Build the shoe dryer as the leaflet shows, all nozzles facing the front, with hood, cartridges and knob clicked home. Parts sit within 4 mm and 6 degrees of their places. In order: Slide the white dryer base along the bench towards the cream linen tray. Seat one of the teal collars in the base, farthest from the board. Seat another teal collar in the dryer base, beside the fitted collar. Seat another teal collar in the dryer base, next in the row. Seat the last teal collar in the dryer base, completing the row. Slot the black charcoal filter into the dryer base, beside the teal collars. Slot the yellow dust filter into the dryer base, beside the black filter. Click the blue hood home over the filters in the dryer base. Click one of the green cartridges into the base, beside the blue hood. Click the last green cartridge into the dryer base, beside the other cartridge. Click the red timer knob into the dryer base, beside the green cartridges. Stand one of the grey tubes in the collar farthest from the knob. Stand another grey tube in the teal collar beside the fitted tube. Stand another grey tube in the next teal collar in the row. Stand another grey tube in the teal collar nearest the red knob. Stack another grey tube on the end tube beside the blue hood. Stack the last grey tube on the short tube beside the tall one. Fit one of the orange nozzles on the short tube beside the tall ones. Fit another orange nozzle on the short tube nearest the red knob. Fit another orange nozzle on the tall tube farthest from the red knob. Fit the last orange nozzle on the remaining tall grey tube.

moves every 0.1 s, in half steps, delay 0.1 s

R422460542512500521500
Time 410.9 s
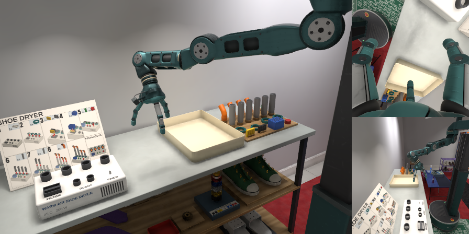C523 R476610496500600500459500591148t500416653i573542653m427542653e520541479

R442482532508500513500 B499500505
B497500517
R481522506 B494500535
R470506507 B491500550
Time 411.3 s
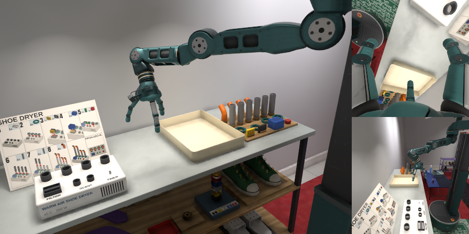C523 R469607491493600503454494589148t500416653i573542653m427542653e517537474

R470510502 B489499561
B488499567
R473510505 B488499567
R474510508499500499500 B489499562
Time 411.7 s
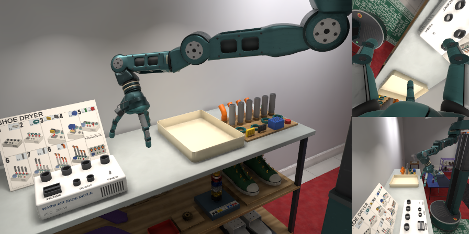C523 R461607458493600502438494578148t500416653i573542653m427542653e511537452

R474508509 B490499552
B493500539
B496500523
R468508507 B499500509
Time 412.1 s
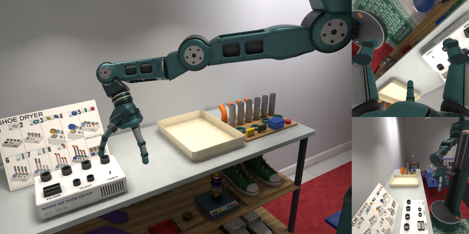C523 R460607437493600501429494570148t500416653i573542653m427542653e509537437

R468508509 B502500505
B506500512
R467506504500500500500 B509500522
R465508501 B512500531
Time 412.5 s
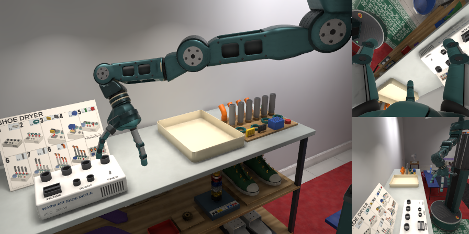C523 R457607435493600500426494567148t500416653i573542653m427542653e507537436

R466510497 B515500539
B517501546
B520501555
R470516506 B523501561
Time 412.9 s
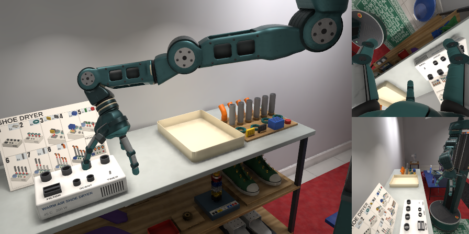C523 R451607416492600500418494557148t500416653i573542653m427542653e500537428

R468516516498500496500 B525502564
R467508519 B527502569
R480504510 B529502572
R495496497 B530502576
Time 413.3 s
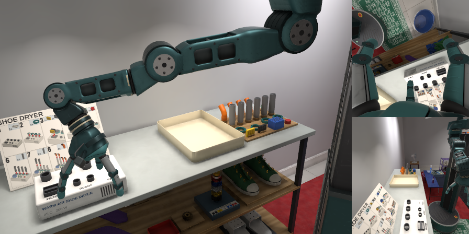C523 R439609393495600498408496539148t500416653i573542653m427542653e489534414

R517496494501498496500 B531502580
R549520507507498481500 B531503582
R541524517507500481500 B532503583
R512514510504500492500 B532503582
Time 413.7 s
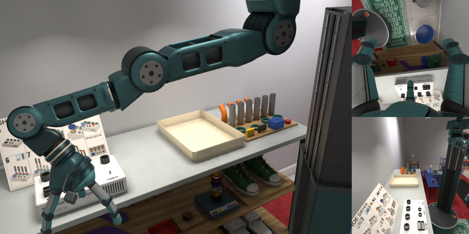C523 R447610363503600502401503514148t500416653i573542653m427542653e482536393

B532503580
B533503582
B532503578
B530503574
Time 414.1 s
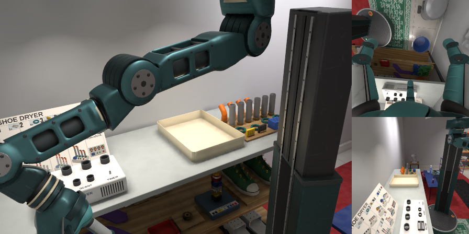C523 R452611334503600503401503490148t500416653i573542653m427542653e480535372

B528503571
B526503565
B524503560
B523502555
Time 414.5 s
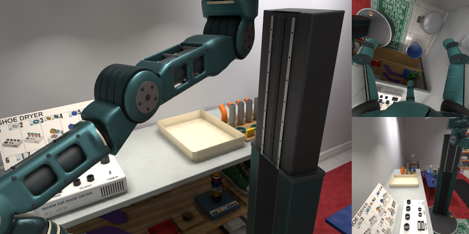C523 R464610310502600504405503469148t500416653i573542653m427542653e483535353

R497504496 B520502549
B517502544
B514502537
R500500503 B512502529
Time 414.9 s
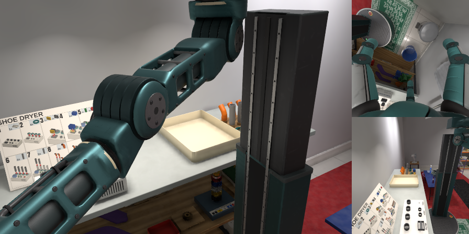C523 R473611296502600504410504456148t500416653i573542653m427542653e486536342

B508502522
B505501514
R497502500
hold
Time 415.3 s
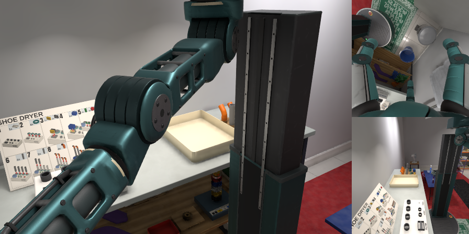C523 R476611293502600504412503453148t500416653i573542653m427542653e487535338

hold
hold
hold
hold
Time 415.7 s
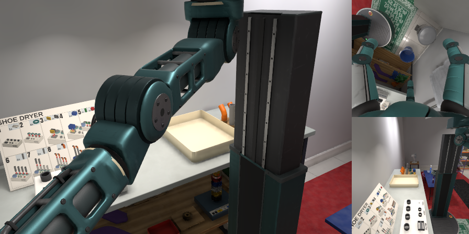C523 R476610293502600504412503453148t500416653i573542653m427542653e487535338

hold
hold
hold
B500500500
R490502500499502502500
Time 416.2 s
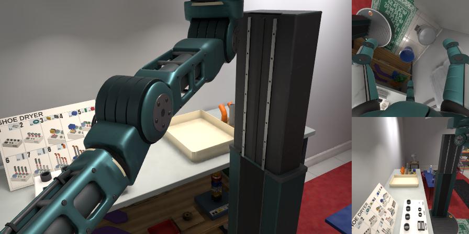C523 R476611293502600504412503452148t500416653i573542653m427542653e487535338

R470502501499510504500
R439502504500522510500
R407502512500536516500
R379498524500546518500e451524537
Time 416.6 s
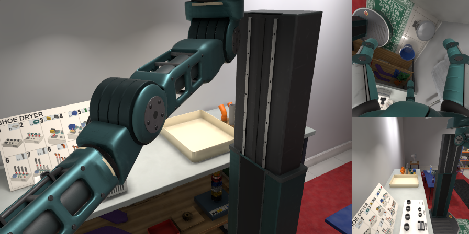C523 R464610294495600504406497467148t500416653i573542653m427542653e482537341

R359494539498556522500e442530542
R348490556499564523500e441530555
R346486573499570523500e442532561
R354486589498572522500e444542565
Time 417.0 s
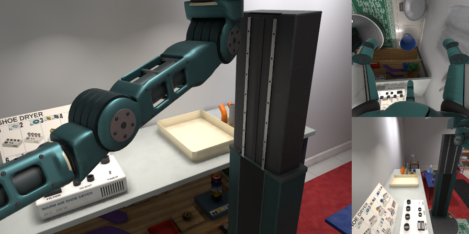C523 R432608306482598509403481513148t500416653i573542653m427542653e469545353

R366480599496572520500
R385482605498570519500
R405482603497564516500
R426484592497554513500
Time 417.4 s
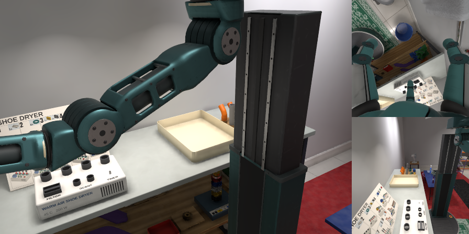C523 R406603329476595518426470560148t500416653i573542653m427542653e460554367

R449488574497542510500
R468494551498528506500
R484498526500516503500
R495500506
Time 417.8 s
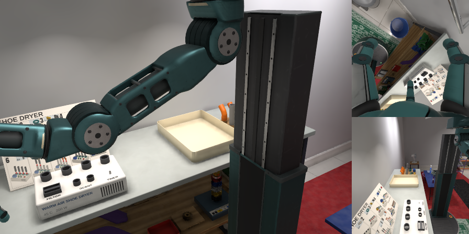C523 R398601341477595522443469576148t500416653i573542653m427542653e457558375

hold
hold
hold
hold
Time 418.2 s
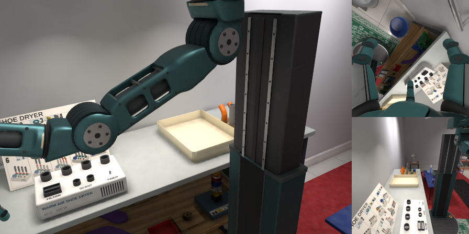C523 R398601341476595522443468576148t500416653i573542653m427542653e457558375

hold
hold
R500504500
hold
hold
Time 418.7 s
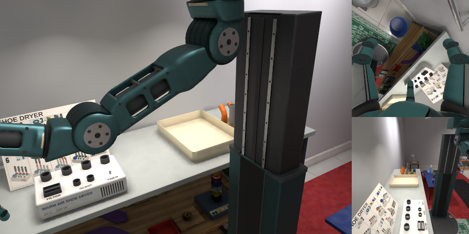C523 R398601341476595522443468576148t500416653i573542653m427542653e457558375

hold
R466500547496524505500t500502500i499499500m501499500
R437498596492550509500t500508502i490494503m510494503
R429498620492560509500t500502500i498499500m501499500
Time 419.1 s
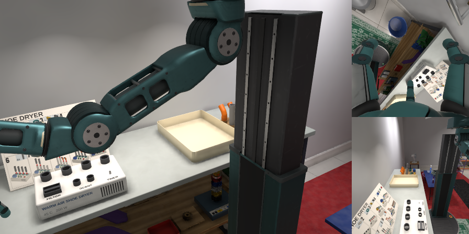C523 R392601351477594524459468586145t500419653i570540653m430540653e455560381

R438502625494560511500t500507502i491495503m509495503
R448504626494560511500t500498499i503502498m497502498
R458506626494560508500
R468510627494560508500i505503498
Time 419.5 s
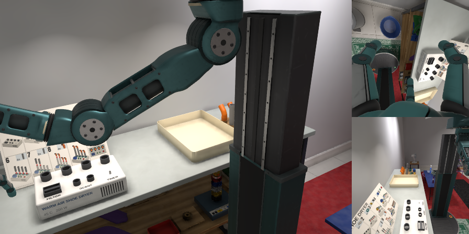C523 R380601379484595528503472596142t500420653i568539653m432539653e451563395

R476512630494560508500
R484518635492560506500
R490520634491558505500
R500524635491558505500
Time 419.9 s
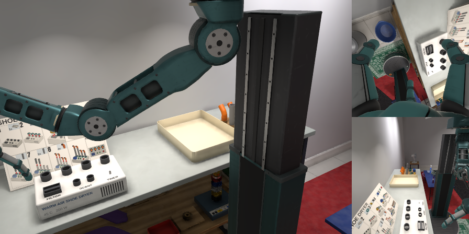C523 R377604407492596527546479586146t500419653i571541652m430541652e452569410

R508524631491560508500
R518530629489560507500
R525532627489560507500
R532534628489560507500
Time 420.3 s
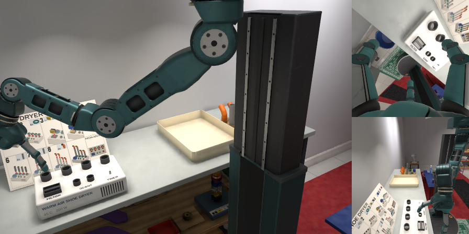C523 R380610436499598521581489558146t500419653i571541652m430541652e457575425

R536538626488560505500
R543540624486562507500
R550542619486562507500
R550546609486560507500
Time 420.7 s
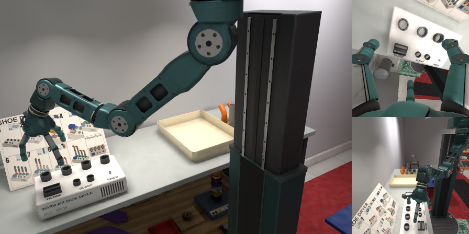C523 R390618463502599510599497516146t500419653i571541652m430541652e465582437

R546550595486554507500
R535550565491538505500
R521544538495520503500
R509528515499508502500
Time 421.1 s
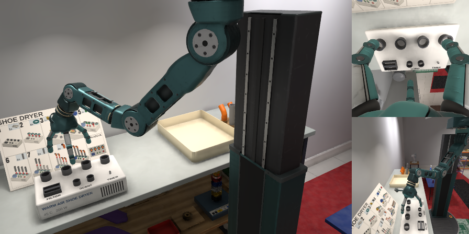C523 R397628478499600501599501486146t500419653i571541652m430541652e472585443

hold
hold
hold
R494526495
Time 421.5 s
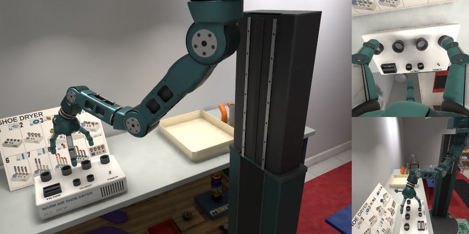C523 R398629478499600502599501485146t500419653i571541652m430541652e473586443

R491554492
R490572490
R492576491500498500500
R495564496
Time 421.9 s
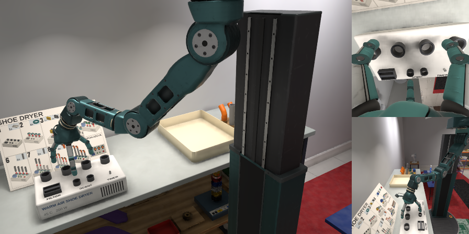C523 R396642476500600501599501486146t500419653i571541652m430541652e472586442

R499544502
R500524500
hold
R498504499
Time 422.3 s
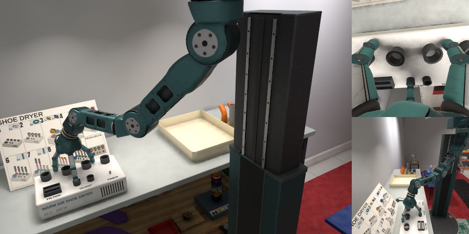C523 R396648476499600502599501486146t500419653i571541652m430540652e472586442

Rm499501500
Rt500504500i498499500m502499500
Rt500506500i496498500m504498500
Ri496498500
Rt500503500i496498500m504498500
R499502502t500502500i496498500m501500500
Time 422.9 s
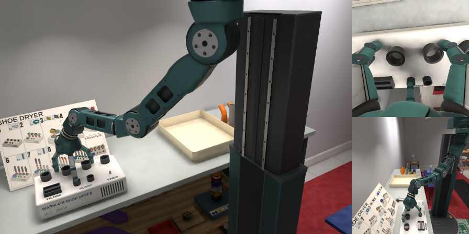C523 R396648476499600502599501486135t500425653i566538653m434538652e472586442

Ri501500500
Rt500502500i501500500
Rt500503500
hold
Rt500502500
hold
Rt500501500
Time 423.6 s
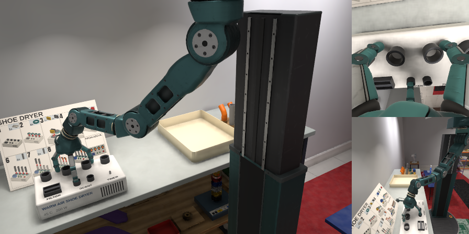C523 R396648476499600502599501486132t500431653i567538652m433538652e472586442

Rt500501500
hold
Rt500501500
Rt500501501i493496502m507496502
Rt500516501i474485503m526485503
Rt500532499i454473498m547473498
Rt500541494i440466488m561465488
Ri440466487
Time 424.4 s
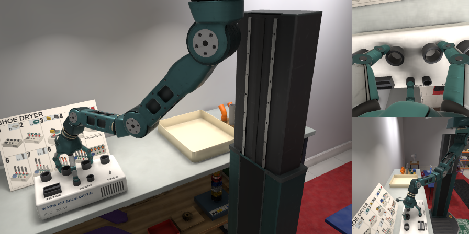C523 R396648476499600502599501486119t500443654i562536654m436537653e472586442

Rt500533494m561465487
hold
Rm562465487
Ri441467487
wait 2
R499504502i440467487m562465487
R507504504i440467487m562465487
R519504508i440468487m562466487
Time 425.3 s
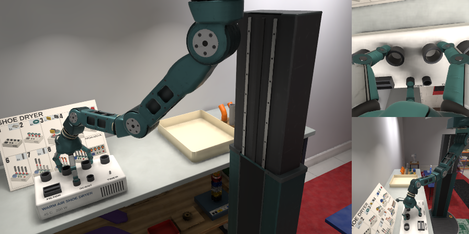C523 R396648476499600502599501486118t500443654i562536654m436537653e473586442

R538504516i441468488m562466488
R559504523t500534494i441468488m562466488
R579504529
R591504534
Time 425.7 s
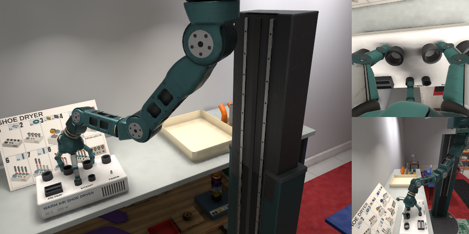C523 R400648478498600502599502485118t500442654i561535654m436537653e479591441

R594506537
R590506536
R586506535
R584506536
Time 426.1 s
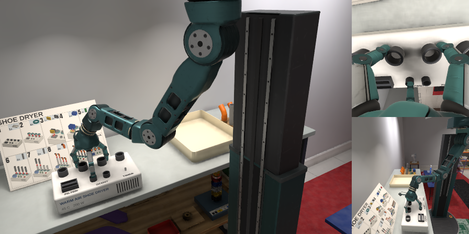C523 R414648483498600501599502484118t500442654i561535654m436537653e489597441

R586504535
R588504534
R588506534
R588506534
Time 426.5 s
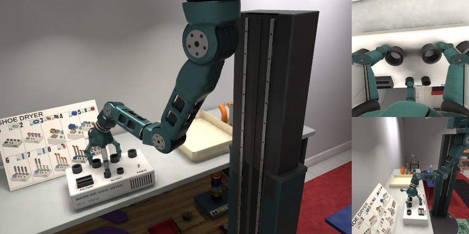C523 R427648488498600501599502484118t500442654i561535654m436537653e496600441

R588504534
R585506532
R584506533
R584506533
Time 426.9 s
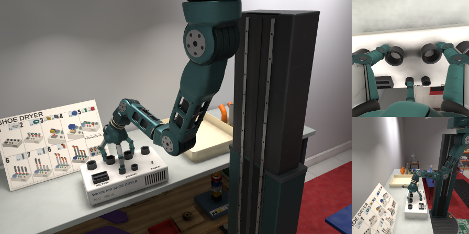C523 R440648493498600501599503484119t500441654i561535654m436537653e503603440

R578504531
R571504527
R558504524
R547504521
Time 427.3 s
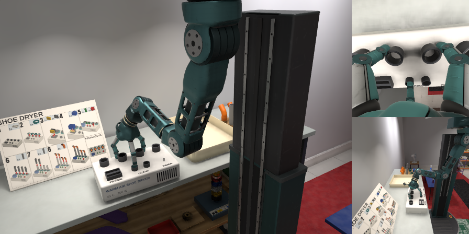C523 R450648497498600501599502484119t500441654i560535654m436537653e507604440

R537504515
hold
hold
R521504509
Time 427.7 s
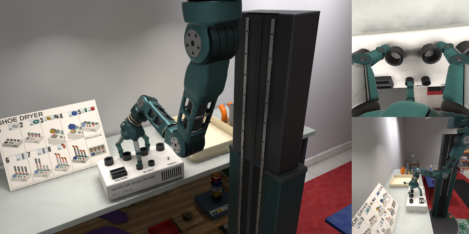C523 R453648498498600501599502484118t500442654i561535654m436537653e508604440

Rt500526497i456474495m547473496
Rt500509500i485491502m516491503
R513502506t500499500i500500501m499500500
Rt500499500i501501500
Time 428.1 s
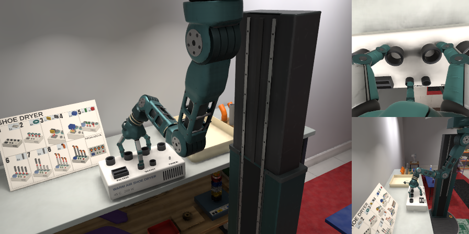C523 R454648498498600502599502484120t500441654i561535654m435538653e508604440

Rt500499500i501501500m499501500
Rt500499500i502501500m499501501
Rt500493500i505503500m496502501
Rt500479499i508505500m494503500
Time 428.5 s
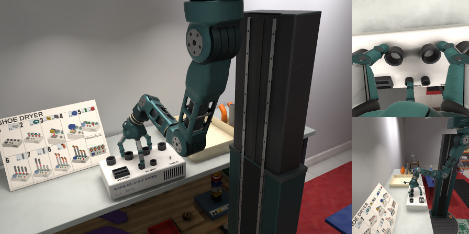C523 R455648499499600502599501485126t500438654i564537654m432539653e508604440

R506500502t500482498i507504499m493504499
R506488502t500490498m493504498
R506474499i500500499m493504497
R506462499m493504497
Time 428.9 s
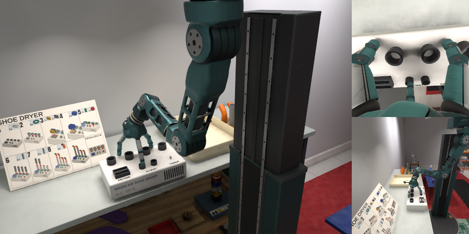C523 R455646499499600502599501485147t500419653i572541653m429541654e508604441

R504462498m493504497
R500476500m499500499
Rm503498501
hold
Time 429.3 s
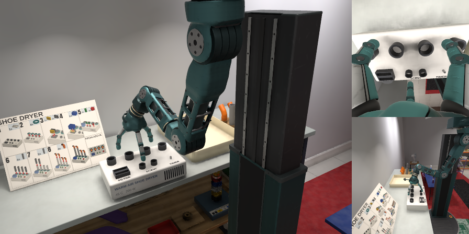C523 R456639499499600502599501486148t500419652i571541653m424544652e507603442

Rm503498501
R498500496t500502500i498499500m504498500
R489492473500492500500t500508500i493496500m508496500
R473482444501484498500t500511500i490494500m510494500
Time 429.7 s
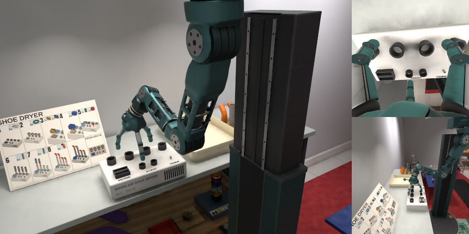C523 R455639498499600502599501486144t500420653i569540653m429541653e507603441

R456472415501474498500t500509500i491495500m509495500
R447464394501466498500t500506500i491495500m509495500
R447464391500464497500t500504500i491495500m509495500
R451466400500468497500t500505500i491495500m509495500
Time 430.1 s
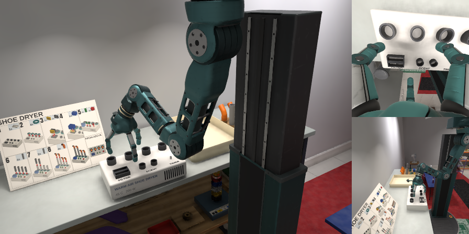C523 R446632479500600503600500508118t500432653i557533653m441534653e504605435

R463472423498476499500t500506500i491495500m509495500
R474482447497484500500t500508500i490494500m509495500
R488492474t500508500i490494500m510495500
R496500492t500508500i490494500m510494500
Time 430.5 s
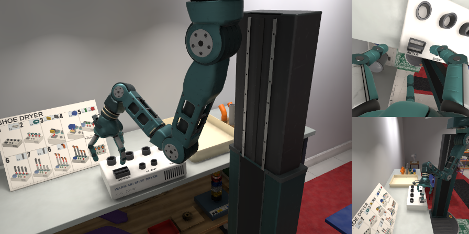C523 R439626464501600503597499524095t500440653i545526653m453527653e501604432

R500504500500500500500t500508500i496498500m508495500
Rt500508500i497498500m504497500
Rt500509500m503498500
Rt500505499i491495498m508495498
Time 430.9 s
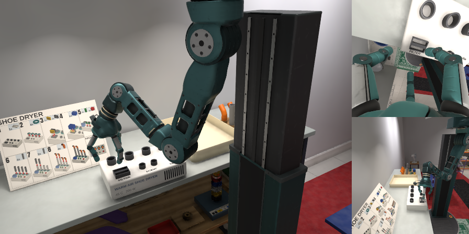C523 R439626463501600503597499524076t500451653i539522653m461522653e501604432

Rt500517496i476486492m524486492 B500500499
Rt500503500i498499500m502499500 B497500494
Rt500498501i509505502m491505502 B492500485
B486500473
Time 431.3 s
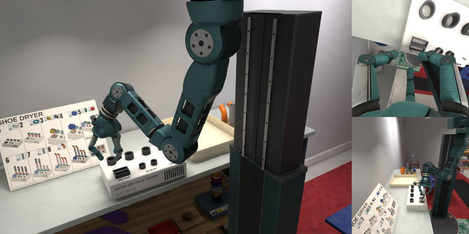C523 R439626465501600503597498523052t500461651i527516651m473516651e502604434

R505500504 B481501463
B476501454
B472501447
R502502501 B468502439
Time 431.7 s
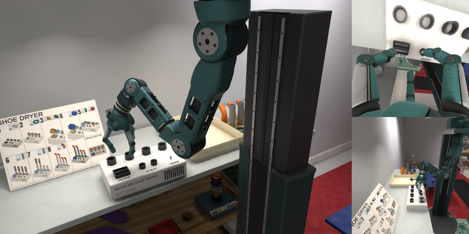C523 R453626480501600503599499511070t500457652i537522652m463522652e513604443

R502502501 B465502432
B462503428
B460503424
B459503422
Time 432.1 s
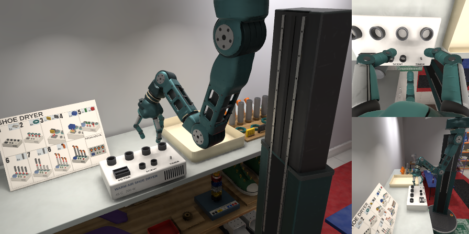C523 R483626506502600502599499489070t500457652i537522652m462522652e533604454

B459503421
B459503420
B460503424
B462503428
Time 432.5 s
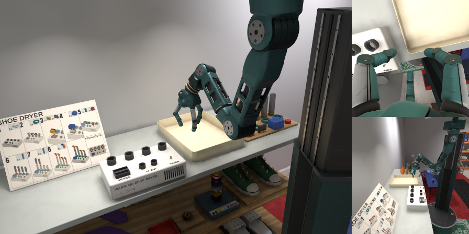C523 R522626523501600502594499466070t500457652i538522652m462522652e556604462

B465503431
B467503437
B470502445
B474502454
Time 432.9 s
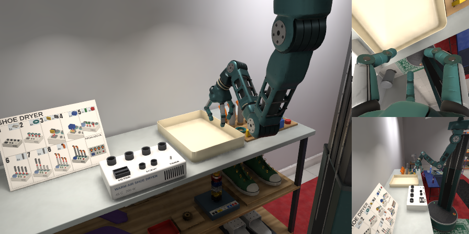C523 R555626530503600502585499447070t500457652i538522652m462522652e577604466

B479502462
R488500490 B484502471
B490501481
B496501490
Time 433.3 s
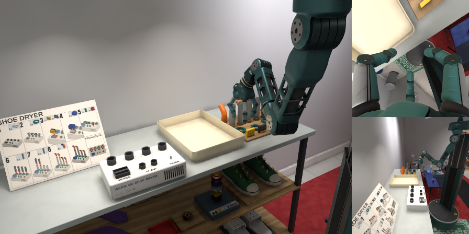C523 R574626531502600501579499439070t500457652i538522652m462522652e587604465

R494506510 B501501491
B507501483
R497504505 B513501469
B518500454
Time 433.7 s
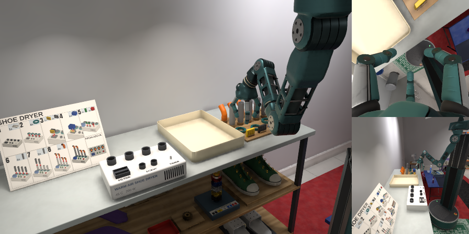C523 R576626534502600501577499436070t500457652i538522652m462522652e586604467

B523500440
R496506493 B528499428
B530499422
R487494477 B532498416
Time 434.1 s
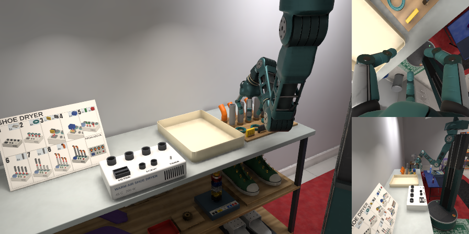C523 R586627545502600500566498425070t500457652i538522652m462522652e583605472

B533498414
B533497415
B532497418
B531498424
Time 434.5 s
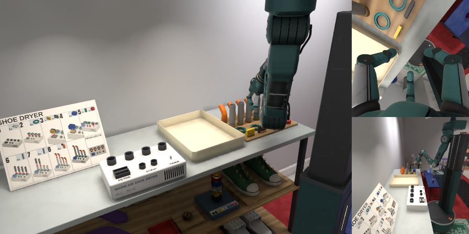C523 R597626552504600500548498412070t500457652i538522652m462522652e582605482

B527498432
B523498440
B518498452
B513499468
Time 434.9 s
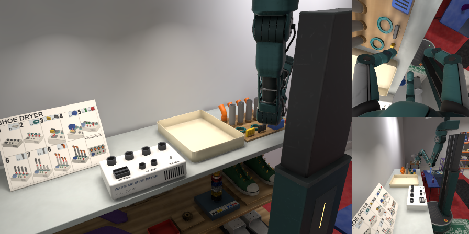C523 R614626556502600500530499405070t500457652i538522652m462522652e583605490

R485504508 B507499484
hold
hold
hold
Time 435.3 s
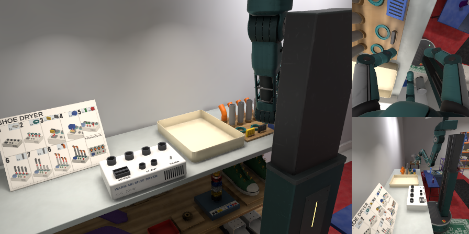C523 R615626558503600499526498403070t500457652i538522652m462522652e583605491

hold
R492502501
hold
hold
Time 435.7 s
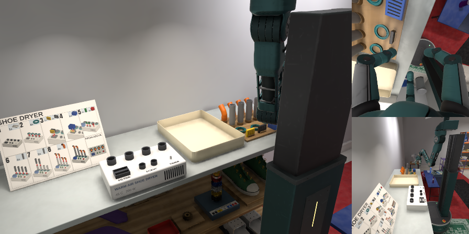C523 R615626557503600500526499404070t500457652i538522652m462522652e583605491

hold
hold
hold
R487512515500496500500 B500500500
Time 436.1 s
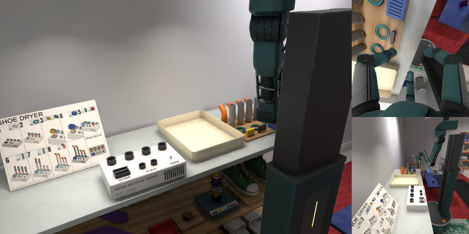C523 R615626557503600500526499404070t500457652i538522652m462522652e583605491

R476528540500492500500
R466544563500486503500
R460554576500480503500
R461554578502480501500
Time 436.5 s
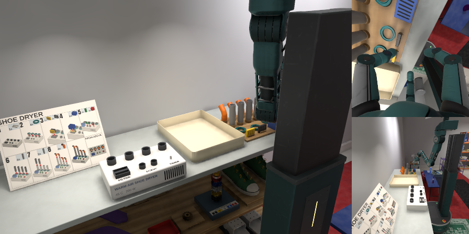C523 R610633567501600499534499406070t500457652i538522652m462522652e582604497

R463548569502482501500
R469536553503486503500
R478524534502492501500
R487514515503496500500
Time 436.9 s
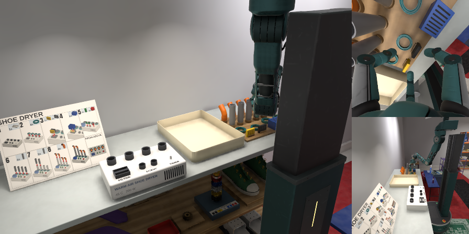C523 R604642581500600499545500411070t500457652i538522652m462522652e582601504

hold
hold
R497500497500500500500
R497506500
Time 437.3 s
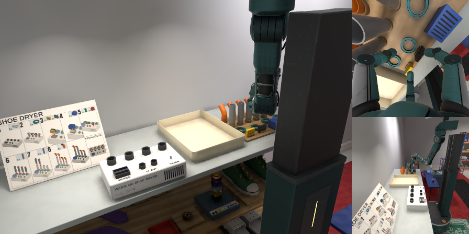C523 R603643582500600501546501411070t500457652i538522652m462522652e582601504

R495528506
R491552511
R491572508497498500500
R493580505
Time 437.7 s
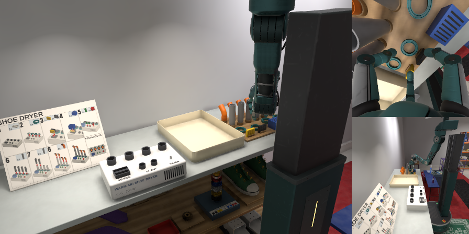C523 R603650584500600500546500411070t500457652i538522652m462522652e582601504

R494568500
R496548499
R495526496
R495508496
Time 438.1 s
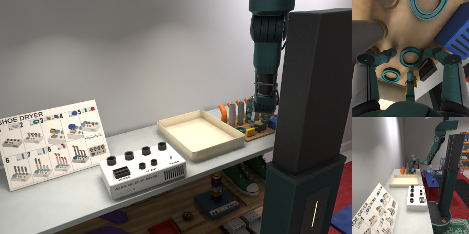C523 R602663585500600499546499411070t500457652i538522652m462522652e582601505

hold
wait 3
R494500498
hold
hold
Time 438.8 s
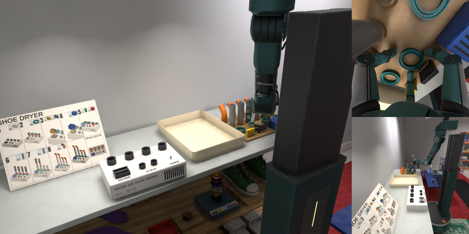C523 R602664584500600499546499411070t500457652i538522652m462522652e582601505

hold
Rt500505500i495497500m505497500
Rt500511500i490495500m510494500
Rt500503499i496497499m504497499
Rt500501500i499500500m501500500
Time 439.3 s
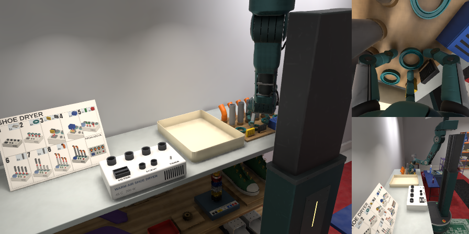C523 R602664584500600499546499411056t500464652i532518652m468518652e582601505

Rt500504500i497498500m503498500
Rt500505499i495497499m505497499
Rt500508498i489493497m511493497
Rt500511496i485491494m515491494
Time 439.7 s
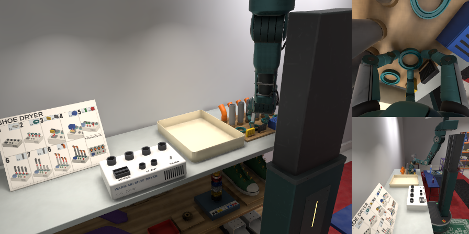C523 R602664584500600499546499411052t500466652i530517652m470517652e582601505

R495482496t500511497
R494454495500498500500i486492495m514492495
R487422494500496500500
R478394489500492500500
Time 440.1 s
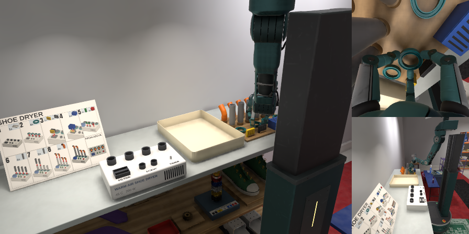C523 R601654584499600500548500412051t500466652i529517652m471517652e581601504

R459386477500490500500
R437396466498486499500
R415416457498482499500
R397440447500478500500
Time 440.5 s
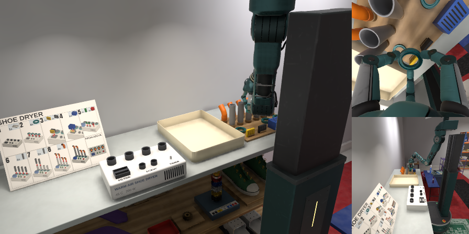C523 R590631577500600500556500417051t500466652i529517652m471517652e578603502

R385464440499476502500
R380482437497474500500
R380488437497472500500
R380490437497470500500
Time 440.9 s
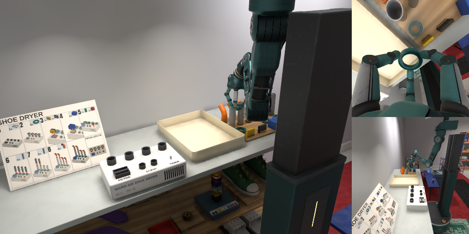C523 R566625564500600501571500429051t500466652i529517652m471517652e570606494

R378492439499470502500
R377492437499468502500
R377490437499468502500
R377490437499468502500
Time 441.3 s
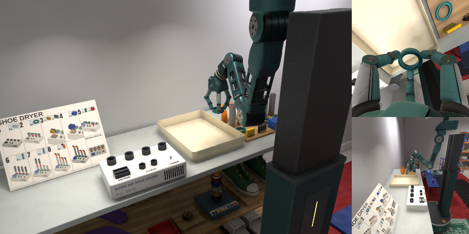C523 R541622551500600501585500448051t500466652i529517652m471517652e563607489

R377490437497468500500
R377492437497468500500
R377492437499468502500
R377490437499468502500
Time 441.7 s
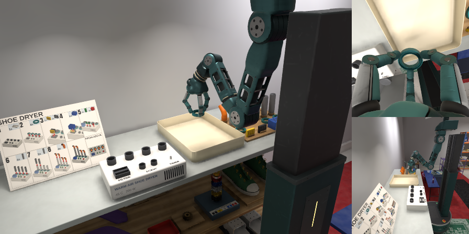C523 R516619537500600501595500469051t500466652i529517652m471517652e555606488

R377490437499468502500
R377490440499468502500
R377490440499468502500
R378490439499468502500
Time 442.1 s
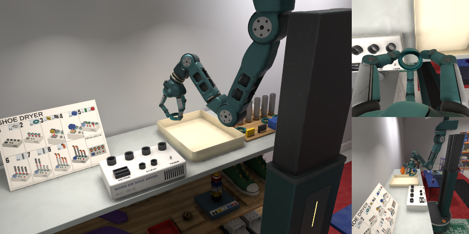C523 R491616524501600501600500493051t500466652i529517652m471517652e543603489

R377490437499470502500
R378490439499470502500
R377490437499470502500
R375490439499472502500
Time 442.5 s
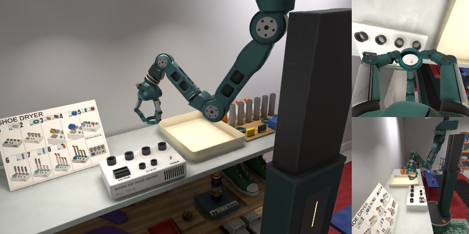C523 R466613510501600501599499516051t500466652i529517652m471517652e526596488

R377490440499474502500
R377490440499474502500
R377494440499476502500
R381498444497480503500
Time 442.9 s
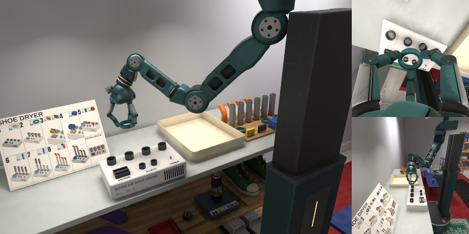C523 R442610497501600501594499534051t500466652i529517652m471517652e509584484

R399508454497484503500
R429520469499490502500
R457522486499494502500
R477514496
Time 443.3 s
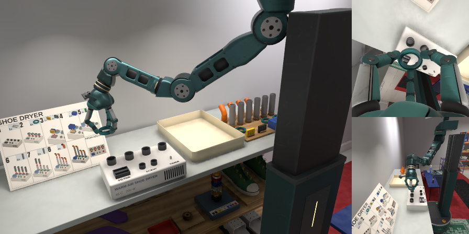C523 R428612489501600500590499543051t500466652i529517652m471517652e500574482

R486506501
hold
hold
hold
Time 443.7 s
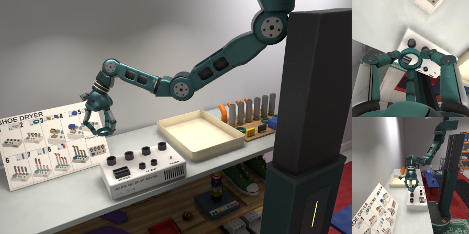C523 R427612489500600500590500543051t500466652i529517652m471517652e500574482

hold
R489506501
R489506501
R489506501
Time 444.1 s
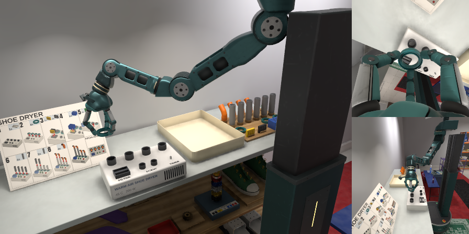C523 R427613489500600500590500543051t500466652i529517652m471517652e500574482

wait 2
Ri487491495m513491495
R490512499i487491495m513491495e522534514
R490526499i487491495m513491495e522548514
R492542501i487491495m513491495e522562514
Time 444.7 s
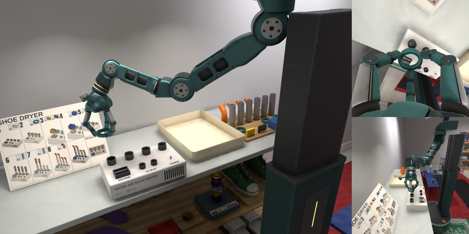C523 R427615489500600500590500543051t500466652i529517652m471517652e500576482

R490552502i487491495m513491495e524568515
R489558501i487491495m513491495e525570514
R489554501i487491495m513491495e524568513
R490546499i487491495m513491495e522566514
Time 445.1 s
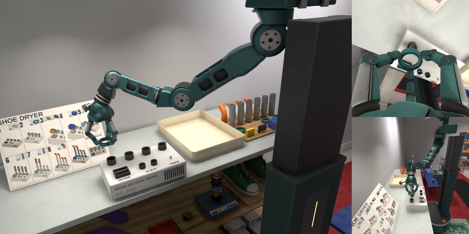C523 R427626489500600500590500543051t500466652i529517652m471517652e501586482

R492544501i487491495m513491495e522566514
R492546501i487491495m513491495e522566514
R490544502i487491495m513491495e521564513
R489542501i487491495m513491495e521564513
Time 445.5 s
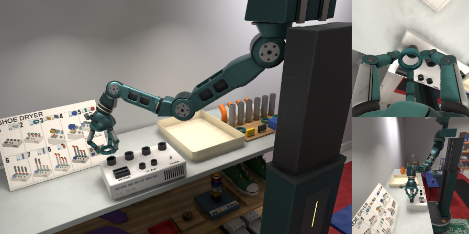C523 R427635489500600500590500543051t500466652i529517652m471517652e501595482

R489538501i487491495m513491495e519564514
R490528499i487491495m513491495e518556513
R492512501i487491495m513491495
Ri487491496m513491496
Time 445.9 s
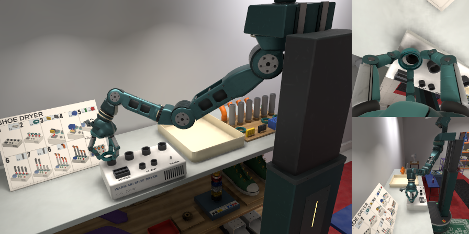C523 R427640489500600500590500543051t500466652i529517652m471517652e500602482

Ri487491496m513491496
Ri487490495m513491495
Ri487490495m513490495
R492506501i487490495m513490495
R496506502i487490495m513490495
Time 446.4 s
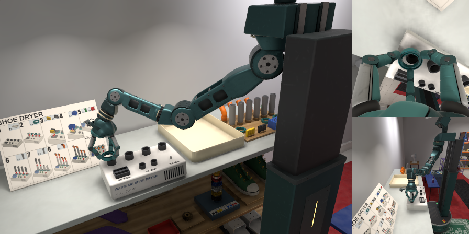C523 R427640489500600500590500543051t500466652i529517652m471517652e501602482

R500506503i487490495m513490495
R502508504i487490495m513490495
R500508503i487490495m513490495
R496512502i487490495m513490495
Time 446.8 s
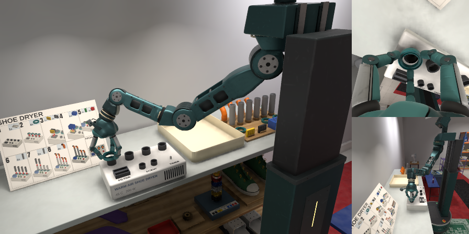C523 R429641490500600500590500543051t500466652i529517652m471517652e502604482

R493514502i487490495m513490495
R492512501i487490495m513490495
R492512501i487490495m513490495
R492514501i487490495m513490495
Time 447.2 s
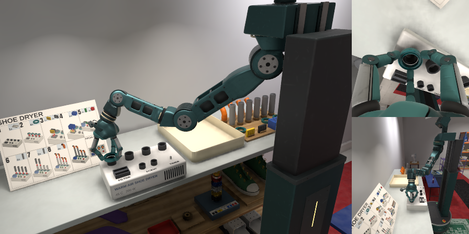C523 R429642490500600500590500543051t500466652i529517652m471517652e502604482

R492516501i487490495m513490495
R490516499i487490495m513490495
R490516499i487490495m513490495
R492516501i487490495m513490495
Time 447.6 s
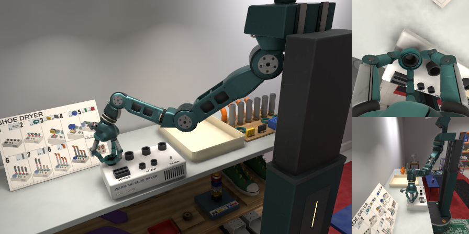C523 R429645490500600500590500543051t500466652i529517652m471517652e503605482

R492516501i487490495m513490495
R492516501i487490495m513490495
R492516501i487490495m513490495
R492518501i487490495m513490495
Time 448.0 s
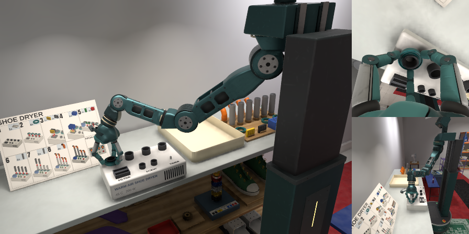C523 R429647490500600500590500543051t500466652i529517652m471517652e503605482

R490516502i487490495m513490495
Ri487490495m513490495
Ri487490495m513490495
Ri487490495m513490495
Ri487490495m513490495
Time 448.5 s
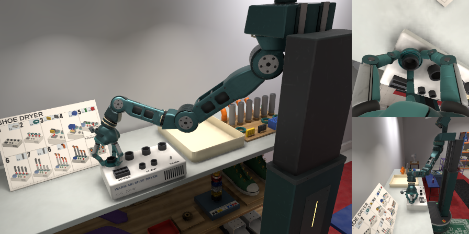C523 R429648490500600500590500543052t500465652i530517652m470517652e503605482

Rt500507498i492493497m508493497
R492508501t500502500i498498500m502498500
Rt500499500i501500500m499500500
Rt500499500i501501500m499501500
R492508501t500498500i501501500m499501500
Rt500498500i502501500m498501500
Rt500493500i507504500m493504500
Rt500488500i513508500m487508500
R492498501t500487500i517510500m483510500
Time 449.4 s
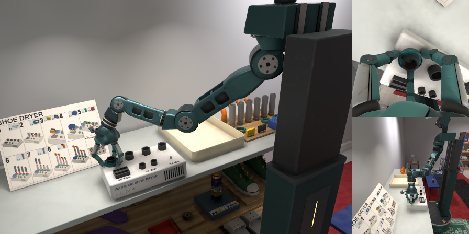C523 R429648490500600500590500543063t500459652i534520652m466520652e503606482

R492472503502500501500i515509499m485509499
R497448513507494504500i506503500m495503500
R514444536523480507500i498499500m502499500
R530454563539466510500m504498501
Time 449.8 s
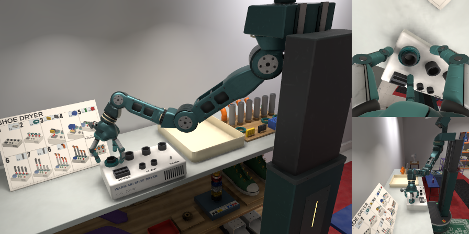C523 R430640492498600505589500546092t500449652i549528652m451528652e504606482

R542470582549458511500
R550486592556456512500
R556500594559456509500
R559508597561456506500
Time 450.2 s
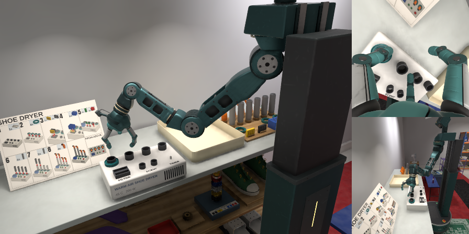C523 R441634511481590539571485569088t500449652i546526652m455526653e515617484

R560516598562458502500
R566520598564458497500
R572518597562458490500
R576514593561460485500
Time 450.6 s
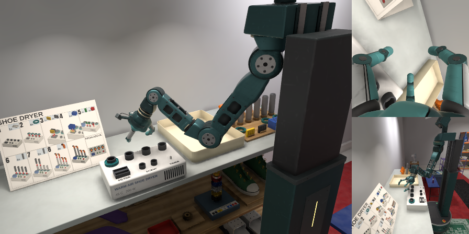C523 R455636533463565566547451574087t500449652i546526652m455526653e533628485

R581510587561462476500
R585506582559462469500
R590502576556464464500
R594500569553464458500
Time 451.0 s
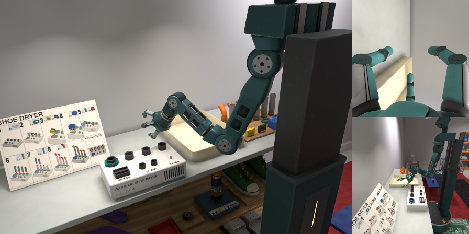C523 R474636553451541577515417553087t500449652i546526652m455526653e549633483

R598500562546466453500
R603502556542468446500
R607506548536468441500
R610510538528470437500
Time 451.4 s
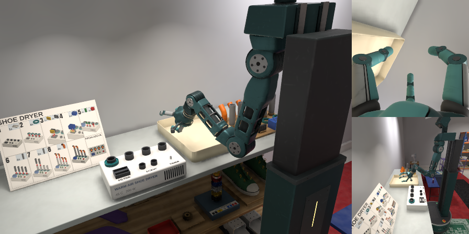C523 R496635566444534576471406521087t500449652i546526652m455526653e558635482

R612516529523470435500
R615518524515470434500
R617518518507468432500
R614514515498468432500
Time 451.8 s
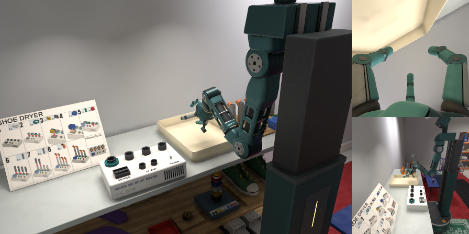C523 R522638572446550568429430496087t500449652i546526652m455526653e562636482

R613510517490468433500
R612510518483466435500
R612510518476466436500
R609512515468466440500
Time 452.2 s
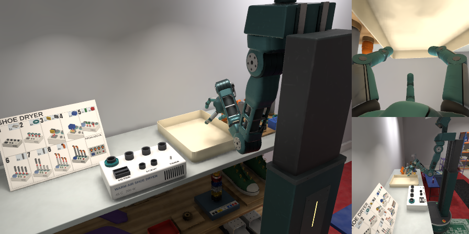C523 R548641575462578550407469478087t500449652i546526652m455526653e563634492

R604520514458468445500
R596530512453470451500
R583550509455474458500
R564562506460480467500
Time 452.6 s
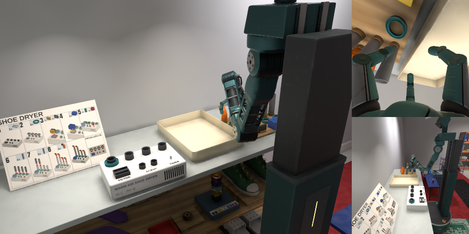C523 R572647576488598516408495461087t500449652i546526652m455526653e564629505

R534562501475488480500
R511548499491494492500
R498526499
hold
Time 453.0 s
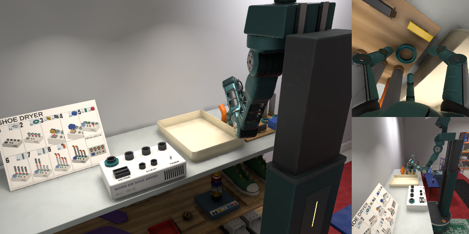C523 R580658577500600500411499454087t500449652i546526652m455526653e565629506

hold
hold
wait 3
R497500500
hold
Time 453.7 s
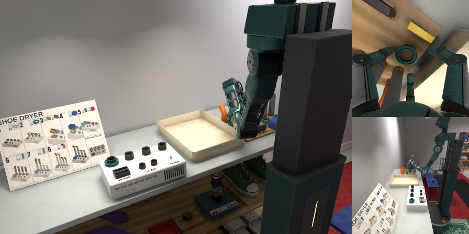C523 R579658577500600500411500454087t500449652i546526652m455526653e565629506

hold
R498514499498500499500
R498526499
R498528499
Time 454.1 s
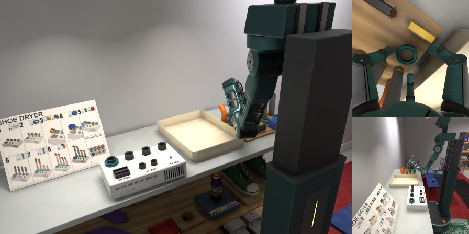C523 R580660577500600500411500454087t500449652i546526652m455526653e565629505

R498524499
R497514500
hold
R496502499
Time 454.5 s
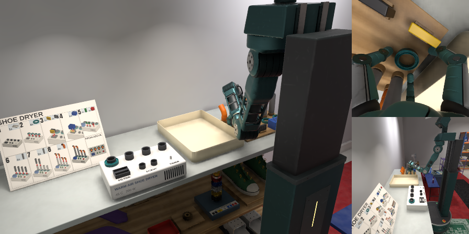C523 R580664577500600500411500454087t500449652i546526652m455526653e565629505

hold
Rt500503500i497498500m502499500
Rt500508500i493496500m507496500
Rt500512500i489494500m510494500
Rt500512500i490494500m510494500
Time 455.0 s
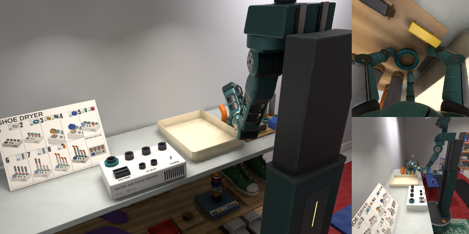C523 R580664577500600500411500454073t500456652i539523652m461523653e565629504

Rt500511500i490494500m511494500
Rt500502500i498499500m503498499
Rt500505499i493496499m508496498
Rt500510497i489493497m513492496
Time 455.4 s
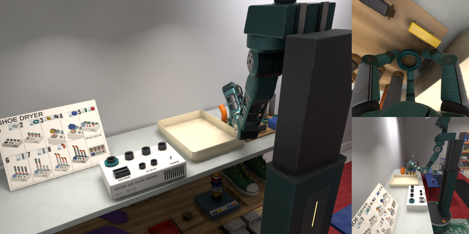C523 R580664577500600500411500454057t500463652i531518652m468519652e565629504

R497498497t500512496i486492495m515491495
R493472496503498500500i490494496
R484442491506494500500i491495497
R459422477511486499500t500511497i492495497
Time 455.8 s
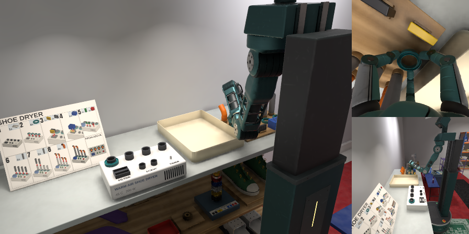C523 R579657576500600502412501452052t500465652i527516651m469518652e565629505

R431418458517480499500
R406438444516474500500
R391462436513468501500
R384482433510462501500
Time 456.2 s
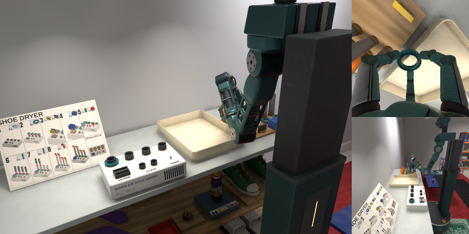C523 R561643566498599514423508437052t500465652i527516651m469518652e559632497

R382494431506460502500i492495497m513491496
R381498433503460503500i492495497m513491496
R381498433500458503500i492494497m513491496
R379498434499456502500i492494497m513491496
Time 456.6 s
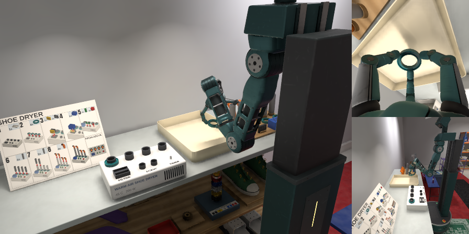C523 R537641551493598517445510417052t500465652i527516651m469518652e555634487

R379500434497454500500i492494497m513491496
R379500434497454500500i492494497m513490496
R382498434497456500500i492494497m513490496
R379498434497456500500i492494497m513490495
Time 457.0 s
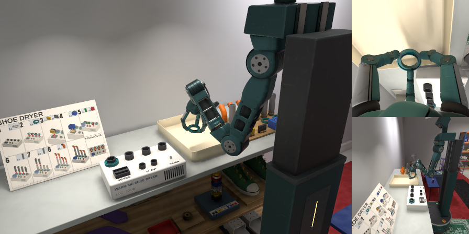C523 R512639537488598513475510404052t500465652i527516651m469518652e548633483

R379498434498454499500i492494497m512490495
R379498434495456493500i492494497m512490495
R379498434491456489500i492494497m512490496
R380498437491458486500i492494497m512490496
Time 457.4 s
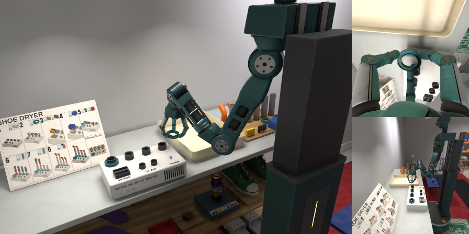C523 R487638522490599507509508401052t500465652i527516651m469518652e535629482

R380498437492460488500i492494497m512490496
R378498436494462489500i492494497m512489496
R379498434495464490500i492494497m512489496
R385502437495466493500i493494497m512489496
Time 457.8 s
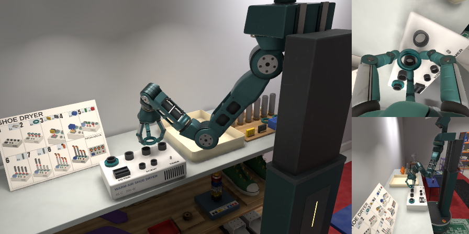C523 R463637508499600501537502407052t500465652i527516651m469518652e518620478

R394508445497472497500i493493497m512489496
R421518460500480500500i493493497m512489496
R449524476499490502500i493493497m512489495
R474520490499496502500i493493497m512489495
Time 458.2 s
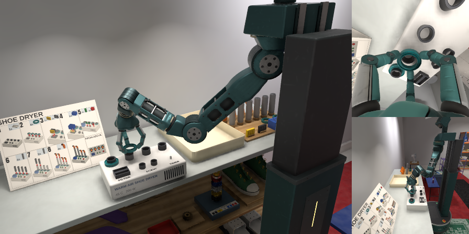C523 R447639499501600500551500414052t500465652i527516651m469518652e509613475

Ri493493497m512488495
Ri493493497m511488496
Ri493493497m511488496
Ri493493498m511488496
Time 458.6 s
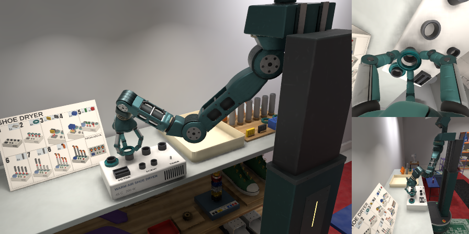C523 R446640498501600500552500415052t500465652i528516651m469518652e509613475

Ri493493497m511488495
R493506502i493493497m511488495
Rt500512497i493493497m511488496
Ri493493498m511488496
Ri493493497m511488495
Ri493493497m511488495
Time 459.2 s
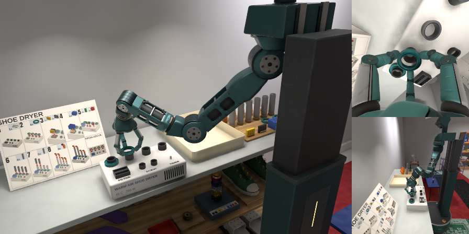C523 R446640499500600500552500414052t500465652i528516651m469518652e509613475

Rt500512496i493493497m511488496
R494506500i493493497m511488496
R497510500i494493497m511488496
R498512499i494493497m511488495
R497512500i494493497m511488495
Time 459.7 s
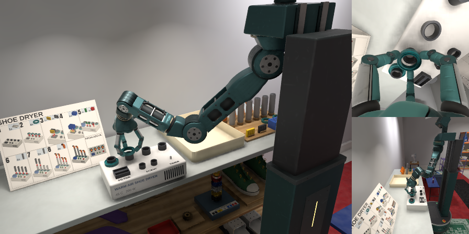C523 R447641499500600500552500414052t500465652i528516651m469518652e510614475

R494512500i494493498m511488496
R493512499i494493498m511488496
R493514499i494493498m511488496
R494516500i494493498m511488496
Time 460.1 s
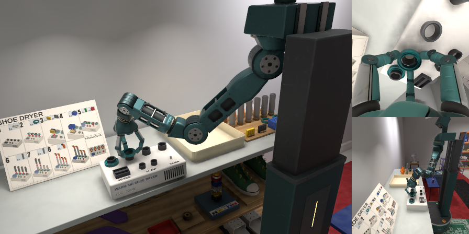C523 R447643499501600500552500414052t500465652i528516651m469518652e511614475

R494516500i494493498m511487496
R493516499i494493497m511487495
R493516499i494493497m511487495
R494516500i494493498m511487496
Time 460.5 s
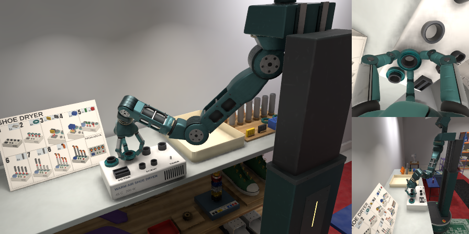C523 R447646498500600500552500414052t500465652i528516651m469518652e512615475

R494516500i494493498m511487496
R493516502i494493498m511487496
R492514501i494493497m511487495
R493510499i494493497m511487495
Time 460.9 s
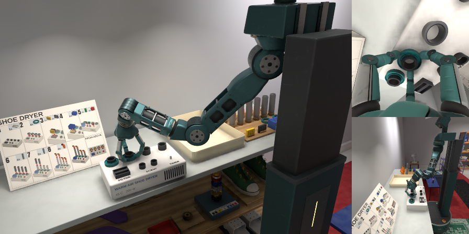C523 R447648499500600500552500414052t500465652i528516651m468518652e512616475

Rt500511497i494493498m511487496
Ri494493498m510487496
Ri494493498m510487496
Rt500509497i495494498m509491497
Rt500503499i498498499m503496499
Rt500499500i501500500m499500500
R494504500t500499500i501501500
Rt500499500i502501500m499501500
Rt500498500i502501500m498501500
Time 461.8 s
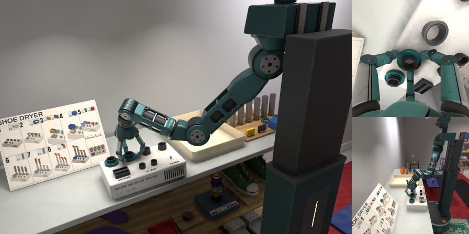C523 R447648498500600500552500414057t500463652i530517651m467519652e512616475

Rt500495500i505503500m496503500
Rt500489500i511506501m490506500
R492502501i511506501
R493482502499502502500t500494501
R495458509499504504500m499501500
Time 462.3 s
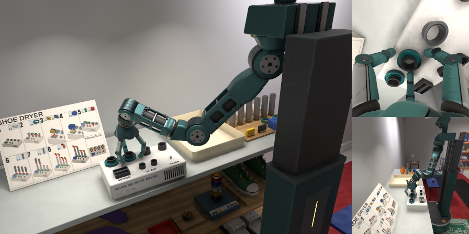C523 R447648498500600500552500414078t500452652i540523652m458524652e512615475

R502450537493516520500
R513456567485532538500
R526462589481542549500
R533462598480544557500
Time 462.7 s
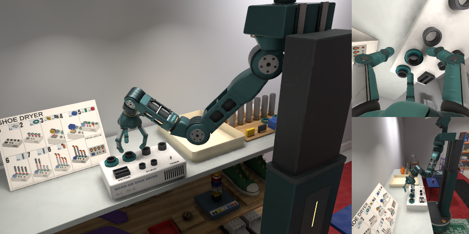C523 R449637508480598494537502407081t500451653i542524652m457525652e518619482

R541464599481546558500
R546466596484546558500
R550472597484546558500
R553478597484548558500
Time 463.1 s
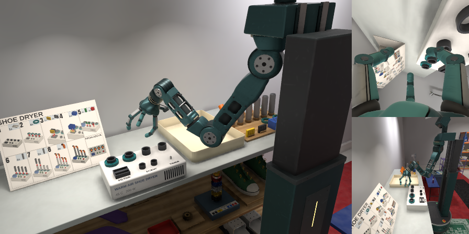C523 R458628530438579496503497400081t500451653i542524652m457525652e535628488

R556482597484548558500
R557486595482548556500
R561490594482548556500
R564494591482548556500
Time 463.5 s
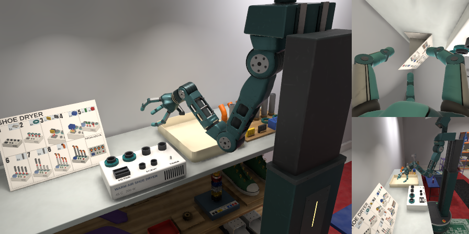C523 R470623552413546515473479406081t500451653i542524652m457525652e551633487

R570494588481548558500
R574492586480548557500
R578490584480546557500
R581490584480546559500
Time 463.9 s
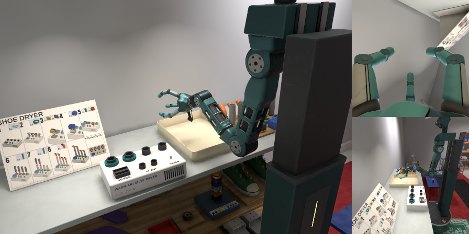C523 R486619572410511542458451424081t500451653i542524652m458525652e560636482

R583492584480546559500
R588492582480546559500
R590492579483544559500
R592492578483542559500
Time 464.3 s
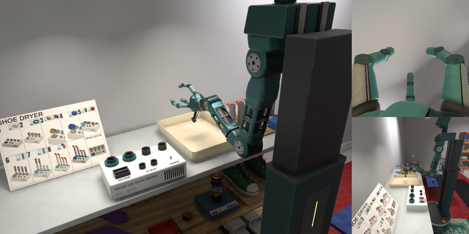C523 R507615591430483570465423446081t500451653i542524652m458525652e563636482

R594494577483540559500
R596494576485540559500
R597494572488538559500
R598496570488538559500
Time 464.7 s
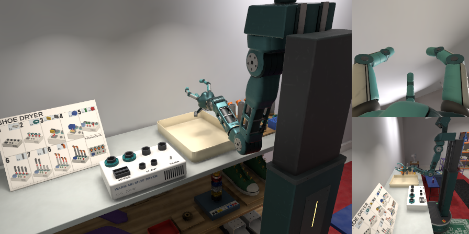C523 R529613608465468588490408462081t500451653i542524652m458525652e563635489

R601498567487538560500
R603498564490536560500
R605500563491536562500
R607500560490538563500
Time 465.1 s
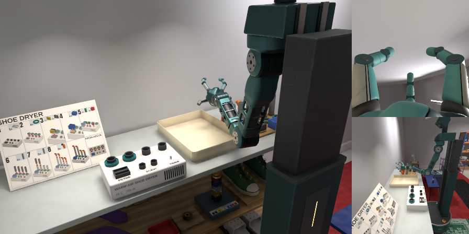C523 R554612623505468595523408468081t500451653i542524652m458525652e563632499

R607502554491540564500
R607504548493540563500
R606506543494542564500
R606506537494542564500
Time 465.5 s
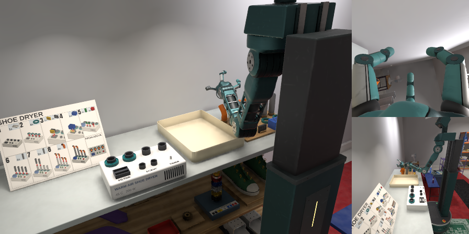C523 R579612635544485588553425461081t500451653i542524652m458525652e565625512

R604506530496542563500
R603506522496542563500
R600504510496544563500
R599500502497546561500
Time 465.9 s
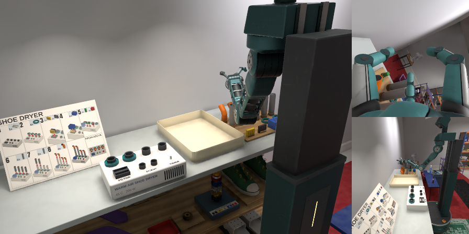C523 R604614640570516570567453443081t500451653i542524652m458525652e570616526

R597500492497546561500
R595502482497546561500
R587504470495546560500
R581508462495546560500
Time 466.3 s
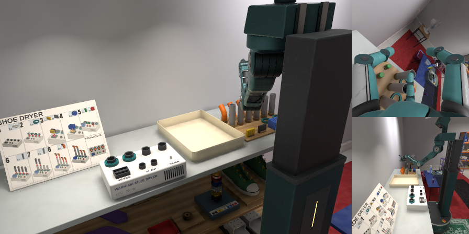C523 R626616638574551543558482421081t500451653i542524652m458525652e580605536

R571518456495548560500
R559532448497548558500
R544550443497548558500
R534560442500546558500
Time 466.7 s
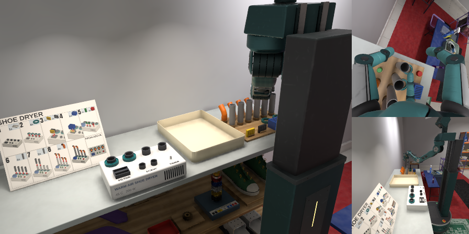C523 R641622627554582517530499405081t500451653i542524652m458525652e592596539

R522570445501546557500
R514582448501546557500
R503584457503542548500
R499578467507536538500
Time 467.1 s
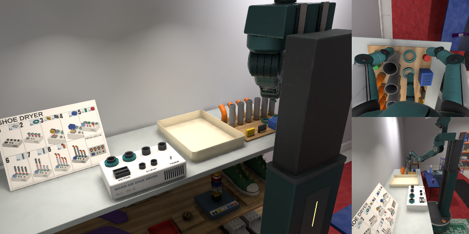C523 R645641616517599502494503400081t500451653i542524652m458525652e601596535

R496558480507524522500
R497532492508510509500
R496502499507502501500
R499480502
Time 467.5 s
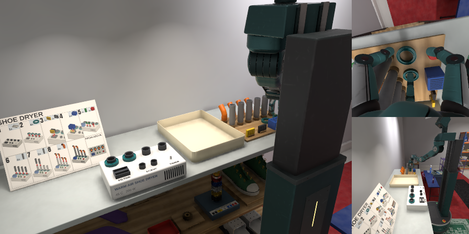C523 R644658611499600499479499402081t500451653i542524652m458525652e604596534

hold
hold
hold
hold
R489506488503500497500
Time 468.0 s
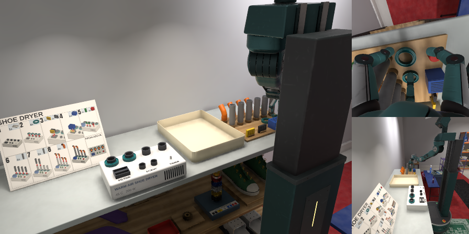C523 R644659611499600499479498402081t500451653i542524652m458525652e604596534

R497492500511500494500
R502472510
hold
hold
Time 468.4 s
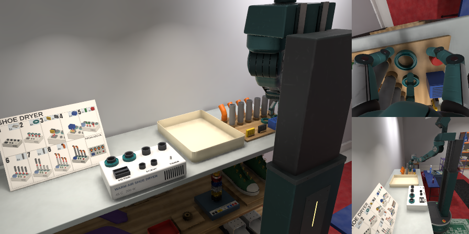C523 R644662611500600500478500402081t500451653i542524652m458525652e603597533

R496470499
hold
hold
hold
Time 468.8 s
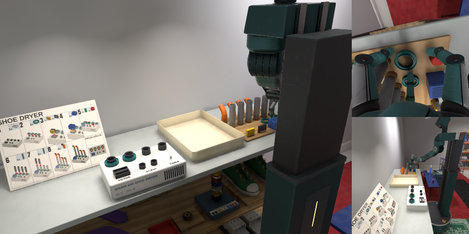C523 R644662611500600500478500402081t500451653i542524652m458525652e603597533

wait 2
R497474503
R499478502e525456520
R497478500e525460520
Re524458518
hold
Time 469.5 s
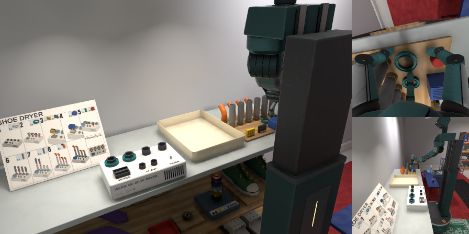C523 R644664611500600500478500402081t500451653i542524652m458525652e603598533

hold
Rt500501499
Rt500506499i495497500m505497500
Rt500512500i490494500m510494500
Rt500512500i490494500m510494500
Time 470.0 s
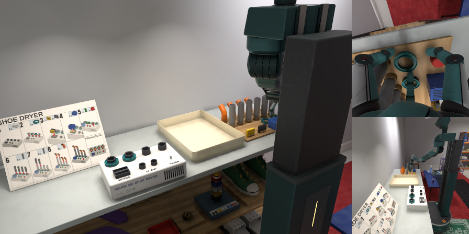C523 R644663611500600500478500402070t500457652i537522652m462522652e603598533

Rt500510500i491495500m510494500
Rt500502499i497498499m504498499
Rt500506498i493496498m509495497
Rt500511497i489494496m515491495
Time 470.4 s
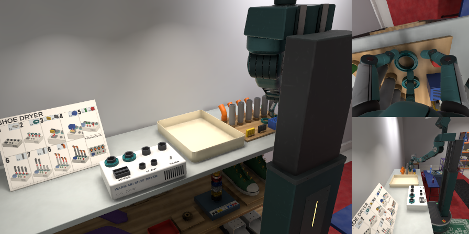C523 R644663611500600500478500402058t500461652i529517651m466520652e603598533

Rt500511497m514492496
R499456504t500515496i491495497m516491495
R499440504510498495500i495497499m516491496
R499430504i497498499
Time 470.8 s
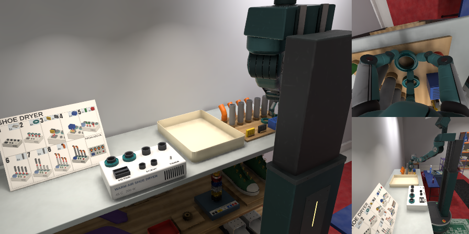C523 R644661611500600500479500402050t500463652i521512649m467519652e603598533

R499424502
R497392503508498494500
R489370498507496495500
R465382485505492497500
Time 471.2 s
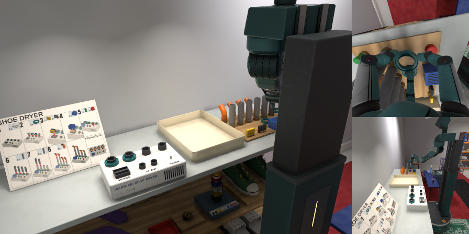C523 R643646610500600499480499402050t500463652i521512649m467519652e603600532

R441406470503486497500
R418430457503480497500
R399454449501476498500
R385482440500472500500
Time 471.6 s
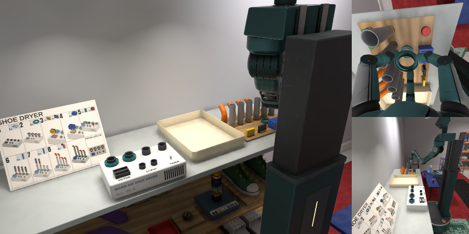C523 R627631601501600502493502400050t500463652i521512649m467519652e596608529

R384500435499470502500i497498499m516490495
R382506434499468502500
R382506434497468500500
R382506434500466500500m516489495
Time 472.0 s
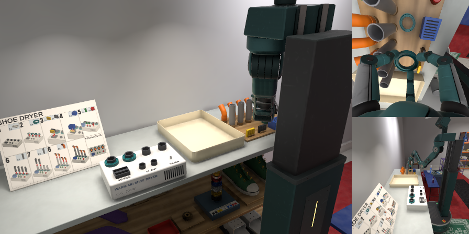C523 R603631587501600502515502401050t500463652i521512649m467519652e585620520

R381506436503466500500t500513497i497497499m516489495
R381508436506464500500m516489495
R381508436508464499500m516489495
R381508433507464501500i497497498m515489495
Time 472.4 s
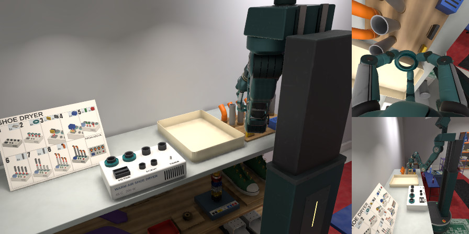C523 R579631573501600508540507409050t500462652i521512649m467519652e574628510

R381508433504462501500t500514496i497497498m515489495
R381508436504462501500i497497498m515489495
R380508437506462502500i497497499m515489495
R379508434506462502500i497497499m515489495
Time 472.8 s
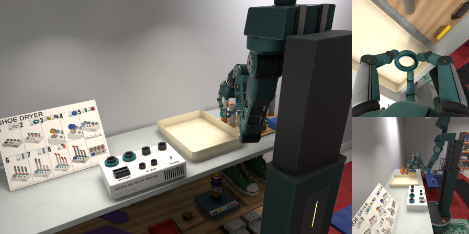C523 R554632559498599513563511424050t500463652i520512649m467519652e565633499

R379508434503462503500i497497499m515489495
R378508436499464502500i497497498m515489495
R377508437496464502500i497497498m515489495
R378508436494464500500i497497499m515488495
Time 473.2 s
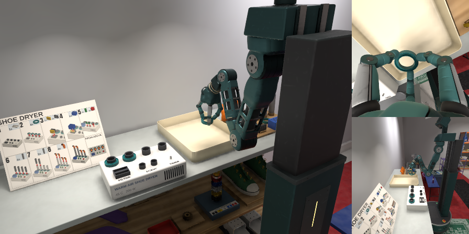C523 R530633545494599512582512444050t500463652i520512649m467519652e558634492

R380508437491464498500i497497499m515488495
R380508437490464496500i497497499m515488495
R378508436491466495500i497497498m515488495
R380508437494468495500i497497498m515488495
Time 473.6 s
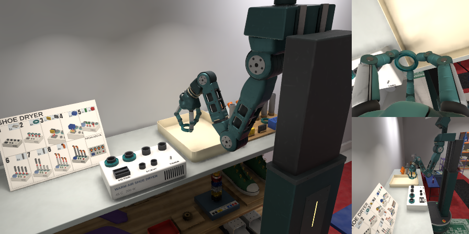C523 R505634531495600506594506466050t500463652i521512649m467519652e547632491

R380506437492470493500i497497499m515488495
R380506437494470495500i497497499m515488495
R380508437495472496500i497497499m515488495
R385512440496474499500i497497498m515488495
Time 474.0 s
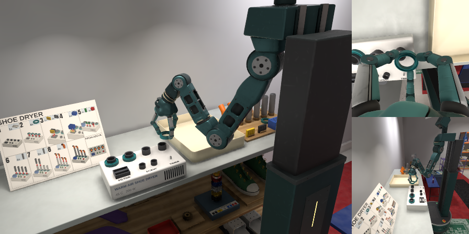C523 R481634517500600502599500488050t500463652i521512649m467519652e532628489

R393516443497476500500i497497498m515488495
R416522456499482502500i497497498m515488494
R444528472499490504500i498497499m515487495
R469524486499496504500i498497499m514487495
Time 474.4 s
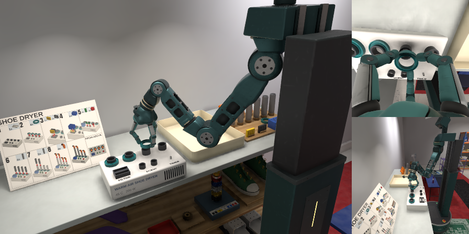C523 R464638507500600501600500502050t500463652i520512649m467519652e525624486

Ri498496499m514487495
Ri497496499m514487495
Ri497496499m514487495
R494504500i497496498m514487495
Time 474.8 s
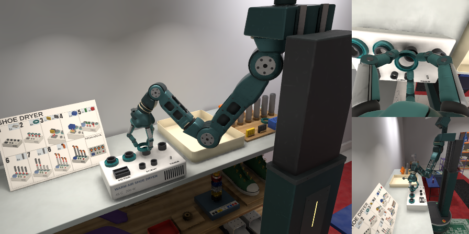C523 R463639506499600501600501502050t500463652i521512649m467519652e525625485

R495504503498500499500i498496498m514487495
R499504507i498496498m514487495
R501506511497500500500i498496499m514487495
R501506511496500499500i498496499m514487495
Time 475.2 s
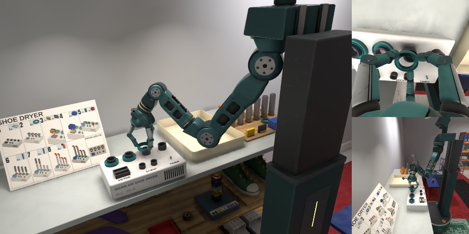C523 R463640508499600500600501502050t500463652i521512649m467519652e525625486

R501506511i498496499m514487495
R499506507i498496499m514487495
R497510503498500499500i498496499m514487495
R496512502i498496499m514487495
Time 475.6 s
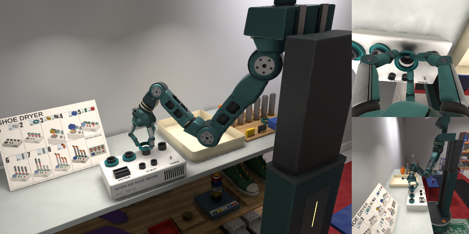C523 R464641509500600499600500503050t500463652i521512649m467519652e526625487

R496510502i498496499m514487495
R496510502i498496498m514487495
R497512500i498496498m514487495
R496514499i498496499m514487495
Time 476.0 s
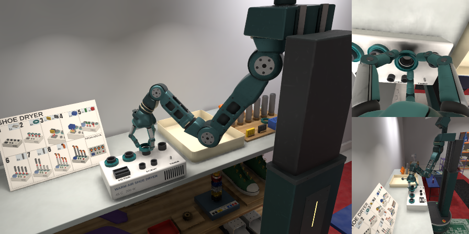C523 R464642509500600498600500503050t500463652i521512649m467519652e527625487

R494514500i498496499m514487495
R494514500i498496499m514487495
R496516499i498496499m514486495
R496516499i498496499m514486495
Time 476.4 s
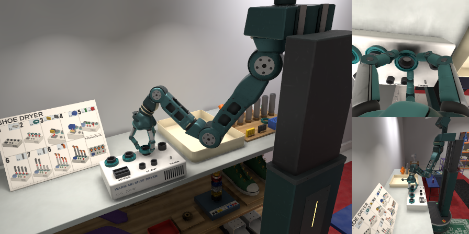C523 R464645509500600498600500502050t500463652i521512649m467519652e528626486

R497516500i498496499m514486495
R496514502i498496499m514486495
R494514500i498496499m514486495
R494514500i498496499m514486495
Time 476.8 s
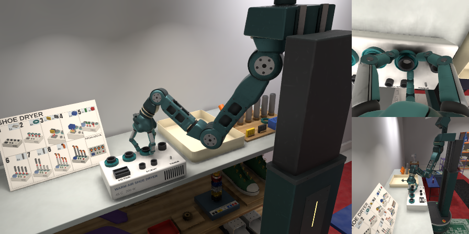C523 R464647509500600498600500502050t500463652i521512649m467519652e529626486

R496512499i498496499m514486495
Ri498496499m514486495
R497506500i499496499m514486495
Ri499496499m514486495
Rt500511497i499497499m512489496
Rt500505499i499499500m505495499
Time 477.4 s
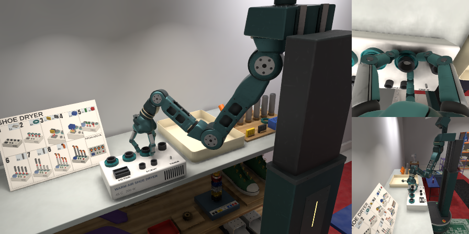C523 R464648509500600499600500503051t500462652i521512649m466519652e529627486

R496504499t500499500i501500500m499500500
Rt500499500
R494504500t500499500i502501500m499501500
Rt500498500i502501500m499501500
Rt500496500i505503501m497502500
Rt500490500i516509502m491505500
R497502500t500487500i521512503m488507500
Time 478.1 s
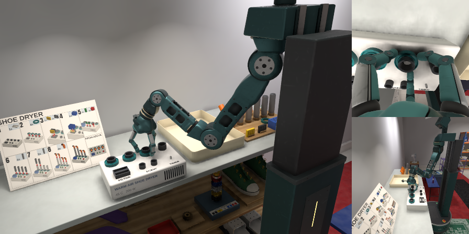C523 R464648509500600498600500503059t500458652i525514650m463521653e529627486

R497486500t500491500i517510502m492505500
R496464502m497502500
R497456513504498498500i504502500
R502464528510494495500i502501500
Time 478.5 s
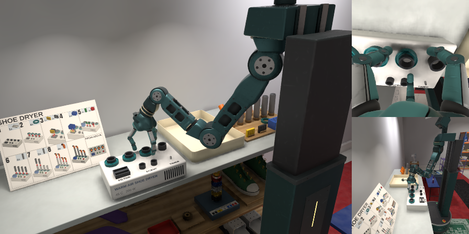C523 R464642510500600499600500503088t500447653i544525653m454527653e526625487

R505472539515488492500
R507482549518486492500
R513486567523482489500
R517486587530478484500
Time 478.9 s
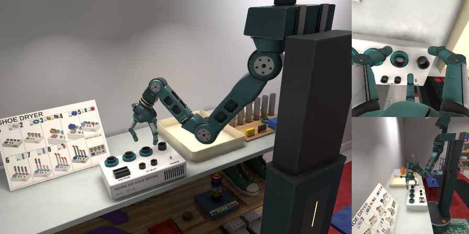C523 R467636520505599511599494511089t500447653i545526653m454527653e523621491

R522486602534472482500
R527486614535468478500
R533488620534468477500
R535490621532468475500
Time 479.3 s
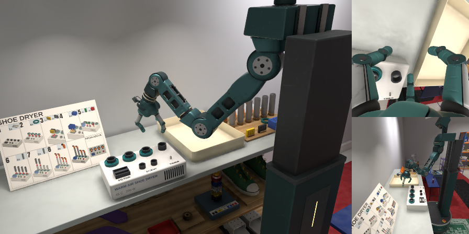C523 R473632543513592538592475529089t500447653i545526653m454527653e521618498

R542494619531470474500
R546496617528470474500
R550496616525468471500
R554496614524468470500
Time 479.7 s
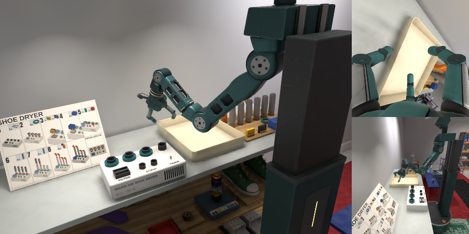C523 R484630570518578560577451540089t500447653i545526653m454527653e524616506

R560496611521468470500
R567496609519468469500
R574496604516466466500
R577496600515464465500
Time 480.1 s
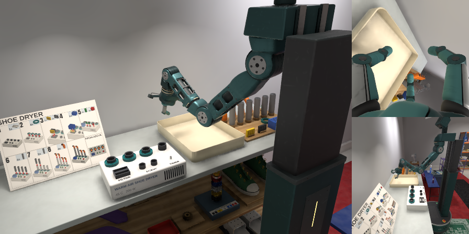C523 R498628595518563575552429547089t500447653i545526653m454527653e530614515

R586494594510464464500
R592494586509464463500
R599496579506464463500
R605496571503462463500
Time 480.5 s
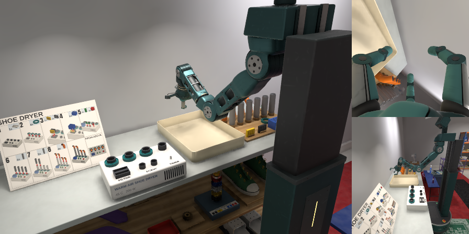C523 R518626615512553584517416551089t500447653i545526653m454527653e539613523

R609496564499462462500
R614500558495464461500
R618500547487464460500
R622500540485462460500
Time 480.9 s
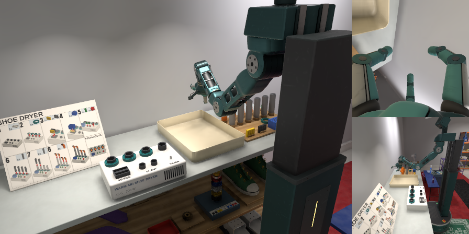C523 R543626629504553585479418553089t500447653i545526653m454527653e551610531

R622500530480462462500
R625498519475462462500
R625494503472460465500
R624490489471460466500
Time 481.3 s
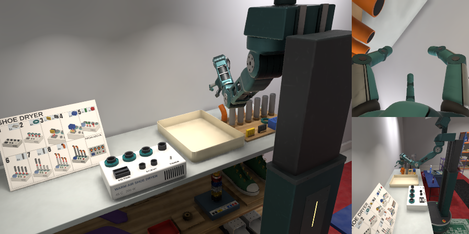C523 R570625635497566575443438553089t500447653i545526653m454527653e564603539

R622486474468460470500
R618486460464458471500
R613490444460456473500
R605496432457454473500
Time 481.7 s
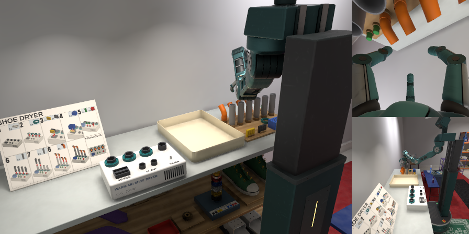C523 R597623628493584554417465543089t500447653i545526653m454527653e577597542

R591506423453454475500
R575516420452456479500
R555522431459464483500
R536526447468472488500
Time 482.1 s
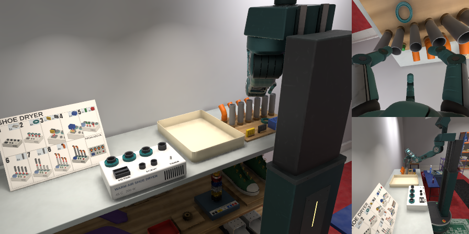C523 R617625611495598521403490520089t500447653i545526653m454527653e585596542

R524528460474478490500
R518532468480484493500
R511536478487490494500
R506538484493494496500
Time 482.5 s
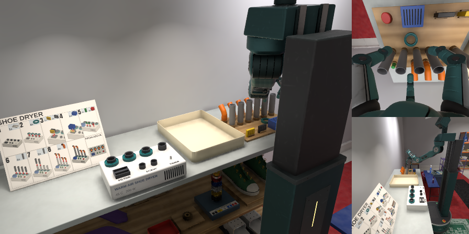C523 R623631604499600503400499506089t500447653i545526653m454527653e586598540

R501528490496496499500
hold
hold
hold
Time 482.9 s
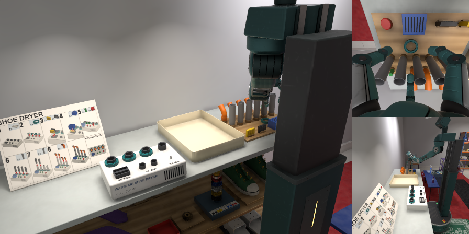C523 R624636602499600500400499504089t500447653i545526653m454527653e586599539

hold
hold
R498498496
R500496494
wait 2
R497506495
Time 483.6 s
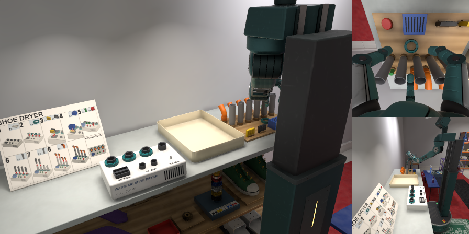C523 R624635602499600500400499504089t500447653i545526653m454527653e586599539

R497536495
R495570496500500497500
R497598495
R497608495
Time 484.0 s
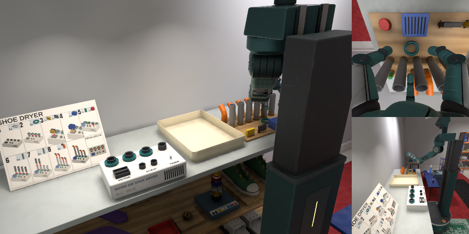C523 R624646602500600500400500504089t500447653i545526653m454527653e585602537

R495592490500500500500
R495562490
R497530492
R497508492
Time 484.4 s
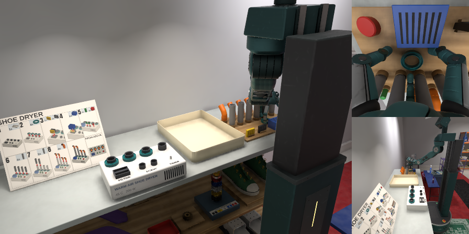C523 R624663602500600499400500504089t500447653i545526653m454527653e585604536

hold
hold
Rt500506500i495497500m505497500
Rt500511500i490494500m510494500
Rt500512500i490494500
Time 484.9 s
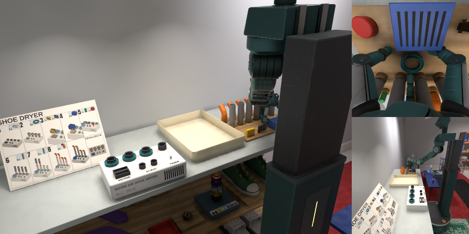C523 R624664602500600500400500504084t500450653i543525653m455526653e585604536

Rt500512500i490494500m510494500
Rt500511500i491495500m510494500
Rt500505500i495497500m511494500
Ri499499500m502499500
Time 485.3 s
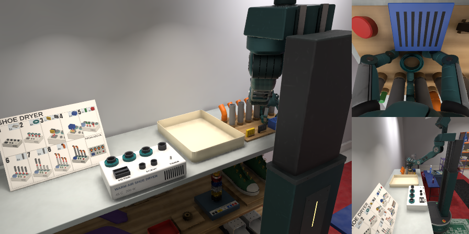C523 R624664602500600500400500504058t500465653i531518653m465520653e585604536

Rt500503499i495497499m504497499
Rt500508497i490494496m510494497
Rt500512496i484491494m516491495
hold
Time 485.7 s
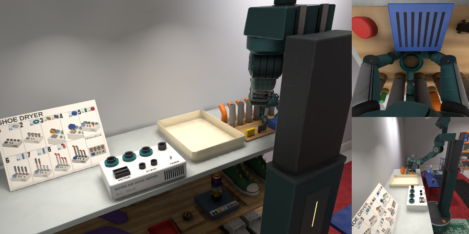C523 R624664602499600500400500504052t500470651i529517652m466520652e585604536

hold
R497480495t500507498
R498450496
R498412499m516491496
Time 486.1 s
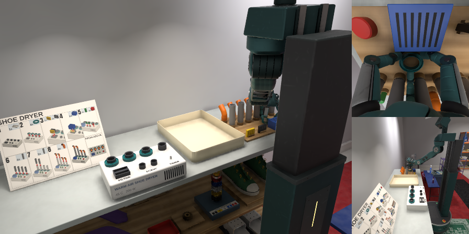C523 R624662602500600499400500504051t500471651i529516652m466520652e585604536

R497384497503498497500
R491370495505494497500
R481370489510490495500
R463392478512484495500
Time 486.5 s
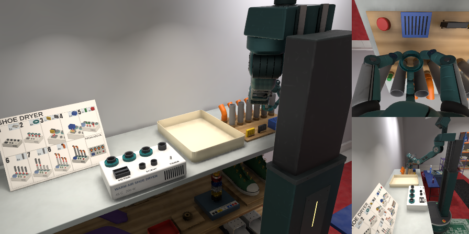C523 R623637602501600503400501502051t500471651i529516652m466520652e584603537

R437426466512476495500
R412464455512468492500
R389494448512462492500
R377512446509456492500
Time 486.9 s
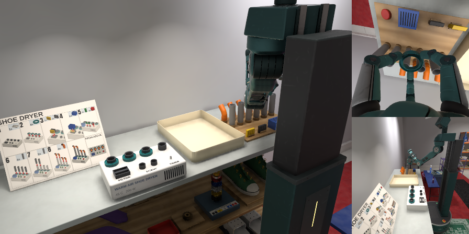C523 R609623595504599515402507483051t500471651i529516652m466520652e575613530

R373516447505452494500
R373518447504448495500
R375518449505448497500
R375518449504446495500
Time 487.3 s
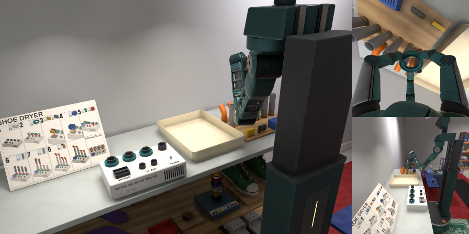C523 R583625583502598522414513450051t500471651i529516652m466520652e563624516

R376516444501446496500
R378516441498446496500
R383516440493446496500i486493495m516492495
R385516437490448496500i486493495m516492495
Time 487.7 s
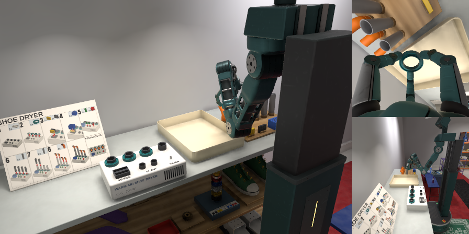C523 R558628571497597522441516421051t500471651i529516652m466520652e555630504

R386516432493448496500i486493495m516492495
R386516427497448497500i486493495m516492495
R387514422498448499500i485493495m516492495
R390514419500448500500i485493495m516492495
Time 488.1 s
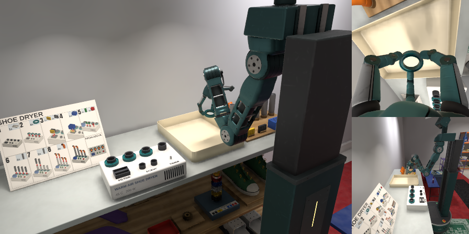C523 R534630556492598517477515404051t500471651i529516652m466520652e549632494

R391516418500450500500i485494495m516492495
R393516419496454499500i485494495m516492495
R391514418491454495500i485494495m516492495
R390514419491456492500i485494495m516492495
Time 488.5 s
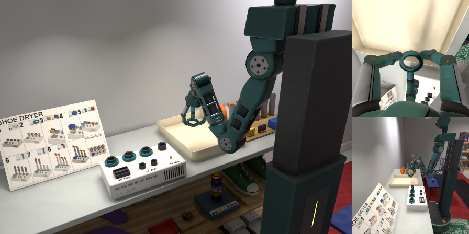C523 R512632538489599513513514402051t500471651i529516652m466520652e544633486

R388516421489458491500i485494495m516493495
R392518426489462491500i485494495m516493495
R396522433492466491500i485494495m517493495
R417526452494474492500i485494495m517493495
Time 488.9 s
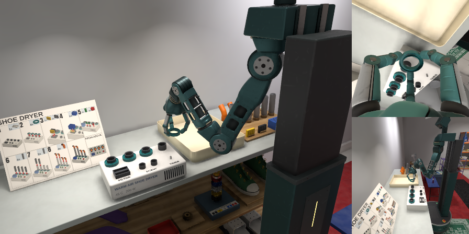C523 R489635521494600504543506410051t500471651i529516652m466520652e534630482

R449530474494486492500i485494495m517493495
R474526490494494495500i485494495m517493495
R490516499i485494495m517493495
Ri485494495m517493495
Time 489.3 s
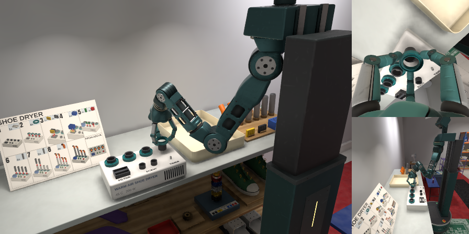C523 R480640515500600501553501415051t500471651i529516652m466520652e531629482

Ri485494495m517493495
Ri485494495m517493495
Ri485494495m517493495
R494504500i485494495m517493495
R494506500i485494495m517493495
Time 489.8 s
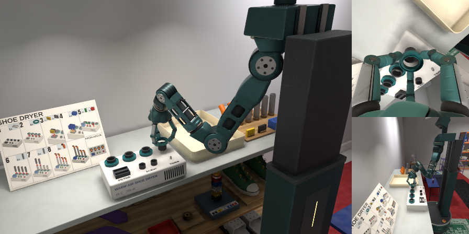C523 R480640516499600500552501415051t500471651i529516652m466520652e531629482

R494506500i485494495m517493495
Ri485495495m517493495
Ri485495495m517493495
Ri485495495m517493495
R496504502498500499500i485495495m517493495
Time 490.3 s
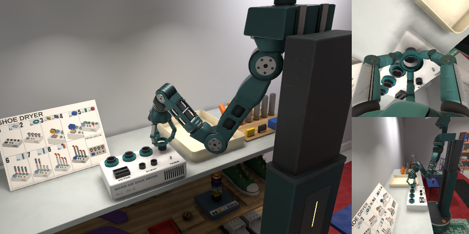C523 R480640516499600500552501415051t500471651i529517652m466520652e532629482

R498504506497500497500i485495495m517493495
R498504509495502496500i485495495m517493495
R498508506i485495495m517494495
R496512502498500499500i485495495m517494495
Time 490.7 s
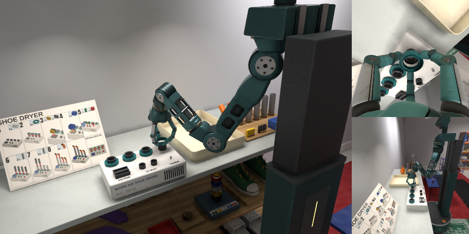C523 R480641517501600498552498415051t500471651i529517652m466520652e531628483

R496512499i485495495m517494495
R496510499i485495495m517494495
R496510499i485495495m517494495
R497514500i485495495m517494495
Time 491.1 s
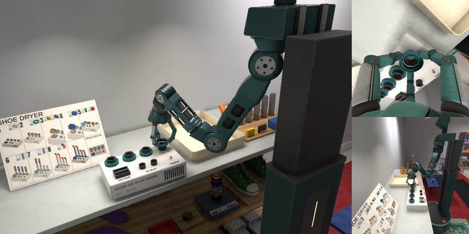C523 R480642517501600498552498415051t500471651i529517652m466520652e532629483

R497516500i485495495m517494495
R494514500i485495495m517494495
R494514500i485495495m518494495
R496516499i485495495m518494495
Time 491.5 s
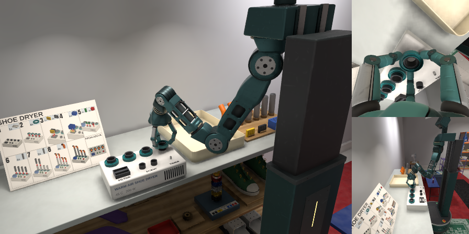C523 R480645517501600498552498415051t500471651i529517652m466520652e533629482

R497516500i485495495m518494495
R497514500i485495495m518494495
R497514500i485495495m518494494
R496514499i485495495m518494494
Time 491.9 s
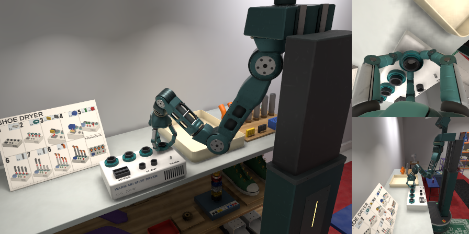C523 R480647517501600498552498415051t500471651i529517652m466519652e534630482

R494512500t500506498i485495495m518494495
Ri484495495m517494495
Ri484495495m517494495
Ri484495495m517494495
R497506500i485495495m516494495
Rt500503499i493498498m508497498
R497504500t500499500i500500501m500500501
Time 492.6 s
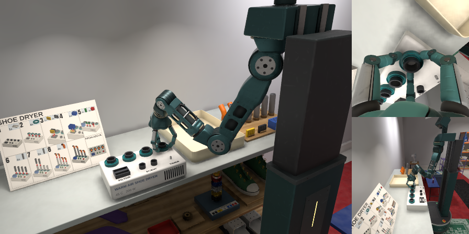C523 R480648517501600498552498415051t500471651i529517652m466520652e535630482

Ri501501500m499500500
Rt500498500i501501500m499501500
Rt500498500i502501500m499501500
Rt500497500i503502500m498501500
Rt500490501i508505500m493504500
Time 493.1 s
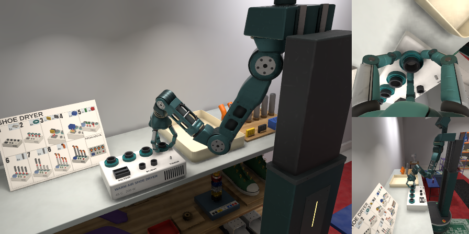C523 R480648517501600498552498415057t500467651i531518652m464521652e535630482

Rt500490501i510506500m491505500
R497488500498502499500t500490501m493504500
R499464502497504500500t500492501i502501500m499500500
R506460508491518511500t500497500m503498500
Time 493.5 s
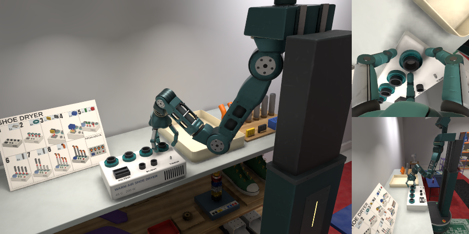C523 R481644517501600497551497414077t500455652i540523652m456525652e533629483

R521478518480536523500m505497500
R534492525472550532500t500501500
R540496527470558537500
R542498528468562536500
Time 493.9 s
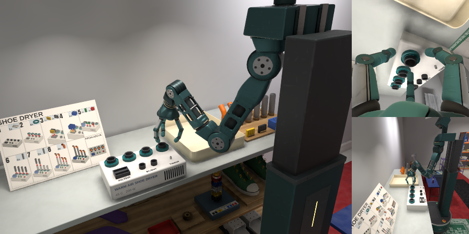C523 R487640521475596484521489403074t500455652i539523652m461523652e540631487

R542500528468562536500
R542502528468562536500
R543502527467560535500
R543502527467560535500
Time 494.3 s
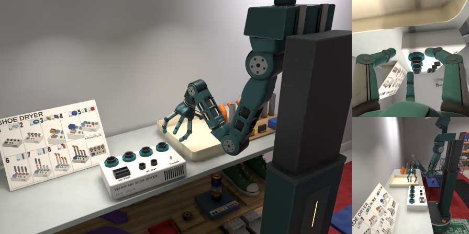C523 R496639528442579481482465408073t500455652i539523652m461523652e553635485

R546502527467562535500
R544502525465562533500
R544500525465562533500
R544500525465562533500
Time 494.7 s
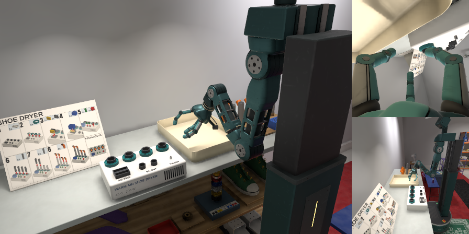C523 R506638534418557497458436435073t500455652i539523652m461523652e565638477

R544500525464562532500
R543500527464562532500
R543500527464562532500
R543500527464560532500
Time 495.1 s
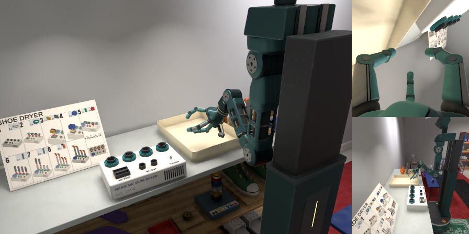C523 R517636541411538524456413477073t500455652i539523652m461523652e569638467

R544500528464560535500
R546498530464560535500
R545498531463560534500
R545500531460558534500
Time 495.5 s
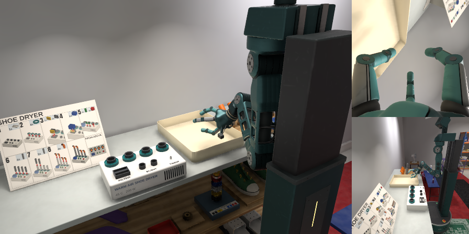C523 R529635548420527554480404518073t500455652i539523652m461523652e569638460

R545502531460558534500
R545504531460558537500
R546504530460558537500
R550506528460558537500
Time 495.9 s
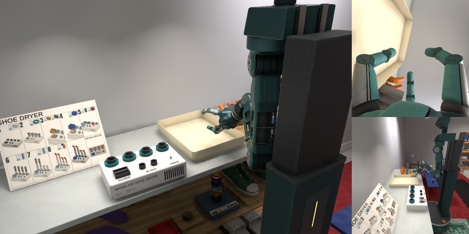C523 R541635555442528576520414546073t500455652i539523652m461523652e568637459

R552506529463558536500
R553508528464558538500
R553508525464556541500
R552510522464556541500
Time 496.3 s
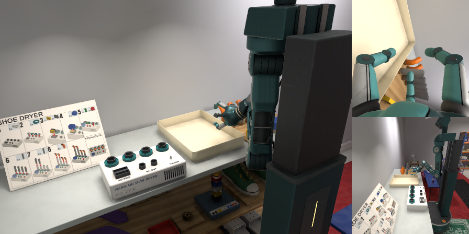C523 R554635561468538587563440549073t500455652i539523652m461523652e567638461

R555512522464558541500
R557514520466558542500
R557514520467556543500
R557512520466556545500
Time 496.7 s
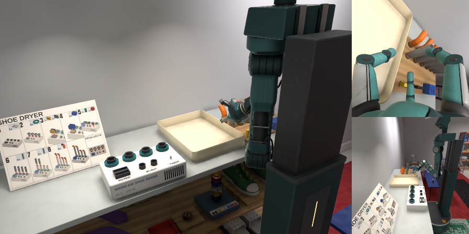C523 R568638566490553584593475526073t500455652i539523652m461523652e567638466

R558514522466556545500
R560514523466554545500
R560516523466554545500
R560516523468554546500
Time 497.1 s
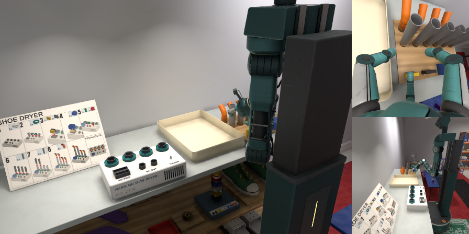C523 R582641570500572569599511488073t500455652i539523652m461523652e571638475

R558516522468554546500
R558516519466554548500
R559518517466552548500
R556520515468550546500
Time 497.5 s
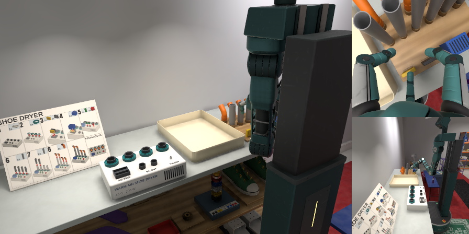C523 R596644574495587549576535446073t500455652i539523652m461523652e578636486

R552520514470548543500
R540520512477542536500
R527520508483530525500
R513516503491516513500
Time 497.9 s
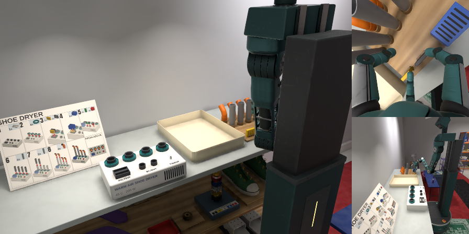C523 R605649577483592536545540420073t500455652i539523652m461523652e584634492

R503508500498506506500
R497504497500502500500
hold
hold
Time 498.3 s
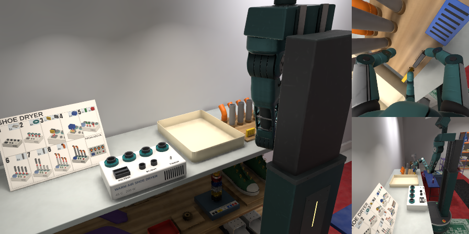C523 R606649577482592536542540418073t500455652i539523652m461523652e584634492

R491512498500496500500
R487528497500492500500
R488536495501492498500
R491534498
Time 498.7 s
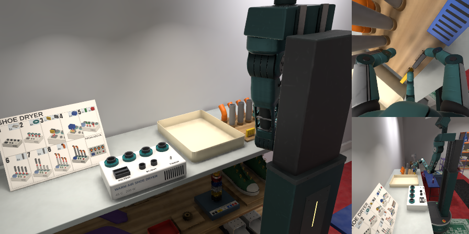C523 R605654576480592535545540420073t500455652i539523652m461523652e583634490

R496526499
hold
hold
hold
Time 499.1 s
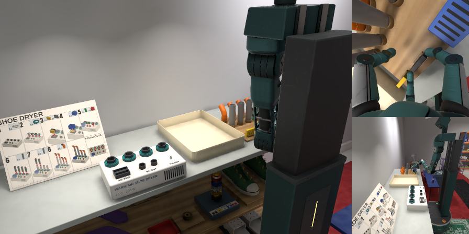C523 R605657576480592535546540421073t500455652i539523652m461523652e583635489

hold
hold
R497500497
hold
R497500497
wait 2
Ri495497501m505497501
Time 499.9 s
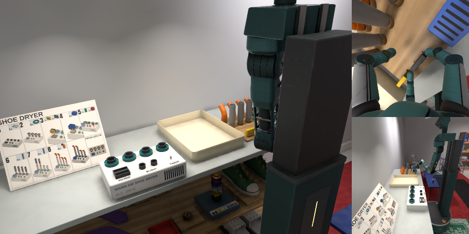C523 R605657576480592535546540421073t500455652i539523652m461523652e583635489

Ri496497501
Ri495497500m505497500
Ri495497500m506497500
Ri495497500m506497500
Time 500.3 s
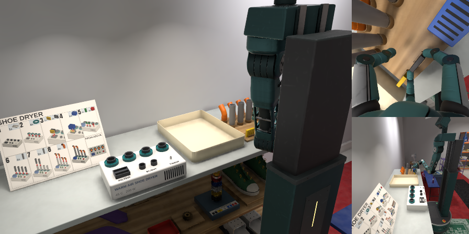C523 R605657576480592535546540421064t500455652i534519653m467519653e583635489

Ri495497500m505497500
Ri494497499m506497499
Ri494496499m507496499
Ri493496499m508496498
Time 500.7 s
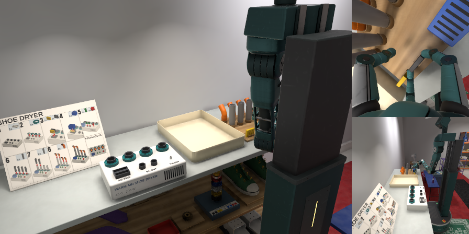C523 R605657576480592535546540421061t500455652i532518653m469518653e583635489

Ri493496498
Ri492496498
hold
R496498499
R496480499
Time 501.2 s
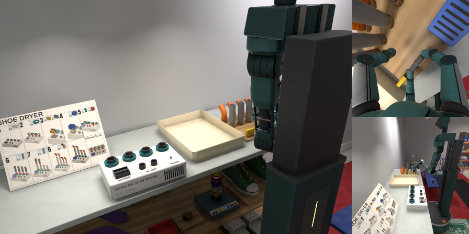C523 R605656576480592535546540421061t500455652i532518653m469518653e583635489

R493460499500498497500
R483456498505490488500
R470462498508484478500
R459472496511480472500
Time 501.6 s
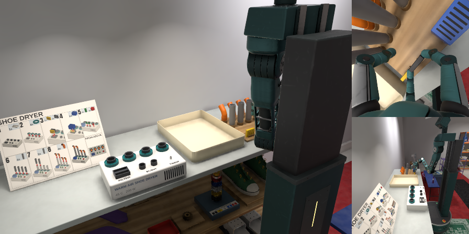C523 R602647576486592537554539425061t500455652i532518653m469518653e583634491

R451478495512476468500
R439478494518468458500
R424476492522460448500
R416478490525456445500
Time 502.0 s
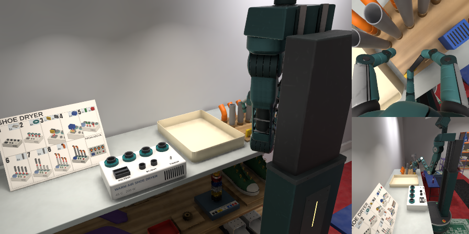C523 R590642575505588548579526445061t500455652i532518653m469518653e576636486

R414482489526452443500
R413486487525450445500
R411488489523450446500
R411492489523450446500
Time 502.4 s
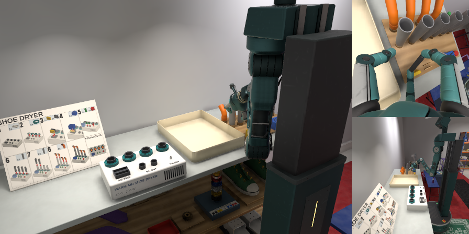C523 R573637573518571568598494480061t500455652i532518653m469518653e569638477

R411496486523450446500
R412498482523448446500
R414498480523448446500
R415496479524448449500
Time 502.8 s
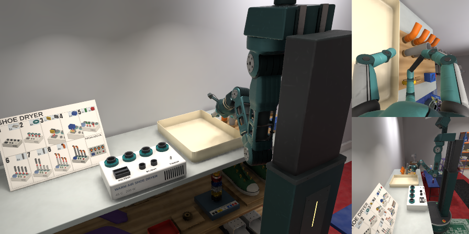C523 R556635570513550586589455512061t500455652i532518653m469518653e569638468

R416496477524448449500
R418498476524448449500
R420498473524448449500
R420498470525448447500
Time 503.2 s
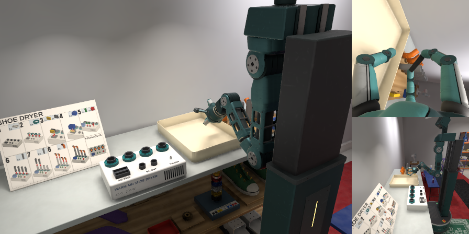C523 R539632565493531595556422529061t500455652i532518653m469518653e572638463

R420498467525448447500
R421498463524448449500
R424496460526448449500
R425498458528448447500
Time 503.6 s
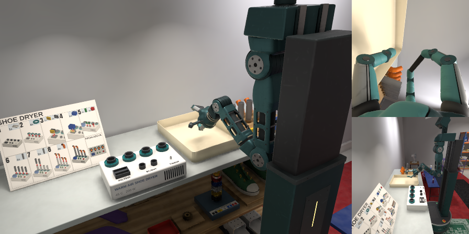C523 R522630558466520592509403524061t500455652i532518653m469518653e574638463

R425498455528450447500
R425498453529450448500
R424500450531450450500
R424502450531450450500
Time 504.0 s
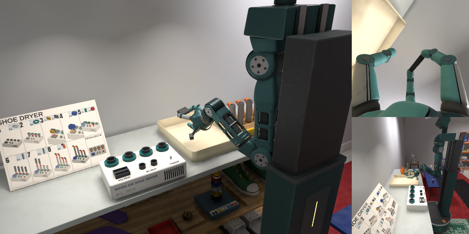C523 R506629547440518578467406497061t500455652i532518653m469518653e574638465

R424504447532452448500
R425504443532452448500
R425504440535452448500
R424504438535452448500
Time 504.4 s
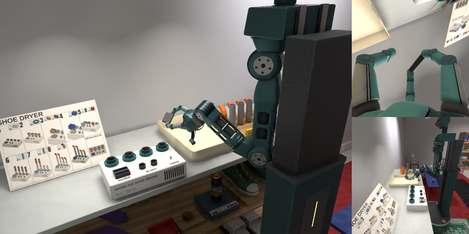C523 R490629535424528559442430459061t500455652i532518653m469518653e570638469

R425506434535454448500
R425506431536456447500
R426506427536456447500
R426506424536458447500
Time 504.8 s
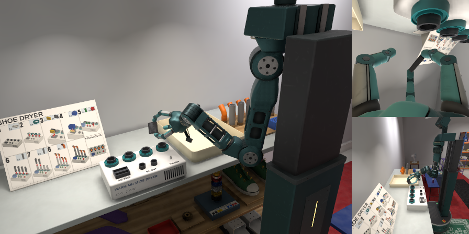C523 R474629519422545543442470424061t500455652i532518653m469518653e558637471

R428504421537458445500
R431504418539460444500
R432504417539462444500
R432504417539462444500
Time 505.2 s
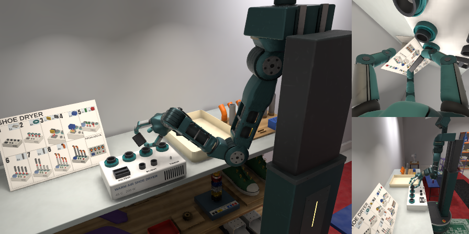C523 R460630502433565537464516408061t500455652i532518653m469518653e542634467

R433504415539464444500
R436506418539466446500
R441506425536468449500
R453506438531474458500
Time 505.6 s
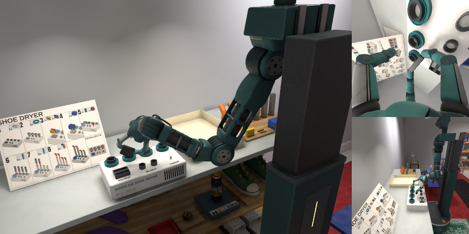C523 R448630485453577543501550413061t500455652i532518653m469518653e527627458

R464508453523480467500
R472510462518486476500
R475510468514488481500
R478518473512490484500
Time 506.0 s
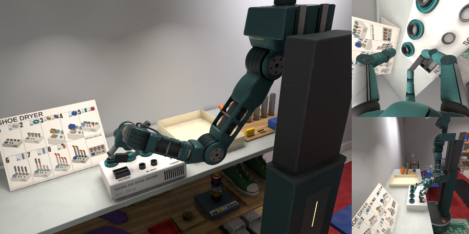C523 R443631477463578551523560424061t500455652i532518653m469518653e521622452

R480524477509490487500
R486518485507494492500
hold
hold
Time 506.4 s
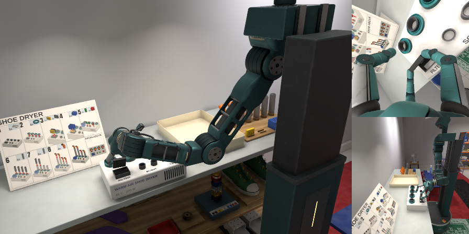C523 R441633474466578553530563428061t500455652i532518653m469518653e520621451

R493506499
hold
R494512495502500501500
R495516493502498504500
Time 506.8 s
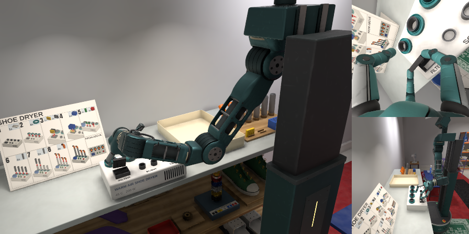C523 R441634474465577553530563428061t500455652i532518653m469518653e521621451

R495516493
R494514495
R495510496
R498508493
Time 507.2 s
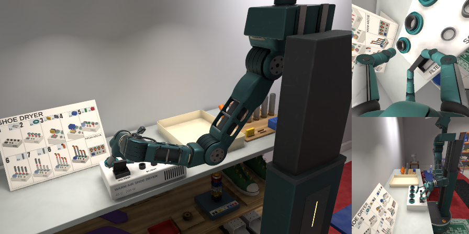C523 R442636473464577553529564429061t500455652i532518653m469518653e522622451

R498508493
hold
R492508501495500493500
R488512505488498487500
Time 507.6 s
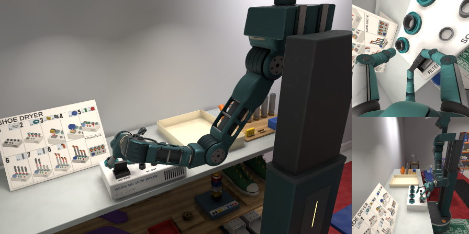C523 R442636473465578552530562428061t500455652i532518653m469518653e522622451

R482516508480498480500
R481518510479500479500
R481518507482500481500
R483518504486500485500
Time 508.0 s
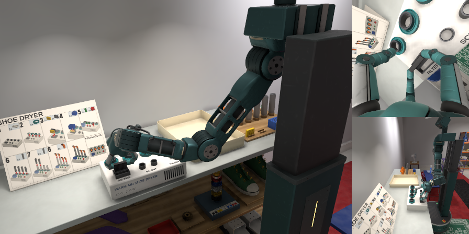C523 R440639475477589540539546420061t500455652i532518653m469518653e516618453

R489512501492500491500
R491508498497500497500
hold
hold
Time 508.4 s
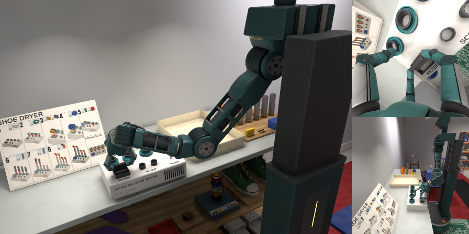C523 R440641475480591537541542419061t500455652i532518653m469518653e514617454

hold
hold
R491506498
hold
R491506498
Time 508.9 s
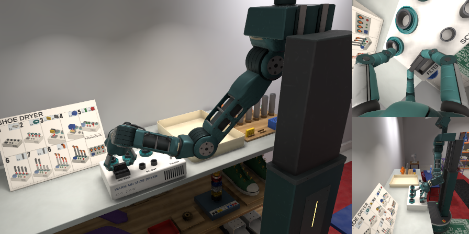C523 R440641475480591537540542419061t500455652i532518653m469518653e515617454

hold
hold
Ri496498499m502499500
R491504498i500500501m501500500
Rt500499500i501501500m499500500
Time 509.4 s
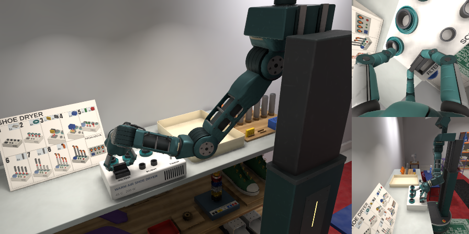C523 R440641475480591537540542419062t500455652i532518653m468518654e514617454

Rt500498500i501501500m499501500
Rt500497500i502501499m498501499
Rt500496500i502501500m498501500
Rt500498500i503501500m498501500
R491500498t500501500i504502500m496502500
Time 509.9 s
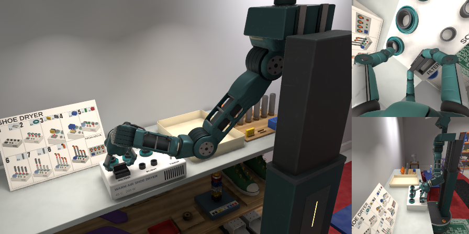C523 R440641475480591537540542419069t500451652i535520653m466519653e514617454

R494480500t500503500i504502499m495503499
R498460509t500504500
R517466541493504502500
R536482574489508504500
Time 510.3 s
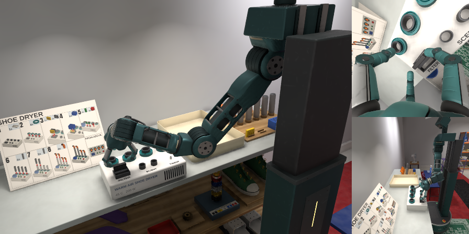C523 R442634479479591535539541417072t500455652i538522652m462522653e514617456

R553498600486512504500
R563506611486514507500
R568508613488514505500
R571510610489514504500
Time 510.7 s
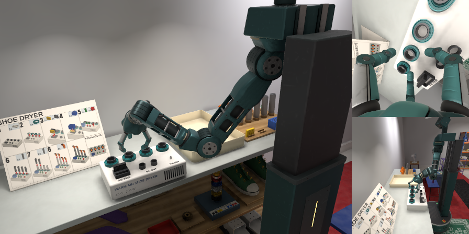C523 R456633502478594527530533410073t500456652i539522652m461522653e523625469

R575512606492516503500
R578514603493518502500
R584518598492520501500
R590520595492520501500
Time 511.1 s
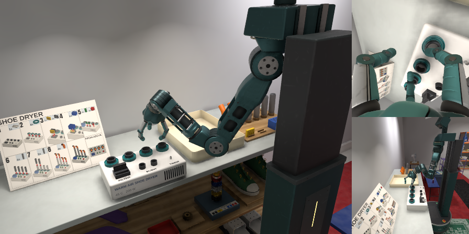C523 R474636525479595523517527405073t500456652i539522652m461522653e533630479

R594522587493520502500
R600522580493520502500
R606522574494522500500
R609520566494522500500
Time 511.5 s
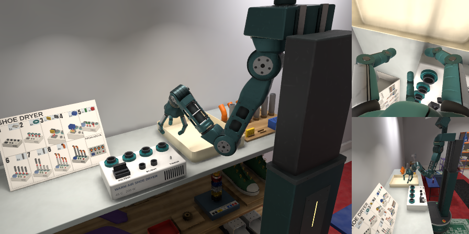C523 R497640543481596521502522402073t500456652i539522652m461522653e545634484

R613520559493522499500
R617518555494522500500
R619516546496524499500
R623514539497524497500
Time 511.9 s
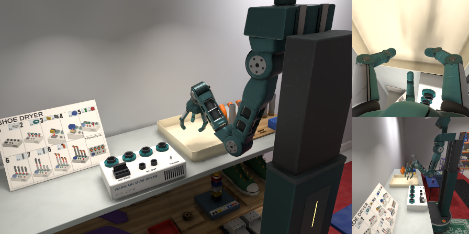C523 R523643555484597519486517402073t500456652i539522652m461522653e556636485

R624512531497526497500
R625510524497526500500
R626508517497526500500
R628510511497524497500
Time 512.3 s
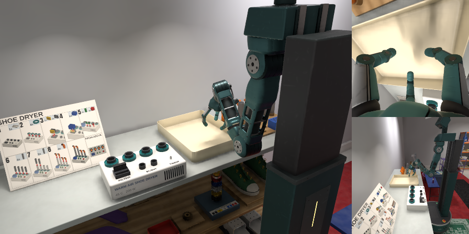C523 R551645561487597519468514406073t500456652i539522652m461522653e564637484

R629512504497524497500
R629514499496524499500
R622516495497524500500
R609522494497520500500
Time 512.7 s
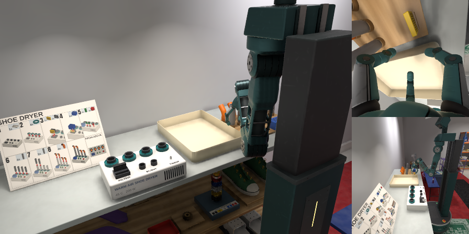C523 R580647561489598519452511413073t500456652i539522652m461522653e569637482

R578530496497514500500
R545534497497508500500
R515524498498504499500
hold
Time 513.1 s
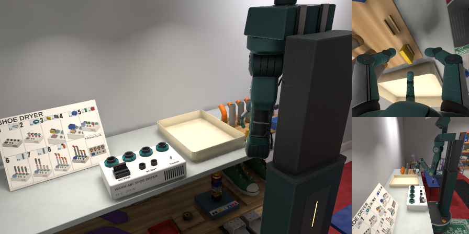C523 R592653560490598518446509416073t500456652i539522652m461522653e571637480

hold
R494502500
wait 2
R496502502
hold
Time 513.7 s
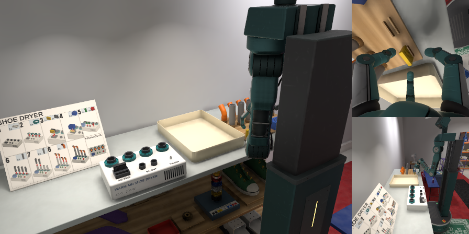C523 R592653560490598518446510417073t500456652i539522652m461522653e571637480

R494502500
hold
hold
R493518499
R492532501
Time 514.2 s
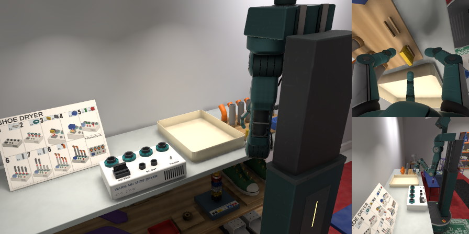C523 R592654560490598518446510417073t500456652i539522652m461522653e571637480

R493536499
R493530499
R494518498
R496508499
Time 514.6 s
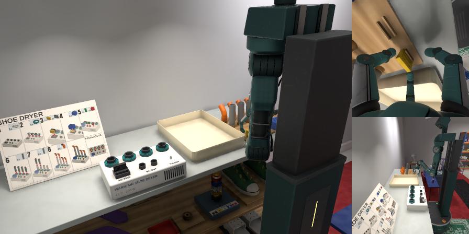C523 R592659560490598518446510417073t500456652i539522652m461522653e570638476

hold
hold
Rt500508500m506497500
Rm505497501
hold
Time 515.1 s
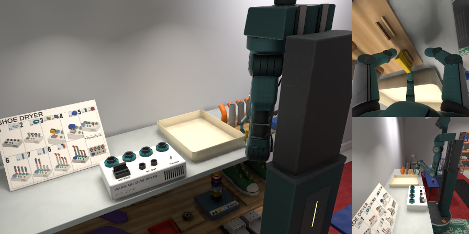C523 R592659560490598518446510417066t500462652i539522652m465520653e570638476

Rm505497500
Rm506497500
Rm506497500
Rm506497499
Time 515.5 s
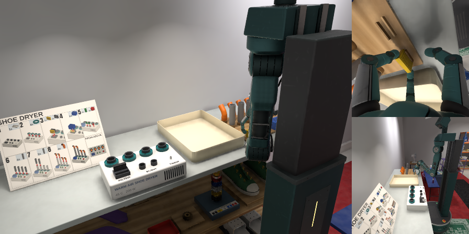C523 R592659560490598518446510417062t500462653i539522652m469518654e570638476

Rm506496499
Rt500502500
Rt500504499
Rt500505499
Rt500506499
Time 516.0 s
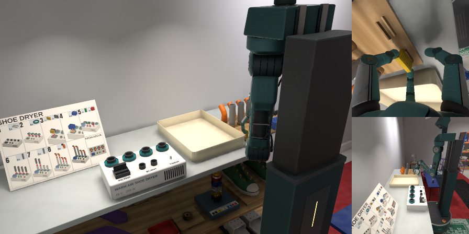C523 R592659560490598518446510417062t500462653i539522652m470517654e570638476

R494498500
R493474499
R489444498500502506500
R467430492500508524500
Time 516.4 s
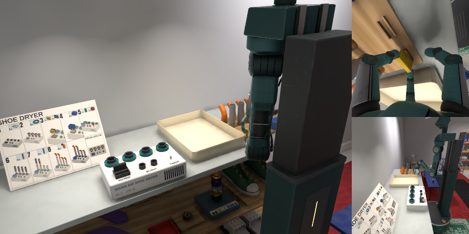C523 R591655560490598518446510417061t500463653i539522652m469518654e571637480

R442430484498516541500
R419448480495522557500
R403470477493524566500
R392486477490528569500
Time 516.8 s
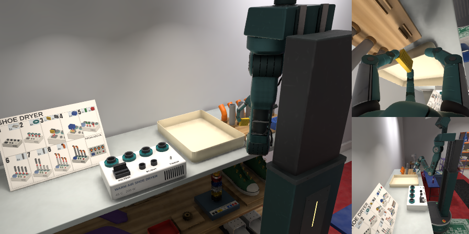C523 R578642557460590520435488424061t500463653i539522652m469518654e572637485

R385496476488530569500
R376500474483532568500
R372502473480532565500
R368502472476532561500
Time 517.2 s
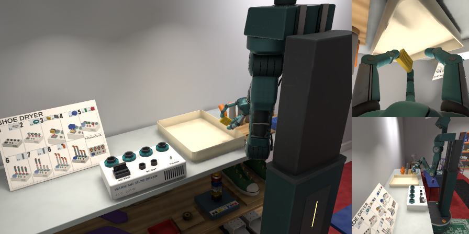C523 R553639552427563526436449443061t500463653i539522652m469518654e569638473

R368500469471532560500
R370498463466532558500
R371498459460530552500
R374492453452528546500
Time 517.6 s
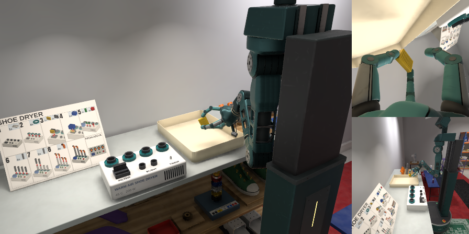C523 R526637545413535535455415472061t500463653i539522652m469518654e570638460

R373488447446528540500
R376486442441528534500
R380484437437528527500
R385484431435528520500
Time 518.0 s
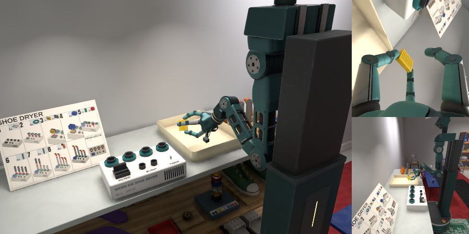C523 R501633533413525542480403517061t500463653i539522652m469518654e573638464

R387484425437530514500
R391488418437534508500
R395490413437538506500
R402492412435540501500
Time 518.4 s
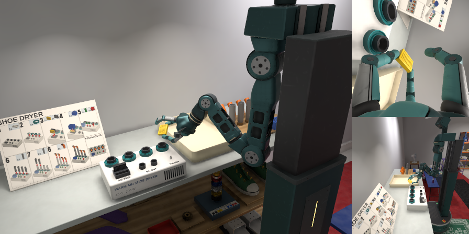C523 R478629517421538549500421561061t500463653i539522652m469518654e560638474

R406494410435540496500
R410494411437540490500
R415492412439540484500
R422492416439540479500
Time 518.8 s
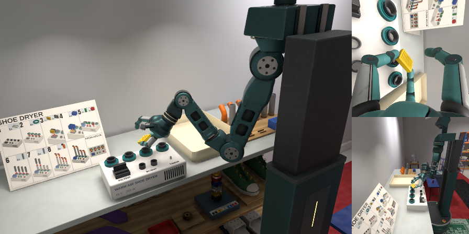C523 R460627497439564547521455587061t500463653i539522652m469518654e535631474

R428496418440538474500
R437502426441536470500
R447508433442534466500
R457518443445530465500
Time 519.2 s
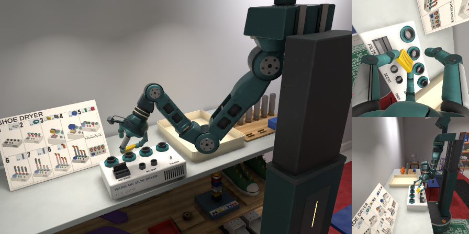C523 R447627480467590527541488590061t500463653i539522652m469518654e515619473

R464530453451526468500
R477542472466518478500
R486546485482508490500
R493532496
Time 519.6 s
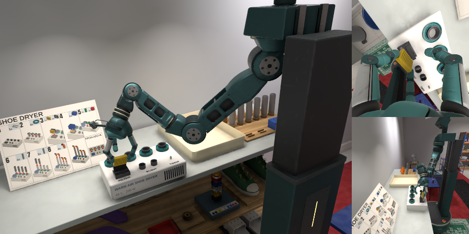C523 R443634471489599503555504583061t500463653i539522652m469518654e510614475

hold
R494506500
hold
R493504499
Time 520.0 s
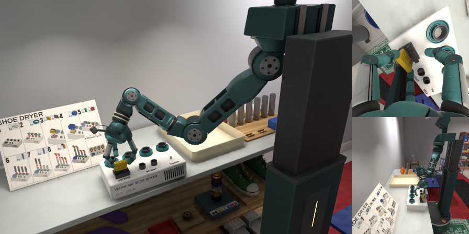C523 R443636470489599501555505583061t500463653i539522652m469518654e510615475

R493502499498502499500
R495502496500504500500
R498502493502506501500
R501506493501506498500
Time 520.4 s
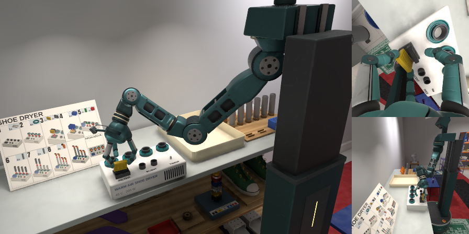C523 R443636470489599502557505582061t500463653i539522652m469518654e511616475

R498510496501504498500
R494514498
R493514499
R496510499
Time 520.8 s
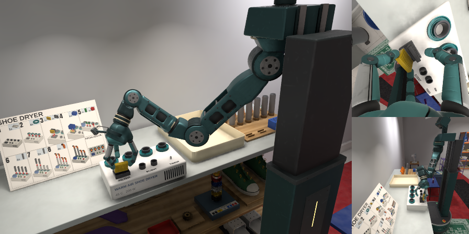C523 R444637469490599503559504581061t500463653i539522652m469518654e512616474

R498508496
R498506496
R497504497
R494506500495500496500
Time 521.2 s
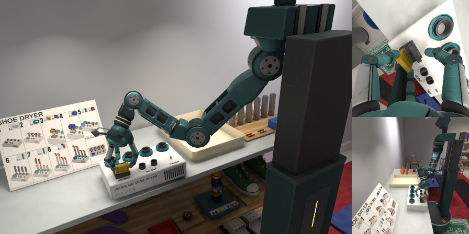C523 R444638469490599503558504581061t500463653i539522652m469518654e513617474

R490510505489500491500
R485516508482500484500
R482520508479498479500
R481520510479498479500
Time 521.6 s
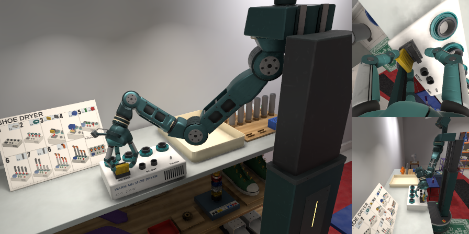C523 R444640470498600494559506581061t500463653i539522652m469518654e508613478

R482520508482500484500
R486516504488500489500
hold
hold
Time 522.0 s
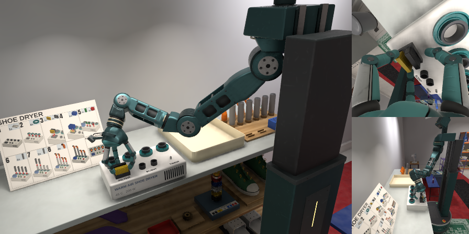C523 R442643471510598483559508581061t500463653i539522652m469518654e505608481

hold
hold
hold
R493506499
hold
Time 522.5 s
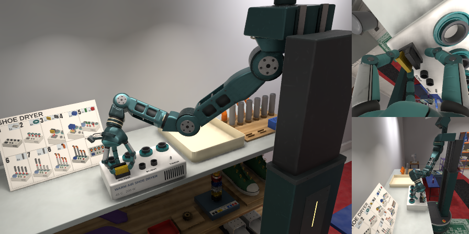C523 R443643471509598483559508581061t500463653i539522652m469518654e505609481

hold
R490504499
hold
Rt500500499m504498499
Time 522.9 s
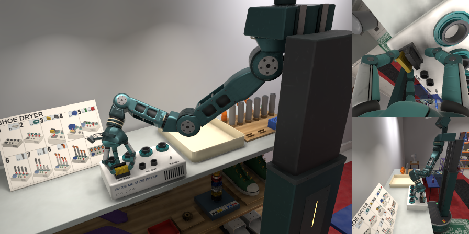C523 R443643471509598483559508581061t500463653i539522652m469518654e505609481

Rt500499500m502499500
R492502501m499500500
Rt500499500i501501500m499501500
Rt500499500i502501500m498501500
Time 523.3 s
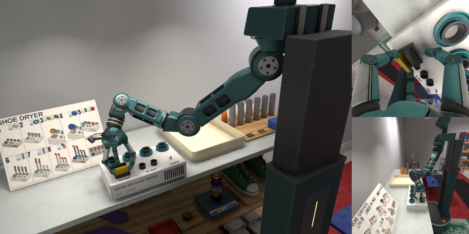C523 R443643471509598483559508581063t500462653i539522652m468518654e505609481

Rt500498500i503502500m498501500
Rt500494500i506503500m495503499
Rt500493500i506503500m491505499
R493500499i503502500m493504499
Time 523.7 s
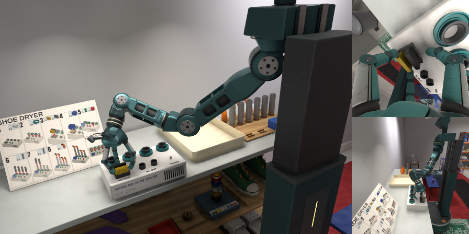C523 R443643471509598483559508581072t500457653i543525652m464521654e505609481

R494480500500502500500i499500500m497502499
R503462505500502503500i497498500
R533466526502508504500i496498500
R567482548503514505500i496498500
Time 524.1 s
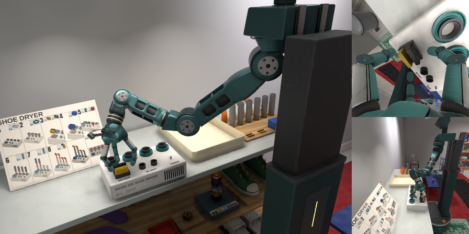C523 R444637472507598484560509580078t500454653i543525652m460523653e507611482

R591496566505518512500
R602504578505520518500
R602508584508522521500
R596510587510524522500
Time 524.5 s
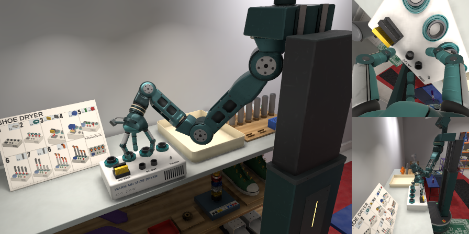C523 R464636487494599487569513571076t500454653i540523652m460523653e526625486

R594512587513526519500
R592512589514528515500
R591512590515530510500
R590512592515530510500
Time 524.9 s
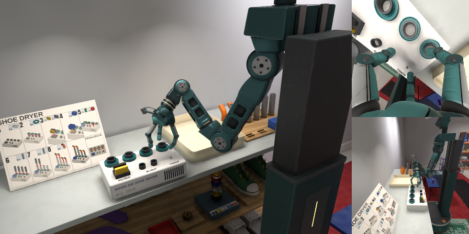C523 R485637507478598499580518558076t500454653i540523652m460523653e546633487

R591512590515530508500
R592512589514532505500
R595512586514532502500
R598510583516534500500
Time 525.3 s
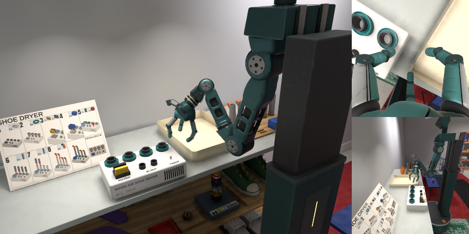C523 R506639527474595515590518540076t500454653i540523652m460523653e559636485

R600510577514534499500
R604512572511534496500
R609512566510532495500
R610512562510532495500
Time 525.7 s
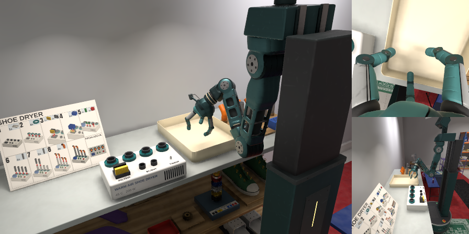C523 R529640544480594529597515519076t500454653i540523652m460523653e566637483

R614512558510532495500
R618510553508532494500
R619510549507530495500
R622510546507530495500
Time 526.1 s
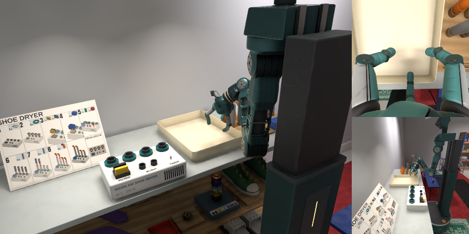C523 R555642556489592538599513497076t500454653i540523652m460523653e570637483

R623512544507530495500
R623510541504528495500
R623510541503526497500
R625510543498526499500
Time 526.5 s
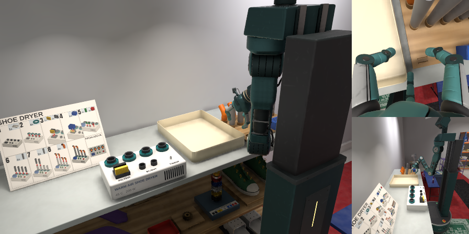C523 R582643565499591542597512477076t500454653i540523652m460523653e577636488

R625508546492524501500
R624508547487524502500
R615510548485522505500
R605510550482520508500
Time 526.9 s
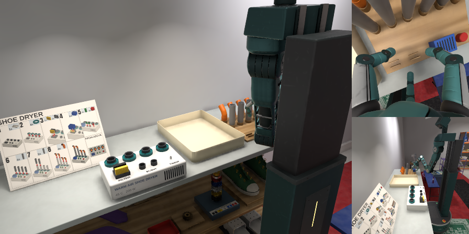C523 R609645575504594535591512460076t500454653i540523652m460523653e590629501

R588510545474516512500
R569512539467512516500
R546516527473508513500
R527518515485506508500
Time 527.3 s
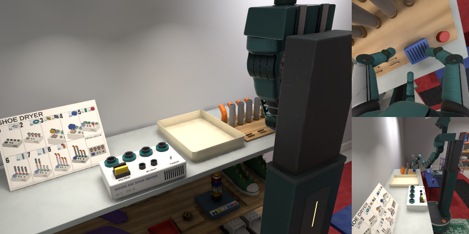C523 R627648584496599515585511448076t500454653i540523652m460523653e603616515

R510512506495502503500
hold
R494500498
hold
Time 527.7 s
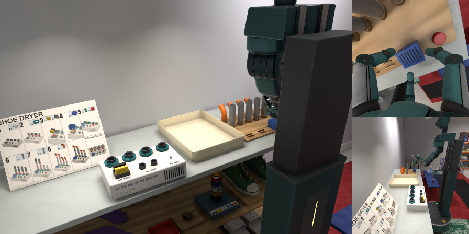C523 R630650585493599510584511446076t500454653i540523652m460523653e605614517

hold
hold
R497500497
R497498497
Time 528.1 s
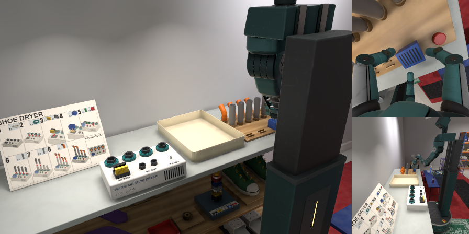C523 R630650586494599511584511446076t500454653i540523652m460523653e605614517

hold
hold
hold
R494520498498500499500
R493538496
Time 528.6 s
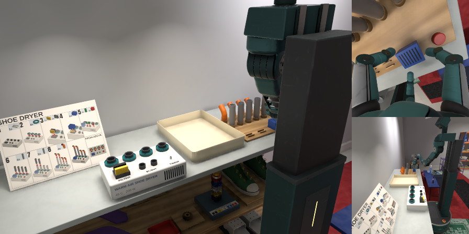C523 R630650586494599511584511446076t500454653i540523652m460523653e605614517

R493542496
R495534496501500498500
R495520496
hold
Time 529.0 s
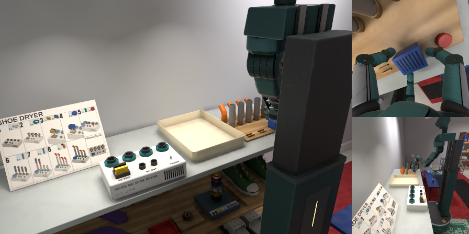C523 R630658586494599510584510446076t500454653i540523652m460523653e603616516

hold
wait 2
Rt500505500i496498500m505497500
hold
Rt500505500i496498500
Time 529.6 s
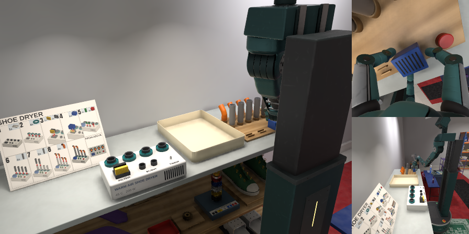C523 R630658586495599510584510446069t500457653i538522652m463521653e603616516

Rt500506500i496497500m505497500
Rt500506500i496497500m505497500
Rt500506500i496497500m505497500
Rt500502499i499499499m502499499
Rt500516495i481489494m520489493
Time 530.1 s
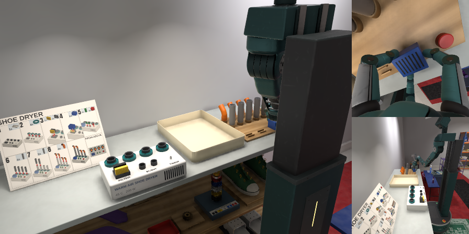C523 R630658586495599510584510446060t500463653i534520653m466519653e603616516

Rt500530488i464479482m536479481
Rt500539481i455474471m546474469
R497484500501500498500
R498454506502498494500t500537481i458476472
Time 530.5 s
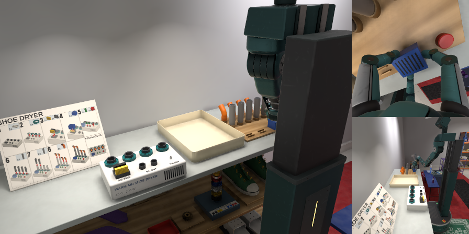C523 R630658586495599510584510446055t500465652i531518652m468518652e604616516

R497422521510492485500
R494402543519486472500
R488394559527478460500
R479394569532472454500
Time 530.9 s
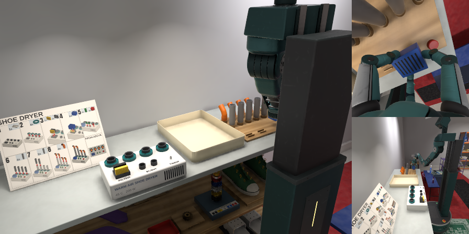C523 R630640593509597521589502454055t500465652i531518651m468518652e602612521

R466404572537466452500
R453416568538460451500
R437434559536456449500
R422452549532452451500
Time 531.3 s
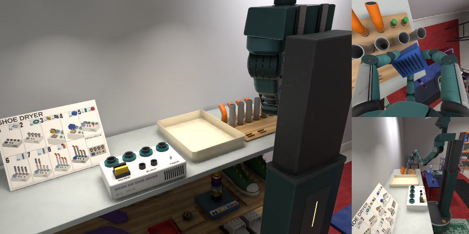C523 R624620609531580551595478476055t500465652i531518651m468518652e593612526

R412470537530446454500
R403488526525442456500
R392500517524442457500
R383506509521440457500
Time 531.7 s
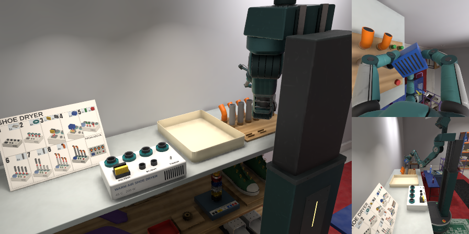C523 R604613618528555579585448506055t500465652i531518651m468518652e583618523

R375512503520438459500
R371514496520438459500
R369512492519442460500
R369510486519444461500
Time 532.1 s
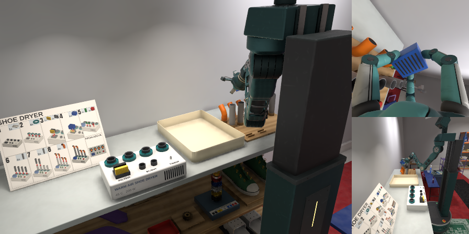C523 R577615618503537593557423529055t500465652i531518651m468518652e573624517

R370508482517444462500
R369508476517446462500
R372508470519446463500
R373508463518446465500
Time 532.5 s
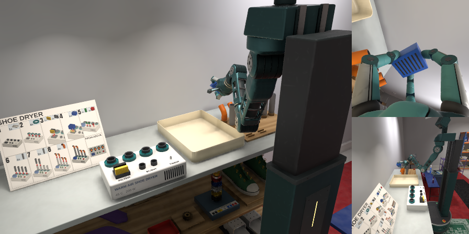C523 R549616614473527592519407533055t500465652i531518651m468518652e565627512

R375506457519448466500
R379506450520448465500
R383508443522448466500
R385508437521446467500
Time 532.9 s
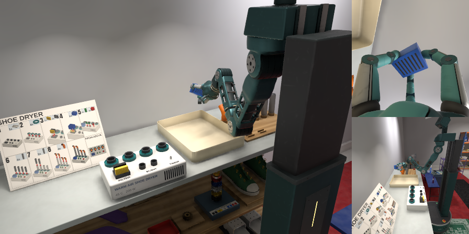C523 R522617604445525580483403519055t500465652i531518651m468518652e557628508

R389510432521446467500i458477473m544473470
R392510426522446466500i458477473m544473470
R396510422523446467500i458477473m544473470
R401508416523446467500i458477473m544473470
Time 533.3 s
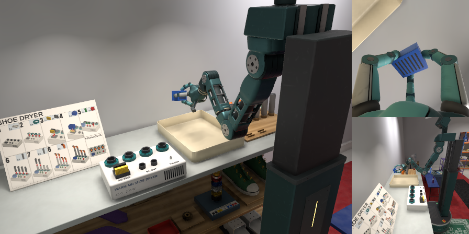C523 R498618588424530558457410491055t500465652i531518651m468518652e550629504

R405510411526444467500i458477473m544473470
R406510407526444467500i458477473m544473470
R411510404528442468500i457477473m544473470
R416508402528442468500i457477473m544473470
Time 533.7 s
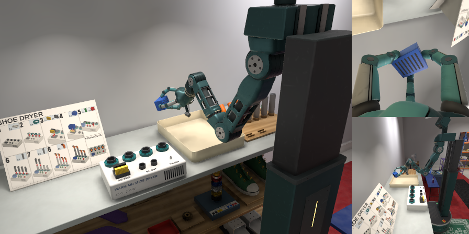C523 R478620568414542530448427454055t500465652i531518651m468518652e543628500

R421508396530442468500i457477473m544473470
R426508393533440468500i457477473m544473470
R432508390533440468500i457477473m544473470
R437508387533440468500i457477473m544473470
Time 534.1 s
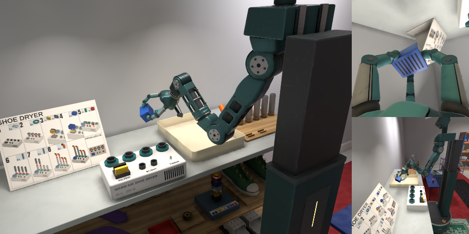C523 R462622544419558504463454419055t500465652i531518652m468518652e534627494

R444508385535440469500i457477473m544472470
R451508386535440469500i457477473m544472470
R457508385535440469500i457477473m544472470
R461506386536440471500i457477473m544472469
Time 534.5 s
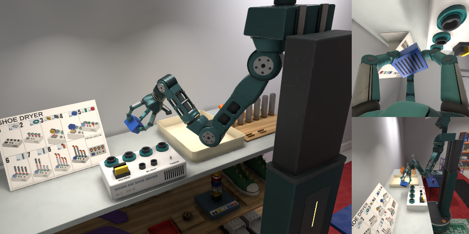C523 R452623519437577489497484401055t500465652i531518652m468518652e524624485

R467508389538442472500i457477473m544472469
R473508391538444472500i457477473m544472469
R477508392539444470500i457477473m544472469
R480506395540442469500i457477473m544472469
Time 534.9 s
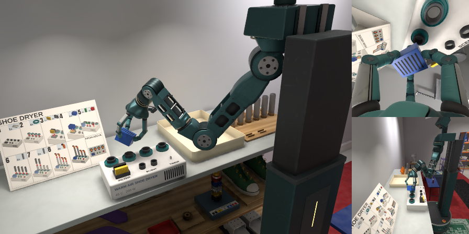C523 R446625494460591492539509408055t500465652i531518652m468518652e517621473

R485508399539446470500i457478473m544472469
R488510404538450475500i457478473m544472469
R491518423531458480500i457478473m544472469
R493526451520472486500i457478473m544472469
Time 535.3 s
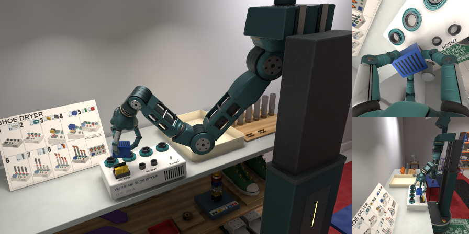C523 R445626474481598509574521436055t500465652i531518651m468518652e514618461

R493524475512486492500i457478473m544472469
R495514490i457478473m544472469
R494506498500498500500i458478473m544472469
Ri458478473m544472469
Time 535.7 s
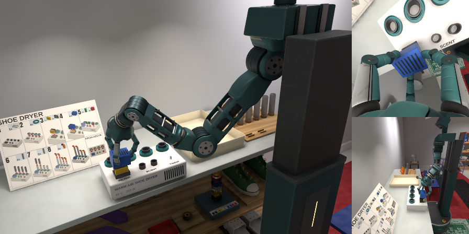C523 R445630469485598515581521445055t500465652i531518651m468518652e515619458

Ri458478473m544472469
Ri458478473m544472468
Ri458478473m544472468
R491504498i458478473m544472468
Ri458478474m544472469
Ri458478474m544472469
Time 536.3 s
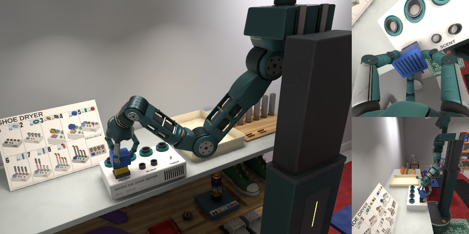C523 R445630469484598515581521446055t500465652i531518651m468518652e515618459

Ri458478474m544472469
Ri458478473m544472468
R494506500i458478474m544472468
R493516502497502497500i458478474m544472468
R495526503494502498500i458478474m544471468
R496530502496500499500i458478474m544471468
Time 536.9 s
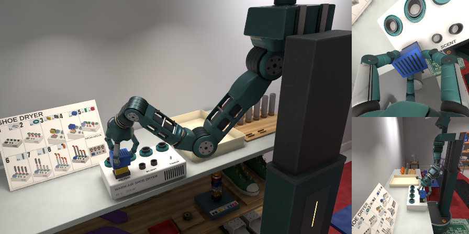C523 R445632469485598514581520445055t500465652i531518652m468518652e516619459

R497530500i458478474m544471468
R496526499i458478474m544471468
R496520499i458478474m544471468
R494516498i458478474m544471468
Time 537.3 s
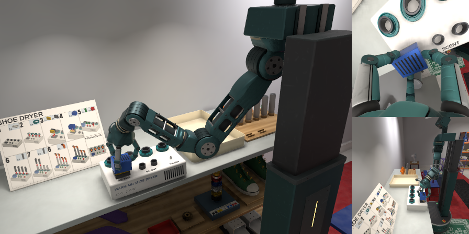C523 R445637470485598512581519445055t500465652i531518652m468518652e518621460

R494514498i458478474m544471468
R492510501i458479474m544471468
R489506501i458479474m544471468
R489506501i458479474m544471468
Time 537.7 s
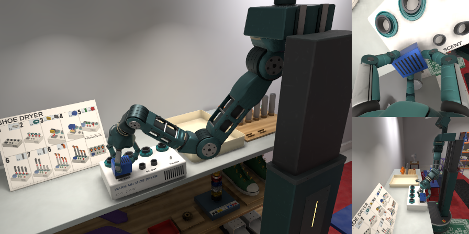C523 R445639470485598512581519445055t500465652i531518651m468518652e518621460

R490508499498500499500i458479474m544471468
R489510501497500495500i458479474m544471467
R489512501495500488500i458479474m544471467
R490514502493500486500i458479474m544471467
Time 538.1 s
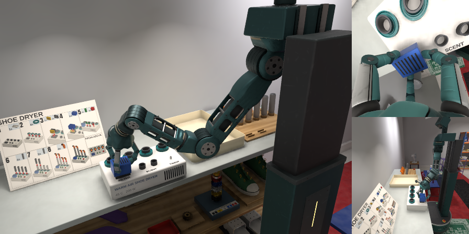C523 R444640470488599511582516445055t500465652i531518651m468518652e516620461

R490514502495500488500i458479475m544471468
R492514501i458479475m544471468
R493516499i458479474m544471467
R494516498i458479474m544471467
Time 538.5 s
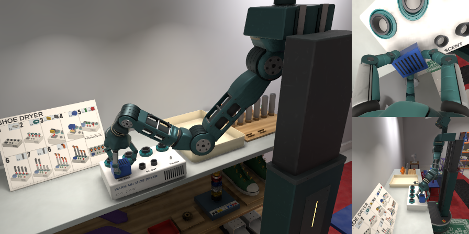C523 R443642470495600508583508445055t500465652i531518652m468518652e514618462

R493516499i458479475m544471468
R493520499498500499500i458479475m544471467
R493524499i458479475m544471467
R493528499i459479475m544471467
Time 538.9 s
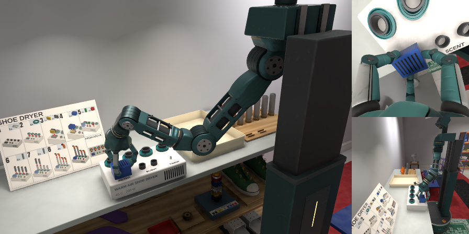C523 R443643470495600508583509445054t500465652i531518651m469518652e514618462

R493532499i459479475m544471467
R493534499i458476473m544475471
hold
hold
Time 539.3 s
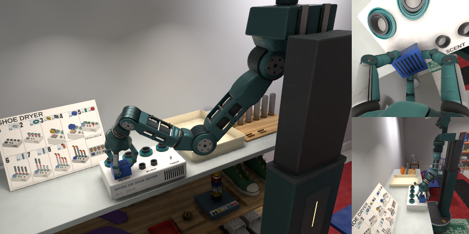C523 R443643470494600508583509445054t500465651i531518651m469518651e514618462

R493534499
R493538499
R493540499
R493542499
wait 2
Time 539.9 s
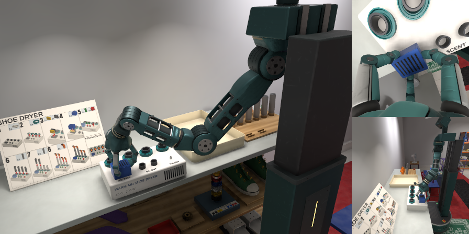C523 R443643470494600508583510445054t500465651i531518651m469518651e514618462

R493544499
R493546499
R493548499
R493548499
R493550499
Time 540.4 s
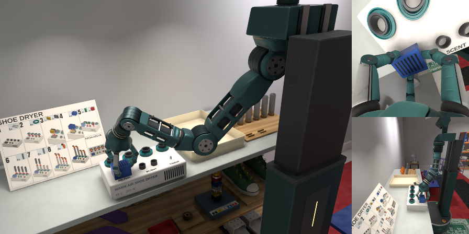C523 R443643470493599508583510445054t500465651i530518650m469518651e515619462

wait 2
R493536499t500520493i477486491m525486490
R493526499t500501500i499500501m501500501
R493518499t500499500i500500501m500500501
R493510499t500499500i501500500m499500500
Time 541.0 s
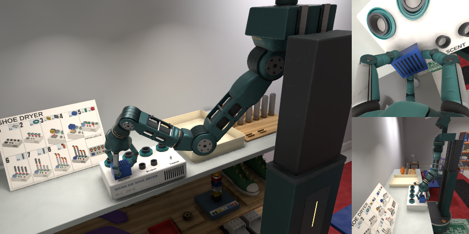C523 R444644470495600507583508444058t500463651i532519651m467519652e515619462

R493504499t500499500
R493500499t500498500i501501500m499501500
Rt500493501i505503501m495503500
R491498498t500492501i506503501m494503500
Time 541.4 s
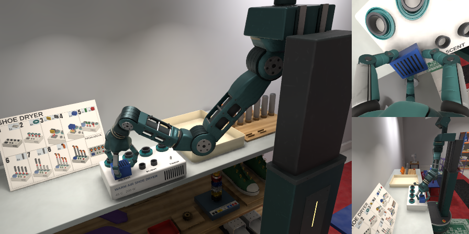C523 R443643470496600507583508445064t500460652i534520651m464521652e514618462

R493482499t500495501
R494466498m498501500
R496474499
hold
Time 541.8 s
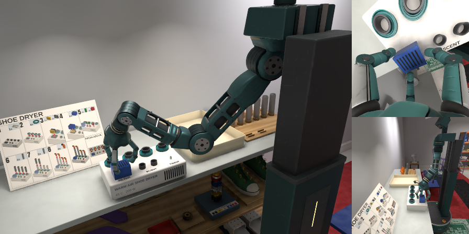C523 R443638470495600507583508445073t500455653i538522652m460523652e512617461

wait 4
R493506499
hold
hold
hold
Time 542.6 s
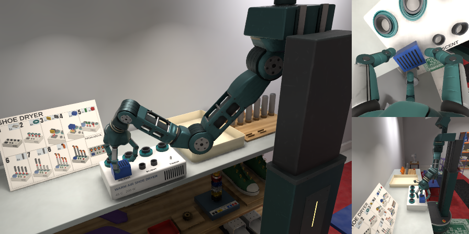C523 R443638470496600507583508445074t500455653i538522652m460523652e512617461

R502496515492514509500t500506500i496497501m504497501
R511488533481530518500t500511500i491495501m509495501
R525486551472542526500t500512500i490494500m510494500
R534488564467552532500t500513500i489494500m499500500
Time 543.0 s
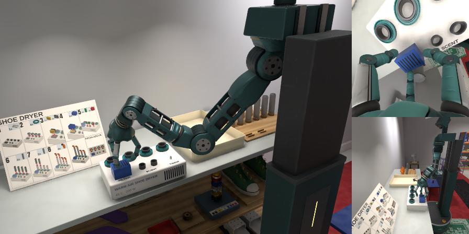C523 R447635476484599497570509429056t500465653i531518653m467519653e517621466

R540492570466556536500t500504499i495497499m505497499
R541492568464558538500t500515494i481489492m522487492
R544492568464558538500t500504500i497498500m505497500
R546492569466556536500i500500502m502499502
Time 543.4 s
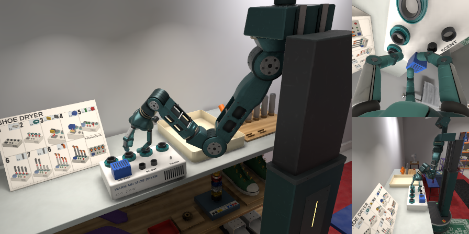C523 R456632491452587485531501405027t500478650i517510649m480511649e531629474

R547494571466556536500t500499501i499500501m502499501
R547494571467558538500t500515494i480489490m522488490
R550492573467560538500t500501500i499499500m502499499
R550492573466558539500t500494503i508504504m494503503
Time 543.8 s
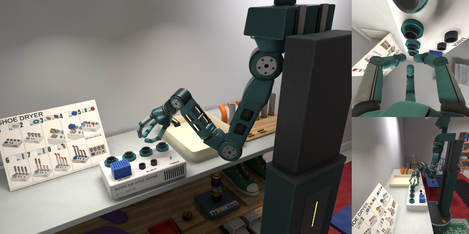C523 R467629507425566492492479403010t500484649i510506647m489506647e548635476

R552492572466558539500i512507505
R552492572466558539500t500496501
R553494570466558539500
R553494570466558539500
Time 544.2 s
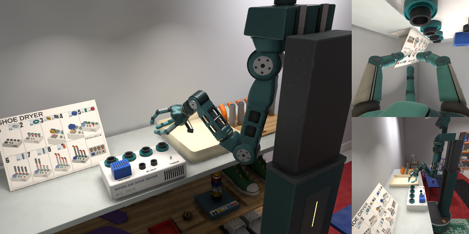C523 R478626524410541514464449422033t500475652i521512652m479512652e562638473

R556494570466558539500
R557494571467558540500
R557494571469558542500
R556494570469558542500
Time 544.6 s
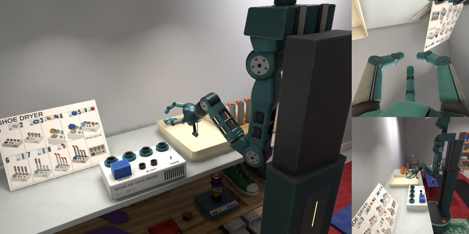C523 R492623540413521545458421455034t500475652i522513652m478512653e569638469

R557494569469558542500
R557496569469558542500
R557496569470556543500
R558496570472556544500
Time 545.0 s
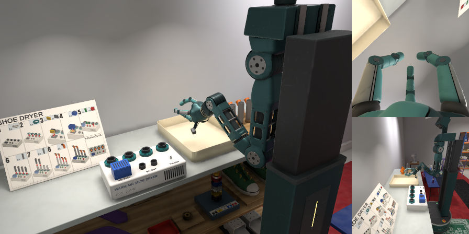C523 R506620556434509575475404491034t500475652i522513652m478512653e570638468

R558496570472558544500
R558496570472558544500
R560496568473558546500
R560496568475558547500
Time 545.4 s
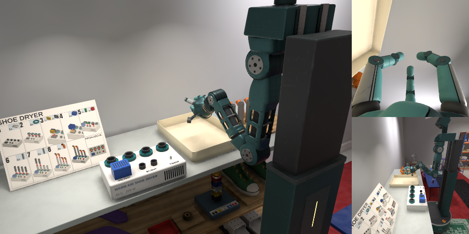C523 R521618572468510594511402514034t500475652i522513652m478512653e565638475

R560496568475558547500
R560496568475556547500
R561496567475556547500
R561496567475558547500
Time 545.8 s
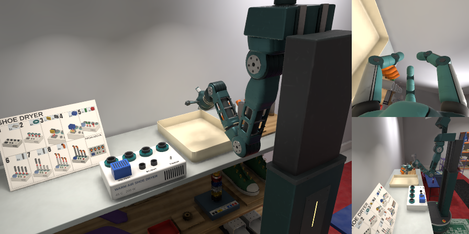C523 R536617588504523597552416518034t500475652i522513652m478512653e559635488

R561494564476558546500
R561494564476558546500
R562494563476558546500
R562494560476558546500
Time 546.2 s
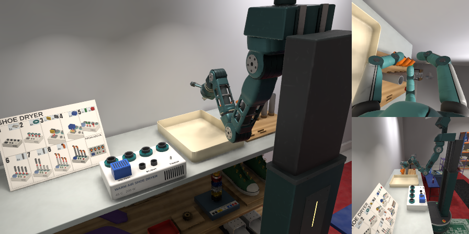C523 R551616601532546583581442501034t500475652i522513652m478512653e556628508

R561492558476558546500
R562492557476556546500
R560492556476556546500
R560492553478558547500
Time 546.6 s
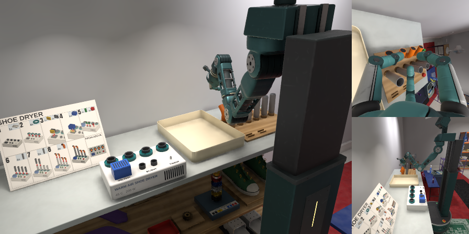C523 R566615614542572555591470471034t500475652i522513652m478512653e559615527

R560492550478556547500
R560494547478556547500
R555496540480554544500
R549500532483548541500
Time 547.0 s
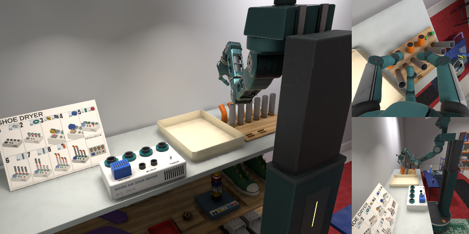C523 R579614624530592525578492437034t500475652i522513652m478512653e569599542

R535506520488536532500
R522510511492524522500
R509508502496512510500
hold
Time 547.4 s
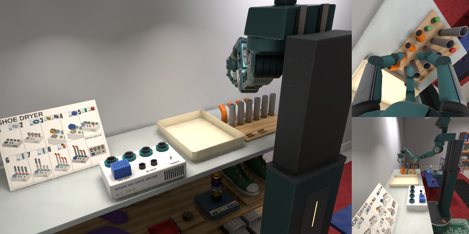C523 R585615627516598513564499423034t500475652i522513652m478512653e576592546

hold
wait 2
R497500497
R498500496
R498500496
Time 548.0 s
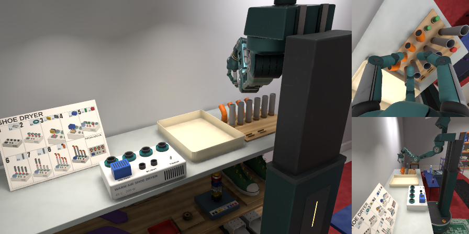C523 R585615627516598513564500423034t500475652i522513652m478512653e576592545

hold
hold
B499500503
B498500511
B495500522
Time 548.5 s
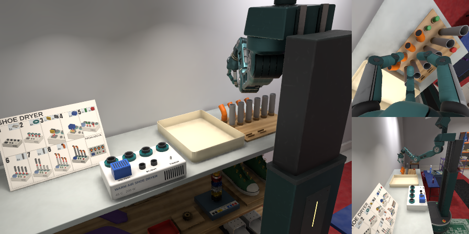C523 R584615627516598514565500424034t500475652i522513652m478512653e575592545

R493500496 B492500534
B489500545
B487499555
R495500494 B486499563
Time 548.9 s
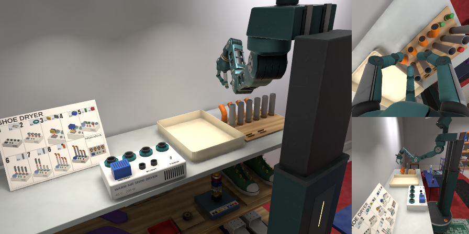C523 R563615622514598515574500433034t500475652i522513652m478512653e565592540

B484499569
B483499573
B482499577
B482498582
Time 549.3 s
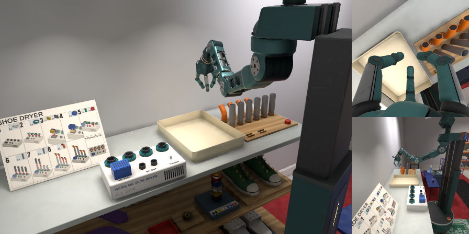C523 R533613607510598519587500450034t500475652i522513652m478512653e551591530

B482498580
B483498575
R484514508 B484499569
R489504497 B485499563
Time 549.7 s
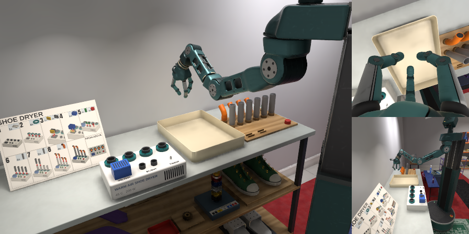C523 R501615588506598520596499472034t500475652i522513652m478512653e536590515

B486499557
B488499549
R503502508 B491499538
B494499526
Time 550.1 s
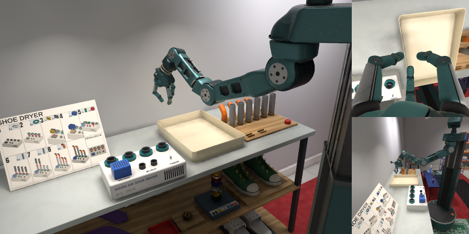C523 R483613565504597523599499487034t500475652i522513652m478512653e531588505

B496499515
R505516534 B497499502
B490499488
B477500473
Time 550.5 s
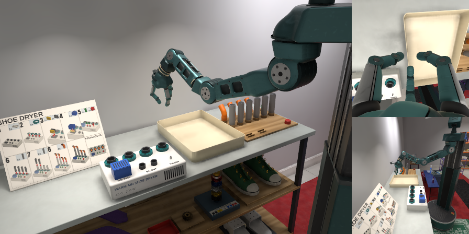C523 R485616569503598521599499488034t500475652i522513652m478512653e533586505

R495496488 B462501456
R508494499 B451502442
B444503433
R507504513498502502500 B440504428
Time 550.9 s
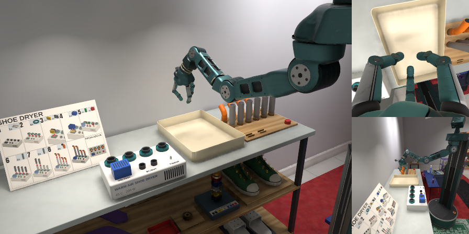C523 R525615576506598521597499474034t500475652i522513652m478512653e563586507

B439504427
B442504432
R492488471 B449503440
R494476459 B458503451
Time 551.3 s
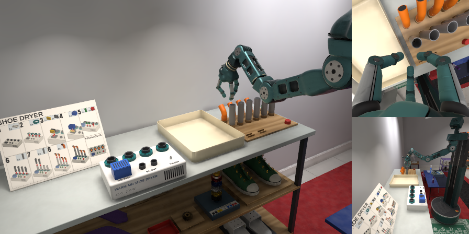C523 R578618583509598517589499454034t500475652i522513652m478512653e600591501

B469502465
R483492484 B483501482
B498501494
R485516522498498497500 B512501492
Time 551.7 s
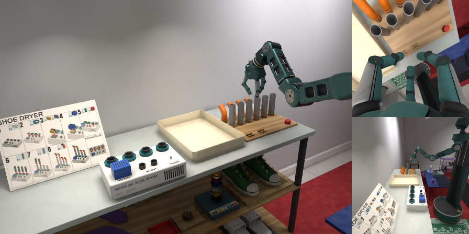C523 R595613574511597519586501448034t500475652i522513652m478512653e613591498

R497520531 B525501483
R505522536496500500500 B536500472
R506526534 B546499462
B554499456
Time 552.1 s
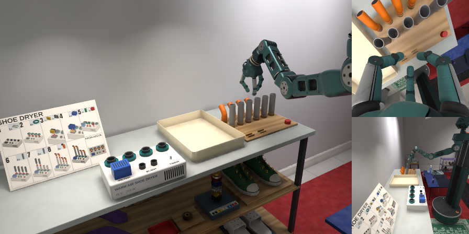C523 R598614590512598518582500443034t500475652i522513652m478512653e610586513

B560498453
B564498449
B564498449
B562498450
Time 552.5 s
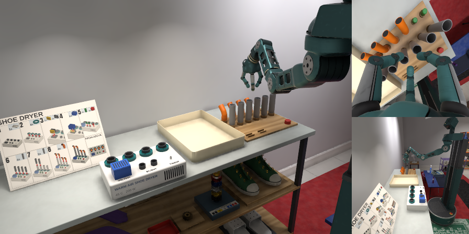C523 R605618619514598513573499432034t500475652i522513652m478512653e604590534

B556498452
B549498458
B541499466
B531499475
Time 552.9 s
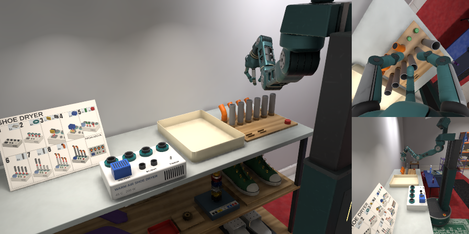C523 R612615634517598513564500423034t500475652i522513652m478512653e603591553

R500502500 B519499484
R495496490
hold
hold
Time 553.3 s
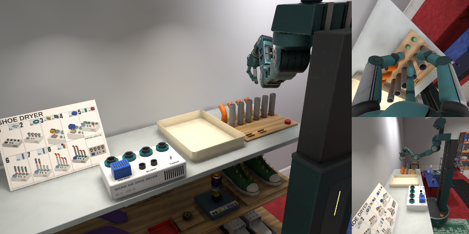C523 R616615638517598512562499421034t500475652i522513652m478512653e603591557

hold
hold
R496506502
hold
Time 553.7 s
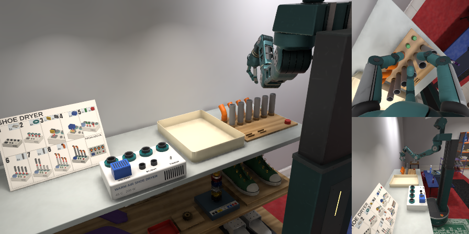C523 R615615639517598512562499421034t500475652i522513652m478512653e603592557

hold
hold
hold
R504528498 B500500500
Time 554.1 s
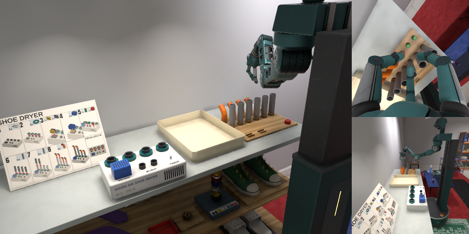C523 R615615638517598513562500421034t500475652i522513652m478512653e603592557

R511556499
R510586498
R504606495
R498612493
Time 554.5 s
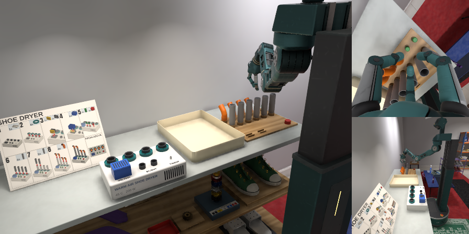C523 R617632638517598512562499421034t500475652i522513652m478512653e604598553

R497602495502502501500
R495578496
R497552495
R497524495
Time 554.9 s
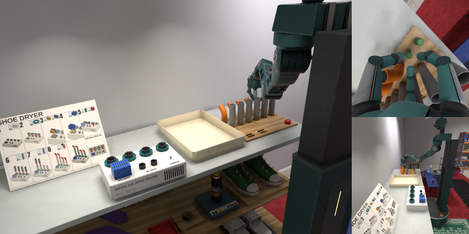C523 R617649638516598512561500421034t500475652i522513652m478512653e604603550

hold
hold
hold
hold
R494520495
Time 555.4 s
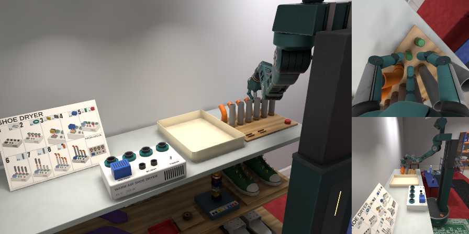C523 R618650638516598513561500421034t500475652i522513652m478512653e604604549

R491538495
R492540494498498499500
R494532495
R495518493
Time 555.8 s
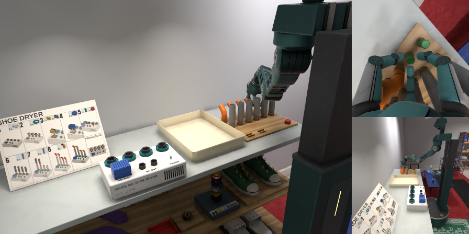C523 R617658638516598512561499421034t500475652i522513652m478512653e604604549

hold
hold
hold
hold
Rt500505500i496498500m504497500
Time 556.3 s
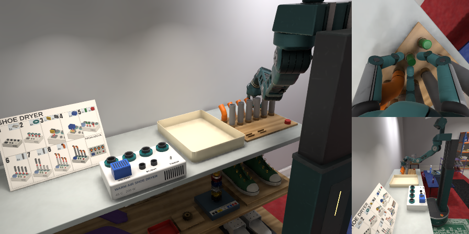C523 R617658638516598512562500421034t500475652i522513652m478512653e604604549

hold
Rt500505500i496498500m505497500
Rt500505500i496498500m505497500
Rt500505500i496498500m505497500
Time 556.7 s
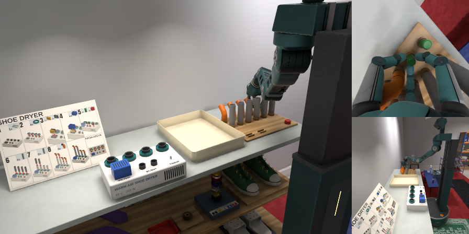C523 R617658638516598512562500421022t500481652i517510652m484509653e603604549

Rt500505500i496498500m505497500
Rt500505500i501500500m501500499
Rt500501500i498499499m502499499
Rt500510495i484491492m516491491
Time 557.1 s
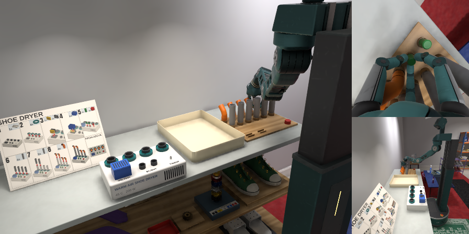C523 R617658638516598512562500421018t500485653i517510653m485509653e603604549

Rt500520488i472484481m529484480
Rt500527482i465480472m536480470
hold
R497482495
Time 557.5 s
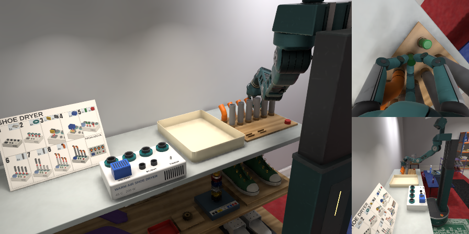C523 R617658638516598512562499421013t500487651i514508652m487507652e603604549

R495452496
R492418494501498498500
R489390488500494500500
R481376479497492500500
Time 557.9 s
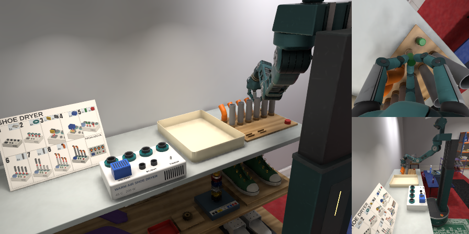C523 R616642638516598513563500422013t500487651i514508652m487507652e603603550

R470376470497492500500
R451392452500488500500
R433414434500484500500
R418446417503480500500
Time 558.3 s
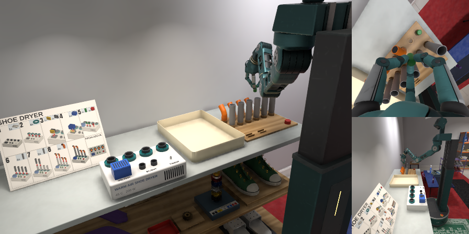C523 R607619628515598515569501428013t500487651i514508652m487507652e600602551

R409480406510478500500
R403504401514476501500
R403514401514474501500
R403516401514474501500
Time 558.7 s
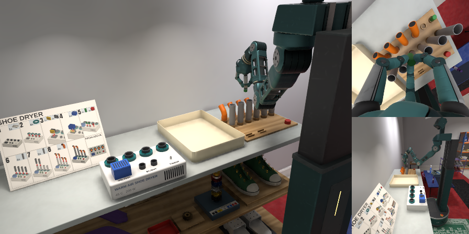C523 R588616608510595528581508442013t500487651i514508652m487507652e592616539

R403518401513474503500
R401518403512472505500
R403518404509470505500
R401518403505470507500i466482473m535481471
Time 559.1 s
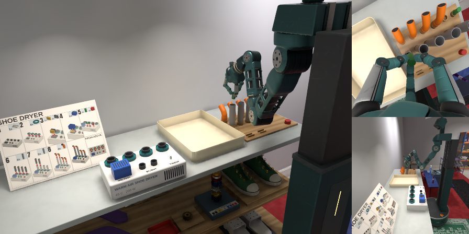C523 R568619587501592539591516461013t500487651i514508652m487507652e585627523

R400518404501470506500
R402516406497470503500
R402516406496470502500i466482473m535481471
R402518406495470503500i466482473m535481471
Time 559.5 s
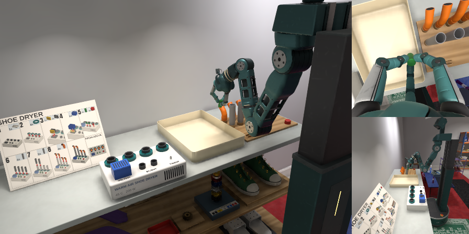C523 R548621567490592538597518481013t500487651i514508652m487507652e579631511

R402518406495470503500i466482473m535481471
R402516406493470502500i466482473m535481471
R400514407491470498500i466482473m535481471
R402516408489470494500t500525484i466482473m535481471
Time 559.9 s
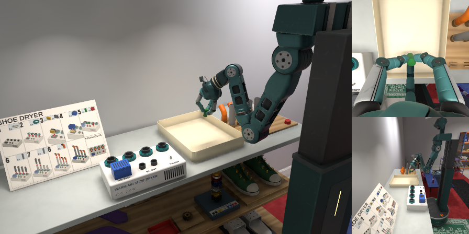C523 R528624546482593531598518503013t500487651i514508652m487507652e572633503

R402516408488470493500i466482473m535481471
R402514408489472491500i466482473m535481471
R403514407490472490500i466482473m535481471
R403514407492472488500i466482473m535481471
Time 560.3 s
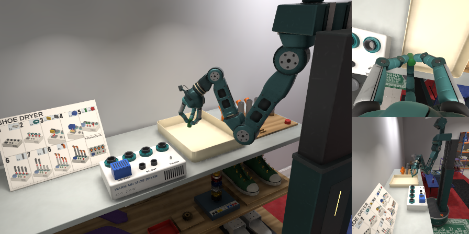C523 R508626526484596521597511523013t500487651i514508652m487507652e561630498

R403514407493474486500i466482473m535481471
R402514408495476488500i466482473m535481471
R400514407496476489500i466482473m535482471
R402514406496476492500i466483473m535482471
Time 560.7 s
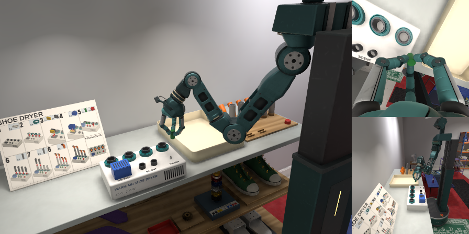C523 R488629505491598516591502541013t500487651i514508652m487507652e547624491

R403516407498478496500i466483473m535482471
R405518411500480500500i466483473m535482471
R408520416502480501500i466483473m535482471
R424526432500484503500i466483473m535482471
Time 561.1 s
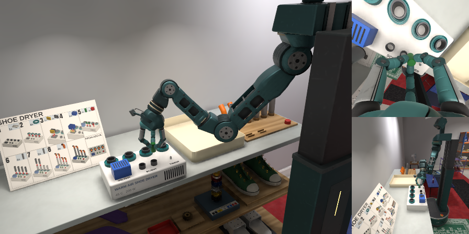C523 R469632485491598515583499555013t500487651i514508651m487507652e537616482

R446530455500490503500i466483473m535482471
R468526479i466483473m535482471
R484514494i466483473m536482471
Ri466483474m536482471
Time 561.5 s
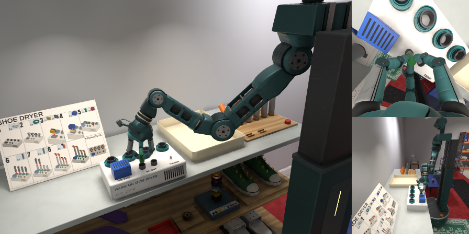C523 R462637479490598515581499559013t500487651i514508651m487507652e535614479

R494504501499500502500i465483474m536482471
Ri465483473m536482471
R492508501497500497500i465483473m536482471
R489512501492500494500i465483473m536482471
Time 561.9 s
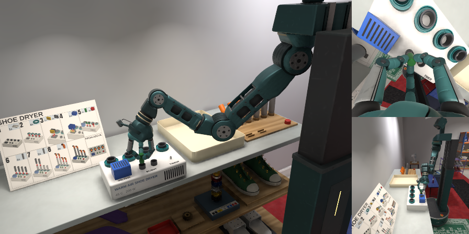C523 R462637479490598514581500559013t500487651i514508651m487507652e535615480

R489512501492500494500i465483474m536482471
R492512501i465483474m536482471
R493512499i465483473m536482471
R493514499i465483473m536482471
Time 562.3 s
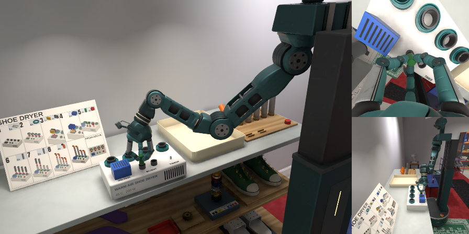C523 R462639479492599511581500559013t500487651i514508652m487507652e534614481

R493514499i465483474m536482471
R493514499i465484474m536482471
R493516499i465484474m536482471
R493520499i465484474m536482471
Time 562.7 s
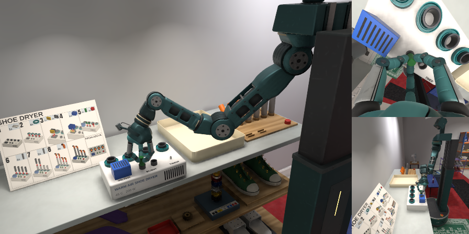C523 R462640479492599511581500559013t500487651i514508651m487507652e535614481

R493522499498500499500i465484474m536482471
R492524501i465484474m536482471
R493526499i465484474m536482471
R493530499i465484474m536483472
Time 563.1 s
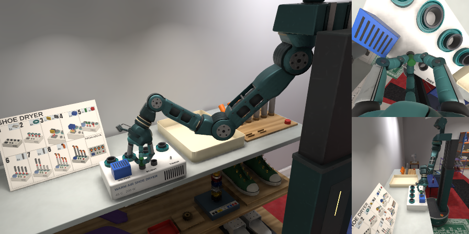C523 R462642479491599511581501559013t500487651i514508651m487507652e535615481

R492534501i465484474m536483472
R492538501i465484474m536483472
R492534501
hold
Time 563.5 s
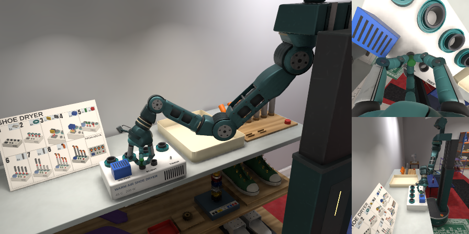C523 R462643479491599511581501559013t500487651i514508651m487507652e536615481

hold
R492526501t500513492i481489489m519489488
R492518501t500499500i499500500m501500500
R492514501i501500500m499500500
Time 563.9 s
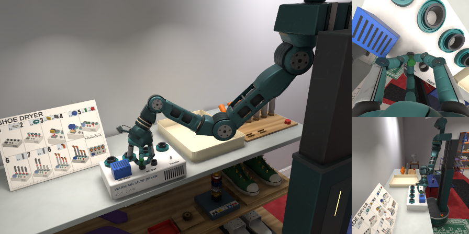C523 R462643479492599511581501559014t500486651i515509652m486508652e536615481

R492510501t500499500m499500500
R493506499t500498500i501501500m499500500
R494502501t500498500i502501500m499501500
Rt500491500i507504500m493504499
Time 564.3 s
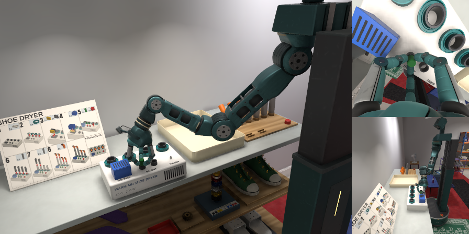C523 R462643479492599511581500559019t500484651i517510652m484509653e536615481

R493498499t500492501m493504500
R493476499t500494501i503502500m495503500
R499450504500502500500t500497501
R526446532500510500500
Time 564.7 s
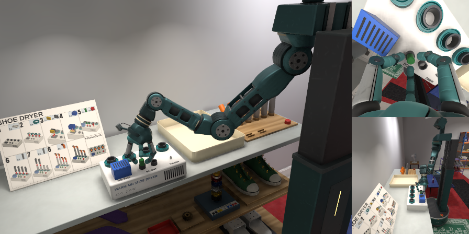C523 R462637479492599511581500559033t500476652i522513652m478513652e534614481

R552456559498516499500
R576474581498522499500i500500501
R588486591498526499500
R593496592499530502500
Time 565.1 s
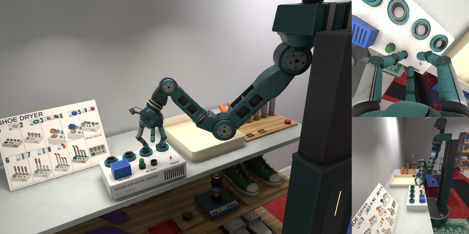C523 R478630495493599511589501546034t500475652i522513653m478513652e541619488

R593500592499532504500
R594502593501532506500
R594502593502534510500
R594502593504536511500
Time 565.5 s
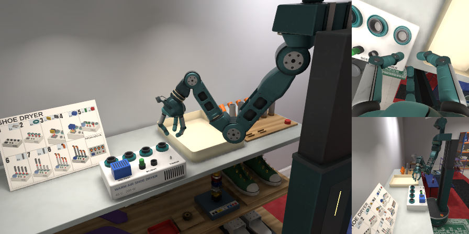C523 R499629516489599513597507523034t500475652i522513653m478513652e555627495

R594502593505536509500
R591502594503536505500
R591502594503536503500
R591502594505538504500
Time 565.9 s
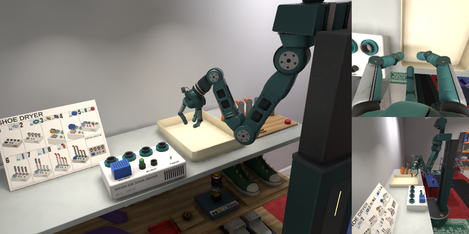C523 R520628536488598518599513497034t500475652i522513653m478513652e567631501

R591502594508538506500
R591502594507540504500
R591500594504540498500
R591500594499540494500
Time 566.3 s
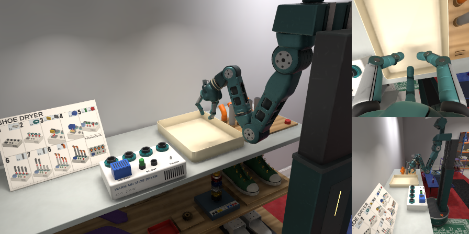C523 R540628557491596525594517470034t500475652i522513653m478513652e576633506

R592502596495540493500
R590500598497540495500
R592500596498540496500
R593500595497538495500
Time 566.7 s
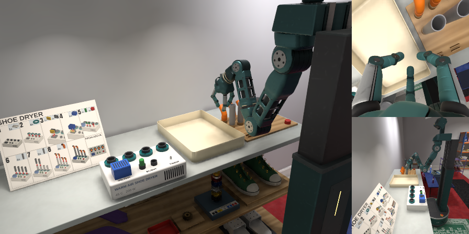C523 R561627577501597523581512443034t500475652i522513653m478513652e581629517

R592498596494538495500
R593498598493538496500
R592500596493536496500
R592500596494536498500
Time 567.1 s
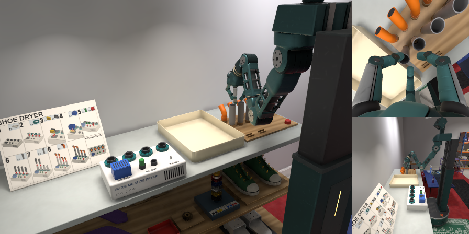C523 R582627598509598515563506422034t500475652i522513653m478513652e587622531

R593498595498536499500
R593498595504534498500
R593498595506532499500
R593502595506532499500
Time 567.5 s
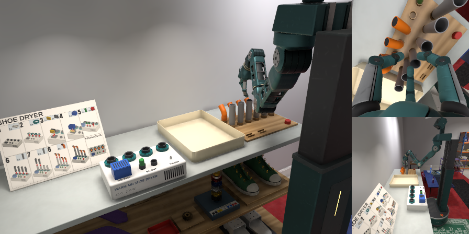C523 R603626619512599512541506409034t500475652i522513653m478513652e596613542

R591508594507530498500
R588528588507526498500
R580552579506524499500
R558580558506518499500
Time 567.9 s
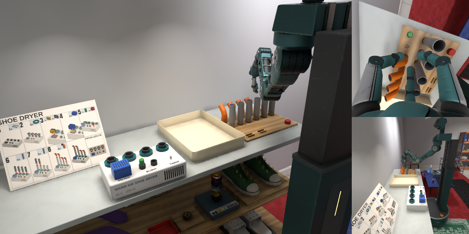C523 R622632638514598511521508403034t500475652i522513653m478513652e603602551

R538596536506512499500
R516586516504508498500
R502562501
R494534495
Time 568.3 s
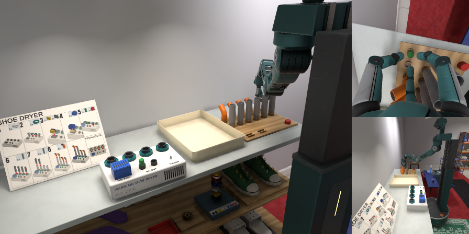C523 R628649644516598512514510402034t500475652i522513653m478513652e606600552

R494512492503500500500
hold
hold
R494518495498500499500
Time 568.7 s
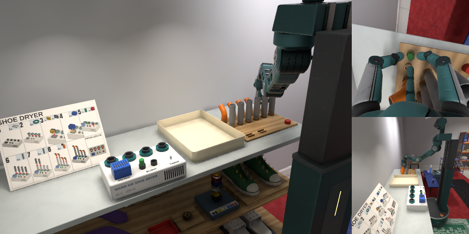C523 R628650644516598513514511402034t500475652i522513653m478513652e605601551

R492534494
R492536494
R494530492
R495516491
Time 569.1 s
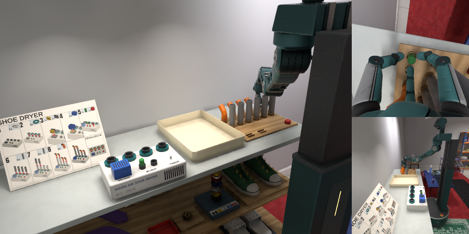C523 R628658645516598512514510401034t500475652i522513653m478513652e605600552

hold
hold
hold
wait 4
R495496488t500505500i495497500m504498500
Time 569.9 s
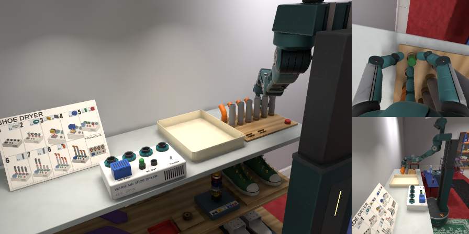C523 R628658645516598512514510401034t500475652i522513653m478513652e605600552

hold
Rt500505500i495497500m504498500
Rt500505500i495497500m504498500
Rt500505500i495497500m504498500
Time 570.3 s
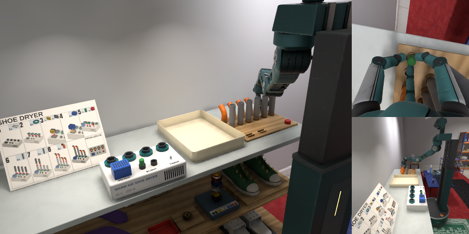C523 R628658644516598512514510401022t500481653i516509653m482510652e605600552

Rt500505500i495497499m504498500
Rt500505500m504498500
Rt500510495i486492492m513493493
Rt500520488i473485481m526485482
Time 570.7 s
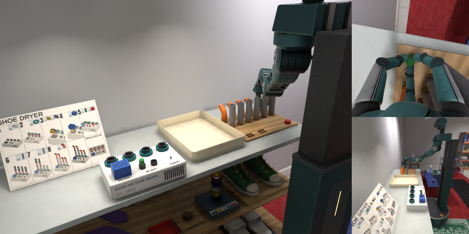C523 R628658644516598512514510401016t500485653i513508653m484509653e605600552

Rt500527481i465480470m534480471
Ri466481471
R495498491t500525483i467481472
hold
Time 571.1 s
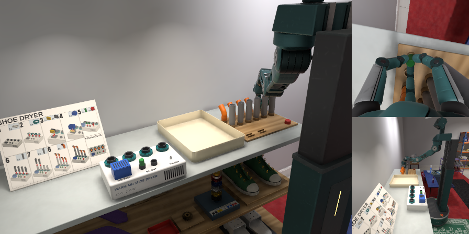C523 R628658644516598512514510401013t500487651i512507652m485509652e605600552

hold
R495494491
R495480491e520448519
R495464491e520430519
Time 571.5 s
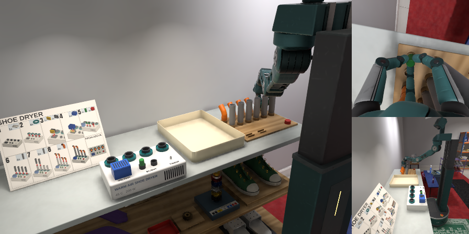C523 R628657644516598512514510401013t500487651i512507652m485509652e605599552

R495450491e520422519
R493448489e522424518
R493452489e522424518
R493456489e522422518
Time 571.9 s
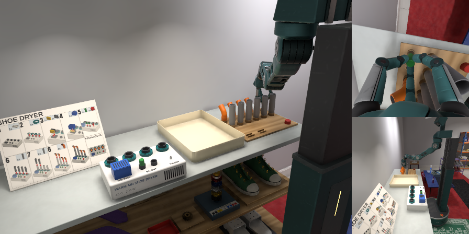C523 R628646644516598512514510402013t500487651i512507652m485509652e605590552

R495462491t500524484i467482473m534481472e522420521
R495472491e523420522
hold
Ri467482473
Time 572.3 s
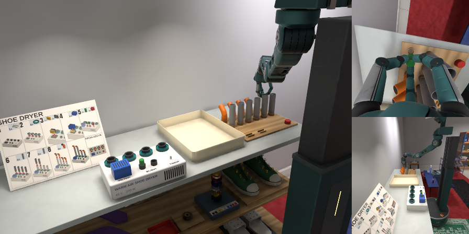C523 R628640644516598512514510401013t500487651i512507652m485509652e605582552

Ri467482473
Ri467483473m534481471
Ri467483473m534481471
R493488489500498497500i467483473m534481471
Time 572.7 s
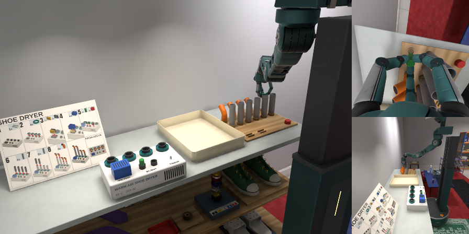C523 R628641644516598512514510401013t500487651i512507652m485509652e605583552

R492460488500496497500i467483473m534481472
R484434484500494500500i467483473m534481472
R472416471499490502500t500524485i467483473m534481472
R456414456497484500500i467483474m534481472
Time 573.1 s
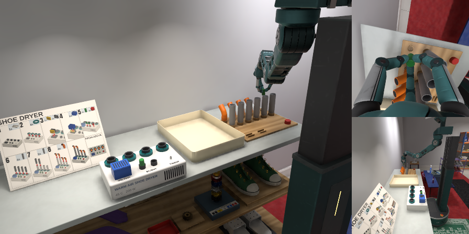C523 R626628642516598513518510402013t500487651i512507652m485509652e604586549

R436432436496478499500i467483474m534481472
R417456418493474499500i466483473
R407482408492468501500i466483473m534481471
R404502405492466501500i466483473m534481471
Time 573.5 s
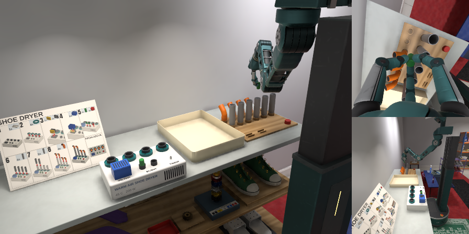C523 R610617626513598513536507407013t500487651i512507652m485509652e599595542

R404512405492464501500i466483474
R404514405493464502500i466483474m534481472
R403514404493462502500i466484474
R403514404493460502500i466484473m535481471
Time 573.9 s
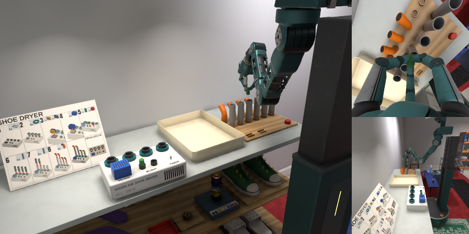C523 R591619605509599513560505420013t500487651i512507652m485509652e592605530

R404514405493458502500i466484473m535481471
R404516405493458502500i466484473m535481471
R402516406493458502500i466484473m535481471
R402516406493458502500i466484473m535481471
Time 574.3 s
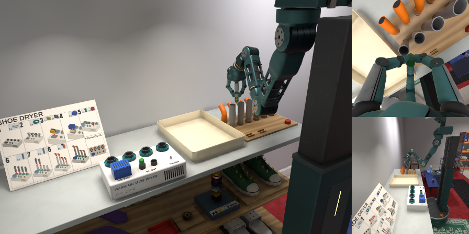C523 R571621585504599511581503442013t500487651i512507652m485509652e586611519

R403514404495458503500i466484474m535481471
R403514404495456503500i466484474m535481471
R402514406497456503500i466484474m535481471
R402516406497456503500i466484474m535481471
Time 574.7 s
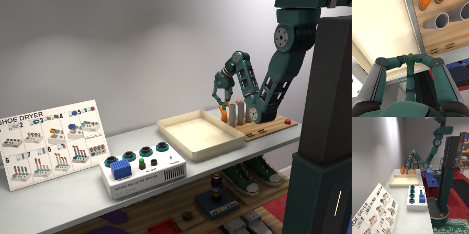C523 R551623564499599510596504471013t500487651i512507652m485509652e582615508

R402516406497458503500i466484474m535481471
R403514407497458503500i466484474m535481471
R404514405497458503500i466484474m535481471
R403516407499458504500i466484473m535481470
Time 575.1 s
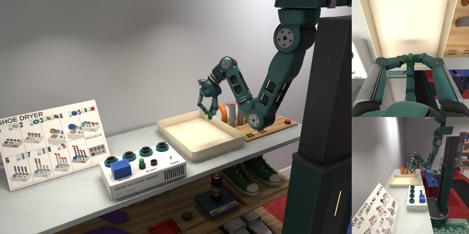C523 R531625544495599509600505503013t500487651i512507652m485509652e577617500

R403516407499458504500i466485473m535481470
R403514407499460504500i466485473m535481470
R402514406499462504500i466485473m535481470
R402514406499462504500i466485473m535481470
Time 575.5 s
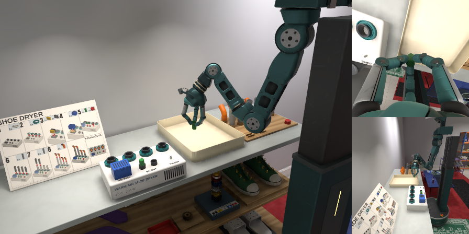C523 R512628523490599508594507532013t500487651i512507652m485509652e571616495

R403514407501462506500t499524485i466485474m535482470
R403514407501464506500t499524485i466485474m535482470
R402514408502466504500t499524485i466485474m535482470
R402516408502468504500i466485474m535482471
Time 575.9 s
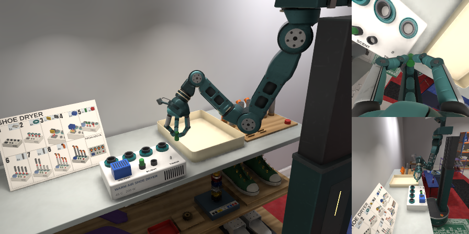C523 R492630503486599507582508557013t500487651i512507652m485509652e561613491

R406520412502472504500i466485474m535482470
R413524420499476504500i466485474m535482470
R433528442499482504500t499523486i466485474m535482470
R457532467500490503500t499523486i466485474m535482470
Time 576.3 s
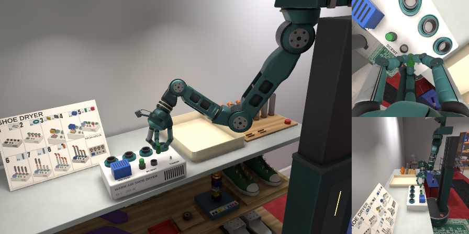C523 R475634486483598505569509571013t500487651i512507652m485509652e552609486

R477524487499496502500t499523486i466485474m535482470
Rt499523486i466485474m535482470
R493504499t499523486i466485474m535482470
Rt499523486i466485474m535482470
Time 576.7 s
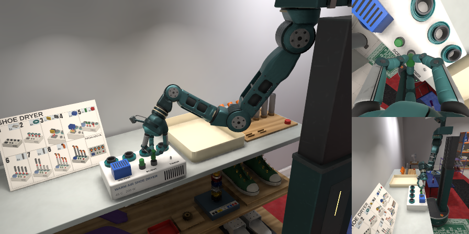C523 R473636484482598504568509573013t500487651i512507652m485509652e551609485

R493506499500500500500t499523486i466485474m535482470
Rt499523486i466485474m535482470
R493506502497500495500t499523486i466485474m536481470
R489508507491500485500t499523486i466486474m536481470
R488510508490500484500t499523486i466486474m536481470
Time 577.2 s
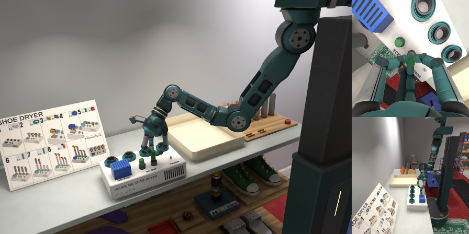C523 R473637484485599503568509573013t500487651i512507652m485509652e548607486

R489512507495500491500t499523486i466486474m536481470
R492514501t499523486i466486474m536481469
R493510499t499523486i466486474m536481469
R496510499t499523486i466486474m536481469
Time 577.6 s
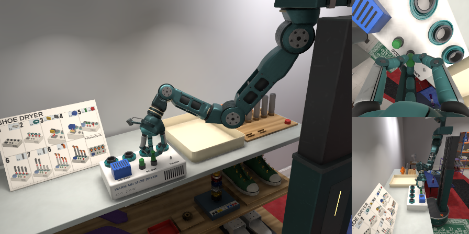C523 R472638485491600500568507573013t500487651i512507652m485509652e546606487

R496514499t499523486i466486474m536481469
R493516499t499523486i466486474m536481469
R493516499t499523486i466486474m536481469
R493516499t499523486i466486474m536481469
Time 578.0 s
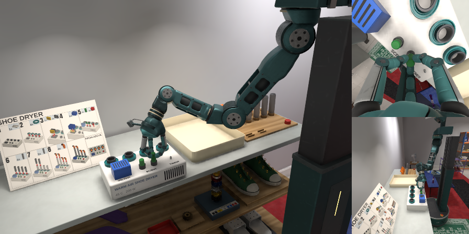C523 R473640485491600500568507573013t500487651i512507652m485509652e547606487

R494520501t499523486i466486474m536481469
R494524501t499523486i466486474m536481469
R492524501t499523486i466486474m536482469
R493526502t499523486i466486474m536482469
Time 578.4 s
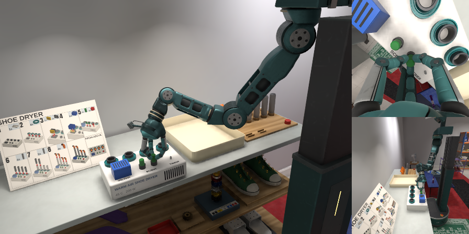C523 R473642485490600500568507573013t500487651i512507651m485508651e548606487

R494530501t499523487i466486475m536482470
R494534501t499522486i466486475m536482470
R494538501t499522486i466486475m536482470
R494534501t500525484i467481473m533481475
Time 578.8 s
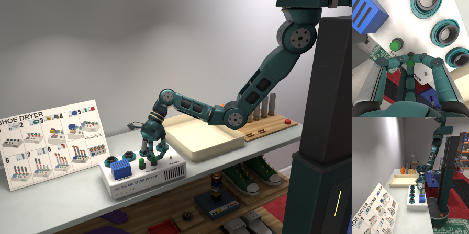C523 R472643485489599500568507573013t500487651i512507651m485509651e548607487

hold
hold
R494526501t500514492i480489487m520489488
R494520501t500501499i498499499m502499499
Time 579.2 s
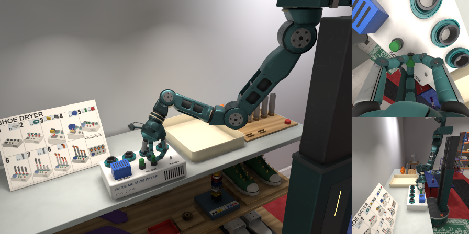C523 R473643485489599500568508573013t500487651i512507651m485509651e548607487

R494514501t500499500i501500500m499500500
R494510501t500499500
R494508501t500498500i501501500m499500500
R494506501t500498500i502501500m499501500
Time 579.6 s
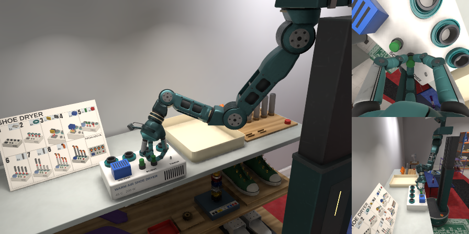C523 R472643485490600500568507573017t500485651i514508652m483510651e548607487

R494504501t500496500i503502500m498501500
R494500501t500497500m498501500
R493482499t500497500i503502500
R493466499t500497501i503502501m500500501
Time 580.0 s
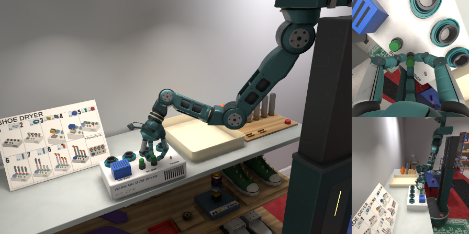C523 R473641485490600500568507573024t500481651i517510652m481511651e547606487

R494476501t500497501m500500501
Ri502501501m500500501
Rt500498501
R493504499m499500500
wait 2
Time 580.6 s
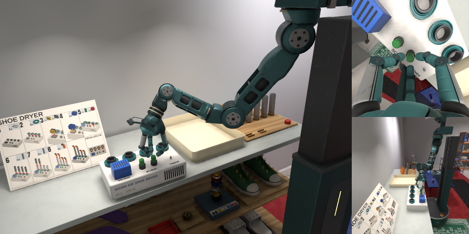C523 R473638485490600500568507573029t500477652i519511653m480512652e547606487

R492506501
R490508500
hold
hold
hold
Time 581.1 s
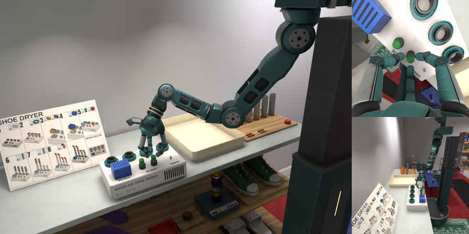C523 R472638485490600500568507573029t500477652i519511653m480512652e546606487

R518496515498506499500t500496500i504503500m496502500
R546488533498512499500t500492500i508504500m493504500
R576494552498518499500
R597504565497522497500
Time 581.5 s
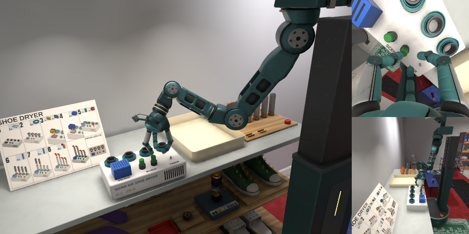C523 R482636492491600500574507567043t500470653i525515653m475515652e554610489

R607512568497526497500
R607514568497528497500
R606516567498530496500
R606516567498530496500
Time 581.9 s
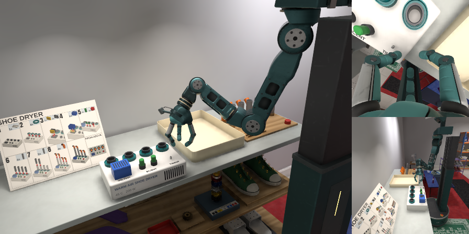C523 R506638507492600499586508550046t500469652i527516653m473516652e573617490

R607516568498532496500
R607516568498532496500
R606516570498534496500
R606516570498534496500
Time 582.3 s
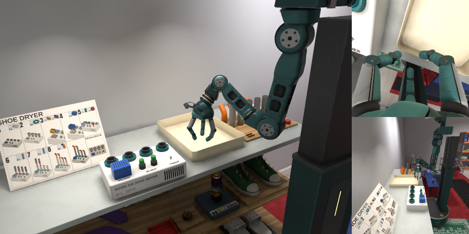C523 R530640522493600499596507528046t500469652i527516653m473516652e588620487

R607516568498534496500
R607516568499536494500
R606516570501536496500
R606516570501536496500
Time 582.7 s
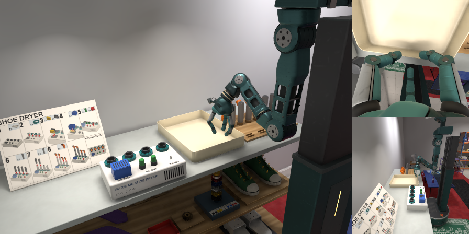C523 R554643537494600499600506502046t500469652i527516653m473516652e593620483

R606516570498536496500
R608516571498536496500
R609516572499536494500
R609514572501536496500
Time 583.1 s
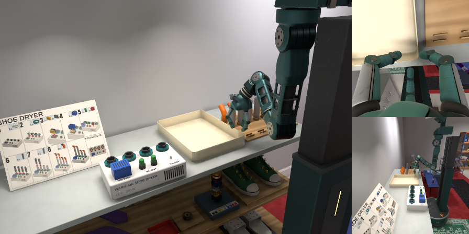C523 R578646552496600499597504475046t500469652i527516653m473516652e594620487

R609514572501534496500
R610514571501534496500
R609514572501534496500
R611514573500534497500
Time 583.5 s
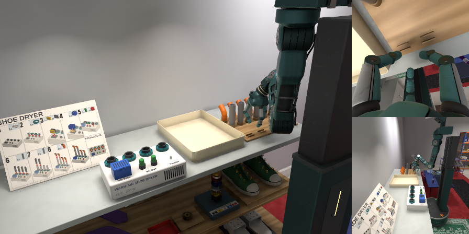C523 R602648567497600500588503452046t500469652i527516653m473516652e598619498

R611514573500532497500
R610514571501530496500
R610514571501530496500
R609514569501528496500
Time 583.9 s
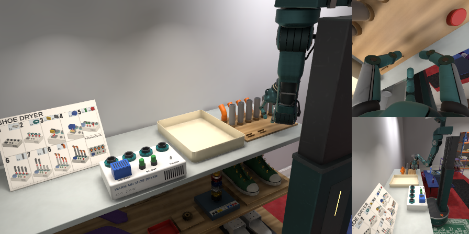C523 R626651582498600499574501433046t500469652i527516653m473516652e608614511

R604516565501524496500
R592518558501522496500
R568522543501516498500
R541522526501510498500
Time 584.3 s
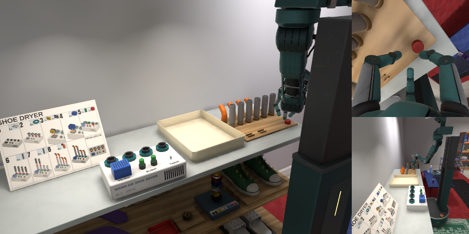C523 R646655595499600499563500422046t500469652i527516653m473516652e619606523

R517514511
hold
hold
hold
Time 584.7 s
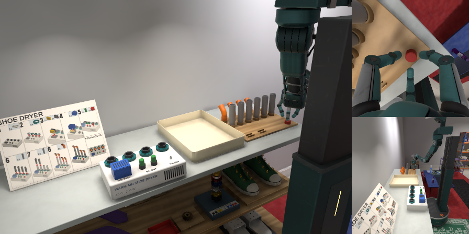C523 R649657596500600500561500421046t500469652i527516653m473516652e620604524

hold
hold
R498500499
R500498500
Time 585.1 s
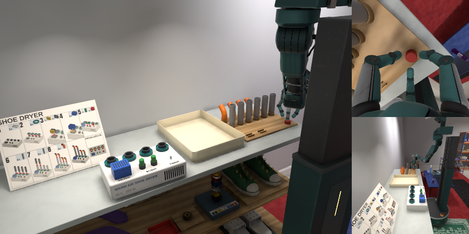C523 R649657597500600500561500421046t500469652i527516653m473516652e620604524

hold
hold
hold
R492514494
R490526490
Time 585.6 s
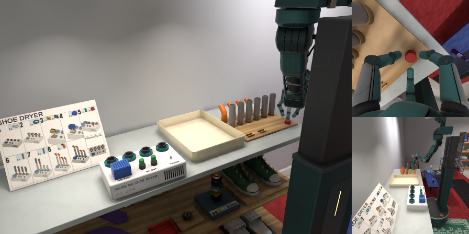C523 R650657597500600500561500421046t500469652i527516653m473516652e620604524

R490530490
R494526495
R495516496
hold
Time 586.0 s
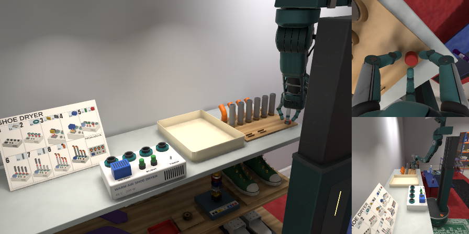C523 R649663596500600500561500421046t500469652i527516653m473516652e620605523

hold
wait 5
Rt500505500i495497500m504498500
hold
Rt500505500i495497500m504498500
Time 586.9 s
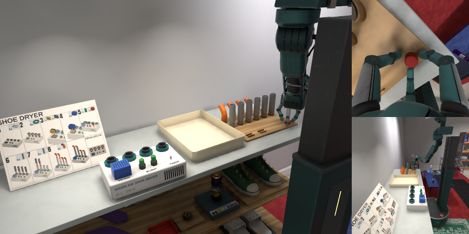C523 R649663596500600500561500421041t500472653i525514653m475515652e620605523

Rt500505500i495497500m504498500
Rt500505500i495497500m504498500
Rt500505500i495497500m504498500
Rt500505500i499499500m501500500
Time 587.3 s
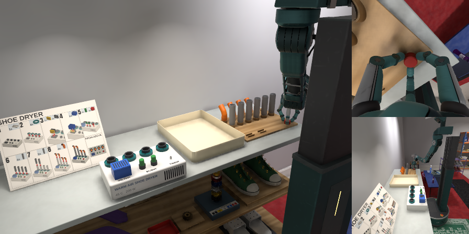C523 R649663596500600500561500421030t500478653i520511653m478512653e620605523

Rt500506498i491495496m508495497
R495500496t500516491i477487486m522487487
Rt500526484i466481475m533481476
R489488491t500528483i465480473m535480474
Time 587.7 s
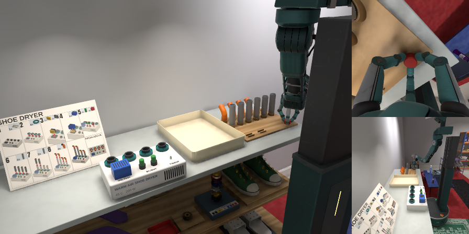C523 R649663596500600500561500421025t500480652i517510652m480512652e620605523

R477466484501496498500t500527484i466481475
R452454470501490498500
R420458449500486500500
R397470433500480500500
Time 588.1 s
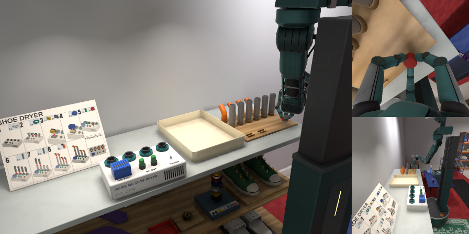C523 R639654590500600501566500425025t500480651i517510652m480511652e614610517

R388482428498476499500
R385488428497474500500
R385492428499474502500
R385494428499474502500
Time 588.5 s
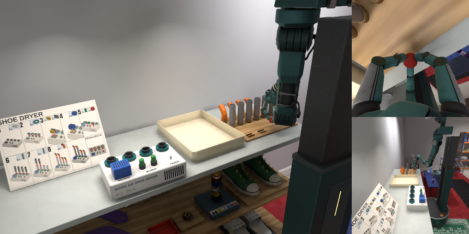C523 R616650574501600501579500438025t500480651i517510652m480511652e602617502

R385494428497472500500
R384492427497470500500
R384492427499470502500
R384494427499470502500
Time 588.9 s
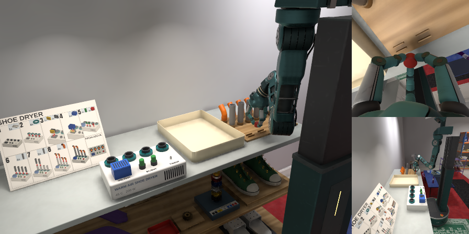C523 R592648559501600501590500456025t500480651i517510652m480511652e595620489

R384494430499470502500
R382494429499468502500
R382494429499468502500
R382494429497470500500
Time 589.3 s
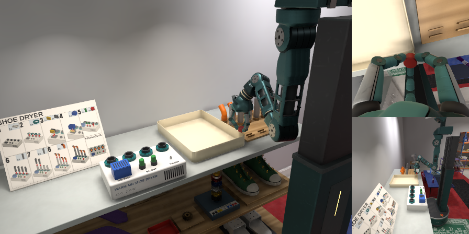C523 R569646543501600501598499478025t500480651i517510652m480511652e594620479

R381492430497470500500
R381492430499468502500
R382494429499470502500
R382494429497470500500
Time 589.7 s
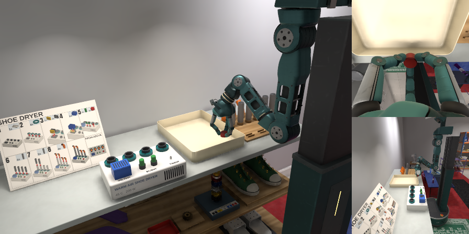C523 R545643528501600502600499501025t500480651i517510652m480511652e594620481

R382492429496472502500i466482475
R384492430497472503500i466482475
R384494430499472502500i466482475
R383494432499474502500i466482475
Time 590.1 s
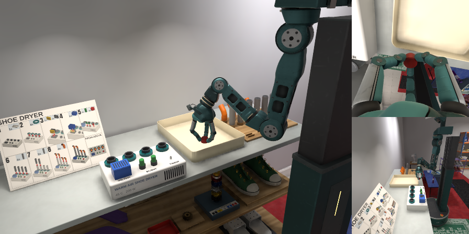C523 R521641512501600502597499523025t500480651i517510652m480511652e583619487

R381494430497476500500i466482475
R386496431497478500500i466482475
R390500435499480502500i466482475
R410510449499484502500i466482475
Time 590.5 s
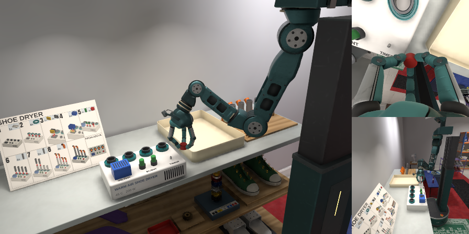C523 R498639497501600501592499539025t500480651i517510652m480511652e565615488

R437520466499490502500i466482475
R464522483i466482475
R484512494499498502500i466483476
R493506499i466483476
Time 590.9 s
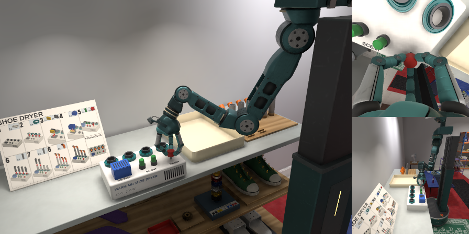C523 R490642492500600501590499544025t500480651i517510652m480511652e560613487

R494504501499500502500i466483475
Ri466483475
R495506503497500500500i466483476
R492508509494500501500i466483476
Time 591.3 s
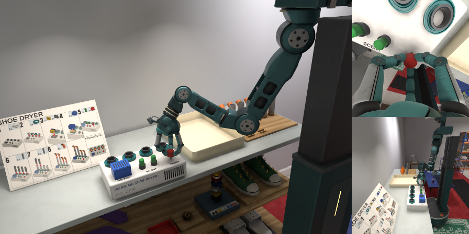C523 R490642492500600500590500544025t500480651i517510652m480511652e560613487

R494512511494500501500i466483476
R495512506i466483476
R494514501i466483476
R493512499i466483476
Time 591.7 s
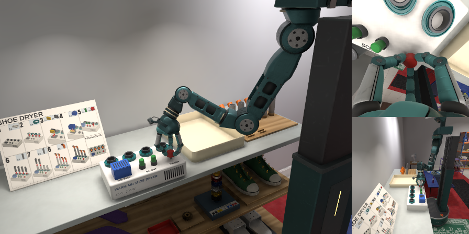C523 R490644494499600498590502544025t500480651i517510652m480511652e560613488

R496512499i466483476
R496512499i466483476
R494514501i466483476
R494516501i466483476
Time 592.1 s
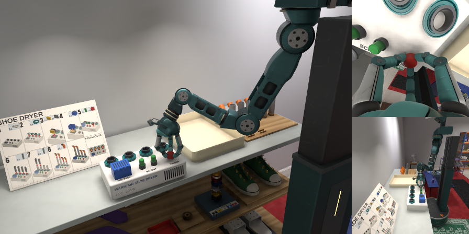C523 R489646494499600498590502544025t500480651i517510652m480511652e561613488

R494518501i466483476
R494518501i466483476
R494518501i466483476
R494522501i466483476
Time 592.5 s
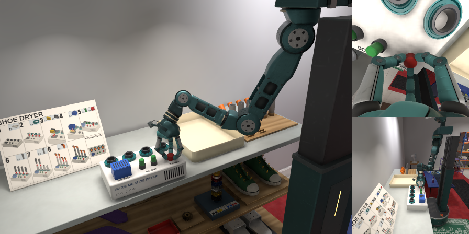C523 R489647494499600498590502544025t500480651i517510652m480511651e561614488

R494528501i466483476
R494532501i466484476
R494534501i467481474m534480476
hold
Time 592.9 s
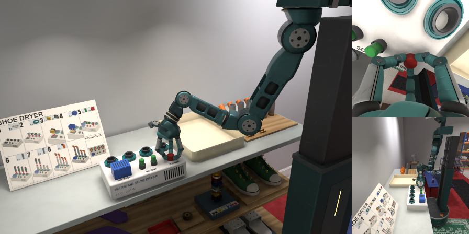C523 R490648494498600498590503544025t500481651i517510651m480512651e562614488

hold
R494526501t500520489i474485483m527484484
R494518501t500507497i490494496m510494496
R494514501t500499500i500500501m500500501
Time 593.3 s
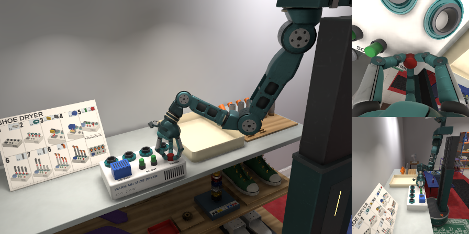C523 R490648494499600497590502544026t500480651i517510651m480512651e562614488

R494510501t500499500i501500500m499500500
R494508501t500499500i501501500m499500500
Rt500498500m499500500
R496506499t500494500i506503500m496502500
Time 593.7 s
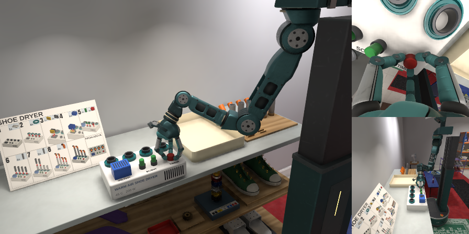C523 R489648494499600498590502544031t500477651i519511652m477513652e562614488

R497502500t500490500i511506500m492505500
R497480503500502500500t500492501i509505501
R504462511501504498500t500495501m497502501
R526460537505512497500
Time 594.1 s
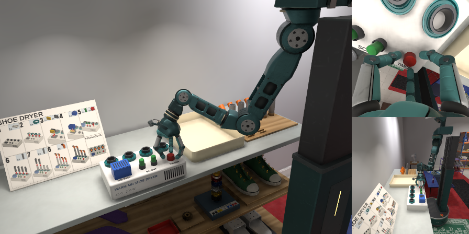C523 R490643495499600498590501543050t500468652i528516652m470517652e561613488

R552468566508522496500
R569478586511530496500
R577484592515536494500
R579486596517538496500
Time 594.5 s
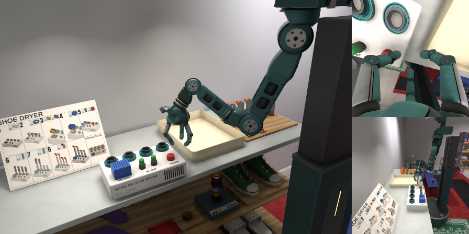C523 R505637512502600506597497523050t500467652i529517653m471517653e568616491

R579488596518540497500
R579490596519544495500
R579490596521544497500
R579488596523544501500
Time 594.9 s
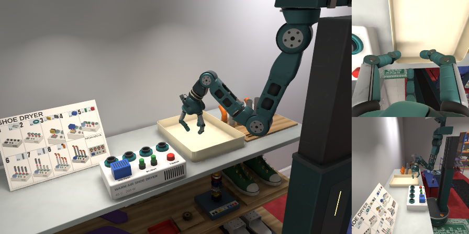C523 R523633533507598518599494491050t500467652i529517653m471517653e576618492

R579488596524544502500
R579488599524544502500
R577490598525544505500
R579490596525542505500
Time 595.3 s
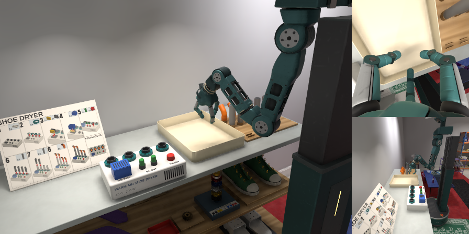C523 R541630555512594531591502459050t500467652i529517653m471517653e582619492

R579488596523540506500
R579488599525538508500
R577490598524536509500
R574490592522532508500
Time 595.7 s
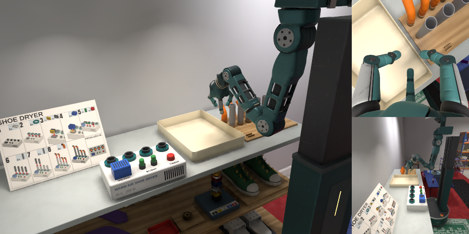C523 R559627576516589542576516437050t500467652i529517653m471517653e586619494

R568490585518528507500
R552492566515520504500
R534496546510512503500
R515500523
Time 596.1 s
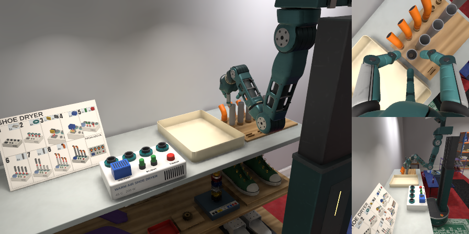C523 R571624591519585548564526428050t500467652i529517653m471517653e587619498

R501502506503502500500
hold
hold
hold
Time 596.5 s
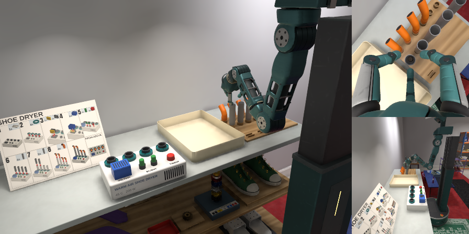C523 R572624592519585549564527428050t500467652i529517653m471517653e587619497

hold
R494506501
R492506501
hold
hold
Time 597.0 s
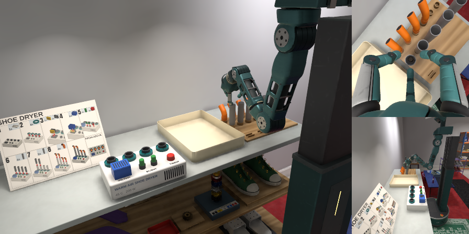C523 R571624592519585549564527428050t500467652i529517653m471517653e587619498

hold
R494534498498500499500
R493564496
R494570495
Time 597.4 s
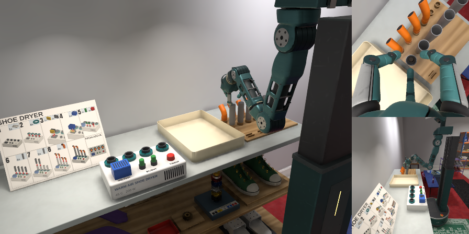C523 R571629592520585549564527428050t500467652i529517653m471517653e588619495

R495556496
R496534499
R496514499
hold
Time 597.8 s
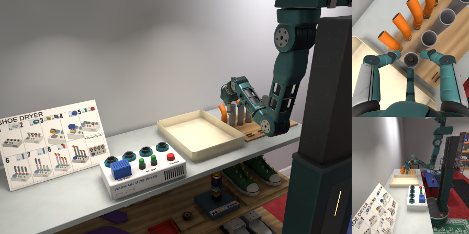C523 R571638592520585549564527428050t500467652i529517653m471517653e590620492

hold
hold
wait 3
R496502499498502499500
hold
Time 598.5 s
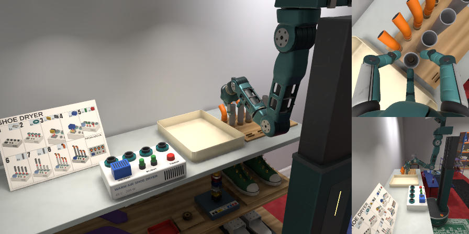C523 R571638592520585549564527428050t500467652i529517653m471517653e589620492

R494504498
hold
Rt500505500i495497500m506497500
Rt500511500i490494500m510494500
Rt500509500i492495500m508495500
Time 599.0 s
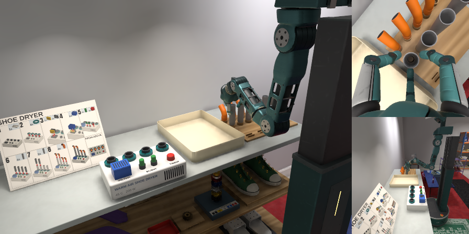C523 R571638592520585549564526427040t500472652i525514653m475514653e589620492

Rt500505498i493496497m507496497
Rt500510496i486492493m514492493
Rt500516492i479488488m521488488
R494488498t500516493m521488489
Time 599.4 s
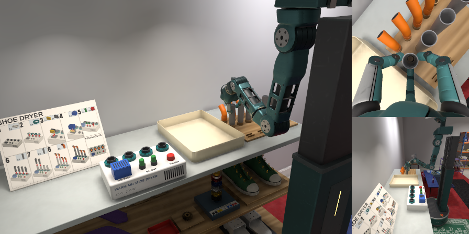C523 R571638592520585548564526427031t500477652i521512652m479512652e589620492

R494458498500498500500
R479434488498496499500
R455428470497492497500m519489490
R427436450494486498500m517490491
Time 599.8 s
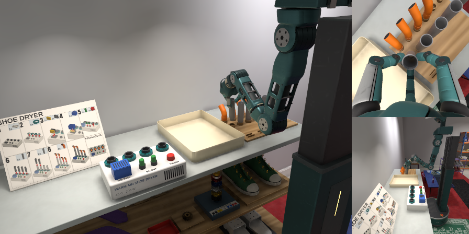C523 R567626589519586548566525429028t500477651i520511651m482511651e587619496

R406454435491480498500
R395474426490478497500
R393486425488476495500
R392492426488474498500
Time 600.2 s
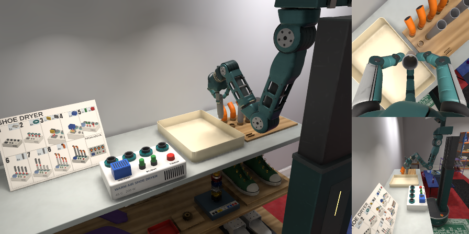C523 R547618574513588545577520440028t500477651i520511651m482511651e579617498

R394494428488472498500
R393494425488470498500t500516493i482488490m516490491
R393494425490470500500i482488490m516490491
R395494426490470500500i482488490m516490491
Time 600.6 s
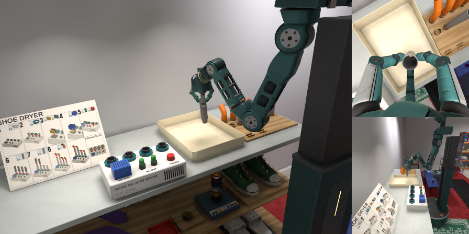C523 R524616557505591541589515457028t500477651i520511651m482511651e569615497

R395492426490468500500i482487490m516490491
R395494426492468501500i482487490m516490491
R394494428493468502500i482487490m516490491
R394492428493468502500i482487490m516490491
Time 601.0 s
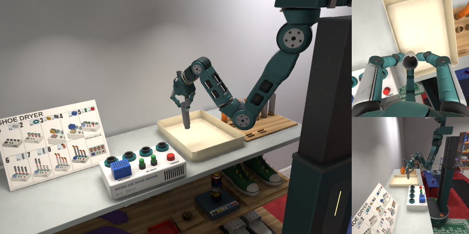C523 R502613541496593537597513479028t500477651i520511651m482511651e558611496

R395492426493466502500i482487490m516490491
R395494426493466502500i482487490m516490491
R394494428495468503500i482487490m516490491
R394492428497470503500i482486490m516490491
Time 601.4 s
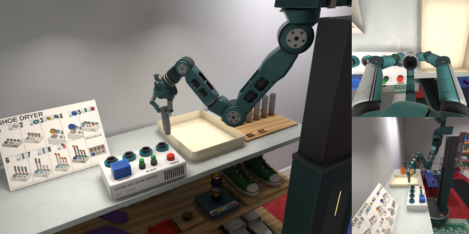C523 R479611525487594531599513503028t500477651i520511651m482511651e547605493

R394492428497470503500i483486490m516489491
R392492426498468506500i483486490m516489491
R392494426498470506500i483486490m516489491
R391494428499472504500i483486490m516489491
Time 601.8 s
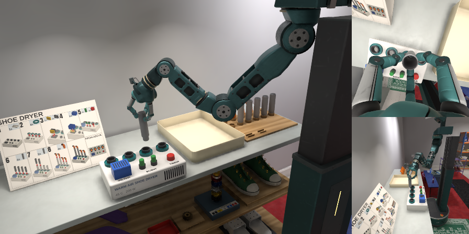C523 R457609508478594526596515525028t500477651i520511651m482511651e535597488

R388496428501474506500i483486490m516489491
R391504431501476506500i483486490m516489491
R396514435501478506500i483485490m516489491
R416534448500484503500i483485490m515489491
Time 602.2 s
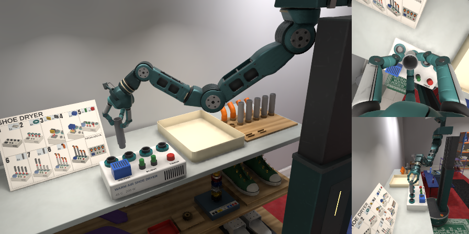C523 R436609493471593522589517543028t500477651i520511651m482511651e524584483

R447550469500490500500i483485490m515489491
R475556490i483485490m515489491
Rt500516492i484485490m515489491
R493528502i484485490m515489491
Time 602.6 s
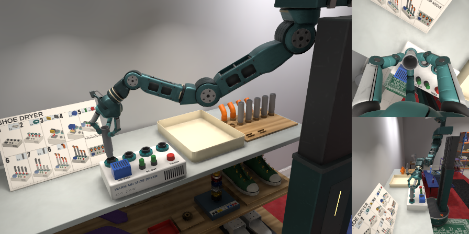C523 R429614488469593521586519547028t500477651i520511651m482511651e522581481

Ri484485490m515489491
R493522499i484484490m515489492
Ri484484490m515489492
R493520499499500494500i484484490m515489492
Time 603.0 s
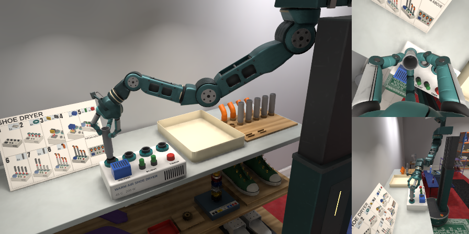C523 R430614488469593521586519547028t500477651i520511651m481511651e522581481

R493524502495500493500i484484490m515489491
R493528505494500492500i484484490m515489491
R493530505495500493500i484484490m515489492
R492532501i484484490m515489492
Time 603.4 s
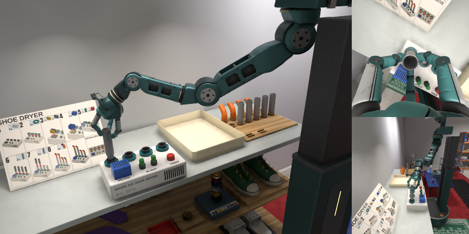C523 R430616489470594518587519546028t500477651i520511651m481511651e521580483

R493536499t501516492i484484490m515489492
R494536498i484484490m515489492
Ri484484490m515489492
Ri484484490m515489492
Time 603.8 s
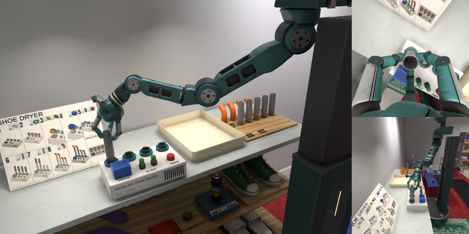C523 R430619489470594518587519546028t500477651i520511651m481511651e522581483

Rt501517492i484484490m515489492
Ri484484490m515489492
Ri484484490m514489492
Ri484484490m514489492
R493528499i484484490m514489492
R493540499i484483490m514489492
R494546501i484483490m514489492
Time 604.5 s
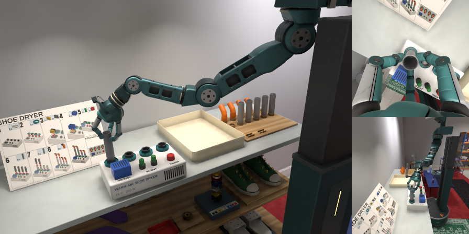C523 R430620489470594518587519546028t500477651i520511651m481511651e522582483

R493542499i484483490m514489492
R494536498i484483490m514489492
Rt501516493i484483490m514489492
R496530499499500492500t501516493i484483490m514490493
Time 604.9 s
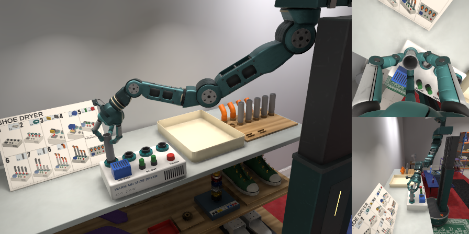C523 R430622489469594518587519546028t500477651i520511651m481511651e522582483

Ri484483490m514490493
Rt501517492i484483490m514490493
Rt500509497i492491496m507495497
R496528499t500499500i499500500m501500500
Ri501500500m499500500
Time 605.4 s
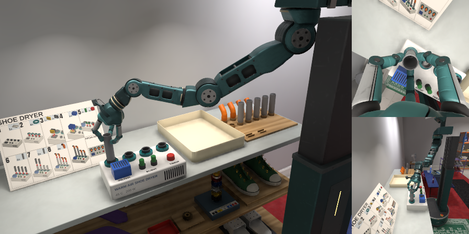C523 R430622489470594518587519546030t500476652i521512652m481511652e522581483

R493528499t500499500i501501500m499501500
R493526499t500499500i501501500m498501500
Rt500498500i502501500m497502500
Rt500494500i504503500m494504500
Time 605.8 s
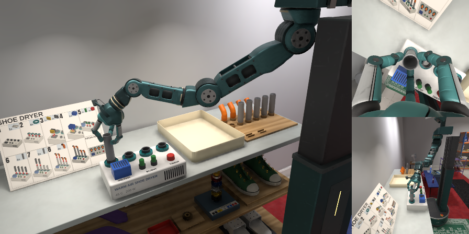C523 R430622489471594518587518546034t500474652i523513652m479512652e522581483

hold
R493506499m496503501
R491476498500500497500t500499501i502501501
R497456503500502497500
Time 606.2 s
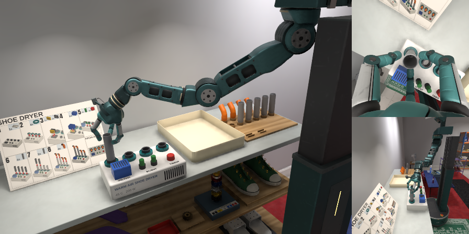C523 R430618489470594518587519546045t500469652i526515652m473515652e522581483

R510454513500504497500
R533464532497510497500
R568484553494518498500
R590500570493522496500
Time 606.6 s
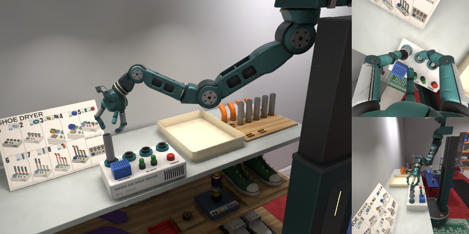C523 R439609496472594518590519540046t500469653i527516653m473516653e526587486

R599512574491526495500
R600516577491528495500
R599518574491530495500
R599516574492530494500
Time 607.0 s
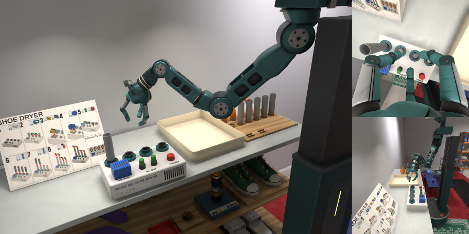C523 R462611512478596516596519520046t500469653i527516653m473516653e539600492

R599516574492532494500
R600518577492534494500
R601518578494534492500
R601516576494534492500
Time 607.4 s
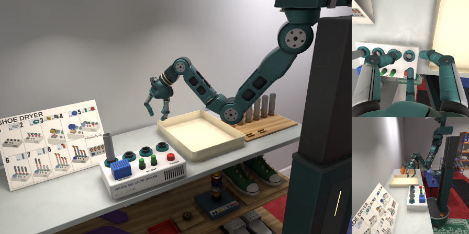C523 R485614528485598515599516495046t500469653i527516653m473516653e551607498

R599516574494536492500
R598516576494536492500
R600516577496536492500
R601518576496536492500
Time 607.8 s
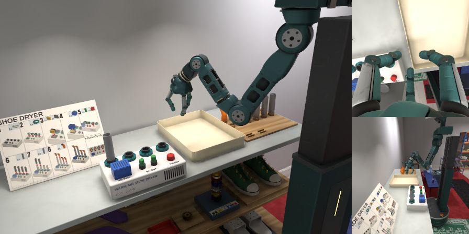C523 R508617545494599514595510469046t500469653i527516653m473516653e561611503

R601518576496536492500
R601516576498534493500
R599516574499534492500
R599516574499534492500
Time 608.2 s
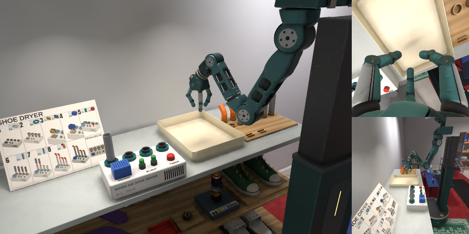C523 R531620561502599512584505445046t500469653i527516653m473516653e570613508

R599516574501534493500
R601516576501532493500
R601516576501532493500
R601516576502530491500
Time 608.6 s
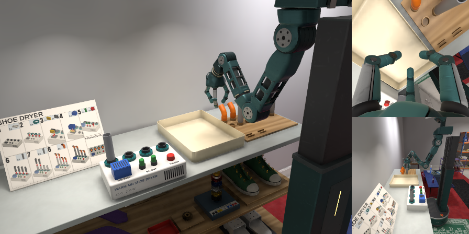C523 R554623578509599510568501427046t500469653i527516653m473516653e577612513

R599516574504528493500
R596514572504526493500
R592514568504524493500
R577512558504518495500
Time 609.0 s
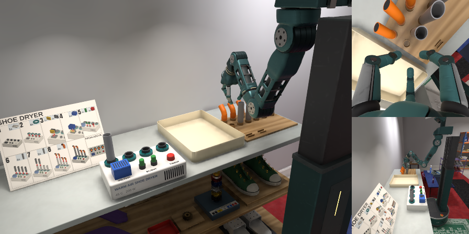C523 R576626593516598509552499415046t500469653i527516653m473516653e584611520

R555510540503512497500
R531506523503508497500
R509504508
R497502500
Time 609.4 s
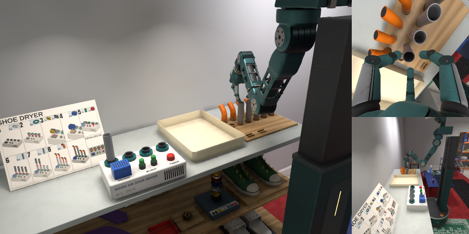C523 R585627600518598509546500411046t500469653i527516653m473516653e586609523

hold
hold
R492528501
R489552501
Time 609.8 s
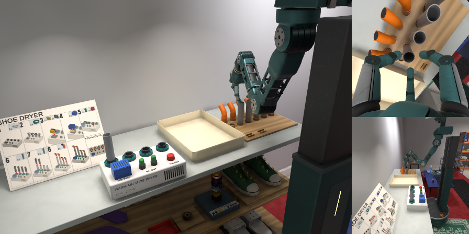C523 R585629600518598510546500411046t500469653i527516653m473516653e586610522

R490556500
R493546499
R496528499
hold
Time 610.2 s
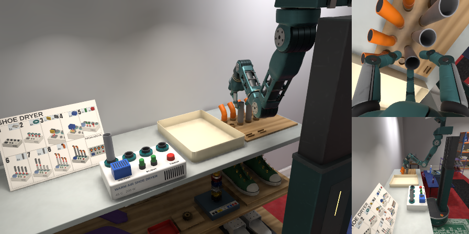C523 R584638600518598509546500411046t500469653i527516653m473516653e587612518

hold
hold
Rt500506500i495497500m505497500
Rt500511500i490494500m509495500
Rt500505499i493496498m507496498
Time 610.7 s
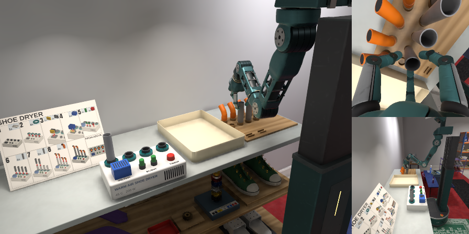C523 R584638600518598509546500411036t500474653i523513653m477513653e587612518

Rt500502500i498499500m502499500
Rt500504498i495497498m505497498
Rt500511496i487492494m513492494
Rt500517493i479488489m521488489
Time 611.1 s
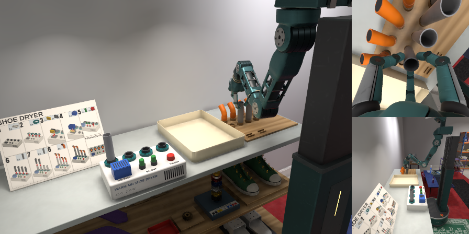C523 R584638600518598509546500411030t500478652i520512652m480512652e587612518

Rt500517493i478487488m522487488
R496486499
R496458499
R489438494498498499500
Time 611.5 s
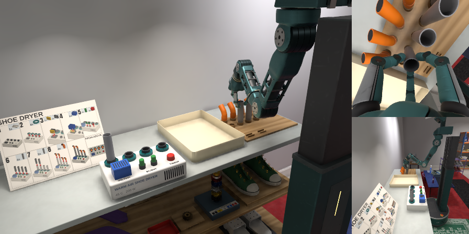C523 R584634600518598510546500411028t500479652i519511652m480511652e587611520

R479432485498494499500
R454440467498488499500
R424458445497482500500
R401474428496476502500
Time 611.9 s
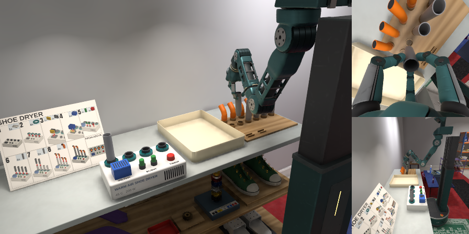C523 R575621593517598510554500416028t500479652i519511652m480511652e582609522

R393486422496472502500
R393492422496470502500
R393496425494468501500
R393496425494466501500
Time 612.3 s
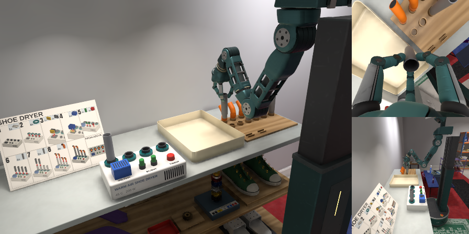C523 R553618576514598512571498430028t500479652i519511652m480511652e574611516

R393496425495466503500
R395496423496464505500
R393496422497464503500
R393496422496464502500
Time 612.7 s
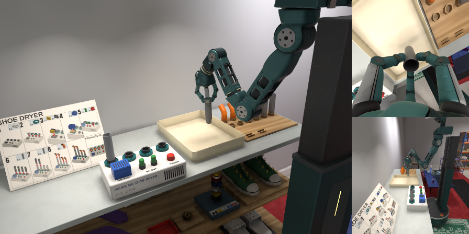C523 R530616560509599513587498451028t500479652i519511652m480511652e565610510

R393496425496462502500
R395496426497462503500
R395496426497462503500
R393494425500462503500
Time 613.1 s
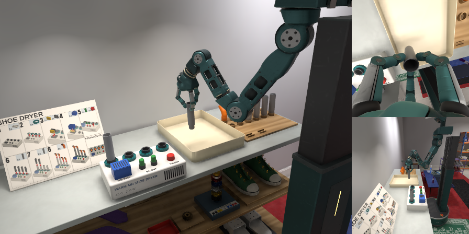C523 R508614543505599514598499478028t500479652i519511652m480511652e555607505

R393494425500464503500
R393494425499464502500
R393496425499464502500
R393496425500466503500i478489488m522488488
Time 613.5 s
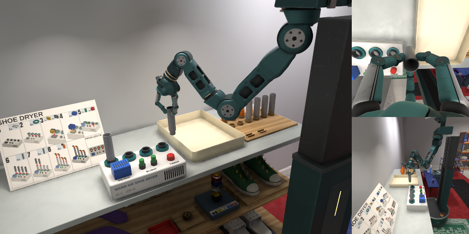C523 R486613526500599515600499506028t500479652i519511652m480511652e544602499

R392494426500468503500i478489488m522488488
R392494426500468503500i478489488m522488488
R392496426500470503500i478489488m522488488
R394500428503472503500i478489488m522488488
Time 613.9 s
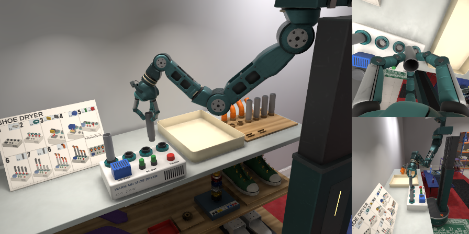C523 R464611510496599516595499530028t500479652i519511652m480511652e531592493

R397504433503476503500i478489488m522488488
R412512446500480503500i478489488m522488488
R437520466500488503500i478489488m522488488
R463522485499494502500i478489488m522488488
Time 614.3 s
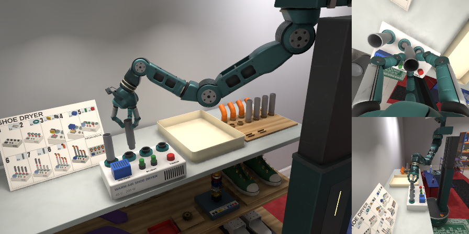C523 R447613498493598517590499544028t500479652i519511652m480511652e523582487

R481514498499498502500i478489488m522488488
Ri478489488m522488488
R490504502i478489488m522488488
Ri478490488m522488488
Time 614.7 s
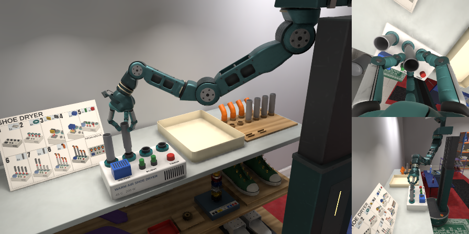C523 R446614497492598516589500545028t500479652i519511652m480511652e522582487

Ri478490488m522488488
Ri478490488m522488488
R489510504494500501500i478490489m522488488
R489514507492500501500i478490489m522488488
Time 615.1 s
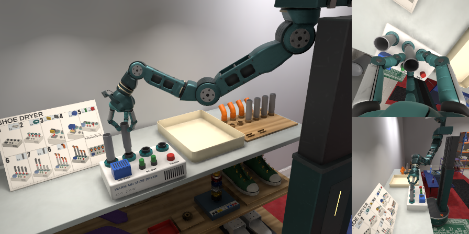C523 R446614497492599515589501545028t500479652i519511652m480511652e523582488

R491518505i478490489m522488488
R490518502i478490488m522488488
R490522500i478490488m522489488
R490522500i478490489m522489488
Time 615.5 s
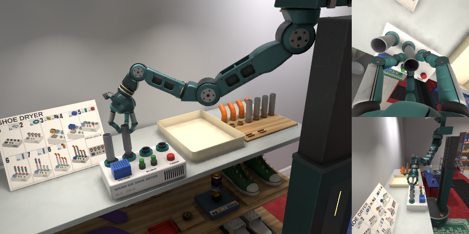C523 R446618498491599513589502545028t500479652i519511652m480511652e523583489

R490524500i478490489m522489488
R489522501i478490489m522489488
R489520501i478490489m522489488
R489516501i478490489m522489488
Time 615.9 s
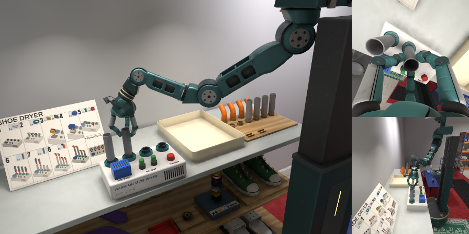C523 R446621498491599513589502545028t500479652i519511652m480511652e524584489

Rt500516492i478490488m522489488
Ri478490488m522489488
Ri478490489m522489488
Ri478490489m523489488
Rt500512495i483493492m517491492
Rt500504499i494497498m506497498
Rt500499500i501500500m499500500
Rt500499500
R489506501t500499500i501501500m499501500
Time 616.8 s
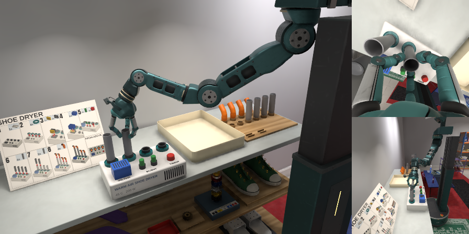C523 R446622498491599513589502545032t500477652i521512652m478512652e524584489

Rt500498500i501501500m498501500
Rt500494500i505503500m495503500
Rt500492500i506503500m494503500
R488498498m496502500
R490472500
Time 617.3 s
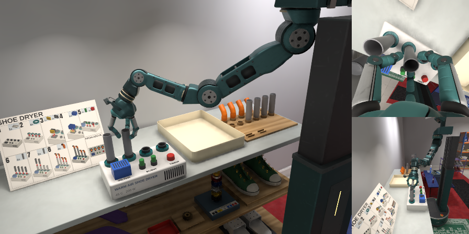C523 R446622498492599513589502545044t500470652i526515652m473515652e524584489

R493446502500502500500
R514440517498506499500
R542452534498512499500
R572476554498518499500
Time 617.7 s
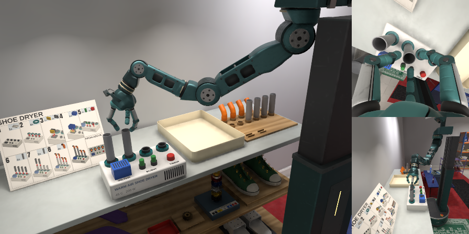C523 R449611500492599513591502542047t500468652i527516652m473516652e525585491

R595496571498524499500
R604510578498528499500
R605516577498530499500
R605518577500532497500
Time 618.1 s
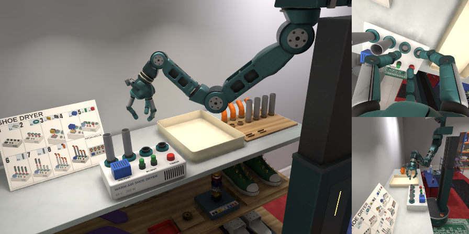C523 R470609516493599513597503525047t500468652i528516652m473516652e537597497

R605520577500534497500
R605520577501536498500
R607520578501536498500
R606518579501536498500
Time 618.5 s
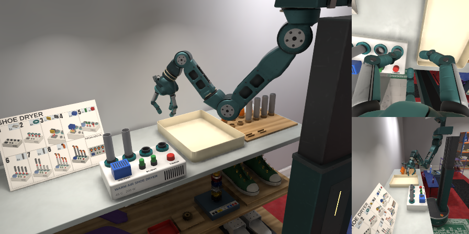C523 R494612532497599514600503500047t500468652i528516652m473516652e552606502

R604518578500536500500
R605520577500538500500
R605520577501538498500
R605518577501536498500
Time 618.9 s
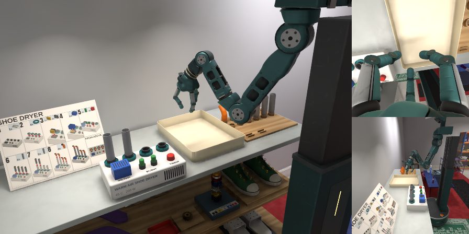C523 R518616549500599515596504473047t500468652i528516652m473516652e565611506

R604518578501536498500
R604518578503536500500
R604518578503536500500
R605518577503536500500
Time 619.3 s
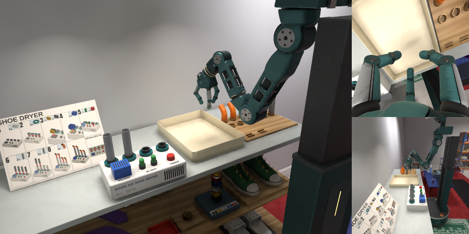C523 R542619566503599515586505449047t500468652i528516652m473516652e575613510

R605518577506536499500
R605518577506534499500
R605518577503532500500
R604516578503530500500
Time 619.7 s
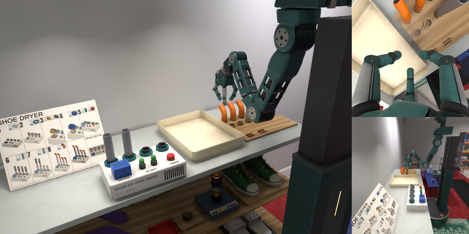C523 R566622583507598516569507428047t500468652i528516652m473516652e584613514

R604516578506530499500
R599516574506526499500
R590514567506522499500
R569512552503518500500
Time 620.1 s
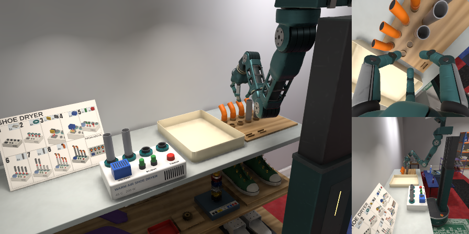C523 R589625600509598517553509416047t500468652i528516652m473516652e592611521

R546508535503512500500
R522506518
hold
hold
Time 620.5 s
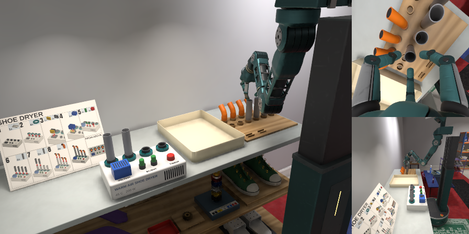C523 R598627606510598517547511412047t500468652i528516652m473516652e594609523

hold
hold
hold
R492526501500500497500
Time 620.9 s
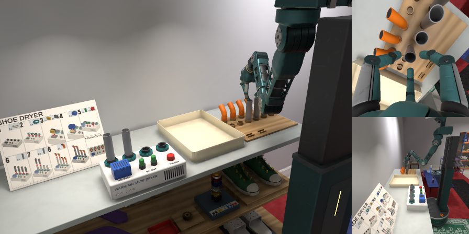C523 R598627606510598518547511412047t500468652i528516652m473516652e594610523

R489550501
R490556500
R494546498
R497528497
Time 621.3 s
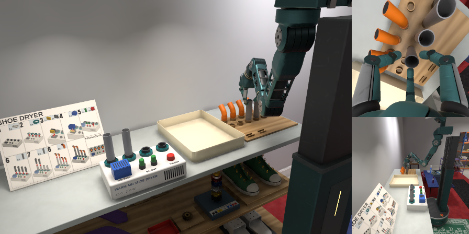C523 R597637607511598517547510412047t500468652i528516652m473516652e593612519

hold
hold
hold
Rt500505500i495497500m505497500
Rt500511500i490494500m510494500
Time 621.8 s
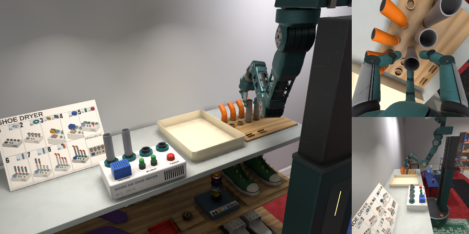C523 R597638607511598518547510412044t500470652i527515652m474515652e594612518

Rt500503499i496498499m504498499
R496502499t500508497i489494495m511494495
Rt500513494i483490491m517490491
Rt500516493i480488489m521488489
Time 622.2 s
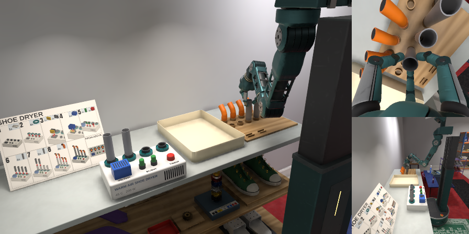C523 R597638607511598518547510412029t500477651i520511651m480511651e594612518

R496486499t500515494i481489490m519489490
R494456498
R479434485498496499500
R451426465498488499500
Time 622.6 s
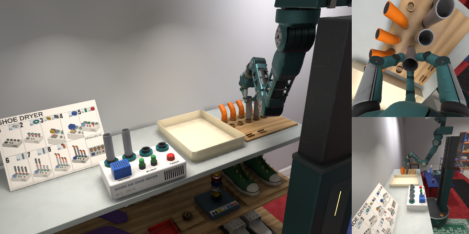C523 R596629605511598518548510413028t500478651i519511651m481511651e593611521

R424438445496482499500
R404456431496478499500
R393476425496474499500
R390490422494470501500
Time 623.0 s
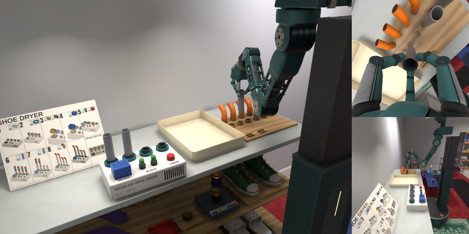C523 R577618592509598518561509421028t500478651i519511651m481511651e586611519

R390494422494470501500
R390496422494468501500
R390496419494468501500
R390496419496466502500
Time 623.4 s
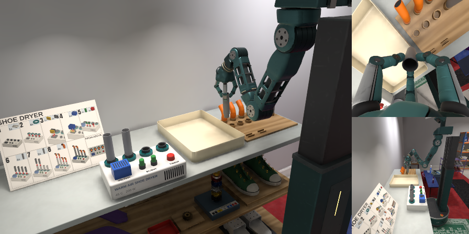C523 R555616575505599516578506438028t500478651i519511651m481511651e578613513

R390496422496466502500
R390496422497466500500
R390496422497466500500
R390496422496464502500
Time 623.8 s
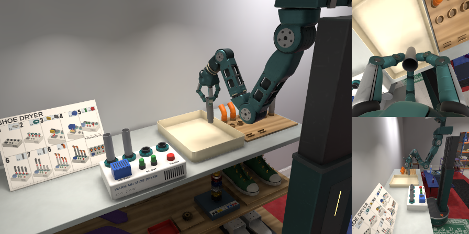C523 R532615558501599516591506460028t500478651i519511651m481511651e569612508

R392496424497464503500
R392496424497466503500
R392494424499468502500
R392496424499468502500
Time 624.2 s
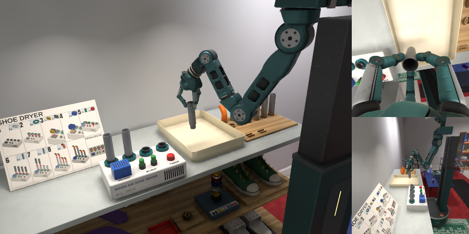C523 R509613541496599515599506485028t500478651i519511651m481511651e559610503

R392496424497468503500
R392494424499468504500
R392494424500470503500
R392496424500470503500
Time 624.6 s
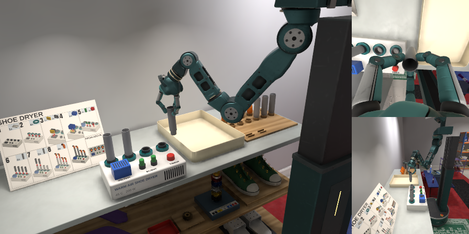C523 R486611524492599514599507509028t500478651i519511651m481511651e547604498

R394500428500474503500
R398504432500476503500
R417510444500482503500
R442520463500490503500
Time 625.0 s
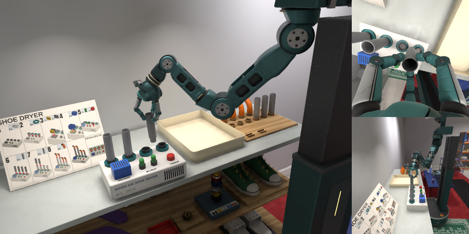C523 R466612508489599513596507526028t500478651i519511651m481511651e537597492

R466522482499494502500
hold
R493504502499500502500
hold
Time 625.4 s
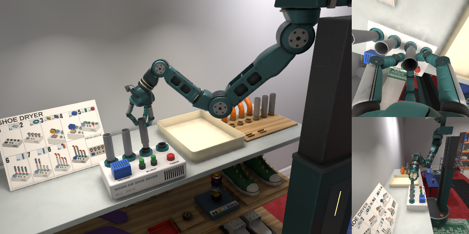C523 R463614506488598513595508529028t500478651i519511651m481511651e535597491

hold
hold
hold
R493504502
hold
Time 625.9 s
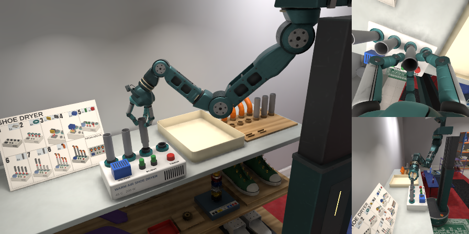C523 R463614506488598513595508529028t500478651i519511651m481511651e536597491

hold
hold
R496510502496500505500
R499516502494500508500
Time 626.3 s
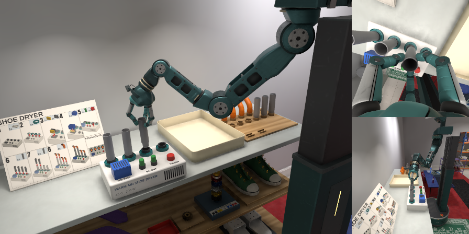C523 R463614506486598512595510529028t500478651i519511651m481511651e536597492

R499518502
R494516501
R493520502
R493524499t500515493i481490491m519490491
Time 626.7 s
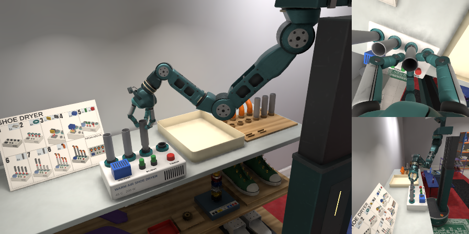C523 R463618507484598510595512529028t500478651i519511651m481511651e539600492

R493524499
R494522501
R494518501
R494514501
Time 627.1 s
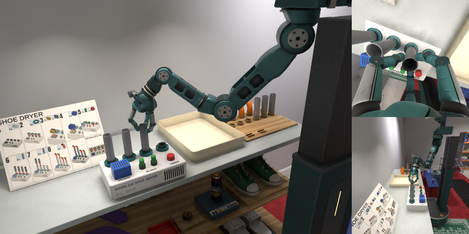C523 R463622507485598510595512529028t500478651i519511651m481511651e540601492

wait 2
Rt500511495i486493493m515492493
Rt500504498i495497498m505497498
Rt500499500i501500500m499500500
Rt500499500
Rt500499500i501501500m499501500
R492504501t500498500i502501500m498501500
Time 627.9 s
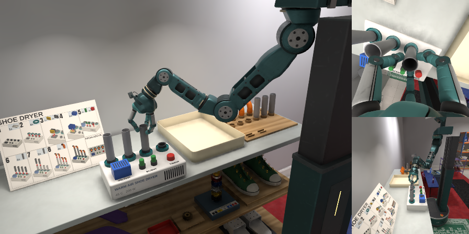C523 R463622507484598510595512529032t500476651i521512652m479512652e541601492

Rt500495500i505503500m494503500
R494498501t500494500i505503500
R494476501t500496501i504502501
R497452503t500498501m498501501
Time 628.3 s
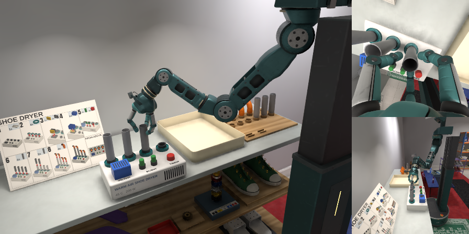C523 R463621507485598510595512529043t500470652i525515652m474515652e540600492

R514452514498504499500t500499501i502501501
R537468531498510499500
R566486552498516499500m499500500
R589500568497522497500
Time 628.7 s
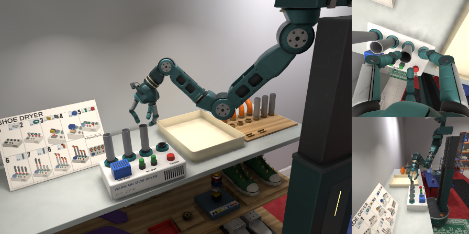C523 R470612511485598510596512524046t500469653i527516653m473516653e542601495

R601510576498526496500
R602514577498526496500
R601516576498528496500
R601516576498530496500
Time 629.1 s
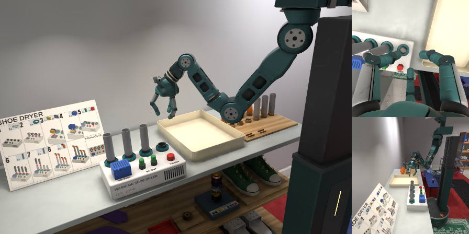C523 R492613528488599511599511506047t500469653i527516653m473516652e554608501

R601516576498530496500
R601516576498530496500
R601516576500532497500
R602516577501534496500
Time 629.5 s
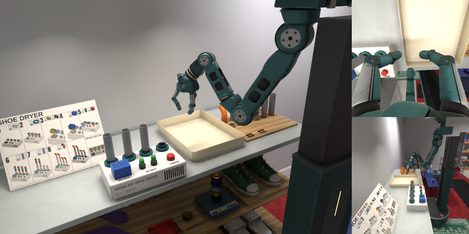C523 R515616544492599512598510483047t500469653i528516653m473516652e566612505

R601516576501534496500
R601516576501532496500
R601516576503532497500
R602516577503534497500
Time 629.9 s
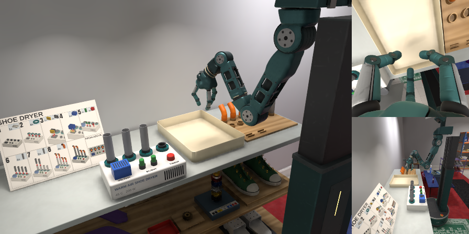C523 R539618561497599514591508460047t500469653i528516653m472516652e576614508

R601516576503534497500
R601516576503532497500
R601516576503530497500
R601514576503530497500
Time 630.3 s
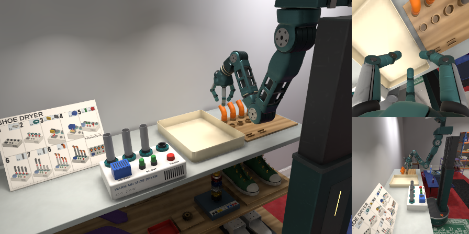C523 R562621578502599515579508439047t500469653i528516653m472516652e584614513

R602514577504530498500
R602514577505530497500
R601516576505528497500
R601514576504526498500
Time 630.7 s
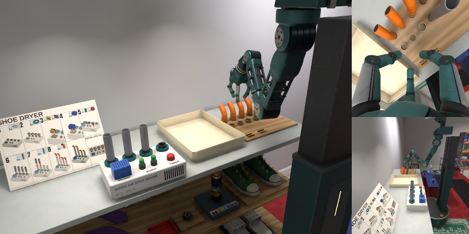C523 R585624595507598516563508423047t500469653i528516653m472516652e592611519

R596512572504524498500
R587512567504520498500
R567510550504516498500
R544506534504510498500
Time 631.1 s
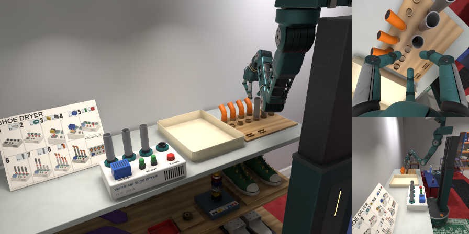C523 R606626610509598517549510414047t500469653i528516653m472516652e599607527

R520504517
hold
hold
hold
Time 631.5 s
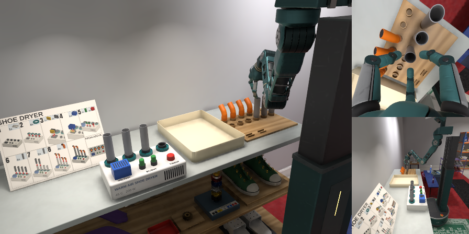C523 R611627613510598518547511412047t500469653i528516653m472516652e600606528

hold
hold
hold
R496500499
hold
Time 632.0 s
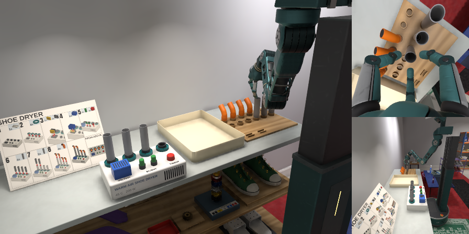C523 R610627613510598518547511412047t500469653i528516653m472516652e600606528

hold
hold
R494528498
R493552499498502499500
R494556498
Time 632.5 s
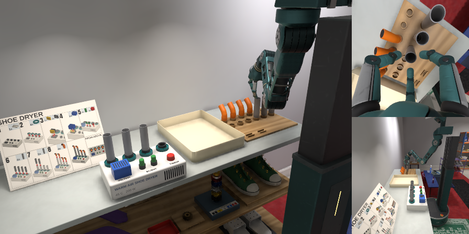C523 R610630613510598517547511412047t500469653i528516653m472516652e599607526

R494544498
R494526498
R496510499
hold
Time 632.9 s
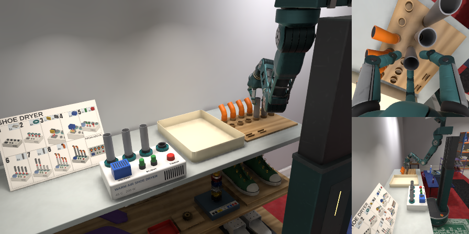C523 R610638613511598517546510412047t500469653i528516653m472516652e599609524

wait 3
Rt500506500i495497500m505497500
Rt500511500i490494500m510494500
Rt500503499i495497499m504498499
Rt500509496i488493495m511493495
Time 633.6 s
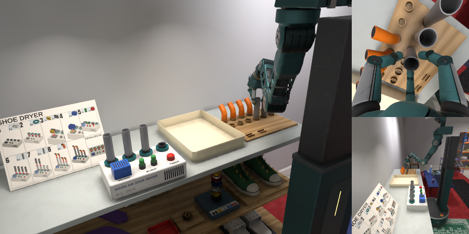C523 R610638613511598517546510412033t500476653i522513653m478513653e599609524

Rt500504499i495497498m505497498
Rt500510497i488493495m512493495
Rt500516494i480489490m520489491
Rt500517492i478487488m522488488
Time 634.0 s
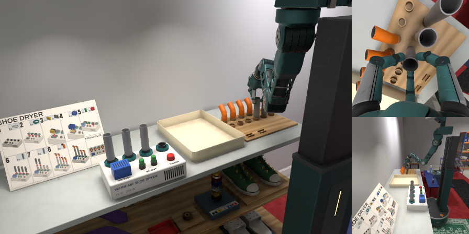C523 R610638613511598517546510412029t500478652i520511652m480512652e599609524

R497486497m521488489
R495462496501498498500
R477446484500494497500
R448446462498490499500
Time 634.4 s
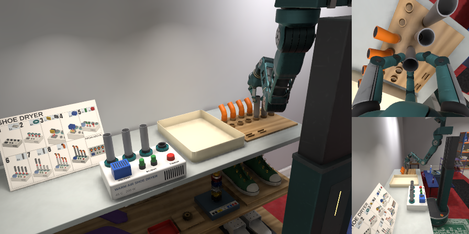C523 R610632613511598518547511412028t500478652i519511652m480511652e598608525

R422456443497484500500
R404470431497480500500
R396480425496476499500
R393488422494474501500
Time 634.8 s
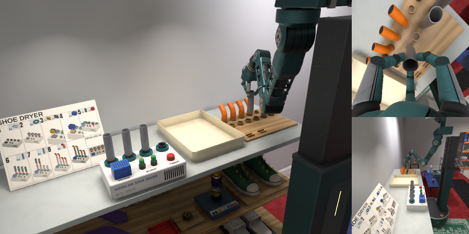C523 R593623600509598518558510419028t500478652i519511652m480511652e592611520

R395492423494474501500
R395492423497474500500
R395492423497472500500
R393492422494470501500
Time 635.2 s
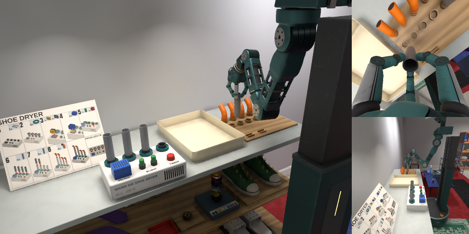C523 R571620583506598518573508432028t500478652i519511652m480511652e585614513

R393492422496470502500
R395494423497468500500
R395494423497468500500
R393492425496470502500
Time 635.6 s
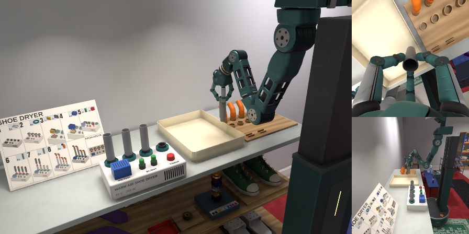C523 R549618567502598517587507450028t500478652i519511652m480511652e577614508

R393490425496470502500
R393490425499470502500
R393492425499470502500
R396492425499470502500i478489489m522489489
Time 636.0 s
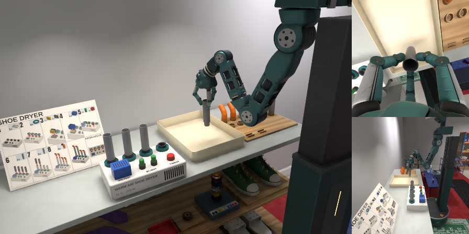C523 R527615550498599517595507471028t500478652i519511652m480511652e567613504

R396492425499472502500i478489489m522489489
R396492425500472503500i478489489m522489489
R396492425500474503500i478489488m522489488
R396492425499476502500i478489488m522489488
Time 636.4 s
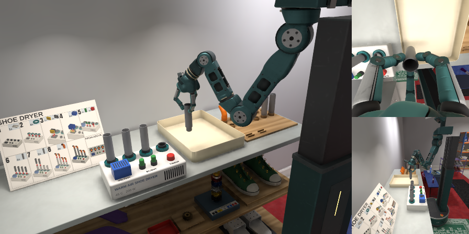C523 R506612533494598516599507493028t500478652i519511652m480511652e556610499

R399496427499478502500i478489488m522489488
R404500434500480503500i478489488m522489488
R421508445500484503500i478489488m522489488
R447518464499490502500i478489488m522489488
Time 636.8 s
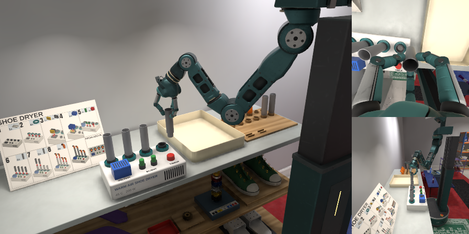C523 R485611518491598516599508509028t500478652i519511652m480511652e546605494

R471520481499494502500i478489488m522489488
R487512494i478489488m522489488
Ri478489488m522489488
Ri478489488m522489488
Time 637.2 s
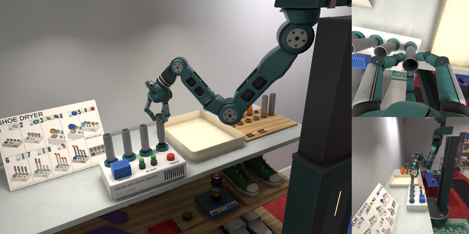C523 R480614514490598515599508513028t500478652i519511652m480511652e546605493

Ri478489488m522490488
Ri478489488m522490488
R494504501i478490488m522490488
R495510503494502501500i478490488m522490488
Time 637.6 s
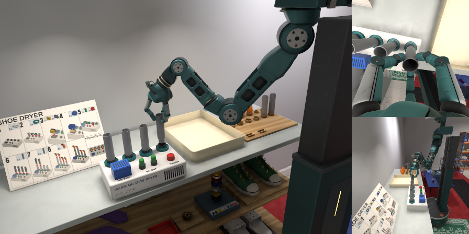C523 R480614514489598515599509513028t500478652i519511652m480511652e546605493

R495514506491502498500i478490488m522490488
R493516505494500498500i478490488m522490488
R493516502i478490488m522490488
R496520499i478490488m522490488
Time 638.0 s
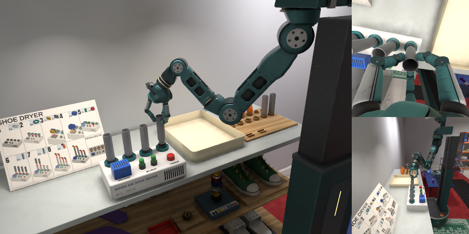C523 R480616515490599512599508512028t500478652i519511652m480511652e547605494

R496522499i478490488m522490488
R494522501i478490488m523490488
R494522501i478490488m523490488
R494520501i478490488m523490488
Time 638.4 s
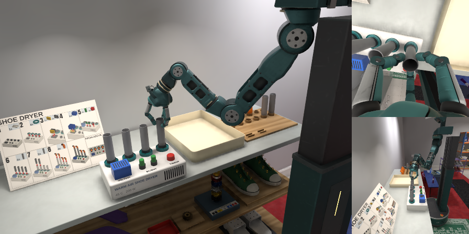C523 R480620515490599512599508512028t500478652i519511652m480511652e549607493

R494514501i478490488m523490488
Ri478490488m523490488
R496506499i478490488m523490488
Ri478490488m523490488
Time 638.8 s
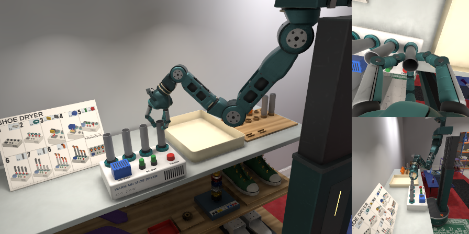C523 R480622515490599512599508512028t500478652i519511652m480511652e549607493

Ri478490488m523490488
Rt500512495i483493492m518493492
R494504501t500504499i494497498m506497498
Rt500499500i501500500m499500500
R494504501t500499500
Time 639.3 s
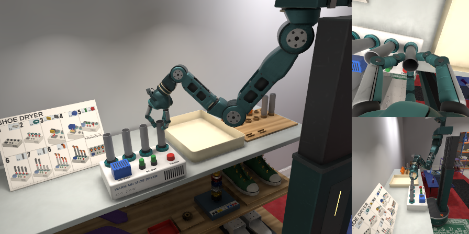C523 R480622515490599512599508512029t500478652i520512652m480512652e549607493

Rt500498500i501501500m499501500
Ri501501500m498501500
Rt500494500i505503500m495503500
Rt500493500i506504500m494503500
R494498501
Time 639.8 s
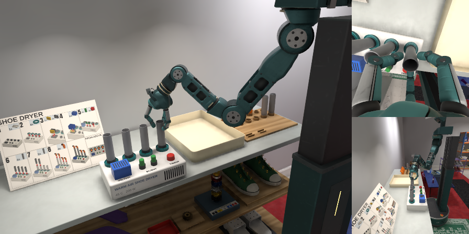C523 R480622515490599512599508512042t500471652i525514652m475515652e549607493

R496476499t500497500
R499452502
R514452514498504499500
R534466531498508499500
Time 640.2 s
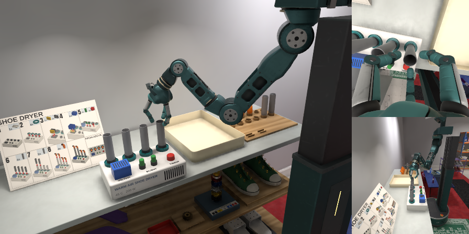C523 R482614516490599512599508511047t500468652i528516653m472516652e546605495

R563486549500514497500
R587500567503518497500
R599508574503522497500
R599512574501524496500
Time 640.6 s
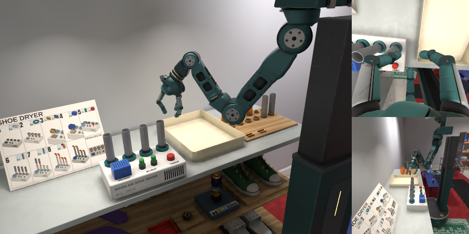C523 R500612530493599514600507499047t500468652i528516653m472516652e554608500

R599516574501526496500
R598516573503526497500
R597514575505526497500
R598514576505528497500
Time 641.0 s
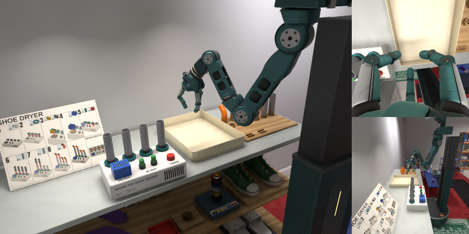C523 R522614546497599516598506480047t500468652i528516653m472516652e566612504

R599516574505530497500
R599516574505530497500
R599514574505528497500
R598514573505528497500
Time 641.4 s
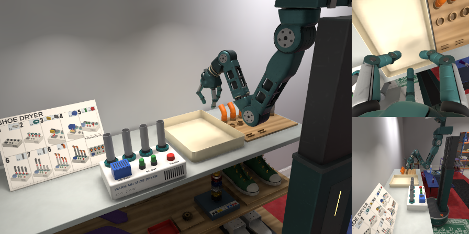C523 R545617562503598520591506459047t500468652i528516653m472516652e576615507

R597514575508530496500
R598514576510530498500
R599514574508528499500
R599516574508528499500
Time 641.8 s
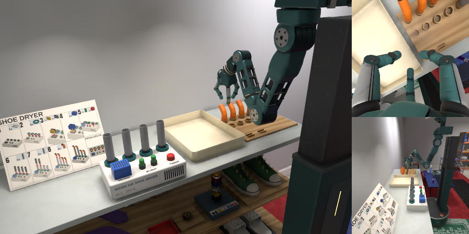C523 R567619579508597524580508441047t500468652i528516653m472516652e585615510

R598514576508528499500
R598514576508528499500
R598514576510526498500
R599514574510524498500
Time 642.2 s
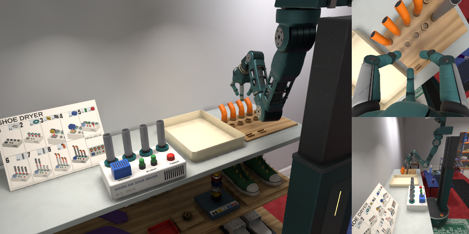C523 R590622595513595527567512427047t500468652i528516653m472516652e592614515

R599512574508524499500
R599512574510522500500
R592512571510520500500
R584512564508518499500
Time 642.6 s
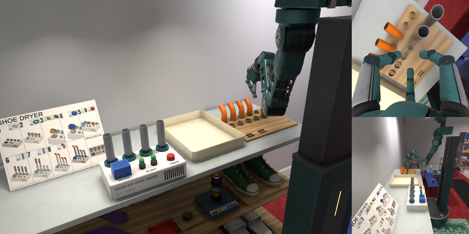C523 R612624611517594530554517417047t500468652i528516653m472516652e599610522

R563508549506512499500
R539506535504508498500
R516504518
hold
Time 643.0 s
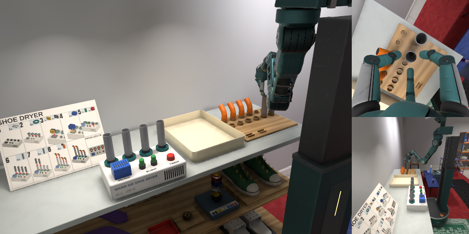C523 R623625619520593531548519414047t500468652i528516653m472516652e603607527

R496500499
hold
R494506498
R491530498
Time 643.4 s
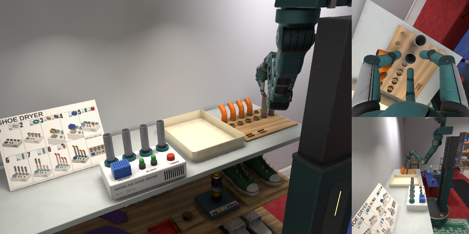C523 R623625619520593532548519414047t500468652i528516653m472516652e603607526

R490556500
R490560500
R494550498
R496530499
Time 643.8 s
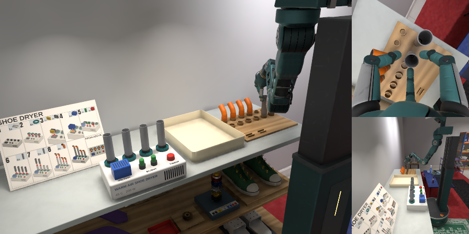C523 R622637620520593531548519414047t500468652i528516653m472516652e602609523

R497512497
hold
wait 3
Rt500505500i495497500m505497500
Rt500511500i490494500m510494500
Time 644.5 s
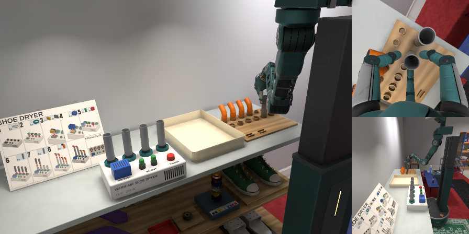C523 R622638620520593531548519414047t500468652i528516653m472516652e602610522

Rt500502500i496498499m504498499
Rt500508497i489494495m511494495
Rt500513494i482490491m517490491
Rt500517493i479488489m521488489
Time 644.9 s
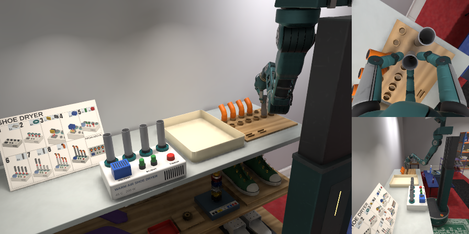C523 R622638620520593531548519414031t500475651i520512651m480512651e602610522

R494484498500498500500
R494454498m518490491
R479430488498496499500
R449418468497492497500
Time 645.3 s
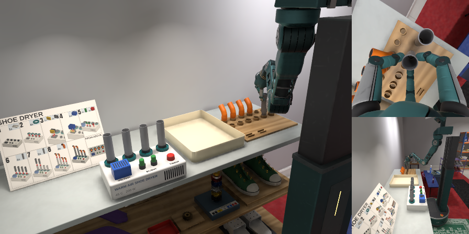C523 R622631619519593532549519415028t500476651i520511651m481511651e602608524

R419424451496486499500
R399442440494482501500
R387460435494480501500
R383470434493480499500
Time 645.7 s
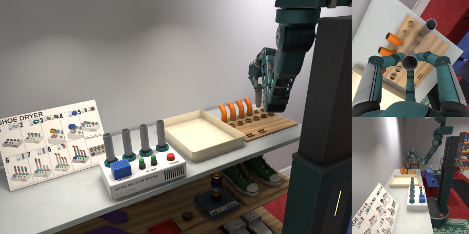C523 R605616608516594531558517420028t500476651i520511651m481511651e595609523

R380478435493478499500
R379480439493476499500
R378478438493476499500
R378478438494476501500
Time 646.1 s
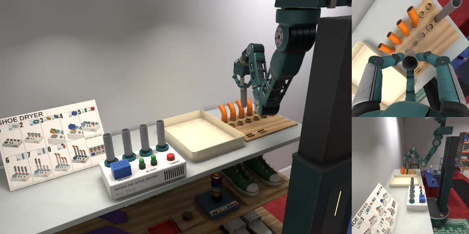C523 R580610595512595530570513430028t500476651i520511651m481511651e585610521

R378478438493474502500
R379478439493474502500
R382478439494474501500
R380478437494474501500
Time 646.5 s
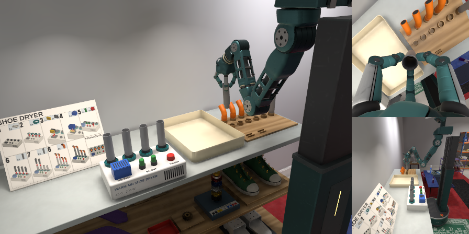C523 R555605581506596528582512444028t500476651i520511651m481511651e573608520

R382478436496472502500
R383478434496472502500
R387478433496472502500
R388478431497472503500
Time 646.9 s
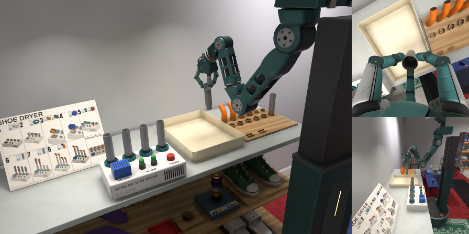C523 R530599567500596526592510462028t500476651i520511651m481511651e560604518

R388478428497472503500
R391478425497472503500
R392476424497472503500
R393476422497472503500
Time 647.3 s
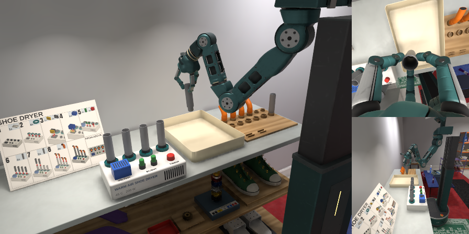C523 R507594551493597525598511482028t500476651i520511651m481511651e546599512

R396476422499472504500
R396476419499472504500
R397476417500472503500
R397476417500472503500
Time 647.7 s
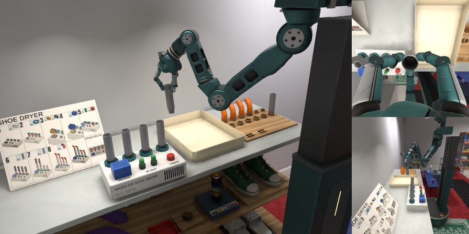C523 R485588533487597523599513503028t500476651i520511651m481511651e534592503

R397476417499474504500
R397476417499474504500
R397476417502476504500
R394474418502476504500
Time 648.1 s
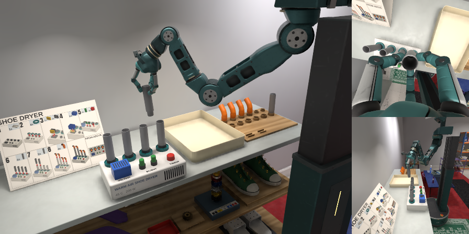C523 R464582515481596520596514523028t500476651i520511651m481511651e524583494

R393476419502478504500
R389482421502478504500i481488490
R389498427502480504500i481488490
R396518435501484506500i481488490
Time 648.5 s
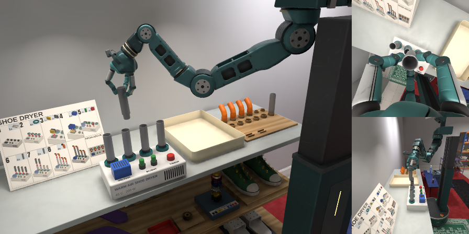C523 R442578497477595519591514539028t500476651i520511651m481511651e515569485

R417540452500488503500i481487490
R449556476500492500500i481487490
R477556494t500516493i481487489
R487538503i481487489
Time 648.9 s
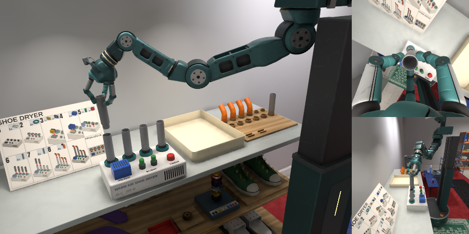C523 R429584488473595518587516547028t500476651i520511651m481511651e514565482

Ri481487489
Ri481487489
R490514500i481487489
R492514501498500499500i481487489
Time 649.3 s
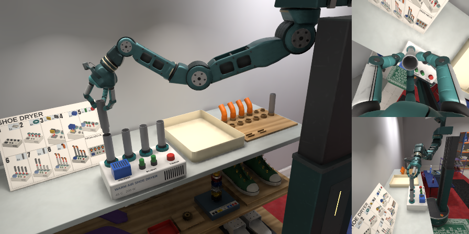C523 R429586489473595518587516546028t500477651i520511651m481511651e514565482

R495512506496500502500i481487489
R495514506495500503500i481487489
R492514504i481487489
R490514500i481487489
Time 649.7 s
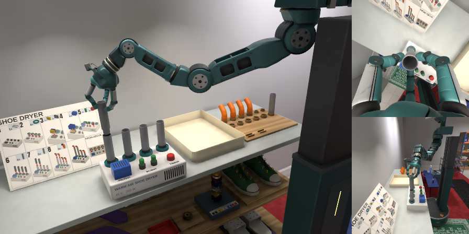C523 R430588489471594515587519546028t500477651i520511651m481511651e515569484

R488514498i481487489
R488518498i481487489
R487522500i481487489
R489524501i481487489
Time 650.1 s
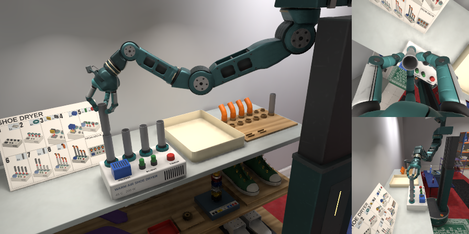C523 R430590489470594516586520546028t500477651i520511651m481511651e516570484

R490532500i481487489
R490534500i481487490m518491491
R487536500i481487490m518491491
R487534500i482487490m518491491
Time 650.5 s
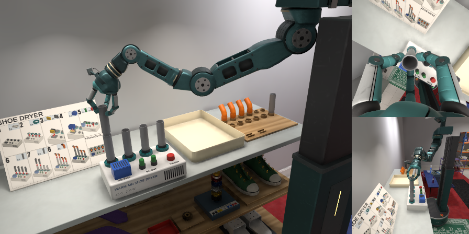C523 R430593489470594516586520546028t500476651i519511651m482511651e517572483

R489532501i482487490m518491491
R489532501i481487490m518491491
R489532501i482487490m518491491
R490530500i482487490m518491491
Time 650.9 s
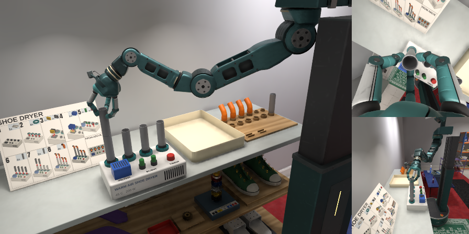C523 R430595489469594516586520546028t500476651i520511651m482511651e517573484

Ri482487490m518491491
Ri482487490m518491491
Ri482487489m517491491
Ri482486490m517491492
R489526501t500508497i490493496m509496497
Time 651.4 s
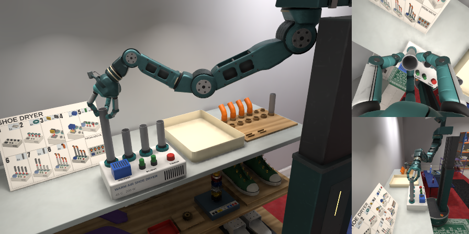C523 R430595489469594516586521546028t500476651i520511651m482510650e517573483

R489522501t500499500i500500501m500500501
R489518501m499500500
R487512500t500499500i501500500m498501500
R486504501t500499500i501501499m498501500
Rt500498500i502501499m497502500
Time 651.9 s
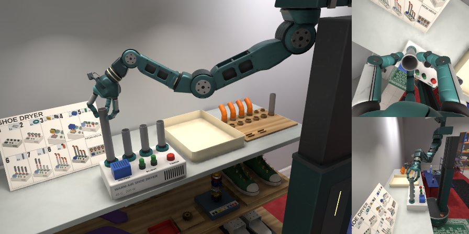C523 R430596489471594515587519546032t500474652i522512652m481511651e517573484

Rt500495500i505503500m494503501
Rm494503501
R490490500m495503501
R488462498i502501501m497502501
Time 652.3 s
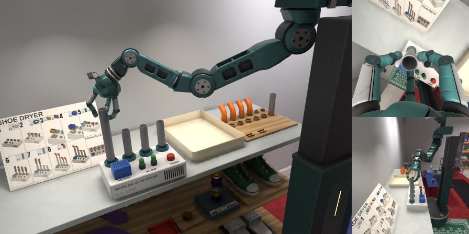C523 R430595489471594515587519546043t500469652i526515652m475514651e517572484

R496446505500502500500
R514452514500504500500t500500501
R544474534498506499500
R576498555497510497500
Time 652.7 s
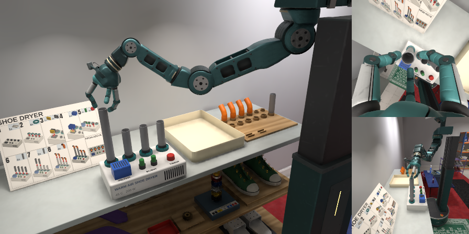C523 R434585492471594516587520545046t500468652i527516653m473515652e517573485

R594516568497514497500
R602524571495516496500
R605528571495516496500
R605528571497516495500
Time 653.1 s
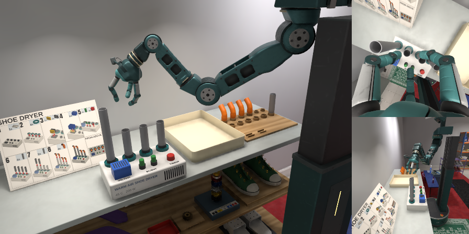C523 R455587506473595516591520535046t500469653i527516653m473515652e528588493

R603528570497518495500
R602528571495518496500
R602528571495518496500
R603528573497520497500
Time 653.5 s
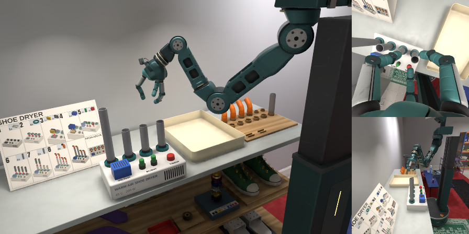C523 R479592522476596517595519523046t500469653i527516653m473515652e540598501

R603528570498520499500
R603528570500520503500
R603526570502520504500
R603526570500520503500
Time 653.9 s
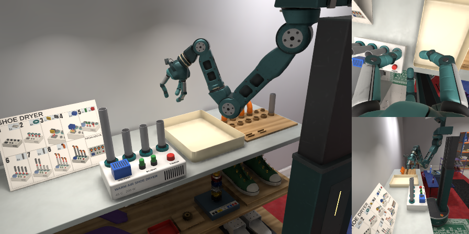C523 R502598537477595520597521509046t500469653i527516653m473515652e556607507

R603528570500520500500
R602528571500522497500
R600528570500522497500
R600526570498522496500
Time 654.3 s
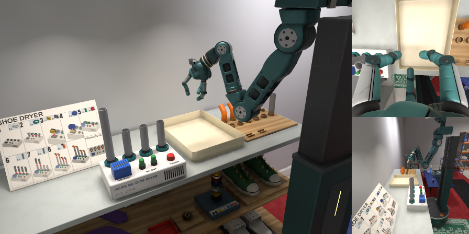C523 R526603553480595523597522493046t500469653i527516653m473515652e571612511

R600526570498520496500
R600528570498520496500
R602528571499522494500
R602526571499522494500
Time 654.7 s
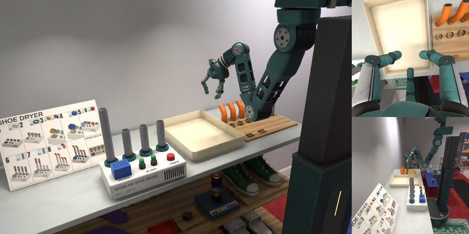C523 R549608568486596524596520478046t500469653i527516653m473515652e582613515

R602526571497522495500
R602526571492520494500
R602526571491520492500
R602526571492520494500
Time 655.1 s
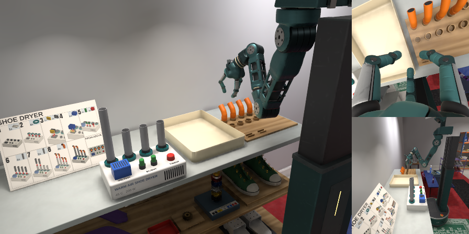C523 R573613584493597522592515463046t500469653i527516653m473515652e592611521

R603524573497520495500
R603524570500520497500
R603526570501518496500
R603526570501518496500
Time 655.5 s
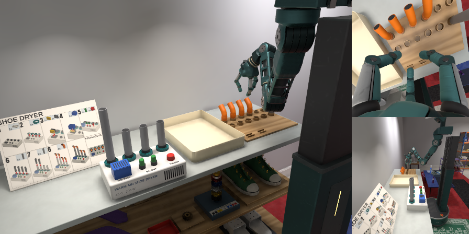C523 R596618600498598519586512449046t500469653i527516653m473515652e601606528

R603524570503518497500
R603524570503516497500
R600524567503514497500
R594522565503514497500
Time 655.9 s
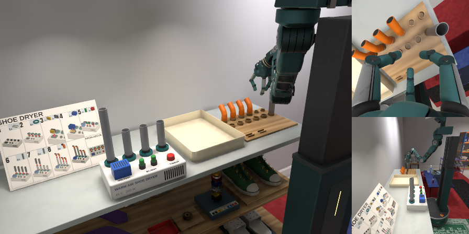C523 R620623615502598519579511439046t500469653i527516653m473515652e611599536

R576518552503510497500
R553514536503506497500
R529508519501504498500
R508502506501502498500
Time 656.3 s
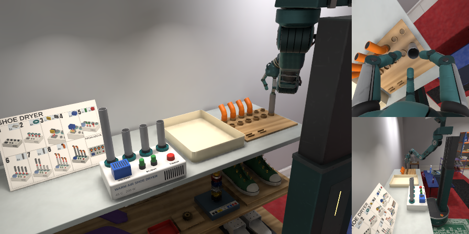C523 R636627626504598520574510434046t500469653i527516653m473515652e618591541

hold
hold
hold
R491526498
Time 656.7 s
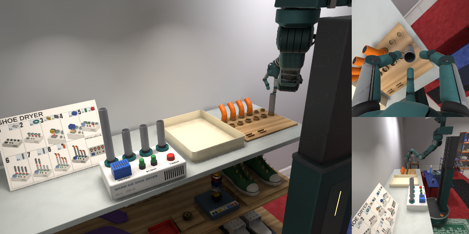C523 R637627626504598520574510434046t500469653i527516653m473515652e618591541

R487548500
R487554497
R491542495501500498500
R495524493
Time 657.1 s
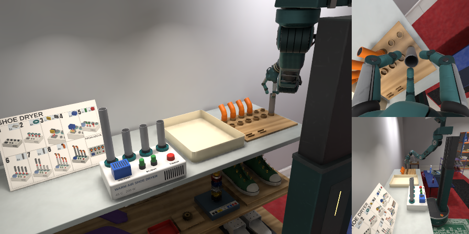C523 R635636627504598520574510434046t500469653i527516653m473515652e617593540

R497508495
hold
hold
hold
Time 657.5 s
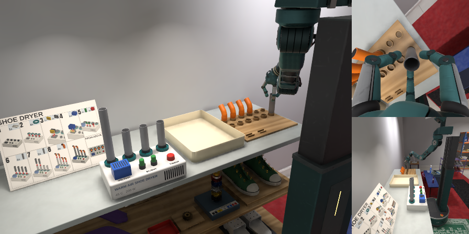C523 R636638626505598520574510434046t500469653i527516653m473515652e616594539

hold
R497498497
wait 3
Rt500506500i495497500m504497500
Rt500511500i490494500m509495500
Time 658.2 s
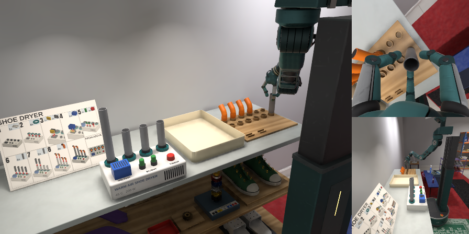C523 R636638627505598520574510434046t500469653i527516653m473515652e617593539

Rt500505498i494497498m505497498
Rt500502500i499499500m501500500
Rt500502499i497498499m502499499
Rt500510497i489494496m511494496
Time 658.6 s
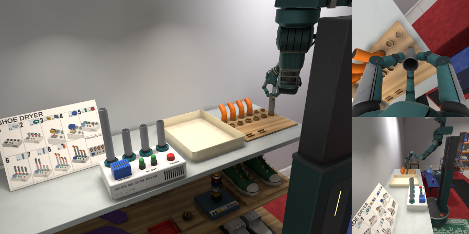C523 R636638627505598520574510434033t500476652i521512652m478513652e617593539

Rt500516494i481489491m518489492
Rt500517492i479488488m521488489
R494484495
R494454495
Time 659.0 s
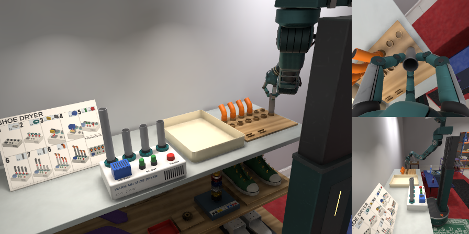C523 R636638627505598520574510434027t500479652i519511652m480511651e617593539

R479430488500496500500
R452420470498494499500
R425426453498490499500
R403442441498486499500
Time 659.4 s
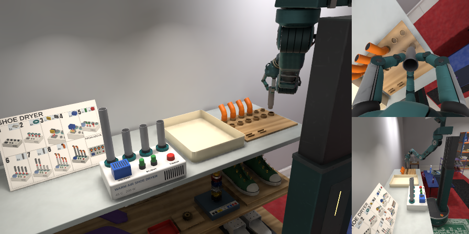C523 R630622623504598521576510436027t500479652i519511651m480511651e613595539

R392462436496484499500
R385474436496484499500
R383478437497482500500
R383480437500482500500
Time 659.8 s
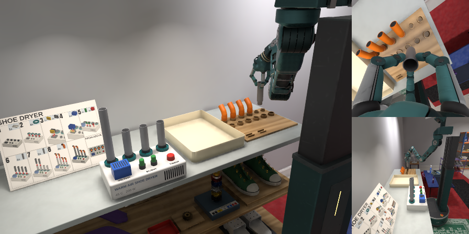C523 R607614609503598520583509445027t500479652i519511651m480511651e603601534

R382482439504482501500
R382482439509480502500
R382482439512480502500
R382482439510480503500
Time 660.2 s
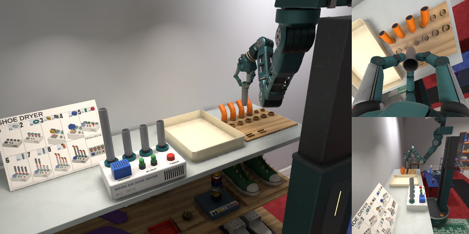C523 R583609596499597526590512458027t500479652i519511651m480511651e592607528

R385480438507478504500
R386480440506478505500
R388482438506478505500
R387482435503478505500
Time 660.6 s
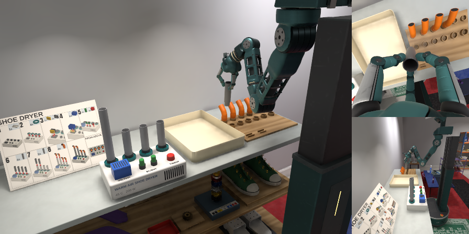C523 R559604583492595531595517473027t500479652i519511651m480511651e581609522

R387480433501478506500
R388480431504478508500
R390480429504478508500
R394482428501478506500
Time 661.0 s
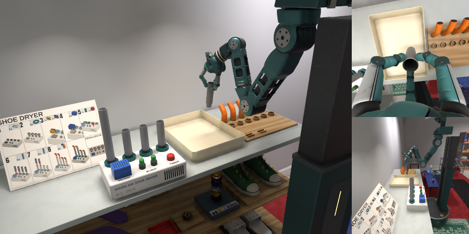C523 R535599568482593532597522490027t500479652i519511651m480511651e570609518

R395480426499478504500
R395480423496478505500
R395480423494478501500
R398480423493478496500
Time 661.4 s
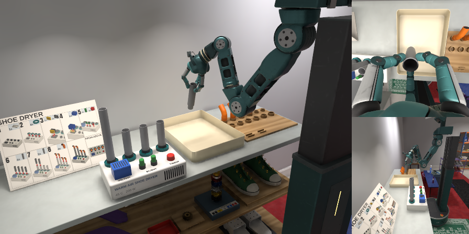C523 R513594552475593528597524505027t500479652i519511651m480511651e557605513

R399480422492478494500
R399480419492480494500
R400480417494480495500
R399478419494480492500
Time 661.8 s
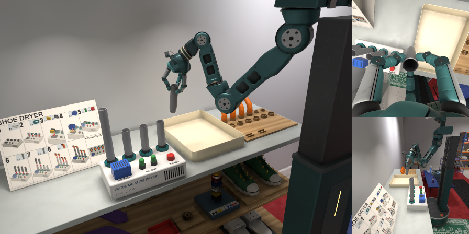C523 R492589534477595520596519520027t500479652i519511651m480511651e541597507

R397478420493482489500
R397478420493482486500
R396480422495482488500
R393480422496484492500
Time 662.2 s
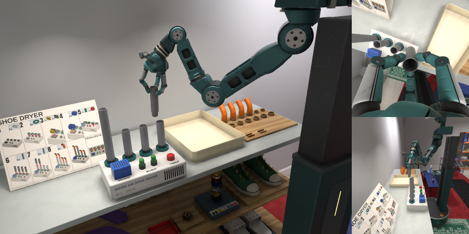C523 R471584516484598513594511533027t500479652i519511651m480511651e526584499

R395488426498486496500
R398498432498486499500
R417514447499488502500
R445528470
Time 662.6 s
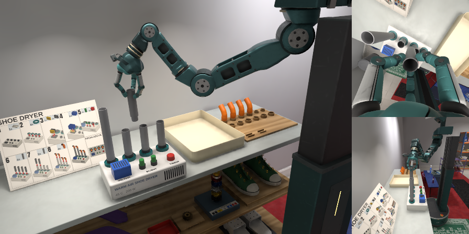C523 R451582500487599511590507543027t500479652i519511651m480511651e517572491

R468530489497498503500
hold
hold
hold
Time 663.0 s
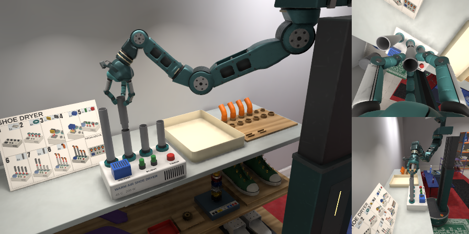C523 R446586498486598510589509545027t500479652i519511651m480511651e517572490

hold
R491504498500500500500
hold
R490510502497500500500
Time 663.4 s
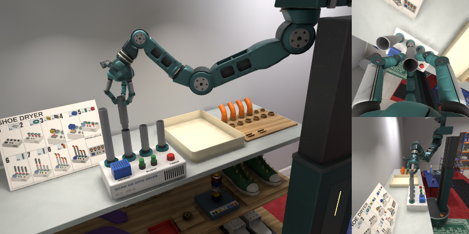C523 R446586498485598510589509545027t500479652i519511651m480511651e517573490

R491516505494500501500
R492518504
R492516501
R490518500
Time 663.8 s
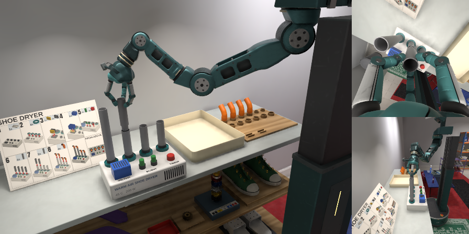C523 R446589498485599508589510545027t500479652i519511651m480511651e518574491

R490520500
R493522499
R492528501
R492530501i480489490m521489489
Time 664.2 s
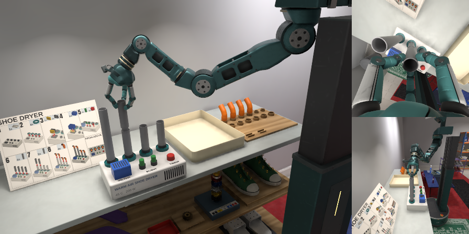C523 R446591498484598508589511545027t500479651i519511651m480511651e519576491

R492528501
R490526500
R490526500
R492526501
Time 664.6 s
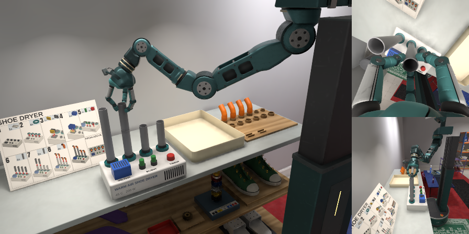C523 R446594498484598508589511545027t500479651i519511651m481511651e520577491

R492524501
R492524501
hold
hold
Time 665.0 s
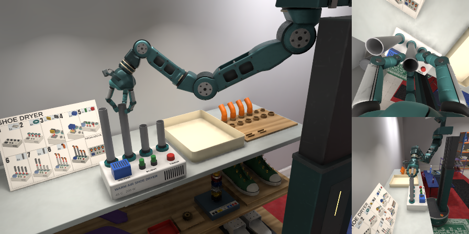C523 R446595498483598508589511545027t500479651i519511651m481511651e520578491

R490518500t500508497i489494496m511494496
R492514501t500500501i499500500m501500500
R492510501t500499500i501500500m499500500
R492508501t500499500i501501500m499501500
R490504500t500499499i501501500m498501500
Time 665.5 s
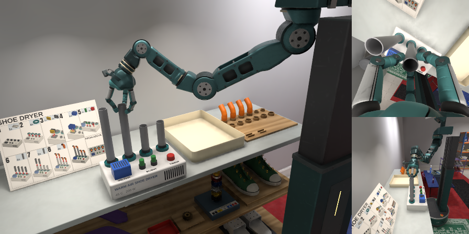C523 R446595498485598508589510545031t500477652i521512652m479512651e520577491

Rt500498500i502501500m498501500
Rt500490500i508504500m492505500
R492498501t500489500i508505500m492505500
R492474501t500492500i507504500m494504501
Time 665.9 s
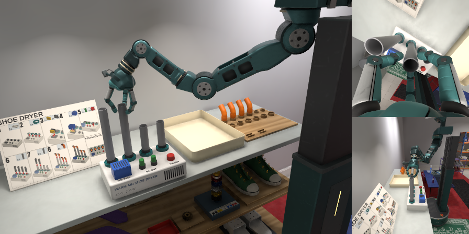C523 R446595498485599508589510545046t500468652i527515652m473516652e520577491

R492450504501500498500
R494452523511492496500
R497470547520482491500
R506494578533468486500
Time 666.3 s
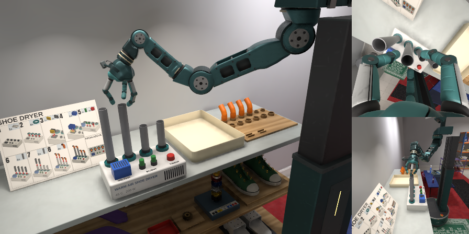C523 R447585503487598515586503551053t500465652i530517652m470517652e517570492

R514518602545456480500
R522542609549450475500
R527560603547450471500
R533572595545450470500
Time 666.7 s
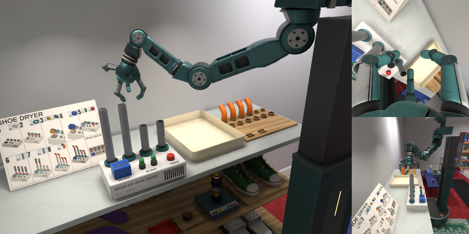C523 R453592527493589545561469573053t500465652i530518652m470517652e518571498

R537578590544448469500
R541582591542448468500
R544582591538448467500
R549580592535448464500
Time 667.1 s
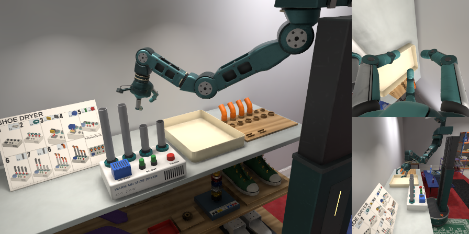C523 R464609547490573567520435574053t500465652i530518652m470517652e526583501

R551576592533446463500
R558572590530444460500
R566568586526444459500
R575562582523444457500
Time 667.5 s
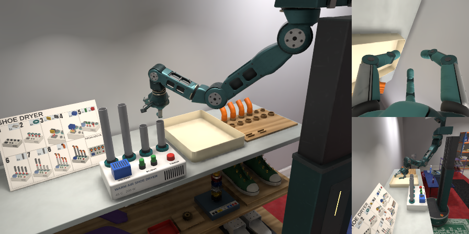C523 R478623567479561576471422555053t500465652i530518652m470517652e538595505

R581556578518444453500
R586546571514446449500
R590536567508446447500
R595528561503448443500
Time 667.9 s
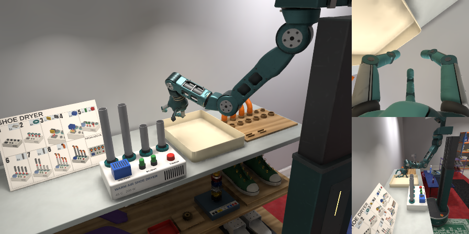C523 R497633583470563572427437526053t500465652i530518652m470517652e550603509

R599520553499450442500
R602512546494454441500
R605506540491456438500
R606502535488458436500
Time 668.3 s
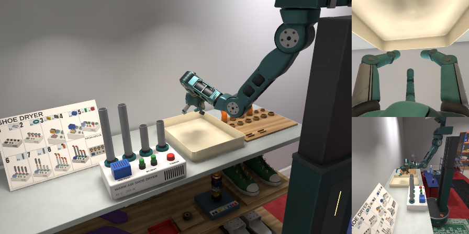C523 R521635593477577559403475496053t500465652i530518652m470517652e559606513

R604498534485460436500
R602494530484462438500
R600492526483462436500
R593494522483466436500
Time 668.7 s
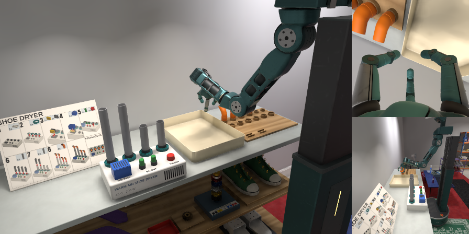C523 R545634599502589546407519467053t500465652i530518652m470517652e564607516

R580498519485470443500
R558506514489476457500
R536512509492484472500
R517510504496492486500
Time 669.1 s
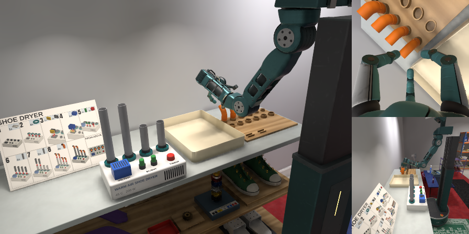C523 R560634602523589540425542449053t500465652i530518652m470517652e567608517

R503506500499498494500
R496504499
hold
hold
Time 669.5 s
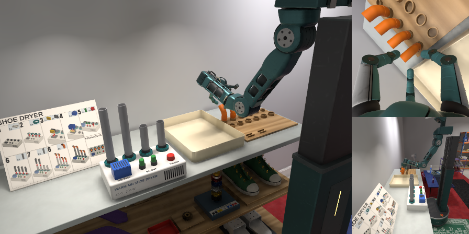C523 R561634602525588540427544448053t500465652i530518652m470517652e567608516

hold
R496504502
R494506501
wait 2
R497504500
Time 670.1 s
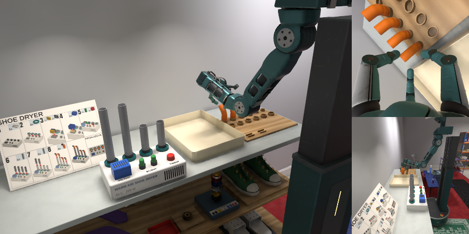C523 R560634602525588540427544448053t500465652i530518652m470517652e567608516

hold
R499520504
R505546512
R509570518
R509582520
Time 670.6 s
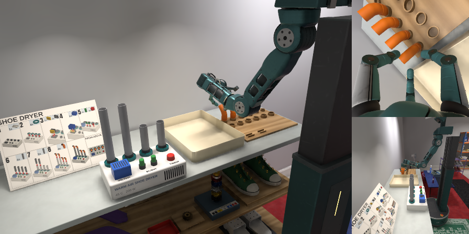C523 R562641604525588540427544448053t500465652i530518652m470517652e568608517

R507580519
R506566515499500502500
R502546507
R497522503
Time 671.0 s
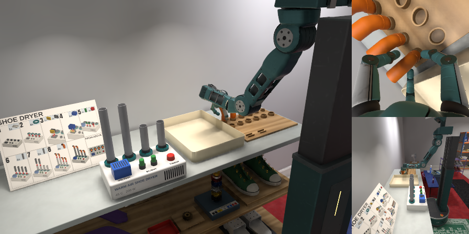C523 R564656608525589539427543448053t500465652i530518652m470517652e568607519

R497506500
hold
hold
Rt500505500i496498500m505497500
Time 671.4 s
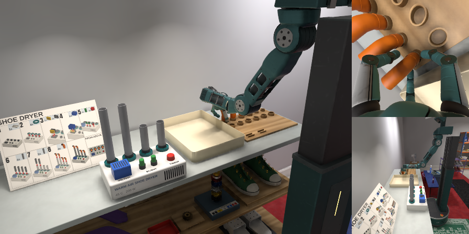C523 R564657608524589539426543448053t500465652i530518652m470517652e568607519

Rt500510500i491495500m510494500
Rt500511500i490494500m510494500
Rt500509500i491495500m505497500
Rt500504500i496498500m505497500
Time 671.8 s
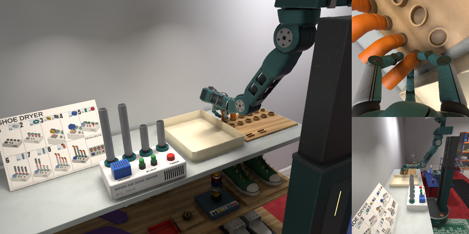C523 R564657608524589539426543448033t500476653i522513653m478512653e568607519

Rt500503499i496498498m506496498
Rt500509496i488493494m514492493
Rt500515492i480488488m521488487
R496488502t500510495i485492493m516491492
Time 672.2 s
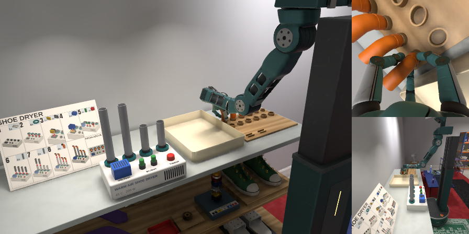C523 R564657608524589539426543448029t500478652i521512652m480511652e568607519

R496458502
R488442495505508512500
R473448486513518534500
R458460478518528551500
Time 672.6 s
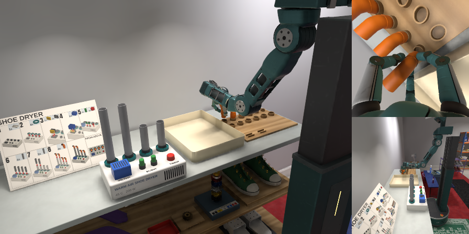C523 R561646607516589542419536455029t500478651i521512652m480511652e569608517

R446472474518532559500
R436482473517534564500t500510496i484491492m516491491
R430490471513536566500t500509496i485492493m515492492
R422496469509538564500i485492493m515492492
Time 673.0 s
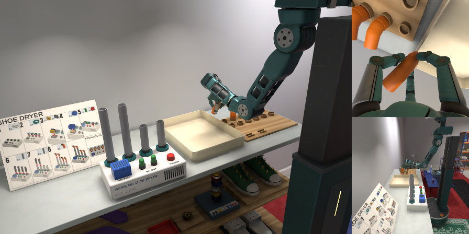C523 R548641601487584553402497481029t500478651i521512652m480511652e570611513

R413500464506540565500t500509497i485492493
R406502463502542564500
R401504460497544560500t500510496i483491492m518491492
R398500457493546559500t500512495i481490490m520490490
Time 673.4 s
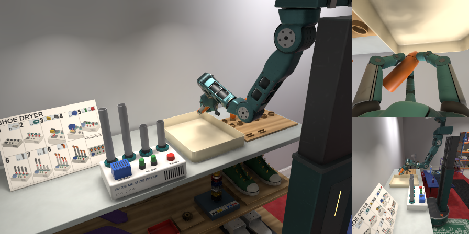C523 R528640593469571563412453510029t500478651i521512652m480511652e568611510

R396496453488548558500t500514493i479489488m521488488
R396492447483548556500i479489489
R398488441478550552500i479489489m522488488
R399482437475552549500t500513494i479489489m522488488
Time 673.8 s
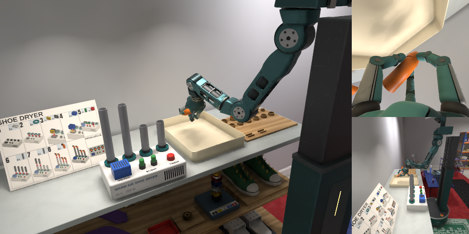C523 R506637582465565568448426543029t500479651i521512652m480511652e561609508

R404478431470554545500
R409472425464554540500
R414466421459552537500
R424460416455552533500
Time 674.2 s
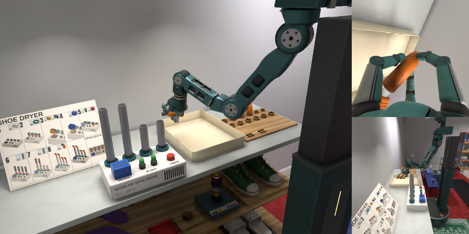C523 R487631565471571564495432574029t500479651i521512652m480511652e550604507

R432454410451552527500i479489489m522489488
R440450409448550522500i479489489m522489488
R446444406443548518500i479489489m522489488
R454442405442548514500i479490489m522489488
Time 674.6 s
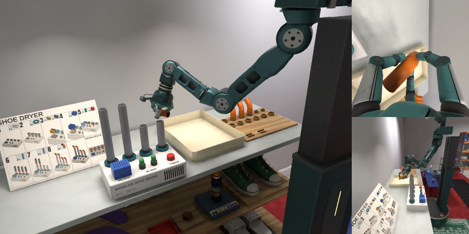C523 R474620544478588542535467587029t500479651i521512652m480511652e540597507

R458444406440546510500i479490489m522489488
R461448408437542507500i479490489m522489488
R466454412434538505500i479490489m522489488
R471464419433536502500t500513495i478490489m522489488
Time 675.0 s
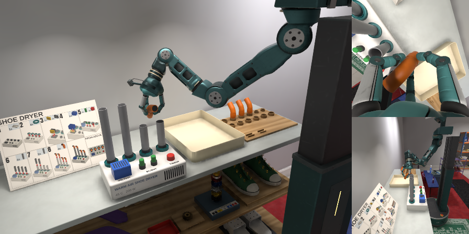C523 R467608522480598506563508577029t500479651i521512652m480511652e535591507

R473472426436532499500i478490489m522489488
R479488441447524498500i478490489m522489488
R484508463463516498500t500513494i478490489m522489488
R488518483479508501500t500510496i481492491m519491491
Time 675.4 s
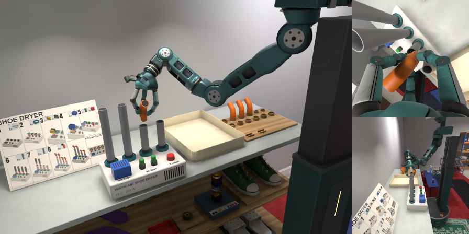C523 R464605508480594472576533556029t500478651i521512652m480511652e535591507

R492512494492504501500t500508497i484494493m516493493
Ri484494493m516493493
Ri484494493m516493492
Ri484494493m516493492
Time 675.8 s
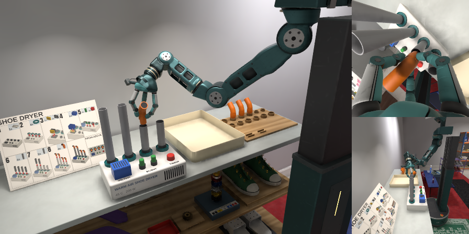C523 R463606507479593469577535554029t500478652i521512652m480511652e536592507

R492506501497500500500i484494493m516493492
R492512501496500502500i484494493m516493493
R493516499496500502500i484494493m516493493
R494518501i484494493m516493493
R494516501i484494493m517493493
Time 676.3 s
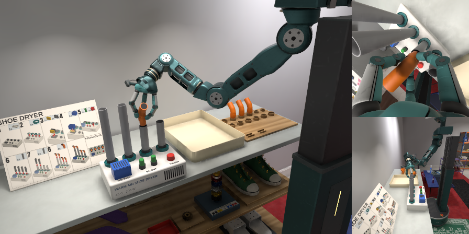C523 R463608507478592467576537553029t500478652i521512652m480511652e537593507

R494516501i484494493m517493492
R493514499i484494493m517493492
Ri484494493m517493492
Ri484494493m517493492
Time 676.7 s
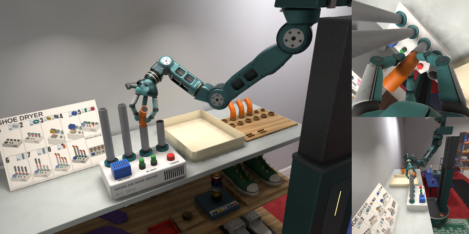C523 R463610507478592467576537553029t500478652i521512652m480511652e538594507

Ri484494493m517493492
Ri484494493m517493492
R493508502i484494493m517493492
R493518502i484495493m517493492
R494524501i484495493m517494492
R494520501i484495493m517494492
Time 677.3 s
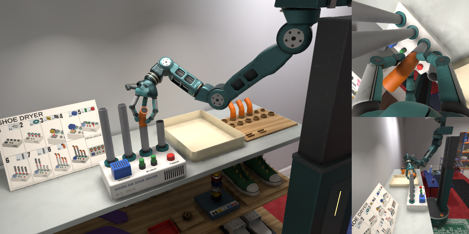C523 R463612507478592467576537553029t500478652i521512652m480511652e538595507

R494516501i484495493m517494492
R494514501i484495493m517494493
R494518501t500510495i482494491m519493491
R493522502t500512495i480492490m521492490
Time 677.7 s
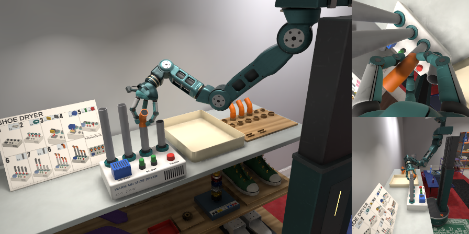C523 R463614507477592467576538553029t500478652i521512651m480511652e539595507

R493524502t500514494i478491489m522490488
Ri478492490m522491489
Ri478492490m522491489
Ri478492490m522491489
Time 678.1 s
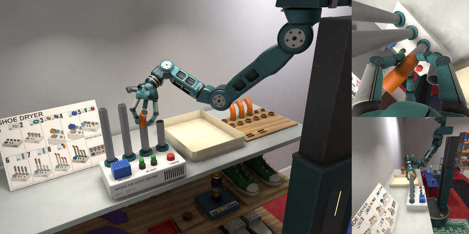C523 R463614507477592467576538553029t500478651i520512651m480511651e539595507

Ri478492490m522491489
R494520501t500507498i489496496m512495496
R494516501t500499500i499500500m501500500
R494512501i501500500m499500500
R493508502t500499500i501501500m499501500
R493504499t500499500i502501500m499501500
R494500501t500498500i502501500m498501500
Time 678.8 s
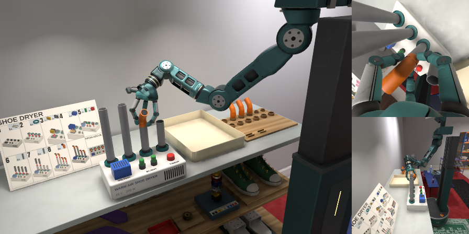C523 R463614507478592467576537553034t500475652i522513651m478513652e539595507

Rt500490500i509505501m492505500
Ri508504501
R495488503i505503501
R496462507m497502501
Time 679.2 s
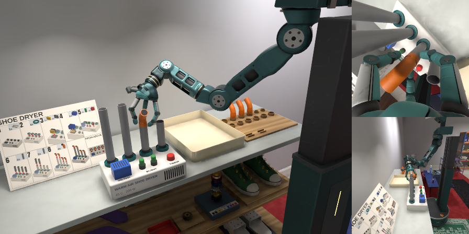C523 R463613507478592467576537553051t500466652i530517652m471517652e539595507

R501438511
R504426514i501500500
R506442521506496499500t500499501
R507476532520490498500
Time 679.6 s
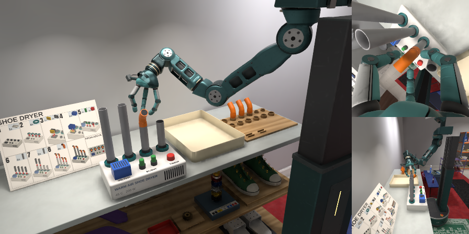C523 R465599510478592469576536554053t500465652i530517652m469518653e535590510

R509518549535480498500
R512550570551470498500
R518570585559462497500
R520578589562460497500
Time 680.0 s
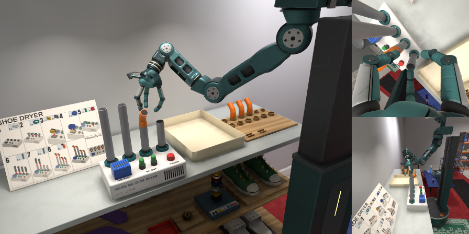C523 R469607525483598499562512578054t500465653i531518652m469518653e535589511

R524582593561458496500
R528582595558456493500
R533578595555454493500
R540576596553452489500
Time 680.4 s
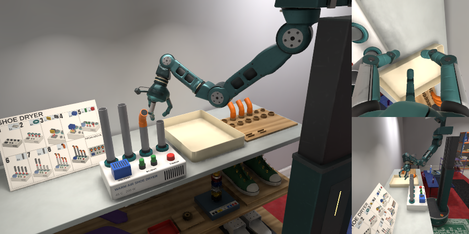C523 R477624547481592535533472590054t500465653i531518652m469518653e541595510

R549572595551448485500
R556566593548446483500
R565558590545444477500
R574550587541442472500
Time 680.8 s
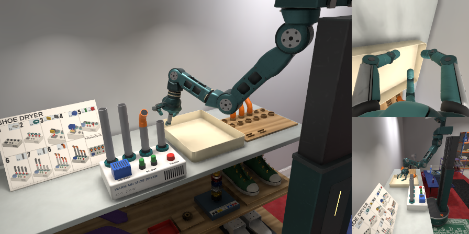C523 R490637568473578557492439579054t500465653i531518652m469518653e551603511

R581542580535440467500
R588532575531440463500
R593522569526442459500
R597512565521444455500
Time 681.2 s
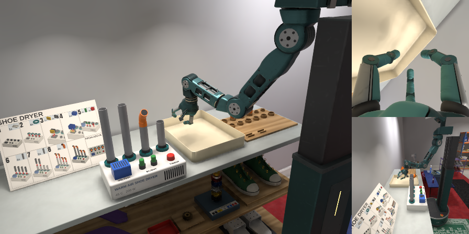C523 R509644585466572560445433549054t500465653i531518652m469518653e561608512

R599504559517444452500
R600498552512446448500
R600490546507448444500
R601484542504450441500
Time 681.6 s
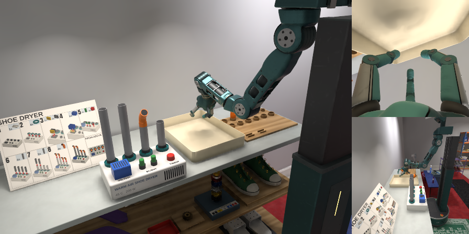C523 R532643596471579553410458513054t500465653i531518652m469518653e567609515

R597478539502452442500
R596476535498454439500
R590474533497456438500
R585476529493456437500
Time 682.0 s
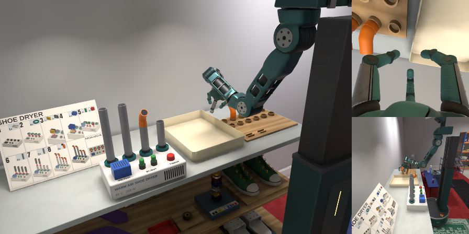C523 R555638604491589545402500479054t500465653i531518652m469518653e571609518

R578478528491460438500
R569482526490464440500
R554490519492470450500
R537502512495478462500
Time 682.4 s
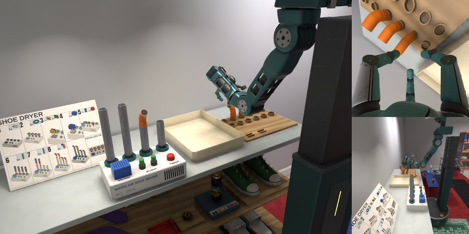C523 R571633609518590540420537453054t500465653i531518652m469518653e572608520

R518508507498488477500
R503506503499496492500
R497504500
hold
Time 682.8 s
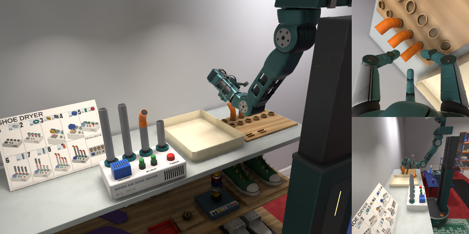C523 R574634610525588540427544448054t500465653i531518652m469518653e573609519

R496504499500500500500
R499520504
R504548511498500499500
R507570516
R507582519
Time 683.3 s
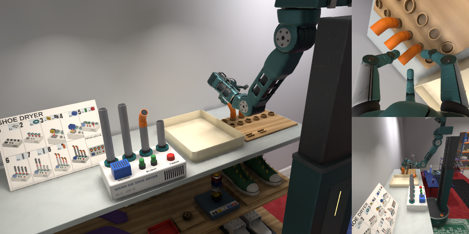C523 R575642612525588540427544448054t500465653i531518652m469518653e573609520

R509580518
R507568514
R504548508
hold
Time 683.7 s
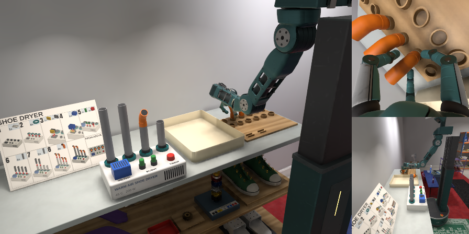C523 R578657615525588539427544448054t500465653i531518652m469518653e574608522

R496506499
R496502499
hold
Rt500506500i495497500m505497500
Rt500512500i491495500m510494500
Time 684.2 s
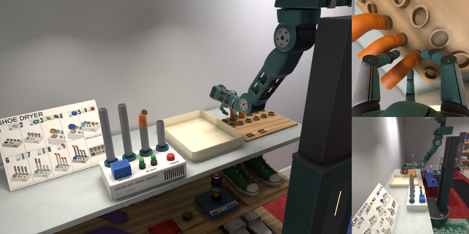C523 R578657615525588540427544448054t500465653i530518652m469518653e574608522

Rt500513500i490494500m511494500
Rt500502499i498499499m502499499
Rt500506497i492496497m508495496
Rt500512495i485491493m515491493
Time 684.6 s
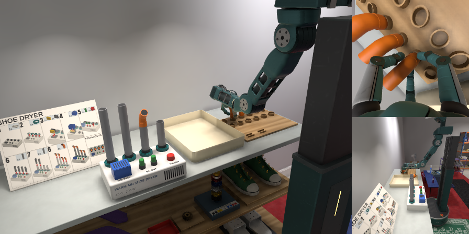C523 R578657615525588540427544448035t500475652i523513652m478513652e574608522

Rt500518493i478487489m522487489
Rm521488489
R497488500
R496460502500500503500
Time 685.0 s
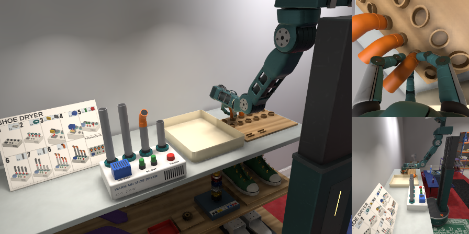C523 R577657615525588539427544448029t500479651i521512651m480512652e574608522

R487450497507506514500
R472460493516518531500
R459476487522526549500
R449484486524530559500
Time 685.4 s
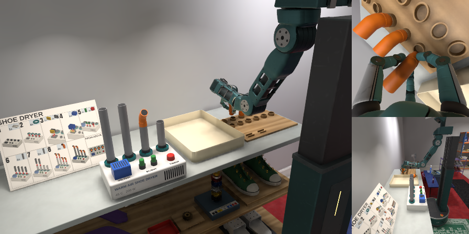C523 R573647615514588545416535458029t500479651i521512651m480512652e575609519

R443488484523532560500
R438490480521532562500
R435494478517532564500
R432498475515534564500
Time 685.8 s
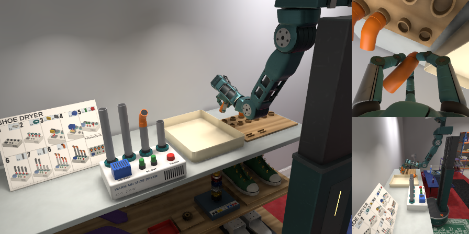C523 R561644611487579560402496483029t500479651i521512651m480512652e576612513

R429500470510536566500
R424500466505536566500
R423500462501536565500
R419500457496538564500i479489489m522489488
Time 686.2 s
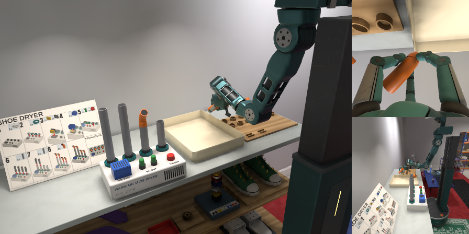C523 R545642605469563571414450507029t500479651i521512651m480512652e577614508

R419500451490538562500i479489489m522489488
R417498447485540563500i479489489m522489488
R418494442479540560500i479489489m522489488
R418490440474540556500i479489489m522489488
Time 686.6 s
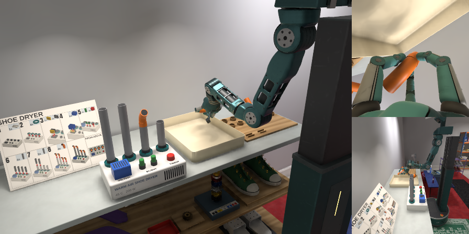C523 R528641594464553577451419533029t500479651i521512651m480512651e575615503

R417484437468542554500i479489489m522489489
R418480432462542552500i478490489m522489489
R421472429459540547500i478490489m522489488
R423466426454540543500i478490489m522489488
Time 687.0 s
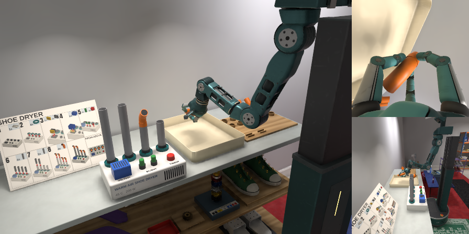C523 R511637579466558574499421561029t500479651i521512651m480512652e569614503

R424460422448540538500i478490489m522489488
R430454419445538532500i478490489m522489488
R435448415440538526500i478490489m522490488
R439440413437536520500i478490489m522490488
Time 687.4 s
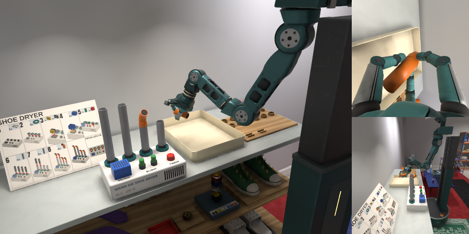C523 R496628561468575558538454581029t500479651i521512651m480512652e560610505

R445436413435532516500i478490489m522490488
R452434411433530509500i478490489m522490489
R460438410431528502500i478490489m522490489
R467444411427528497500i478490489m522490489
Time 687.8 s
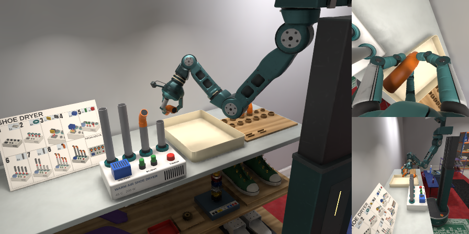C523 R485614540470593523560499580029t500479651i521512651m480512652e549602510

R472456415428524493500i478490489m522490489
R477466421434520489500i478490489m522490489
R484484438446516489500i478490489m522490489
R488504459464512491500i478490489m522490489
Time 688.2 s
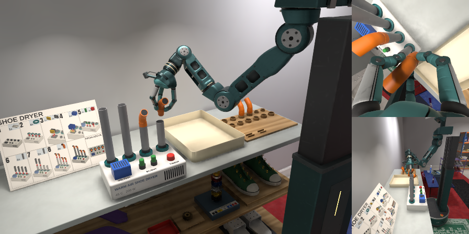C523 R481604520477595480573531561029t500479651i521512651m480512652e545598512

R491514480481506495500i478491489m522490489
R494510492491502498500i478491489m522490489
Ri478491489m523490489
Ri478491489m523490489
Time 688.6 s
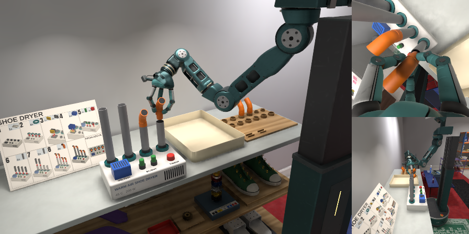C523 R480605516479593469577535554029t500479651i521512651m480512652e545599512

Rt500514494i478491489m523490488
R494508501i478491489m523490488
R494516498498498499500i478491489m523490488
R495518496i478491489m523491488
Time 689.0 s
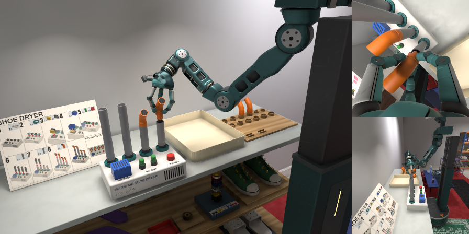C523 R480606516479593469577535554029t500479651i521512651m480512652e546599511

R494516498i478491489m523491488
R494516501i477491489m523491488
R494516501i477491489m523491488
R496514502i477491489m523491488
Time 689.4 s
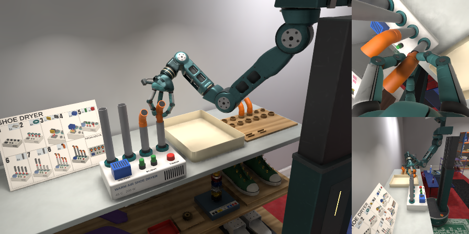C523 R480609515480593468576535554029t500479651i521512651m480512652e547600511

Ri477491489m523491488
Ri477491489m523491488
Ri477491489m523491488
Ri477492489m523491488
R496508499i477492489m523491488
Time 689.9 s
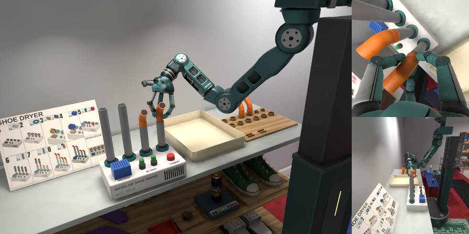C523 R480610515480593468576535554029t500479651i521512652m480512652e547600511

R496518499i477492489m523491488
R494522501i477492489m523491488
R494520501i477492489m523491488
R494514501i477492489m523491488
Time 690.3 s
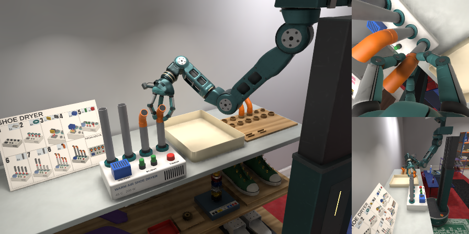C523 R480614515480593468576535554028t500479651i521512652m480511652e548601510

R496514502i477492489m523491488
R494520501i477492489m523492489
R494524501i477492489m523492489
R494524501i477492489m523492489
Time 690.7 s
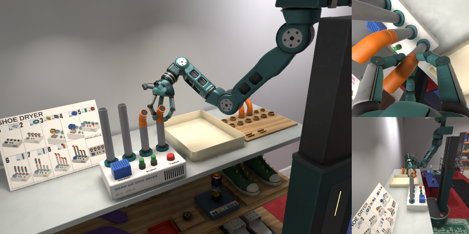C523 R480614515479592468576536554028t500479651i520512651m480511651e548601510

Ri478492489m523492489
R494524501i478492489m522492489
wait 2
R494518501t500508497i490494496m511494496
R494514501t500499500i500500501m500500501
R494510501i501500500
R494508501t500499500i501501500m499500500
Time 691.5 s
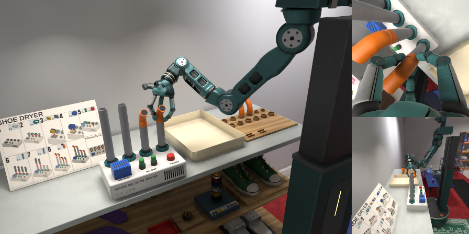C523 R480614515480593468576535554031t500477652i521512651m479512652e548601510

R496504499t500499500i502501500m499501499
R497502500t500498500i502501500m498501499
Rt500489500i508505500m492505500
R496498502i508505501
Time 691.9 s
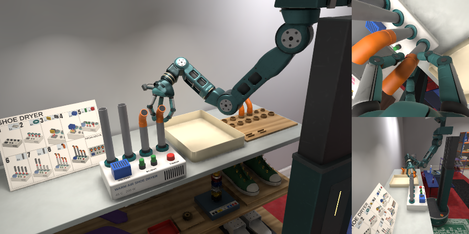C523 R480615515480593468576535554036t500475652i523514651m477513651e548602510

R498474506i505503501m494503501
R500448510i502501501
R503432513
R504432517500498500500
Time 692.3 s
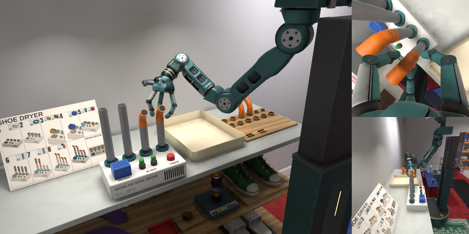C523 R481607517480593468576535554053t500466652i530517652m470517652e545598513

R500458528508496499500t500499500
R494496545521492499500
R491538565537486499500
R490568585548480498500
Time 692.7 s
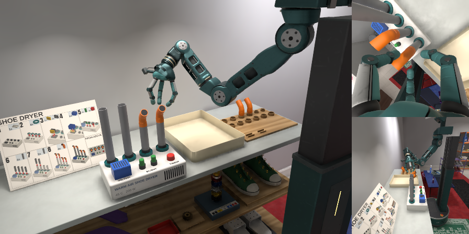C523 R482600525481596478574529561053t500465652i530517653m470517652e542593516

R496580596552474496500
R504582599552472494500
R511580600550468492500
R519578599550464492500
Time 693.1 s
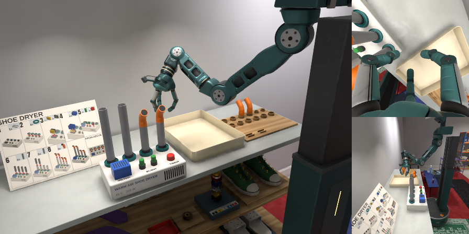C523 R483617546485598512560499580053t500465652i530517653m470517652e543594517

R529574600550460490500
R538572599547458484500
R548564599545454480500
R557560597542450478500
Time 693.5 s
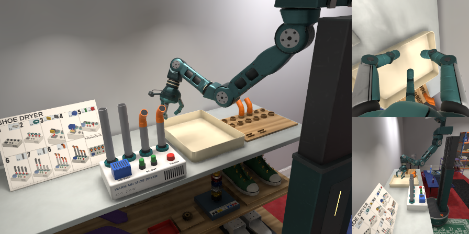C523 R491632569486590542531464588053t500465652i530517653m470517652e548597518

R568554593537446471500
R578546591534444468500
R586538584529442465500
R593530579525440461500
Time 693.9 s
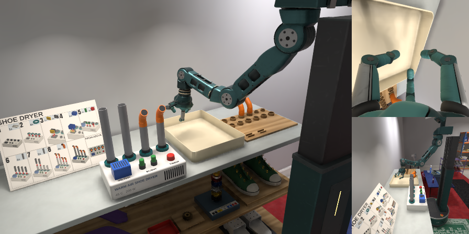C523 R507642589483579558486439578053t500465652i530517653m470517652e556600521

R597518575517440457500
R599510569511442455500
R601500560505444450500
R603492551499446448500
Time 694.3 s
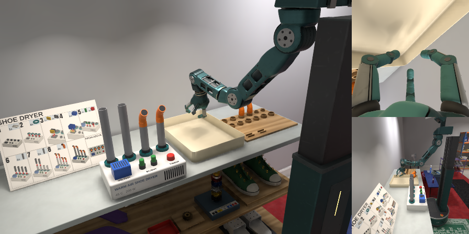C523 R529645605481578559436444553053t500465652i530517653m470517652e562601525

R604484547493448445500
R603480541489450444500
R601474534485452443500
R597472531483454442500
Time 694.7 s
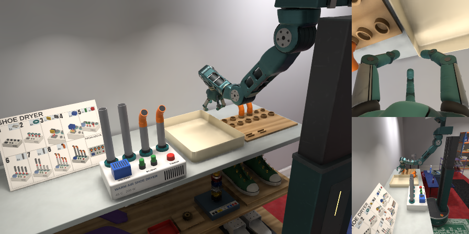C523 R553642614493587548405480524053t500465652i530517653m470517652e566599531

R594470528482454441500
R588472526480456442500
R579476521481460445500
R567482516480462449500
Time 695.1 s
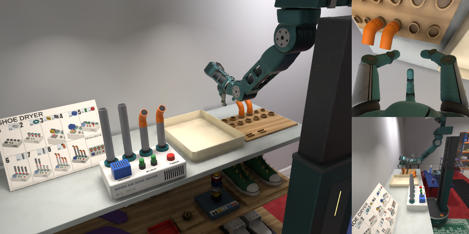C523 R574635620518591537403523490053t500465652i530517653m470517652e569597535

R549496512483472460500
R529506509490482474500
R512508505496492486500
hold
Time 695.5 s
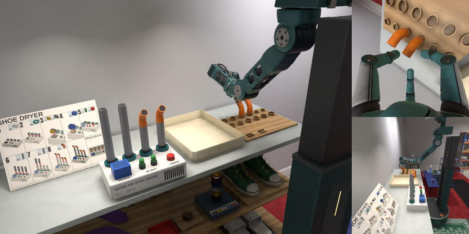C523 R584634622534588532415544469053t500465652i530517653m470517652e570597536

hold
hold
R497504497
R498508499
R503532503
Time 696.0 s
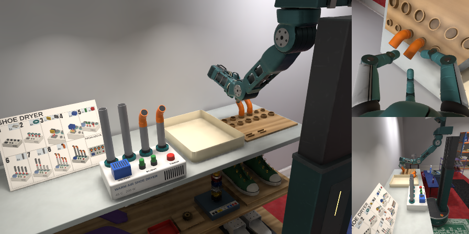C523 R585634622535588532416545470053t500465652i530517653m470517652e570597535

R511560506500498503500
R521578499
R526582490
R522572492
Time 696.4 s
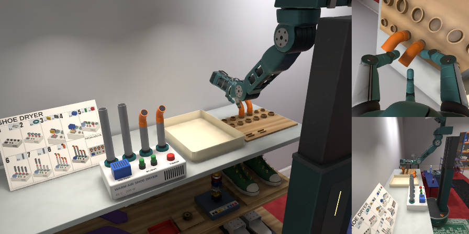C523 R588647623534588532416544469053t500465652i530517653m470517652e573598535

R514558499
R504534501
hold
hold
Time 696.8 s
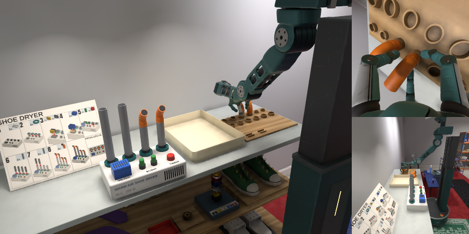C523 R591657623534588532416544469053t500465652i530517653m470517652e574598536

hold
hold
hold
hold
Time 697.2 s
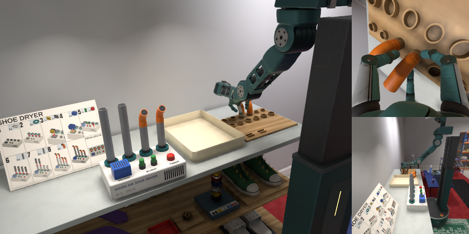C523 R591657623534588532416544469053t500465652i530517653m470517652e574598536

R498500499
hold
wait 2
Rt500504500i495497500m504498500
Rt500510500i490494500m509495500
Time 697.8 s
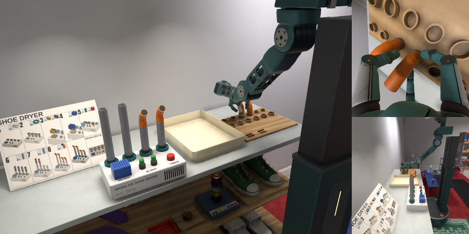C523 R591657623534588532416544469051t500466652i529517653m471517652e574598536

Rt500511500i489494500m510494500
Rt500510500i495497499m509495500
Rt500504501i495497500m504498500
Rt500502499i494496498m505497498
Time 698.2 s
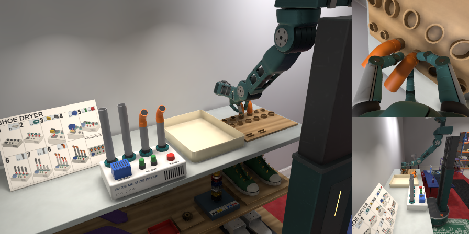C523 R591657623534588532416544469033t500476653i522512653m478513653e574598536

Rt500508495i486492493m513493493
Rt500511494i483491491m516491491
R498488499
R496462499
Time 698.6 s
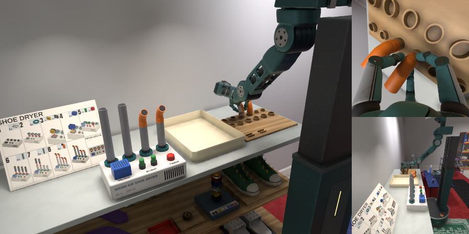C523 R591656622534589532415543469030t500477651i520511652m479512652e574598535

R476456504504508511500t500510496i484491492m516491492
R443470513510522529500t500512495i482490490m518490491
R411484517516534544500i481489490
R389486515521542553500m519489490
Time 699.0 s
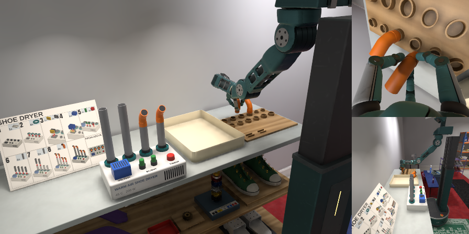C523 R580649625521591535405528484030t500477651i520511652m479512652e571594539

R378484503523546558500t500513494i480489489m520489489
R376482491525546557500t500514494i479488488m521488489
R374478476525544557500
R374474464525542557500
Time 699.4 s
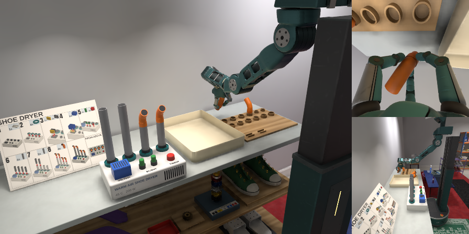C523 R553644624496587549403485519029t500477651i520511652m479512652e564592538

R375472456522540555500
R379472449518540551500
R381470443512540549500
R382470439507538548500
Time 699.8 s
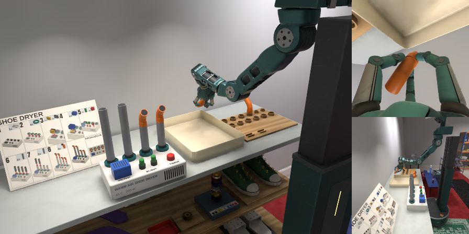C523 R527637613482575564426447541029t500477651i520511652m479512652e558596529

R386470437503538544500
R387472433497538541500
R387470433492538540500
R388470431491536539500
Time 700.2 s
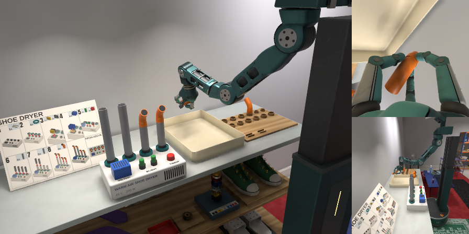C523 R502629598479569569461429558029t500477651i520511652m479512652e549595522

R388468431487536538500
R390466429482536534500
R392462429477536531500
R396460425473536530500
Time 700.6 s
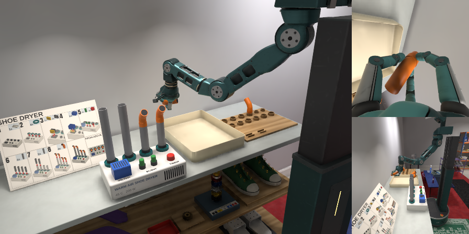C523 R479621582479572566497432573029t500477651i520511652m479512652e538588518

R402456421468536526500
R407450418467536522500
R412446415465536518500
R420444408462536515500
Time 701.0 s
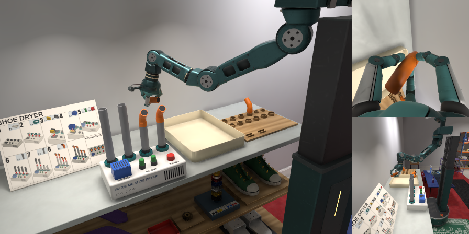C523 R460610563483583553529453583029t500477651i520511652m479512652e526574515

R428442405462536515500i478489488m521489488
R434440401463536516500i478489488m521489488
R438442397463536516500i478489488m521489488
R440444393462536515500i478489488m521489488
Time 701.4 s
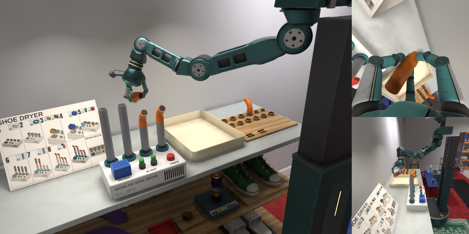C523 R448597540485593533556481581029t500477651i519511652m479512652e518564510

R445444394459536515500i478489488m521489488
R447446391459536515500i478489488m521489488
R448446390454536514500i478489488
R450446388451536512500i478489488m521489488
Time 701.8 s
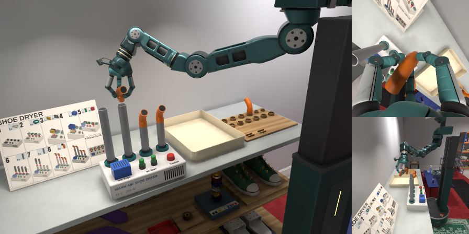C523 R438584515480598508576511564029t500477651i519511652m480512652e515560503

R452450395450534510500i478489488m521489488
R452458401450532508500i478489488m521489489
R458480422458526504500t500513495i478489488m521489489
R468508450472516503500i478489488m521489489
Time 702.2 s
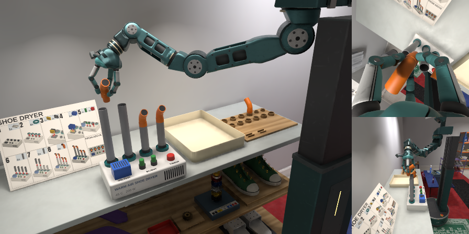C523 R430575493473594480587533537029t500477651i519511652m480512652e513559497

R479522478486508501500i478490488m521489488
R485512493i478490488m521489488
R487504500497500500500i478490488m521489488
Ri478490488m521489488
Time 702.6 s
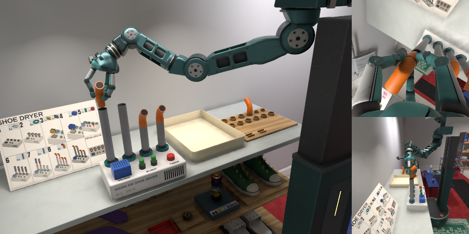C523 R429578490472592475588536532029t500477651i519511652m480512652e514561496

Ri478490488m521489488
R489506501i478490488m521489488
R489512501497498500500i478490488m521489488
R489516501i478490488m521489488
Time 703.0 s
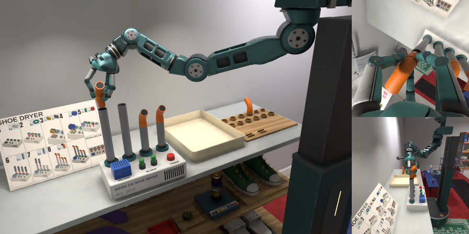C523 R429579490472592474588536532029t500477651i519511652m480512652e514562496

R489516501497500500500i478490488m521489488
R489516501i478490488m521489488
R489516501i478490488m521489488
R489512501i478490488m521489489
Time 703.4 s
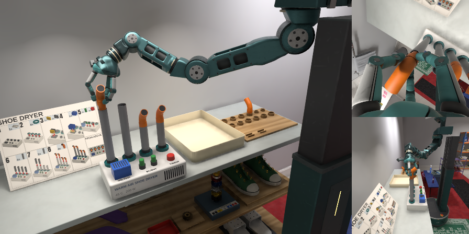C523 R429582490471592473588537532029t500477651i519511652m480512652e515564496

Ri478490488m521489489
Ri478490488m521489488
Ri478490488m522489488
Ri478490488m522489488
R487508500i478490488m522489489
R487518500i478490488m522489489
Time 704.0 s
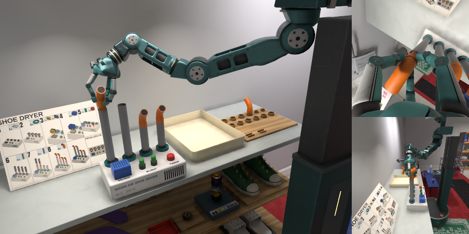C523 R429583490471592473587537532029t500477651i519511652m480512652e515565496

R489524501i478490488m522489488
R487520503i478490488m522489488
R487514503i478490488m522489488
R489514501i478490488m522489488
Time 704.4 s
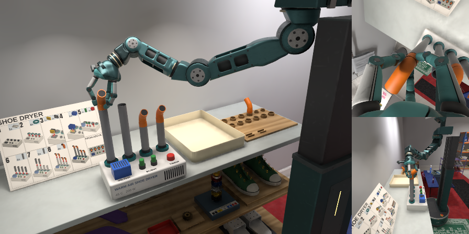C523 R429586490471592473587537532029t500477651i519511652m480512652e516566496

R487518500i478490488m522489488
R487522500i478490488m521490489
R486524501i478491488m521490489
Ri478491488m521490489
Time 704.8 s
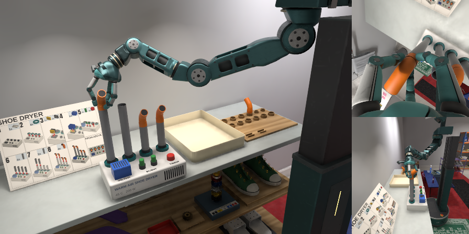C523 R430586490470591473587538532029t500477651i519511652m480512651e516567496

Ri479491489m521490489
Ri479491489m521490490
Ri479491489m521490490
R487520500t500507498i489495496m511495496
R487514500t500499500i499500500m501500500
R487510500i501500500m499500500
R484506500t500499500i501501500m499500500
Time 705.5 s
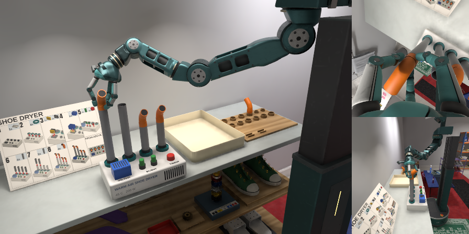C523 R430587490471592473587537532032t500475652i520511652m478513651e516567496

R487502500t500499500i502501500m499501500
R487500500t500498500i502501500m498501500
R489500501t500492500i508505500m493504500
hold
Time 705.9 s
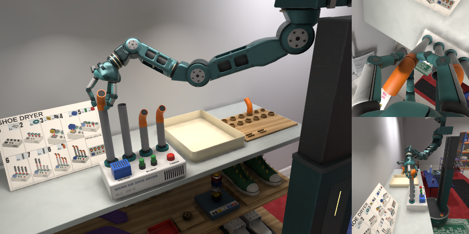C523 R429586490472592473588536532039t500471652i523513652m475514651e516566496

R492486504i506504501m495503501
R498462506
R508440506t500499501
R517432504
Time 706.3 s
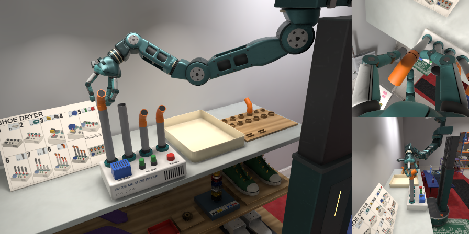C523 R431579491471592473587537532051t500466652i529517653m470517652e515565497

R521452512504494498500
R521490531514486493500
R524528556523478491500
R530556577533468491500
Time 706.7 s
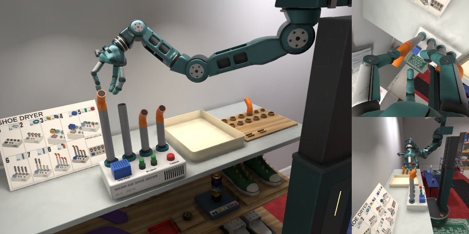C523 R439575498477595480585530543052t500466653i529517653m470517652e515563500

R537574587537462489500
R540578590539462488500
R540576590539462488500
R540576590536462488500
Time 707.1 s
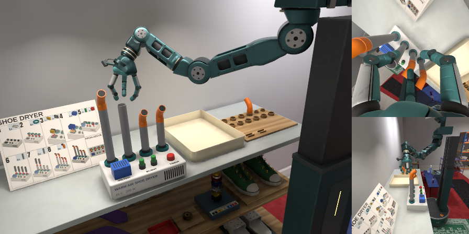C523 R449591518487599503570507571052t500466653i529517653m470517652e519568506

R540576590536462488500
R540578590534464487500
R541578591533464488500
R543578590533462488500
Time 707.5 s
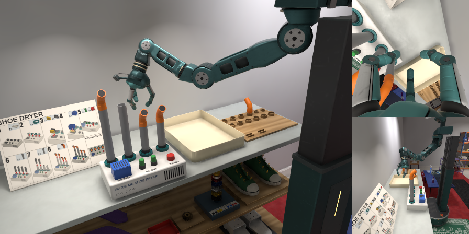C523 R460607538491596526547481586052t500466653i529517653m470517652e524575511

R545576589533462488500
R550574590531462487500
R553574590529460487500
R555572590527458486500
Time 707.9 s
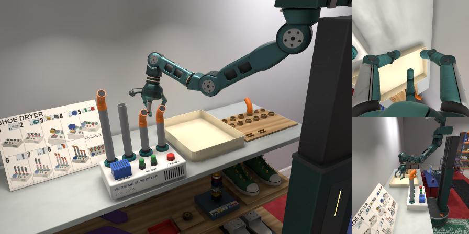C523 R473623558488589545518457589052t500466653i529517653m470517652e532584514

R561568589528456485500
R567562589527456483500
R574556587522454482500
R579550583519452480500
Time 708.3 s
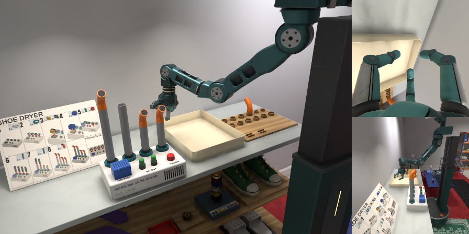C523 R488635577481581556483441579052t500466653i529517653m470517652e543593518

R586544581519450477500
R591538578516450474500
R597528575513450472500
R602518571509448471500
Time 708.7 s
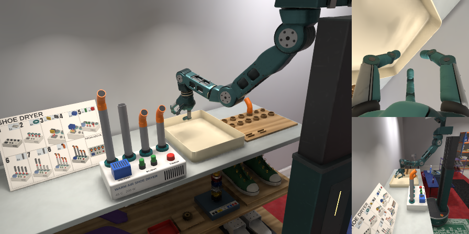C523 R509643594474578557445440558052t500466653i529517653m470517652e554599522

R607510565506448468500
R609504559502450466500
R612498553499452463500
R613494549497454463500
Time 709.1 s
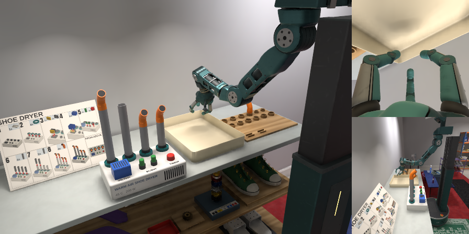C523 R533643608474584548415456530052t500466653i529517653m470517652e564600528

R614490547495454462500
R615486546495452459500
R615484543495452459500
R615482540493454458500
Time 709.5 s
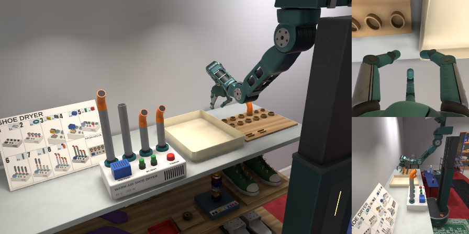C523 R560640617484592536401483498052t500466653i529517653m470517652e571599534

R615480540493454458500
R614480537492450457500
R611482535492452457500
R605484533492454457500
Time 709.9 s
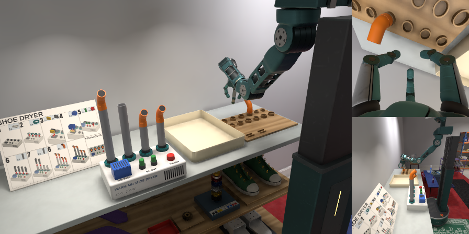C523 R586636626502596528408513463052t500466653i529517653m470517652e579597538

R586490527494460464500
R562500520496472473500
R534506510497484485500
R512504502
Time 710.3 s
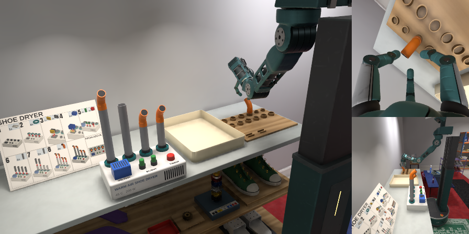C523 R601635631516595526422528443052t500466653i529517653m470517652e584597539

R498502499501498498500
hold
hold
hold
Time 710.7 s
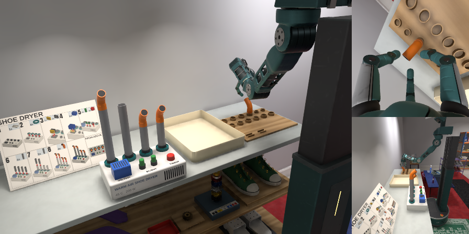C523 R601635631516595526423529443052t500466653i529517653m470517652e584598539

R497532503498500499500
R501564506
R508580496
R516580484
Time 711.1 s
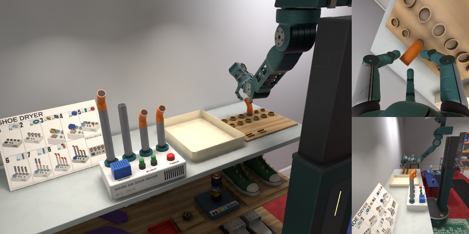C523 R602646631517595525423529443052t500466653i529517653m470517652e584598539

R513572487
R507558495
R501532498
hold
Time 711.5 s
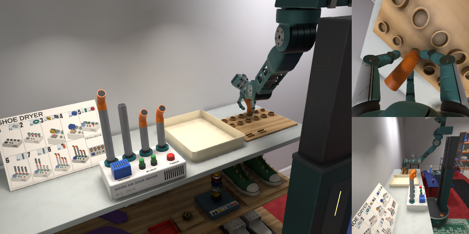C523 R605658630516595526423529443052t500466653i529517653m470517652e586599538

hold
hold
hold
hold
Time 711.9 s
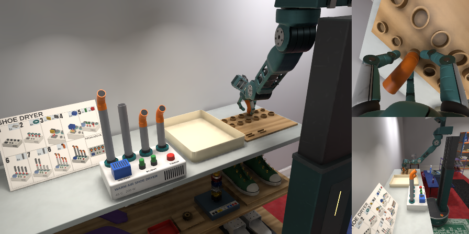C523 R605658630516595526423529443052t500466653i529517653m470517652e586599538

Rt500506500i495497500m505497500
Rt500512500i490494500m509495500
Rt500512500i489494500m510494500
Rt500503499i496498499m503498499
Rt500507496i490494495m509495496
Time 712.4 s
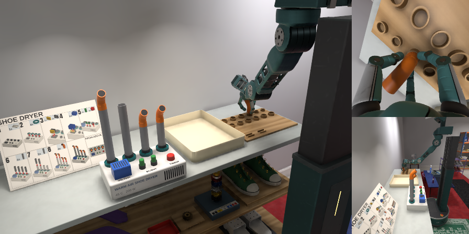C523 R605658630516595526423529443032t500476653i522512653m479512652e586599538

Rt500512494i485491492m513492493
R498488499t500510496i487493494m511494495
R497462497t500510496i486492493m513493494
R480452489505508509500
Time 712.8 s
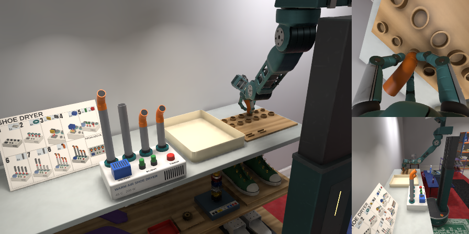C523 R605656630516595525423529443029t500478651i520512652m480511651e586599537

R451464475512522526500t500511496i484491492m515492493
R424480460515536541500m513492494
R403486451518544551500t500512495i483490491m515491492
R390486445518546554500t500514494i481489490m517490491
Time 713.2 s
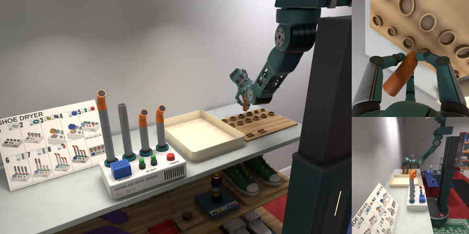C523 R593648624500594533409514461029t500478651i520512652m480511651e583605530

R382486442515546551500t500515493i480488489m518489490
R378486443510546550500
R377488445509544549500
R377488448509544546500
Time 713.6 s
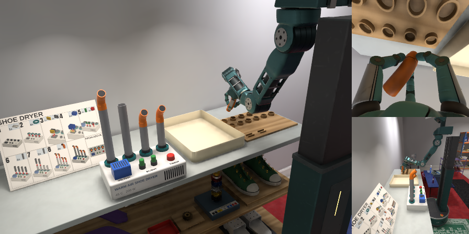C523 R568644613480586547402480494028t500478651i520512652m481511651e578609521

R376488449506542544500
R373490452504540542500
R372492457502540541500
R374492458501540540500
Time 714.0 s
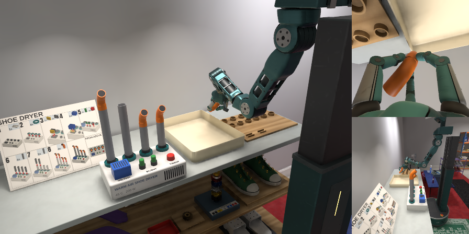C523 R541641602471575560416450522028t500478651i520512652m481511651e571610515

R374490458498542540500
R374488455497542539500
R376486452492542535500
R379480449489542532500
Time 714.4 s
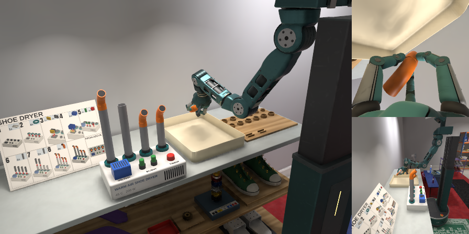C523 R515637593471567569444430544028t500478651i520512652m481511651e559606514

R381472446486542530500
R387466443481542529500
R393460438478542526500
R401454431475542524500
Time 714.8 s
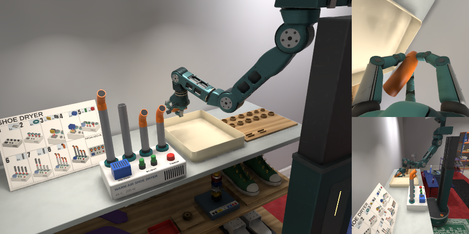C523 R490630580478569569478428565028t500478651i520512652m481511651e544597513

R406448425472542521500
R416442420469542519500
R424436416468540517500
R432434413464538515500
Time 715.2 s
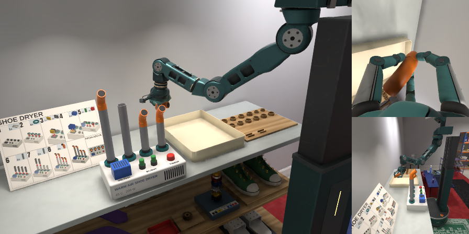C523 R472618563487580559511442581028t500478651i520511652m481511651e530583512

R439432411463536513500
R445430410464534512500
R452428408463534511500
R456426406461534509500
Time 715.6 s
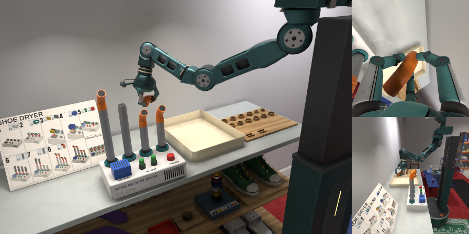C523 R461602542492592539538467586028t500478651i520511652m481511651e521571509

R457426405458532510500
R458430403457534508500
R459432399457536508500
R459440402454536509500
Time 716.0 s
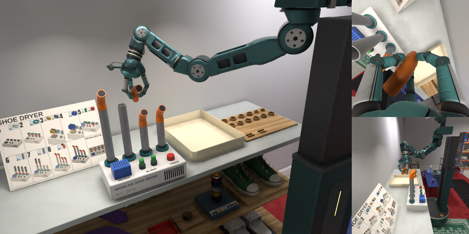C523 R453586520493599511561496579028t500478651i520511652m481511651e516563505

R460450407452534507500t500514494i479489489m519490490
R466470425459530505500
R474498450473520504500
R480514473485510503500
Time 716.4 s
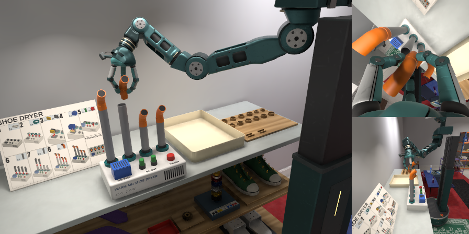C523 R447577501487598484577520560028t500478651i520511652m481511651e516563502

R486512491t500509497i485493493m513494494
R490504500497502500500i485493493m513494494
R490502502i485493493m513494494
Ri485493493m513494494
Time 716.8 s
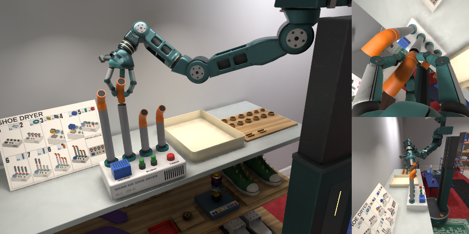C523 R447579498486597480579523557029t500478652i520512652m480511651e516565502

R490506502497500500500
R489514501493498499500
R489520501
R490518502496500499500
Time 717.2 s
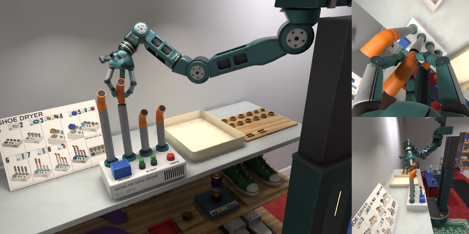C523 R446580498486596477579525557029t500478652i520512652m480511651e517566503

R492516501
R490514500
R490512500
hold
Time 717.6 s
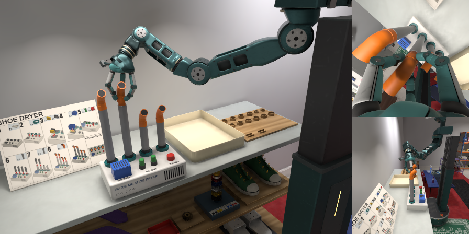C523 R446583498486596476579525556029t500478652i520512652m480511651e517567503

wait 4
R489502501
hold
hold
hold
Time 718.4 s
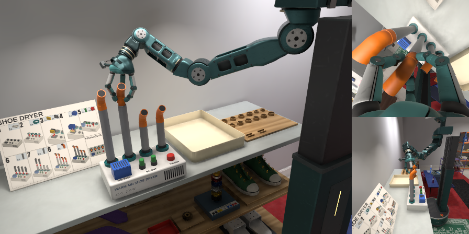C523 R446584498486596476579525556029t500478652i520512652m480511651e517567503

R490512500
R490522500
R492522501
R490516502
R490514502
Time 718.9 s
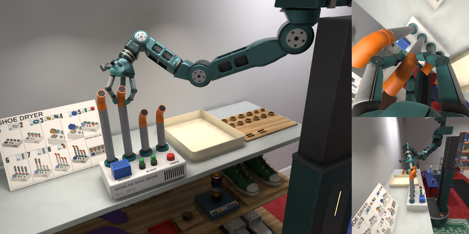C523 R446587498486596476579525556029t500478652i520512652m480511651e518569503

R489518501t500511495i483492492m515493493
R489522501t500513494i481490490m517491492
R489526501500500497500t500515493i479489489m518490491
Ri480489489m518490491
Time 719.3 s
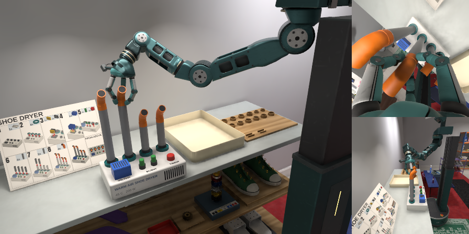C523 R446587498485596476578526556028t500478651i520511651m481511650e518569503

Ri480490489m518490491
Ri480490489m518490491
hold
Rt500511496i485492493m514493494
R489518501t500504498i495497498m505497498
R489514501t500499500i500500501m500500501
R489510501t500499500i501500500m499500500
R489506501t500499500i501501500m499501500
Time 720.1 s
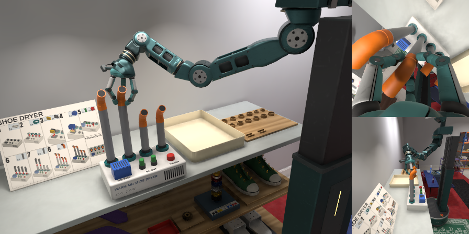C523 R446588498486596476579525556031t500476652i521512652m479512651e518569503

R490500500t500498500i502501500m499501500
Rt500493500i505503500m495503500
Rt500491501i508505501m492505501
R490496502m493504501
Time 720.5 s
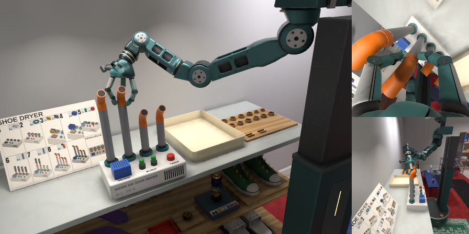C523 R446588498487596476579525556043t500470652i526515652m474515651e518569503

R492478501m496502501
R496456499
R505446488
R511444478
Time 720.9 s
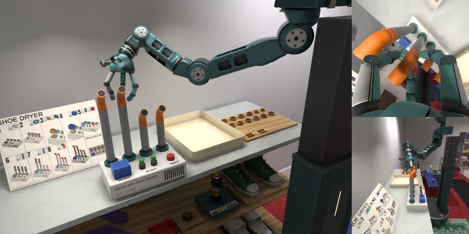C523 R448579498486596476579525556051t500467653i530517652m471517652e517566503

R509440479t500499500
R505434491
R502420517
R500410541
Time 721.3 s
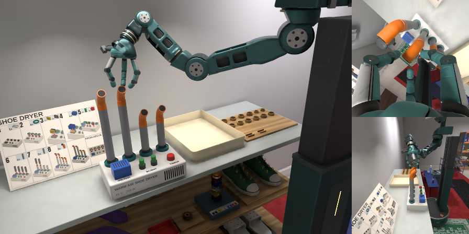C523 R451564496486596477579525556051t500466653i530517652m471517652e514559503

R502412561
R502426569
R502446561
R497464541
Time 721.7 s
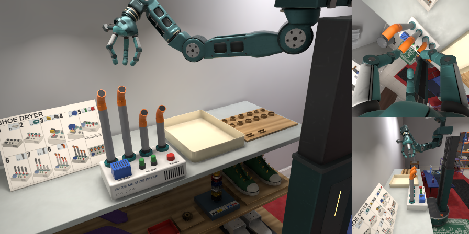C523 R453548509487596476579525556051t500466653i530517652m471517652e514543511

R493484521
R491496505
hold
hold
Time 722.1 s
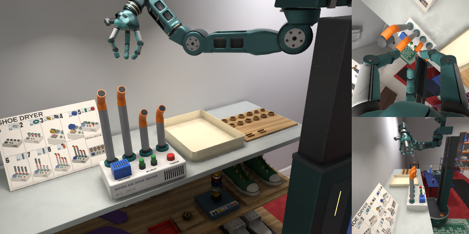C523 R453546512487596476579525557051t500466653i530517652m471517652e514541513

hold
hold
hold
R490500500
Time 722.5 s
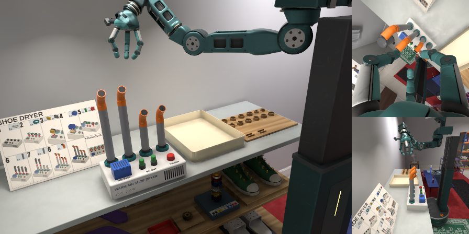C523 R454546512487596476579525556051t500466653i530517652m471517652e514541513

hold
hold
hold
hold
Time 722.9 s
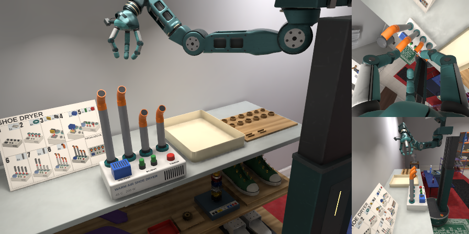C523 R453546512487596477579525556051t500466653i530517652m471517652e514541513

hold
hold
hold
hold
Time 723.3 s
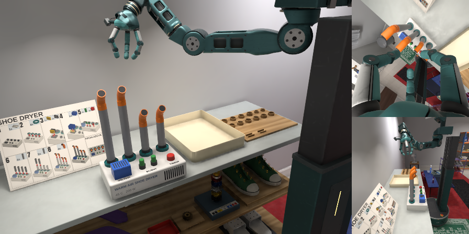C523 R454546512487596476579525556051t500466653i530517652m471517652e514541513

done
